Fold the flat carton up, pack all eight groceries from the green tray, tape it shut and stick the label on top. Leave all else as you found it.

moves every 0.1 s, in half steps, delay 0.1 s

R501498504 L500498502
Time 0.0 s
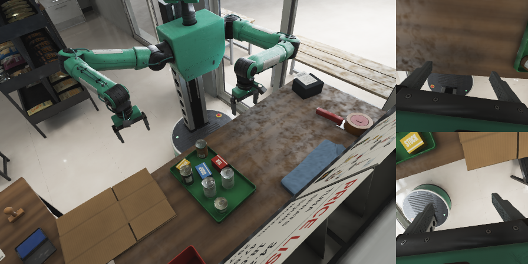C547 R409689417500600501415500448110e343628482 L531697453500600501415500448110e591663522

R501494504 L500496502
R500488502e504488497 L501488504e498490498
R498478502e503478495 L501478504e498480498
R499468504e501468496 L501468504e498470498
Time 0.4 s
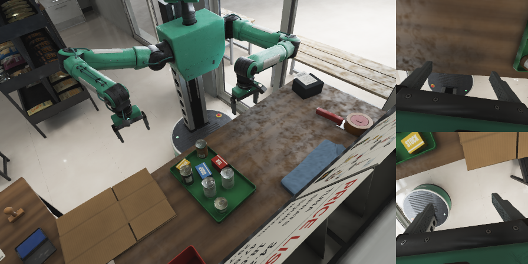C547 R409686417500600501415500448110e343626482 L531695453500600501415500448110e591660522

R501458504e501460496 L501460504e498462498
R501452504e504454497 L500452502e498456498
R501444504e504450499 L500444502e495452497
R501446504e504452497 L501446504e495454497
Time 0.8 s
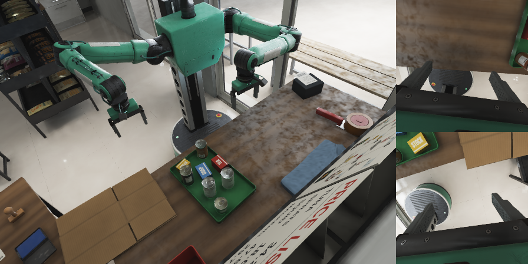C547 R409676417500600501415500448110e343616482 L531685453500600501415500448110e590651522

R501450504e504454497 L501450504e498456498
R501458504e503458495 L500458502e498460498
R500458502e503458495 L500460502e498460498
R500456502e503458495 L501458504e498460498
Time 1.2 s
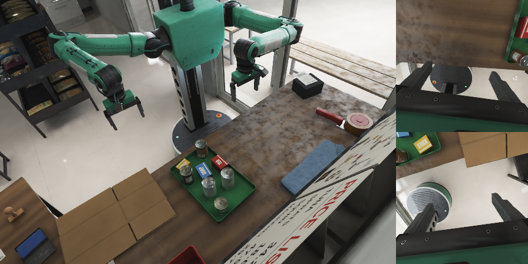C547 R409666417500600501415500448110e343607482 L531675453500600501415500448110e590641522

R501454504e504456497 L501456504e498460498
R501458504e504458497 L501458504e498462498
R501460504e504462497 L501460504e498464498
R501464504e501466496 L500464502e498466498
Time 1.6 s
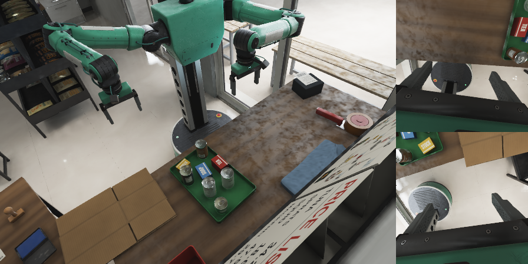C547 R410657417500600501415500448110e343598482 L531665453500600501415500448110e590632522

R499462504e501462496 L500462502e498464498
R499458504e504456497 L501458504e498460498
R501458504e504458497 L501460504e498462498
R501460504e503462495 L501462504e498464498
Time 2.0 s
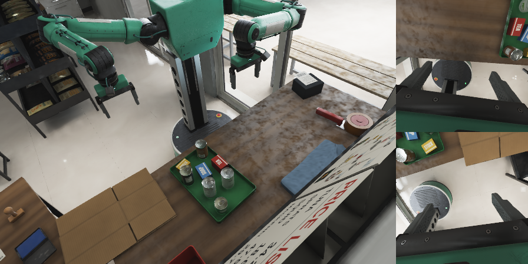C547 R409649417500600501415500448110e343589482 L531658453500600501415500448110e590624522

R500460502e503460495 L500460502e498462498
R500458502e503458495 L500458502e498462498
R501458504e503458495 L501458504e498462498
R501456506e504456497 L501456504e498460498
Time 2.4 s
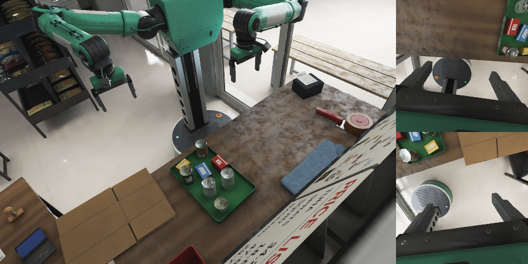C547 R409641417500600501415500448110e343581482 L531649453500600501415500448110e590615522

R501458506e504458497 L501460504e498462498
R501460504e503462495 L501462504e498464498
R498468502e501464494 L501468504e498468498
R498478502e501472494 L501478504e498474498
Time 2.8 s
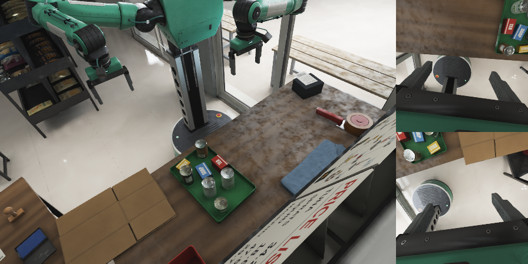C547 R409633417500600501415500448110e343572482 L531641453500600501415500448110e591607522

R501486504e503484495 L500488502
Re504494497
R501496504
hold
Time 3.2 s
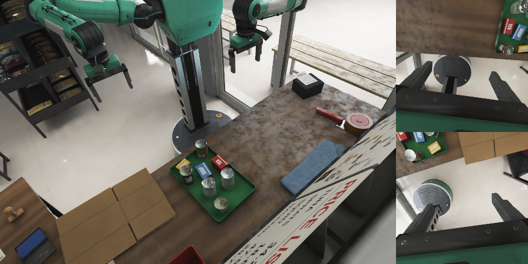C547 R410632417500600501415500448110e342571482 L531640453500600501415500448110e591605522

hold
B500499500
B498491499
B495478499
B492465498
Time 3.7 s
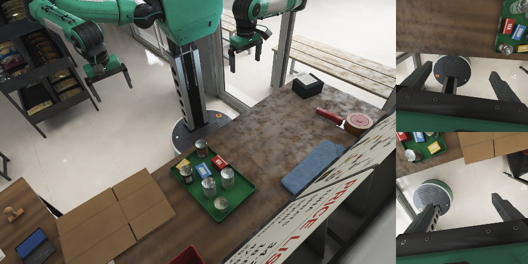C547 R408631417499600501415500448110e338571481 L529640452500600501414500448110e586605520

B490455497
B489450497
B490451497
B491457497
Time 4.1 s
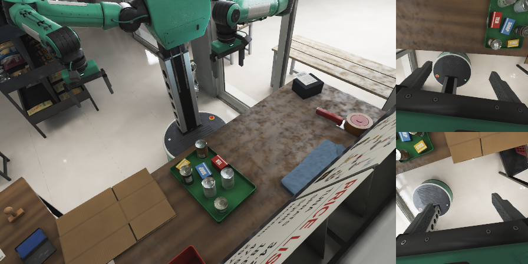C547 R385632410500600501414501448110e317571475 L507640445500600501414501449110e566605512

B493466497
B496480499
L510498508
hold
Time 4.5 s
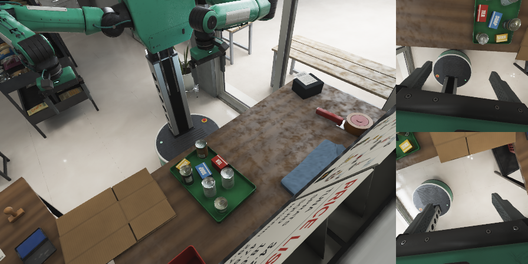C547 R373632406500600501414501449110e308570472 L494640440500600501414501449110e557605509

hold
hold
hold
hold
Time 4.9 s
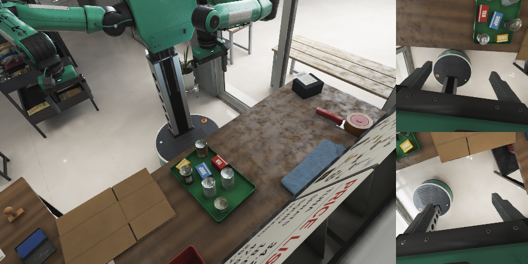C547 R374631407500600501414500449110e307571472 L496640441500600501414500449110e556605508

hold
hold
R503496506
L499498504
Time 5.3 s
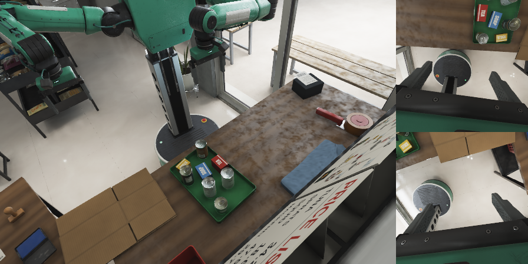C547 R374631406500600501414500449110e307570472 L496640441500600501414500449110e556605508

L492500501499500504500
L486502502499500508500e498502498
L484502503498498513500e505502503
L480502504497498519500e507504505
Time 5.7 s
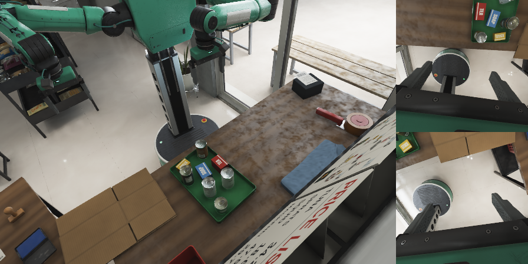C547 R373631406500600501414500449110e307570472 L493640440496600500414497449110e557606509

L472504503498496523500e509506506
L466502504497494529500e509506506
L460496503498492535500e514508512
L456492504499490541500e517514515
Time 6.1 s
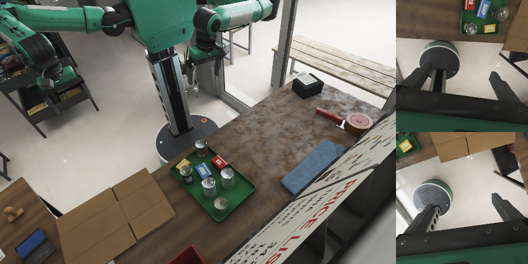C547 R373631406500600501414500449110e307571472 L487641440477597498418480446110e560607511

L456486502500488545500e517514515
L455478500501484551500e520518519
L457470498502478555500e522522522
L462458493504474558500e525518526
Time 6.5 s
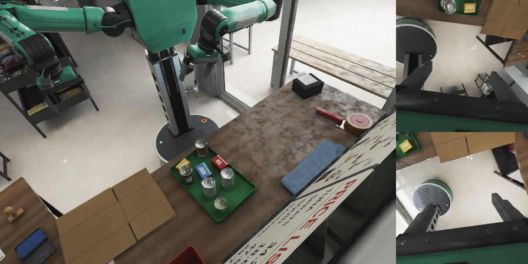C547 R373631406500600501414500449110e307571472 L476638440445584494437454438110e564610516

R501498504 L467448488505470562500e525520528
L480438481507466564500e526522530
L495430472512462567500e524526530
L514426465514458569500e527526536
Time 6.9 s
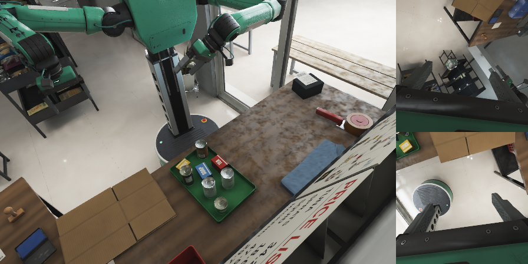C547 R373631406500600501414500449110e307571472 L470624435414546478486438423110e570614522

L535426457517452570500e528528540
L558430449519448572500e528530544
L581438445523446571500e526524542
L607454442527442570500e527524546
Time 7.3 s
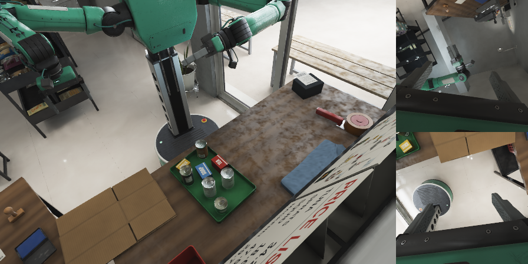C547 R373631406500600501414500449110e307571472 L479611425413510452538454420110e577618531

L630472442531438568500e525524546
L647496449534436567500e523526547
L659520459536436565500e521526547
L668548472540434562500e518524545
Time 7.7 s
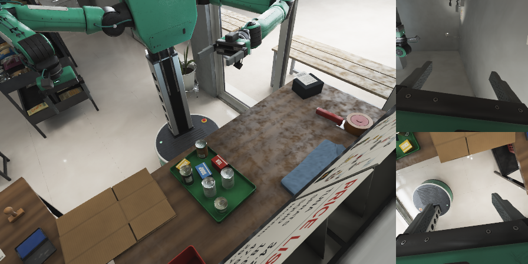C547 R373631406500600501414500449110e307571472 L508607412444490418583503444110e582622542

L671572489543432559500e519520549
L667596510547434557500e516516546
L658612532548436552500e517512550
L646626555549436548500e514512546
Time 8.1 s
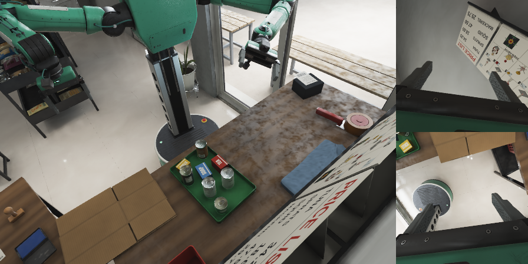C547 R373631406500600501414500449110e307571472 L544625411493508401585552498110e586626553

L628630576551438544500e512510545
L615636597554440541500e510510543
L613640620557440545500e512510553
L612640638554438549500e511514563
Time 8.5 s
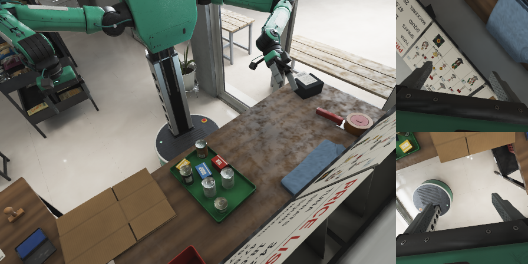C547 R373631406500600501414500449110e307571472 L572654429527548417553565555110e589628565

L606624647546440551500e510510567
L590608648541442549500e508508568
L570594648539446546500e505506562
L550576641536452542500e502506558
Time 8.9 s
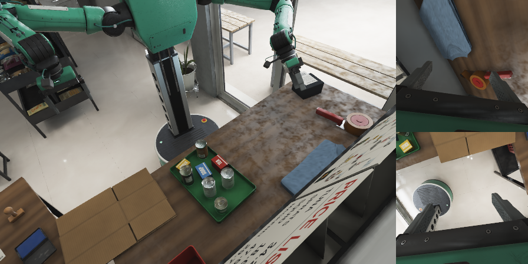C547 R374631406500600501414500449110e307571472 L594683464530585457492547588110e591630580

L536560634531456539500
L522546620528460533500
L513534607526464530500
L509524592523470526500
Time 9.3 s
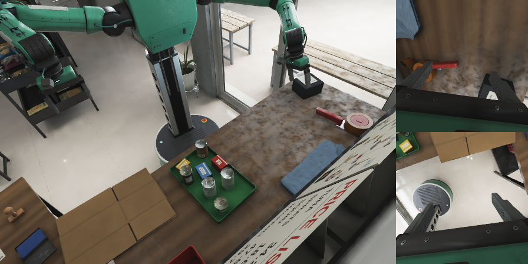C547 R374631406500600501414500449110e308571472 L599693487517597482459524588110e591629592

L504516579520476523500
L501510563515480518500
L500506547511486514500
L498504533508490511500e497506509
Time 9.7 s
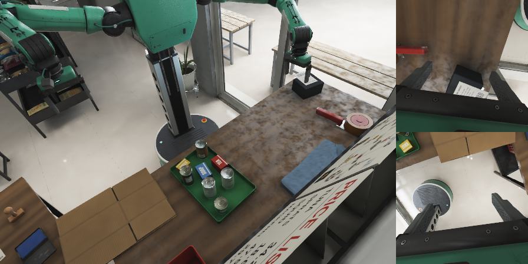C547 R374631406500600501414500449110e308571472 L600696504502600498441503581110e591628598

L498500521505494505500
hold
hold
L500500502
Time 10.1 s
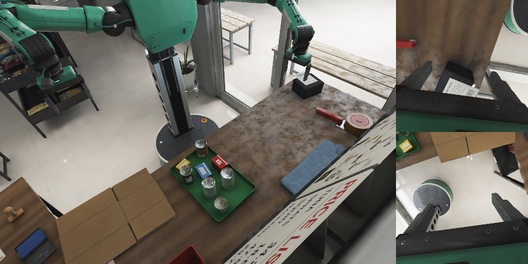C547 R374631406500600501414500449110e308571472 L600697506500600500439500579110e591628599

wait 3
L498498502
L498496502
hold
L498498502
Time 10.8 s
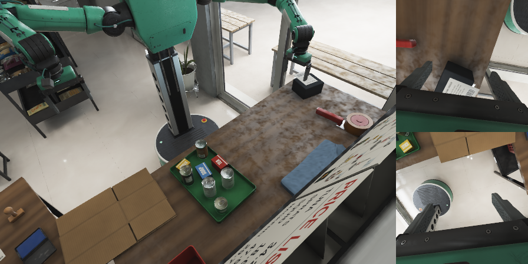C547 R374631406500600501414500449110e308571472 L600696507500600500439500579110e591628599

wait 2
R489538496487482494493
R483576487474462491485e461564521
R481592485470454491500e469532532
R481588487466454494493e482498536
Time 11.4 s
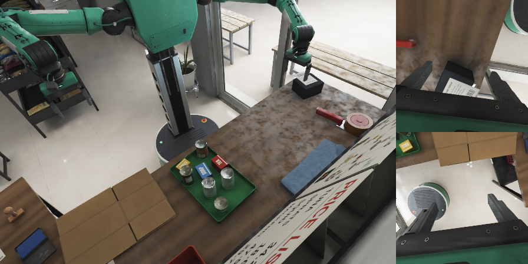C547 R371645404507599487428496431095e302579477 L600696506500600500439500579110e591628599

R485588486467456496500e487490531
R485586486465456498493
R483588485464458501500
R481588483462460503492
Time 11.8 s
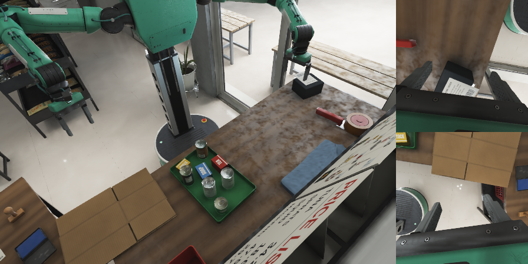C547 R368664400517592465454476415081e300577482 L600697507500600500439500579110e591628599

R481588485460460505500
R483586487461460507493
R484578489465466508500e488556492
R484570491467470510500e484572499
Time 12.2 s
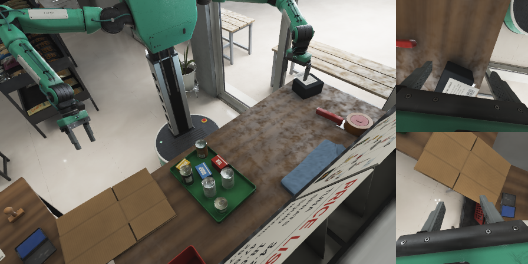C547 R365681397525582449478454414066e298583481 L600696507500600500439500579110e591628599

R486564490467474510493
R488556492471480509500
R489552494473482509500
R489550496474482511492
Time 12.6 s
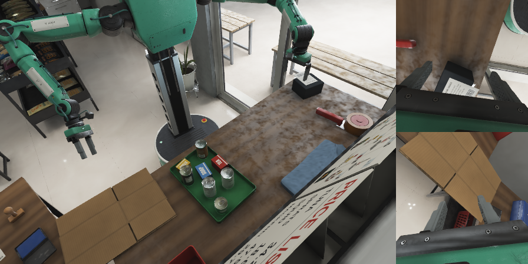C547 R363696395531570435498432426059e296597481 L600696507500600500439500579110e591629599

R489550494474482513500
R489552494474482513500
R489552496474482511493
R486562492466482516500
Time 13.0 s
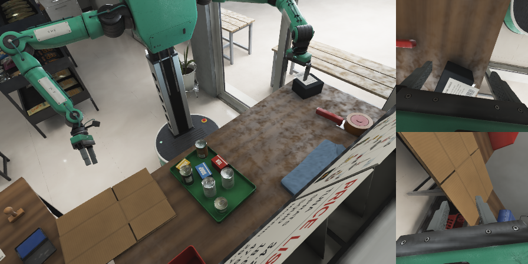C547 R360708393535559427514420442044e297605477 L600696507500600500439500579110e591629599

R486572490459480520500
R491552496472484513500
R498520500489492504500
R498498502
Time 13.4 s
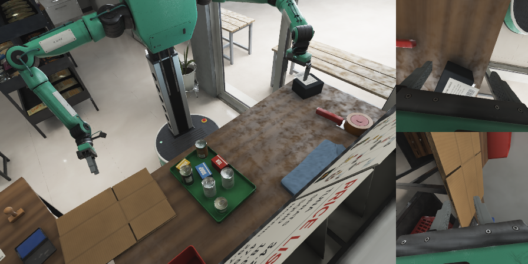C547 R358719391539547420527412461044e302613468 L600696506500600500439500579110e591629599

hold
hold
hold
R500498502
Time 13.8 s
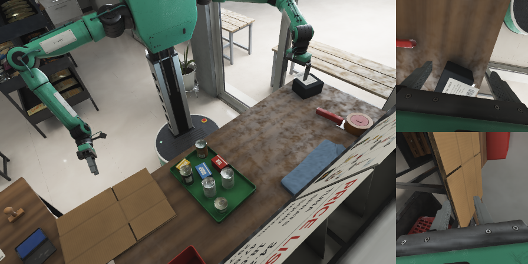C547 R358719392539546420527412462044e302613468 L600696507500600500439500579110e591629599

hold
R498496502
hold
hold
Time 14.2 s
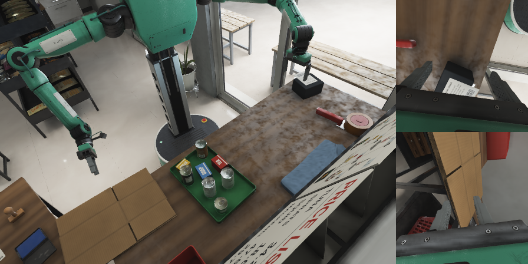C547 R358718392539546420527412461044e302612468 L600696507500600500439500579110e591629599

hold
R503524491486502492500
R509548480472502483500e555564435
R512558475465500478500
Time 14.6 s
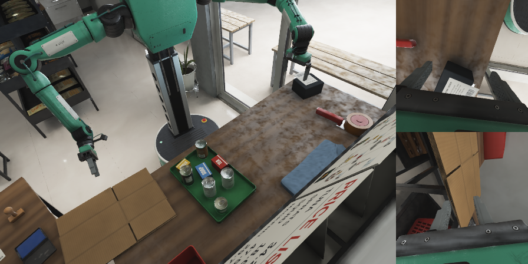C547 R359724389540536416521407470044e308619462 L600696507500600500439500579110e591629599

R512556475465500478500
R511552482470500479500
R511542480472502483500
R515526473481502487500
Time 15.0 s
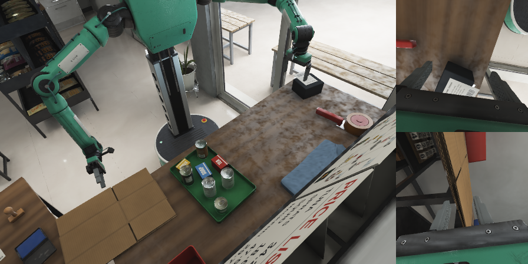C547 R362735384545509411505400493044e323640452 L600696506500600500439500579110e591628599

R518512466489502494500
R519504460493502497500
R521502460495500497500
R519500460
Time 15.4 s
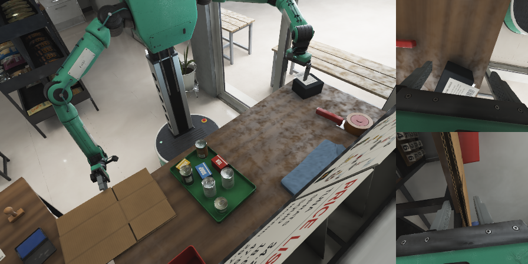C547 R366737375545502411501400499044e330647450 L600696507500600500439500579110e591628599

R518500462498500498493e532516486
R510498476498502498500
R505498493500502500493
R500498502500500500493
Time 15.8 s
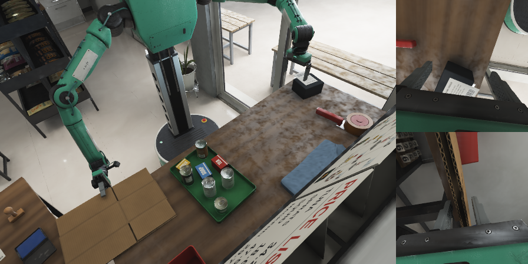C547 R369737370544500410501400500030e334649449 L600697506500600500439500579110e591628599

R499498504500500500493
R498498502500500500493
R500498502500500500493
R500498502500500500493
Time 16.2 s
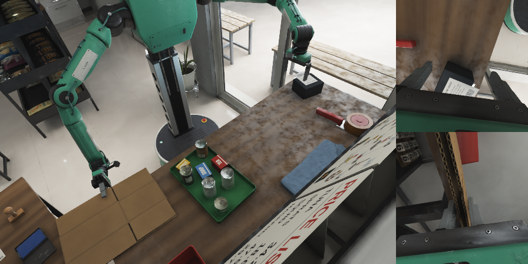C547 R369737370544500410500400500019e334649449 L600696507500600500439500579110e591628599

R500498502500500500493
R498498502500500500494
R498500502500500500496
hold
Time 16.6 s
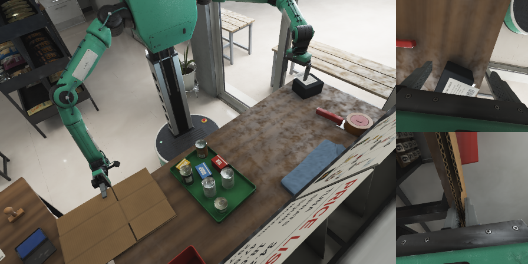C547 R369737370544500410500400500009e334649449 L600696507500600500439500579110e590628599

R498502502500500500497
hold
R498502502502500500497
hold
hold
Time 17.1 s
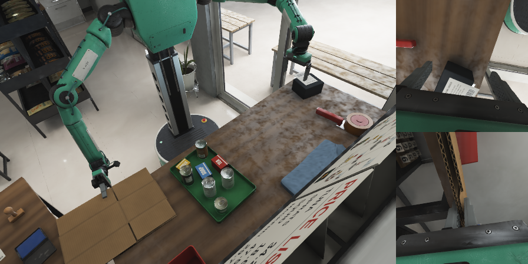C547 R369737370544500410500400500009e334649449 L600696507500600500439500579110e591628599

R498472502495500497500
R500444502489500494500
R502426502486500492500
R510422508488500492500
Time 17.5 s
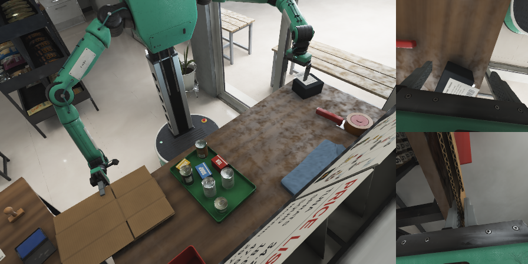C547 R369728370544493411497400506009e330644449 L600696506500600500439500579110e591628599

R517418515491500494500
R524416518493500495500e468448504
R528416519493500495500e470450505
R530416521493498495500e468452512
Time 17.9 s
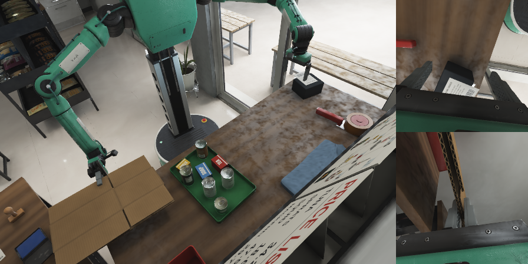C547 R375708374543487411493401511009e322632451 L600696507500600500439500579110e591628599

R528416521493498495500e468458516
R526420520
R517450513495500497500
hold
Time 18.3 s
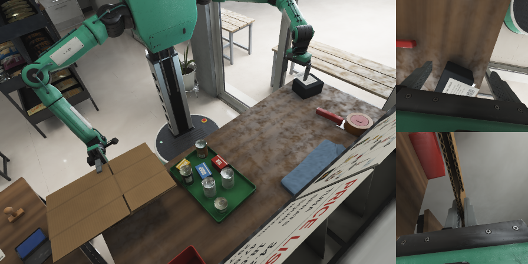C547 R379695377543484411491401513009e315624454 L600696507500600500439500579110e590628599

R500498502
hold
hold
hold
R499496504
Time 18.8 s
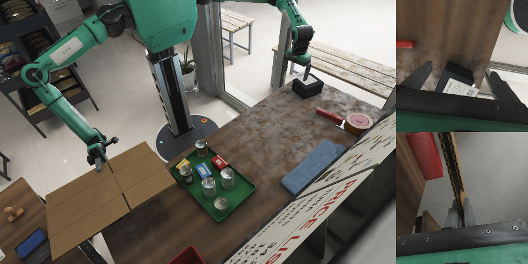C547 R379695377543483411490401514009e315625454 L600696506500600500439500579110e591628599

R499496504
hold
hold
R538498532
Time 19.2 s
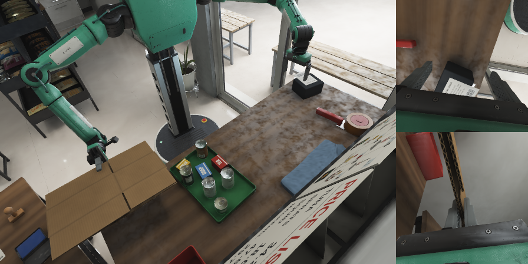C547 R379695377543483411490401514009e315624454 L600696507500600500439500579110e590628599

R578498561498498498500
R594498572e525522481
R592498573e532524476
R592498573498498500500
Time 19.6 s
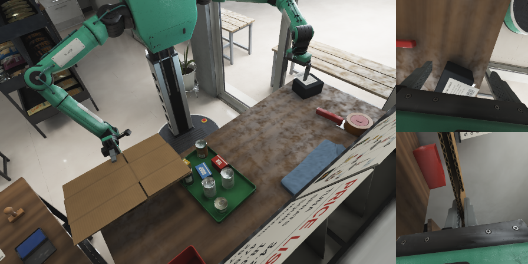C547 R397695391544483412490401514009e320629451 L600697507500600500439500579110e591628599

R592498573
R592498573
R590498573e551544477
R590498571e558542473
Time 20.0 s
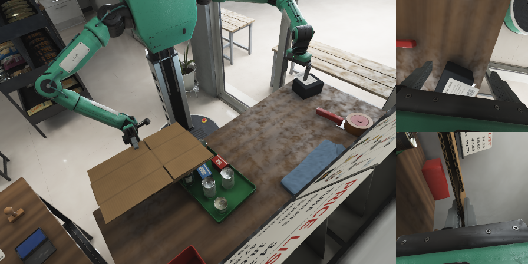C547 R418695407544483412491401514009e329637447 L600696507500600500439500579110e591628599

R592498571498496498500e563548476
R592500571e566552482
R590498571e572554485
R588498571500498498500e575556490
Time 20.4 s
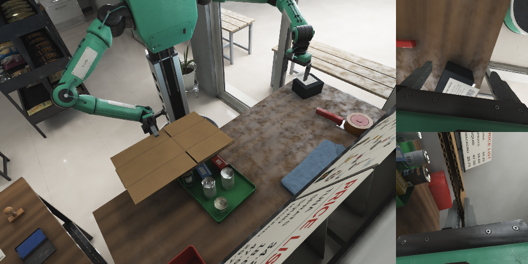C547 R440695424545483413490402515009e343649443 L600696507500600500439500579110e591628599

R590500573e582558493
R590498571e585556499
R590498571500496500500e588554504
R590498573e577566523
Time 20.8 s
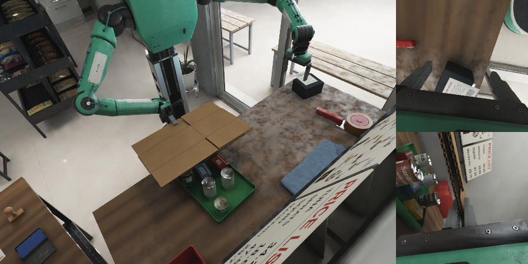C547 R458695438546483413490401514009e362661443 L600697507500600500439500579110e591628599

R590500571e570574538
R586500570498498498500e566574551
R589498573
R588498571e596546535
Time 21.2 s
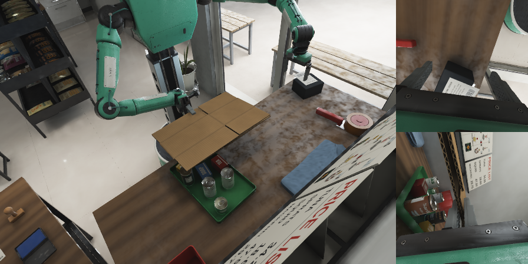C547 R478695454547483413490402514009e378677452 L600696507500600500439500579110e591628599

R588500569e605530528
R590498569500498500500e602528536
R588498571e596528546
R584504568e589524553
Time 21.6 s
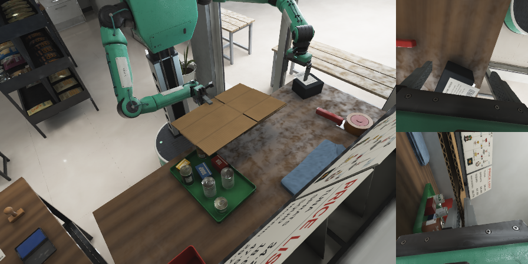C547 R498695469547483414490401514009e400684461 L600697507500600500439500579110e591628599

R578512563500496500500e581520554
R567528555502496500500e567518555
R555542547502498502500e557518557
R546556538503500504500e546518555
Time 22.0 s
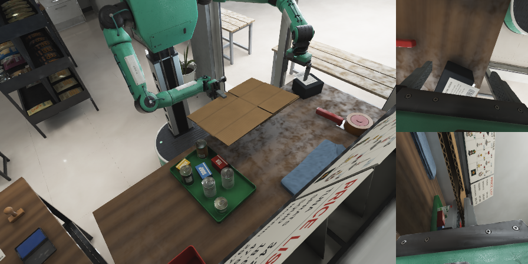C547 R514701481548484414491401513009e415688473 L600697507500600500439500579110e591628599

R539566534505498503500e539518556
R532572529505498503500e533516557
R529576527505500503500e533514559
R527578526507500503500e533514561
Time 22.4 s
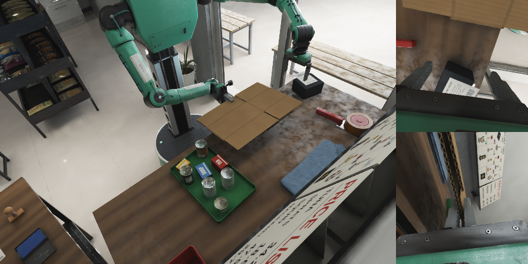C547 R522717488549489413494401509009e422692486 L600697507500600500439500579110e591628599

R527574524507498505500e531510559
R517560517507498505500e522506545
R503532508
hold
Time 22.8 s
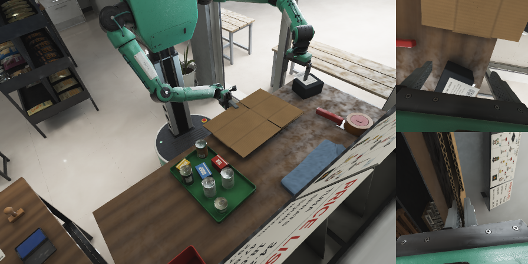C547 R527730491550494413497400505009e427694495 L600697507500600500439500579110e591628599

hold
hold
hold
hold
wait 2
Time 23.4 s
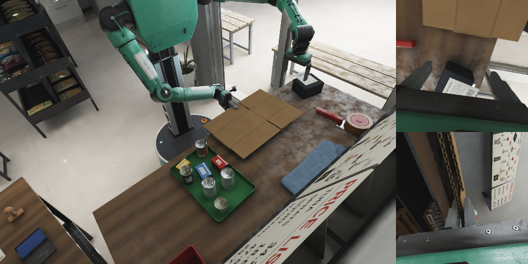C547 R526730491550495413497400504009e426694495 L600697507500600500439500579110e591628599

R498496498498502500500
hold
hold
R498496500500500498500
hold
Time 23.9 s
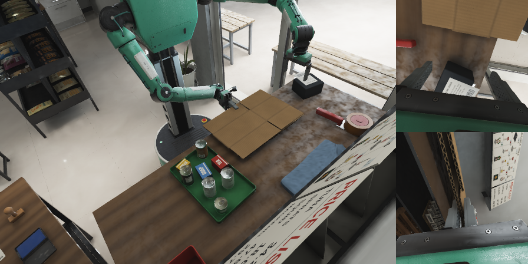C547 R526730491549495413497400504009e427694495 L600697507500600500439500579110e591628599

R496506499502498500524
R493518497504496501500
R491526496504494501500
R491528494505492503500
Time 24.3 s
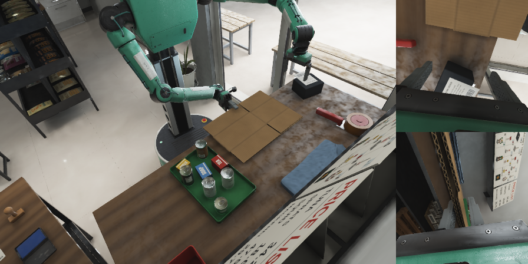C547 R526734490551498414498400502033e425694494 L600697507500600500439500579110e591628599

R493524495
R496510499
hold
hold
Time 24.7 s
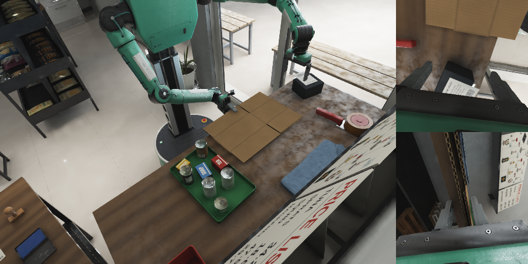C547 R525737489553499415499400500033e424694494 L600697507500600500439500579110e591628599

hold
R474498523 L474544503500496500481
R452496547 L452592507500494500462
R443494553502500500500e468514502 L443610508502494500500
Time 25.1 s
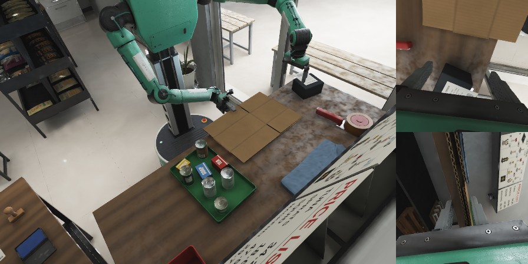C547 R520737495554500416499400500033e420696495 L595707507500600500437500578086e590632598

R443488543505500503500e466510492 L448600507500494500500
R448470514517500513500e453502464 L466562504500496500500
R450450483529500525500e440494438 L488518502
R450436462536500530500e438486428
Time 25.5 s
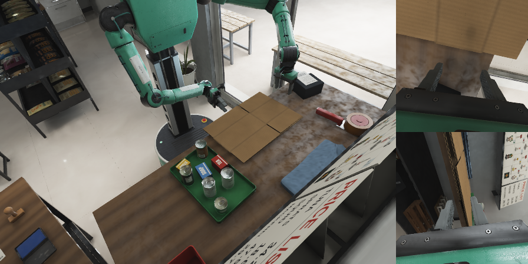C547 R507729497552521418513402483033e409697487 L589721508500600501435499576072e588637597

R449436456538500532503e445482433
R458444447538500532500e454478437
R466458435540500531508e461476440
R479478418540500529500e469470441
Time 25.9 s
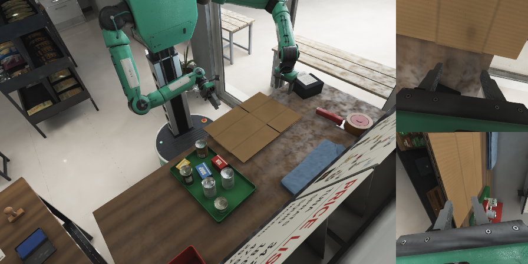C547 R499720486545552428534415459043e398692473 L589721508500600501435499576072e588637597

R489494404542498529507 L498498500
R492502400542498529500
R494504399543498527507
R494504399543496527500
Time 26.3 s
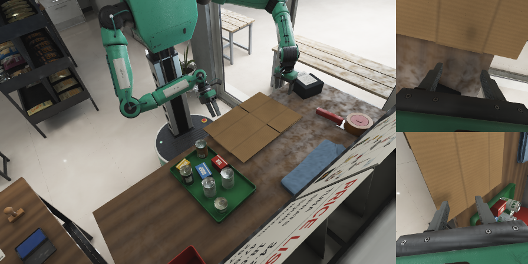C547 R498720465531581450551441437057e393685461 L589721508500600501435499576072e588637597

R494504399544496529508
R494502399545496526500
R492500400545496526507
R491500404543496527500
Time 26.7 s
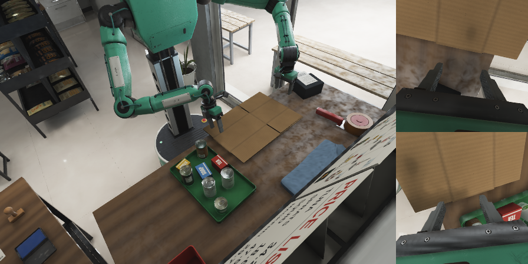C547 R497721442512597480562477425072e397675451 L589721508500600501435499576072e588637597

R494498410541498525500
R496496446527498513500
hold
R494498503500500500500
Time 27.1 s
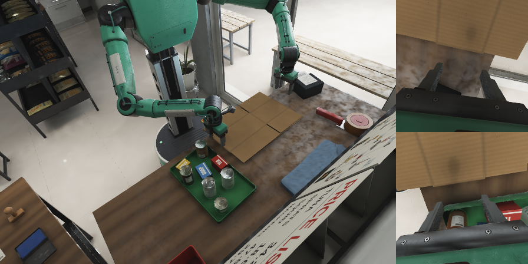C547 R497721429501600501565500424072e404669447 L589721508500600501435499576072e588637597

hold
hold
hold
L498498498
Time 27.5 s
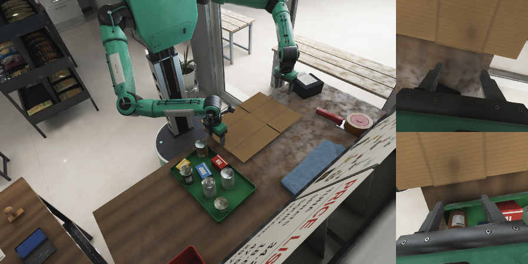C547 R496721430501600500565500424072e404669447 L589721508500600501435499576072e588637597

R498500502
hold
R498500500
hold
hold
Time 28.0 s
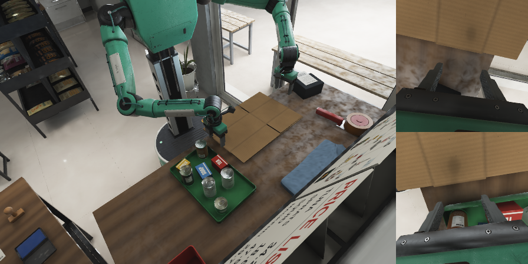C547 R497722430501600500565500424072e404669447 L589721508500600501435499576072e588637597

R501524504500502500500 L497530492
R503550508 L496560487500502500500
R504560509500502500500 L493568485500504500500
R503554506 L494560487
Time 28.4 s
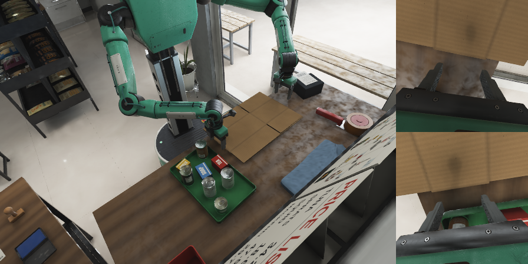C547 R498732431500600501564500423072e405672449 L588733505499600501436499577072e587643593

R501546506 L495548493
R501532504 L496534499
R498516502 L496516499
hold
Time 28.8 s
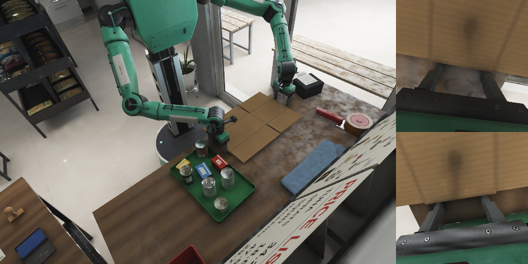C547 R498738431501600500564500423072e407674452 L588739505500600501436499577072e585647590

R498504500500502500500
hold
hold
R501496504 L493502497
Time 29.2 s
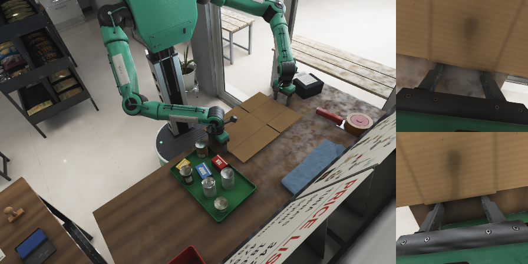C547 R498738431501600500563500422072e407674452 L588739505500600501437499577072e585647590

R503490508 L491498496
R508488509 L486496492
R507488507 L484496493
R508486511 L482496489
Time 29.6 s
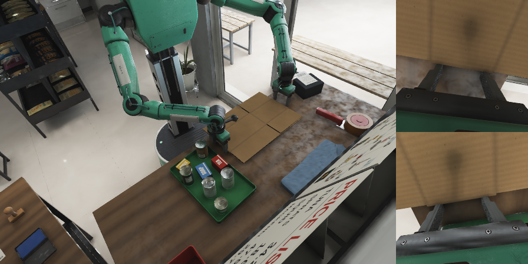C547 R499736432500600500563500423072e408674452 L587739504500600501437499577072e585647590

R513482516 L479496485
R518478519505500493500 L474496482
R524476522508500488500 L472496479
R527476526510500486500 L467496475
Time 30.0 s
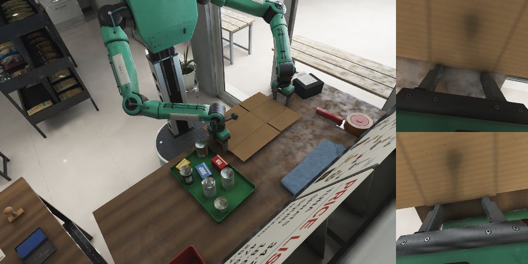C547 R499733432501600500564500423072e407673451 L587739504502600503437499578072e585647589

R530476529512502486500 L465498474
R530478529513502483500
R527478528513502481500 L465496474
R525476526515502481500 L467494475
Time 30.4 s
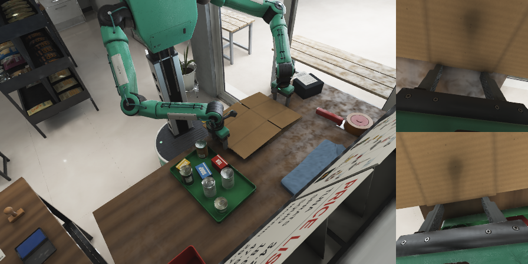C547 R500728432507600505564500423072e405673450 L587739504504600504437500578072e585647588

R523474524518502478500 L469488477
R518474521518502478500 L472474479490498512500
R518472519516502479500 L474460478486498515500
R520474519513502483500 L476448478480498524500
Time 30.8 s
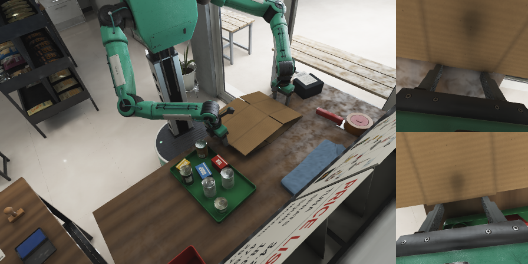C547 R501723433517598514564500423072e401673450 L586735503500600501437500578072e586646590

R521476516508502488500 L475440476475498531500
R525474516 L473436472475498529500
R531470515505500495500 L470434469478498526500e507480515
R533468514503500495500 L472434467485496517500
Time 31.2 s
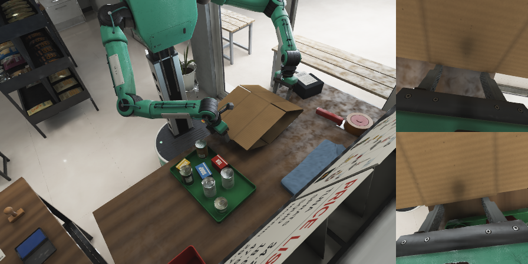C547 R505716434520596517564500423072e403672449 L583722500482597486437499578072e587641596

R535466512501500496500 L473432464
R534462510 L476438466
R534456510 L476444468
R534456510500498500500 L476456470498496502500
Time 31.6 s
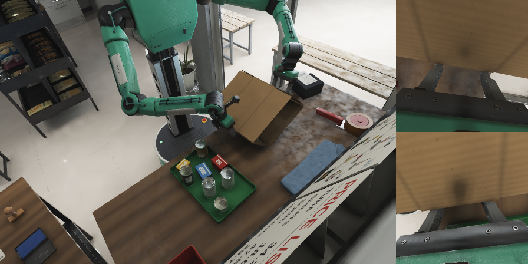C547 R512709436521596518564500423072e410669448 L579710493479596483436500577072e588638594

R532462508 L481462471
R523474504500498498500 L488474478
R512488498 L498490486500498500500
R498498486 L508524499
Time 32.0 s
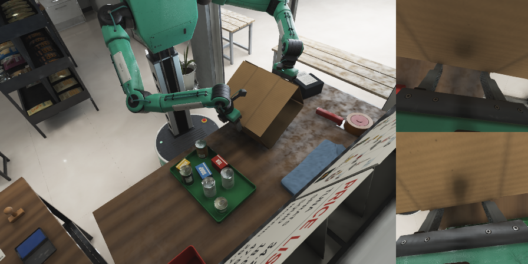C547 R518704436521596518565500424072e415666448 L577705488479596483435499576072e588638590

R488504478500498500500 L518558509500498500500
R484504477 L521586515501498496500
R484500480 L521596515506498491500
R485502484 L517592515519498480500e489528459
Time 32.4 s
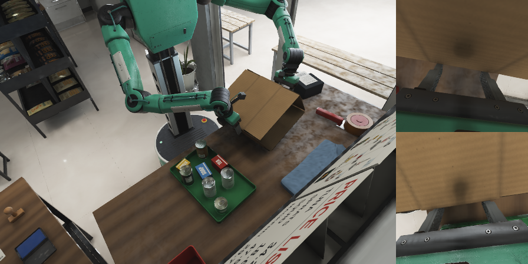C547 R515705431521596518566500425072e414665447 L582725491483598486434499575072e586644589

R485508486 L515580516527498469500e490522445
R483520487 L515562514521500472500
R481530487 L513544516513500483500
R479540487 L516524520
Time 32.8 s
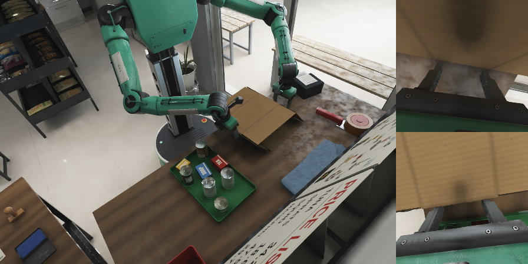C547 R512709428521596518566500425072e411666447 L586737494499600500434500575072e585648581

R477548486 L518508521
R474552482 L522500520
R476546482 L517498517
R484528489 L510498510
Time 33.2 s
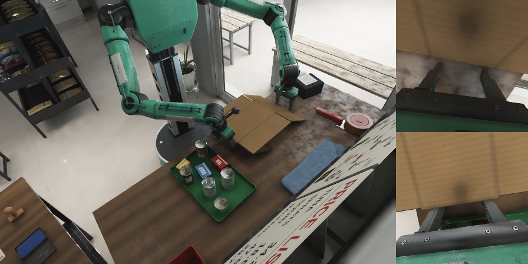C547 R508720425521596518566500425072e408669448 L590739498500600500434500575072e585648584

hold
L498496502
hold
hold
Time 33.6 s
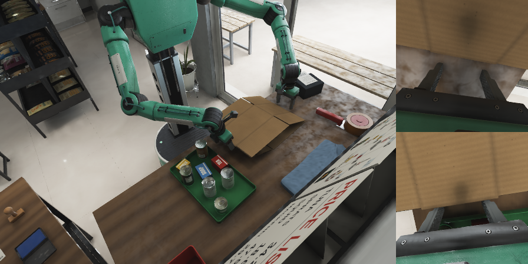C547 R507721424521596518566500425072e408670448 L591739498500600500434500575072e585647585

R498498500
hold
L496496501
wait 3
R469490518482496489500e438514497 L483466530485494486500
R439482535462494479500 L466434559469488473500
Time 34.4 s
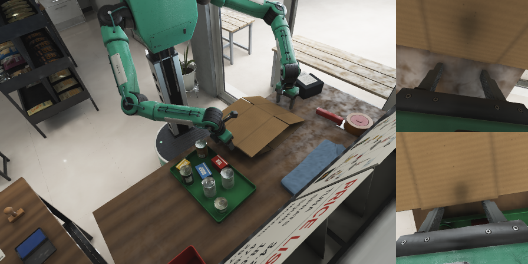C547 R505721425524596513567494426072e402671448 L590736500504600496432505573072e586645590

R423478546455494474500 L455418575462486470500
R425478548455492474496 L452422572462486472496
R437486546455492478500 L456440561462486472500
R449494544453494478493 L456460551460486473492
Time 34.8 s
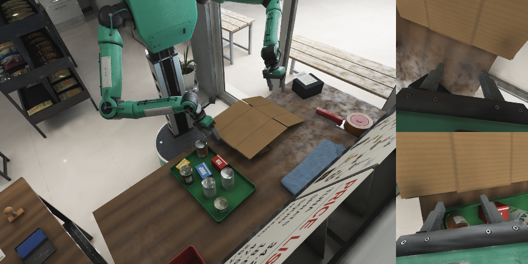C547 R489716437544587479565453440061e374676452 L579719517530589467431544557060e586633615

R458500548451494478500 L453478543459488475500
R465504553451494478493 L448490540457490475491
R468506557450494481500 L446500538455488474500
R470506558448496481493 L445504534455488476491
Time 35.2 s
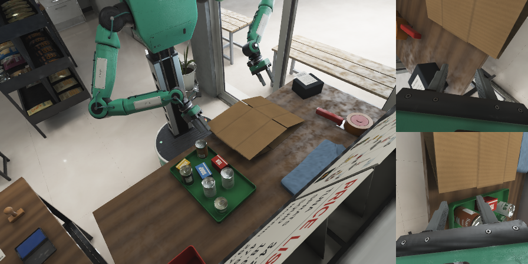C547 R482717447556570456559428462054e358682463 L570718524547571447437569535051e582633625

R472506556448498481500 L445504532455492476500
R476506557450498481493 L446504530455492476494
R490510557450500483500 L446508516455492478500e467578496
R508518553452500484496 L445514500458494479500e461592485
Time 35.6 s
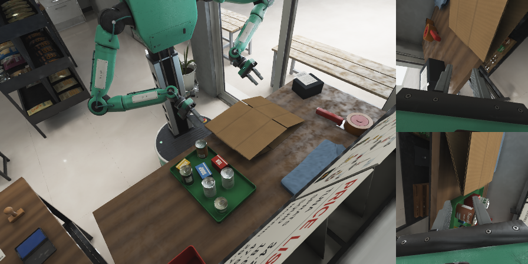C547 R478718460566536434546411497036e350690481 L557719530562537430450587501036e576646626

R536526550455500486500 L444522470460496481500e452606470
R559532546457502485500 L445528445462498480500e443614455
R571532544459504485500 L445530435462498482500e437610446
R569530544463504488500 L446530439467498484500e439598444
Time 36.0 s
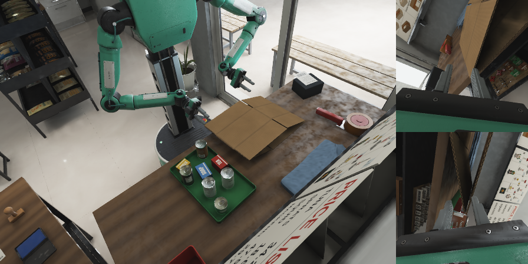C547 R489724469567510426537410522036e363699494 L546725520566510425461589477036e564670618

R542516529476502492500 L465516462480500489500
hold
R496498503
hold
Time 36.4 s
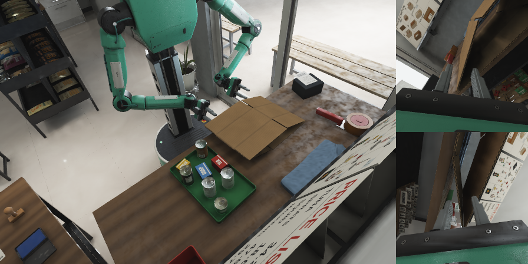C547 R495727473566499425534411531036e370702497 L542727515566500425465588469036e560677613

L498500500500500500500
hold
R498498498
hold
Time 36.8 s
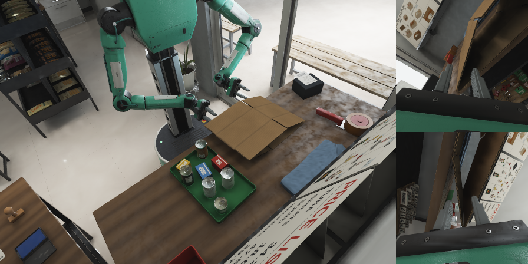C547 R495726473566500425535411531036e370702497 L542727515566500425465588469036e560677613

hold
R498498500
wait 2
R506504479505502493500 L512504477505502493500
R516510456510504488500 L524508455510504488500
R526508451508502490500 L532506450508502490500
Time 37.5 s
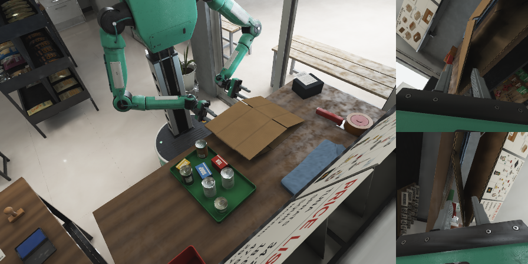C547 R498728467565499424530408526036e372702496 L546728509565500424469591474036e560677611

R530502454 L532502454
R533498457 L533498457
R530496462 L532496462
R518498476 L520496476
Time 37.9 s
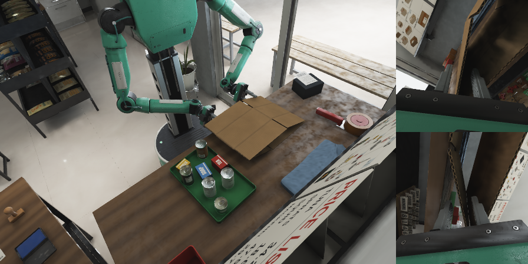C547 R505728458565499424529408526036e379702492 L553729499565500424470592474036e561678606

R504498491
hold
R496498503500500500497 L496496503500500500497
hold
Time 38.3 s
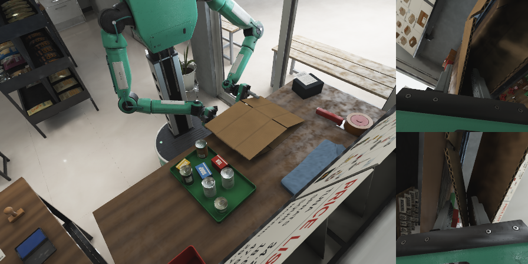C547 R505728457565499424529408526036e380702492 L553728499565500424470592474033e562678606

L498498500500500500497
R498498500
L498498500500500500497
R498498500500500500497
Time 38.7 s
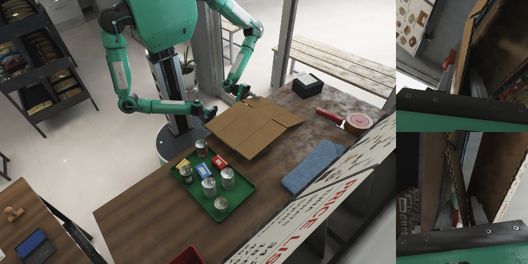C547 R505728457565500424530408526033e380702492 L553729499565500424470592475027e562678606

L498498500500500500497
R498498500500500500497
L498498500500500498497
R498498500500500498497
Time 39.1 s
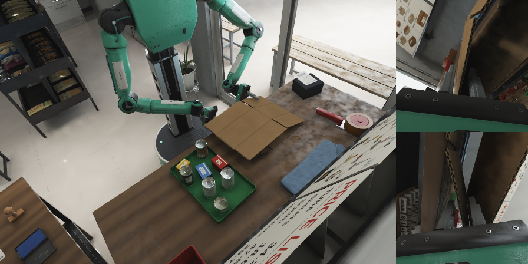C547 R505728457565500424530408526027e380702492 L553729499565500424470592475021e562678605

L498498500500500500497
R498498500500500500497
L498498500500500500497
R496498501500500500497
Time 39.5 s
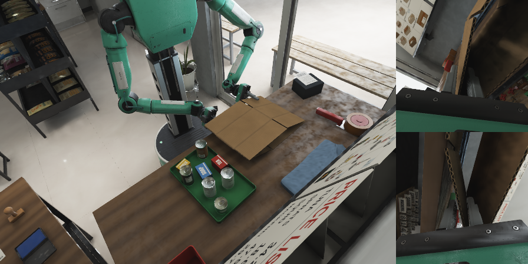C547 R505728457565500424529408526021e380702492 L553729499565500424470592475015e562678605

L496498503500500500497
R498498502500500500497
L498498500500500500497
R498498500500500500497
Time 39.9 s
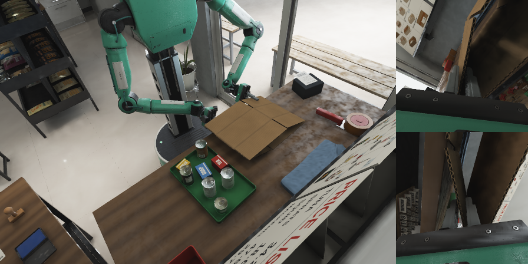C547 R505728457565500424530408526012e380702492 L553729499565500424470592475009e562678606

L498498500500500500497
R498498500500500500497
L498498500500500500497
R498498500500500498497
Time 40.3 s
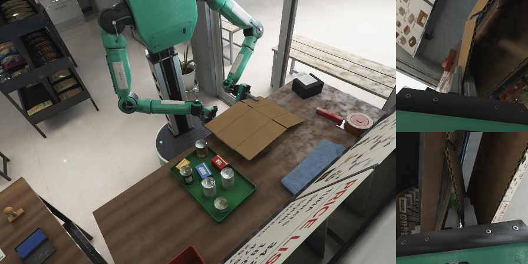C547 R505728457565500424529408526004e380702492 L553729499565500424470592475003e562678606

hold
L498498500500500500507
hold
R498500500500502502497
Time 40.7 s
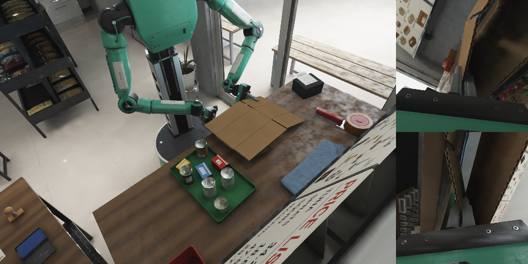C547 R505728457565499424529408526003e380702492 L553729499565500424470592475003e562678605

hold
R498500500500500500500
R498500500500500500507
hold
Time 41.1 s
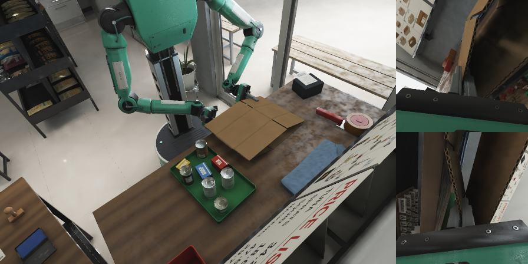C547 R505728457565499424529408526003e380702492 L553729499565500424470592475003e562678605

hold
R498490500502500502500 L498488500e508492497
R498480500 L498478500502500502500
R498472500503500504500 L498472500503500504500
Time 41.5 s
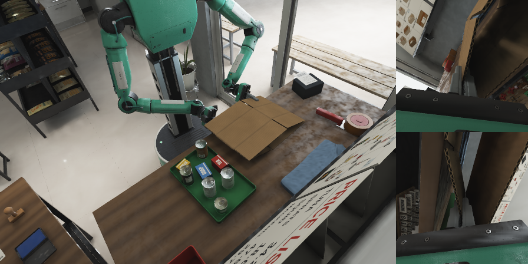C547 R505726457565501424530408524003e379701492 L554726499565503424469592476003e563676605

R496466501505500505500e492498491 L496466503503500506500
R496460501506500509500 L496460503504500509500
R498454500504500511500 L498454500504500511500
R500448500505500517500 L500448498505500517500
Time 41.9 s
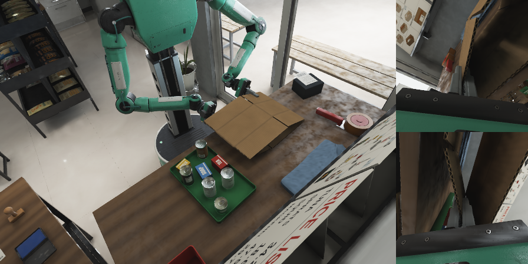C547 R505718457565509425537410521003e377701490 L553719499565510425462590479003e566672608

R500442498506500523500 L500442500506500523500
R500430498507498527500e511490472 L500430500505498530500e532456508
R501420496508496533500e523484457 L502420498506496533500e535452504
R505412493509494541500e541480446 L505412495507492539500e535450500
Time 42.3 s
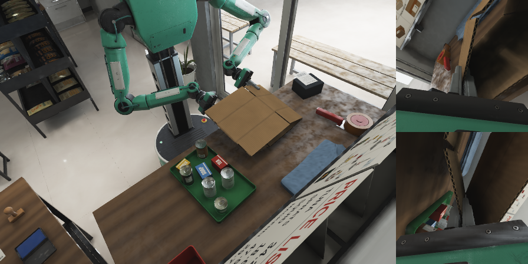C547 R506702457562531428559421517003e379699485 L554702499562532428441579483003e573663610

R506404491511490547500e562472436 L509406494507490548500
R508402490510486553500e580462427 L511404492508486553500
R509402492510482557500 L514404489506480558500
R511406492511476561500 L520408484507474560500
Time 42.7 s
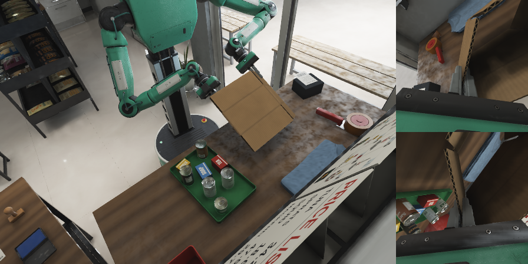C547 R507683456554556437581445521003e395691469 L557684497553557437418554480003e581651608

R512416490511472563500 L523420480509472561500
R513428492513468563500 L528432475511466563500
R513442494517466560500 L531446472513462559500
R513460496518464554500e576422458 L535464467516462554500
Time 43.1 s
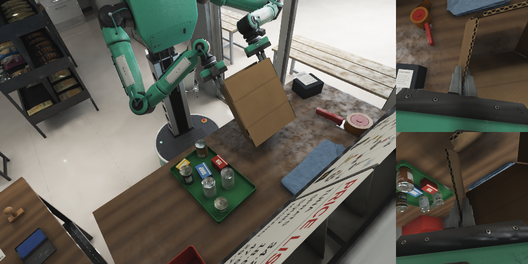C547 R511669454534583455591484539003e417674456 L563670492533583456409516462003e585646597

R512474500521462549500e553408446 L538476463517462550500
R511486504522466543500e536404443 L539488456520464543500
R510496508523470535500e529422458 L538498452520468533500
R509502517523476526500e526446477 L537504449521472527500e494498414
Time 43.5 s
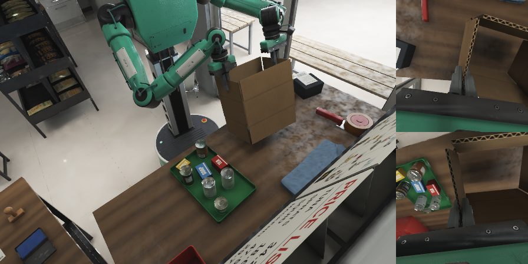C547 R514666454512596476579505561003e427656446 L572667483512596476420495440003e584648580

R508506523524482518500e523464492 L537508445520480521500e500476419
R511506528521490513500e520474496 L534508443519488513500e498474419
R512508534518496507500e520476496 L530508442516494509500e494472420
R513506536515504503500e518480499 L523506439513502504500e492466422
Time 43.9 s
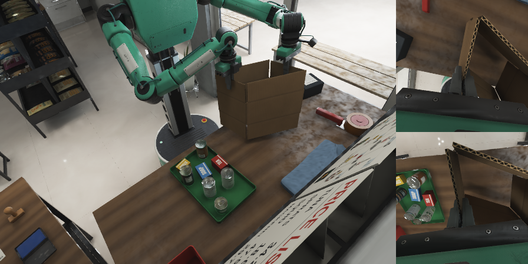C547 R517668460501600492573505568003e431649444 L580670470501600492427496432003e584643563

R515504540512510500500e516482501 L519504436511510502500e488468421
R518502542510516498500e518480501 L511502437506516501500
R518500543508522497500e521480502 L505502440504522499500
R520498543506526497500e521480504 L498500445502526498500
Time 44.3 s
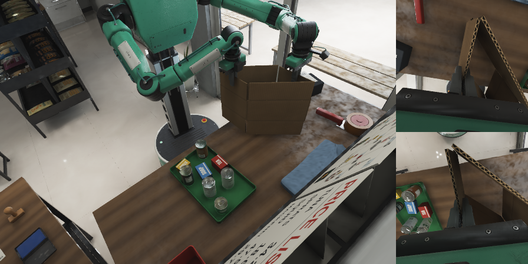C547 R521670469500600499581501559003e435645445 L584671456499600500419499442003e581637548

R522496541504526497500e523476504 L493498448500526498500
R521496537502524498500e523474504 L487498452500524498500
R520496533500522498507e523472504 L484498458498524500507
R519496529499522496500e521472502 L481498465498524500500
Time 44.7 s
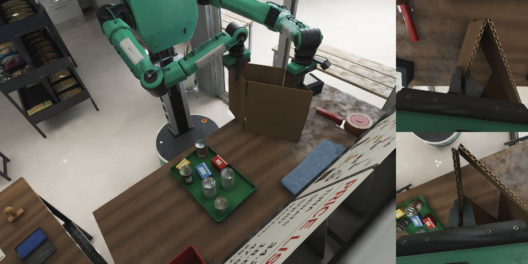C547 R526670477500600500592500538005e441639446 L583671445500600500408500462005e577633537

R519496527501524496500e518466499 L482498471498526500500
R516496521502532498500e516462497 L484500477498534500500
R513496516500544498500e513458496 L484498480498546500500
R510498512500568498500e511482502 L485500486500568500500
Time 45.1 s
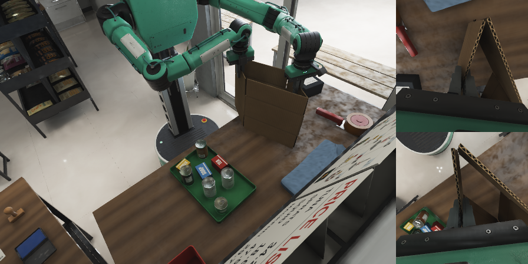C547 R529670481500600500599500515003e444631445 L581671440500600500401500486004e574632532

R506500511502588498507e510510510 L486502490500588500507
R504504509500596498500e507506507 L488506492500596500500
R503506506500592500500e504494501 L491508494498592500500
R500508502500568500500 L494508499500568498500
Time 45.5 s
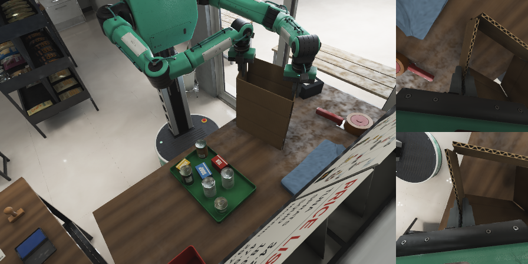C547 R531671483500600500583500444003e446631446 L579673438500600500418500557003e574630531

R500508502500542498500 L494508501500542498507
R498510500500522498500 L494510503500520500500
R498508498500508500530 L496510503500506502530
R498504498
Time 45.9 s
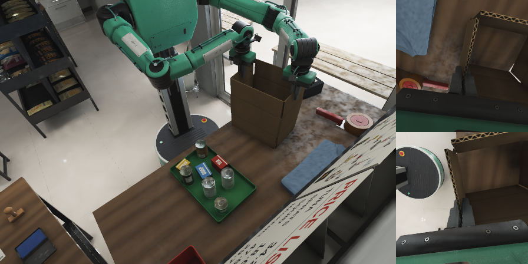C547 R531673483500600500574500432020e446633447 L579675438500600500427500568029e574630531

hold
hold
hold
hold
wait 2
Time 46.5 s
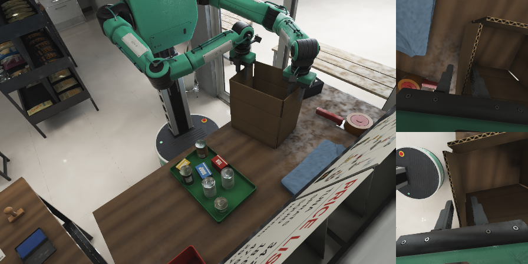C547 R531673483501600500574500432033e446633447 L579675438500600500426500568033e574630531

R494498503
hold
R496498501
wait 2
L496498501
Le503476495
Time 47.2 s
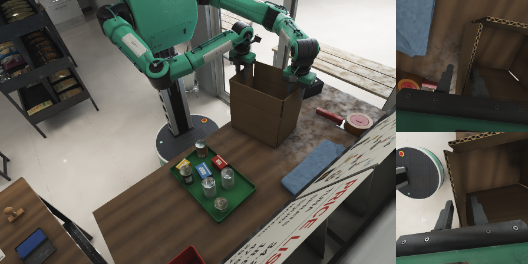C547 R531674483501600500574500432033e446633447 L579675438500600500426500568033e574630531

Le510454498
Le511442496
Le507444495
L496496501e503448493
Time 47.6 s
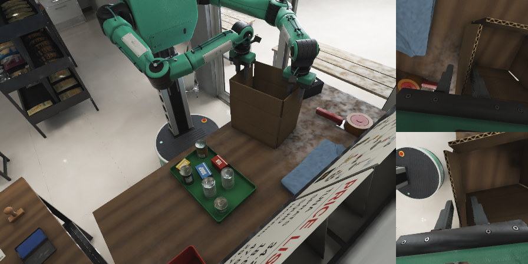C547 R531674483501600500574500432033e446633447 L579676438500600500426500568033e577619532

Le500444490
Re500500500 Le498446488
Le494450487
Le487446482
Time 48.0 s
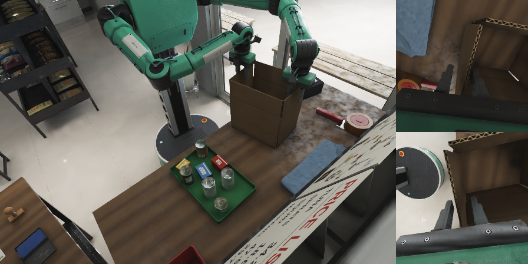C547 R531673483501600500574500433033e446632447 L579675438500600500426500567033e577606531

Le487450482
L496496501e483448483
Le480454477
Le475454476
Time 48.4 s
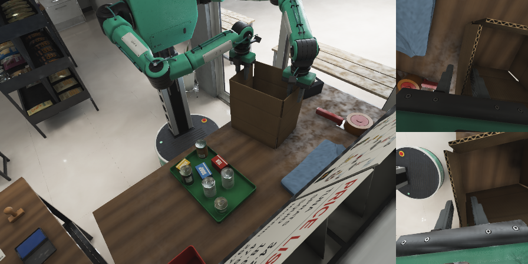C547 R531674483500600500574500432033e446633447 L579676438500600500426500567033e574594528

Le473456474
Le471460473
Le468464471
Le464464468
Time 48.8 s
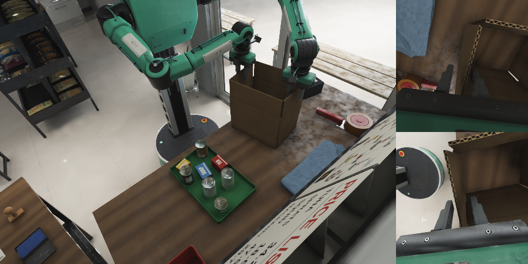C547 R531673483501600500574500433033e446633447 L579675438500600500426500567033e569583524

Le473480474
hold
hold
R497452507495500505500e516452497 L497452509505500495500e501492504
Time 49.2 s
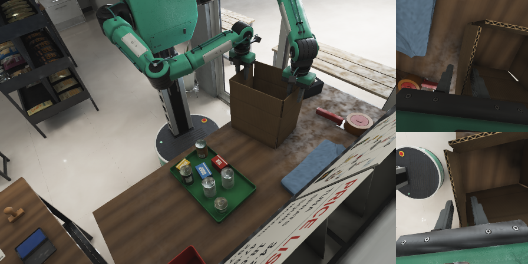C547 R531673483501600500574500432033e446633447 L579675438500600500426500567033e565580522

R492412514492500510497e528396495 L499410508510500490497e502486510
R478426526488500510500e524394498 L513422496512500488500e492508487
R469470532486500513497e519426505 L523470484514500487497e480542459
R479520516488500512500e516452509 L514520485512500490500e487560462
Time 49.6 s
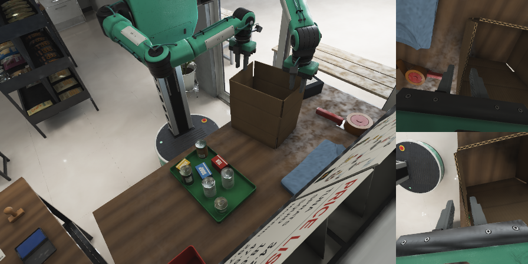C547 R528661487494600492574499432027e451613447 L581662437507600507426500568028e564580521

R498552498493500507497e514484512 L500554498509500492497e500564476
R516552485497500505500e514508512 L483556517505500495500e516552497
R530538472498500502497 L468568534504500497497e529550515
R540532462 L466578537
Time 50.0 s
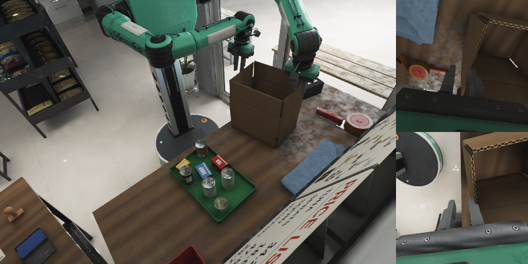C547 R529669486488598487574500432021e454612449 L579665438511599512426500567022e568588522

R542532462500500500497 L467558532500500498497
R531532470 L465538533500500498500
R520536478500500498497 L463538533500500498497
R511546484 L470546526
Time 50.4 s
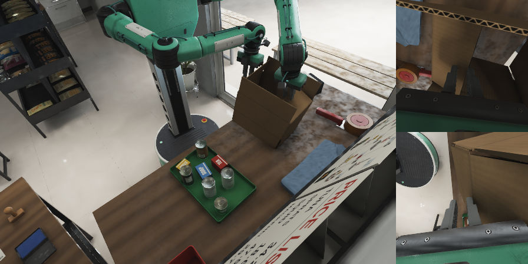C547 R538678479488598487574500433015e457616453 L573678445512598513426500567016e572590526

R508558486500500500497 L482558513500500500497e496526489
R503562491 L494564503e495542485
R496558501500500500497 L501560496500500502497e500560490
R486544513500500500500e497536505 L508544490e498554488
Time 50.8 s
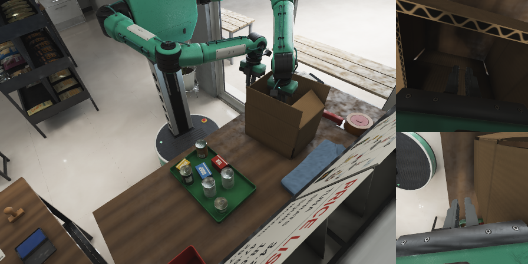C547 R539690476488599487574500433008e457623455 L570691447512598513426500567010e572598524

R476532523500500500497 L516530487500500500497
R470524526 L519524482
R472520523 L521520480500500498497
R484512513 L512512488
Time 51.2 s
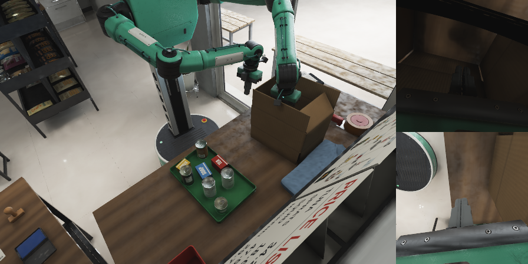C547 R535697481489599487574500433000e455628453 L575699444511598513426499567000e569605521

R493504505
hold
hold
hold
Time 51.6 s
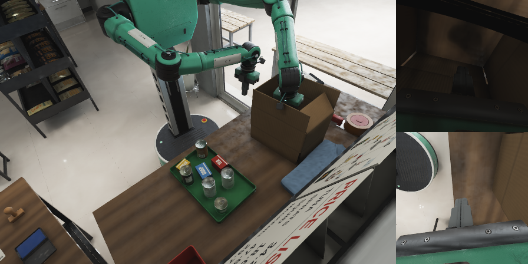C547 R534698482488599487574500433000e455629453 L576700442512598513426500568000e569606521

hold
R513478483 L480478514
R530454472 L467454528498500502500
R523426480504500497500 L472424525496500503500e519448529
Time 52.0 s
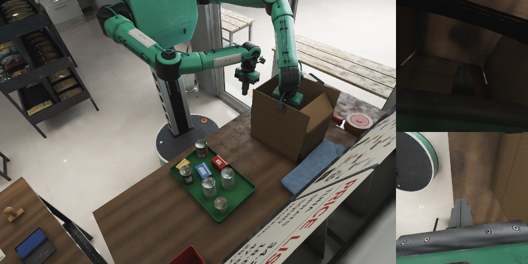C547 R537694479488599487574500433000e456626454 L573695445511599513426500568000e572602524

R509404492505500495500 L484402515495500505500e515444528
R499390496507500493500 L491388504493500507500e514446530
R495388495508500490508 L494386503493500507510
R495394485512500488500e472454470 L501394516490500512508
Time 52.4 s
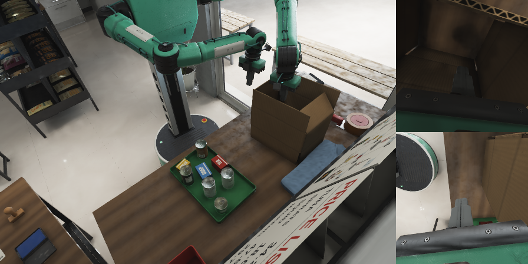C547 R539675477492599492574500433000e454616450 L571676447508599508426500567000e576589532

R490406469518500485513 L504406532483500517519
R486428446526500477500 L511428559474500523500
R482452422531500470515 L513450583469500528518
R478474402531500470500 L516470599469500530500e553522659
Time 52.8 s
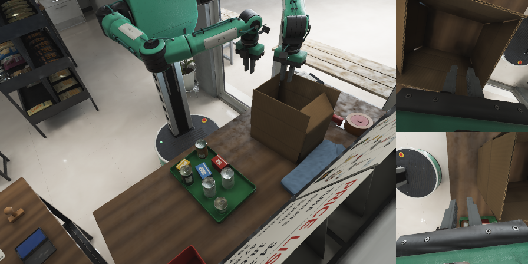C547 R537656468507599508574500433030e440614439 L573658456493599492426500567030e587586557

R478492398530500474514 L514488601472500527514
R479506398526500477500 L512504601474500525500
R483520406522500478500 L511520596478500522500
R492552434519500480500e469550496 L503552571481500520500
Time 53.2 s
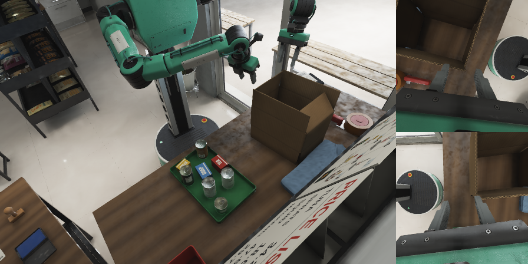C547 R533655446526592528574500433048e425623432 L576657478474592472426500567049e593595590

R501576461516502485500e487556506 L493576542484500515500
R503554481509502492500e499536508 L491556516
R499520494502500498503 L495520505498500502500
hold
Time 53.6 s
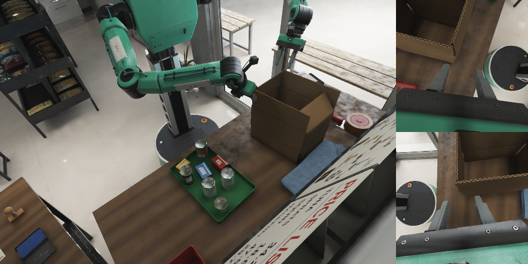C547 R534667438534586537574500433049e423631433 L576669485467587464426500567049e593601597

hold
hold
hold
R498500500
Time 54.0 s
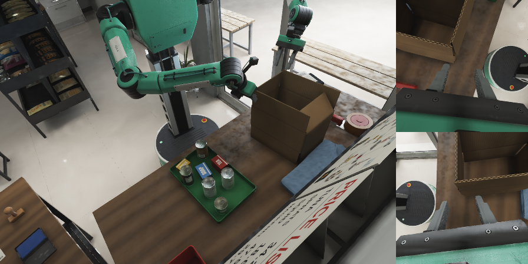C547 R533667439533587537574500433051e423631433 L576668486466587463426500567049e593601597

hold
hold
R502464514488506512497
R509434527474510527500
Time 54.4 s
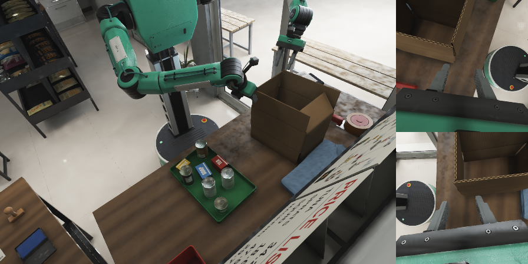C547 R534665439531589534573501431048e424628433 L576668485466587464426500567049e593601597

R526436540471510532497
R541460547477510531500
R556480553485510529497
R567492555489508528500
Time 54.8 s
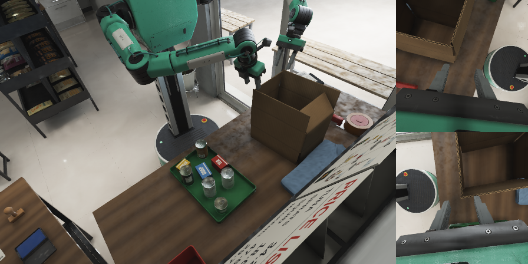C547 R541656447513598516567503426042e444613441 L576668486466587463426500567049e593601597

R572498558489508528500
R565498555488508525500
R539498538492506514500
R509498515
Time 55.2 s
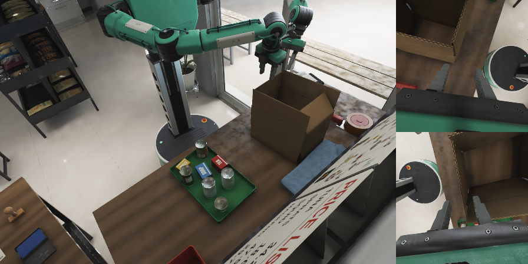C547 R557655459495599508561510422042e466607463 L576668486466587464426500567049e593601597

R491498497498500500497
R491498496500500500497
R496498503500500498497
hold
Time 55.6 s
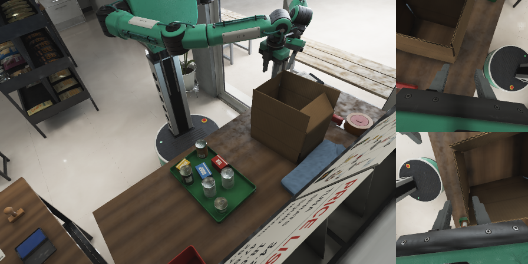C547 R556655459494600508561510421039e466607463 L576668485466587464426500567049e593600597

R499498504
hold
hold
hold
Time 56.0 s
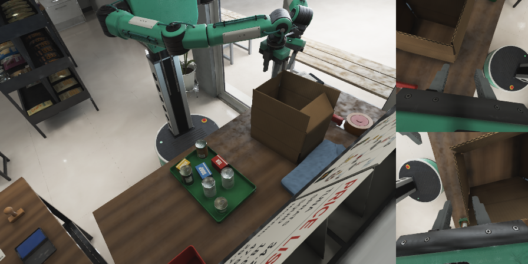C547 R557655460494600507561509421039e466607463 L576668486466587463426500567049e593601597

hold
hold
R494498503
hold
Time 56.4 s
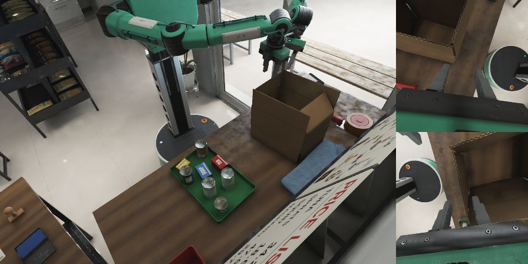C547 R557655459494600507561509421039e466607463 L576668486466587464426500567049e593601597

hold
R492528503e503512504
R491560504498498498500e497526496
R491572504
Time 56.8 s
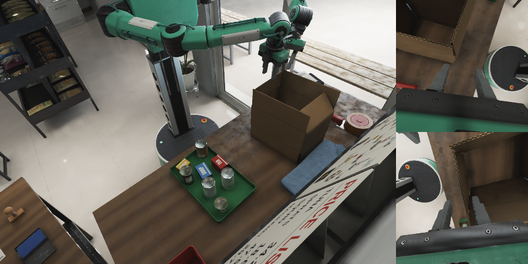C547 R556664460495600506562508422039e465610461 L576668486466587464426500567049e593601597

R491564504497498496500
R492538503
hold
R496498503
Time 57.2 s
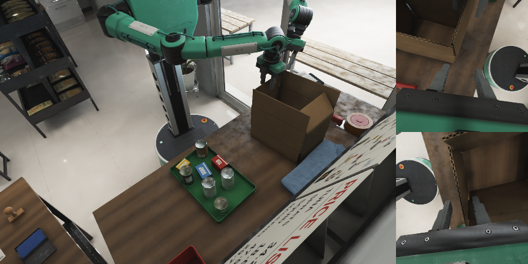C547 R556671460496600506562507422039e463615460 L576668485466587464426500567049e593601597

R496498503500500500497
R496498501
R496498501500500500497
R496498501500500500497
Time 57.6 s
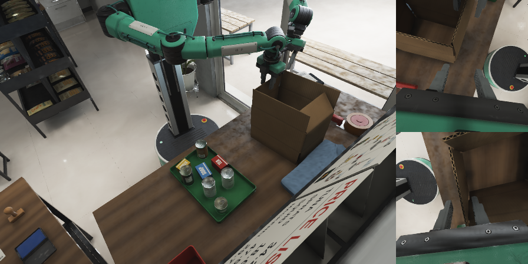C547 R556671460496600506562507422035e464615460 L576668485466587464426500567049e593601597

R496496501500500500497
R496496501500500500497
R496498501500500500497
R496498501500500500497
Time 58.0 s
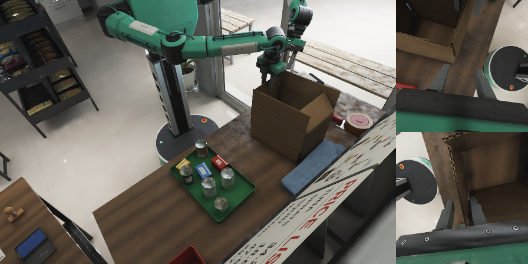C547 R556671460496600506562507422029e464615460 L576668485466587464426500567049e593601597

R494498503500500500497
R494498503500500498497
R496498501500500498497
R496498501500500500497
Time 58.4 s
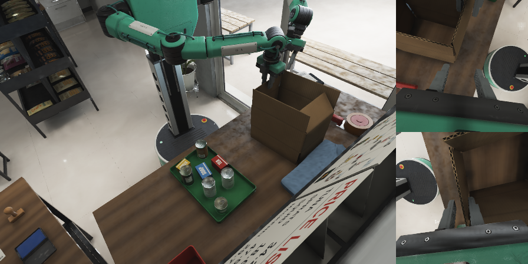C547 R556671460496600506562507422023e463615460 L576668485466587464426500567049e593601597

R496496501500500500497
R496496501500500500497
R496498501500500500497
R496498503500500500497
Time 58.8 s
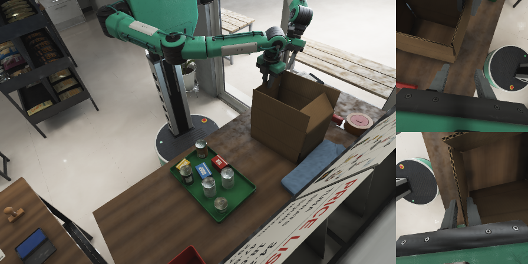C547 R556671460496600506562507422017e464615460 L576668485466587464426500567049e593601597

R496498501500500500497
R496498501500500500497
R496498501500500500497
R494498503500500500497
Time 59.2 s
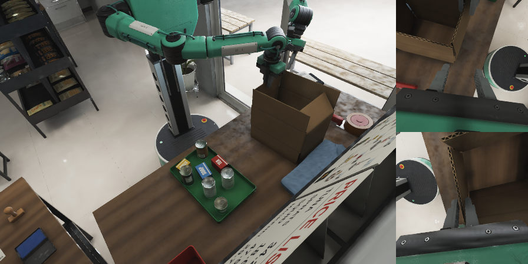C547 R556671460496600506562507422011e464615461 L576668485466587464426500567049e593601597

hold
R496498501500500498497
hold
hold
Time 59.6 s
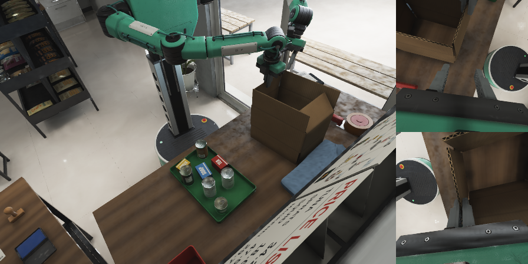C547 R556671460496600506562507422003e464615460 L576668486466587464426500567049e593601597

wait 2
R480494516500500500500
R465490529500498500500
R452490537500496500500
R447494544500494500500e465506466
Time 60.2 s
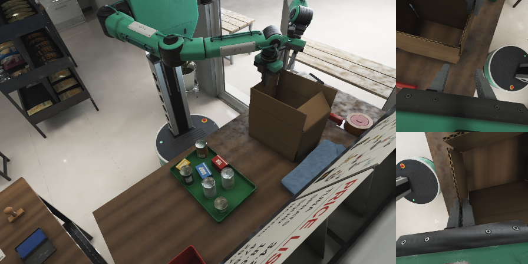C547 R551671464496600505563507423003e458617454 L576668485466587464426500567049e593601597

R447496546500494500500e466506470
R449496546500494500500e471508475
R449496546500494500500e476506478
R449498546 L500498498500500500497
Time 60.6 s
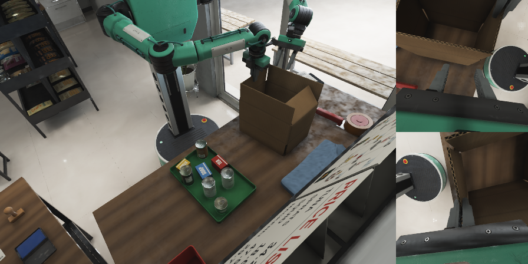C547 R540670474496600505566506426003e451618447 L576668486466587464426500567049e593601597

R456500538500496500500 L514494485504500497500
R467504528500496500530 L530492472507500493497
R480504516 L536494465509500492500e502486445
R493496505 L537496467509500492497e501486447
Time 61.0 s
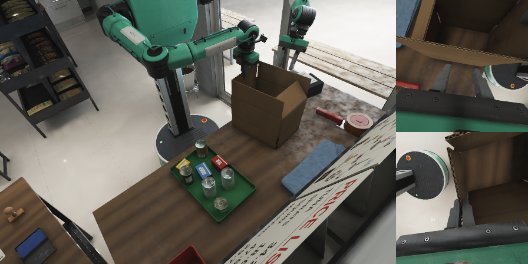C547 R532671481496600504568506427014e447619444 L581668481469589466426500567043e593599590

R498472500 L539494467507498493500e499486449
R498448500 L537492469507498493497
R498438500 L535492469508500490500
R498440500 L537492467508500490497
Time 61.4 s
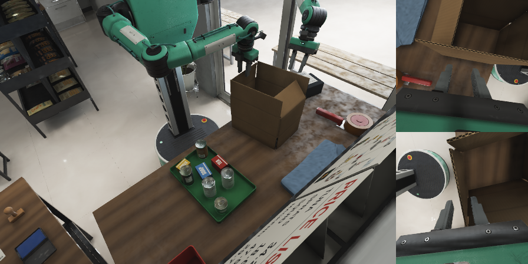C547 R532664481496600504568506427033e447615444 L590667474474592472426499567037e593596579

R498462498 L536492465509498492500
L535494467507498493497
L519496482
R496498503 L505496495502500498497
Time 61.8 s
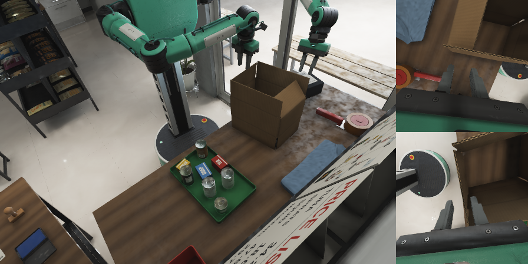C547 R533658481496600505568506427033e448612444 L598666467479595477425499566031e592596570

hold
L496496503500500498497
hold
L496498501500500500497
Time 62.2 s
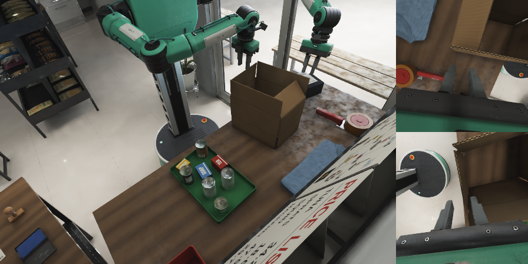C547 R532658481496600504568506427033e448612444 L598666467480595477425500567025e592596570

hold
R498498500 L496498501500500500497
R498498500
R498498500 L496496501500500500497
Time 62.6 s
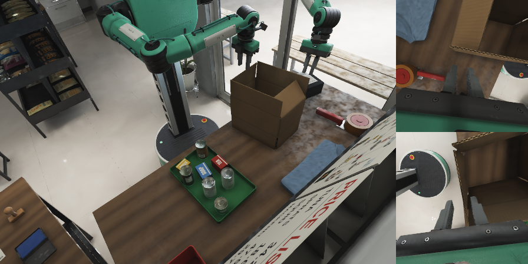C547 R533658481496600505568506427033e448612444 L598666466479595477425500567019e592596570

hold
L496498501500500500497
hold
L496496503500500498497
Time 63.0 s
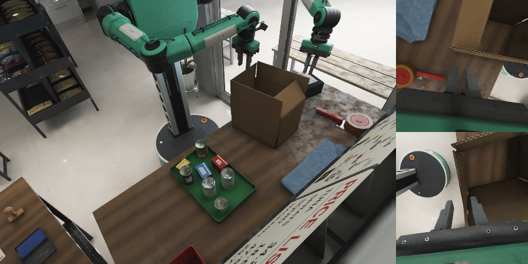C547 R533658481496600505568506427033e448612444 L598666466479595478425499567013e592596570

L498496502
L498498500500500500497
L496498501
R496498501500500500483 L497498496500500500495
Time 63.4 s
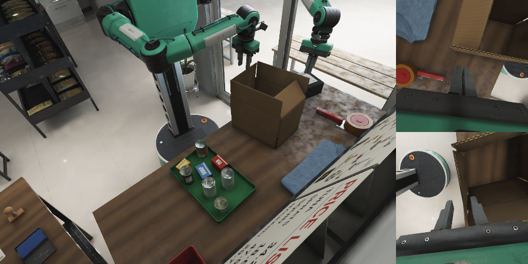C547 R533658481496600504568506427033e448612444 L598666466479595477425500567003e592596570

L506508464505502495500e487500441
R496498501500500500471 L513522426510502490500e472502391
L510528407514502487500
R496500499502498498500 L500530411516502485500
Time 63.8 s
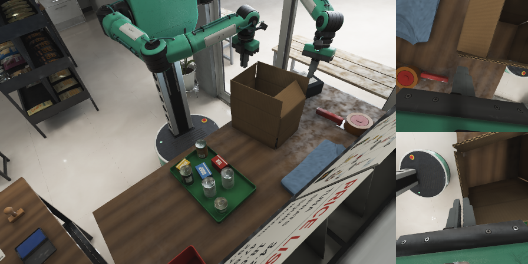C547 R533658481495600505568506427000e448612444 L601670453484597484426499568000e587596551

R485500517500494490500 L474530423516502485500
R474502533501490482500 L448530436513500483500
R471516532503490483500 L431528443513500483500e442508407
R481532518504496489500 L428530450514500485500
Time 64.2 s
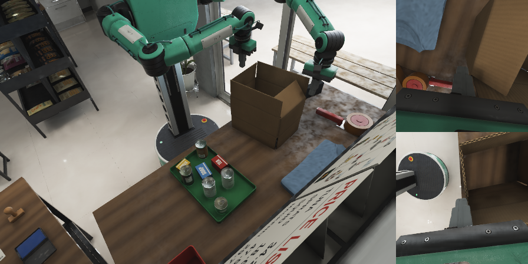C547 R530659485504600505573501431000e443616441 L594677440494600494427499568000e576599530

R492546503e489526496 L443538466510500490500
R505550493502500500500 L466548490505500495500
R518540487 L481550508
R527526479 L484548515
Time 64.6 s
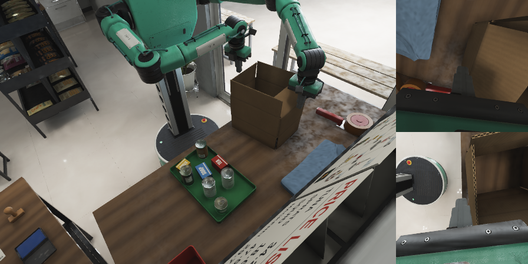C547 R529669485507599508573500432000e442621441 L584686434500600501427499568000e571603523

R530522472 L490528510
R531524468
R528534466 L494502501
R525542471
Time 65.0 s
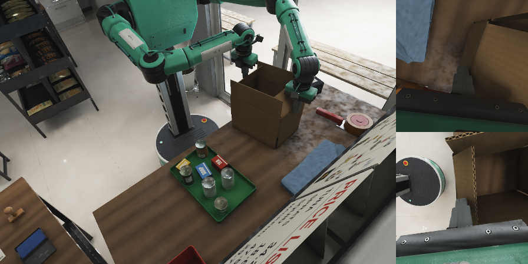C547 R537675478507599508573500432000e445623444 L582691435500600500427500568000e571605523

R519550480
R512552488
R505536495
R498514498
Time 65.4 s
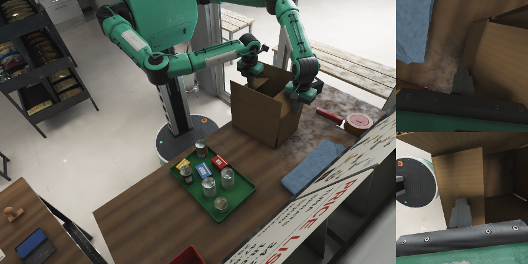C547 R541683474507599508573500432000e446628446 L582692435500600500427500568000e571605523

hold
R496502501
L496492501502500498500
L495466495508500490500
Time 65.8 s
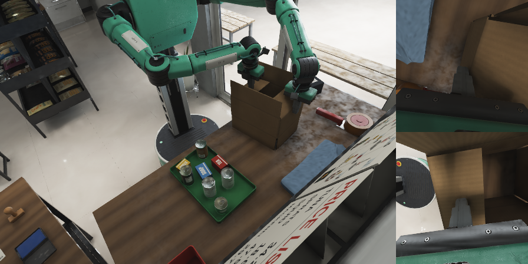C547 R541684474507599507573500432000e446628446 L582692435500600501427500568000e571605523

L492436489517502483500e457466453
L479426498517504483500
L468434514512502488500
L463458531507500495500
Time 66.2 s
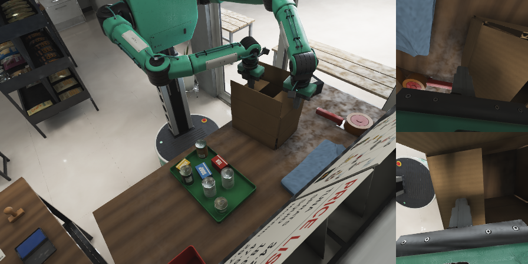C547 R541684474507599508573500432000e446628446 L578678435511599511428500569000e567595519

L462482539
R496500503495500505500 L464510535
R496502501490502512500 L470534526e504510501
R496504501480502522500 L479546518e499518494
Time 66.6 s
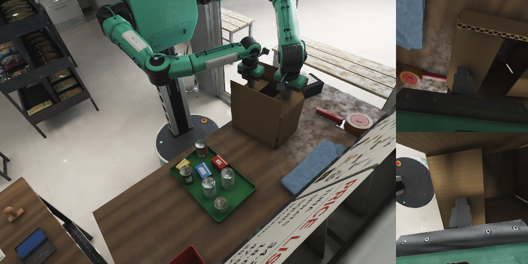C547 R541684474505600505573500432000e449626447 L572678441512598512428500569000e570592523

R494508501470502528500 L486546511
R494528503477502520500e544488539 L495554505500500500500
R493548505490502510500 L500560500
R484550511497500505500 L506556489
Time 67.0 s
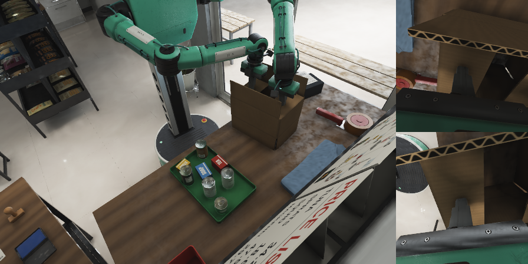C547 R541688474489599488572500431000e457624455 L570688443512598513428500569000e569597522

R477544516 L513548483
R473538521 L521540480
R472532523 L524532477
R479520518 L518522487
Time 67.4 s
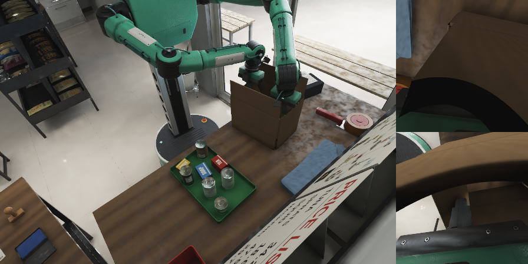C547 R536696478488599488572500431000e455629454 L574697439512598513428499570000e566606517

R487508508
L504500499
R493504505
R494502503 L502498500
R508486490e501504504 L488482512e503482504
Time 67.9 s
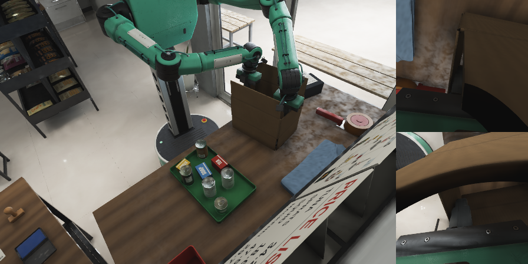C547 R535698479488599488572500431000e455629454 L575699438512599513428499570000e566607517

R522462478e514476508 L474460527
R519428480502500498500e508454497 L474426523496500503500
R509400492505500495500e498448486 L484398513495500505500
R500390498507500493500e488454480 L491386508493500505500
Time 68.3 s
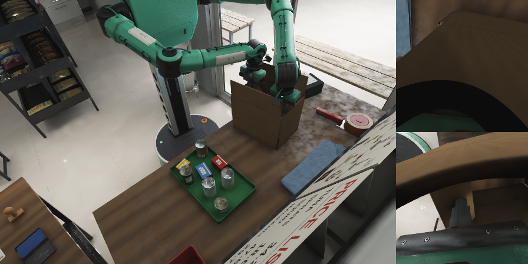C547 R539688475489599489572500431000e456622453 L572689442510599511428500570000e570595523

R497386496509500492510e484452479 L494384503491500508510
R496392487512500488508e479458473 L500392512488500512508
R491406471516500485519e459472463 L505406530485500517519
R484428446524500477500e436494449 L512426557478500524500
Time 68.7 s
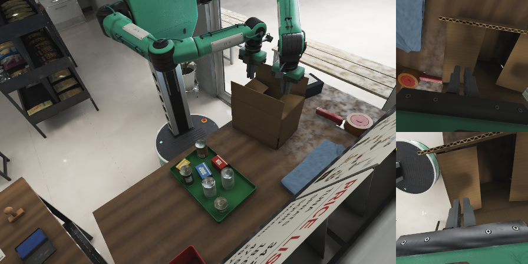C547 R539664473497600497572500431006e450613446 L571665444503600503428500570006e577584536

R480446422531500470524 L517446580471500530522
R475472407531500470500 L517470594469500530500
R476490401528500473514 L516488601470500528514
R478504398526500475500 L517504603474500525500
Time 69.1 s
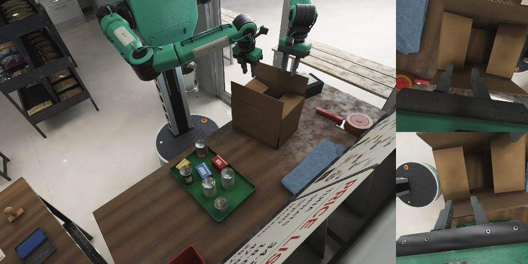C547 R535654453520596521572500431048e432618434 L576655465480596479428500570048e590587569

R481518404524502477500 L514516597478500524500
R489550427519502480500 L505548574481500520500e509546596
R499576460513500483500 L494576544484500515500
R501560482508500490500e495538507 L491558518492500510500
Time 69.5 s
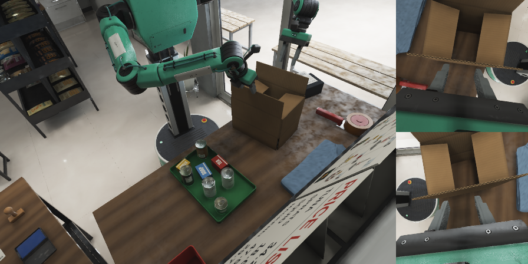C547 R533662438532588534572500431048e423630433 L578663480468589466428500569048e593598591

R499522494504500497503
hold
L496496503
hold
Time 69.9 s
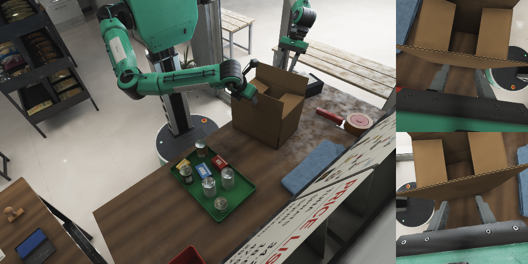C547 R533667436535587536572500431051e422631433 L577668481465587464428500569048e593599592

hold
hold
hold
hold
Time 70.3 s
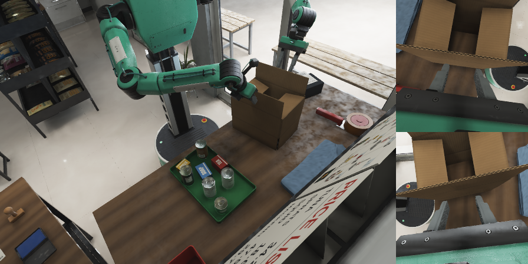C547 R533667436534587536572500431051e422631433 L577668481465587464428500569048e593599592

hold
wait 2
R496496503
hold
hold
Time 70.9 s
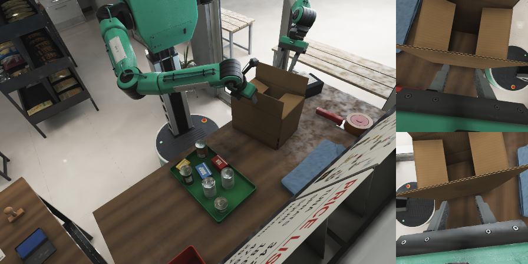C547 R533667437534587536572500431051e422631433 L577668481465587464428500569048e593599592

hold
R520500521500498500500 L477500484500498500500
R542504539 L459504467500496500500
R547508544500496500500 L454510462
R542512539 L457514465500498500500
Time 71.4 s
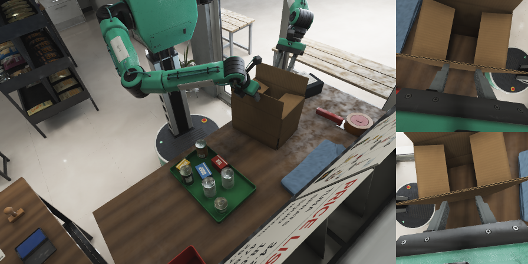C547 R539668442534587537573501432051e430631436 L572669476466587464427500568048e593599586

R536520540500498498500 L459520465e499498449
R532528541 L461528464
R527540536 L466538468
R522548533 L471544473
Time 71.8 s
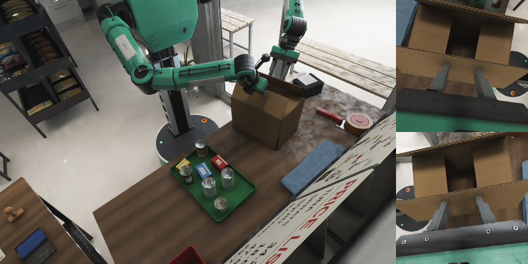C547 R547672449534587537574500433051e436633441 L565674469466587464427500568048e593599577

R514550524 L478548482500498500503
R507546515 L486546488
R501532508 L491532496
hold
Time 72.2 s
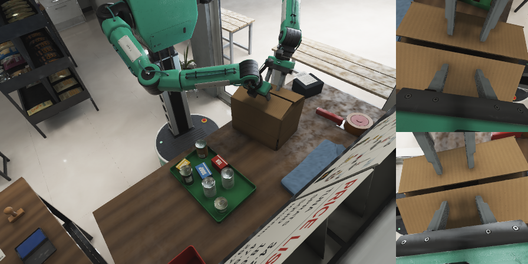C547 R551681453534586537574499433051e439637444 L561683465466587463426499567051e593603572

hold
hold
hold
hold
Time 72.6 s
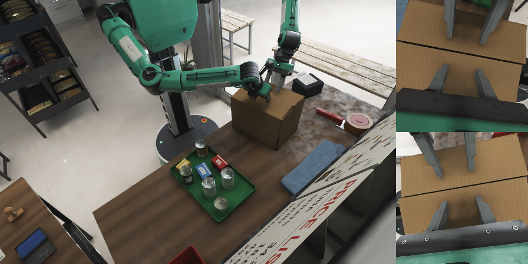C547 R551682454534586537574500433051e439637444 L561683465466587463426500567051e593603572

R481470487495500505500e498474486 L509468517505500495500e499476508
R466434472490500510500 L524434532510500490500e500458522
R458418459486500513500 L534420543514500485500e499454529
R456418459484500515500 L537420546518500485500e498458523
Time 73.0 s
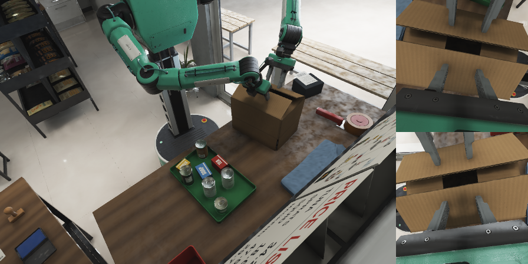C547 R547673449530590532574500433051e437629439 L565674469470590468426500567051e593595577

R454420458481500518500 L540422550519500482500e495456519
R455430455481500518500 L539428548519500482500
R471456473488500512500 L526454530514500487500
R488484492 L506484511
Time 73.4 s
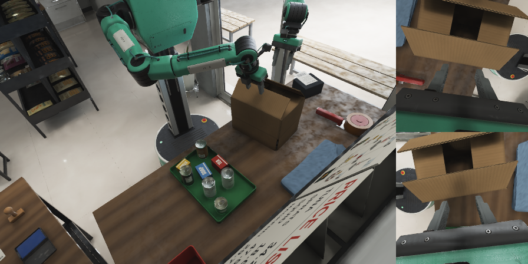C547 R538658440519596520574499433051e435617436 L573659479482596479426500567051e592588582

hold
hold
hold
L496496503
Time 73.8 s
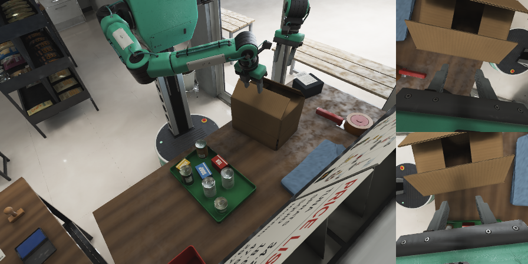C547 R538657439517597519574500433051e435617436 L574659479483597481426500567051e592587581

L497496505
hold
hold
hold
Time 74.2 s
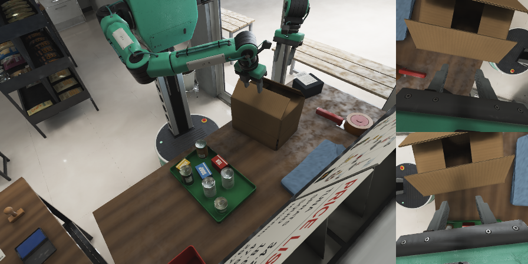C547 R538657439518597519574500433051e435617436 L574658479483597481426500567051e592588582

B502498502
B508495508
B517490517
B526484526
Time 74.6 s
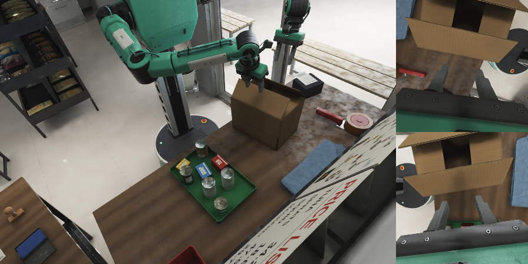C547 R541657439517597519576500435051e439617432 L576658480483597480424500565051e591587581

B534479534
B541476540
B546474545
B549471550
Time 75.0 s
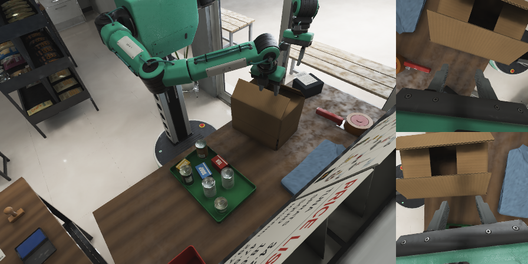C547 R559657431514597522584500445051e455617414 L588658476486597479416500554051e589588580

B551470551
B552470551
B550472550
B545474546
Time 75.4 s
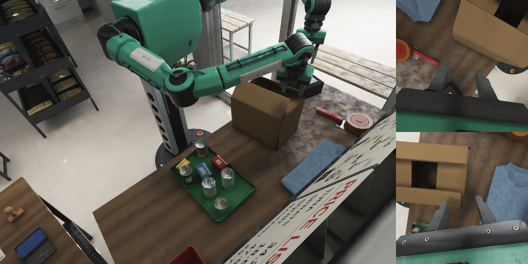C547 R580657427511597524591500459051e480617394 L601658476489597477409500541051e587588579

B541476541
B534480534
B526485526
B517489518
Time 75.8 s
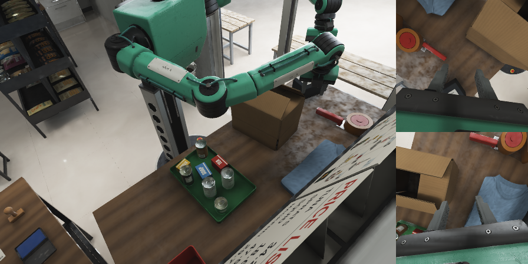C547 R592657426508597525594500467051e499617383 L609658477491597476405500533051e585588579

B508494509
hold
hold
hold
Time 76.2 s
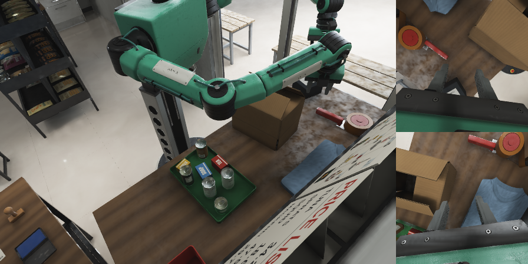C547 R594657427508597525595500469051e502617381 L610658478492597475405500531051e585588579

hold
hold
hold
hold
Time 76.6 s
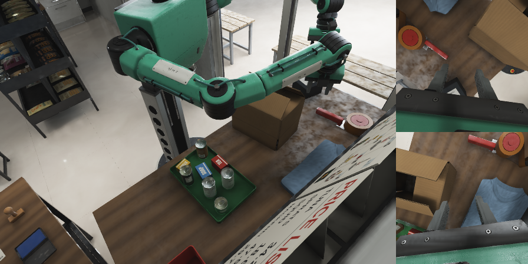C547 R594657426508597525595500469051e502617381 L610658477492597476405500531051e585588578

hold
hold
L520540488500476498500
L543582478502452498500
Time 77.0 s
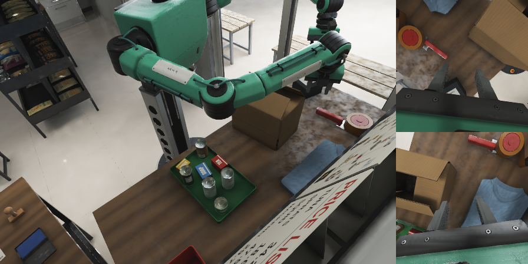C547 R594657426508597525595500469051e501617381 L612662477494597475403501524051e585588577

L551600477499444496500e520524454
L551598477497444496503e519524450
L551594477495442497500e519532448
L551594477493442495500e518536444
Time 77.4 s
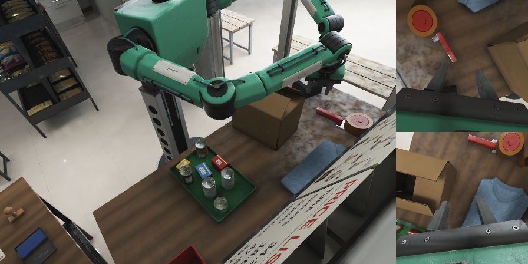C547 R594657426508597525595500469051e501617381 L624684471507596474402502482054e590594567

L549596477491444496500e517550446
Re503502506 L551596477489444496500e513568451
Re503502506 L551596479487444496500e511568449
L547588481487448496500e507562448
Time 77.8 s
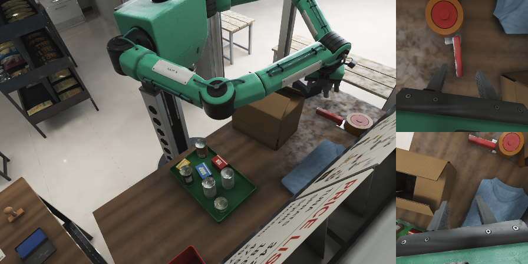C547 R594657426508597525595500469051e501617381 L635705466520594473418501443054e592606556

L528552487491468496500e503538463
L507516495495488497500e501516484
Le501502492
hold
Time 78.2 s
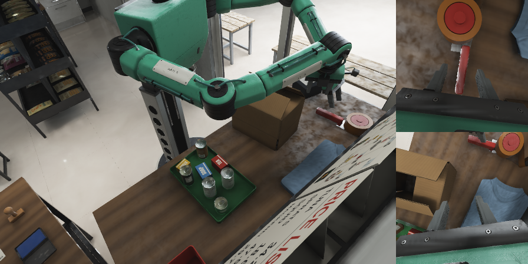C547 R594657426508597525595500469051e501617381 L639712465526593473427500432054e593610552

hold
hold
hold
hold
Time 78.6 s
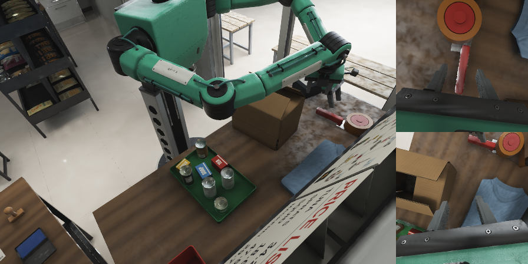C547 R594657426508597525595500469051e501617381 L639713465526593473427500432054e593610552

L498498500
hold
L498498498
hold
hold
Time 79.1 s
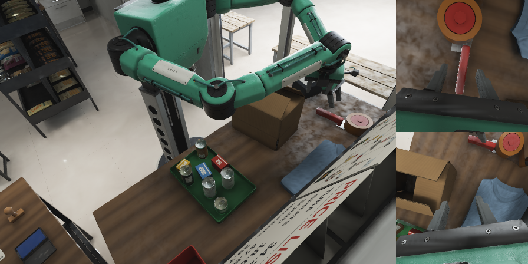C547 R594657426508597525595500469051e501617381 L640713465526593473427500432054e593611552

L502528489
L506560479
L508572476
L510566476
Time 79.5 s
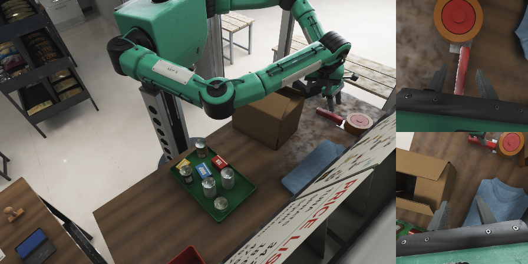C547 R594657426508597525595500469051e501617381 L641722462525593473427500432054e593618545

L511558482e493548448
L510548486
L508536488
L505528493500498500500
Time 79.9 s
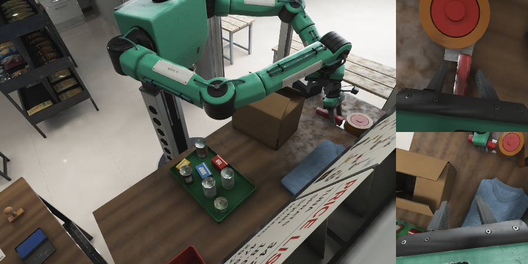C547 R594657426508597525595500469051e501617381 L644734458525593473427500432054e591627537

L501512496
L500500498
hold
L496496501500500498460
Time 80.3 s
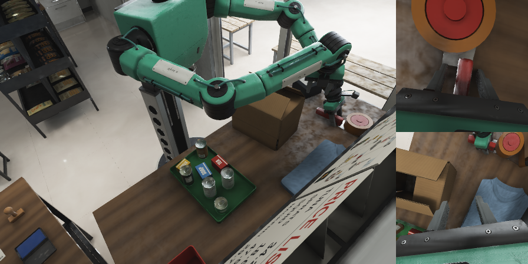C547 R594657426508597525595500469051e501617381 L645737457525593473427500431054e591629535

L496496501500500500460
L496498501500500500460
hold
hold
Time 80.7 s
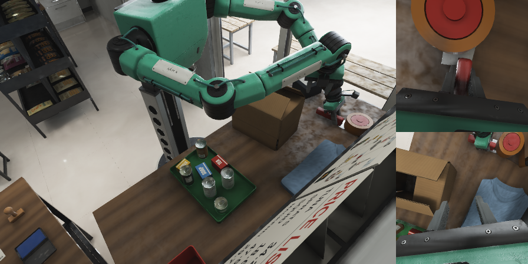C547 R594657426508597525595500469051e501617381 L645737457526593473427500431022e591629535

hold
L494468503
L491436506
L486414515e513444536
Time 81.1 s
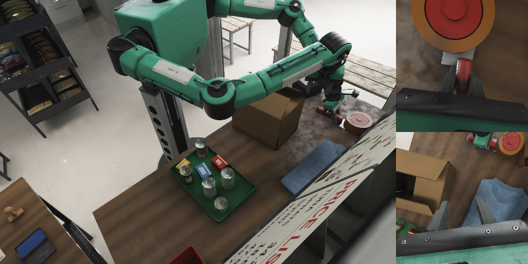C547 R594657426508597525595500469051e502617381 L644731458525593473427500431022e592625539

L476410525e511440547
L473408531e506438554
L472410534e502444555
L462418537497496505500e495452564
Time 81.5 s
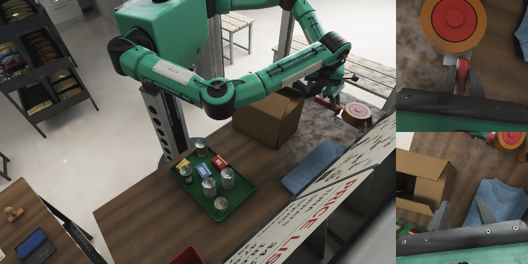C547 R594657426508597525595500469051e501617381 L639713464526593472427500431001e593610552

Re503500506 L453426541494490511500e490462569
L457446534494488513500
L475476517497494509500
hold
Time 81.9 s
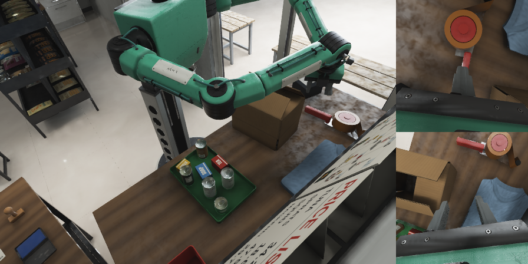C547 R594657426508597525595500469051e501617381 L631702471521593470432492427000e591604564

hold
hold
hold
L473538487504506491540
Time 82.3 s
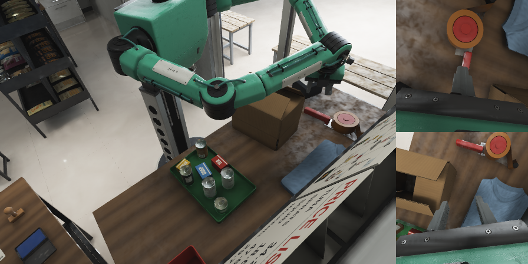C547 R594657426508597525595500469051e501617381 L631702471521593471432492427000e591604564

L452572472507510484540
L461554477506506489540
L486514490501502496527
hold
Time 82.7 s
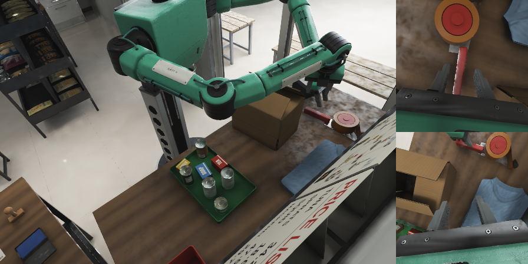C547 R594657426508597525595500469051e501617381 L625712466526593473429500430055e592609557

L496496503500500500500
hold
hold
hold
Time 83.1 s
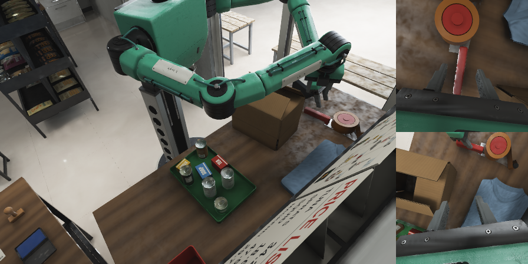C547 R594657426508597525595500469051e502617381 L625712467526593473429500430055e592609557

L503530493
L508562488e504534455
L511574484
L513568481
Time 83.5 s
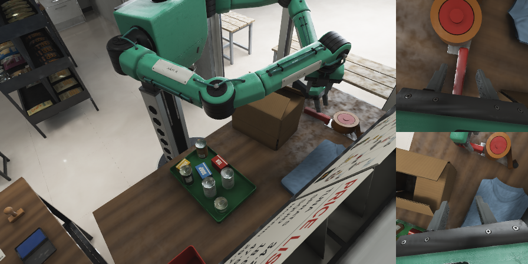C547 R594657426508597525595500469051e501616381 L627723464526593473428500430055e593614550

L512560486500498500500
L510548486
L508536488
L504526491
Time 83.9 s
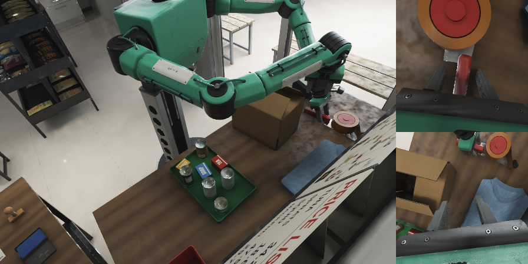C547 R594657426508597525595500469051e501616381 L630735461526593473429500430055e592623544

L501512496
hold
hold
L498496500500500498460
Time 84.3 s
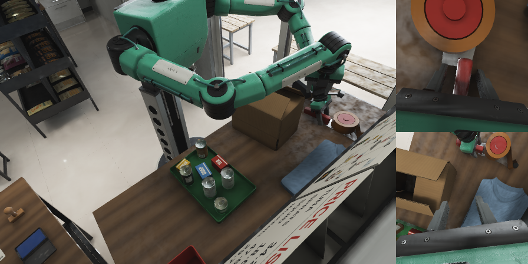C547 R594657426508597525595500469051e501616381 L631737461526593473429500430055e592625542

L498496500500500498460
L496498501500500500460
L496498501500500500471
hold
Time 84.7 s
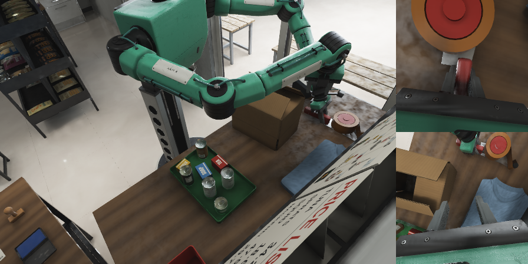C547 R594657426508597525595500469051e501616381 L631737461527592473429500430022e592625542

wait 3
R496498499500500500540 L496466501e504476501
R496498499500500500540 L494432501
R496496501500500500540 L496406501
R494496501500500500535 L492400503
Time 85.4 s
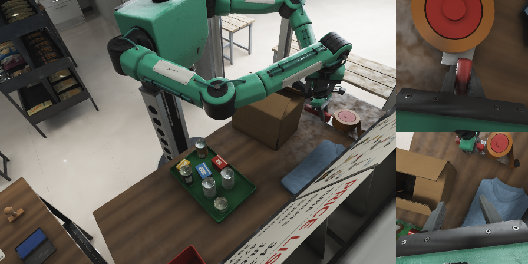C547 R594657426508597525595500469093e502617381 L630726461526593474429500429022e593617547

L493396505e502444532
R496498499 L487400508498498500500e500446533
L470416524494492509500e496460554
Re503502506 L449438542487484517500e489478573
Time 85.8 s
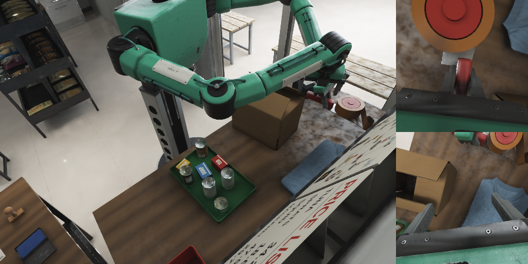C547 R594657426508597525595500469110e502616381 L628708463525593473430498428022e592606557

L429454560482476526500e480488593
R494496503500502500500 L419466568481472532500e473496598
R494496501500504500500 L414468566482468538500e468504595
R494498501500506502500 L418470562485468539500e464510594
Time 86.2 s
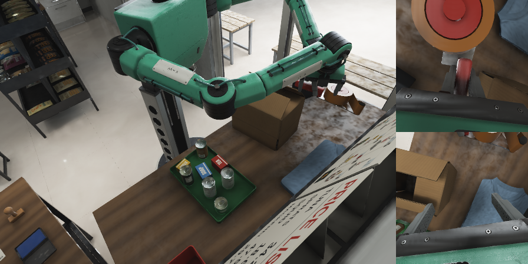C547 R594657426508597525595501468110e502617381 L613700477510593466448475418022e586604578

R492498501501508504500e505496507 L421468557485468539500e462506584
R491500504501510506500 L423466555487468539500e458504581
R489502506501518508500 L424464550489468541500e457508575
R485498509502526512500 L424462550489470543500
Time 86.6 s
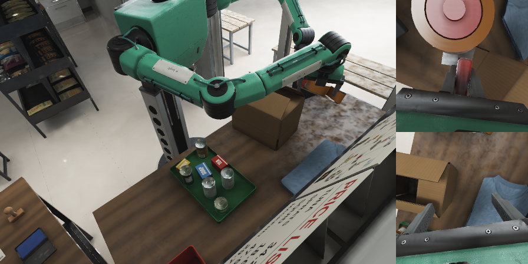C547 R593657427506597525591505459110e502616382 L594693491488589456485455412022e577605597

R480502514503536518500 L425464546491470542500
R479502518504546524500 L425462544494470544500
R477502518502548524500 L424460540496472545500
R477502516500548524500 L424458538498474547500
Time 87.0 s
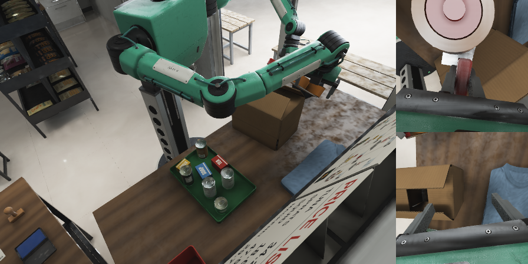C547 R589658431499597526571519433110e502617383 L578686500470580448522452415022e566607611

R475500517500548524500 L425458534500474547500
R477500516498548525500 L424458530502474546500
R477502518496548525500 L421454526505476548500
R477502518496548525500e508498513 L421452522505478550500e455510535
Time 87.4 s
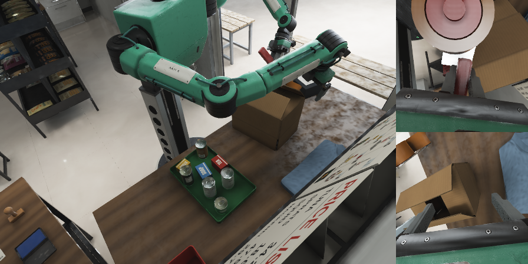C547 R585659434492596526542527414110e503618385 L564678507456568442549465420022e555607621

R477500518496548525500e508498511 L420452517505480550500e461512529
R477500516494548525500e508500511 L416448507507482550500e465506523
R477500518494548525500e508502513 L412444496509484547500e476502514
R477502516492548526500e508502513 L411442482510486545500e489502504
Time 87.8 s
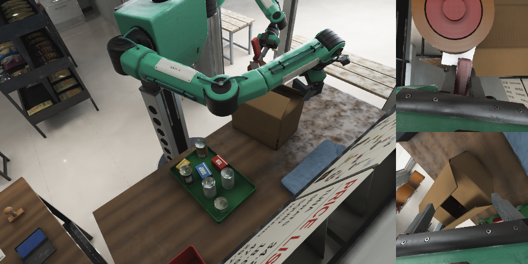C547 R580659439482595527498527404110e504618386 L544666509440550437571495429022e547609627

R477502516492548526500 L414442465509490539500e511500492
R477502518491546526500 L422446449508492531500e535498477
R477502518491546526500 L434454437504496522500
R479500518489546526500 L447460430502498512500
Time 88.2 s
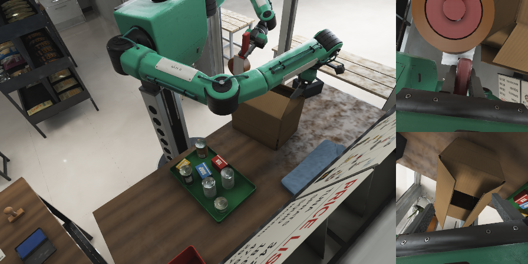C547 R576660443474592528459516410110e505619387 L528655499434538436573516434022e553609623

R477500518487546527500 L452464427
R477500516486542525500 L457468431500500502500e579486429
R485498509492526514500 L472480456500500502500
R492498503
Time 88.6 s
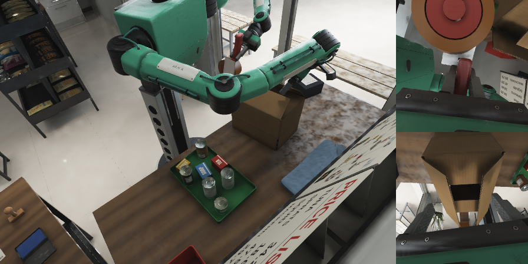C547 R572661446467590529434500425110e506619389 L520650486433537436573518434022e567606610

hold
L498496502
hold
hold
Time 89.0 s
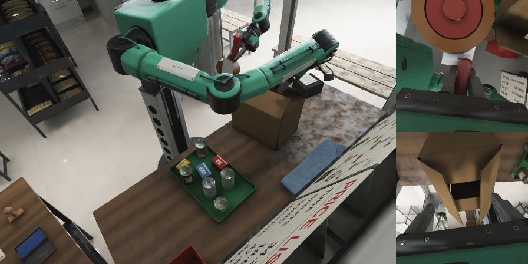C547 R572661447468590529433500426110e506619389 L520649486433537436573518434022e567606610

R497498496 L497498496
R497498496 L497498496
R498498498
hold
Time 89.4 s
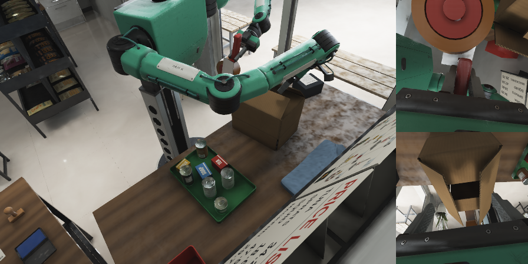C547 R572661446468590529433500426110e506619389 L520650485433537436573518434022e567606610

hold
hold
R495528497502500498496 L499498496
R493558493506502497492 L503498491
R492570491506502497500 L504498489
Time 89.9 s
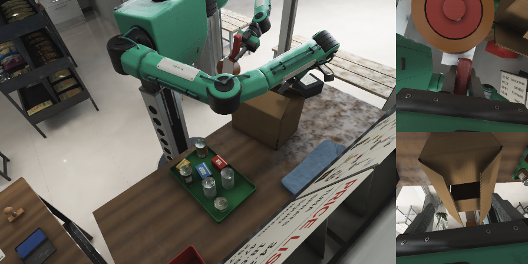C547 R572665446468590530433501426102e505624388 L520650485433537436573518434022e568606609

R494566491505502495495e488534492 L502498487
R495560495 L502500489
R493554497 L504500491
R496546499496500503500 L504498491500502502500
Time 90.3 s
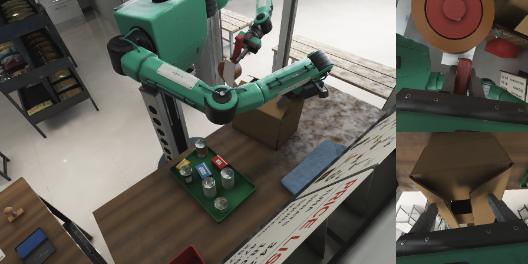C547 R572678444471590533432505426096e503630387 L522650482433537436573518434022e570607606

R496538499491500508500 L506498489
R496526499 L510500486e514494485
L514498485e513494481
L515498481e513496481
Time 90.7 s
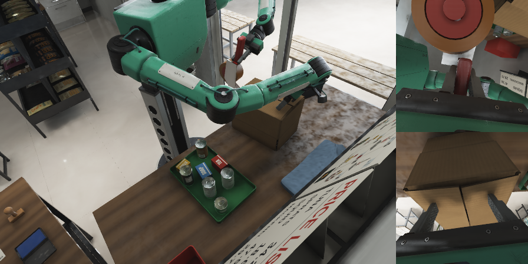C547 R572683444468590530432501426096e504630389 L524650479432536436572519433022e573606603

L517498481e513496481
L512496488
hold
hold
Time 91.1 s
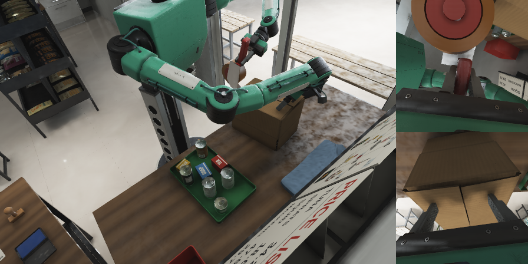C547 R572683444468590530432501426096e504631389 L526650477431536438571522433022e575605600

hold
L514478485502498502500
L528460473510498510500
L538456463517498517500e522500465
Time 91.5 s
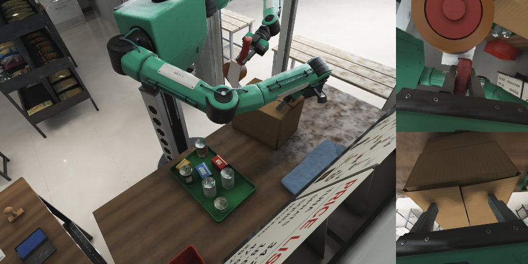C547 R572683444468590530432501426096e504631389 L530646474428536440569532436022e577603597

L543460458518498521500e525518459
L543468458518498523500e527522457
Re501506504 L543476456518498521500e524524455
L545492455515498518500e522534455
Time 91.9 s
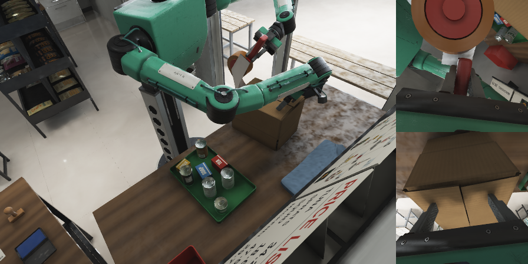C547 R572683444468590530432501426096e504631389 L539640466422532446562553442022e583607587

L545506455511498514500e520540454
L545512457505498507500e516540456
R494506499500500500460 L540510462500498500500e512532465
R489492494509500492460 L526504475e506520479
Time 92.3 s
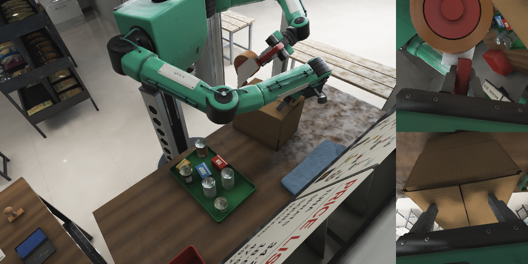C547 R572683444468590530432501426091e504631389 L548642458419528449555565448022e586615578

R484474491519500482460 L508502490494498491500
R477464486520502474460
R471468485517506469460
R461484485512510463470
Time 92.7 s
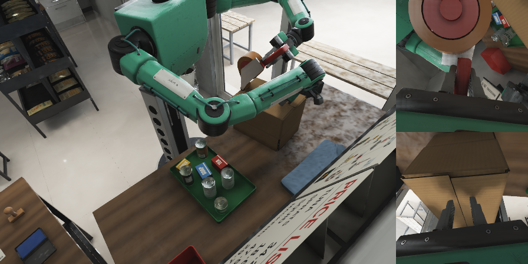C547 R568678441485589542433523429011e492634375 L549642456420529448557564448023e586615578

R450498485505514459500
R448502485502514457500
R453504486503514461500e406524444
R466512492504510475500e435520467
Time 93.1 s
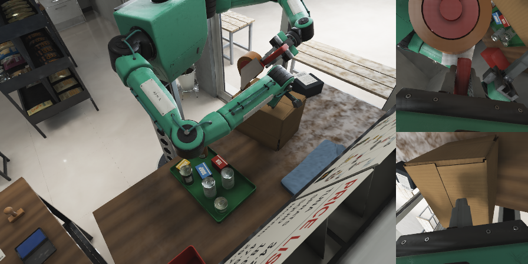C547 R558679438518588545437545437000e471640360 L549642456420529448557564448023e586615578

R481522497504504487500e465518488
R494528499
R498530498
R498518500
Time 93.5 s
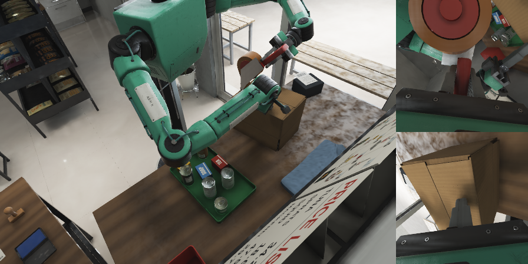C547 R555684438524585546439550439000e466643358 L549642456420529447557564448023e586615578

hold
hold
hold
L520506478498500498500e506524477
L545508457500500500500e511542451
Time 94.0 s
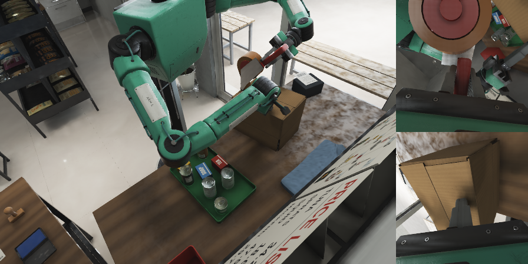C547 R555684438524585546439551439000e466644358 L549642456420529448557564448023e587617576

L554508448502500502500e512544443
L554508448502500500500e510538443
L552508450500498500500e509532439
R498506500498500500500 L552508450500498502500e509520439
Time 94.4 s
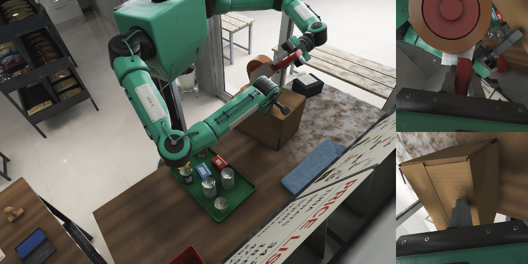C547 R555684438524585546439551439000e466644358 L561643445418528449554567450023e589625563

L552508450502498502500e507520438
L552506450502500500500e504528430
L552506450502500502500
L552506448502498502500
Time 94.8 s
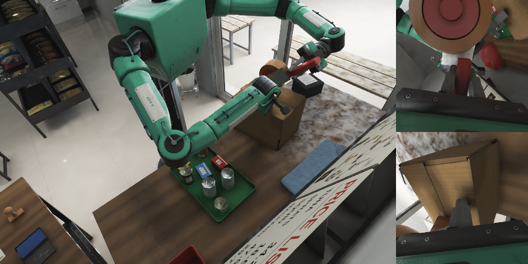C547 R555684438525585546439550439000e466643358 L575645433417526451551572453022e590629549

L552506448502498502500e496520423
L552506450502498502500
L552508450503498504500
L552506450502498502500e488504413
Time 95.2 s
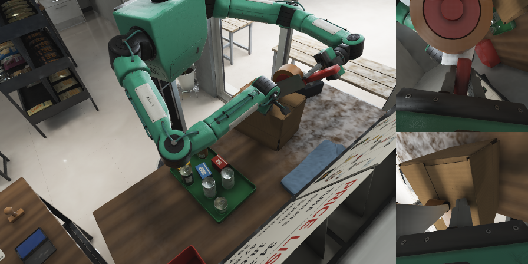C547 R555684438525585546439550439000e466643358 L585646423416525451549575455022e590631532

L548508451502500502500e481506404
L546508453502500502500
L545506455500498500500
L540506460500498500500
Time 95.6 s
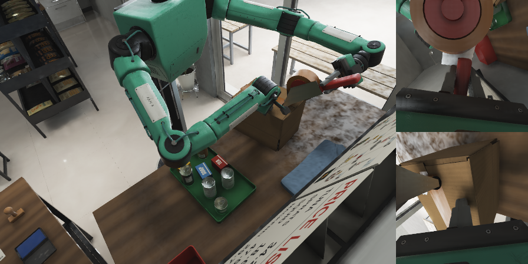C547 R555684438525585546439550439000e466643358 L596647413415523452545578457022e586630511

L531512468
L516516479500498498500
L498520498
L484516515
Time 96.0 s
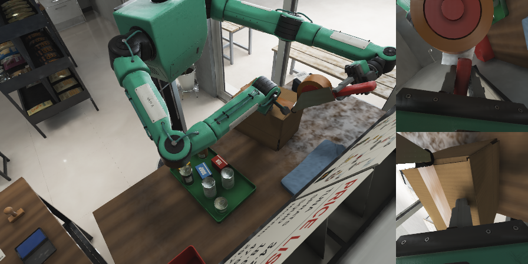C547 R555684438525585546439551439000e466643358 L602650406416523451546579459022e581627498

L486516523
L487524517
L489530506
L491532504
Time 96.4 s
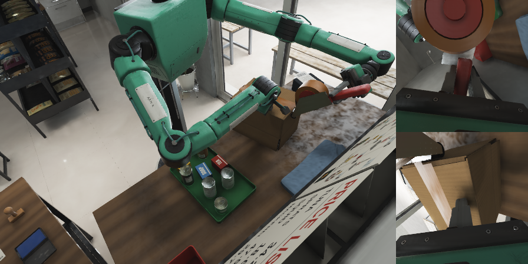C547 R555684438524585546439550439000e466643358 L601657409416524451548576457022e582632503

L491532506
L493530505
L493516505
L491502506
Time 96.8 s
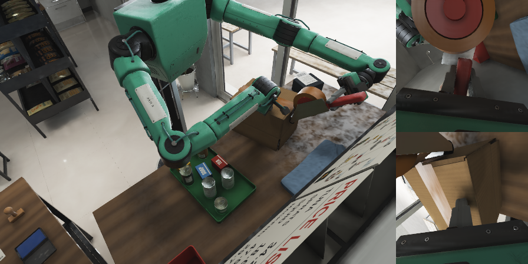C547 R555684438524585546439550439000e466643358 L601663409416524451547577457022e580634500

L491496506505502505500
hold
hold
L489484518500498500500
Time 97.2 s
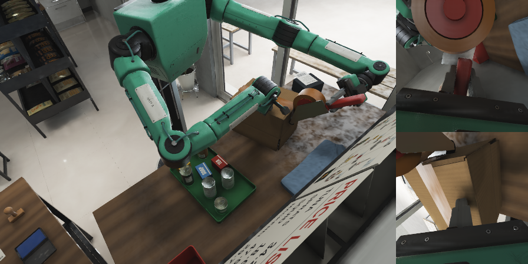C547 R555684438524585546439550439000e466643358 L601664408416524451547577457022e579634499

L486472533495494493500
L487468543492492491500
L483466540492494491500
L474466535490496488500
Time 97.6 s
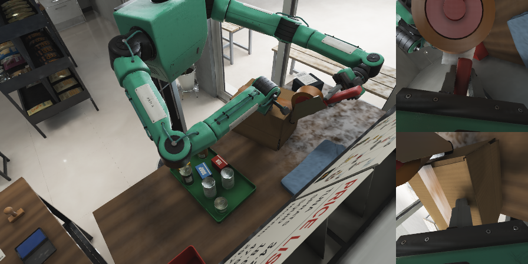C547 R555684438524585546439550439000e466643358 L598659415422528444558567453022e586638521

L467468532487500484500
L463472531487500484500
L470480526492502491500
L482488515500502500500
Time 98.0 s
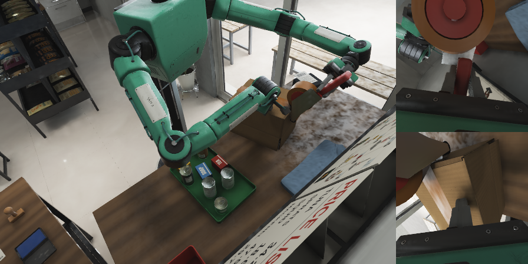C547 R555684438524585546439550439000e466643358 L593654420427532439567552447022e588639536

hold
hold
R502486498498496500500 L508492488508502509500
R499464496498492500512 L524484475508502511500
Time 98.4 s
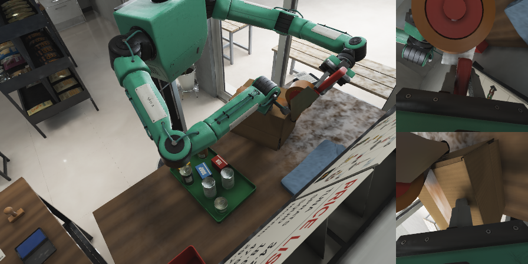C547 R555684438524585546439550438000e466643358 L593654421428532439568551447022e588639535

R482448491496492499500 L530460476
R462442482491496497523 L526436489502500502500
R443436478487498496500 L519410505502500498500
R434434471485502495519 L515404518499500494500
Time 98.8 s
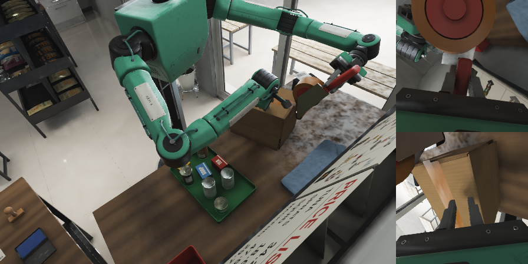C547 R551673435523587543443548434031e463636354 L600644416426532441565556448022e589632527

R431436468485504495500 L517438525493502485500
R438442471487502496500 L517486527489506472500
R462464482492500499500 L519524529485510462500
R487488494496500501500 L522542533484514456500
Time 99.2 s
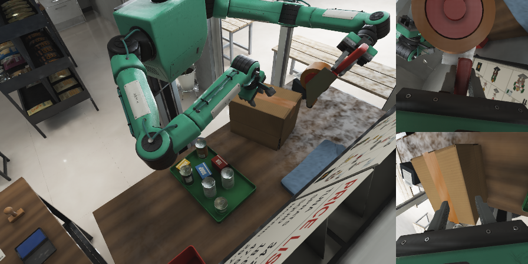C547 R537660428527590534443543430050e454628348 L604635422430540441572540443022e591627532

L521552537486516454500
L521552537486516454500e501502528
L519552537488520453500e499500529
Re500494500 L519548535489520453500e500502524
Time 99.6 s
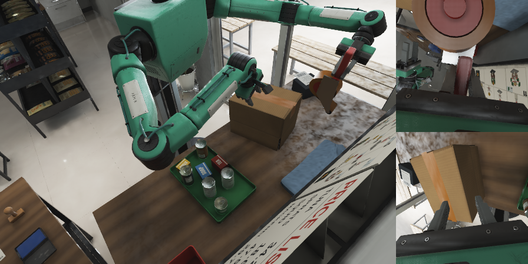C547 R537660428527591533443542429050e455628348 L610648429441557443572505430022e591628539

R496498501 L519548535489522453500e498506525
L521550535489524453500e498506525
L521552537494526454500
L521550535494526454500
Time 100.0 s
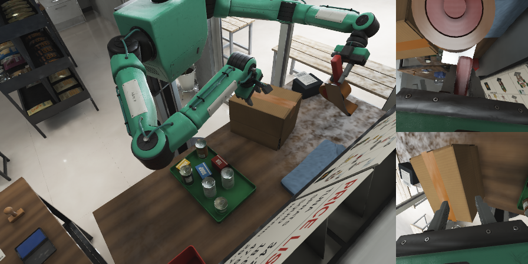C547 R537660428527591533443542430050e454627348 L614659436454571446555475420022e591630546

L521550537496528454500
L521548537498528454500
L523548537498530454500
L523548535500530455500
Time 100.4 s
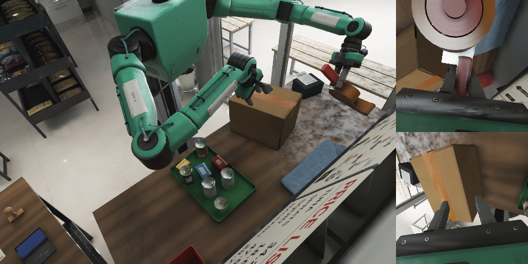C547 R537660428527591533443542429050e455627348 L620671444470582452524458413022e590631553

L523548537502532455500
L521546535504532457500
L521546537506532456500e496498523
L521544535507534458500e496498521
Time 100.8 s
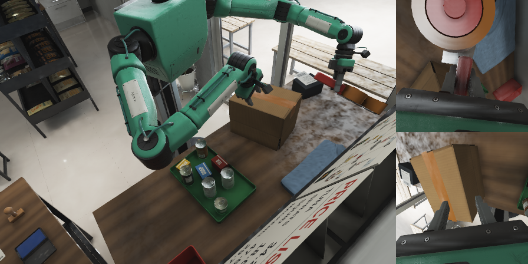C547 R537660428526591533443542429050e454627348 L626684453490591459483458411022e589632559

L523544537509534458500e495502519
L523546535511534457500e495504517
L523546535513534459500
L522546533513532461500
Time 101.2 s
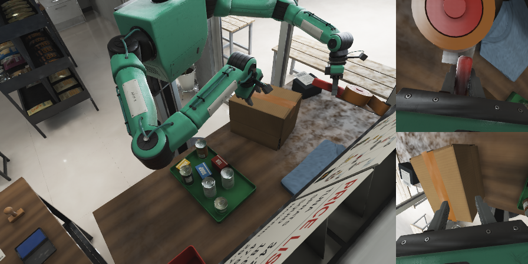C547 R537660428526591533443542429050e454627348 L631694460506594465452472417022e587633563

L521548527514530465500
L522550520513528469500
L523558506510520476500
L523568492507512482500
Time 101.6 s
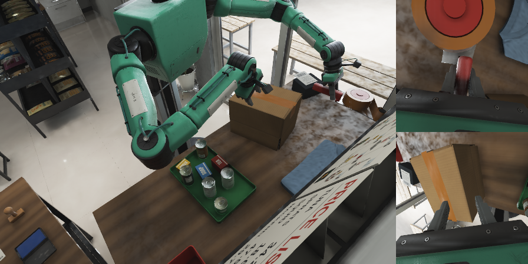C547 R537660428527591533443542429050e454627348 L636706465521594472430494429022e587636563

L524574477e499532447
L525576467e495538438
L522576465e492540434
L517570472e491538437
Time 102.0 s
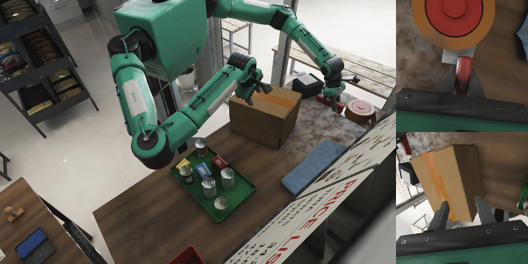C547 R537660428526591533443542429050e455627348 L643726459524593474427499432022e586644551

L509558484e488532453
L501544494497500494531e489526474
L498524500
hold
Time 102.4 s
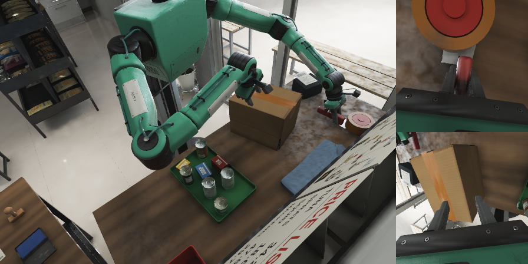C547 R537660428526591533443542429050e455627348 L644737457525593473427500432037e584649545

hold
L498498500500498500500
hold
hold
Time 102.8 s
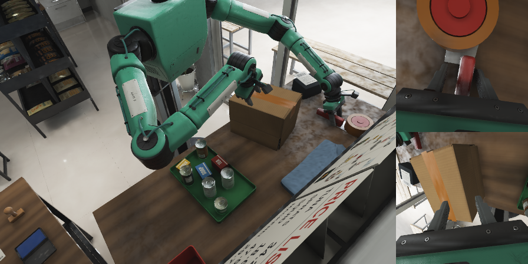C547 R537660428527591533443542430050e454627348 L644737457526593473427500431053e584649545

hold
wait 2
R499498504 L498496502
L499496504
hold
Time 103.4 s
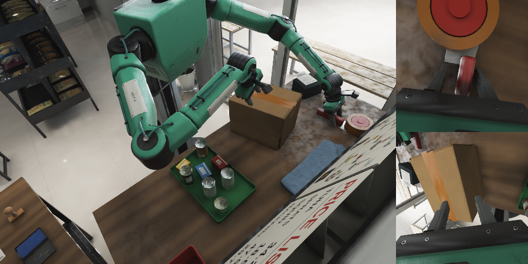C547 R537660429527591533443542430050e455627348 L645737457526593473428500431053e584649545

hold
hold
L487468508
L479438518
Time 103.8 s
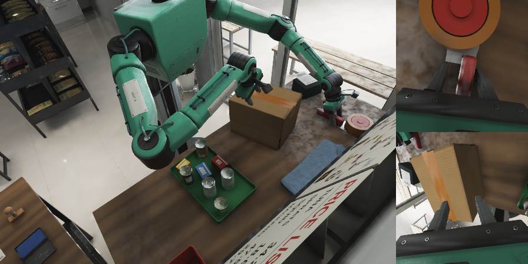C547 R537660428526591533443542430050e455627348 L643732458526593473428500431053e584648547

L478420524
L478414524
L482404524e510454545
L482394524e510448543
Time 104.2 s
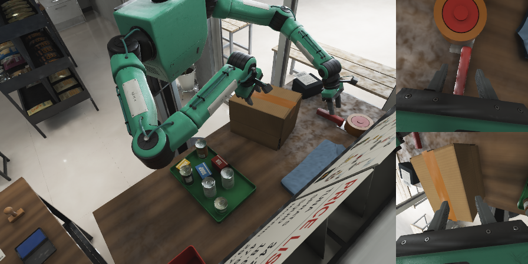C547 R537660429527591533443542429050e455627348 L640716463527592473428500431053e586639559

L482390522e507452539
R496498501 L482390522e504456536
L482390524e504454532
L484398521
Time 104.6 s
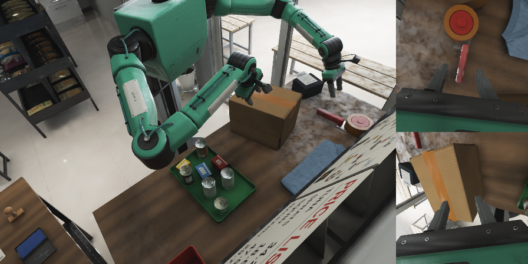C547 R537660429527591533443542429050e455627348 L636689468527592473428500431053e587629569

L490436514
L495476505
hold
hold
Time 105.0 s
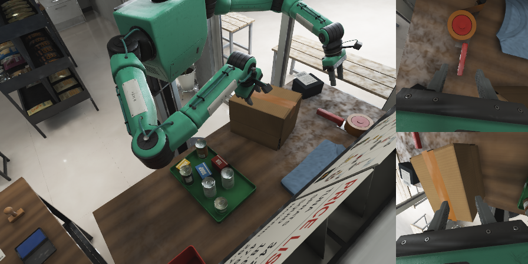C547 R537660429527591533443542429050e455627348 L635684469526593473428500431053e587625571

hold
hold
B497501500
B486505500
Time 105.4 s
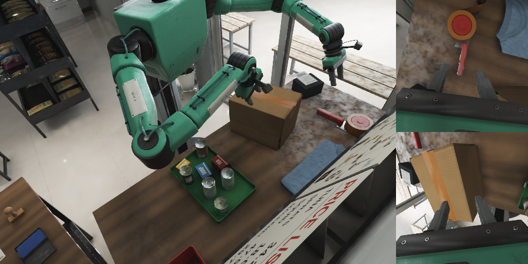C547 R537660429526591533443542430050e455627348 L635684469526593473428500431053e587625572

B472510500
B460515499
B452518499
B447519500
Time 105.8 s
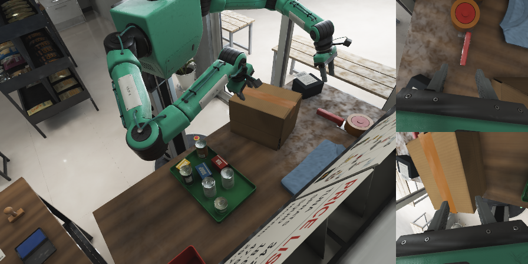C547 R526659443527591533443542430050e444627362 L625684484526593473427500431053e577625586

B448519500
B453518499
B462514499
B474509500
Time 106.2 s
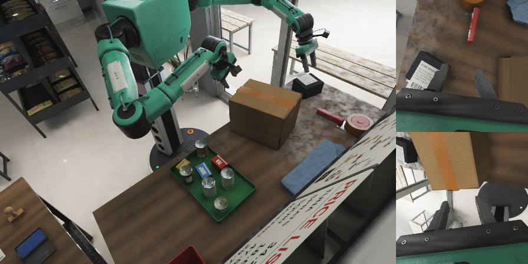C547 R514659461527591532443542430050e432627380 L612684501526593473427500431053e565626603

B488504501
hold
hold
hold
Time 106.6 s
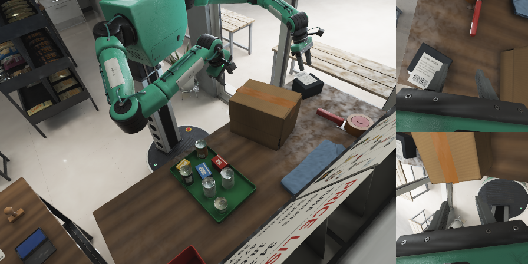C547 R513660463526591533443542430050e430627383 L611685503526593473427500431053e563626605

hold
hold
hold
hold
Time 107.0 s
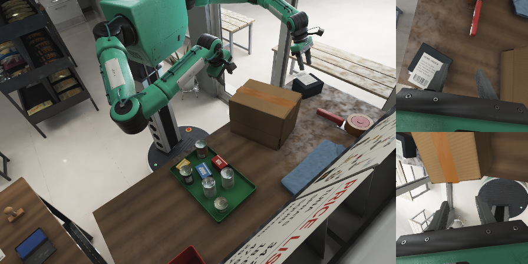C547 R512659464527591533443542429050e430627383 L611684504526593473428500431053e563625606

hold
hold
R506524479499480486533 L478508490497522507504
R515548457501462471538 L462520480492542512509
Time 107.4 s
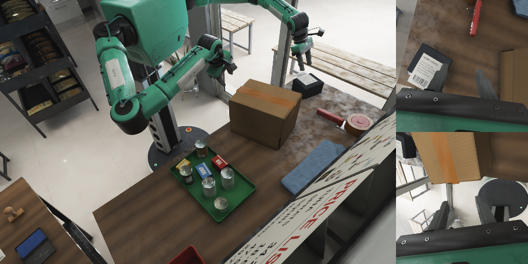C547 R513662462528590534449544426061e428629383 L609685503522593470423498436056e563626606

R517556448500456467500 L455524474490550512500
R518550452498456466500 L455524474488550512504
R519544458498458464500 L457524475484550511500
R518542462497458462500 L457524477479550510505
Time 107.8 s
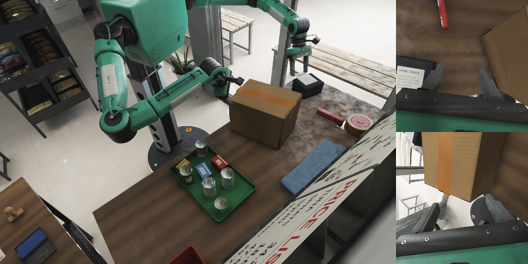C547 R518673451537581545488552416088e416637382 L600691497500590457406485470066e562631606

R518540464495460460500 L455522478477548508500
R518540466495462460500 L457520477477546506504
R519542468493462459500 L457520475472546505500
R519542468493464459500 L457520475470546503504e492538481
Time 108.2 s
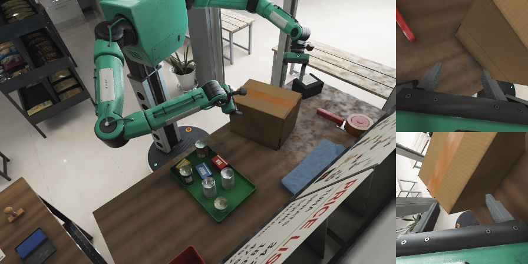C547 R523684443545569556534545417088e409645383 L590697491474579444403478513079e560639604

R521542470492466457500 L457520477467542500500e491538481
R523542471490468455500 L457520477465540500505
R526546473489470453500 L458520479463540499500
R528552473488470453500 L457520477459538499504
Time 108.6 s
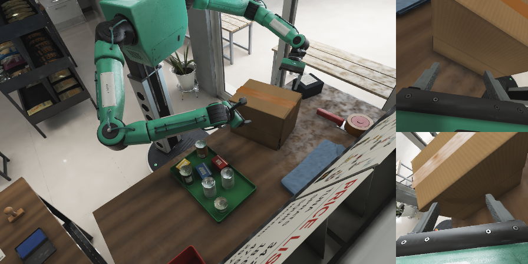C547 R528692438551558563562526426088e407654388 L582701487458565437411484543084e557648600

R530556474488472453500 L458518479457534498500
R531556478488476455500 L462518480459530497500
R518536489493486471500e519534525 L475510488475516498500
R506512497 L489502496492506499500
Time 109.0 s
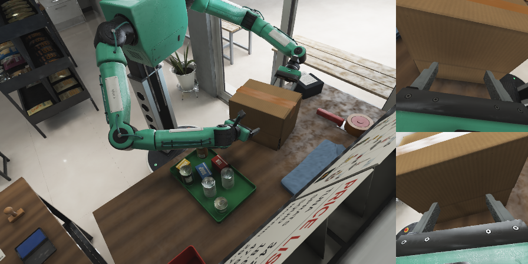C547 R535704433556546569578500437088e410665395 L575705482444547431422500563088e553658596

hold
hold
hold
hold
R500498500
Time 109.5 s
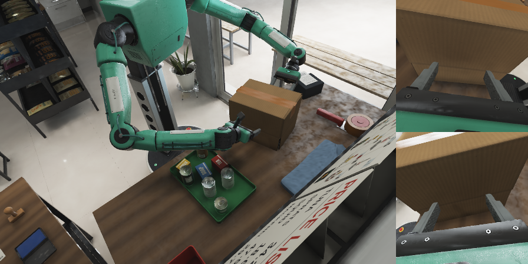C547 R534704433556547569578500437088e410665395 L575704483444547432422500563088e553658595

hold
L498498500
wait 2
R506506511509496492500 L482506491489496508500
R514514520520494484500 L466514482478494514500
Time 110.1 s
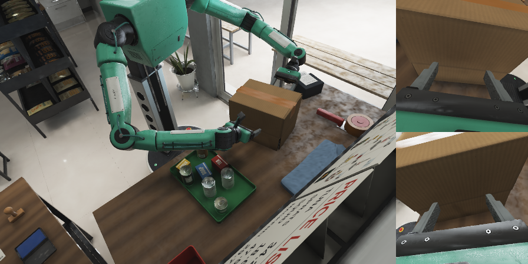C547 R535703433556546569578500437088e411667396 L574704482444546431422500563088e552660595

R515520526523494484500 L460520479477492516500e472544491
R514514524521494484500 L466516480480494516500
R514512524516496487500 L472512479484496513500
R514510520511500492500 L478510480489498508500
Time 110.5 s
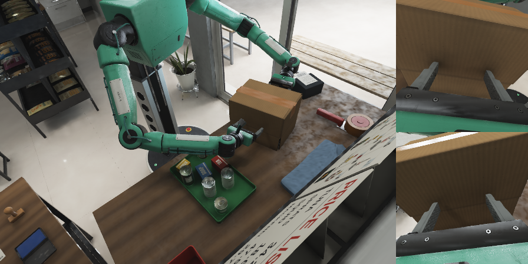C547 R539707438557527578581500441088e416676406 L567709477443527422419500559088e546668593

R508504513505500495500 L488504488494500503500
hold
L488504490500500500500
hold
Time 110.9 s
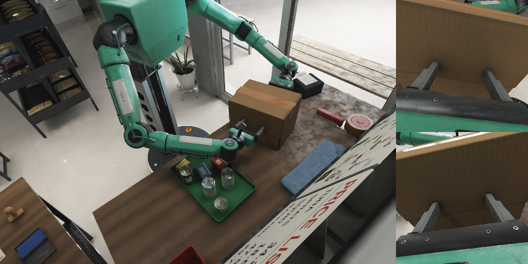C547 R539708439556522580582500443088e418677408 L566709476443522421419500559088e545670592

R506500511498504502500 L488500490502500502500
R504484511506504509500 L488486490508502509500
R504466511513504518500 L490466490515502518500
R504454511516504523500 L488454490518502523500
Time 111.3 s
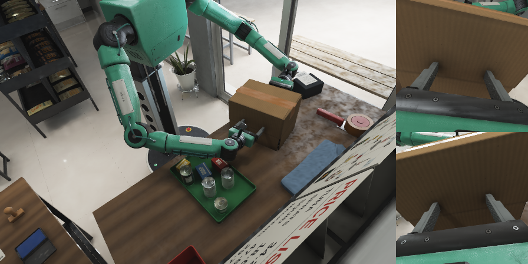C547 R539706439555522580581506442088e417676406 L566707476441522422419494559088e546668592

R502452514519504525500e509478480 L488452492517502525500
R504456513521506525500e509480482 L488456492517502527500
R504462511521506527500 L488462490519502529500
R504466511523506528500 L488468488520502531500e515482479
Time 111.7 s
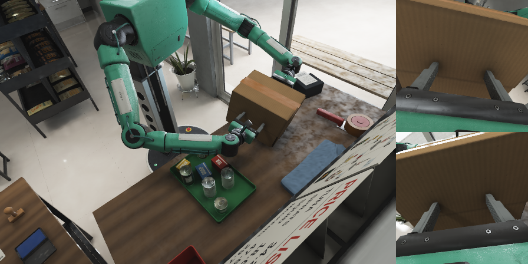C547 R539697439553520582577529443089e417672402 L566698476436520426424471557088e550664591

R504470511528506530500 L490470488520500533500e514484477
R502476514530508531500 L488474490523500537500e510490478
R502480514530508533500 L488478490525500538500
R502486514533508535500 L488484490526498540500e497510474
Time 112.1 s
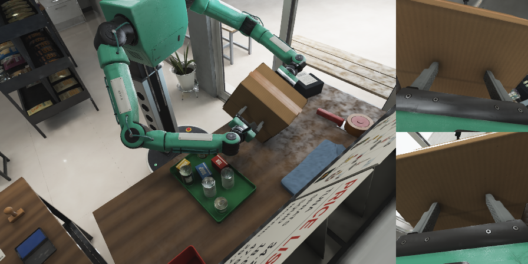C547 R539691440552513584563561452088e417670401 L567693476431514429438439549088e552661589

R502490514535510538500 L490490488526498544500e489520474
R501498514538512540500 L488496488529496546500e485526474
R501502514540512542500 L488500488531494547500e480530477
R501502516540514542500e491522518 L488502490533494547500e481526483
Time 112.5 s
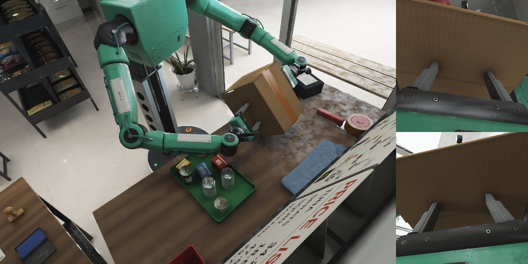C547 R538691440555506583542584466088e415671401 L567692475429506429459415534088e549666586

R501502516542516543500e485534527 L488504490535494548500e481526487
R501502516543516545500e484530523 L490502490537492548500e485522495
R501502516543516547500e484516513 L488502490539490548500e488514502
R501500514543516547500e482514511 L488502490541490545500e489512504
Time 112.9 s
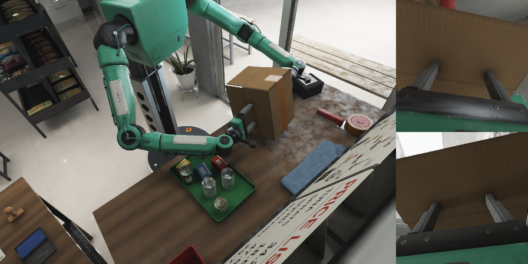C547 R538692441564500577508599493088e409676404 L567693475433500426493401507088e546670586

R501500514541518547500e483508505 L488502490543492545500e493508505
R501500514541518547500e484494491 L490502490544492543500
R501500514539516548500e488490490 L490502490544492541500
R502498512539514546500e494490489 L490502490544492541500
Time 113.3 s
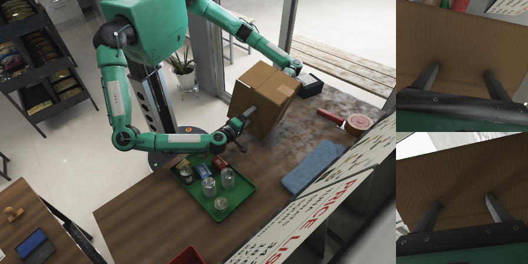C547 R537693441573503568473593524088e404676403 L567694474438503421527407476088e546669590

R502498514536512544500e501480482 L488504492543494537500
R502502514534512543500 L488506492543496535500
R502506512534510541500 L488512490541498533500
R502510512533510539500 L488516490538500532500
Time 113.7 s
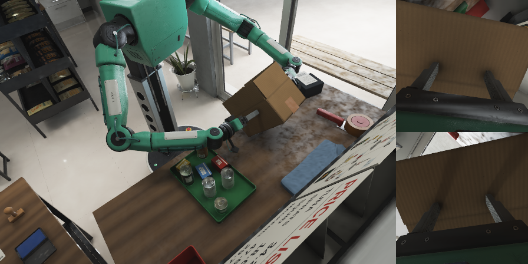C547 R536695441576512564448570548089e402670398 L568695474440511421552430451088e549665592

R504514511531508537500e515490493 L488520490536500530500
R506518511530506533500e518498499 L488524490533500526500
R504522511528506530500 L488526490531502525500
R504524511527508528500 L486528490529502525500
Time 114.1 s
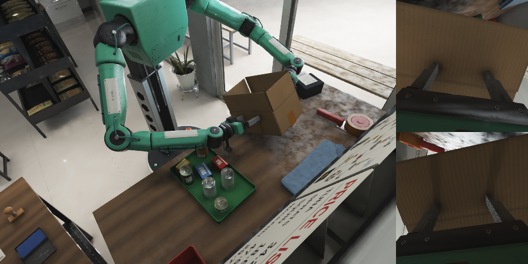C547 R536700442574519564434542563089e404667395 L568700474437518424565458436088e552662588

R504526511525506526500 L486532490529502523500
R506532511525506524500e518520519 L486536490526502522500
R506538511524506522500 L488540490524502520500e491514453
R506540511522506520500 L486542492522502520500
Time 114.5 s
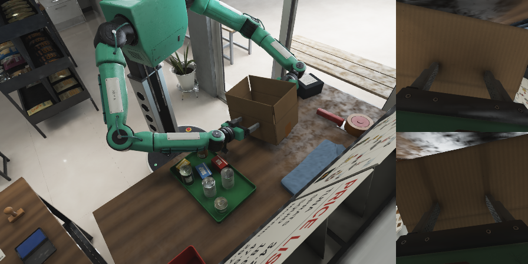C547 R535708442571523567430513570089e406669397 L568709474432522430569487429088e552663581

R506536509520506519500e518522521 L488540492520502519500
R501522504512504510500e508522519 L493524497512502510500
R493506495503504506500e496510509 L499508504506500501500
R481498485492504512500 L514500520510500490500
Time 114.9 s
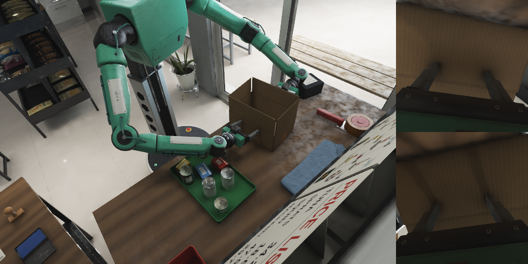C547 R535714442570523568430501571088e407672400 L568715473429523433569500427088e551664575

R471496477485502517500 L526496530515500483500
R480496481488502512500 L518496519512500486500
R493498493 L505500507
hold
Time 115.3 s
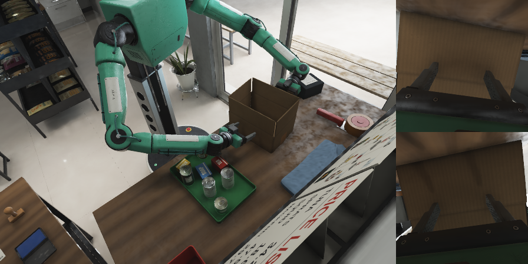C547 R531713438568534565431500573088e405665394 L572715477432534435569499427088e553660579

R498498500
hold
hold
L496496503
R496498503
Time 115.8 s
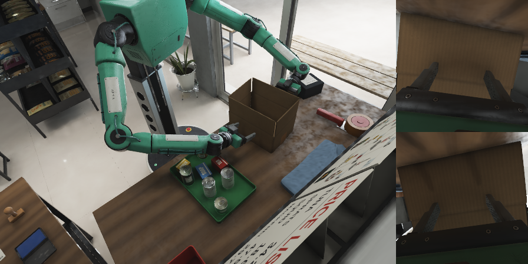C547 R531714438568534565431500573088e405665394 L572715477432534435569499427088e553660579

hold
hold
hold
R493472497478492492485 L501472506492508481486
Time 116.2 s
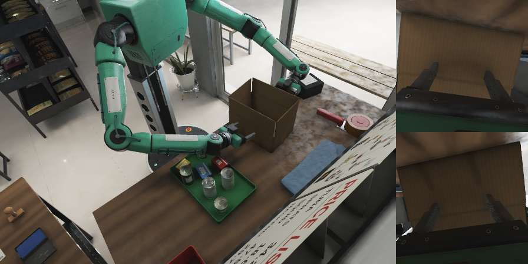C547 R530713438568535565431501572088e404665394 L572714477432535436568498427087e553660579

R491446494459482485471 L506446509485516460472
R488436492452478482500 L510434512481520453500
R486440492452478484479 L508438513482522455486
R488438490452476484500e510428464 L508436511482524455500
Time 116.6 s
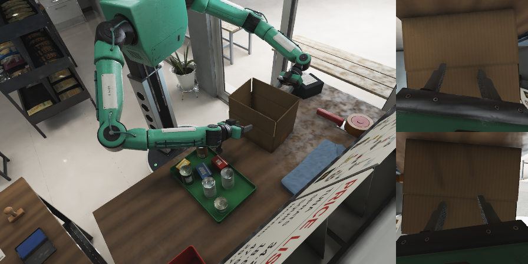C547 R528702436564547561424531557046e404652386 L574703479436547439553470421046e557653587

R491440494455474486488 L506440509482526455488
R493442497457472485500 L505444507482528457500e518462509
R496448501457470487490 L501450504484530458490
R501454504457468487500 L494454499486532458500
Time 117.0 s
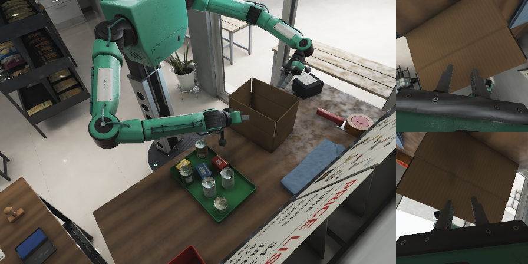C547 R527690435558560555420554525024e406638381 L576691481442560445521446419024e560645591

R506460509457468489492 L491460496486532458492
R508462513459466489500 L488462492487534460500
R511464514459466489493 L486466490487534462493
R513468516460464491500 L483468487489536461500
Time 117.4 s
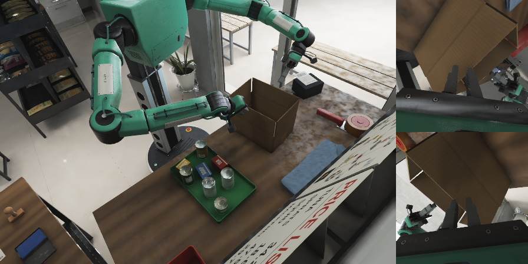C547 R530681437550573547425563481008e413631379 L573682479451573453477437426008e562640591

R515472518462462493492e553464503 L481472485491538461492
R518476519464464494500 L478474482492536465500
R523480524467466498500 L471480477494534469500
R538496542474474503500 L457496463501526473500e508484456
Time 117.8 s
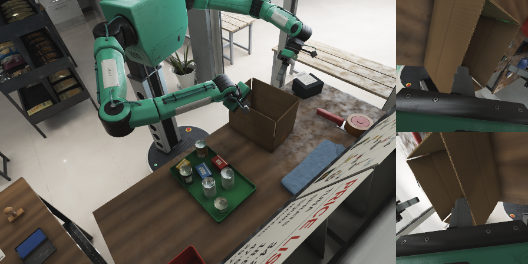C547 R534677441542582540436557449000e425624381 L569678475458581460447442438000e564636586

R550510552481486508500 L447512453506514479500
R535510534489496506500 L464512468506506489500
R510502512 L486502488
hold
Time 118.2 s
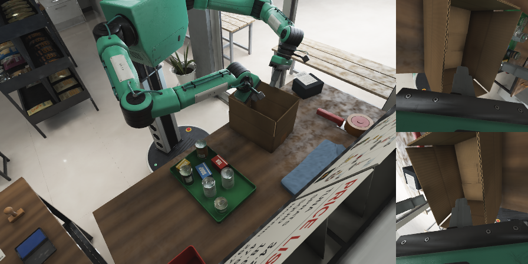C547 R541679448536587534437550440000e438622385 L562680468464587466437450441000e565635579

hold
hold
hold
R500500500 L500500500
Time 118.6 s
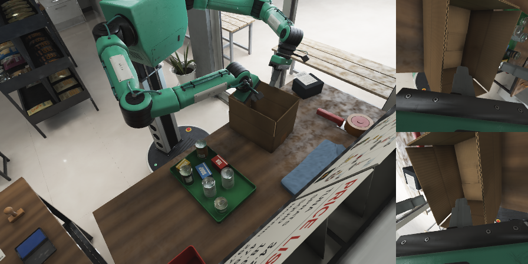C547 R541679448537587534437550441000e438622385 L562680468464587466437450441000e565635579

R500500500 L500500500
hold
hold
R494536499500498500500 L496538503500498500500
R487572494 L499572506
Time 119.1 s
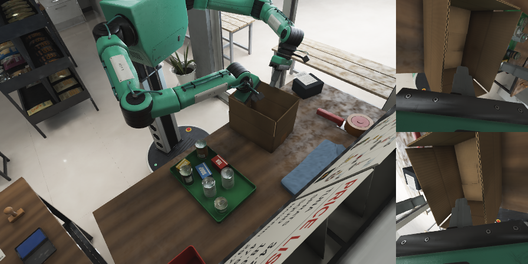C547 R541682448536587535437550440000e438624385 L562683468464587465437450440000e565637579

R470570479500498500500e473532495 L516568523
R456548461e457516485 L535546538
R451544456e450516485 L543550547
R454562460e455524490 L538566542
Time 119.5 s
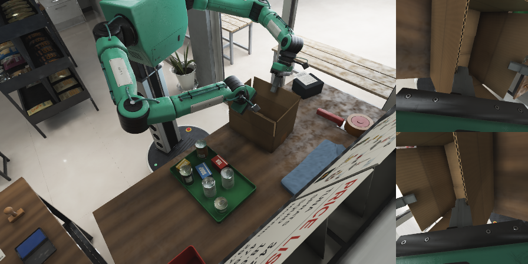C547 R534691442537586535439551440000e429628383 L567692473464586464437450441000e563640583

R461576464 L533580537502498502500
R468582471 L534566532
R481568485 L526546522
L512520512
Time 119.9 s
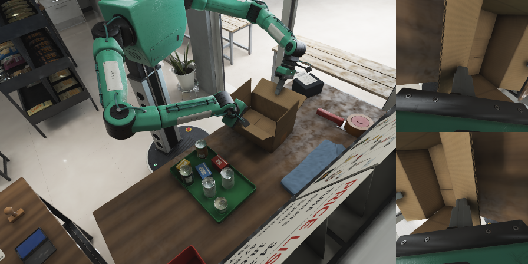C547 R526704434537586536439551440000e422633382 L574705480464586465438449440000e561645586

R496502501
hold
hold
hold
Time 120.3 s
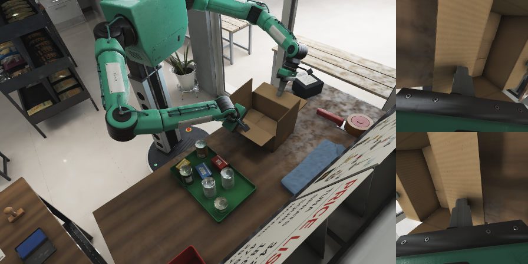C547 R527704434537586536439551440000e422633382 L575705481464586464438449440000e561645587

hold
R508460513492500510500 L486458492511500492500e513470483
R518416523483500517500 L474414482517500483500e524444473
R513394518478500522500 L483392487522500476500
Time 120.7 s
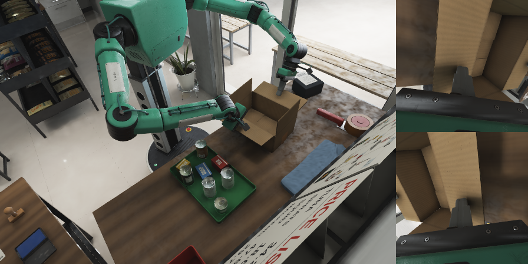C547 R529696436531590530436543437000e428627382 L573697479469590470435457437000e564639585

R496394503476502527510 L499390506528500473510
R484414479478504526507e538428505 L518404531528500473508
R474446456482506524514e516444501 L534428553524500475510
R467484431489512518500e486474492 L548454577519500480500
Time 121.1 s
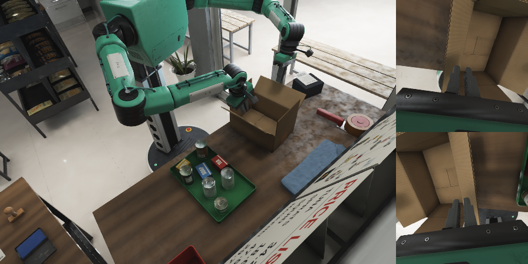C547 R527680433516597516429523434004e435613383 L575679483486598486430480432006e567624583

R464516413496516513512e461502485 L558476595516500485524
R460536404499518508500e452516484 L565486602514500487500
R460542404499520506510e455514486 L558490595512502488500
R460542402499520506500e459514489 L535494561509500492500
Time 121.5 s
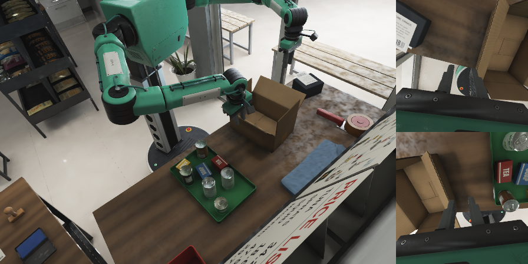C547 R520684414509599511419514442034e425614379 L589674503498600497428496430030e566619597

R458540402499520508511e460518491
R457542398499520508500e468514494 L500498500
R459542400499520506510e471516495
R460542402499520506500e481516497
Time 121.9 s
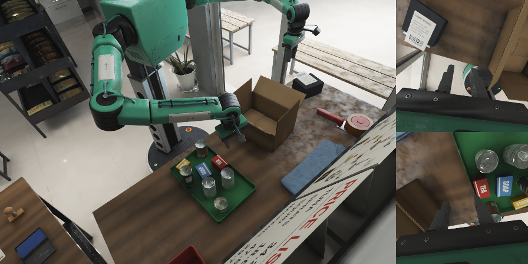C547 R511693392505599510411509455055e417617377 L592673508500600500428500430030e566619598

R460540404499520506510e486514499
R460538404499520506500e490512500
R460540402497520507511
R460540402497520507500
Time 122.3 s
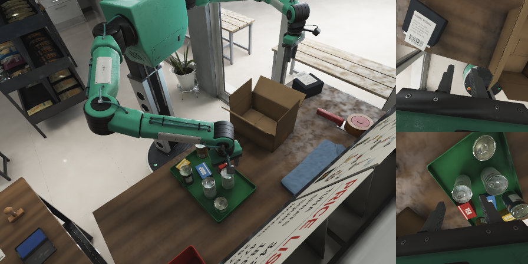C547 R503702371501600510405504470075e413620377 L592673508500600500428500430030e566619598

R463538409497518507500
R476522445499510504500
hold
R498498502
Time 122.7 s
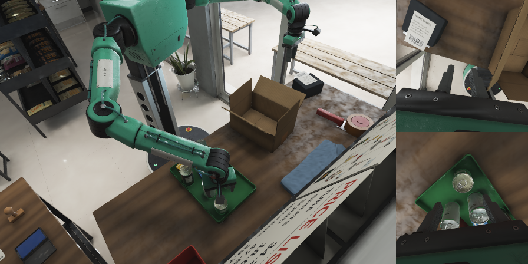C547 R497709355498600509402500480077e413623378 L592673507500600500428500430030e566619598

hold
hold
hold
R501498504
hold
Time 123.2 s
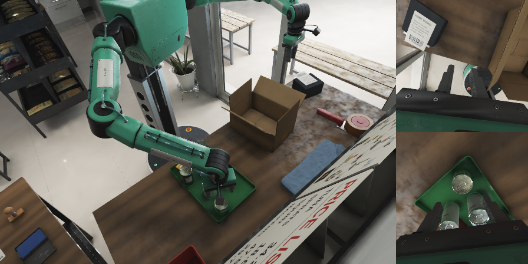C547 R497709355498600509402500479077e413623378 L592673508500600500428500430030e566619598

hold
hold
R497526494
R496558487
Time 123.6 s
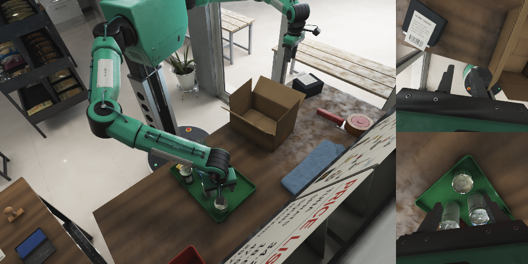C547 R497710355498600509402500479077e414624378 L592673508500600500428500430030e566619598

R496576491e531538515
R497576496e530536517
R498564500e526536518
R496544503e521528513
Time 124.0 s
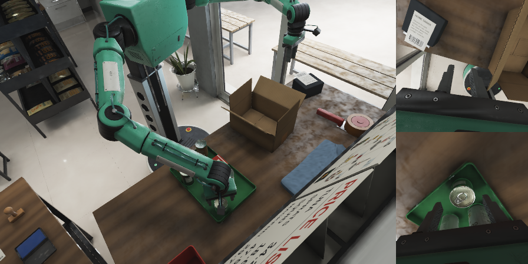C547 R497726353498600509402500479077e419632381 L592673508500600500428500430030e566619598

R498520502
R498506502
hold
R498498502500502500494
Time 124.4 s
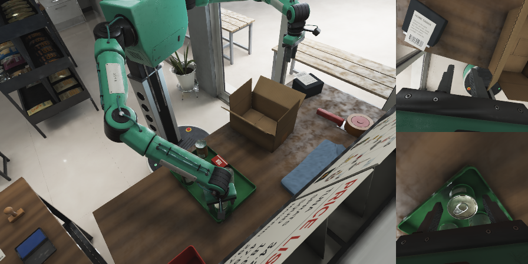C547 R497731353498600509402500479077e420634382 L592673508500600500428500430030e566619598

hold
hold
R498498500498500500494
hold
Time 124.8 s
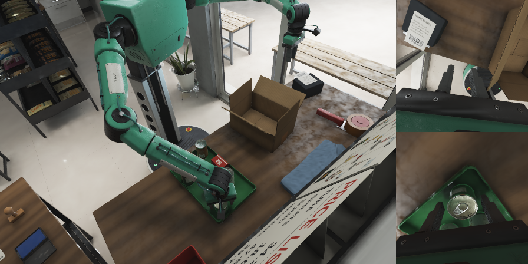C547 R497731353498600509402500480065e420634382 L592673508500600500428500430030e566619598

R498496502500500500494
hold
R498498502500500500494
hold
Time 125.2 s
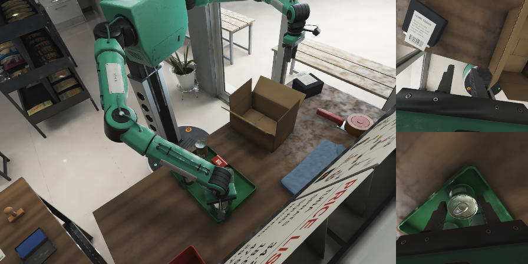C547 R497731353498600509402500480053e420633381 L592673508500600500428500430030e566619598

R498498502500500498494
hold
R498498500500500500500
hold
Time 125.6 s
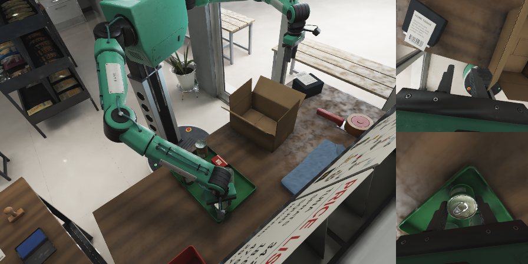C547 R497731353498600509402500480053e420633381 L592673508500600500428500430030e566619598

hold
hold
R498448502
R498398502
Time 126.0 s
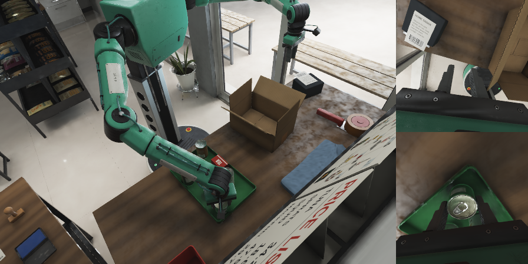C547 R497730353498600509402500480053e419632381 L592673508500600500428500430030e566619598

R498374502e472440483
R497382509e483444485
R503396526e484452489 L498498502
R507412548e484466493
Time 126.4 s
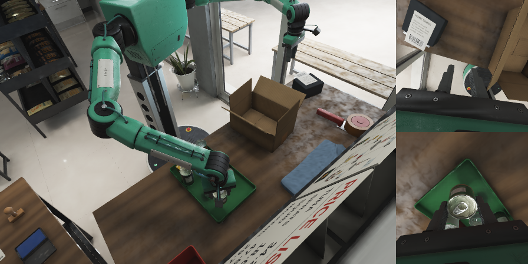C547 R497702356499600508402500480053e411619377 L592673508500600500428500430030e566619598

R510432575e487470496
R512446599502498500500
R511456608
R512456612
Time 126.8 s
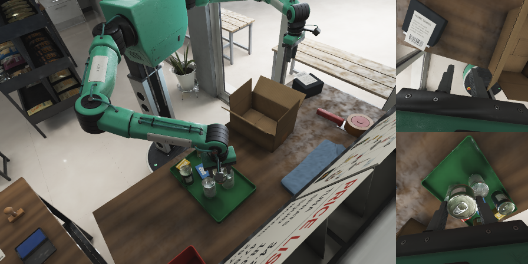C547 R499691372499600508402500480053e408614376 L592673508500600500428500430030e566619598

R514456613e516482501
R514458611
R514458611
R512460612
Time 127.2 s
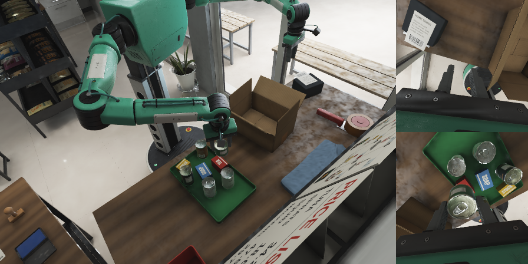C547 R502681399499600508402500480053e412610376 L592673508500600500428500430030e566619598

R512460614500498500500e546484508
R516460609e557482512
R527466605e568488516
R541476600e579494522
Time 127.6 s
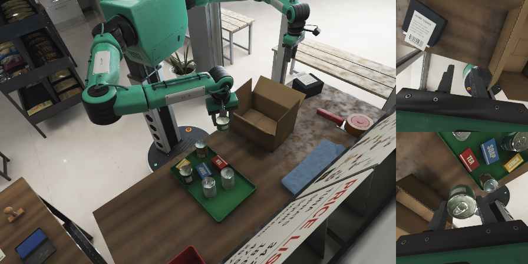C547 R505674420498600508402500479053e423607378 L592673508500600500428500430030e566619598

R556488594e591502532
R571498587e601506541
R578506583502500500500e602510549
R580508583e604508556
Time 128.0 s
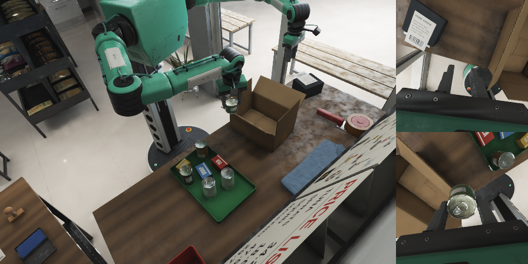C547 R519673440498600508402500479053e444608387 L592673508500600500428500430030e566618598

R580506581 Le501500496
R580504581
R579504579500498498500
R574508574
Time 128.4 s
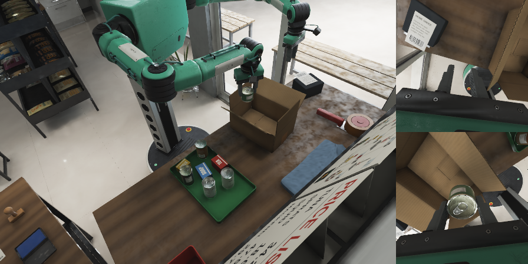C547 R537675458498600508402499479053e465609402 L592673508500600500428500430030e566618598

R547502544
R513500514
hold
hold
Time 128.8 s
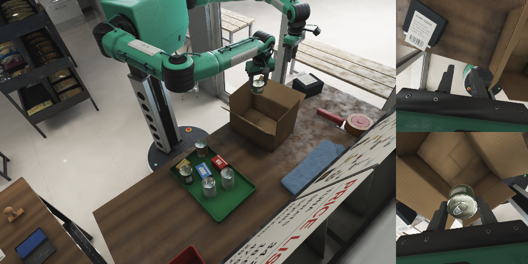C547 R546676466498600508402500478053e471610407 L592674508500600500428500430030e566618598

hold
hold
R504538501
R506578499500502500500
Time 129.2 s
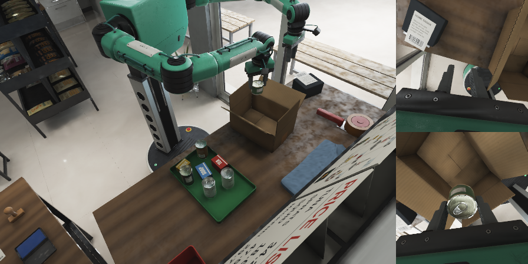C547 R546676466498600508402500478053e471612408 L592673508500600500428500430030e566618598

R502594498
R499592496e504548513
R498592498e505548517
R498590500e504552520
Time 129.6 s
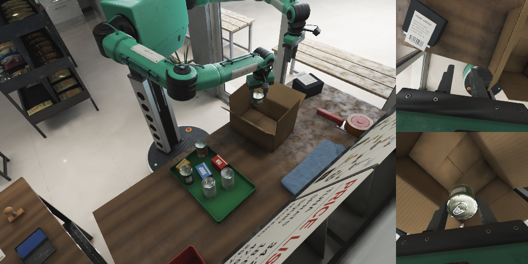C547 R547697466498600508402500479053e472623411 L592673508500600500428500430030e566618598

R496590501e504552522
R496592499e502554522
R496586499e502550524
R498574498
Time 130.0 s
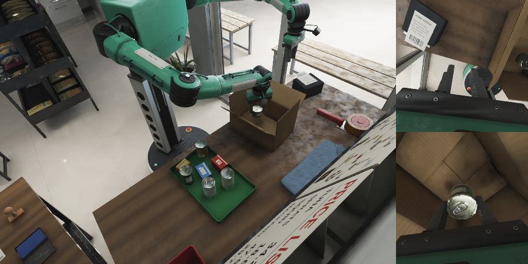C547 R547718466498600508402500479053e472634415 L592673508500600500428500430030e566618598

R498556498
R496540501500500500513
R496520501
hold
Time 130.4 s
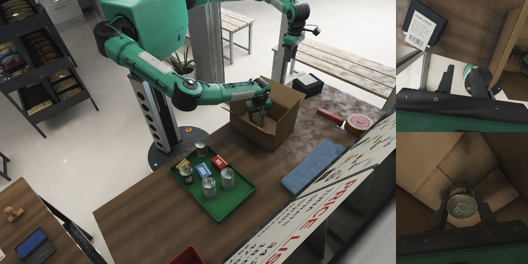C547 R547730466498600509402500479066e472640419 L592673508500600500428500430030e566618598

hold
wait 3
R496498499
R495498497
hold
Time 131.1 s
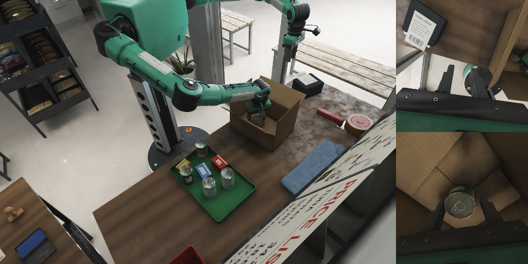C547 R547730465498600508402500479066e472640418 L592673508500600500428500430030e566618598

hold
hold
R496446501
R496396501e501442471
R498376498e503430471
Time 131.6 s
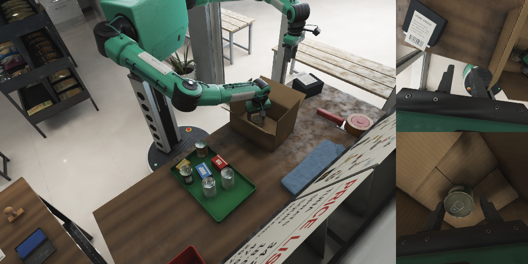C547 R547722465498600509402500479066e472634415 L592673508500600500428500430030e566618598

R496380501500498500500e502436477
R498378500500496498500e500434480
R498382498497494496500
R488394488495490495500
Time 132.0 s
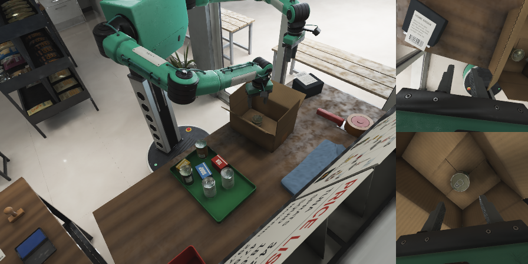C547 R547696465499600508403501477066e471619409 L592673508500600500428500430030e566618598

R473410476493488495500
R453438454493484493500
R433466435490482492500e436466438
R420482419488480492500e421472435
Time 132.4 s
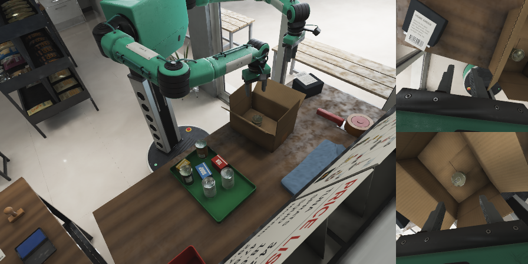C547 R540680458504600502406505467066e461609398 L592673508500600500428500430030e566619598

R416488416488480492500e413480434
R414490418488480492500e405486438
R412496420489480494500e403490446
R413502424489482494500e402492453
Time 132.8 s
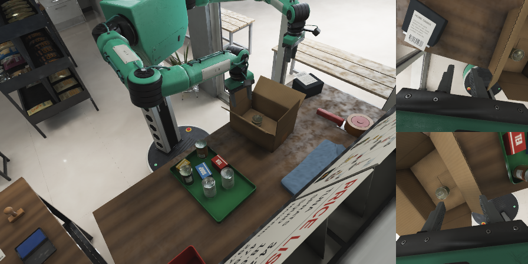C547 R520677438512599494414507450066e440605385 L592673508500600500428500430030e566618598

R411518433489484494503e401500461
R406532442489486496500
R406544450489486496500
R404550454491486496500
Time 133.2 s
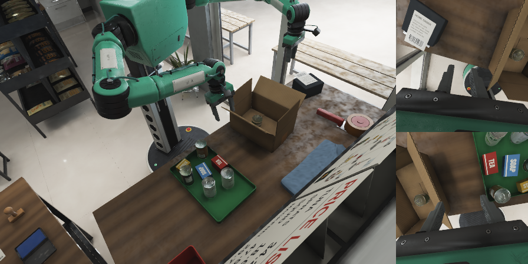C547 R500684424517598488420507440069e417607377 L592673508500600500428500430030e566618598

R405552456491486497500e404518487
R403554457489488498500e401518492
R405552458489488496504e398518498
R403554459489488496500e395518505
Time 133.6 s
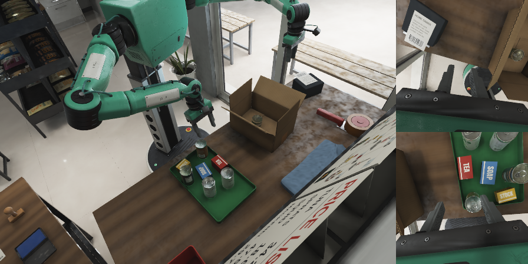C547 R482695416521596484426505433069e394611375 L592673508500600500428500430030e566618598

R405554456489488498505e398514510
R403554457489486498500e395510517
R410548461489488498500e406508521
R443528476494494499500e444502514
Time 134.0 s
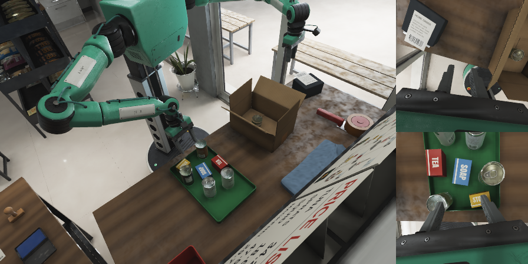C547 R459708405526594478434501425074e371614379 L592673508500600500428500430030e566618598

R481508493498498500500
hold
hold
hold
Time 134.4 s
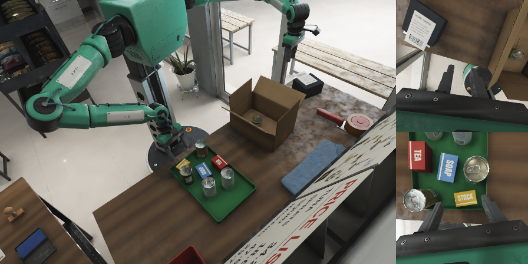C547 R457709404526594478435500424074e368614379 L592674508500600500428500430030e566618598

hold
hold
hold
R500500502
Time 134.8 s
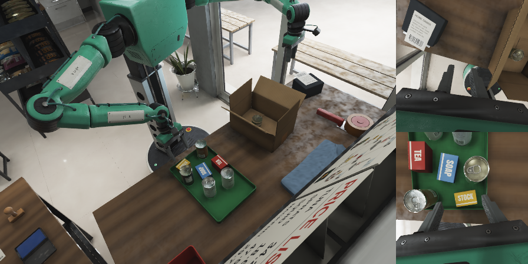C547 R456709404526594478435500424074e368614379 L592673508500600500428500430030e566618598

R502500502
hold
hold
hold
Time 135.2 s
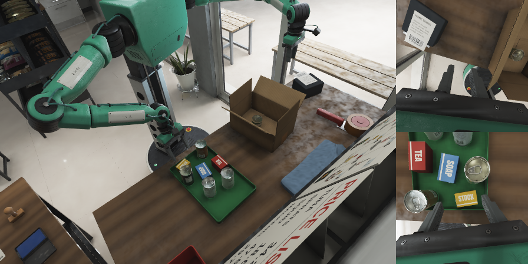C547 R457709404526594478435500424074e369614379 L592673508500600500428500430030e566618598

R493532497
R489566494
R493584495
R498584500e544536494
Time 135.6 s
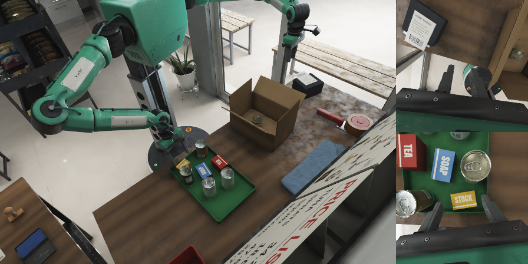C547 R456721403526594478435500424074e373618379 L592673508500600500428500430030e566618598

R498570502e537526493
R498548502
R496524503
hold
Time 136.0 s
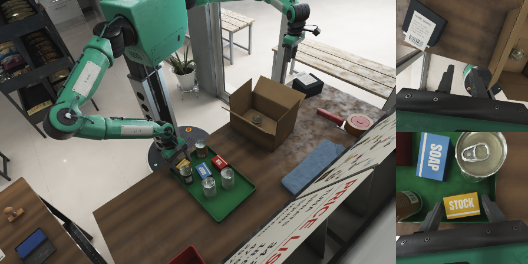C547 R455733404526594478435500424074e378623378 L592673508500600500428500430030e566618598

R498498500
R500498500500500500494
hold
R500498502500500500494
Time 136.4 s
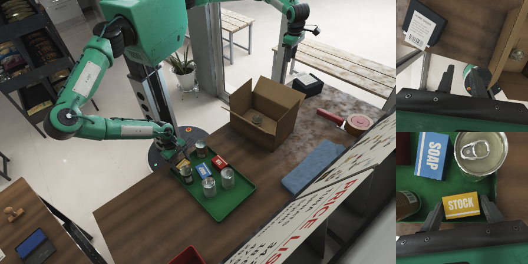C547 R456733403526594478435500424064e378623378 L592673508500600500428500430030e566618598

hold
R498498502500500498494
hold
R498498500500500500494
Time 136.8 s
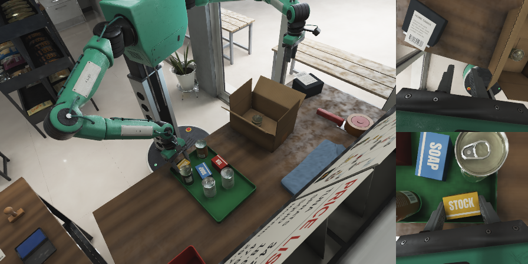C547 R456733404527594478435500424060e378623378 L592673508500600500428500430030e566618598

hold
hold
hold
R498448502
R498398502
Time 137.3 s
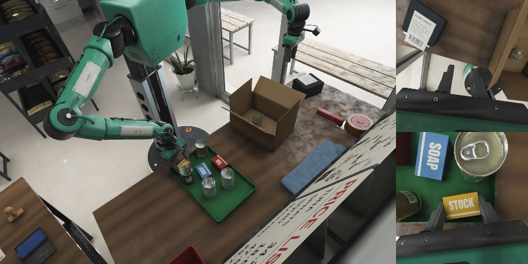C547 R455732403526594478435500424059e376621378 L592673508500600500428500430030e566618598

R498380502e452446505
R503384506500496500500
R522398510500488502500
R546410516501480506500
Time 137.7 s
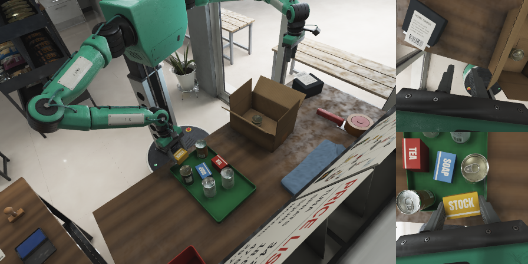C547 R456707404527594479437500422059e367612380 L592673508500600500428500430030e566618598

R571430524501468508500
R593442532501458508500e591472475
R602448534503454506500e606470479
R602448536503454504500e606468489
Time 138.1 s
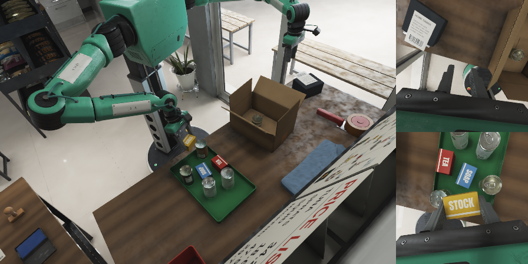C547 R476691410526596488463499407059e384606376 L592673507500600500428500430030e566618598

R600448537503452504500e603468494
R600450537502452502500e600474500
R602450536502452500500e596476505
R598454537502454500500e593476510
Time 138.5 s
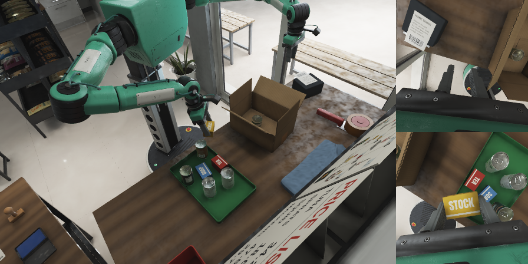C547 R498681418526597499499500400059e405600375 L592673508500600500428500430030e566618598

R598458545502456498500e596482515
R591470555502462498500e595492519
R589484567501468496500e600498527
R587496576501472496500e606506534
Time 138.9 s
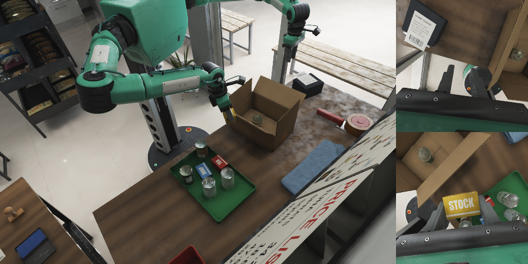C547 R517675427525596508526501403059e427597380 L592673508500600500428500430030e566618598

R584502580501474496500e605514540
R580504581501476496500e597518543
R580506583503476495500e596522550
R582504585503476495500e591518555
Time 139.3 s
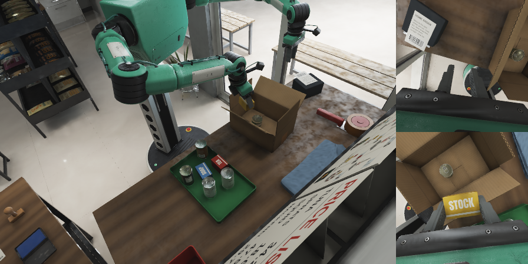C547 R538676447525596515546502411059e448600389 L592673508500600500428500430030e566618598

R580504583501476494500
R582504583501476494500
R582504581501478494500
R575506576501480494500e571524568
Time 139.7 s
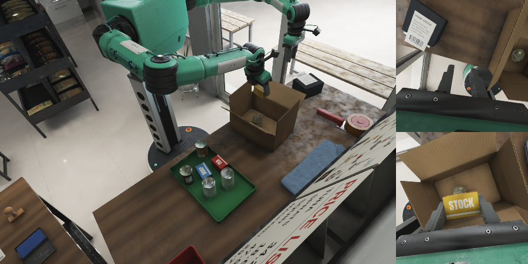C547 R555677463525595520560501420059e467605403 L592673508500600500428500430030e566619598

R543502545501488496500
R511498514
hold
hold
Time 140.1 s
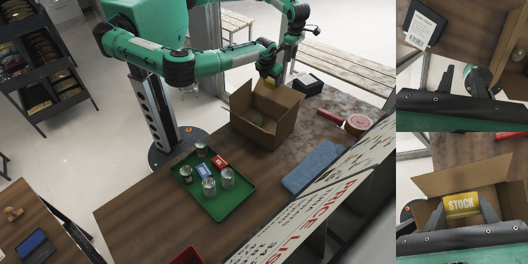C547 R563678472525594522566500425059e472606409 L592674508500600500428500430030e566618598

hold
hold
R496538499500498500500
R491578496
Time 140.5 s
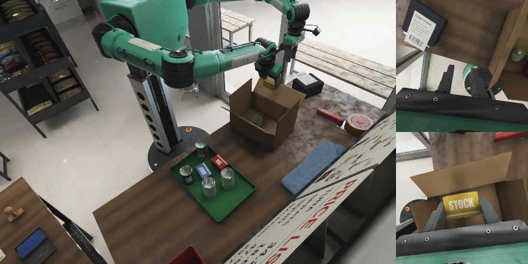C547 R563678472526594523566500425059e472608409 L592673508500600500428500430030e566618598

R491596496e504556509
R493594495e506550513
R496592499
R496594499
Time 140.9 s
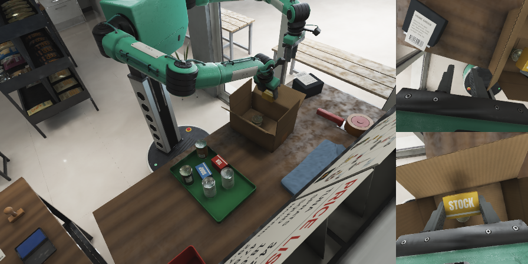C547 R562700471525594523567500426059e473620411 L592674508500600500428500430030e566619598

R496590499
R496590499e507554527
R496584499
R498574498
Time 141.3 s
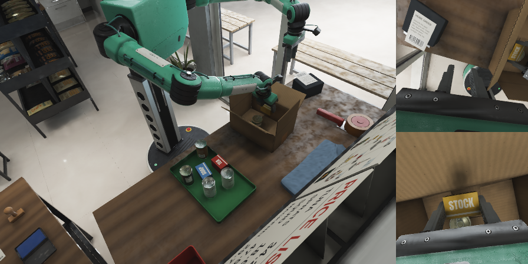C547 R562720471525594523567500426059e473632416 L592673508500600500428500430030e566618598

R496560501
R498540498498502498513
R498520498
R496504501500500500500
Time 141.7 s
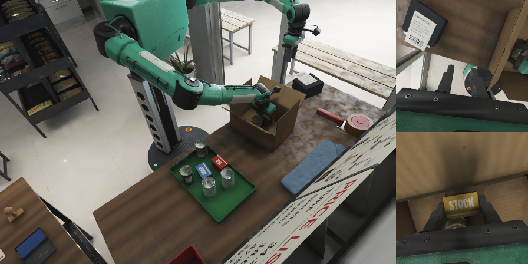C547 R562732471526594522566500425072e473639419 L592673508500600500428500430030e566618598

hold
hold
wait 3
R496496499
hold
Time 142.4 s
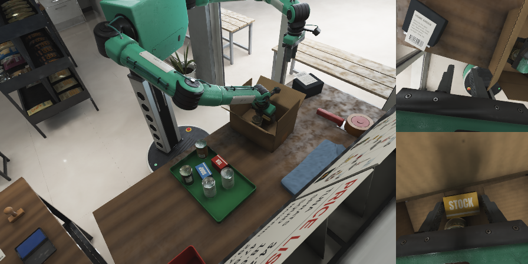C547 R562732471526594523566500425072e473639419 L592673508500600500428500430030e566618598

R496498499
hold
hold
R498446500e504468487
R498396500e501438471
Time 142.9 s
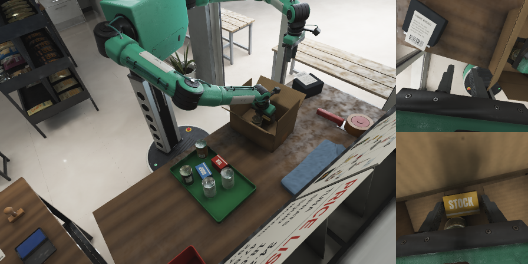C547 R562728471525594523567500425072e473636417 L592674508500600500428500430030e566618598

R498376498e501426469
R496376501e497432474
R496378501498500502500e499434482
R496380499499502504500e502428487
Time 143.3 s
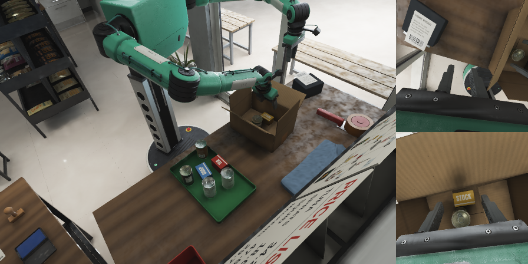C547 R562702471525594522566499425072e473620411 L592673508500600500428500430030e566618598

R488388492497502509500
R476402482494502511500
R454430460492504514500
R432460439493506516500e462462460 Le501502494
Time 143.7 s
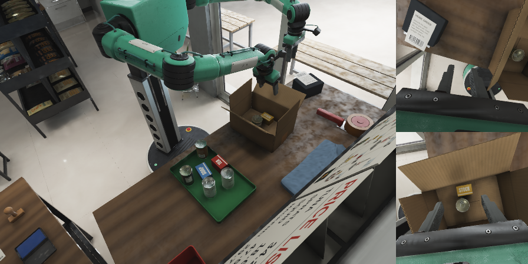C547 R555681464517597516564502423072e470606407 L592673508500600500428500430030e566618598

R417480422493506516500e448472450
R410490417491504516500e442478450
R407494415491504516500e438476452
R407494415491506516500
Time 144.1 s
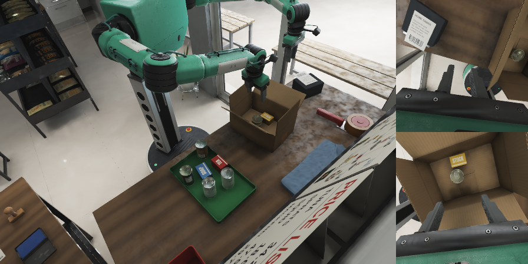C547 R538679449508599510561503421072e457599395 L592674508500600500428500430030e566619598

R407492415491506516500
R407496415491504516500e432484460
R408508417489504516500e437486467
R408522421489506516505e440496470
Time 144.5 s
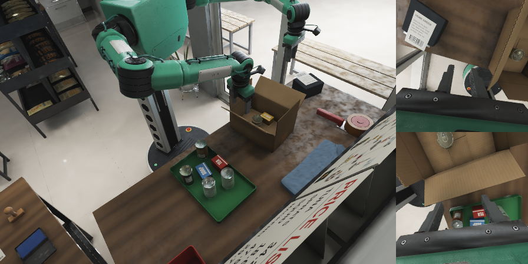C547 R516679428496600502557504418074e441595386 L592673508500600500428500430030e566619598

R413540426489506516500e451510476
R416554430489506516504e456516480
R419562433489506516500e465522484
R419566433487506517504e467524486
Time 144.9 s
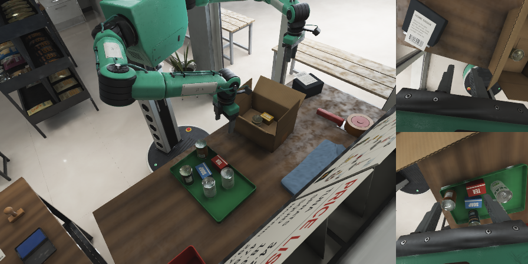C547 R501689415486599495553504415081e430598381 L592673508500600500428500430030e566619598

R419568435486506515500e472524489
R417568436486506515504e470524489
R419564435486506515500e476526492
R424560439488506514500e472536491
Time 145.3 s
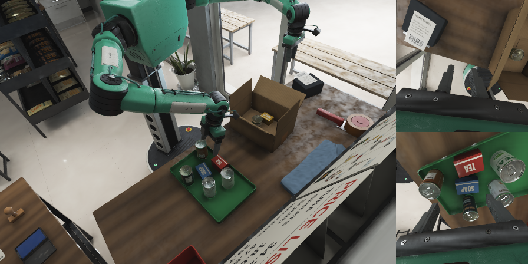C547 R483704400474596486549501413089e423603378 L592673508500600500428500430030e566619598

R453536466494502509500e483528495
R482512489e498514498
R498498500498500500500
hold
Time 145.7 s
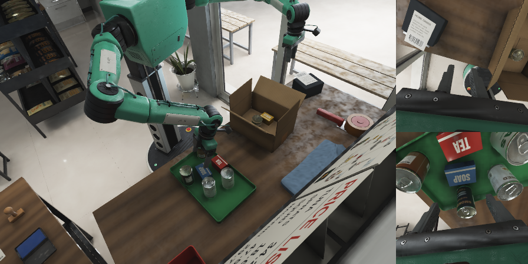C547 R477709395470594484548500412089e420606377 L592673508500600500428500430030e566619598

hold
hold
hold
hold
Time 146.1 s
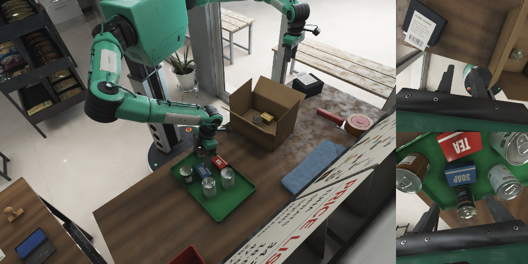C547 R477709395470594484548500412089e420606378 L592673508500600500428500430030e566619598

R500500502
hold
hold
hold
R497534496
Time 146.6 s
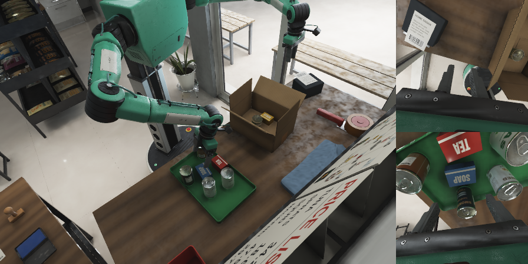C547 R478709396470594484548500412089e420606378 L592673508500600500428500430030e566619598

R496570491500502500500
R495590493
R498590498
R498576500
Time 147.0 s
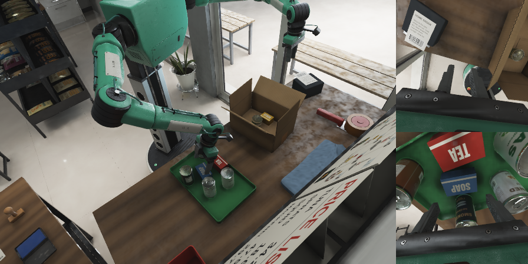C547 R477725394469594484547500412089e424617379 L592673508500600500428500430030e566619598

R498552502e506548509
R498526502
hold
R498498500
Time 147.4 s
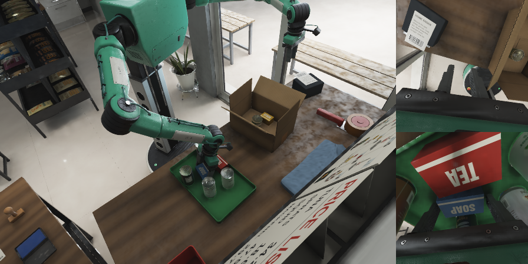C547 R477735394470594484547500412089e425624380 L592673508500600500428500430030e566618598

R498498500500500500494
hold
hold
R498498500500500498494
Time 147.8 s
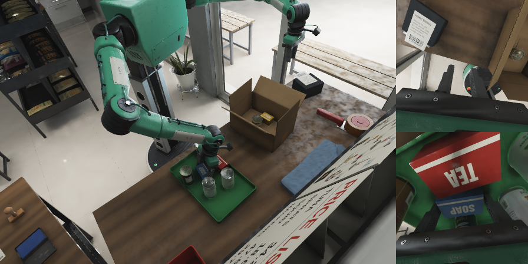C547 R477735394470594484547500412083e425624380 L592673508500600500428500430030e566618598

hold
R498498500500500500494
hold
R498498502500500500494
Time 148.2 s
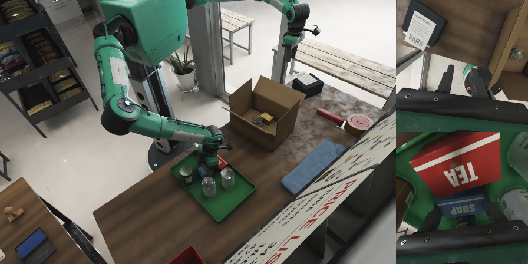C547 R477734394470594484547500412074e425623380 L592673508500600500428500430030e566618598

hold
R498498500
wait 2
R498450500
R498402500
R500382502
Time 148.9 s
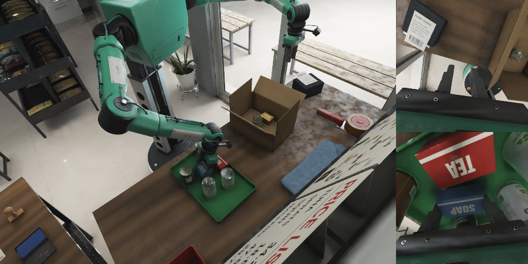C547 R477724394470594484547500412074e421618379 L592673508500600500428500430030e566618598

R501386504e482442491
R514394512500498502500e499442496
R530404521500496502500
R550418532500492500500
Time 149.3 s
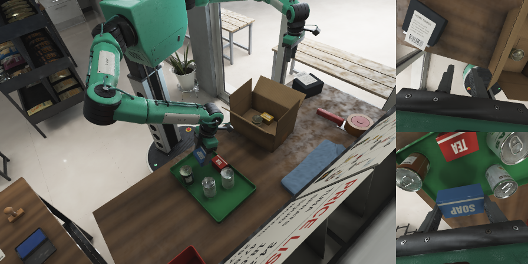C547 R480702396470594484548500412074e419606377 L592673508500600500428500430030e566619598

R568426540500490500500
R576436547500488500500
R580436549500488500500e576474527
R580438550500488500500e579470532
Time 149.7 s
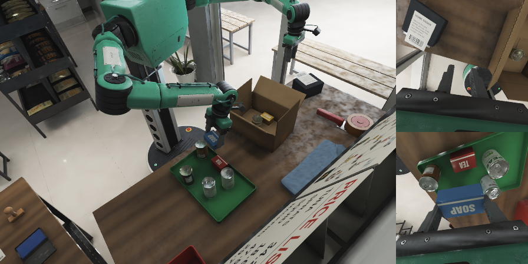C547 R497687406472594481556500417074e432600382 L592673508500600500428500430030e566619598

R578442551500488500500
R577454553500490498500
R578466559500490498500
R577484567500490500500e585500554
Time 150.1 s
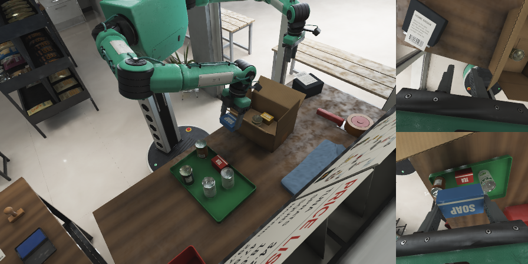C547 R517676420474594478563500422074e449597390 L592673508500600500428500430030e566619598

R578498573500492500500e588510561
R579506575500494500500e583514566
R577508576500492498500
R577510577500492498500
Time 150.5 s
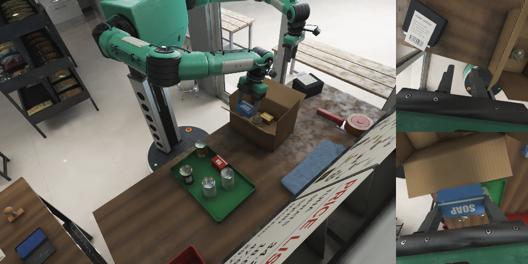C547 R533678434474594477567500426074e467599404 L592674508500600500428500430030e566619598

R572508570500494498500
R542504541500496498500
R510500512
R495500497
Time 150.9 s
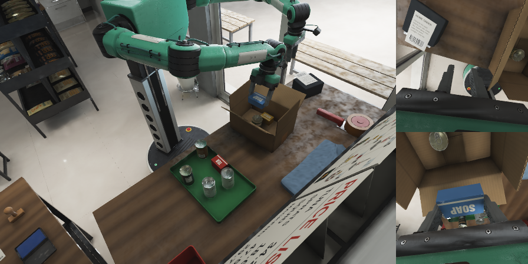C547 R543679444475594476569500428074e476602415 L592674508500600500428500430030e566619598

hold
hold
hold
R500538500e510524510
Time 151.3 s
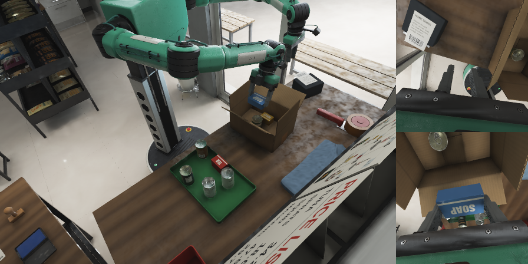C547 R543679444476594476569500428074e476602414 L592673508500600500428500430030e566619598

R502578498e515542518
R497594496
R498592498500500500500
R498590498
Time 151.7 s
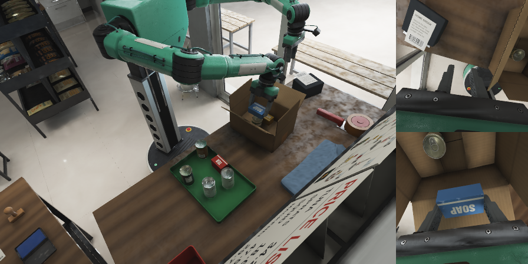C547 R544698444475594476569500428074e479613417 L592673508500600500428500430030e566619598

R496594501e509560527
R496592501e507558529
R496590501e508560531
R496588499e506562531
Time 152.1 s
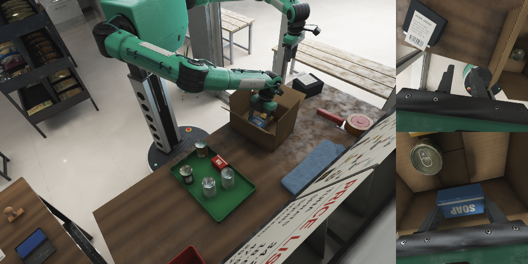C547 R544719444475594476569500428074e480626423 L592674508500600500428500430030e566619598

R498574498e504554532
R496556499e503544528
R496542501500500498513e502534524
R496522501
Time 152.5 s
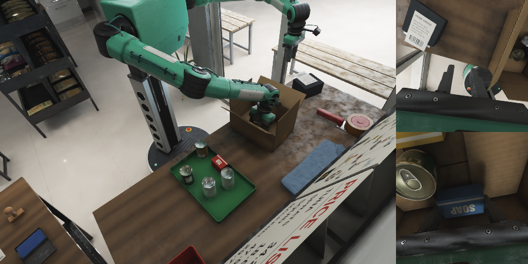C547 R544733444475594476569500428087e480635428 L592673508500600500428500430030e566618598

hold
R498498500500500500500
hold
hold
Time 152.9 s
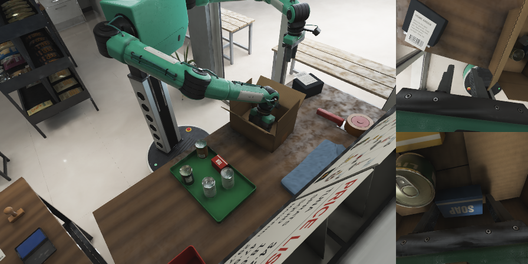C547 R544734444475594476569500428087e481636429 L592673508500600500428500430030e566618598

hold
hold
R496496499
hold
hold
R496498499
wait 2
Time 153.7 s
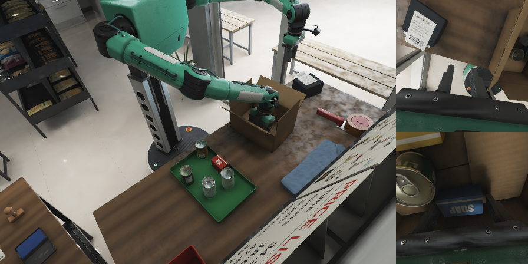C547 R544734443475594476569500428087e480636428 L592673508500600500428500430030e566618598

R498446500
R498394500
R498376498e498422464
R496376501e499422472
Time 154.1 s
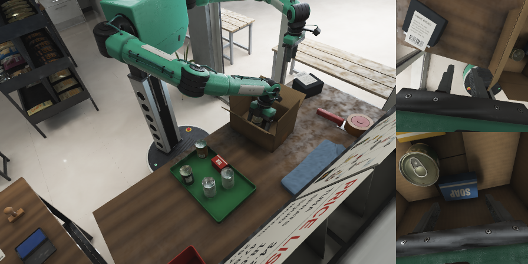C547 R543717443476594476569499428087e479624421 L592673508500600500428500430030e566618598

R498374500e496426476
R496378499502502500500e492430477
R491386496
R483394485502504498500
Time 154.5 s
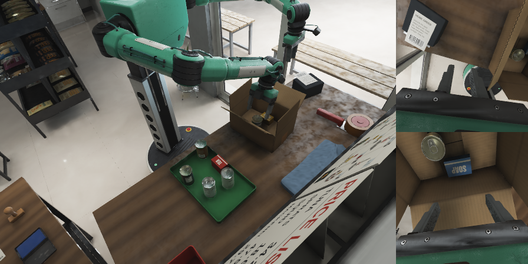C547 R543691443476594477568499427087e477608415 L592673508500600500428500430030e566618598

R461422466503506495500
R441450446505508495500e439466434
R424474430505510495500e426474428
R417484422505510495500
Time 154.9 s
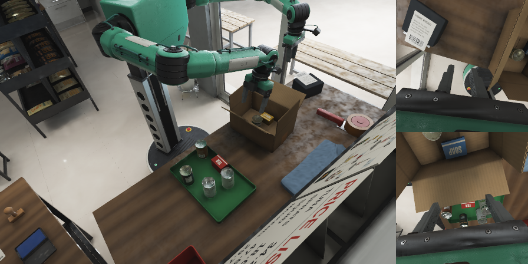C547 R532679433479596481564499423087e464599401 L592674508500600500428500430030e566619598

R416496418503508495500
R420510417503508495497
R428528416504506497500e418512450
R434542414504506497497e423514459
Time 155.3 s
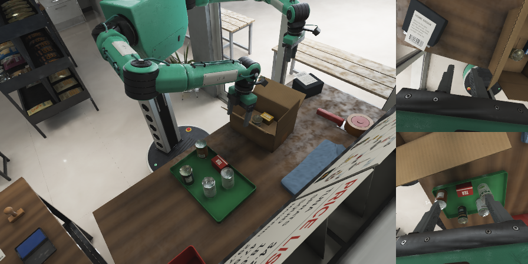C547 R513682412482597485559499419083e443600386 L592673508500600500428500430030e566618598

R438550416502506498500e429520466
R438552416502504498500e430530470
R440552415502504498500e435530475
R438554414502506498495e437524479
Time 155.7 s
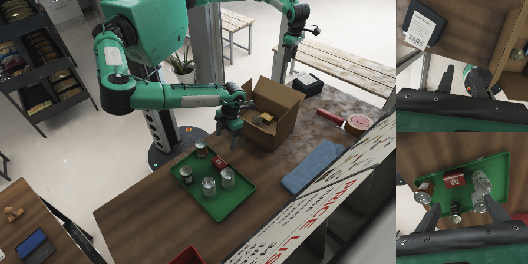C547 R502693395483598488556499417083e427605379 L592673508500600500428500430030e566618598

R438554414501504496500e436520483
R438552416501504496500
R438552414502504498500
R443550421502504498500
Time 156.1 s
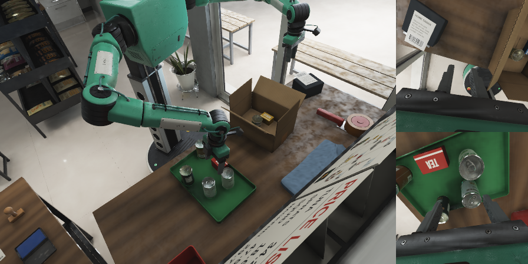C547 R489705376485598490554500416078e413610376 L592673508500600500428500430030e566619598

R464530450502504498500
R487506486
hold
hold
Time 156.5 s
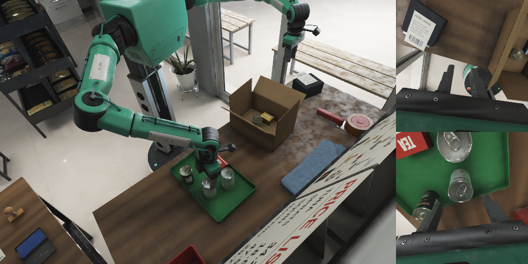C547 R484709370485599491552500415078e408612376 L592673508500600500428500430030e566619598

R500498502
hold
R500516502
R501548504e529520505
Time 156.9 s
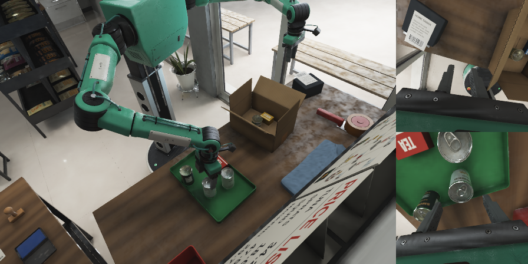C547 R484710370485599491552500415078e409613376 L592673508500600500428500430030e566619598

R501566504
R500558502
R500536502
hold
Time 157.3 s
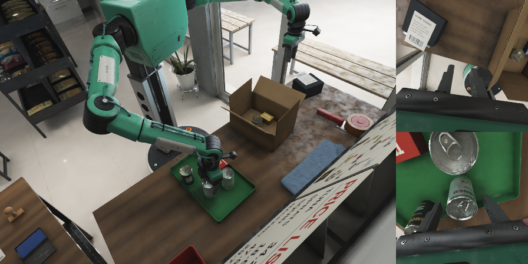C547 R485723370485599491552500415078e413618377 L592673508500600500428500430030e566619598

R496500503
R498498502500500500494
hold
R498498500500500500494
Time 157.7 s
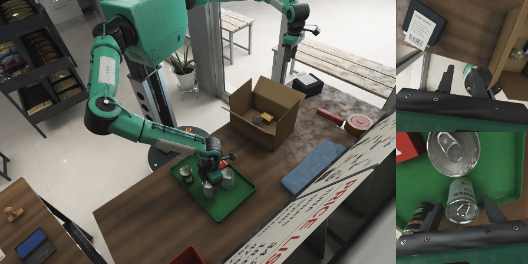C547 R485723370485599491552500415072e414618377 L592673508500600500428500430030e566619598

R498498500
R498496502500500500494
R498496502
R498498500498500500494
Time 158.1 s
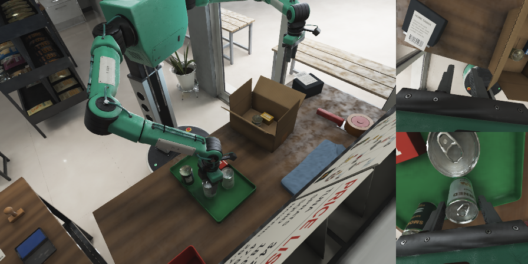C547 R485723370485598491552500415056e414618377 L592673508500600500428500430030e566619598

hold
R498498502500500500494
hold
R498498502500500498494
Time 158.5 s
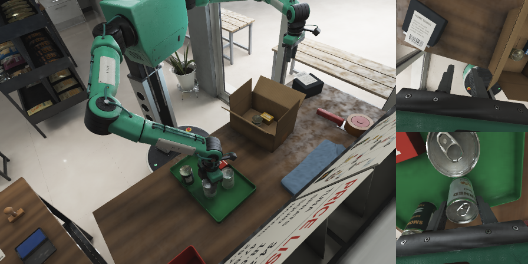C547 R485723370485598491552500415053e414618377 L592673508500600500428500430030e566619598

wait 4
R500498502
hold
R501498504
hold
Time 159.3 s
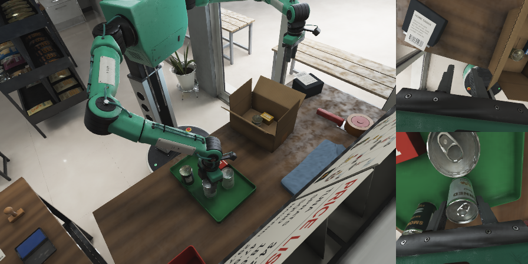C547 R485723370485598490552500415053e414618377 L592673508500600500428500430030e566619598

hold
hold
R498448500
R498398500e476452492
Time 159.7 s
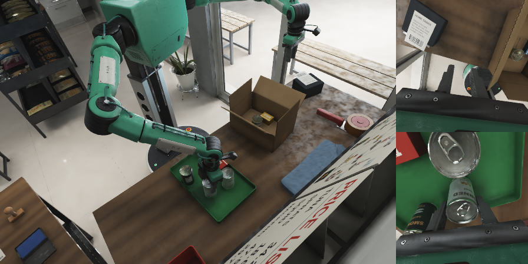C547 R485716370486599490552499415053e412617377 L592673507500600500428500430030e566619598

R498378502e474444492
R499380508e481450495
R505396526e494460499
R512408545e504460501
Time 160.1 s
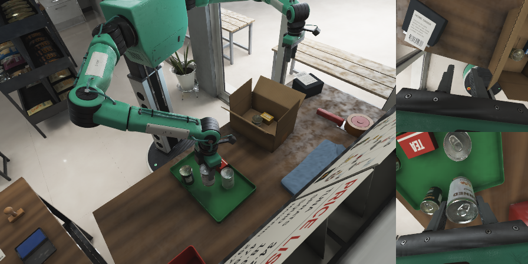C547 R486692374486599490552499415053e406605375 L592673508500600500428500430030e566618598

R519428572
R525442593
R527448603502500502500
R527450605e550478509
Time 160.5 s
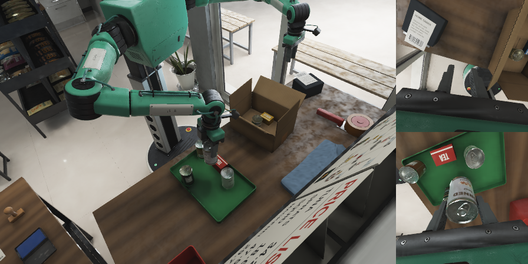C547 R491680394485598491552500415053e411600376 L592673508500600500428500430030e566619598

R527450605e553474511
R527450605e557476514
R527452605e562478517
R529454603e569482522
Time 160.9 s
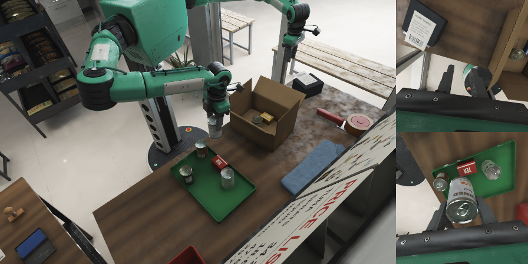C547 R497671413485598491552500415053e423594379 L592673508500600500428500430030e566618598

R537460601e578484528
R544472598e586486535
R557484591e593494542
R569496587e598504549
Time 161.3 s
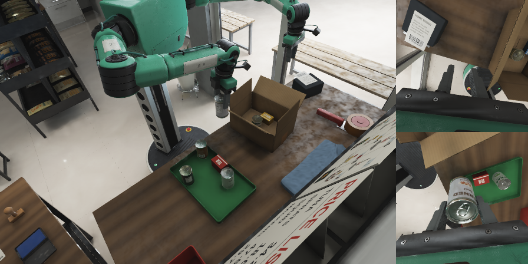C547 R507665435485598491552500415053e441591386 L592673508500600500428500430030e566618598

R578504583e600508557
R582508581e597512564
R579510579e592516569
R572510574e579516567
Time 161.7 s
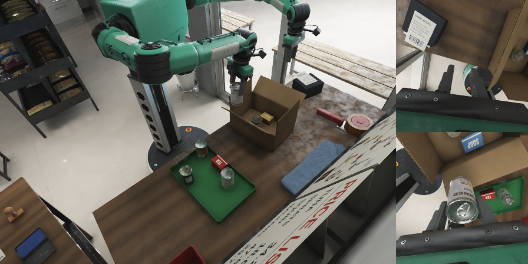C547 R525667453484598491552500415053e462593400 L592673508500600500428500430030e566618598

R545504545
R512498512
hold
hold
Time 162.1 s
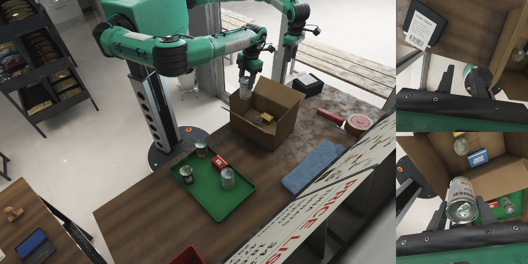C547 R531668458485598491552500415053e468594406 L592673508500600500428500430030e566618598

hold
hold
R498538500
R496578499
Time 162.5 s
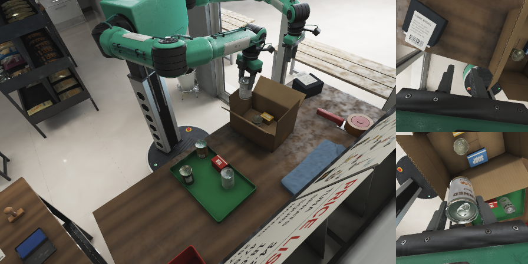C547 R531674459485598491552500415053e468596406 L592673508500600500428500430030e566618598

R494596499e511556506
R494592499e512550508 Le501504494
R494590501e510554510
R496590501e510556512
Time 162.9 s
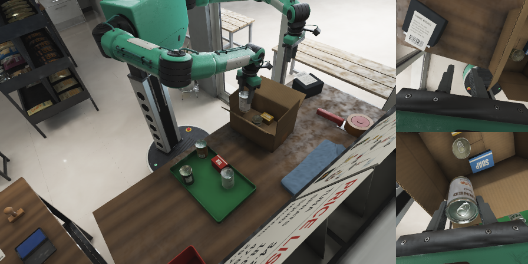C547 R531692458485598491552500415053e470607407 L592673508500600500428500430030e566619598

R496592501e513556518
R498590500
R498584498
R496574499
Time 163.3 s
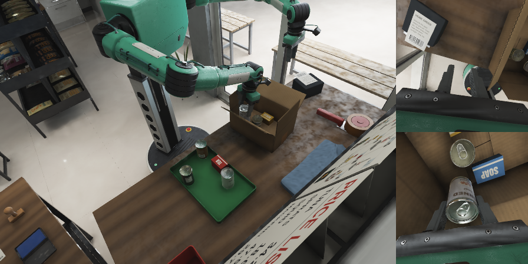C547 R531715459485598491552500415053e472620410 L592673508500600500428500430030e566619598

R496556499
R496542501500500500513
R498520500
Re505498505
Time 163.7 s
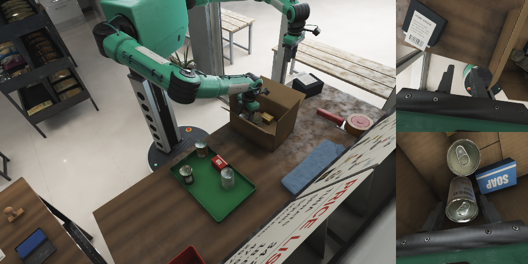C547 R531722459485598491552500415066e472626412 L592673508500600500428500430030e566619598

hold
R496498501
hold
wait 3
R496498499
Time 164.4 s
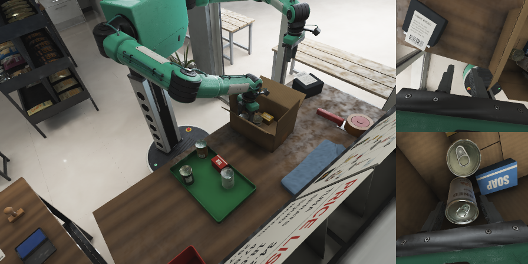C547 R531722459485598491552500415066e473625413 L592673508500600500428500430030e566619598

hold
hold
hold
R498448500
R498398500
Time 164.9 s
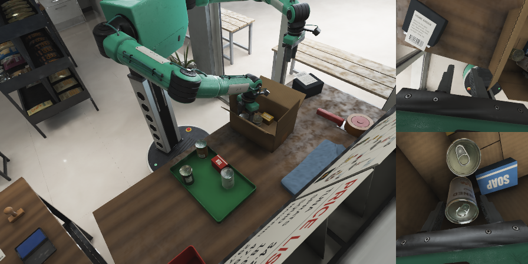C547 R530722459485598491552500415066e472623411 L592673508500600500428500430030e566619598

R498378498500504498500e494430481
R496380499500508498500
R495384497497516496500
R490394492497526496500
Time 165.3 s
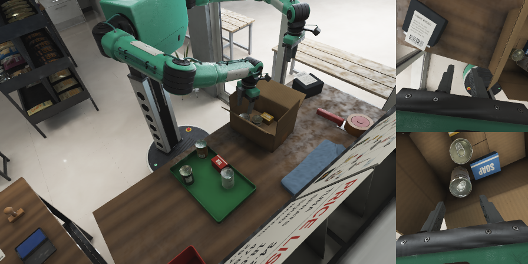C547 R530696458486599491549499413066e470608406 L592673508500600500428500430030e566618598

R473416476499538494500e468450469
R454442458499546492500
R436464440497554492500
R428480430497560492500
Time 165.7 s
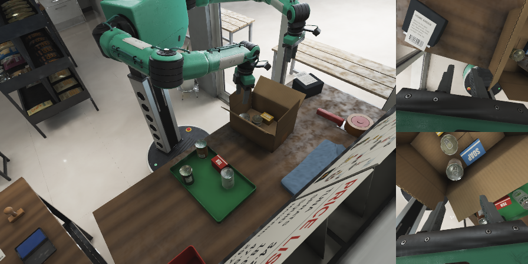C547 R524680452489599493519495402066e458598396 L592673508500600500428500430030e566619598

R428494426499560492500e412488443
R435500422499560492500
R450514418499556492500
R466532411499550494504
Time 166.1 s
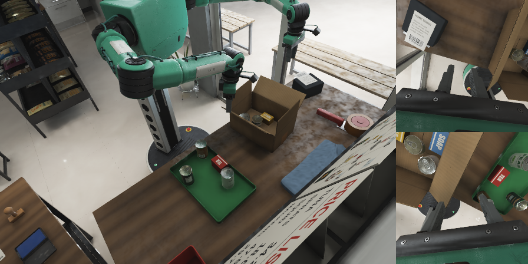C547 R510679435493600495474494404066e438597384 L592673508500600500428500430030e566619598

R481546406501542496500
R492556400501540496500e456532482
R496560401501538496500e467526488
R496560401499538494504
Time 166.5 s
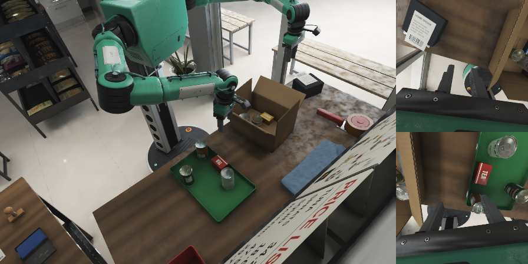C547 R507690414496600498444496417070e427603380 L592673508500600500428500430030e566619598

R495558403499538496500
R496558401501538496500
R496558401501538496500
R496554409499534496500
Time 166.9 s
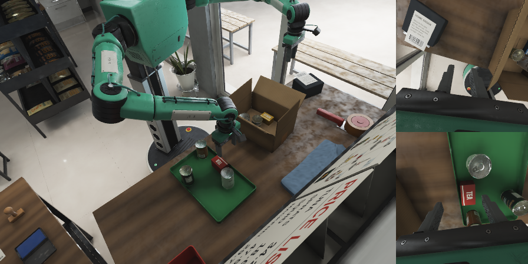C547 R506703392498600500422499437074e421612378 L592673508500600500428500430030e566619598

R498532445499520496500
R499508484500506498503e509504503
hold
hold
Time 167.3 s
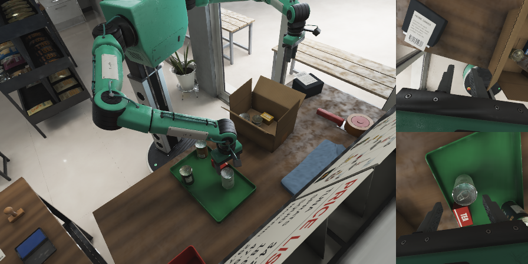C547 R506709382500600500415500448077e421614378 L592673507500600500428500430030e566619598

R498500502
hold
hold
hold
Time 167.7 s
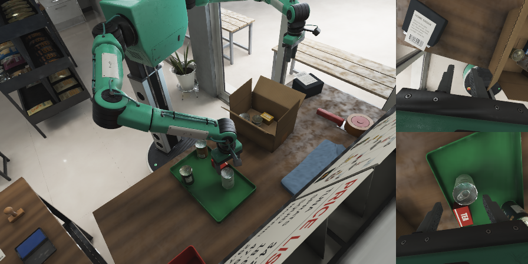C547 R506709382500600500415500447077e421614378 L592673508500600500428500430030e566619598

hold
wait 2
R500498502
hold
hold
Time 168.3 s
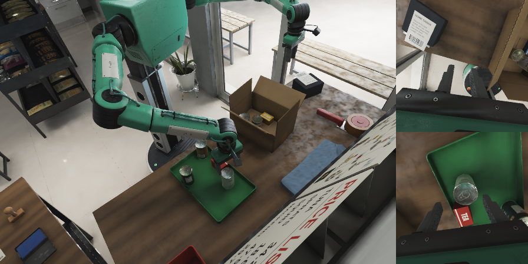C547 R506709382500600500415500447077e421614378 L592673508500600500428500430030e566619598

hold
R491530494
R487560486
R490564490
R495550497
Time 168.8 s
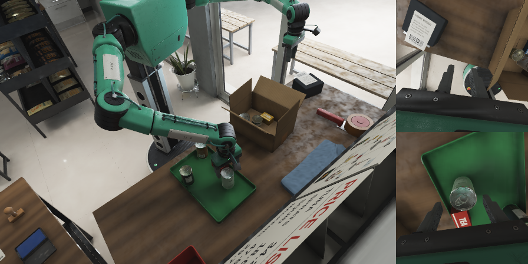C547 R505718380500600500415500447077e422619379 L592673508500600500428500430030e566619598

R498526500
R498506502
hold
R498498502500500500494
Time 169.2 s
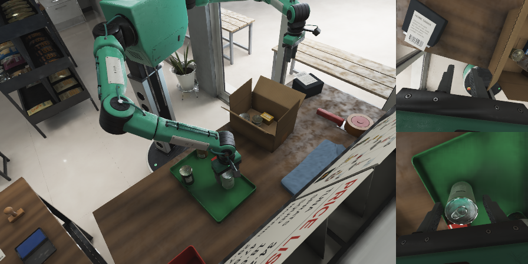C547 R505723380500600500415500447077e423621380 L592673508500600500428500430030e566619598

R498498500
R498498500500500500494
hold
R498498502500500498494
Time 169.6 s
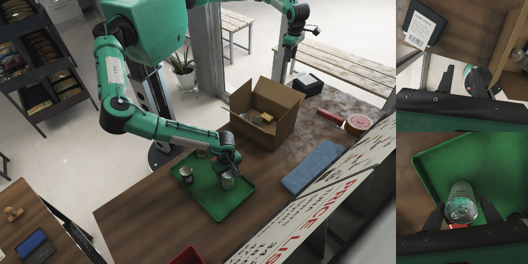C547 R505723380500600500415500447066e423622380 L592673508500600500428500430030e566619598

hold
R498498500500500500494
R498498500
R498498500500500500494
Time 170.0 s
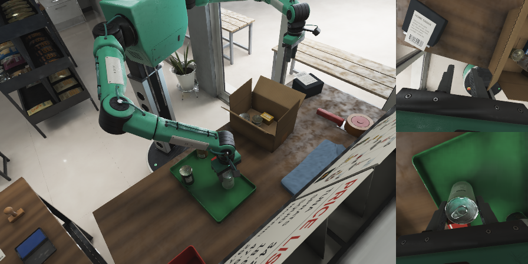C547 R505723380500600500415500447054e423622380 L592673508500600500428500430030e566619598

hold
hold
hold
R498452502e501472496
R498404502e488448490
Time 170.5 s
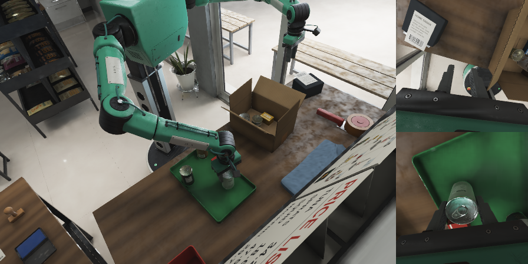C547 R505720380500600500415500447053e422619379 L592673508500600500428500430030e566619598

R498382502e480442489
R499384504
R505392515
R510400531
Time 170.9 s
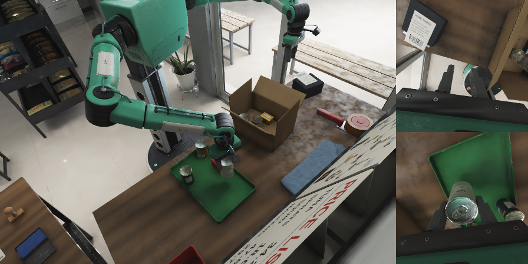C547 R505696382500600500415500447053e417607377 L592673508500600500428500430030e566619598

R518412554e513458504
R525422571
R529428580
R529432584
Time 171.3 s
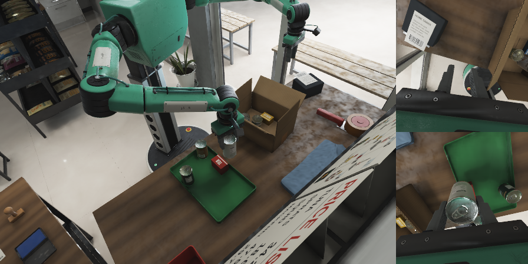C547 R510679395500600500415500447053e421599378 L592673508500600500428500430030e566619598

R532432586500502500500
R533440583e552470519
R543452582e563474525
R553470580e575486531
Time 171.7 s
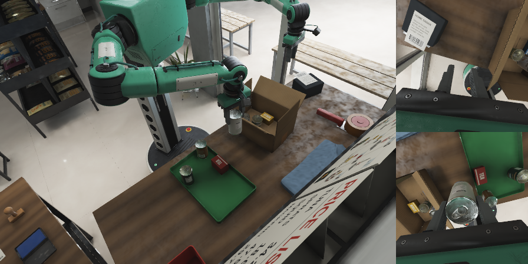C547 R518666413500600500414500448053e432593382 L592673508500600500428500430030e566619598

R565486580e586496539
R573496578e589502545
R575504576e590508551
R575506576e590512557
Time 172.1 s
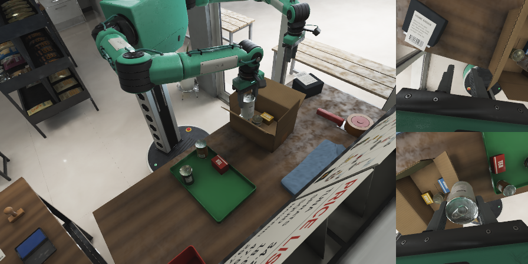C547 R534665430500600499414499448053e451592392 L592673508500600500428500430030e566619598

R575506576e584512562
R577504576e584516568
R577504576e583520574
R570506571e572516574
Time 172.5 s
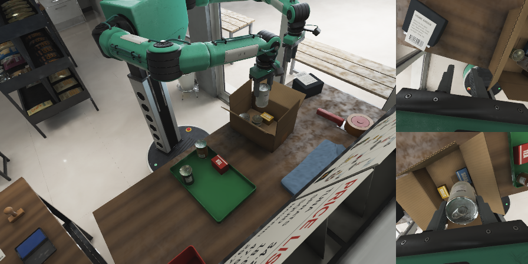C547 R554667449499600499414499448053e469595406 L592673508500600500428500430030e566619598

R540504543502500498500
R510498512
hold
hold
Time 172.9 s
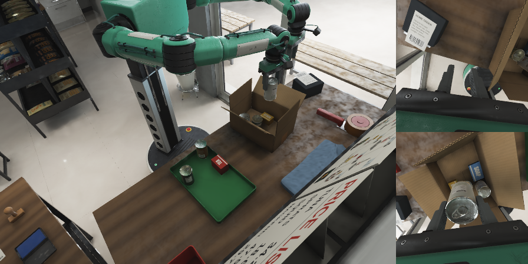C547 R557668453500600500414500448053e474596412 L592673508500600500428500430030e566619598

hold
hold
R502538502
R504578501
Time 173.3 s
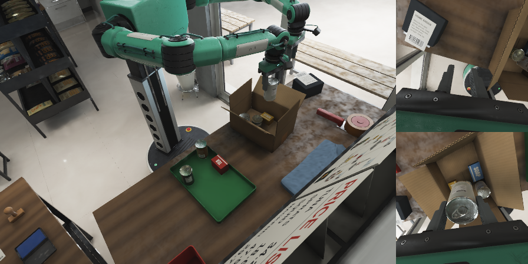C547 R558674453500600500414500448053e474598412 L592673508500600500428500430030e566619598

R500596500e517556515
R500592498e515550516
R496590499 Le501496496
R496590501
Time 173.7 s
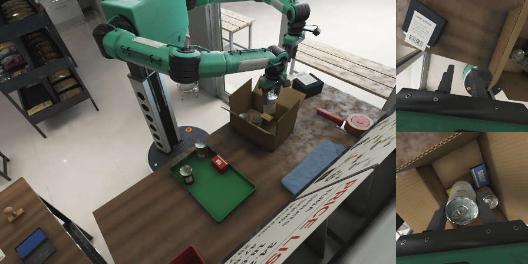C547 R559692453500600500414500448053e477609415 L592674508500600500428500430030e566619598

R496590501
R494592499
R496584499498500500500
R496576499
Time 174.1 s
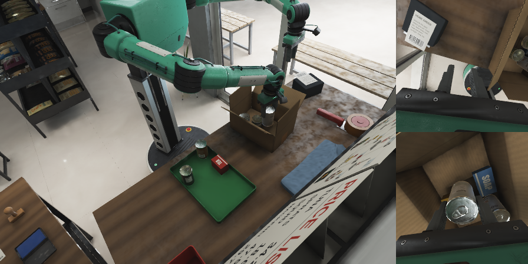C547 R558712453500600500414500448053e478622419 L592673508500600500428500430030e566618598

R496558499
R496542501500500498513
R498520500
R496504499
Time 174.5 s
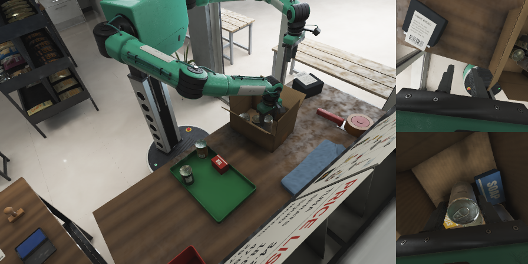C547 R559722453500600500414500448066e478629422 L592673508500600500428500430030e566618598

hold
hold
R498498500
hold
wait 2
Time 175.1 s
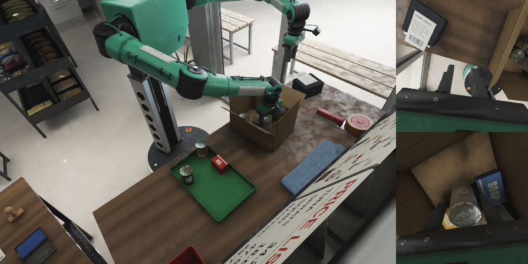C547 R559723453500600500414500448066e478629421 L592673508500600500428500430030e566618598

hold
hold
R495498497
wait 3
R498446500e503466491
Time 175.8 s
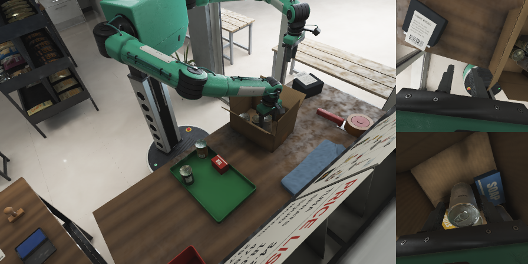C547 R558723453500600500414500448066e478629421 L592673508500600500428500430030e566618598

R498396500e500436478
R496376501502500502500e496428476
R494380501e497440482
R493382497505498503500e495440485
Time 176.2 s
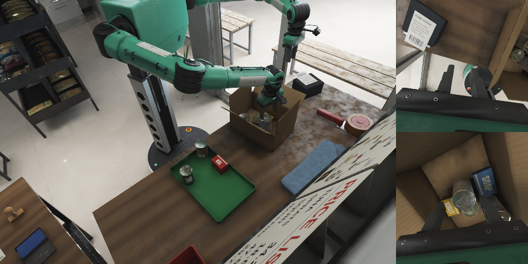C547 R558702453500600500414500448066e477614415 L592673508500600500428500430030e566618598

R486392492505496505500
R469414475507496507500
R447442457509496506500
R427466436510494508500
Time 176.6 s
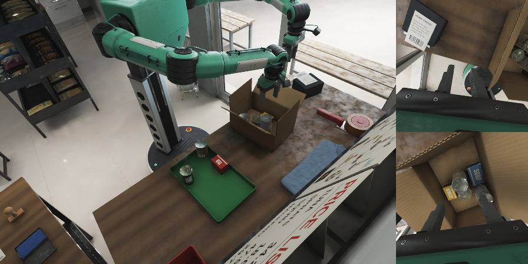C547 R552681448496600505416499446066e470605407 L592674508500600500428500430030e566618598

R413482422512494508500e429494432
R408490421512494508500e421496433
R408490421512494510500e425498443
R411496425510494510500
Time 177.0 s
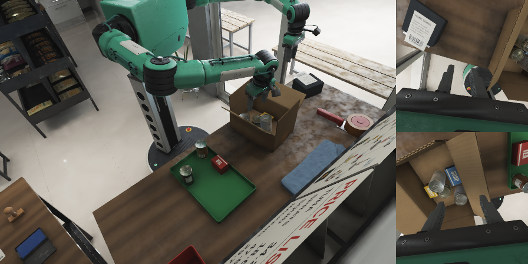C547 R533678431489598513419499442066e453603392 L592673508500600500428500430030e566618598

R410504427510494508503
R407518434509496506500
R404530440507496507500e426518465
R403540444507496507500e423518469
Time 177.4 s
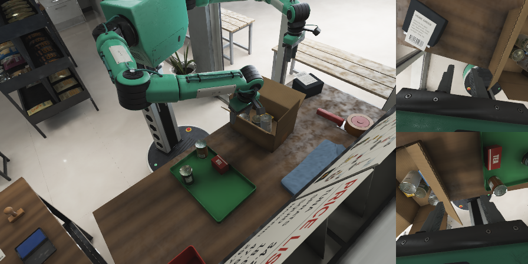C547 R516680418484597519421499439069e434606382 L592673508500600500428500430030e566618598

R406546450507496507500e426520475
R404550450507496507500e427522479
R403548448507496505504
R404548450507498505500
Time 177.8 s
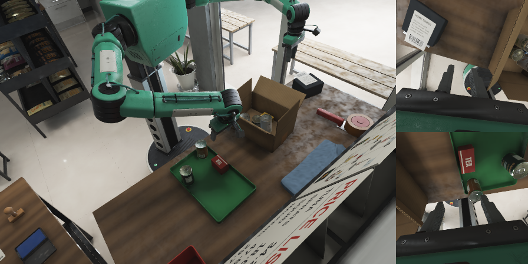C547 R495691406479595524423499437069e416610377 L592673508500600500428500430030e566619598

R406548450507498505500
R404550450507496505500e434514494
R404548450507496505503
R406546452505496505500
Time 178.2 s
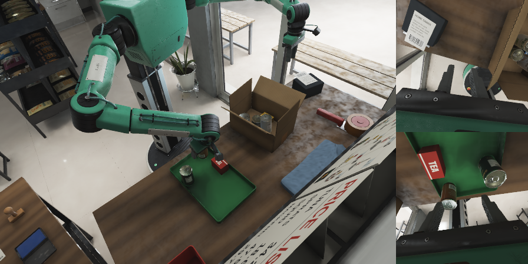C547 R475702395475593529424500435076e400613375 L592673508500600500428500430030e566618598

R413544455505496505500
R444526472
hold
hold
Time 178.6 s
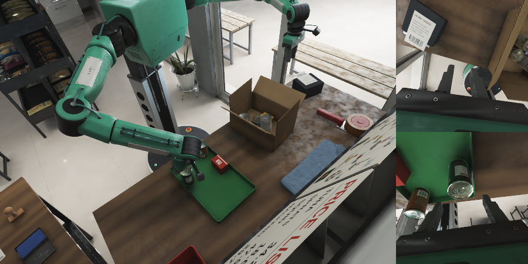C547 R460709387472591531425500433076e392616375 L591673507500600500428500430030e566618598

hold
hold
hold
R498498502
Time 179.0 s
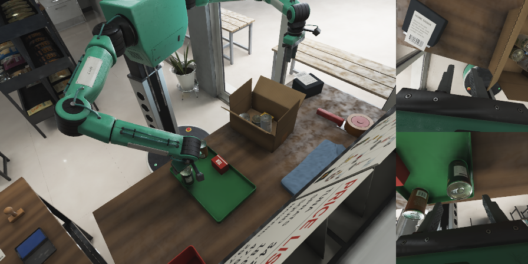C547 R460709387472591531425500433076e392616375 L592673508500600500428500430030e566618598

R501498504
hold
hold
hold
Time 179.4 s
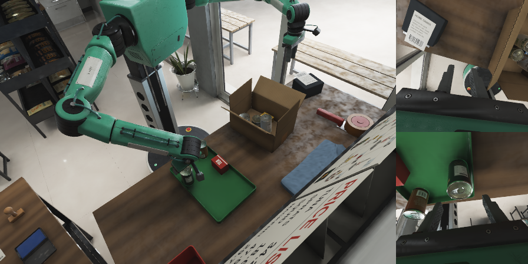C547 R460709387472591531425500433076e392616375 L592673508500600500428500430030e566618598

hold
R498532502
R501564504e533526502
R501564504
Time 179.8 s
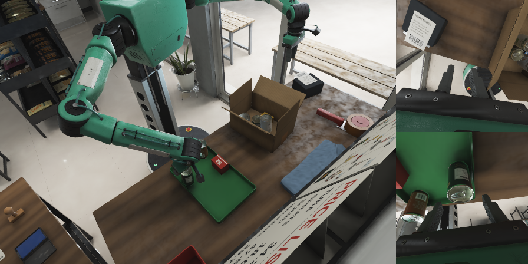C547 R460716388472591531425500433076e395618376 L592673508500600500428500430030e566618598

R500546500500500500500
R498524500
hold
R498498502
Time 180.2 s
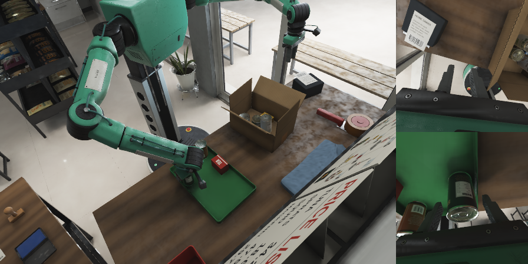C547 R461723387472591532425500433076e398621376 L592673508500600500428500430030e566618598

R498498502500500500494
hold
R500498502500500500494
hold
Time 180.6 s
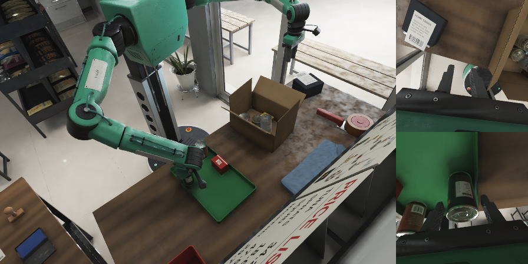C547 R461723388472591532425500433064e398622376 L592673508500600500428500430030e566618598

R498498502500500500494
hold
R498498500500500500494
hold
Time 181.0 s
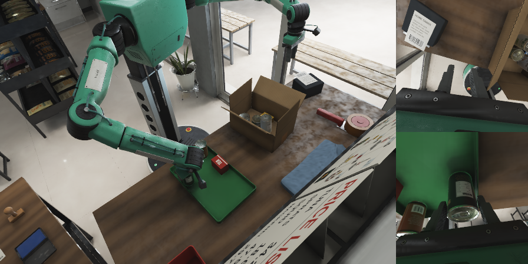C547 R461723388472590532425500433053e398622376 L592673508500600500428500430030e566618598

R498498500500500498494
hold
hold
hold
R500450502
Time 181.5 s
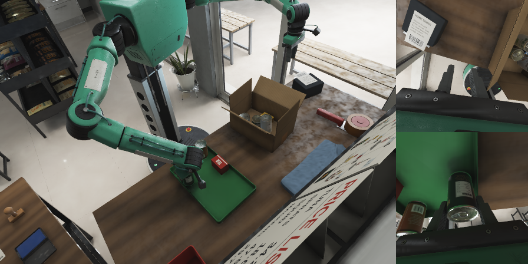C547 R461723388472591532425501433053e397622376 L592673508500600500428500430030e566618598

R500402502
R498380502e471448495
R499386506
R513396516500502502500
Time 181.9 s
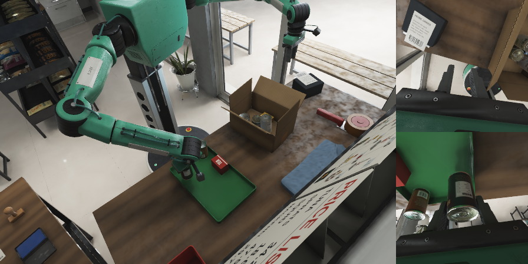C547 R461703388473591531425501433053e390612375 L592673508500600500428500430030e566618598

R528408530
R546426551
R559440569500502500500e556480496
R567448577500504500500e569482500
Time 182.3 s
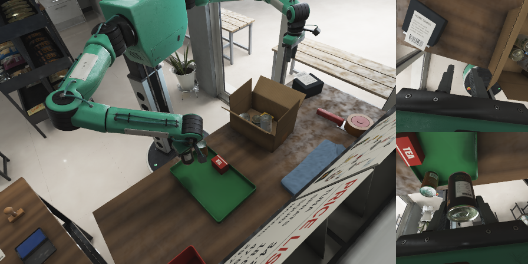C547 R468686395472591531425500434053e395607375 L592673507500600500428500430030e566618598

R569450577502504500500e569486502
R569452577502504500500e576486505 Le501496496
R569452577500504500500e577482508
R569450577500504500500e579486512
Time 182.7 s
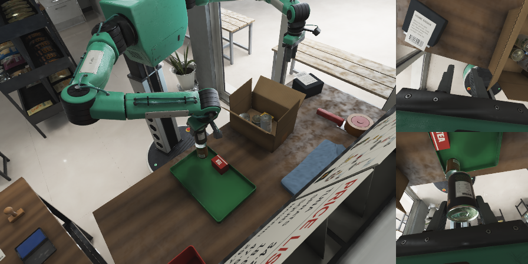C547 R485674414473591532422500437053e411603376 L592673508500600500428500430030e566618598

R569450579e582484516 Le501506494
R569460579502504500500e581486520
R569468579e588490527
R571478579500504498500e591494532
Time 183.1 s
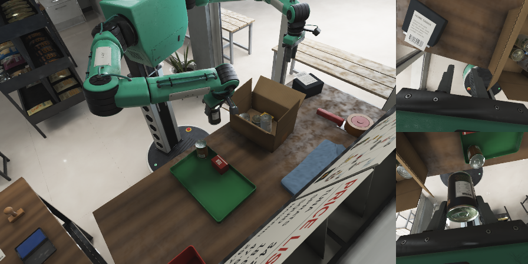C547 R499666429474591533421500439053e429600380 L592673508500600500428500430030e566618598

R572488581e590500537
R572496583e591502542
R572504583502502500500e594508550
R574506584e594512556
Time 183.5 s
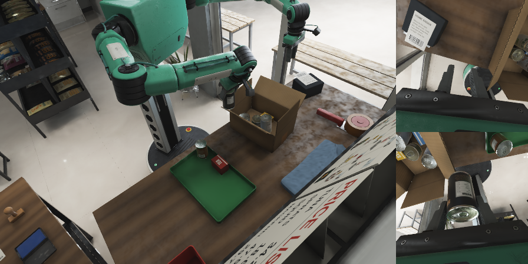C547 R517665449474591534420500440053e448600389 L592673508500600500428500430030e566618598

R574506584500504498500e588510561
R572506583e583514564
R572506581e580514571
R572504581502502500500e579516577
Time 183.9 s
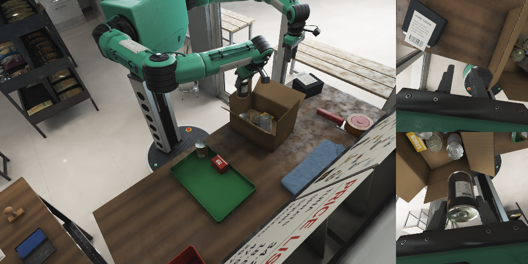C547 R532666465475591534419499441053e467602404 L592673508500600500428500430030e566619598

R567504577e571514579
R539500546500502498500e541506549
R510502512
R497496496
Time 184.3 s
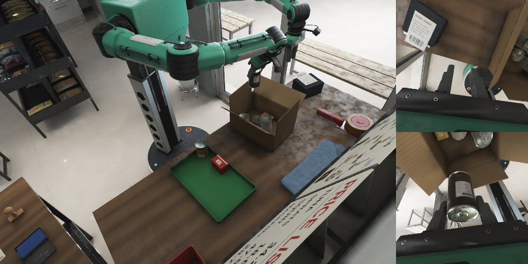C547 R544668479475591534418499442053e476603414 L592674508500600500428500430030e566619598

hold
hold
hold
R494538503
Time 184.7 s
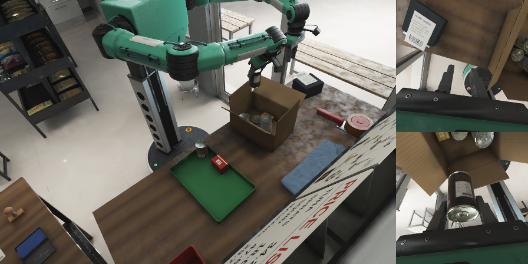C547 R544667478476591534418500442053e476603414 L592673508500600500428500430030e566619598

R489578504
R483596507
R482592511e504550509
R484590511e504546513
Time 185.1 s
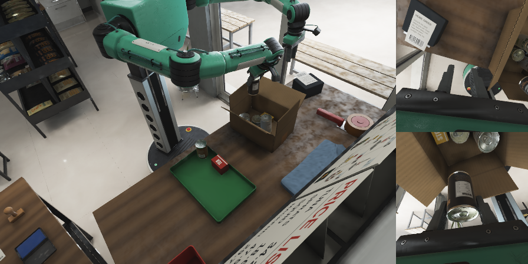C547 R542687480475591535418500442053e476614415 L592673508500600500428500430030e566618598

R487590508e505550515
R493592505e506560521
R496590501e504558524
R496586499e505556526
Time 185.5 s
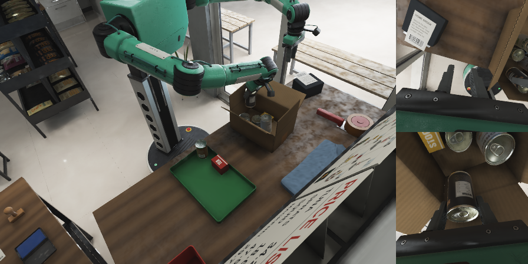C547 R540705482475591535418500442053e477626418 L592673508500600500428500430030e566618598

R495576497e504548524
R498558498
R498540500500500500513
R496520501
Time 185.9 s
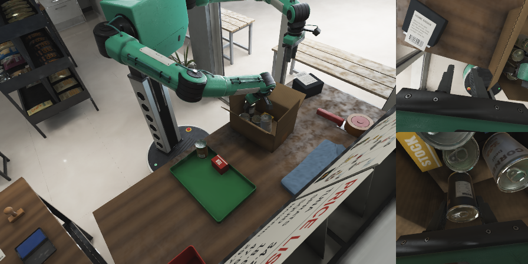C547 R540720482475591535418500442053e477634422 L592673508500600500428500430030e566618598

hold
R498498498
hold
hold
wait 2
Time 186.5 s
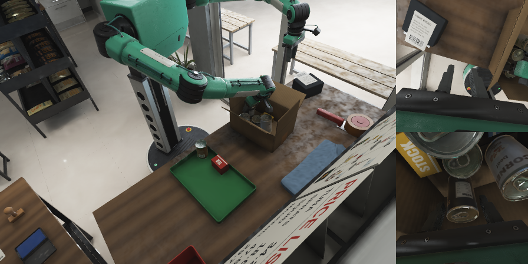C547 R540722482475590535418500442066e477635423 L592673508500600500428500430030e566618598

R496498499
hold
R496498499
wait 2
R496450499
R498402498500500498500e499444474
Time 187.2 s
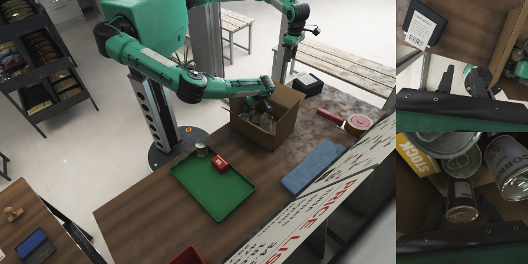C547 R540721481475590535418500442066e477633421 L592673508500600500428500430030e566618598

R503384495499498496500e499434474
R505390493501494496500e501440482
R515394481503488493500e499446486
R521398470502482489500e496448487
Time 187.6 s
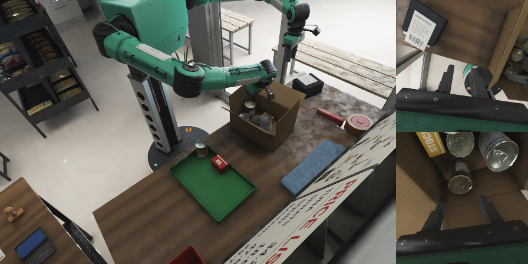C547 R541697480477591534420502440066e476618415 L592673508500600500428500430030e566618598

R507418458501478486500e483458475
R485436450503474481500e468466457
R456460437502468479500e446476439
R436478426502464477500e430484427
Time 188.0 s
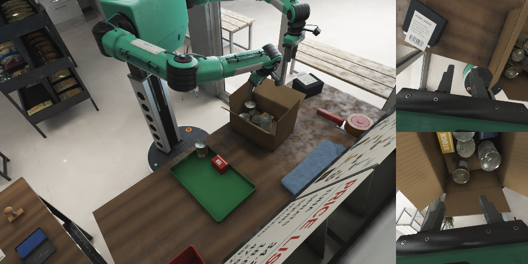C547 R542681470483593532433513426066e469610405 L592674508500600500428500430030e566618598

R425488422500462476500e415488426
R421492423500462476500e412498431
R421490423498462478500e407490436
R421496425498462478500e404498442
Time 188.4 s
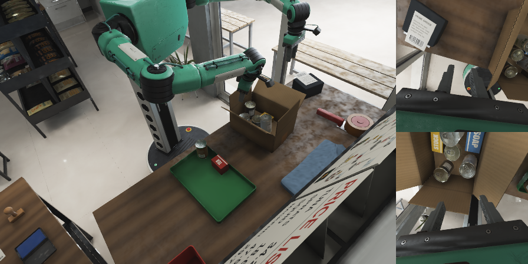C547 R523679451493596528465523409066e448607389 L592674508500600500428500430030e566619598

R427498424496462478500e403500448
R431508421496460476504e403506457 Le501502492
R441526423494458477500e411512467
R451544421492456477507
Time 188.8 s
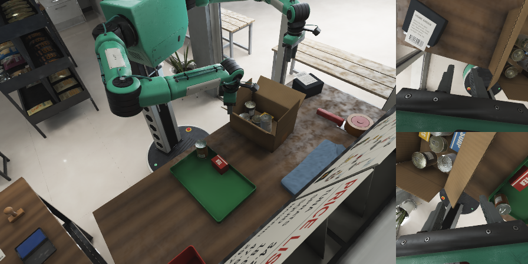C547 R511680436501597525494525403070e426608379 L592673508500600500428500430030e566619598

R463560421492456477500
R472566424490456477505
R472574422488454478500
R472574422486454476505e450524495
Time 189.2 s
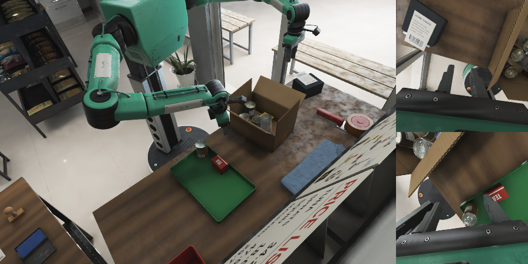C547 R503696417511597520535515407080e411615376 L592673508500600500428500430030e566619598

R472572424486456476500
R475566427486458478500
R484540454490474488500
R493512485
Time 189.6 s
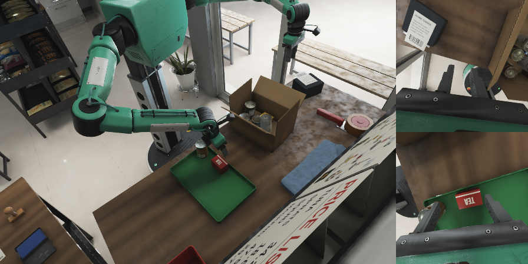C547 R498709403520597516560501420085e402619376 L592673508500600500428500430030e566619598

hold
R499498504500500500500
hold
hold
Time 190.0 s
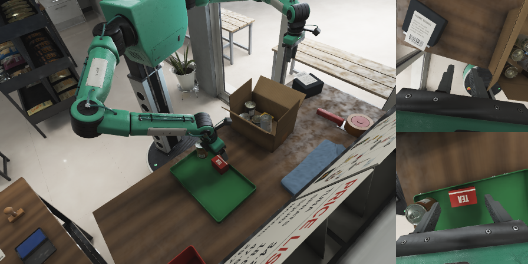C547 R498709402521597516561500421085e402619376 L592673508500600500428500430030e566619598

hold
hold
R501498504
hold
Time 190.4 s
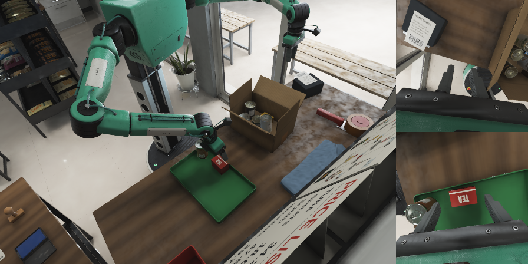C547 R498709402521597516561500421085e402619376 L592673508500600500428500430030e566619598

R500498502
hold
hold
R496528501
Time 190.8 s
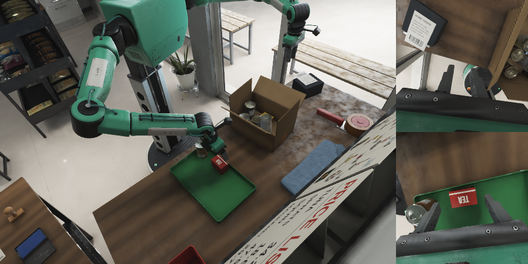C547 R498709403520597516561500421085e402619376 L592673508500600500428500430030e566619598

R494558499
R494572499
R496570499e524532508
R498556500e519524507
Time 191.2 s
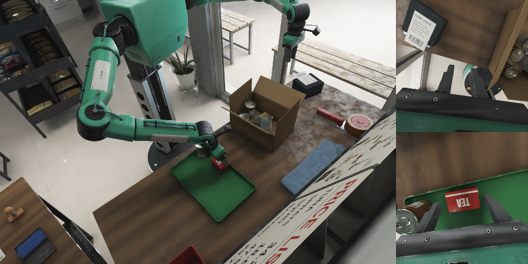C547 R497725402520597516561500421085e405626377 L592673508500600500428500430030e566619598

R498538500e515518505
R496520503
hold
hold
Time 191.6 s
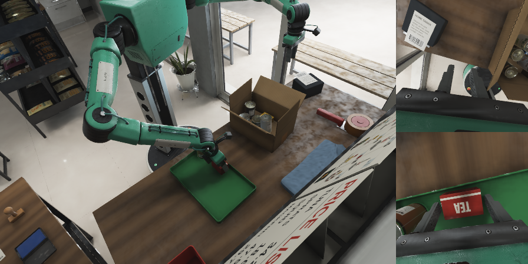C547 R497729402521597516561500421085e407628378 L592673508500600500428500430030e566619598

R498498500500500500494
hold
R498498502500500500494
R498498502
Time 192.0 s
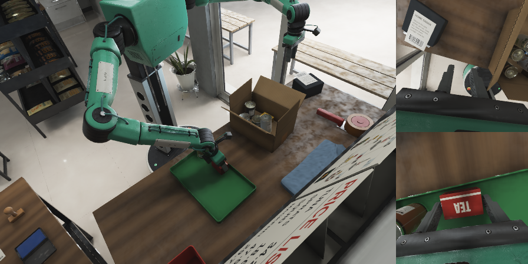C547 R497729402520597516561500421073e407628378 L592673508500600500428500430030e566619598

R498498500500500500494
hold
R498498502500500500494
hold
hold
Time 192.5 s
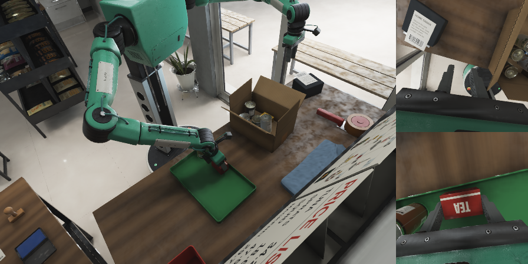C547 R497729402520597516561500421068e407628378 L592673508500600500428500430030e566619598

R500498500500500500504
hold
hold
hold
R498450502
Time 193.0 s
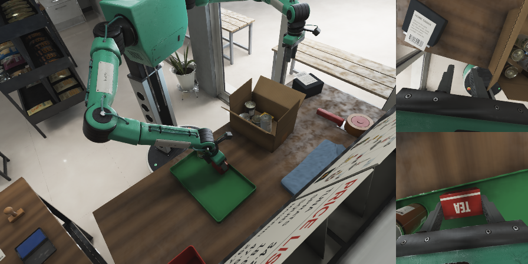C547 R497728402520597516561501421068e407628378 L592673508500600500428500430030e566619598

R498402502
R498384502e478450490
R499388504500502500500e486450492
R511398504500510502500
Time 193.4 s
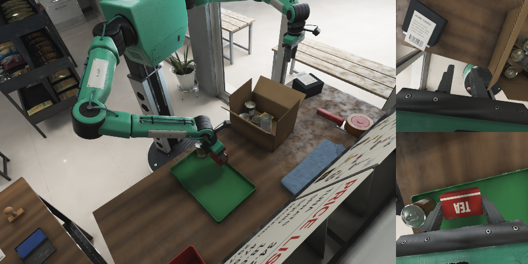C547 R497707402521597515560500420068e401618376 L592673508500600500428500430030e566619598

R521410506501522504500
R534422510499536506500
R545430514499548506500
R552438517499554506500e562470505
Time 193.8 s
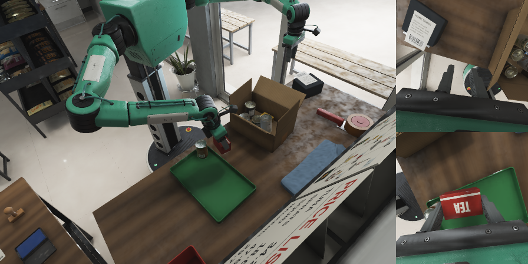C547 R506688405520598509533502406068e406611375 L592673508500600500428500430030e566619598

R552440517497558505500
R554442517496558503500
R554444519498558502500
R557452524498556500500
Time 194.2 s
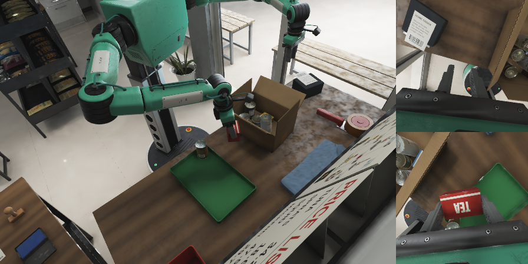C547 R517677408519598499494500400068e419605377 L592673508500600500428500430030e566619598

R563460531498552498500
R569474542498546498500e589484531
R575484554497542496500e594486538
R578496563497536496500
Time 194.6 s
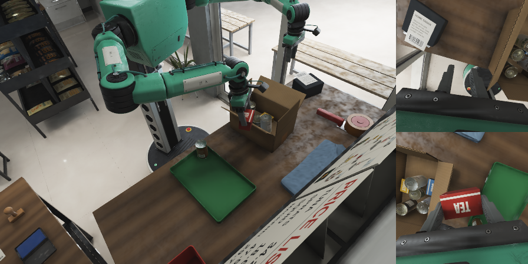C547 R532671416518598490459498409068e438602384 L592673508500600500428500430030e566619598

R580504569499534496500
R582508571499534494500
R582508571499532494500e600512569
R582506569499532494500e595508576
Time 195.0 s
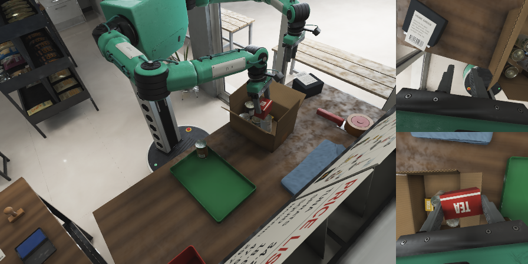C547 R551673431518597484437499422068e459604397 L592673508500600500428500430030e566619598

R575506566499530494500e587512578
R544506541499518496500e552514552
R515498514
R495498497500500498500
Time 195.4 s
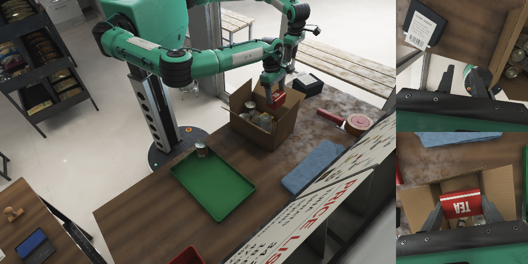C547 R562674441517597481427500432068e470605407 L592674508500600500428500430030e566619598

hold
R496504499
R500538498
R503574493
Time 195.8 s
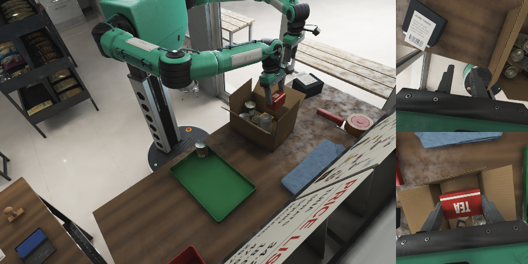C547 R562680440517597481427500432068e471607407 L592673508500600500428500430030e566619598

R506594487e513554516
R507592484e509552517
R506590487e512554520
R504592491e513554524
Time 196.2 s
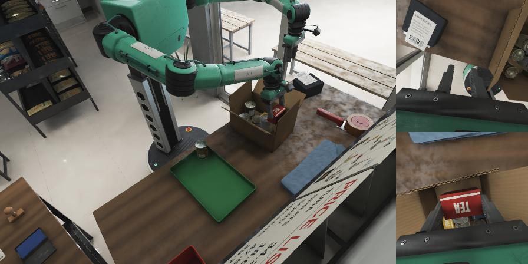C547 R564701437517597481427500432068e472618410 L592673508500600500428500430030e566619598

R501590496
R498590498
R496586499
R496578499
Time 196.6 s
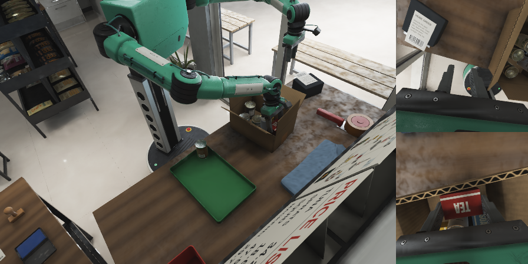C547 R565719437517597481427500432068e474630415 L592673508500600500428500430030e566619598

R496558501
R496540501500502500514e506524523
R496520499
hold
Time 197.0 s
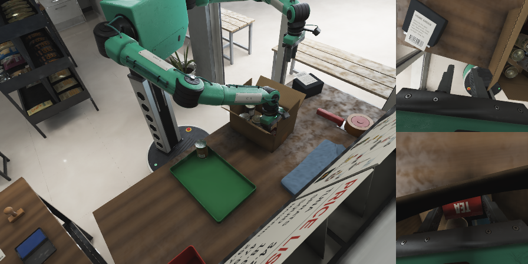C547 R565728437517597481426500432082e474636419 L592673508500600500428500430030e566619598

hold
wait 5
R496498499
hold
hold
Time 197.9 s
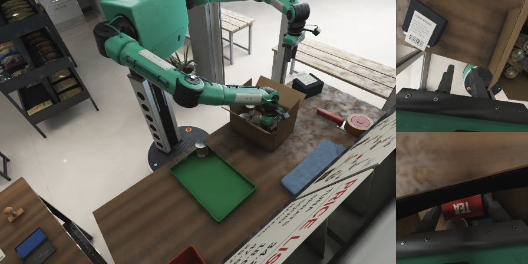C547 R564728437517597481426500432082e474636419 L592673508500600500428500430030e566619598

hold
R496448501
R496398501e497442470
R498378500500498498500e499430470
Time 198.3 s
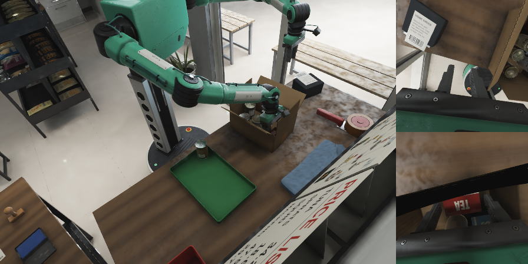C547 R564718437518597481426500432082e473630415 L592673508500600500428500430030e566619598

R494380503e493436473
R486382511500494502500e491438475
R477386520501486504500e487438476
R466400516501480504500e479446471
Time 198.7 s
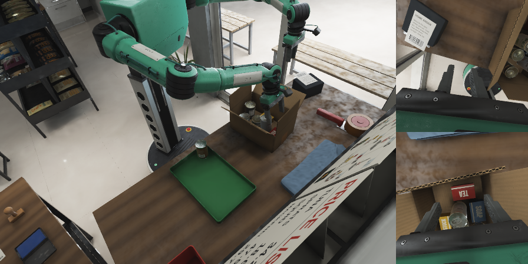C547 R561690440518597482432499427082e471615408 L592673508500600500428500430030e566619598

R456414506503474504500e471454465
R439440479503466504500e450466448 Le503502491
R426462450503458506500e429480436
R418476429503454504500e412488431
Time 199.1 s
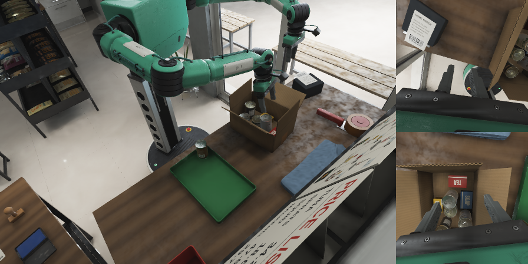C547 R548679433519597489454499411082e459606397 L592673508500600500428500430030e566618598

R413490424503452504500e405498434
R414492428503452504500e402498443 Le501500496
R413500436502454502500e402498451
R411514455502456500500e405510458
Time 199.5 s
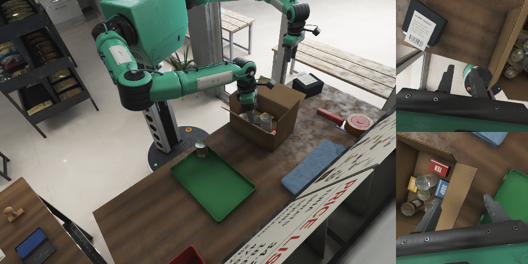C547 R531678420520598497485500401082e437605383 L592673508500600500428500430030e566618598

R408528474500460500497e411518467
R403546491500464500500e420522476
R401556506500464498500e423524481
R401562514502466498500e420528484
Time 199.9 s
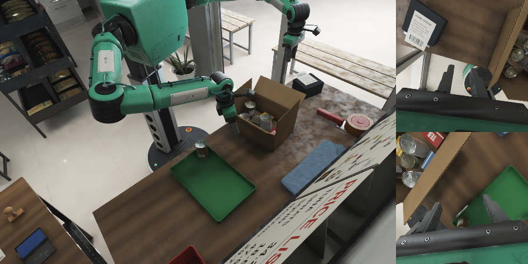C547 R511687417521598504514500401079e417609377 L592673508500600500428500430030e566618598

R401560514502466498500e423528490
R401560514500466498500e426524493
R401562514499466496497e426522497
R401562516501466496500e425518499
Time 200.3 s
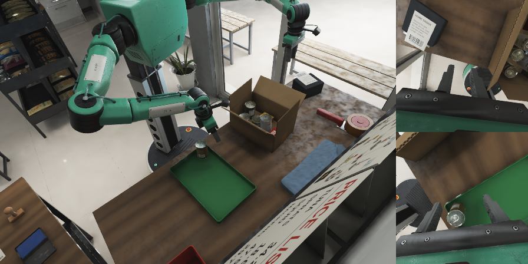C547 R490701420522597510539500408078e399614375 L592673508500600500428500430030e566618598

R407556515501470496500
R443534508500482498500
R480510504
hold
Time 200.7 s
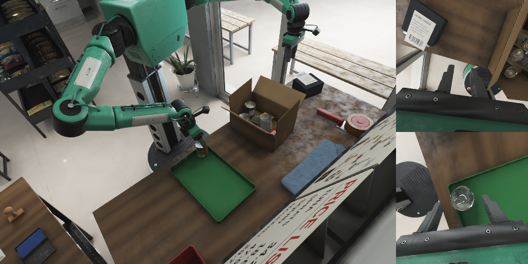C547 R477709422522597513552500415076e389617376 L591673508500600500428500430030e566618598

R502498502500500500500
hold
hold
R498532502
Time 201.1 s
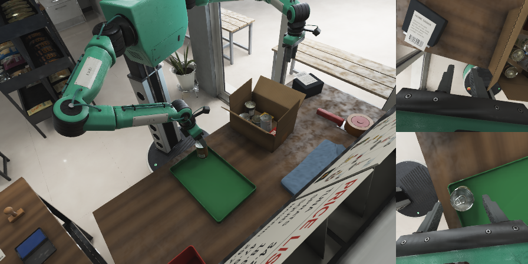C547 R477709422522597513552500415076e389617376 L592673508500600500428500430030e566618598

R499564504
R501566504
R500548502
R498524500
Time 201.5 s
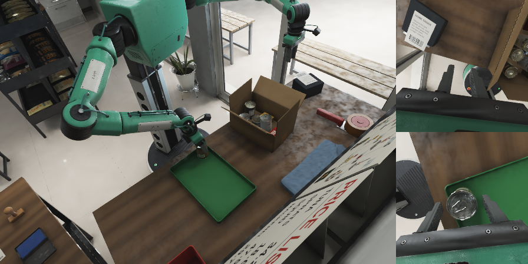C547 R478722422522597514552500415076e393623376 L592673508500600500428500430030e566618598

R496506501
hold
R498498502500500500494
hold
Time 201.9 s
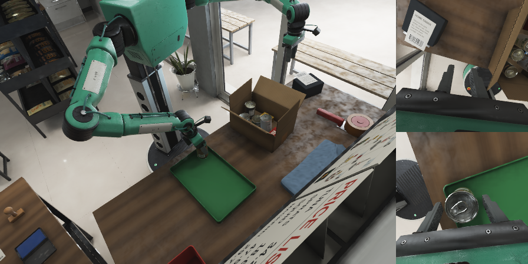C547 R477723422522597514552500415070e393623376 L592673508500600500428500430030e566618598

R498498500500500500494
R498498500
R498498502500500500494
hold
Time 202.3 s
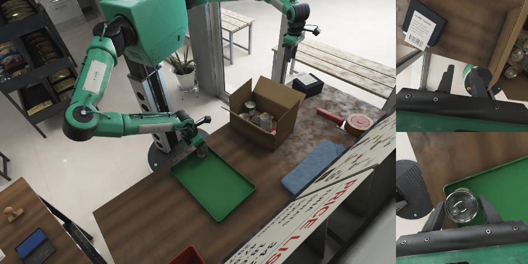C547 R477723422522597514552500415058e393623376 L592673508500600500428500430030e566618598

R498498502500500500494
hold
R498498500500500500494
hold
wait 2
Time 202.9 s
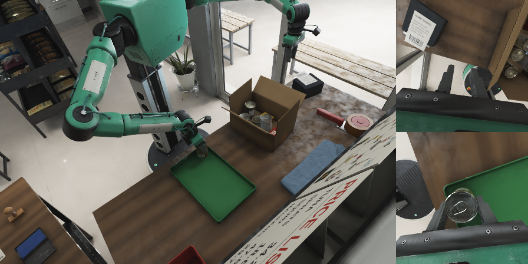C547 R477723422522597514552500415053e393623376 L592673508500600500428500430030e566618598

hold
hold
R500498502
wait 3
R498448502
R498398502e477452494
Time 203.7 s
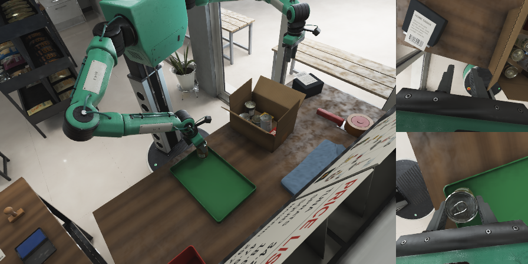C547 R477719422522597514552500415053e392622376 L592673508500600500428500430030e566618598

R500378502e475444494
R504380501e481450497
R522390498e502456498
R543404490
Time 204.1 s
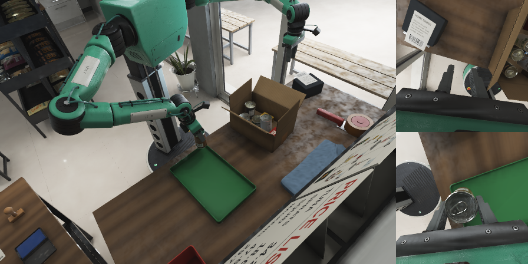C547 R479694422522597513552500415053e388611375 L592673508500600500428500430030e566618598

R570420483500498500500
R590432480
R600436478
R600438478500498498500e580474504
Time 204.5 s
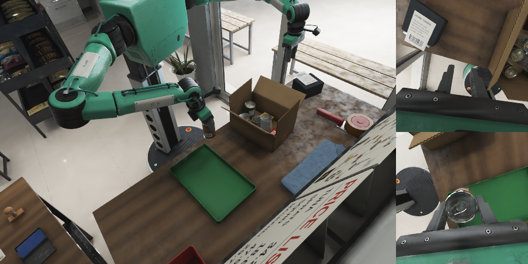C547 R495680418521597514553500415053e401605375 L592673508500600500428500430030e566618598

R596438479e581474508 Le501508494
R596440481e584476513
R595450495
R596460513500498498500
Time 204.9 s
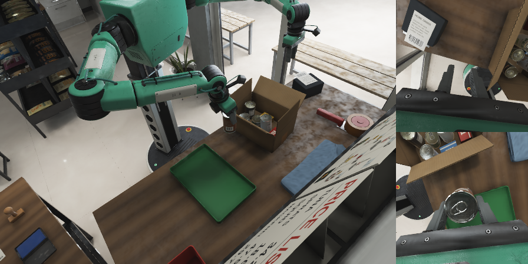C547 R517668413521597514554500416053e419600378 L592673508500600500428500430030e566619598

R591478540
R584492562e598496535
R583500576e601496543
R582504581e600506549
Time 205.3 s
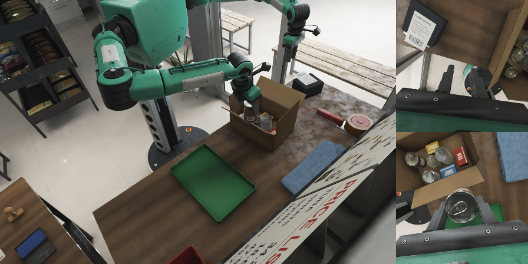C547 R539665425522597514555500416053e440599385 L592673508500600500428500430030e566619598

R582506585e602512557
R582506583e599512563
R582504581e596510570
R580504581e591516575
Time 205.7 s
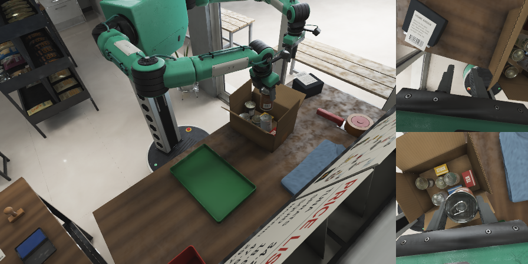C547 R556666441521597514555500416053e461600398 L592673508500600500428500430030e566618598

R580506583500498500500e586518584
R575506578e577514586
R545502547500500498500
R510498512
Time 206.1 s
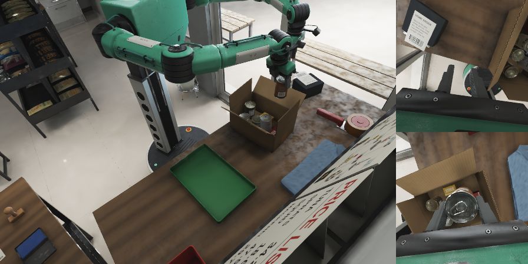C547 R573668458521597514556500417053e476602414 L592674508500600500428500430030e566619598

hold
hold
hold
hold
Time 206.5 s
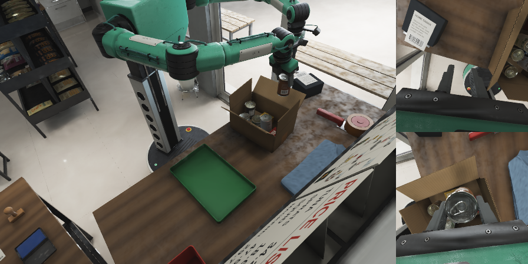C547 R573668458522597514555500417053e476603414 L592673507500600500428500430030e566619598

R493536495
R487574486
R489590486e498554500
R496588489e506550511
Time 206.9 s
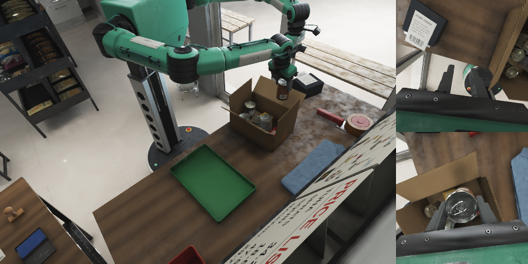C547 R573679457521597514555500417053e475610413 L592673508500600500428500430030e566618598

R499588496e507554517
R498590500e510558521
R498586500e508556523
R495586497e506556523
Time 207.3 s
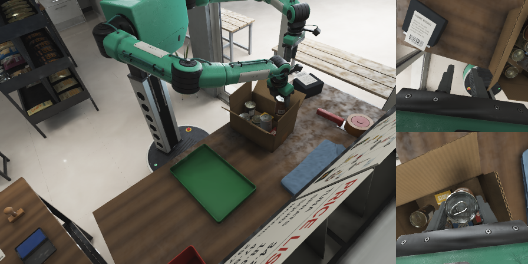C547 R573699456521597514556500417053e477622416 L592673508500600500428500430030e566618598

R496582499e507554527
R496572501e507548527
R496556499
R496538499500500500513
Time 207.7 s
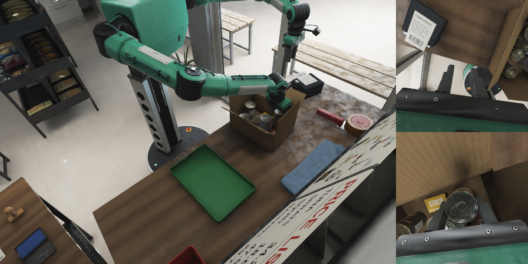C547 R573717456521597514556500417053e477631421 L592673508500600500428500430030e566619598

R496518501
hold
hold
hold
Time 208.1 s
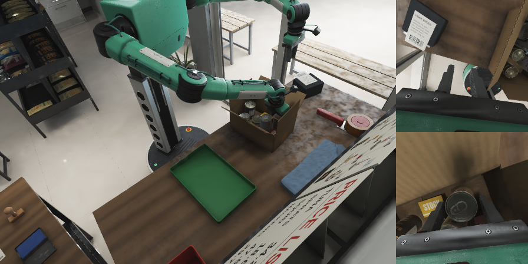C547 R573721456521597514556500417066e477633422 L592673508500600500428500430030e566619598

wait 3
R496496499
hold
R496498499
hold
hold
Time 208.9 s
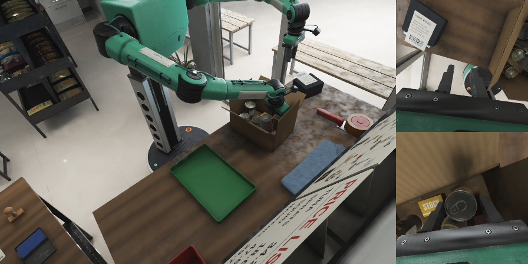C547 R573721456521597514556500417066e477633422 L592673508500600500428500430030e566619598

R498450500 L455502488495500495495
R498404500e500446478 L412506473490500490490
R496386501e498434476 L395506470490502488500
R494388503e499440482 L395506470490500490495
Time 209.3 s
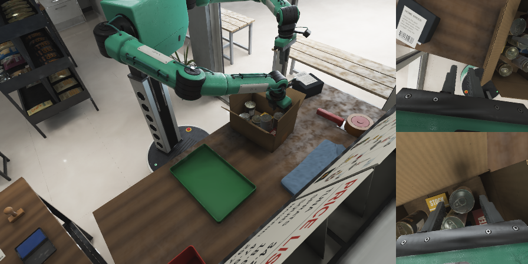C547 R573704456522597514555500417066e476623417 L577675504506600494428500431020e566620600

R499390504e502444489 L399508470490500492500
R501392504500500500539e498444490 L401510469488500492495
R495400497498498502500e501448494 L399510470488500490500
R485418482495494507533e499456494 L397508470490500490500e505516460
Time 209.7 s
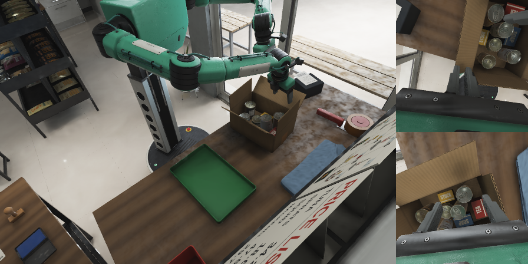C547 R573682456521597513556499417098e476610413 L556677497514598486428500430010e566624596

R468452447487486517500e495470495 L395506468490500490500e505516450
R452488413480478524500e492484491 L397506468488500490490
R445510398482478524500e487494484 L397510470488502490500
R448514406487484519500e484494480 L408508472490502492500
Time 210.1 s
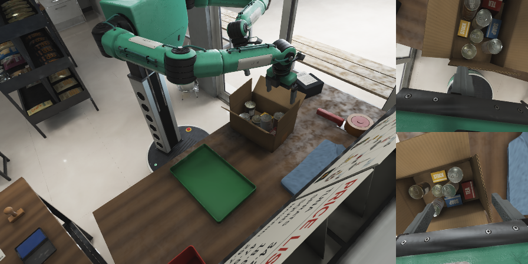C547 R563677437504600502568499426110e473604410 L531679490522595477428500431000e566629584

R465508441492490512500e492500489 L440504482495500495500
Re500506500 L479498496
hold
L501498504
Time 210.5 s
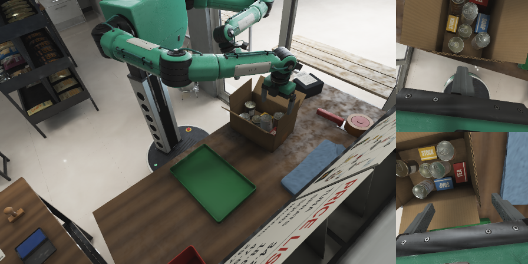C547 R560678432500600500570500428110e471604408 L526679488524594476428500430000e566631577

hold
hold
R497500496 L496498499
R498500498 L496498499
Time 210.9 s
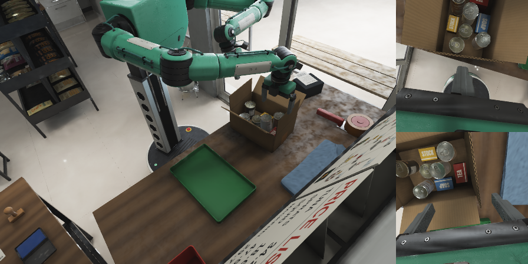C547 R560678432500600500570500428110e471604408 L526679488524594476428500430000e566631577

L496498499
hold
hold
R494528503 L487530484490500492500
R493556505500502500500 L480560469483500483500
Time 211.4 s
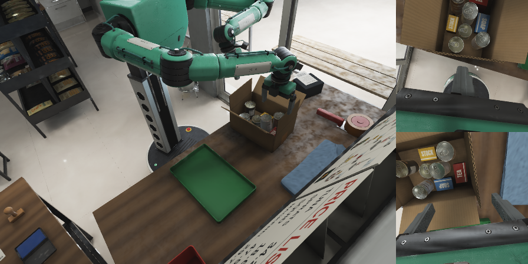C547 R560679432500600500570500428110e471606408 L526680487525593475428500430000e566633576

R489556508 L487558460483502483500
R484540513 L500542455485502486500
R476524523e500508498 L520526456
R469512530e493498493 L535518455
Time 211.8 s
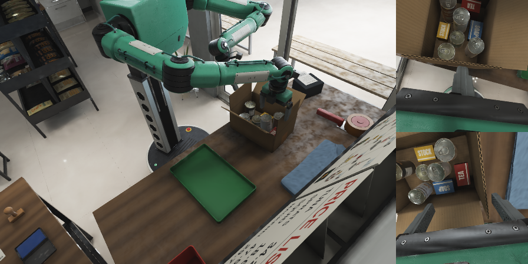C547 R558690435500600500569500428110e471611408 L525692479534587464428500431000e563641571

R466508535e495498493 L541522456
R464512537 L538532461
R464522537 L528544473
R466530537 L515550483
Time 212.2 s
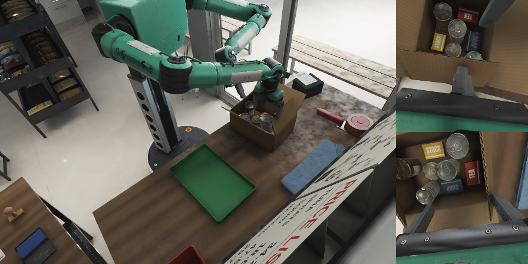C547 R550694442501600500569499428110e468610405 L534699469534587464428500431000e562643569

R470538534 L501546496e493516497
R473544531 L493536505500500500500
R478550526 L493524507
R483550519 L496508509502500502500
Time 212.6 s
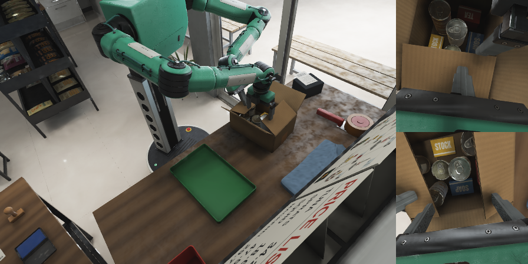C547 R545702448501600499569499428110e468615405 L534706468535586464428500431000e561646568

R490532512 L507466527507500507500
R495512505500500502500 L520428545510500512500
L542416539509502519500
L562426527511504526500e521434551
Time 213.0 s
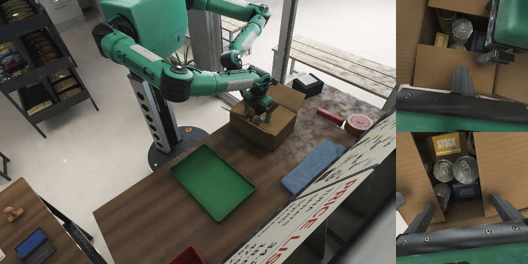C547 R544707449500600499569499428110e468617406 L538697474529590468428499431000e564638576

L576436517510504533500e516440546
L585442511508504535500e511452537
L586448513506504533500
L585456521506504531500
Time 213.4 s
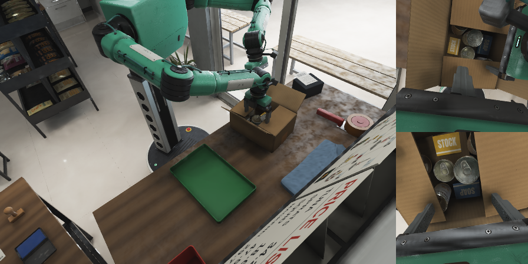C547 R544707449500600499569499428110e468617406 L555684478506596474427486433000e567627585

L580482538505504530500
L577504557504504524500
L573518568504504520500
L567522569503502518500
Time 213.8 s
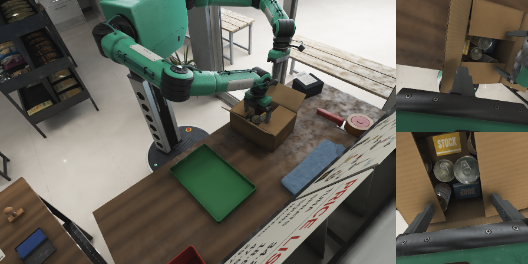C547 R544707449500600499569500428110e468617406 L573681487485596477430473434000e566626593

L542516543502500512500
hold
hold
L496496499
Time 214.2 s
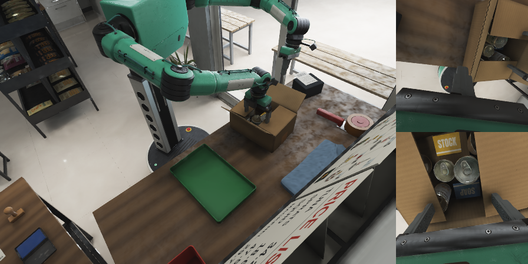C547 R544707449500600499569500428110e468617406 L581684495477595478432468434000e565627596

hold
hold
hold
L498498500
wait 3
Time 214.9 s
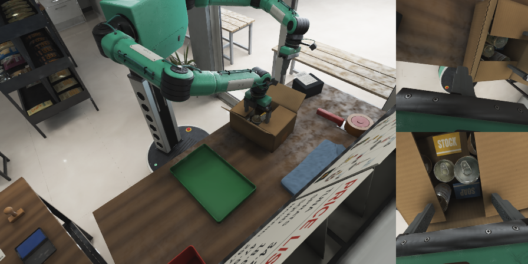C547 R544707449500600499569500428110e468617406 L581684495478595478432469434000e565627596

L490532500e499510494
L481564497e496524491
L475564488e497528482
L471546477e499522474
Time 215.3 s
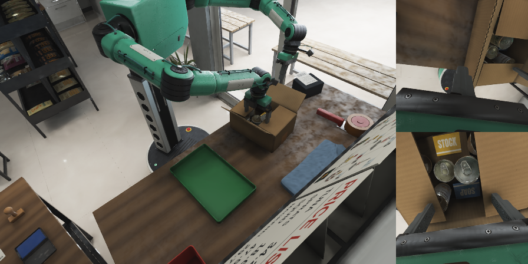C547 R544707449500600499569500428110e468617406 L578695494477595479432469434000e565631595

L461512464
L451486456
L447474453
L444474451
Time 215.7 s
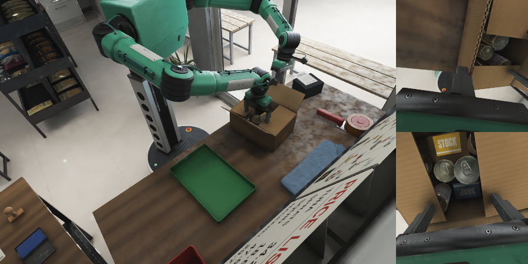C547 R544707449500600499569500428110e468617406 L569694485478595479432469434000e565632589

L446484449
L446498449
L448514450e499512451
L451528454e496516454
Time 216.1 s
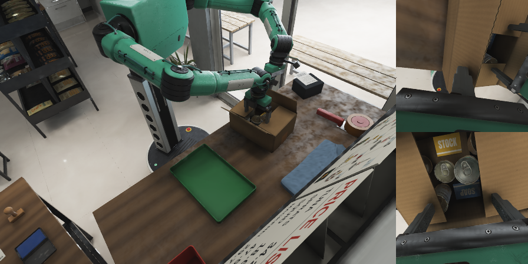C547 R544707450500600499569499428110e469617406 L558695474478595479431470434000e565634580

L461540464e493524461
L471550473
L488552488
R498492498502500500497 L500546500
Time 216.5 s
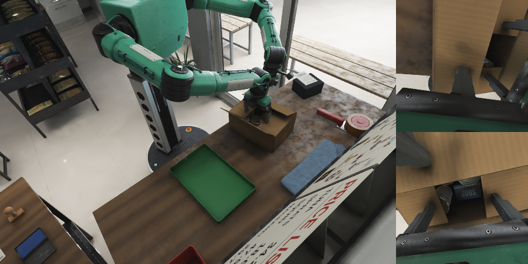C547 R544707450500600500569500428110e469618406 L553704469478595478431469434000e564639574

R498454498502504500500e497474492 L505530507
R499420496502508498494e491452485
R500420488504522497500e484458480
R496442480506536497494e480474479 L505508507
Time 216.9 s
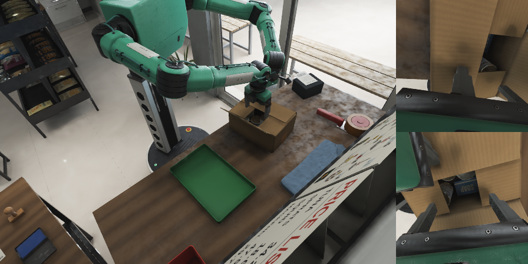C547 R543693447502600502560500420095e466610403 L553707469477595478431468435000e563641574

R495458474507546495500e475484476
R495462474509550494494e471486475
R495466472509550496500 L505506507
R495464472511550496494
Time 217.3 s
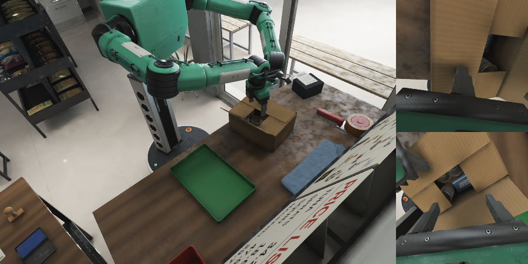C547 R543685441507599507526505404083e459606397 L553707469477595478432468435000e563640574

R493468473512552498500
R493468473512550498494
R489474472512548498500e470492479
R482480469514550499494e463492476
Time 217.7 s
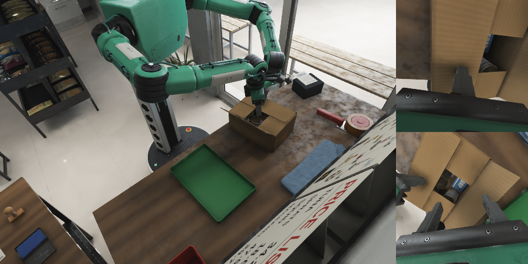C547 R541680436512599511493512401077e452604391 L553707469477595478431468434000e563640574

R471490463514550499500
R462502460514550499494
R458510457516550501500
R453512456516548501494
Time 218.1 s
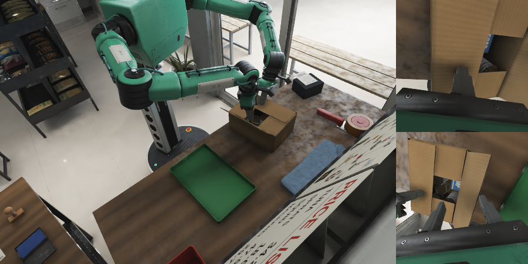C547 R534680427518597517456523413065e439605384 L553707469477595478431468434000e563640574

R452514458517548503500e436512473
R454514460517546503494e441508478
R473508476511528502500
R491502494504508501494
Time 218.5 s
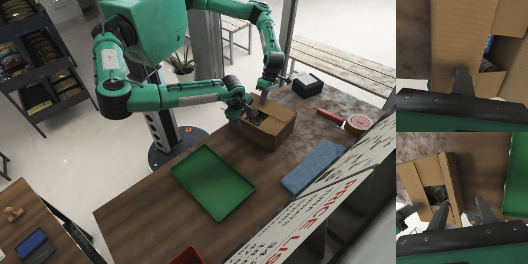C547 R525683418522595522431531434047e426607379 L553707469477595478431469434000e563640574

R500498502500500500500
R500498502498500500494
hold
R499498504500500500494
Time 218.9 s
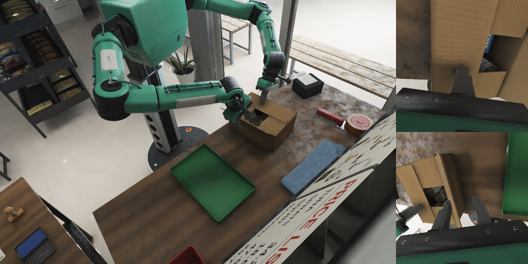C547 R525683418522595521431531434041e426607379 L553707469477595478431468434000e563640574

hold
R500498502500500500494
hold
R500500502500500500494
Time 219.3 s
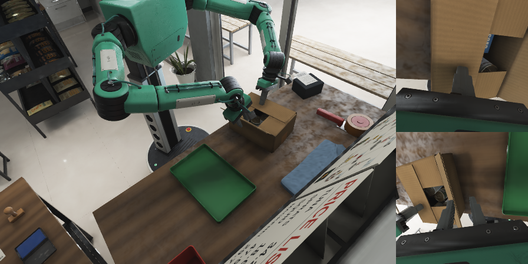C547 R525682418522595521431531434029e426607379 L553707469477595478431468434000e563640574

hold
R498498502500500500494
hold
R500498502500500500494
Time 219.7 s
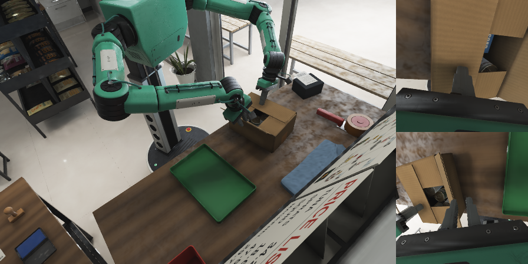C547 R525683418522595522431531434017e426607379 L553707469477595478431468434000e563640574

hold
R500498502498500500497
hold
R501512504500498500497
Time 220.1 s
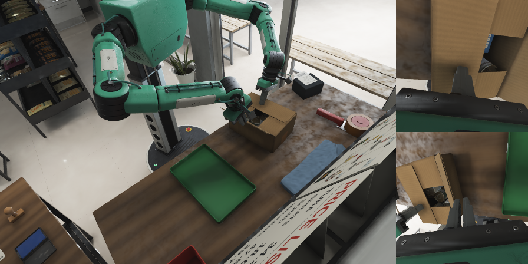C547 R525683418522595521431531434005e426607379 L553707469477595478431468434000e563640574

R501546506500496500500
R506568511
R516562520
R528540530e542522517
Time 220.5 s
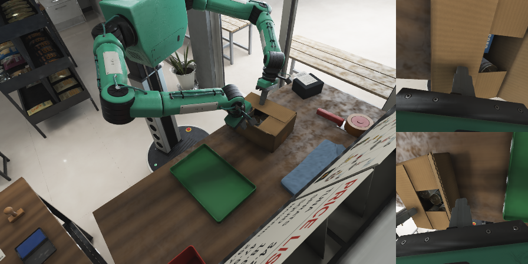C547 R527694420522595522432531433000e430613381 L553707469477595478431468434000e563640574

R538506540e553504521
R545480549e555492523
R548470552
R550478552
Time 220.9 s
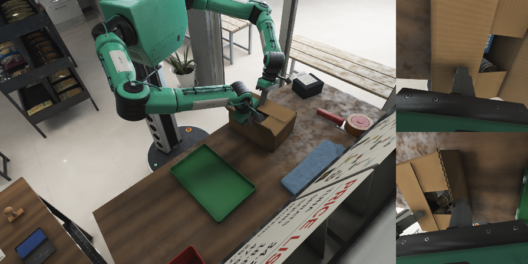C547 R536693430522595521432531433000e441612385 L553707469477595478431468434000e563640574

R550490552
R548504550
R545520549e555518537
R541534545e551524537
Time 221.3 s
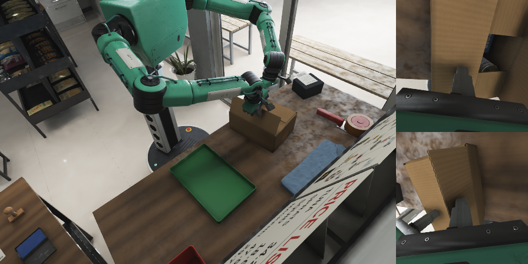C547 R548695441521595521432530433000e453614392 L553707469477595478432469434000e563640574

R531546535e541532533
R520552523e527536526
R505550507e511534514
R495540497e501528506
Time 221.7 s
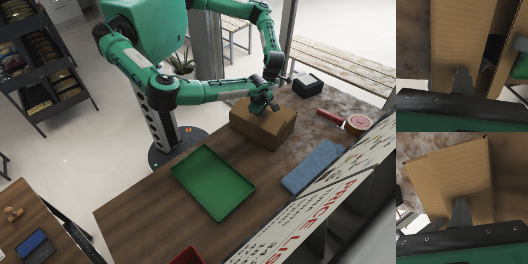C547 R552703445522595522433531433000e459620397 L553707469478595478432468434000e563640574

R491526494e498518502
R491516494e500510502
hold
hold
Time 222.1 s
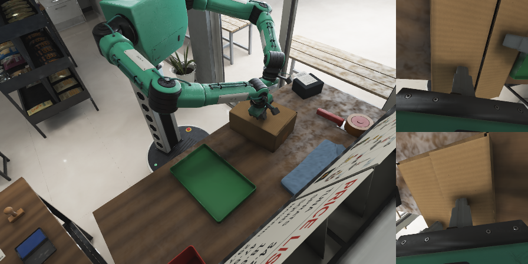C547 R552706445523595522433532433000e459621398 L553707469477595478432468434000e563640574

hold
R476468480 L514466520
R461430464498500502500 L526426534504498497500
R453410456495500505500e461442464 L534408543505496493500e516446532
R449414454492500510500e464438472 L537414546508498490500
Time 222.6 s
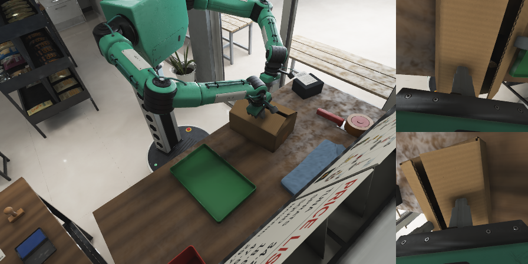C547 R547697440522595521432530433000e452614392 L557697474479595479432470433000e566633580

R446416451488500512500e469440477 L546418551512500488500
R449426452486498515500e473446485 L547428548514500487500e506470509
R466454470 L530456531511500492500e505472505
R486484488497500505500 L508486513
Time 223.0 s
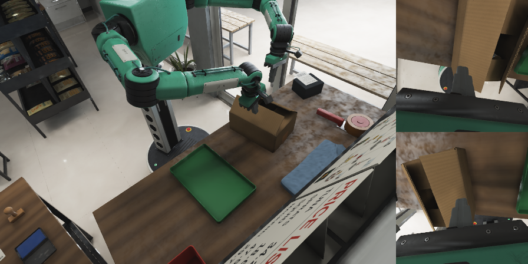C547 R537680430514598513431519430000e445602387 L567681484487598487430482431000e567624584

hold
hold
hold
hold
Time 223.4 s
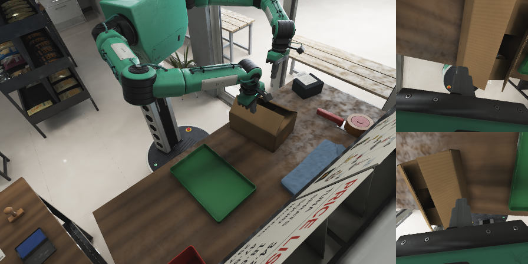C547 R537680430513598512430518430000e445602388 L567680484488598488430483431000e568623584

hold
R496498501
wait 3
L498498500 B505497500
B514492501
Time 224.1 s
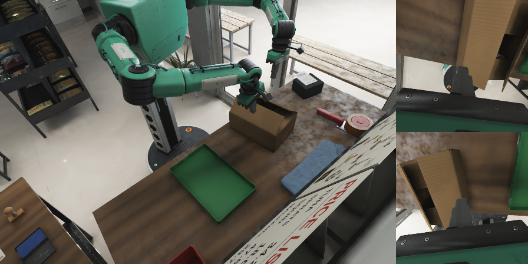C547 R536679430513598512430517430000e446602387 L567680484488598488430483431000e568623584

B525487502
B533483503
B540479503
B544477503
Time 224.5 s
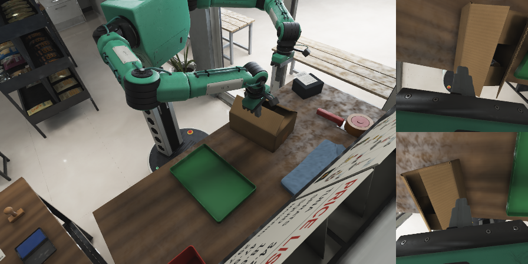C547 R545680416512598512431517430000e454602373 L575681471488598488431483430000e574624571

B547476503
B547476504
B545477504
B540479503
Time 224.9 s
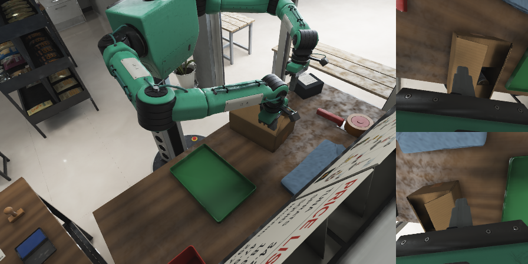C547 R555679399512598512432518429000e466602353 L585680455488599488431483430000e585623553

B532483502
B524487501
B514493501
hold
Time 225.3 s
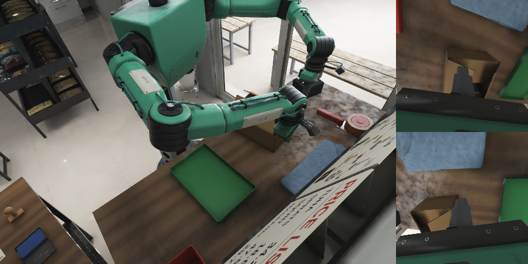C547 R563680386512598513432518429000e472602343 L592680442488599488432483429000e590623543

hold
hold
hold
hold
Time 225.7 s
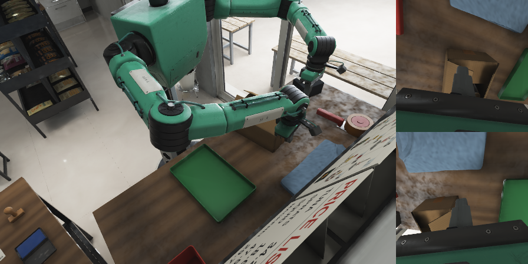C547 R562679388512598512432517429000e473602343 L592680443488598487432483429000e590623543

hold
hold
hold
hold
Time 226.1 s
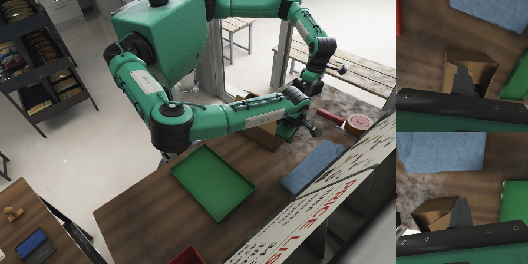C547 R563679387512598513432517429000e473602343 L592680442488599488432483429000e590623542

hold
L535524516496500491511
L571548532493500483522
L587558541492500479500
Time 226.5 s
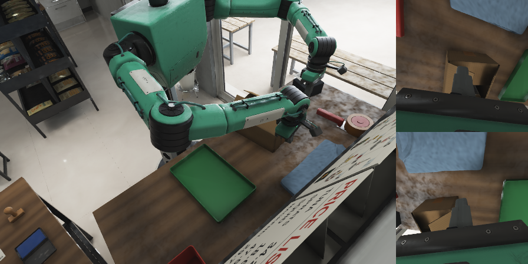C547 R563680387512598513432518429000e473602343 L598684445493599486431485429013e589625547

L584556540492500479511
L584556540492500479500
L584556538492502477511e492514524
L584556538492502477500
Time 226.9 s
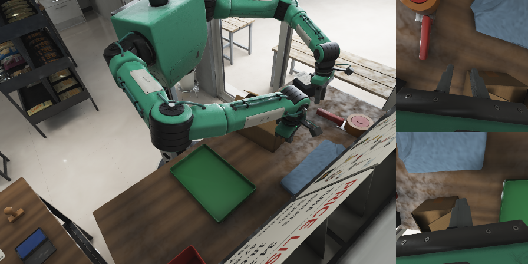C547 R563679387512598512432517429000e473602343 L619699454509597479428492431044e587629554

L584554538492500479511
L584554538492500479500
L580550536492500479500
L547530522496500487500
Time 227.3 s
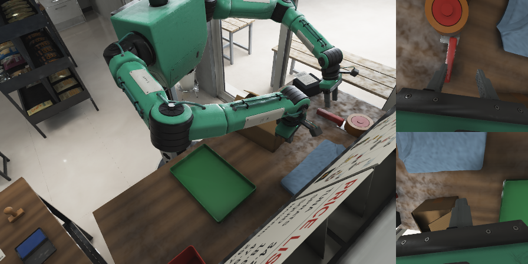C547 R563679387512598512432517429000e473602343 L636710461522594474427498431055e585633558

L514508508
hold
hold
hold
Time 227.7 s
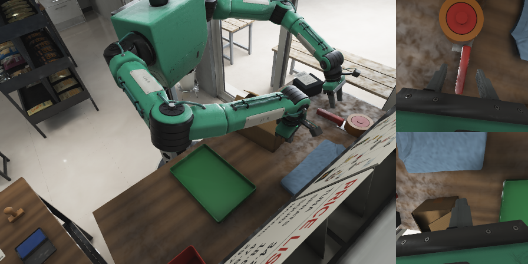C547 R563679387512598512432517429000e473602343 L640712463525593473427500431055e585634558

L498498500
L499516494
L501546486498502498500
L504568479500504500500e500530455
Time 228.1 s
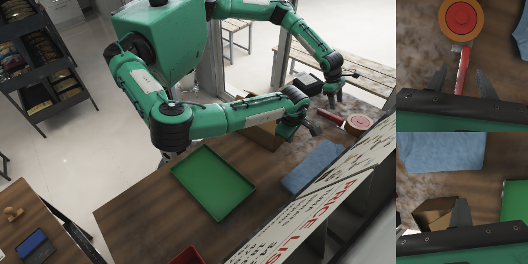C547 R563679387512598512432517429000e473602343 L640717462525593472427500432055e585637556

L508570476
L510562478500502498500
L509556484
L510542488
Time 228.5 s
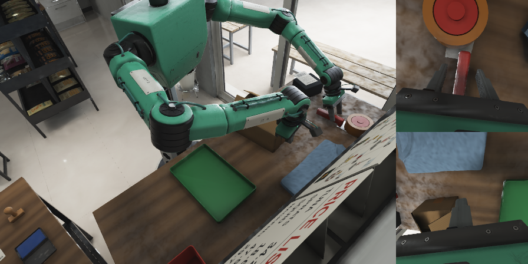C547 R563680387512598513432517429000e473602343 L643732457525593472426500433055e584643546

L506530491
L503518493
L499506496
hold
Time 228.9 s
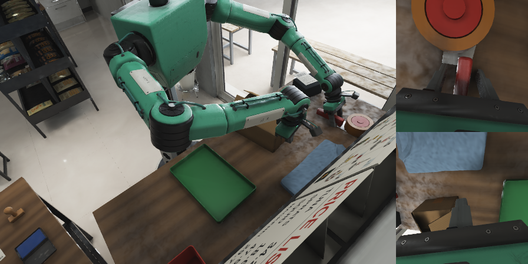C547 R563679387512598512432517429000e473602343 L644737456525593472425500433055e583646542

hold
L498498500500500500460
L498498500500500500460
L496498501500500500460
L496496501500500500471
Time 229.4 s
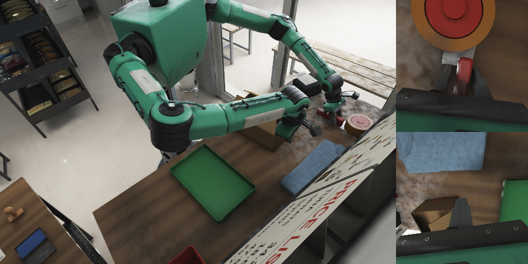C547 R563679387512598512432517429000e473602343 L644737456525593472426500433022e583647542

hold
hold
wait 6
L494464503
L491434508e511466525
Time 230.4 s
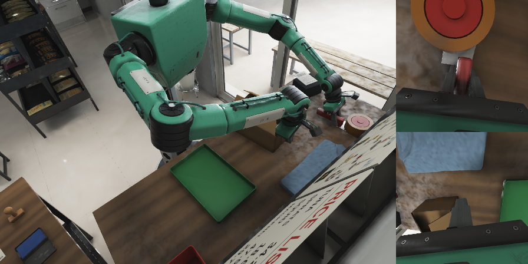C547 R563680387512598513432517429000e473602343 L644737456525593472426500433022e584645543

L487416517e511458541
L476412527e506460554
L472412534e502460557
L470414534498500498500e498460557
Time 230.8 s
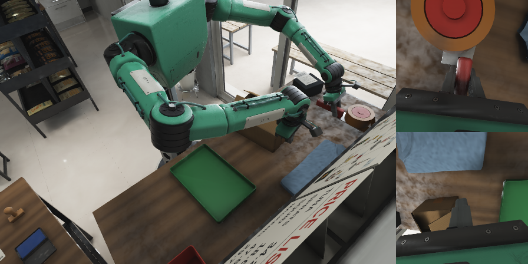C547 R563679387512598513432517429000e473602343 L640720460524593473426500433022e585636555

L462416535494496503500e495464560
L450422538492490510500e489468563
L433430543489482518500e482472568
L417440548485476529500e476474571
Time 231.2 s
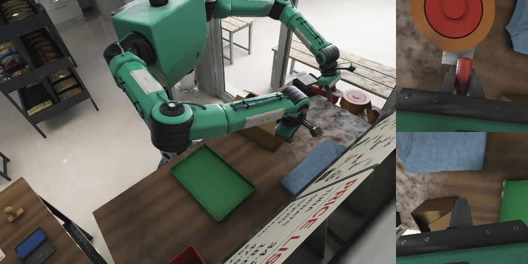C547 R563679387512598513432517429000e473602343 L629703470519594470432491427022e582628570

L407450549484472533500
L403452548484470537500
L401454548485468539500
L405454546487470539500
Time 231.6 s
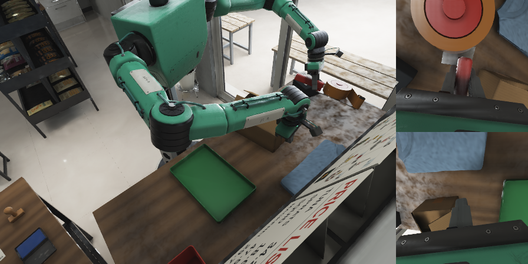C547 R563679387512598513432517429000e473602343 L609693481500593463456466417022e574623587

L407458545489470541500
L407460545491470540500
L405462546493470542500
R496498501 L405462546495470541500
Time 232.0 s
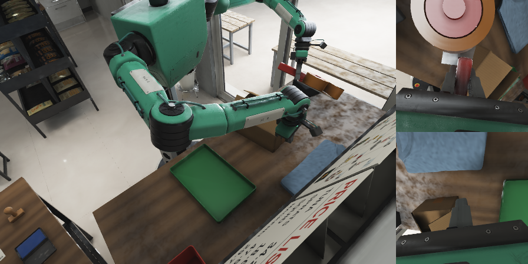C547 R563679387512598513432517429000e473602343 L591686490483588456485453413022e565617601

L409464545497472541500
R496498503 L410466543498472543500
L409470539500474545500
R498498502500500500506 L411472538502476544500
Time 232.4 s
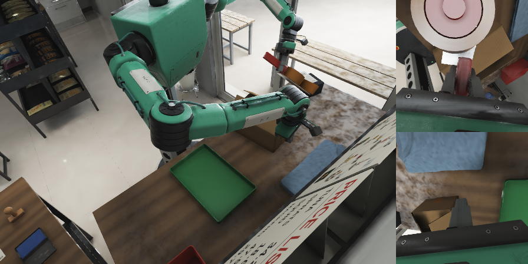C547 R563679388512598513432517429000e473602343 L572679500465579449520453414022e554610611

R498500502500500502500 L413476534504476544500
R497500507500500502509 L410478531506476546500
R497500519503500504500 L411478526509478547500
R499500537505500507525 L412482520509480547500
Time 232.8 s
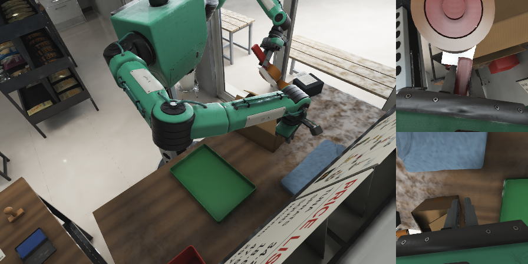C547 R563680390510599513432517429011e475603344 L550674508447564444553473420022e545602617

R501504571507500517500 L412486510509482547500e482492513
R504506601510498523528 L411488500511484547500
R505508617513498526500 L413490477512486545500
R503508615513500526528e575518564 L413494455512488543500
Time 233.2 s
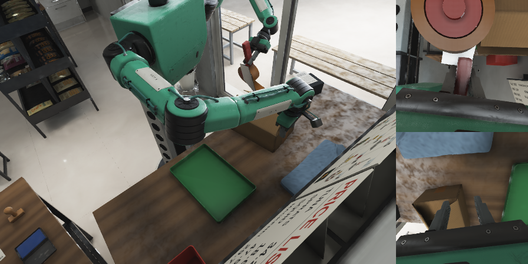C547 R564681410494598520430511429061e488606353 L532672507435547440568500426022e544602618

R504506611511500525500 L429494436510492533500
R502504611511498526528 L444494425508494521500
R503504615513498526500 L455494419504496513500
R503504607513500524500 L464494423502498510500
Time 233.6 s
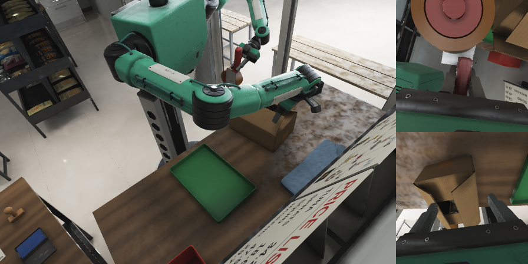C547 R565683435475593528429502429110e502611369 L519672491430538440569517430022e555614610

R500502565507500515500e531518549 L479494453
R496500521e514502522 L491496481
hold
hold
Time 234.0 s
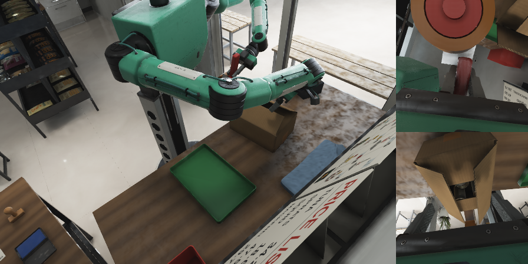C547 R566683444468590531429499429110e506613375 L517671485429536439569519430022e560618605

hold
R500498500
R502498500 L502498500
R502498498 L500500500502500502500
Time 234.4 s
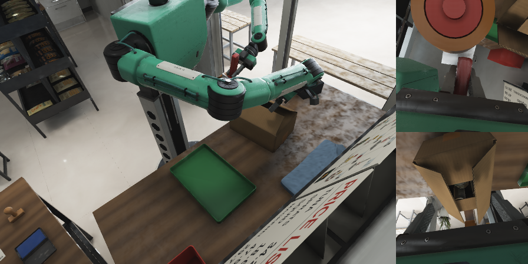C547 R566683443469590531429499430110e506613376 L517672485429536439569519430022e560618605

L498498498
hold
hold
R496498499
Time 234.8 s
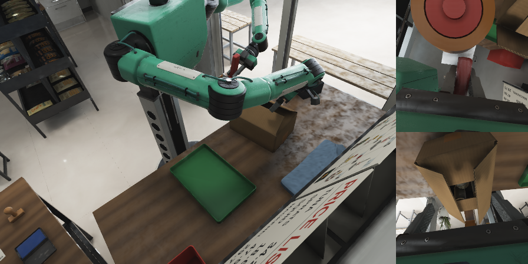C547 R566683443469590531429500430110e507613376 L517672485429537440569519431022e560618605

R498512498502500498496 L498498498
R500540498503498495500 L501498494
R499560496505498495491 L504498491500498500500
R500568498505498495500 L506500489
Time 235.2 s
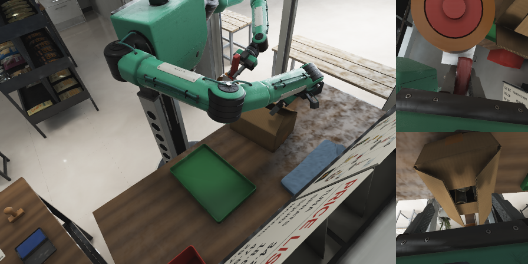C547 R567693443471590533430503429110e506619376 L518672484430537439570519431022e561619604

R500564498503498495487e500536510 L504500489
R498554500 L504498491
R498546498 L506498491500498500500
R496540499495500505500 L506498489
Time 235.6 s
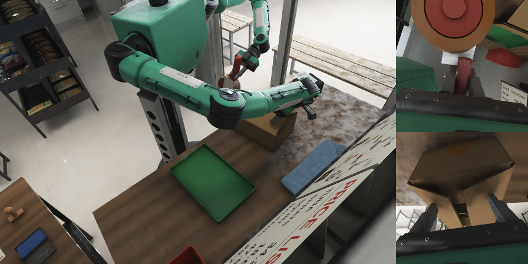C547 R567703443471590534431505428096e506625378 L520672482430537438570519431022e562621603

R495532497491500508500 L508498486502498502500
R496520499 L512498486
L513498483
L517498481500500500500
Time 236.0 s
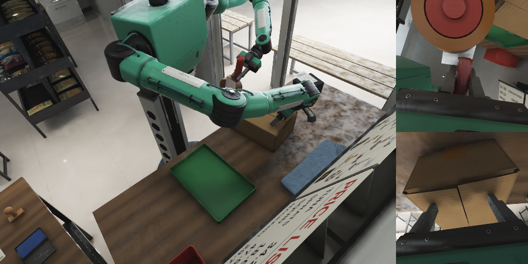C547 R567706443469590531431500428096e507627381 L523673478430537438571520432022e564622601

L515498483
L508496490
L503496493
hold
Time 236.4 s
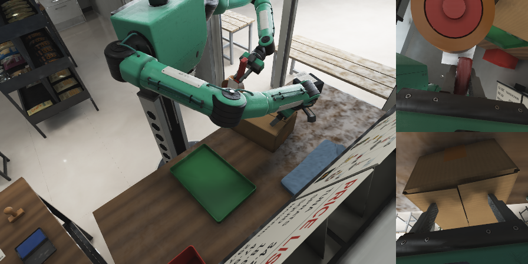C547 R567706443469590531431500428096e507627381 L524673477430537439570523433022e565624599

hold
L514478485502500502500
L526460473510500510500e521496480
L534456463515500518500e530496466
L539460458518498521500
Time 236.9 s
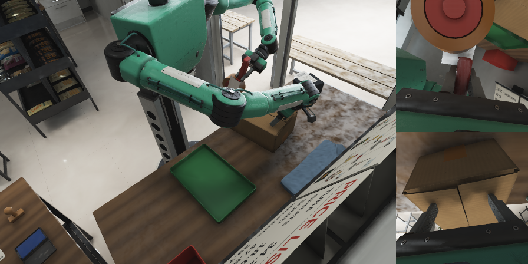C547 R567706443469590531431500428096e507627381 L528668474427536442568533434022e569623594

L541466456520498521500
L543476456520498521500
L545492455515500518500
L545508455511500514500
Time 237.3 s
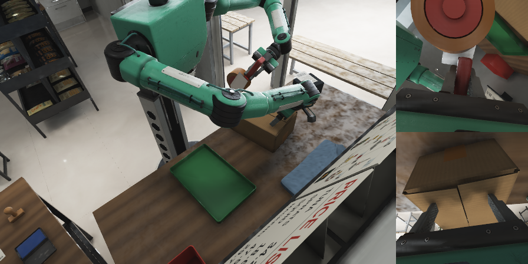C547 R567706443469590531431500428096e507627381 L537662465421531448560555442022e576626583

L543510456505498505500
R493506497502500500460 L539506458500496498500
R490492492508500490460 L526504473
R483474487517500481460 L508504490
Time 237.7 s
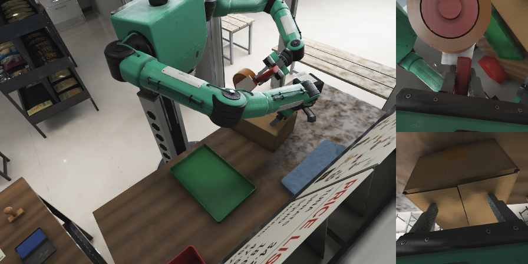C547 R567706442469590532431501428086e506627378 L545664457418528450555564447023e580629575

R477464488519502472460 L496502499
R471468487517504469460e441490421
R461482487509508462460e432486419
R451496487505514459478 Le503498495
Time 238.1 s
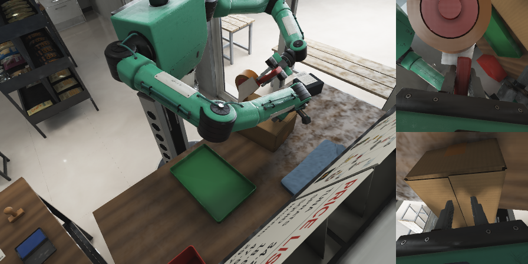C547 R561700439494590543433528432000e493624360 L546664456419529449556563447023e580629575

R445504486504516457500
R451504489503514461500
R464512494503510473500
R481520497502504487500
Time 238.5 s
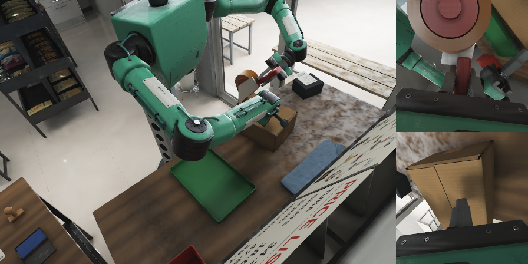C547 R551701437521587545436547439000e478624348 L546664456419529449556563447023e580628575

R494528499
R498530500500500498500
R498518498
hold
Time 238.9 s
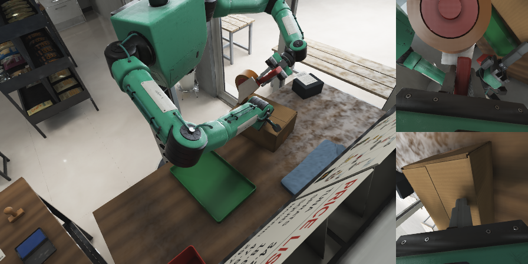C547 R550706437525585545438550440000e477627348 L546664456419529449556564447023e580628575

hold
hold
L520506478500500498500
L543508456500500500500
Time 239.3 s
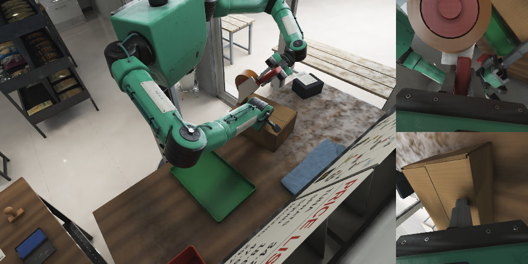C547 R550706437526585545438551440000e477627348 L548664455419528449555564447023e581629573

L553508446502500500500
L551508446502500500500e515524438
L552506448502500500500e510532441
L550506448502498502500e505538440
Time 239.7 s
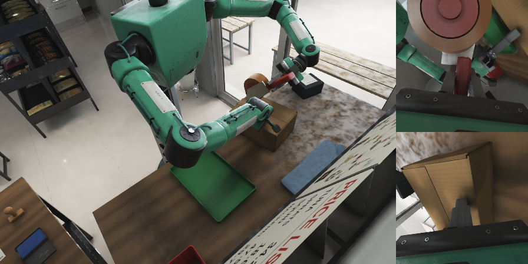C547 R550706437525585546438551440000e477627348 L558665445417527451553568449023e584634560

L552508448502498502500
L552508448502498502500
L551506446502498500500e504524430
L549506446502498502500e501526427
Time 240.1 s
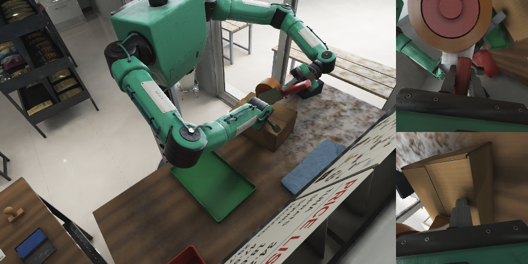C547 R550706437525585546438551440000e477627348 L570667434416526452550572451023e586639546

L550508448502498502500
L552506448502500502500e498514419
L550506448502500500500e493518414
L548508449502498502500e492508410
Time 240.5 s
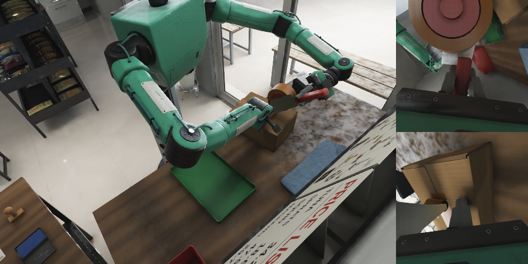C547 R550706437526585546438551440000e477627348 L582668422415524453547575454022e585643528

L546508449502498502500e491494408
L546506451500498500500e490488402
L542506454500498500500e485486397
L539508458500498500500e477478394
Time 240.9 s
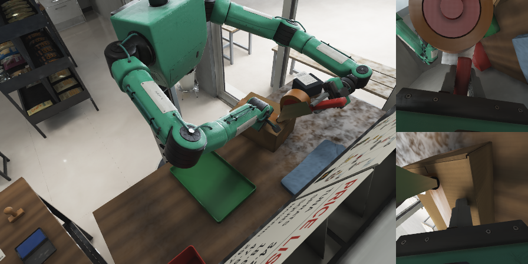C547 R550706437526585546438551440000e477627348 L594670411414523454544579457022e583641508

L529512468500500498500
L516516479500500498500
L498516498
L484510513
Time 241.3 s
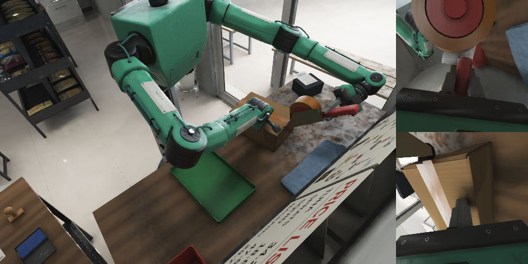C547 R550706437526585546438551440000e477627348 L598673406414523454544579457022e578638493

R498506498 L485516517
L488524512
L489532506
L489534504
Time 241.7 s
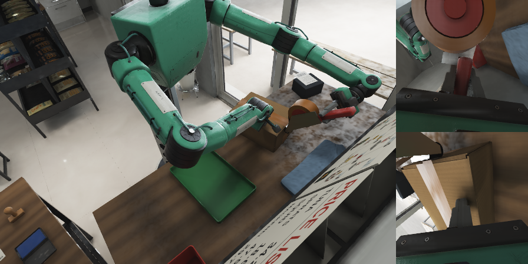C547 R550706437525585546438551440000e477627348 L597679407415524453546577456022e578641496

L491532506
L489528506
L489516506
hold
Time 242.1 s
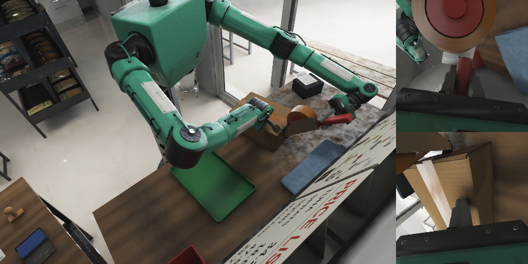C547 R550706437525585546438551440000e477627348 L597686407415524453546577456022e574642488

hold
hold
L482484513500500500500
L475474521497500494500
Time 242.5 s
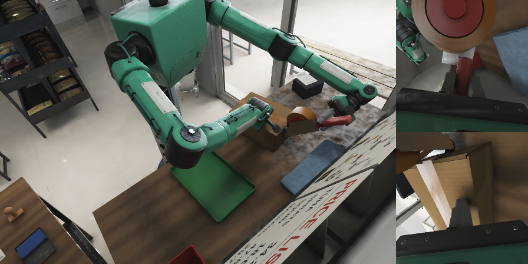C547 R550706437526585546438551440000e477627348 L597686407415524453546577456022e576644494

L475470529495500493500
L474470525495502495500
L468470526493502493500e517498562
L465468531490502490500
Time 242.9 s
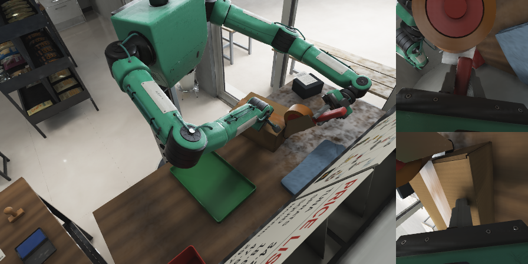C547 R550706437525585546438551440000e477627348 L593681411419528449555567450022e582645515

L464470535490502488500
L463474533490504488500
L474484523497504496500
L484496511505504505500
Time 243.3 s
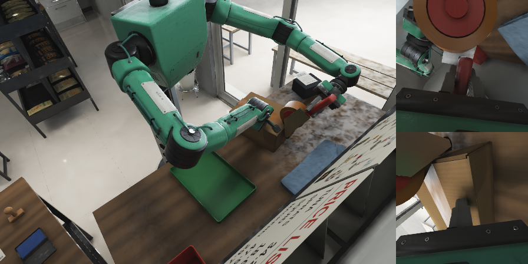C547 R550706437525585546438551440000e477627348 L587675417424533445564550442022e584645529

hold
hold
R498486498 L503498493
R493464497498500500512e501476496 L517494483510502510500
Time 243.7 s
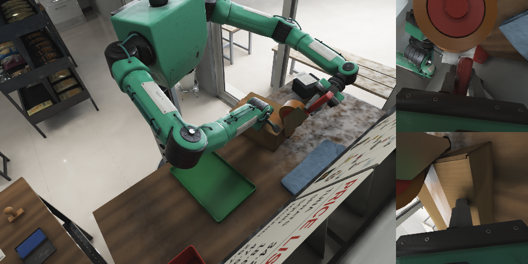C547 R550705437525585545438550440000e477626347 L587676416423532446563552442022e584645527

R480446491496502499500e491458485 L526484475
R461442485492502499529 L526470477503500504500
R443438480487502498500 L521442492503500504500
R435436475485502497519 L515416505
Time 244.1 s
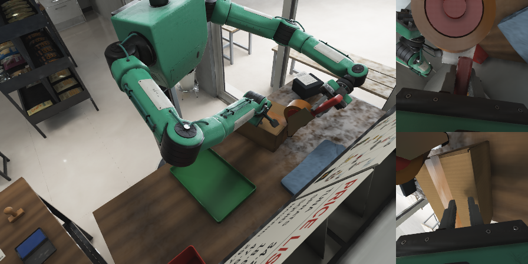C547 R545695434526587541437548438031e472616343 L593671412421531447560556443022e585641519

R430436474483502497500 L515404514e517452503
R435442475485502497500 L515408514
R459466485492502499500 L510442508
R485488495 L500480502
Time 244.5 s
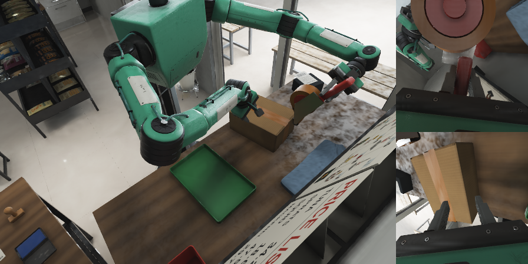C547 R531682429530590531438543435050e463608338 L597652414421532447560556443022e588633521

hold
hold
hold
L496494503
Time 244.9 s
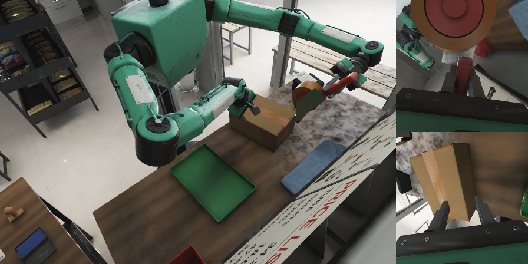C547 R531682428529591531437542435050e463607338 L597652414421531447560556443022e588633521

R494498503
R494500503
R494500503
hold
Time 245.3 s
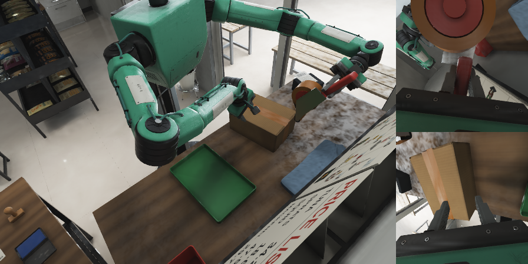C547 R530682429529591531437542435050e463608338 L597652414421531447560556443022e588633521

hold
hold
B499504500
B497513500
B494525500
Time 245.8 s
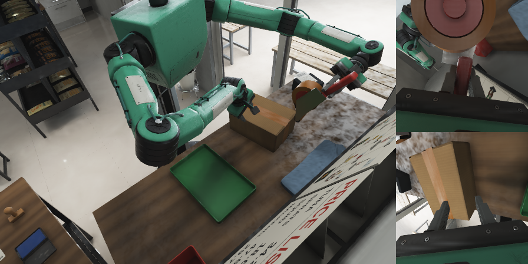C547 R530682429529590531437543435050e464608340 L597652415421532447560556443022e589633524

B491536501
B488547501
B486553501
B485559501
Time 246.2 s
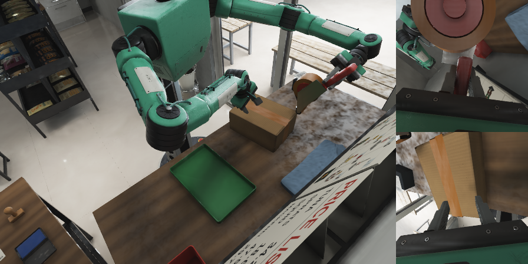C547 R538682450529591531437542435050e471608359 L605652436421531447560556443022e595633543

B485560502
B485561502
B485559501
B487554501
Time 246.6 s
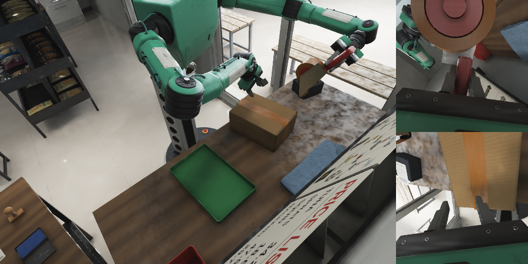C547 R546682473529591531438542434050e481608385 L613652459421531447561556444022e604633569

B488547501
B490538501
B493526501
B497514501
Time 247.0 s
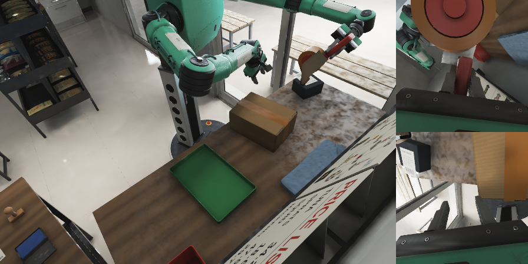C547 R553682493529591531438542434050e487608401 L620652479422531446561556444022e610633586

hold
hold
hold
hold
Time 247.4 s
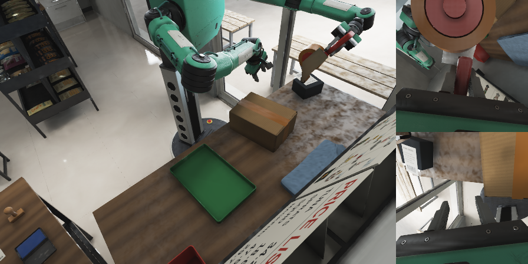C547 R554682493529591531438542434050e488608402 L621652479422531446561556444022e610633587

hold
hold
hold
hold
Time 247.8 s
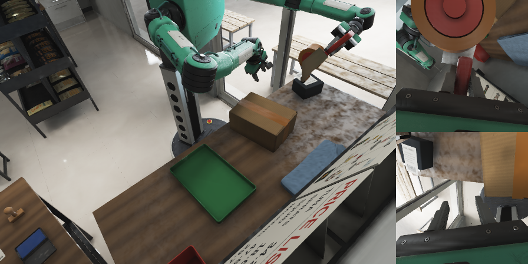C547 R554682494529591531438542434050e488608402 L621652480422531446561556444022e610633587

hold
hold
L502512498492504481500
L505530495483510460500
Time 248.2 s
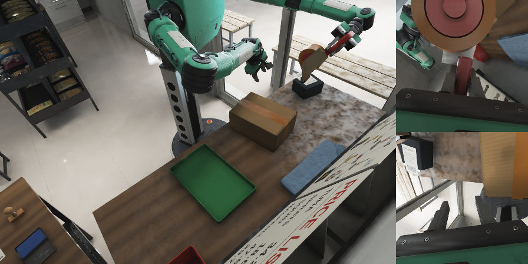C547 R554682494529591531438542434050e488608402 L621652480422532446562554443022e611633587

L504536491480512455500
L504536491482514455500
L507534493484516454500
L509532494486516456500e500492490
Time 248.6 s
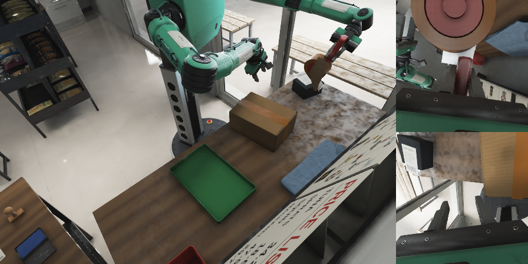C547 R554682494529591531438542434050e488608402 L623661478432550447569520430022e610633586

L507534493486518456500e500492490
L507534493486520456500e500494490
L509534494488522455500e499494492
L509534494489522453500
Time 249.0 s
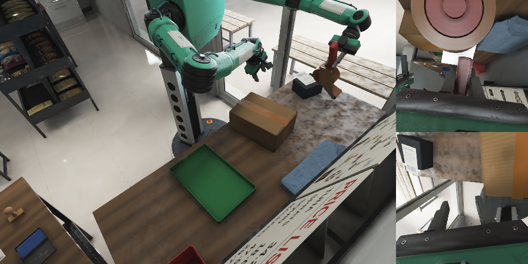C547 R554682494529591531438542434050e488608402 L625670476444566449559489420022e611631586

L509532492490524455500
L509532492492526455500
L509532494494526456500
L509532494496528456500
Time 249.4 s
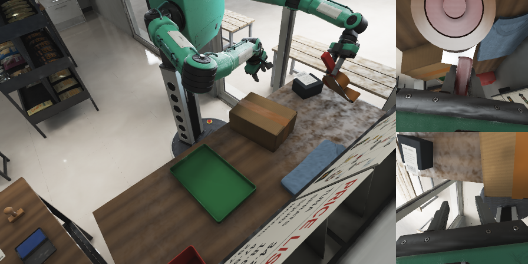C547 R554682494529591531438542434050e488608402 L628678474460579453534465413022e611631585

L509532494496530454500
L509530494498530456500
L509530494500530457500e499492484
L509530492502530457500e499490482
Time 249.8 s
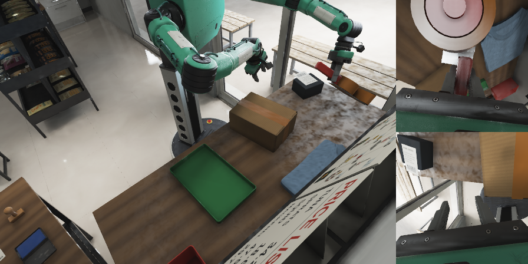C547 R554682494529591531438542434050e488608402 L630687472480589459496457410022e611630583

L509530494504532457500e497496482
L509530494504532457500e498494480
L511530494507532460500
L511530492509532460500
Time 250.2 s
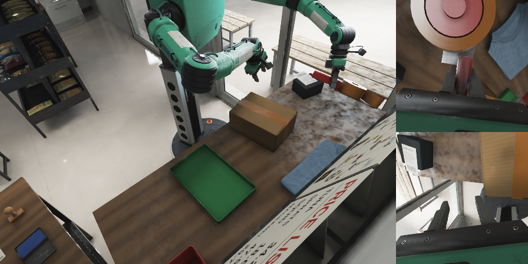C547 R554682494529591531438542434050e488608402 L633694470497593464466465413022e610629579

L511532492509532460500
L511534492510530464500
L513536492512528465500
L514540489512526467500
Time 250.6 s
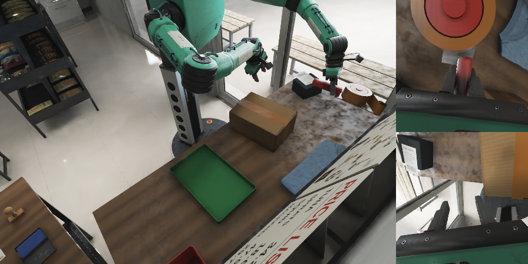C547 R554682494529591531438542434050e488608402 L636702468514594470438485423022e609630573

L515550483508518476500
L518562478505510485500e475530450
L521570472e467536439
L523572469499502496500e458544436
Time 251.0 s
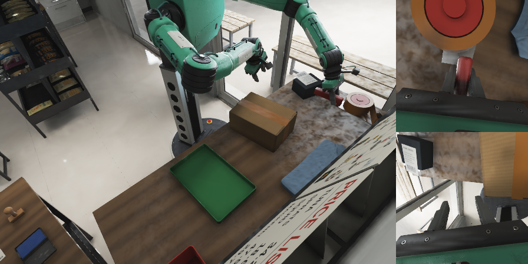C547 R554682494529591531438542434050e488608402 L640715464524593474427499431022e604635563

L523572471e449550434
L518568476e445548433
L510560488e449542444
L502546498497498494531e463532466
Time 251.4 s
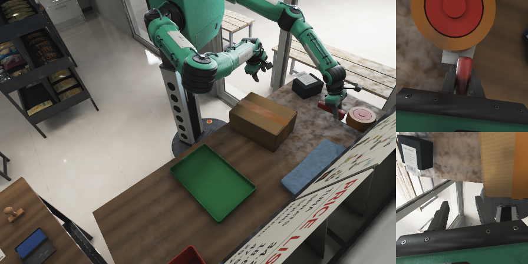C547 R554682494529591531438542434050e488608402 L645733457524594474427500432022e593645550

L498524502e479518484
hold
L499500506
hold
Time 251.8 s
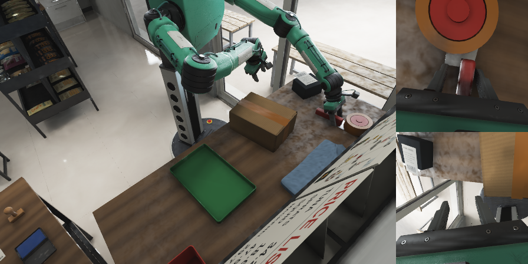C547 R554682494529591531438542434050e488608402 L645737457526593473427500432053e592647548

hold
hold
hold
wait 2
L497494505
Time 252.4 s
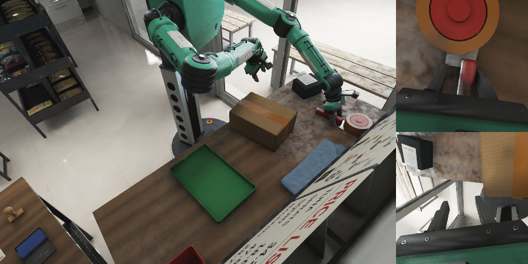C547 R554682494529591531438542434050e488608402 L645737457526593473427500431053e592647548

L495494507
hold
hold
R503500508500502498497 L497492505
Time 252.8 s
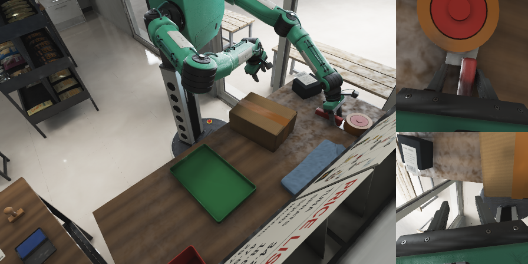C547 R554682494529591531438542434050e488608402 L645737458526593473427501431053e593647550

R530512531501514494500 L490466510
R557524559500526490500 L483440519
R570528575500532488500 L480422526
R573530578503534485495e580568563 L481412528e542448553
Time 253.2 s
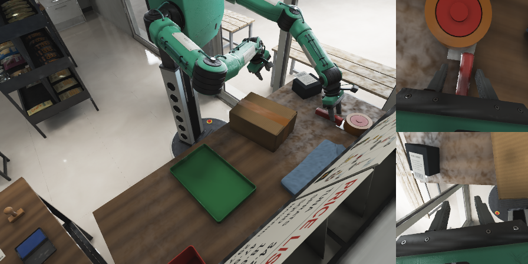C547 R564687504539588526431547445047e500617410 L642726461527593473427501431053e600641559

R572528574505532483500e569570565 L480402524e538442544
R570528573505532481497e564576572 L480392522e533442545
R569528569507532481500e554576574 L482390522500500502500e527446538
R570528571509530480497e545584579 L482388522e521444535
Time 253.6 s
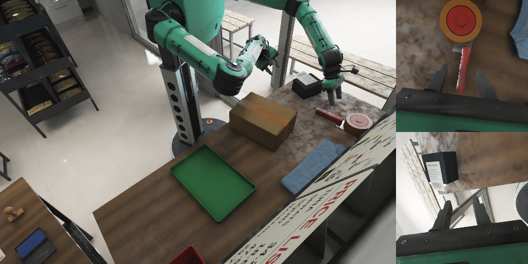C547 R580693520555581518427558465039e515632425 L638704466526592473427500431053e609627570

R570528571509530480500e524612585 L482390524e518446531
R570528571511530480497e501638595 L484398521e515450528
R568530571511528480500e483646609 L488436512
R560528564511526480500e475628610 L492476503
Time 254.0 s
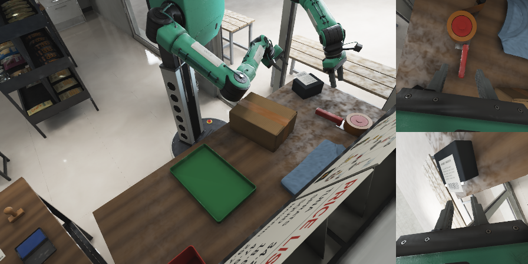C547 R598700538570570510431571487033e517659446 L635684470526593473427500431053e612617577

R537518538508516486500e479578573
hold
hold
hold
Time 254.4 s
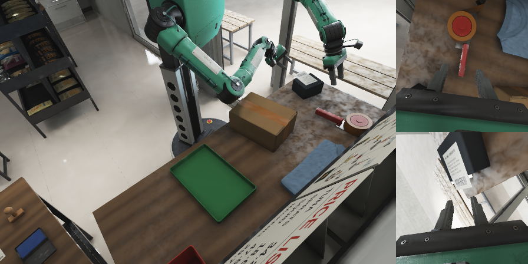C547 R601702541574567509433574492033e514669455 L636684470526593473427500431053e612617577

hold
hold
L498498498
R500498500
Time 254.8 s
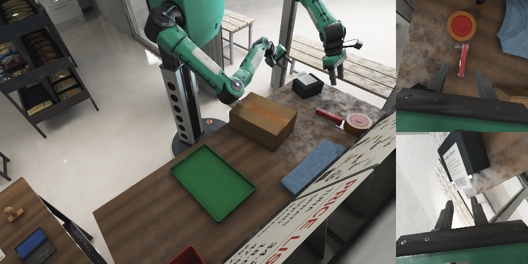C547 R601702541574567509433574492033e514669455 L636684470526593473427500431053e612617577

hold
hold
hold
R500522498502500477500e449556511
R501546496506500452500e393610527
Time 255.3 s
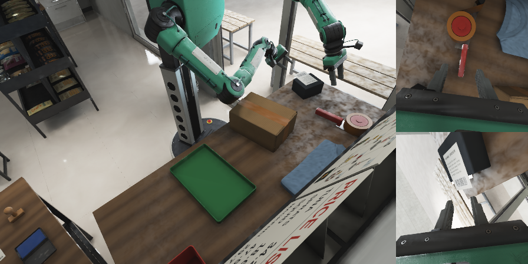C547 R602701541575565509435576493033e510674456 L636684470526593473427500431053e612617577

R497556494506500444500e364624547
R495552495504500444500e364608567
R502546500504500455500e390578577
R515534503502498467500e428548576
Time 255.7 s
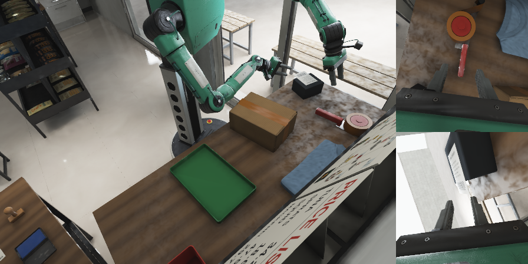C547 R603713540594532511469595497033e483696469 L635684470526593473427500431053e612617577

R529522505500498480500e468526569
R540514505500500490500e497512562
R546506506501500494500e511504559
R542504507501500496496e514502556
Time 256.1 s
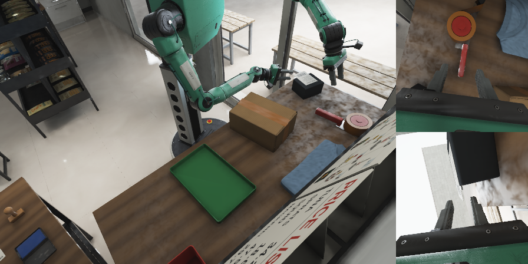C547 R611717541598519512482598497033e480700483 L636684470526593473427500431053e612617576

R523502504e510500533
R504500501500500500496e504498511
R498496498500500500496
R496496499500500500496
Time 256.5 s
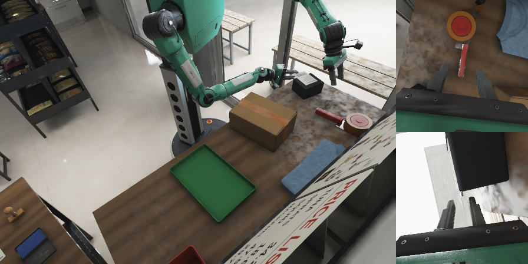C547 R616718542598517512483598498025e481700488 L636684470526593473427500431053e612617576

R498498498500500500496
R498498498500500500496
R498498500500500500496
R498498500500500500496
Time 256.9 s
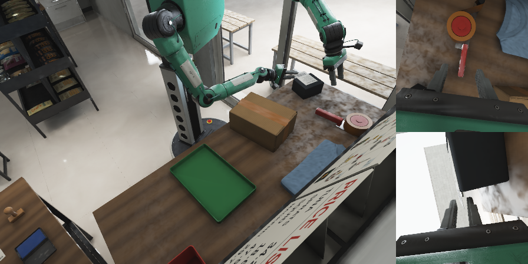C547 R615718542598518512483598498017e481700488 L636684470526593473427500431053e612617576

R498496500500500500496
R496496499500500500496
R496498499500500500497
R498500498500500500497
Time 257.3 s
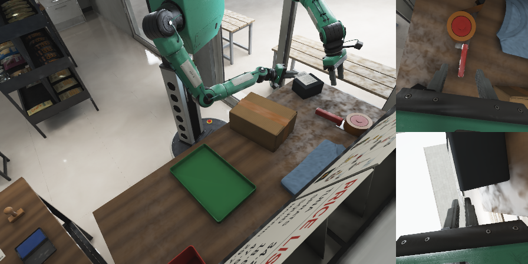C547 R615718542598518512482598497010e481700488 L636684470526593473427500431053e612617576

R498498500
R498496500500500498497
hold
hold
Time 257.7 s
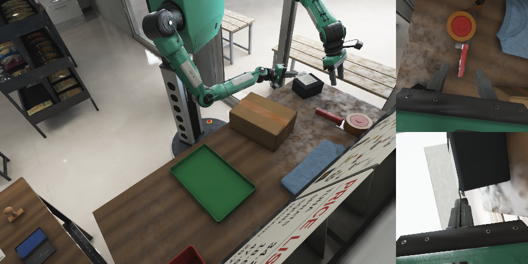C547 R616717542598517512483599497000e481700488 L635684470526593473427500431053e612617576

hold
R492482512e493504516
R488458523e485508531
R488422523e495502517
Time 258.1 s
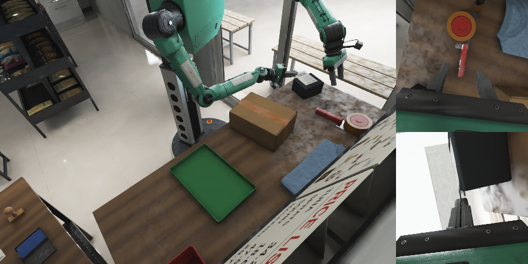C547 R615715543598517512483599497000e479701491 L636684470526593473427500431053e612617576

R492396512e518492485
R494386503e532486466
R491394494e533486459
R476414478500496502500
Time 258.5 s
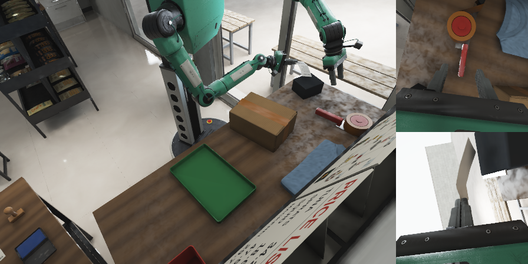C547 R613693546598517512483598497000e484699486 L636684470526593473427500431053e612617576

R460440457500494502500
R439466434500490500500e468494402
R427488420500488500500e450490383
R421494411500488500500e439482377 L496498499
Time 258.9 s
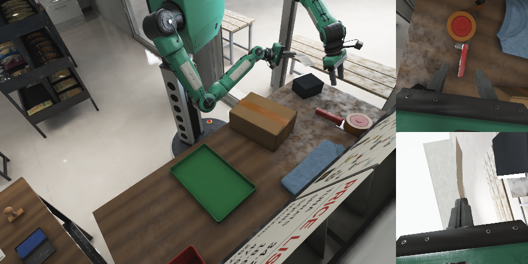C547 R603683535597519517481598496000e478697466 L636684470526593473427500431053e612617576

R421494411500488500500e432474380 L496498499
R422492415500490500500e429464387 L496498499
R421492413500490500500 L494498501
R421492413500488500500 L492498499
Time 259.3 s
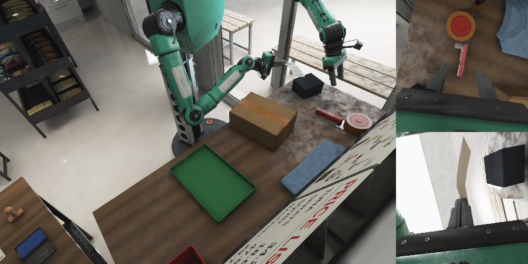C547 R586682515595520525481598494000e461690441 L635684469526593473427500431053e612617576

R421494413500488500500e413438400 L485498497502500502496
R421494413500490500500e408428407 L459496487505500505500
R421496413502490500500e403420416 L431494478508498509496
R419498413502490498500e402414428 L405492470512498512500
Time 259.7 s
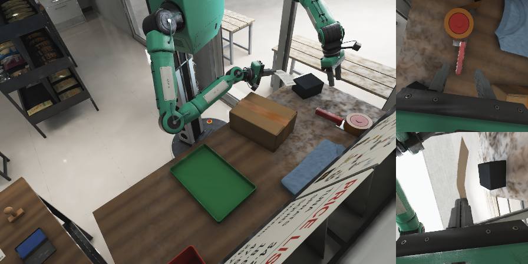C547 R569681496592521533481598493000e440675421 L629684467523594475428500431045e611617572

R419500413500490498500e399410439 L392492467515498514496
R421502413500488498500 L388492463515498516500
R423504414500488498500 L388492463515496516495
R423510414500490498500 L388492465515496516500
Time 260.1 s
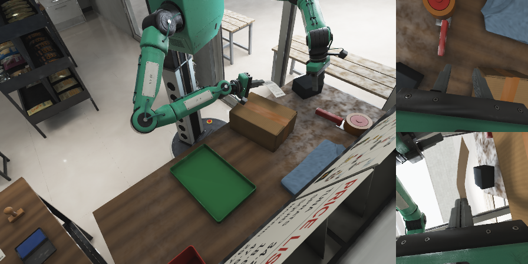C547 R549682474589519542482598492000e418655410 L603682458512598488429500429036e606616558

R424512416502490498500 L388492467515498516496e465498429
R424516416502488498500 L386492468515498516500
R429514421500488498500 L397490468513498514500
R457508453500494498500 L436494481508498509500
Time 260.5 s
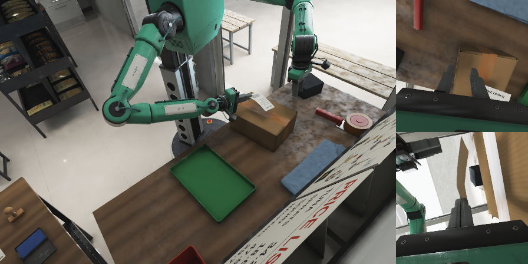C547 R535685457586518548484598491000e403638408 L581681451503600498431500428032e598617543

R487502486
L501498506
hold
L498498502
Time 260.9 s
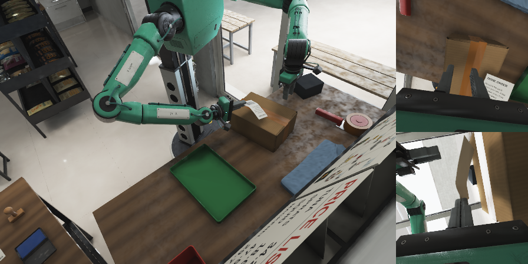C547 R531686453585517550485598491000e402637408 L576681450500600500431500427032e597617541

hold
hold
L498498502
hold
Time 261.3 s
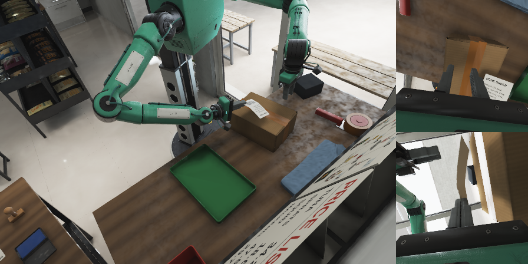C547 R531686453585517549485598491000e401637408 L576681449500600500431500428032e596617541

hold
hold
hold
R503526508 L459516489
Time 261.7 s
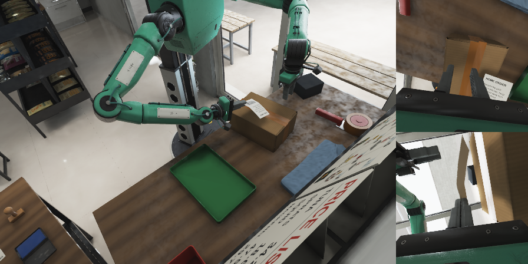C547 R531686453585517550485598491000e401637408 L576681450500600500431500427032e596617541

R508554513 L419534478
R508560513500498500500 L402542473e454526447
R506556509 L410544474e455522455
R504550509 L436550485
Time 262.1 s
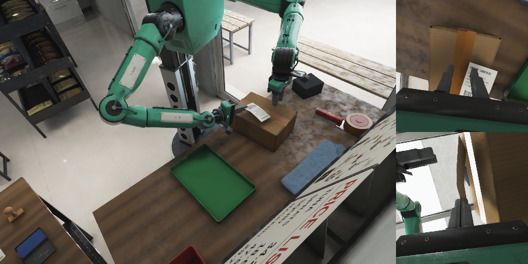C547 R533696455585517550485599491000e405646411 L559688444500600500431500428032e588622531

R503538508 L465556498
R501518504 L487558504
L493558505
L497550505
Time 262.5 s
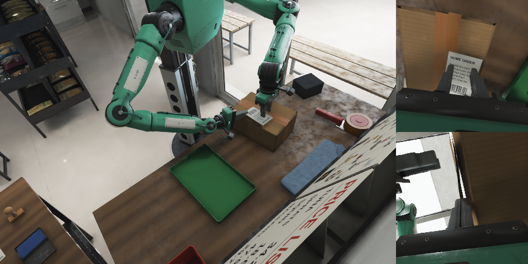C547 R534703456585517550485598491000e406650412 L553701443500600500431500427032e584630529

R498498502 L499538504
L498520502500498500500
hold
hold
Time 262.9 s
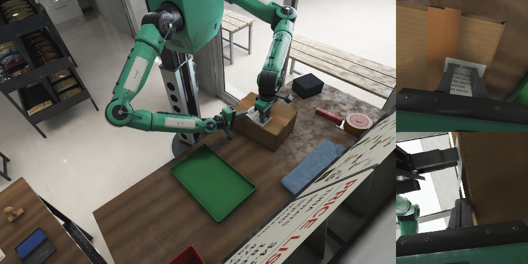C547 R533703455585518550485598491000e406649412 L552707443500600500432500427032e583633529

hold
R501498504500500500507
R501496504
R500496502500500500505
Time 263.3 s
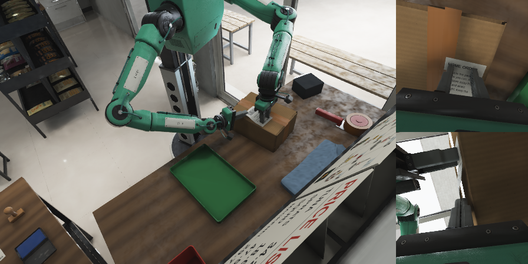C547 R533703456585518550485598491004e406650412 L552707443500600500432500427032e583633529

hold
R489498496
R473496487e480488504
R462496480
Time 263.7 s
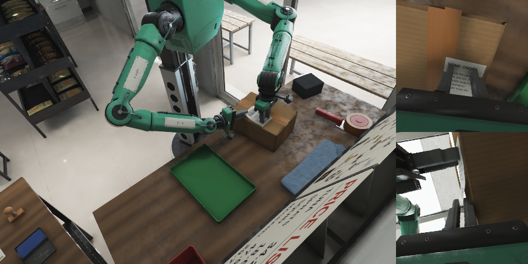C547 R532703455585518550485598491008e404648412 L552707443500600500432500427032e583633529

R458494479
R453486474
R443474468
R437466465
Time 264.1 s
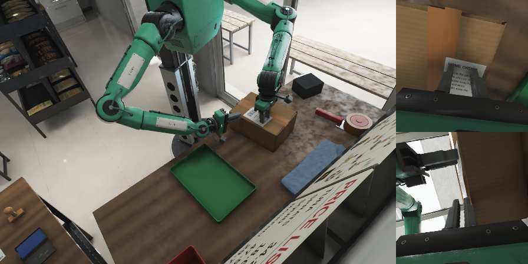C547 R522701449585518550485598491008e397638412 L552707443500600500432500427032e583633529

R435462465
R451470474
R477486488
hold
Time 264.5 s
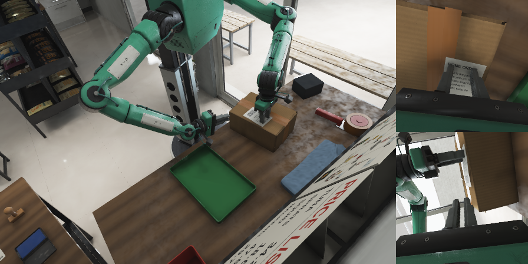C547 R510695442585518550485598491008e393623410 L552707443500600500432500427032e583633529

R500498502 L501502504
hold
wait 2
R501498506
hold
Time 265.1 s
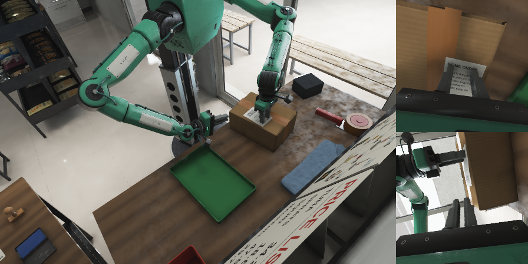C547 R510695441585518550485598491008e393624410 L552707443500600500432500427032e583633529

hold
hold
R484472493489498518511 L492486512e504488499
R469448483477500539524 L482472522
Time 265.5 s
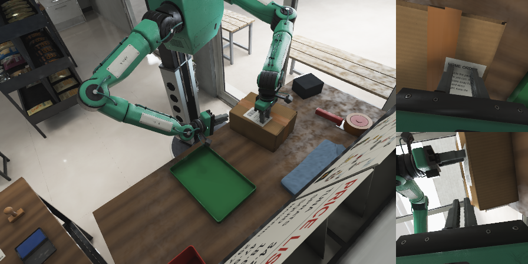C547 R509693441583523550480597488019e393618409 L551707444500600501432501427032e584632530

R460436483472500546500 L471478532
R459436485472500546512 L466498537
R460434481472500546500 L474514525
R462440482475500543500 L486520515
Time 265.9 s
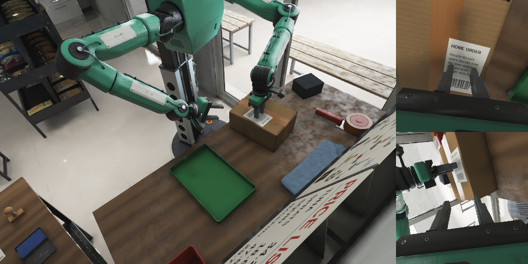C547 R500679436569561540448580469044e400576409 L545706450500600500432500427032e586632532

R478464490486498525500 L486500515
R494488499495498507500 L481476520
L470478526e509488506
R496498503500500500500 L463496531e505498505
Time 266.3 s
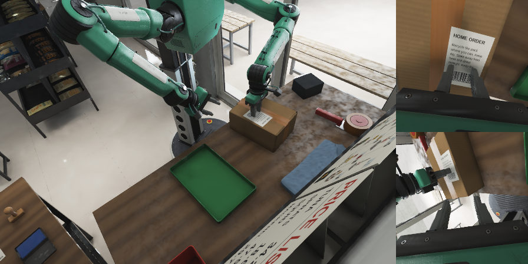C547 R497675434561571536439571464044e407561412 L541704453500600500432500427032e587631533

L472516527e501510506
R501498504 L487526517
L497518509
hold
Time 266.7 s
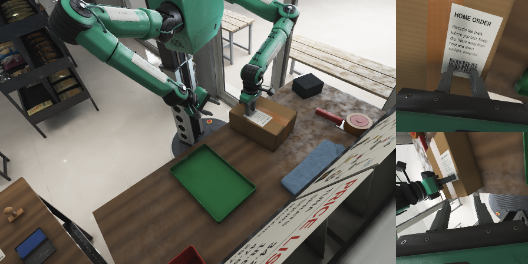C547 R497675434561571536439571464044e407561412 L538707457500600500432500427032e587633534

L499504504
hold
L499496504
L501460506
L504422509498500500503
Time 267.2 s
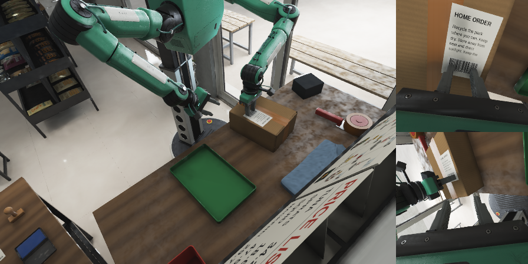C547 R497675434561571536439571464044e407561412 L538706457500600500432501427032e588631534

L517416527e530454519
L533430547500500500504e539458536
L548444564e549466558
L556456575500500500504e552474572
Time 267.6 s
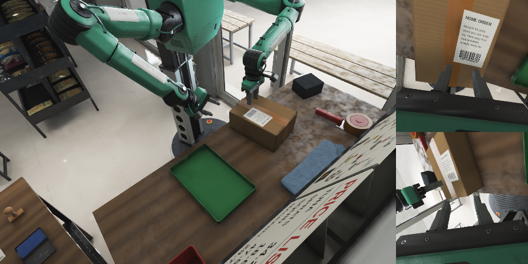C547 R497675434561571536439571464044e407561412 L543690464500600499432500427039e597622543

L559460579e551476580
L557460581502500500503e545472579
L557460581
L557462579500500502504
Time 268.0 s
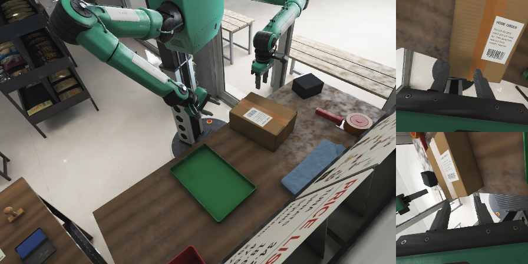C547 R497675434561571536439571464044e407561412 L557680483501600500432500427046e607616561

L559462579
L556464575502500500500
L533478547
L511490516
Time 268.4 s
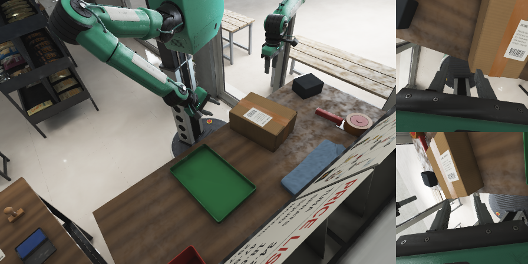C547 R497675434561571536439571464044e407561412 L568674497500600500432500427050e613613579

hold
hold
hold
hold
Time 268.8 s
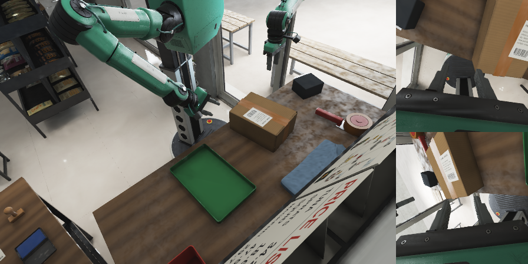C547 R497675434561571536439571464044e407561412 L568673497500600500432500427050e613613579

L501500506
L501500508
hold
L501498504
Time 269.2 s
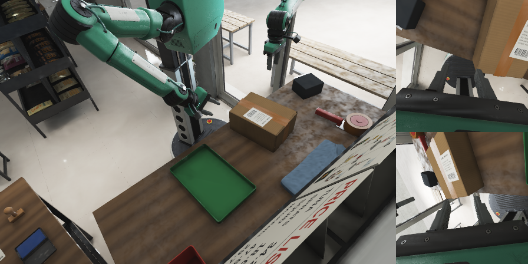C547 R497675434561571536439571464044e407561412 L569673497500600500432500427050e613613579

hold
hold
hold
hold
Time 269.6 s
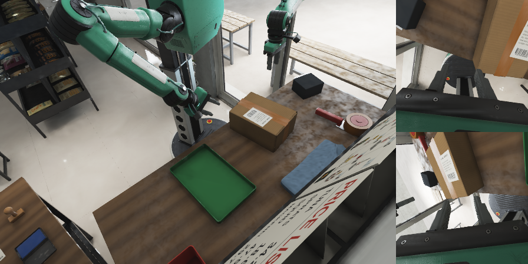C547 R497675434561571536439571464044e407561412 L569673497500600500432500427050e613613580

hold
hold
hold
hold
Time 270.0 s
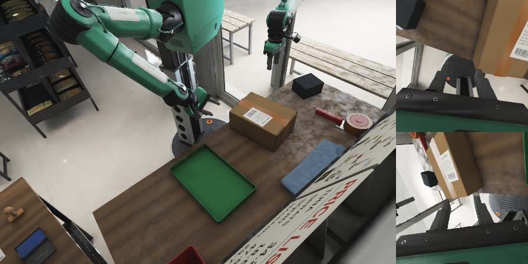C547 R497675434561571536439571464044e407561412 L569673497500600500432500427050e613613580

done
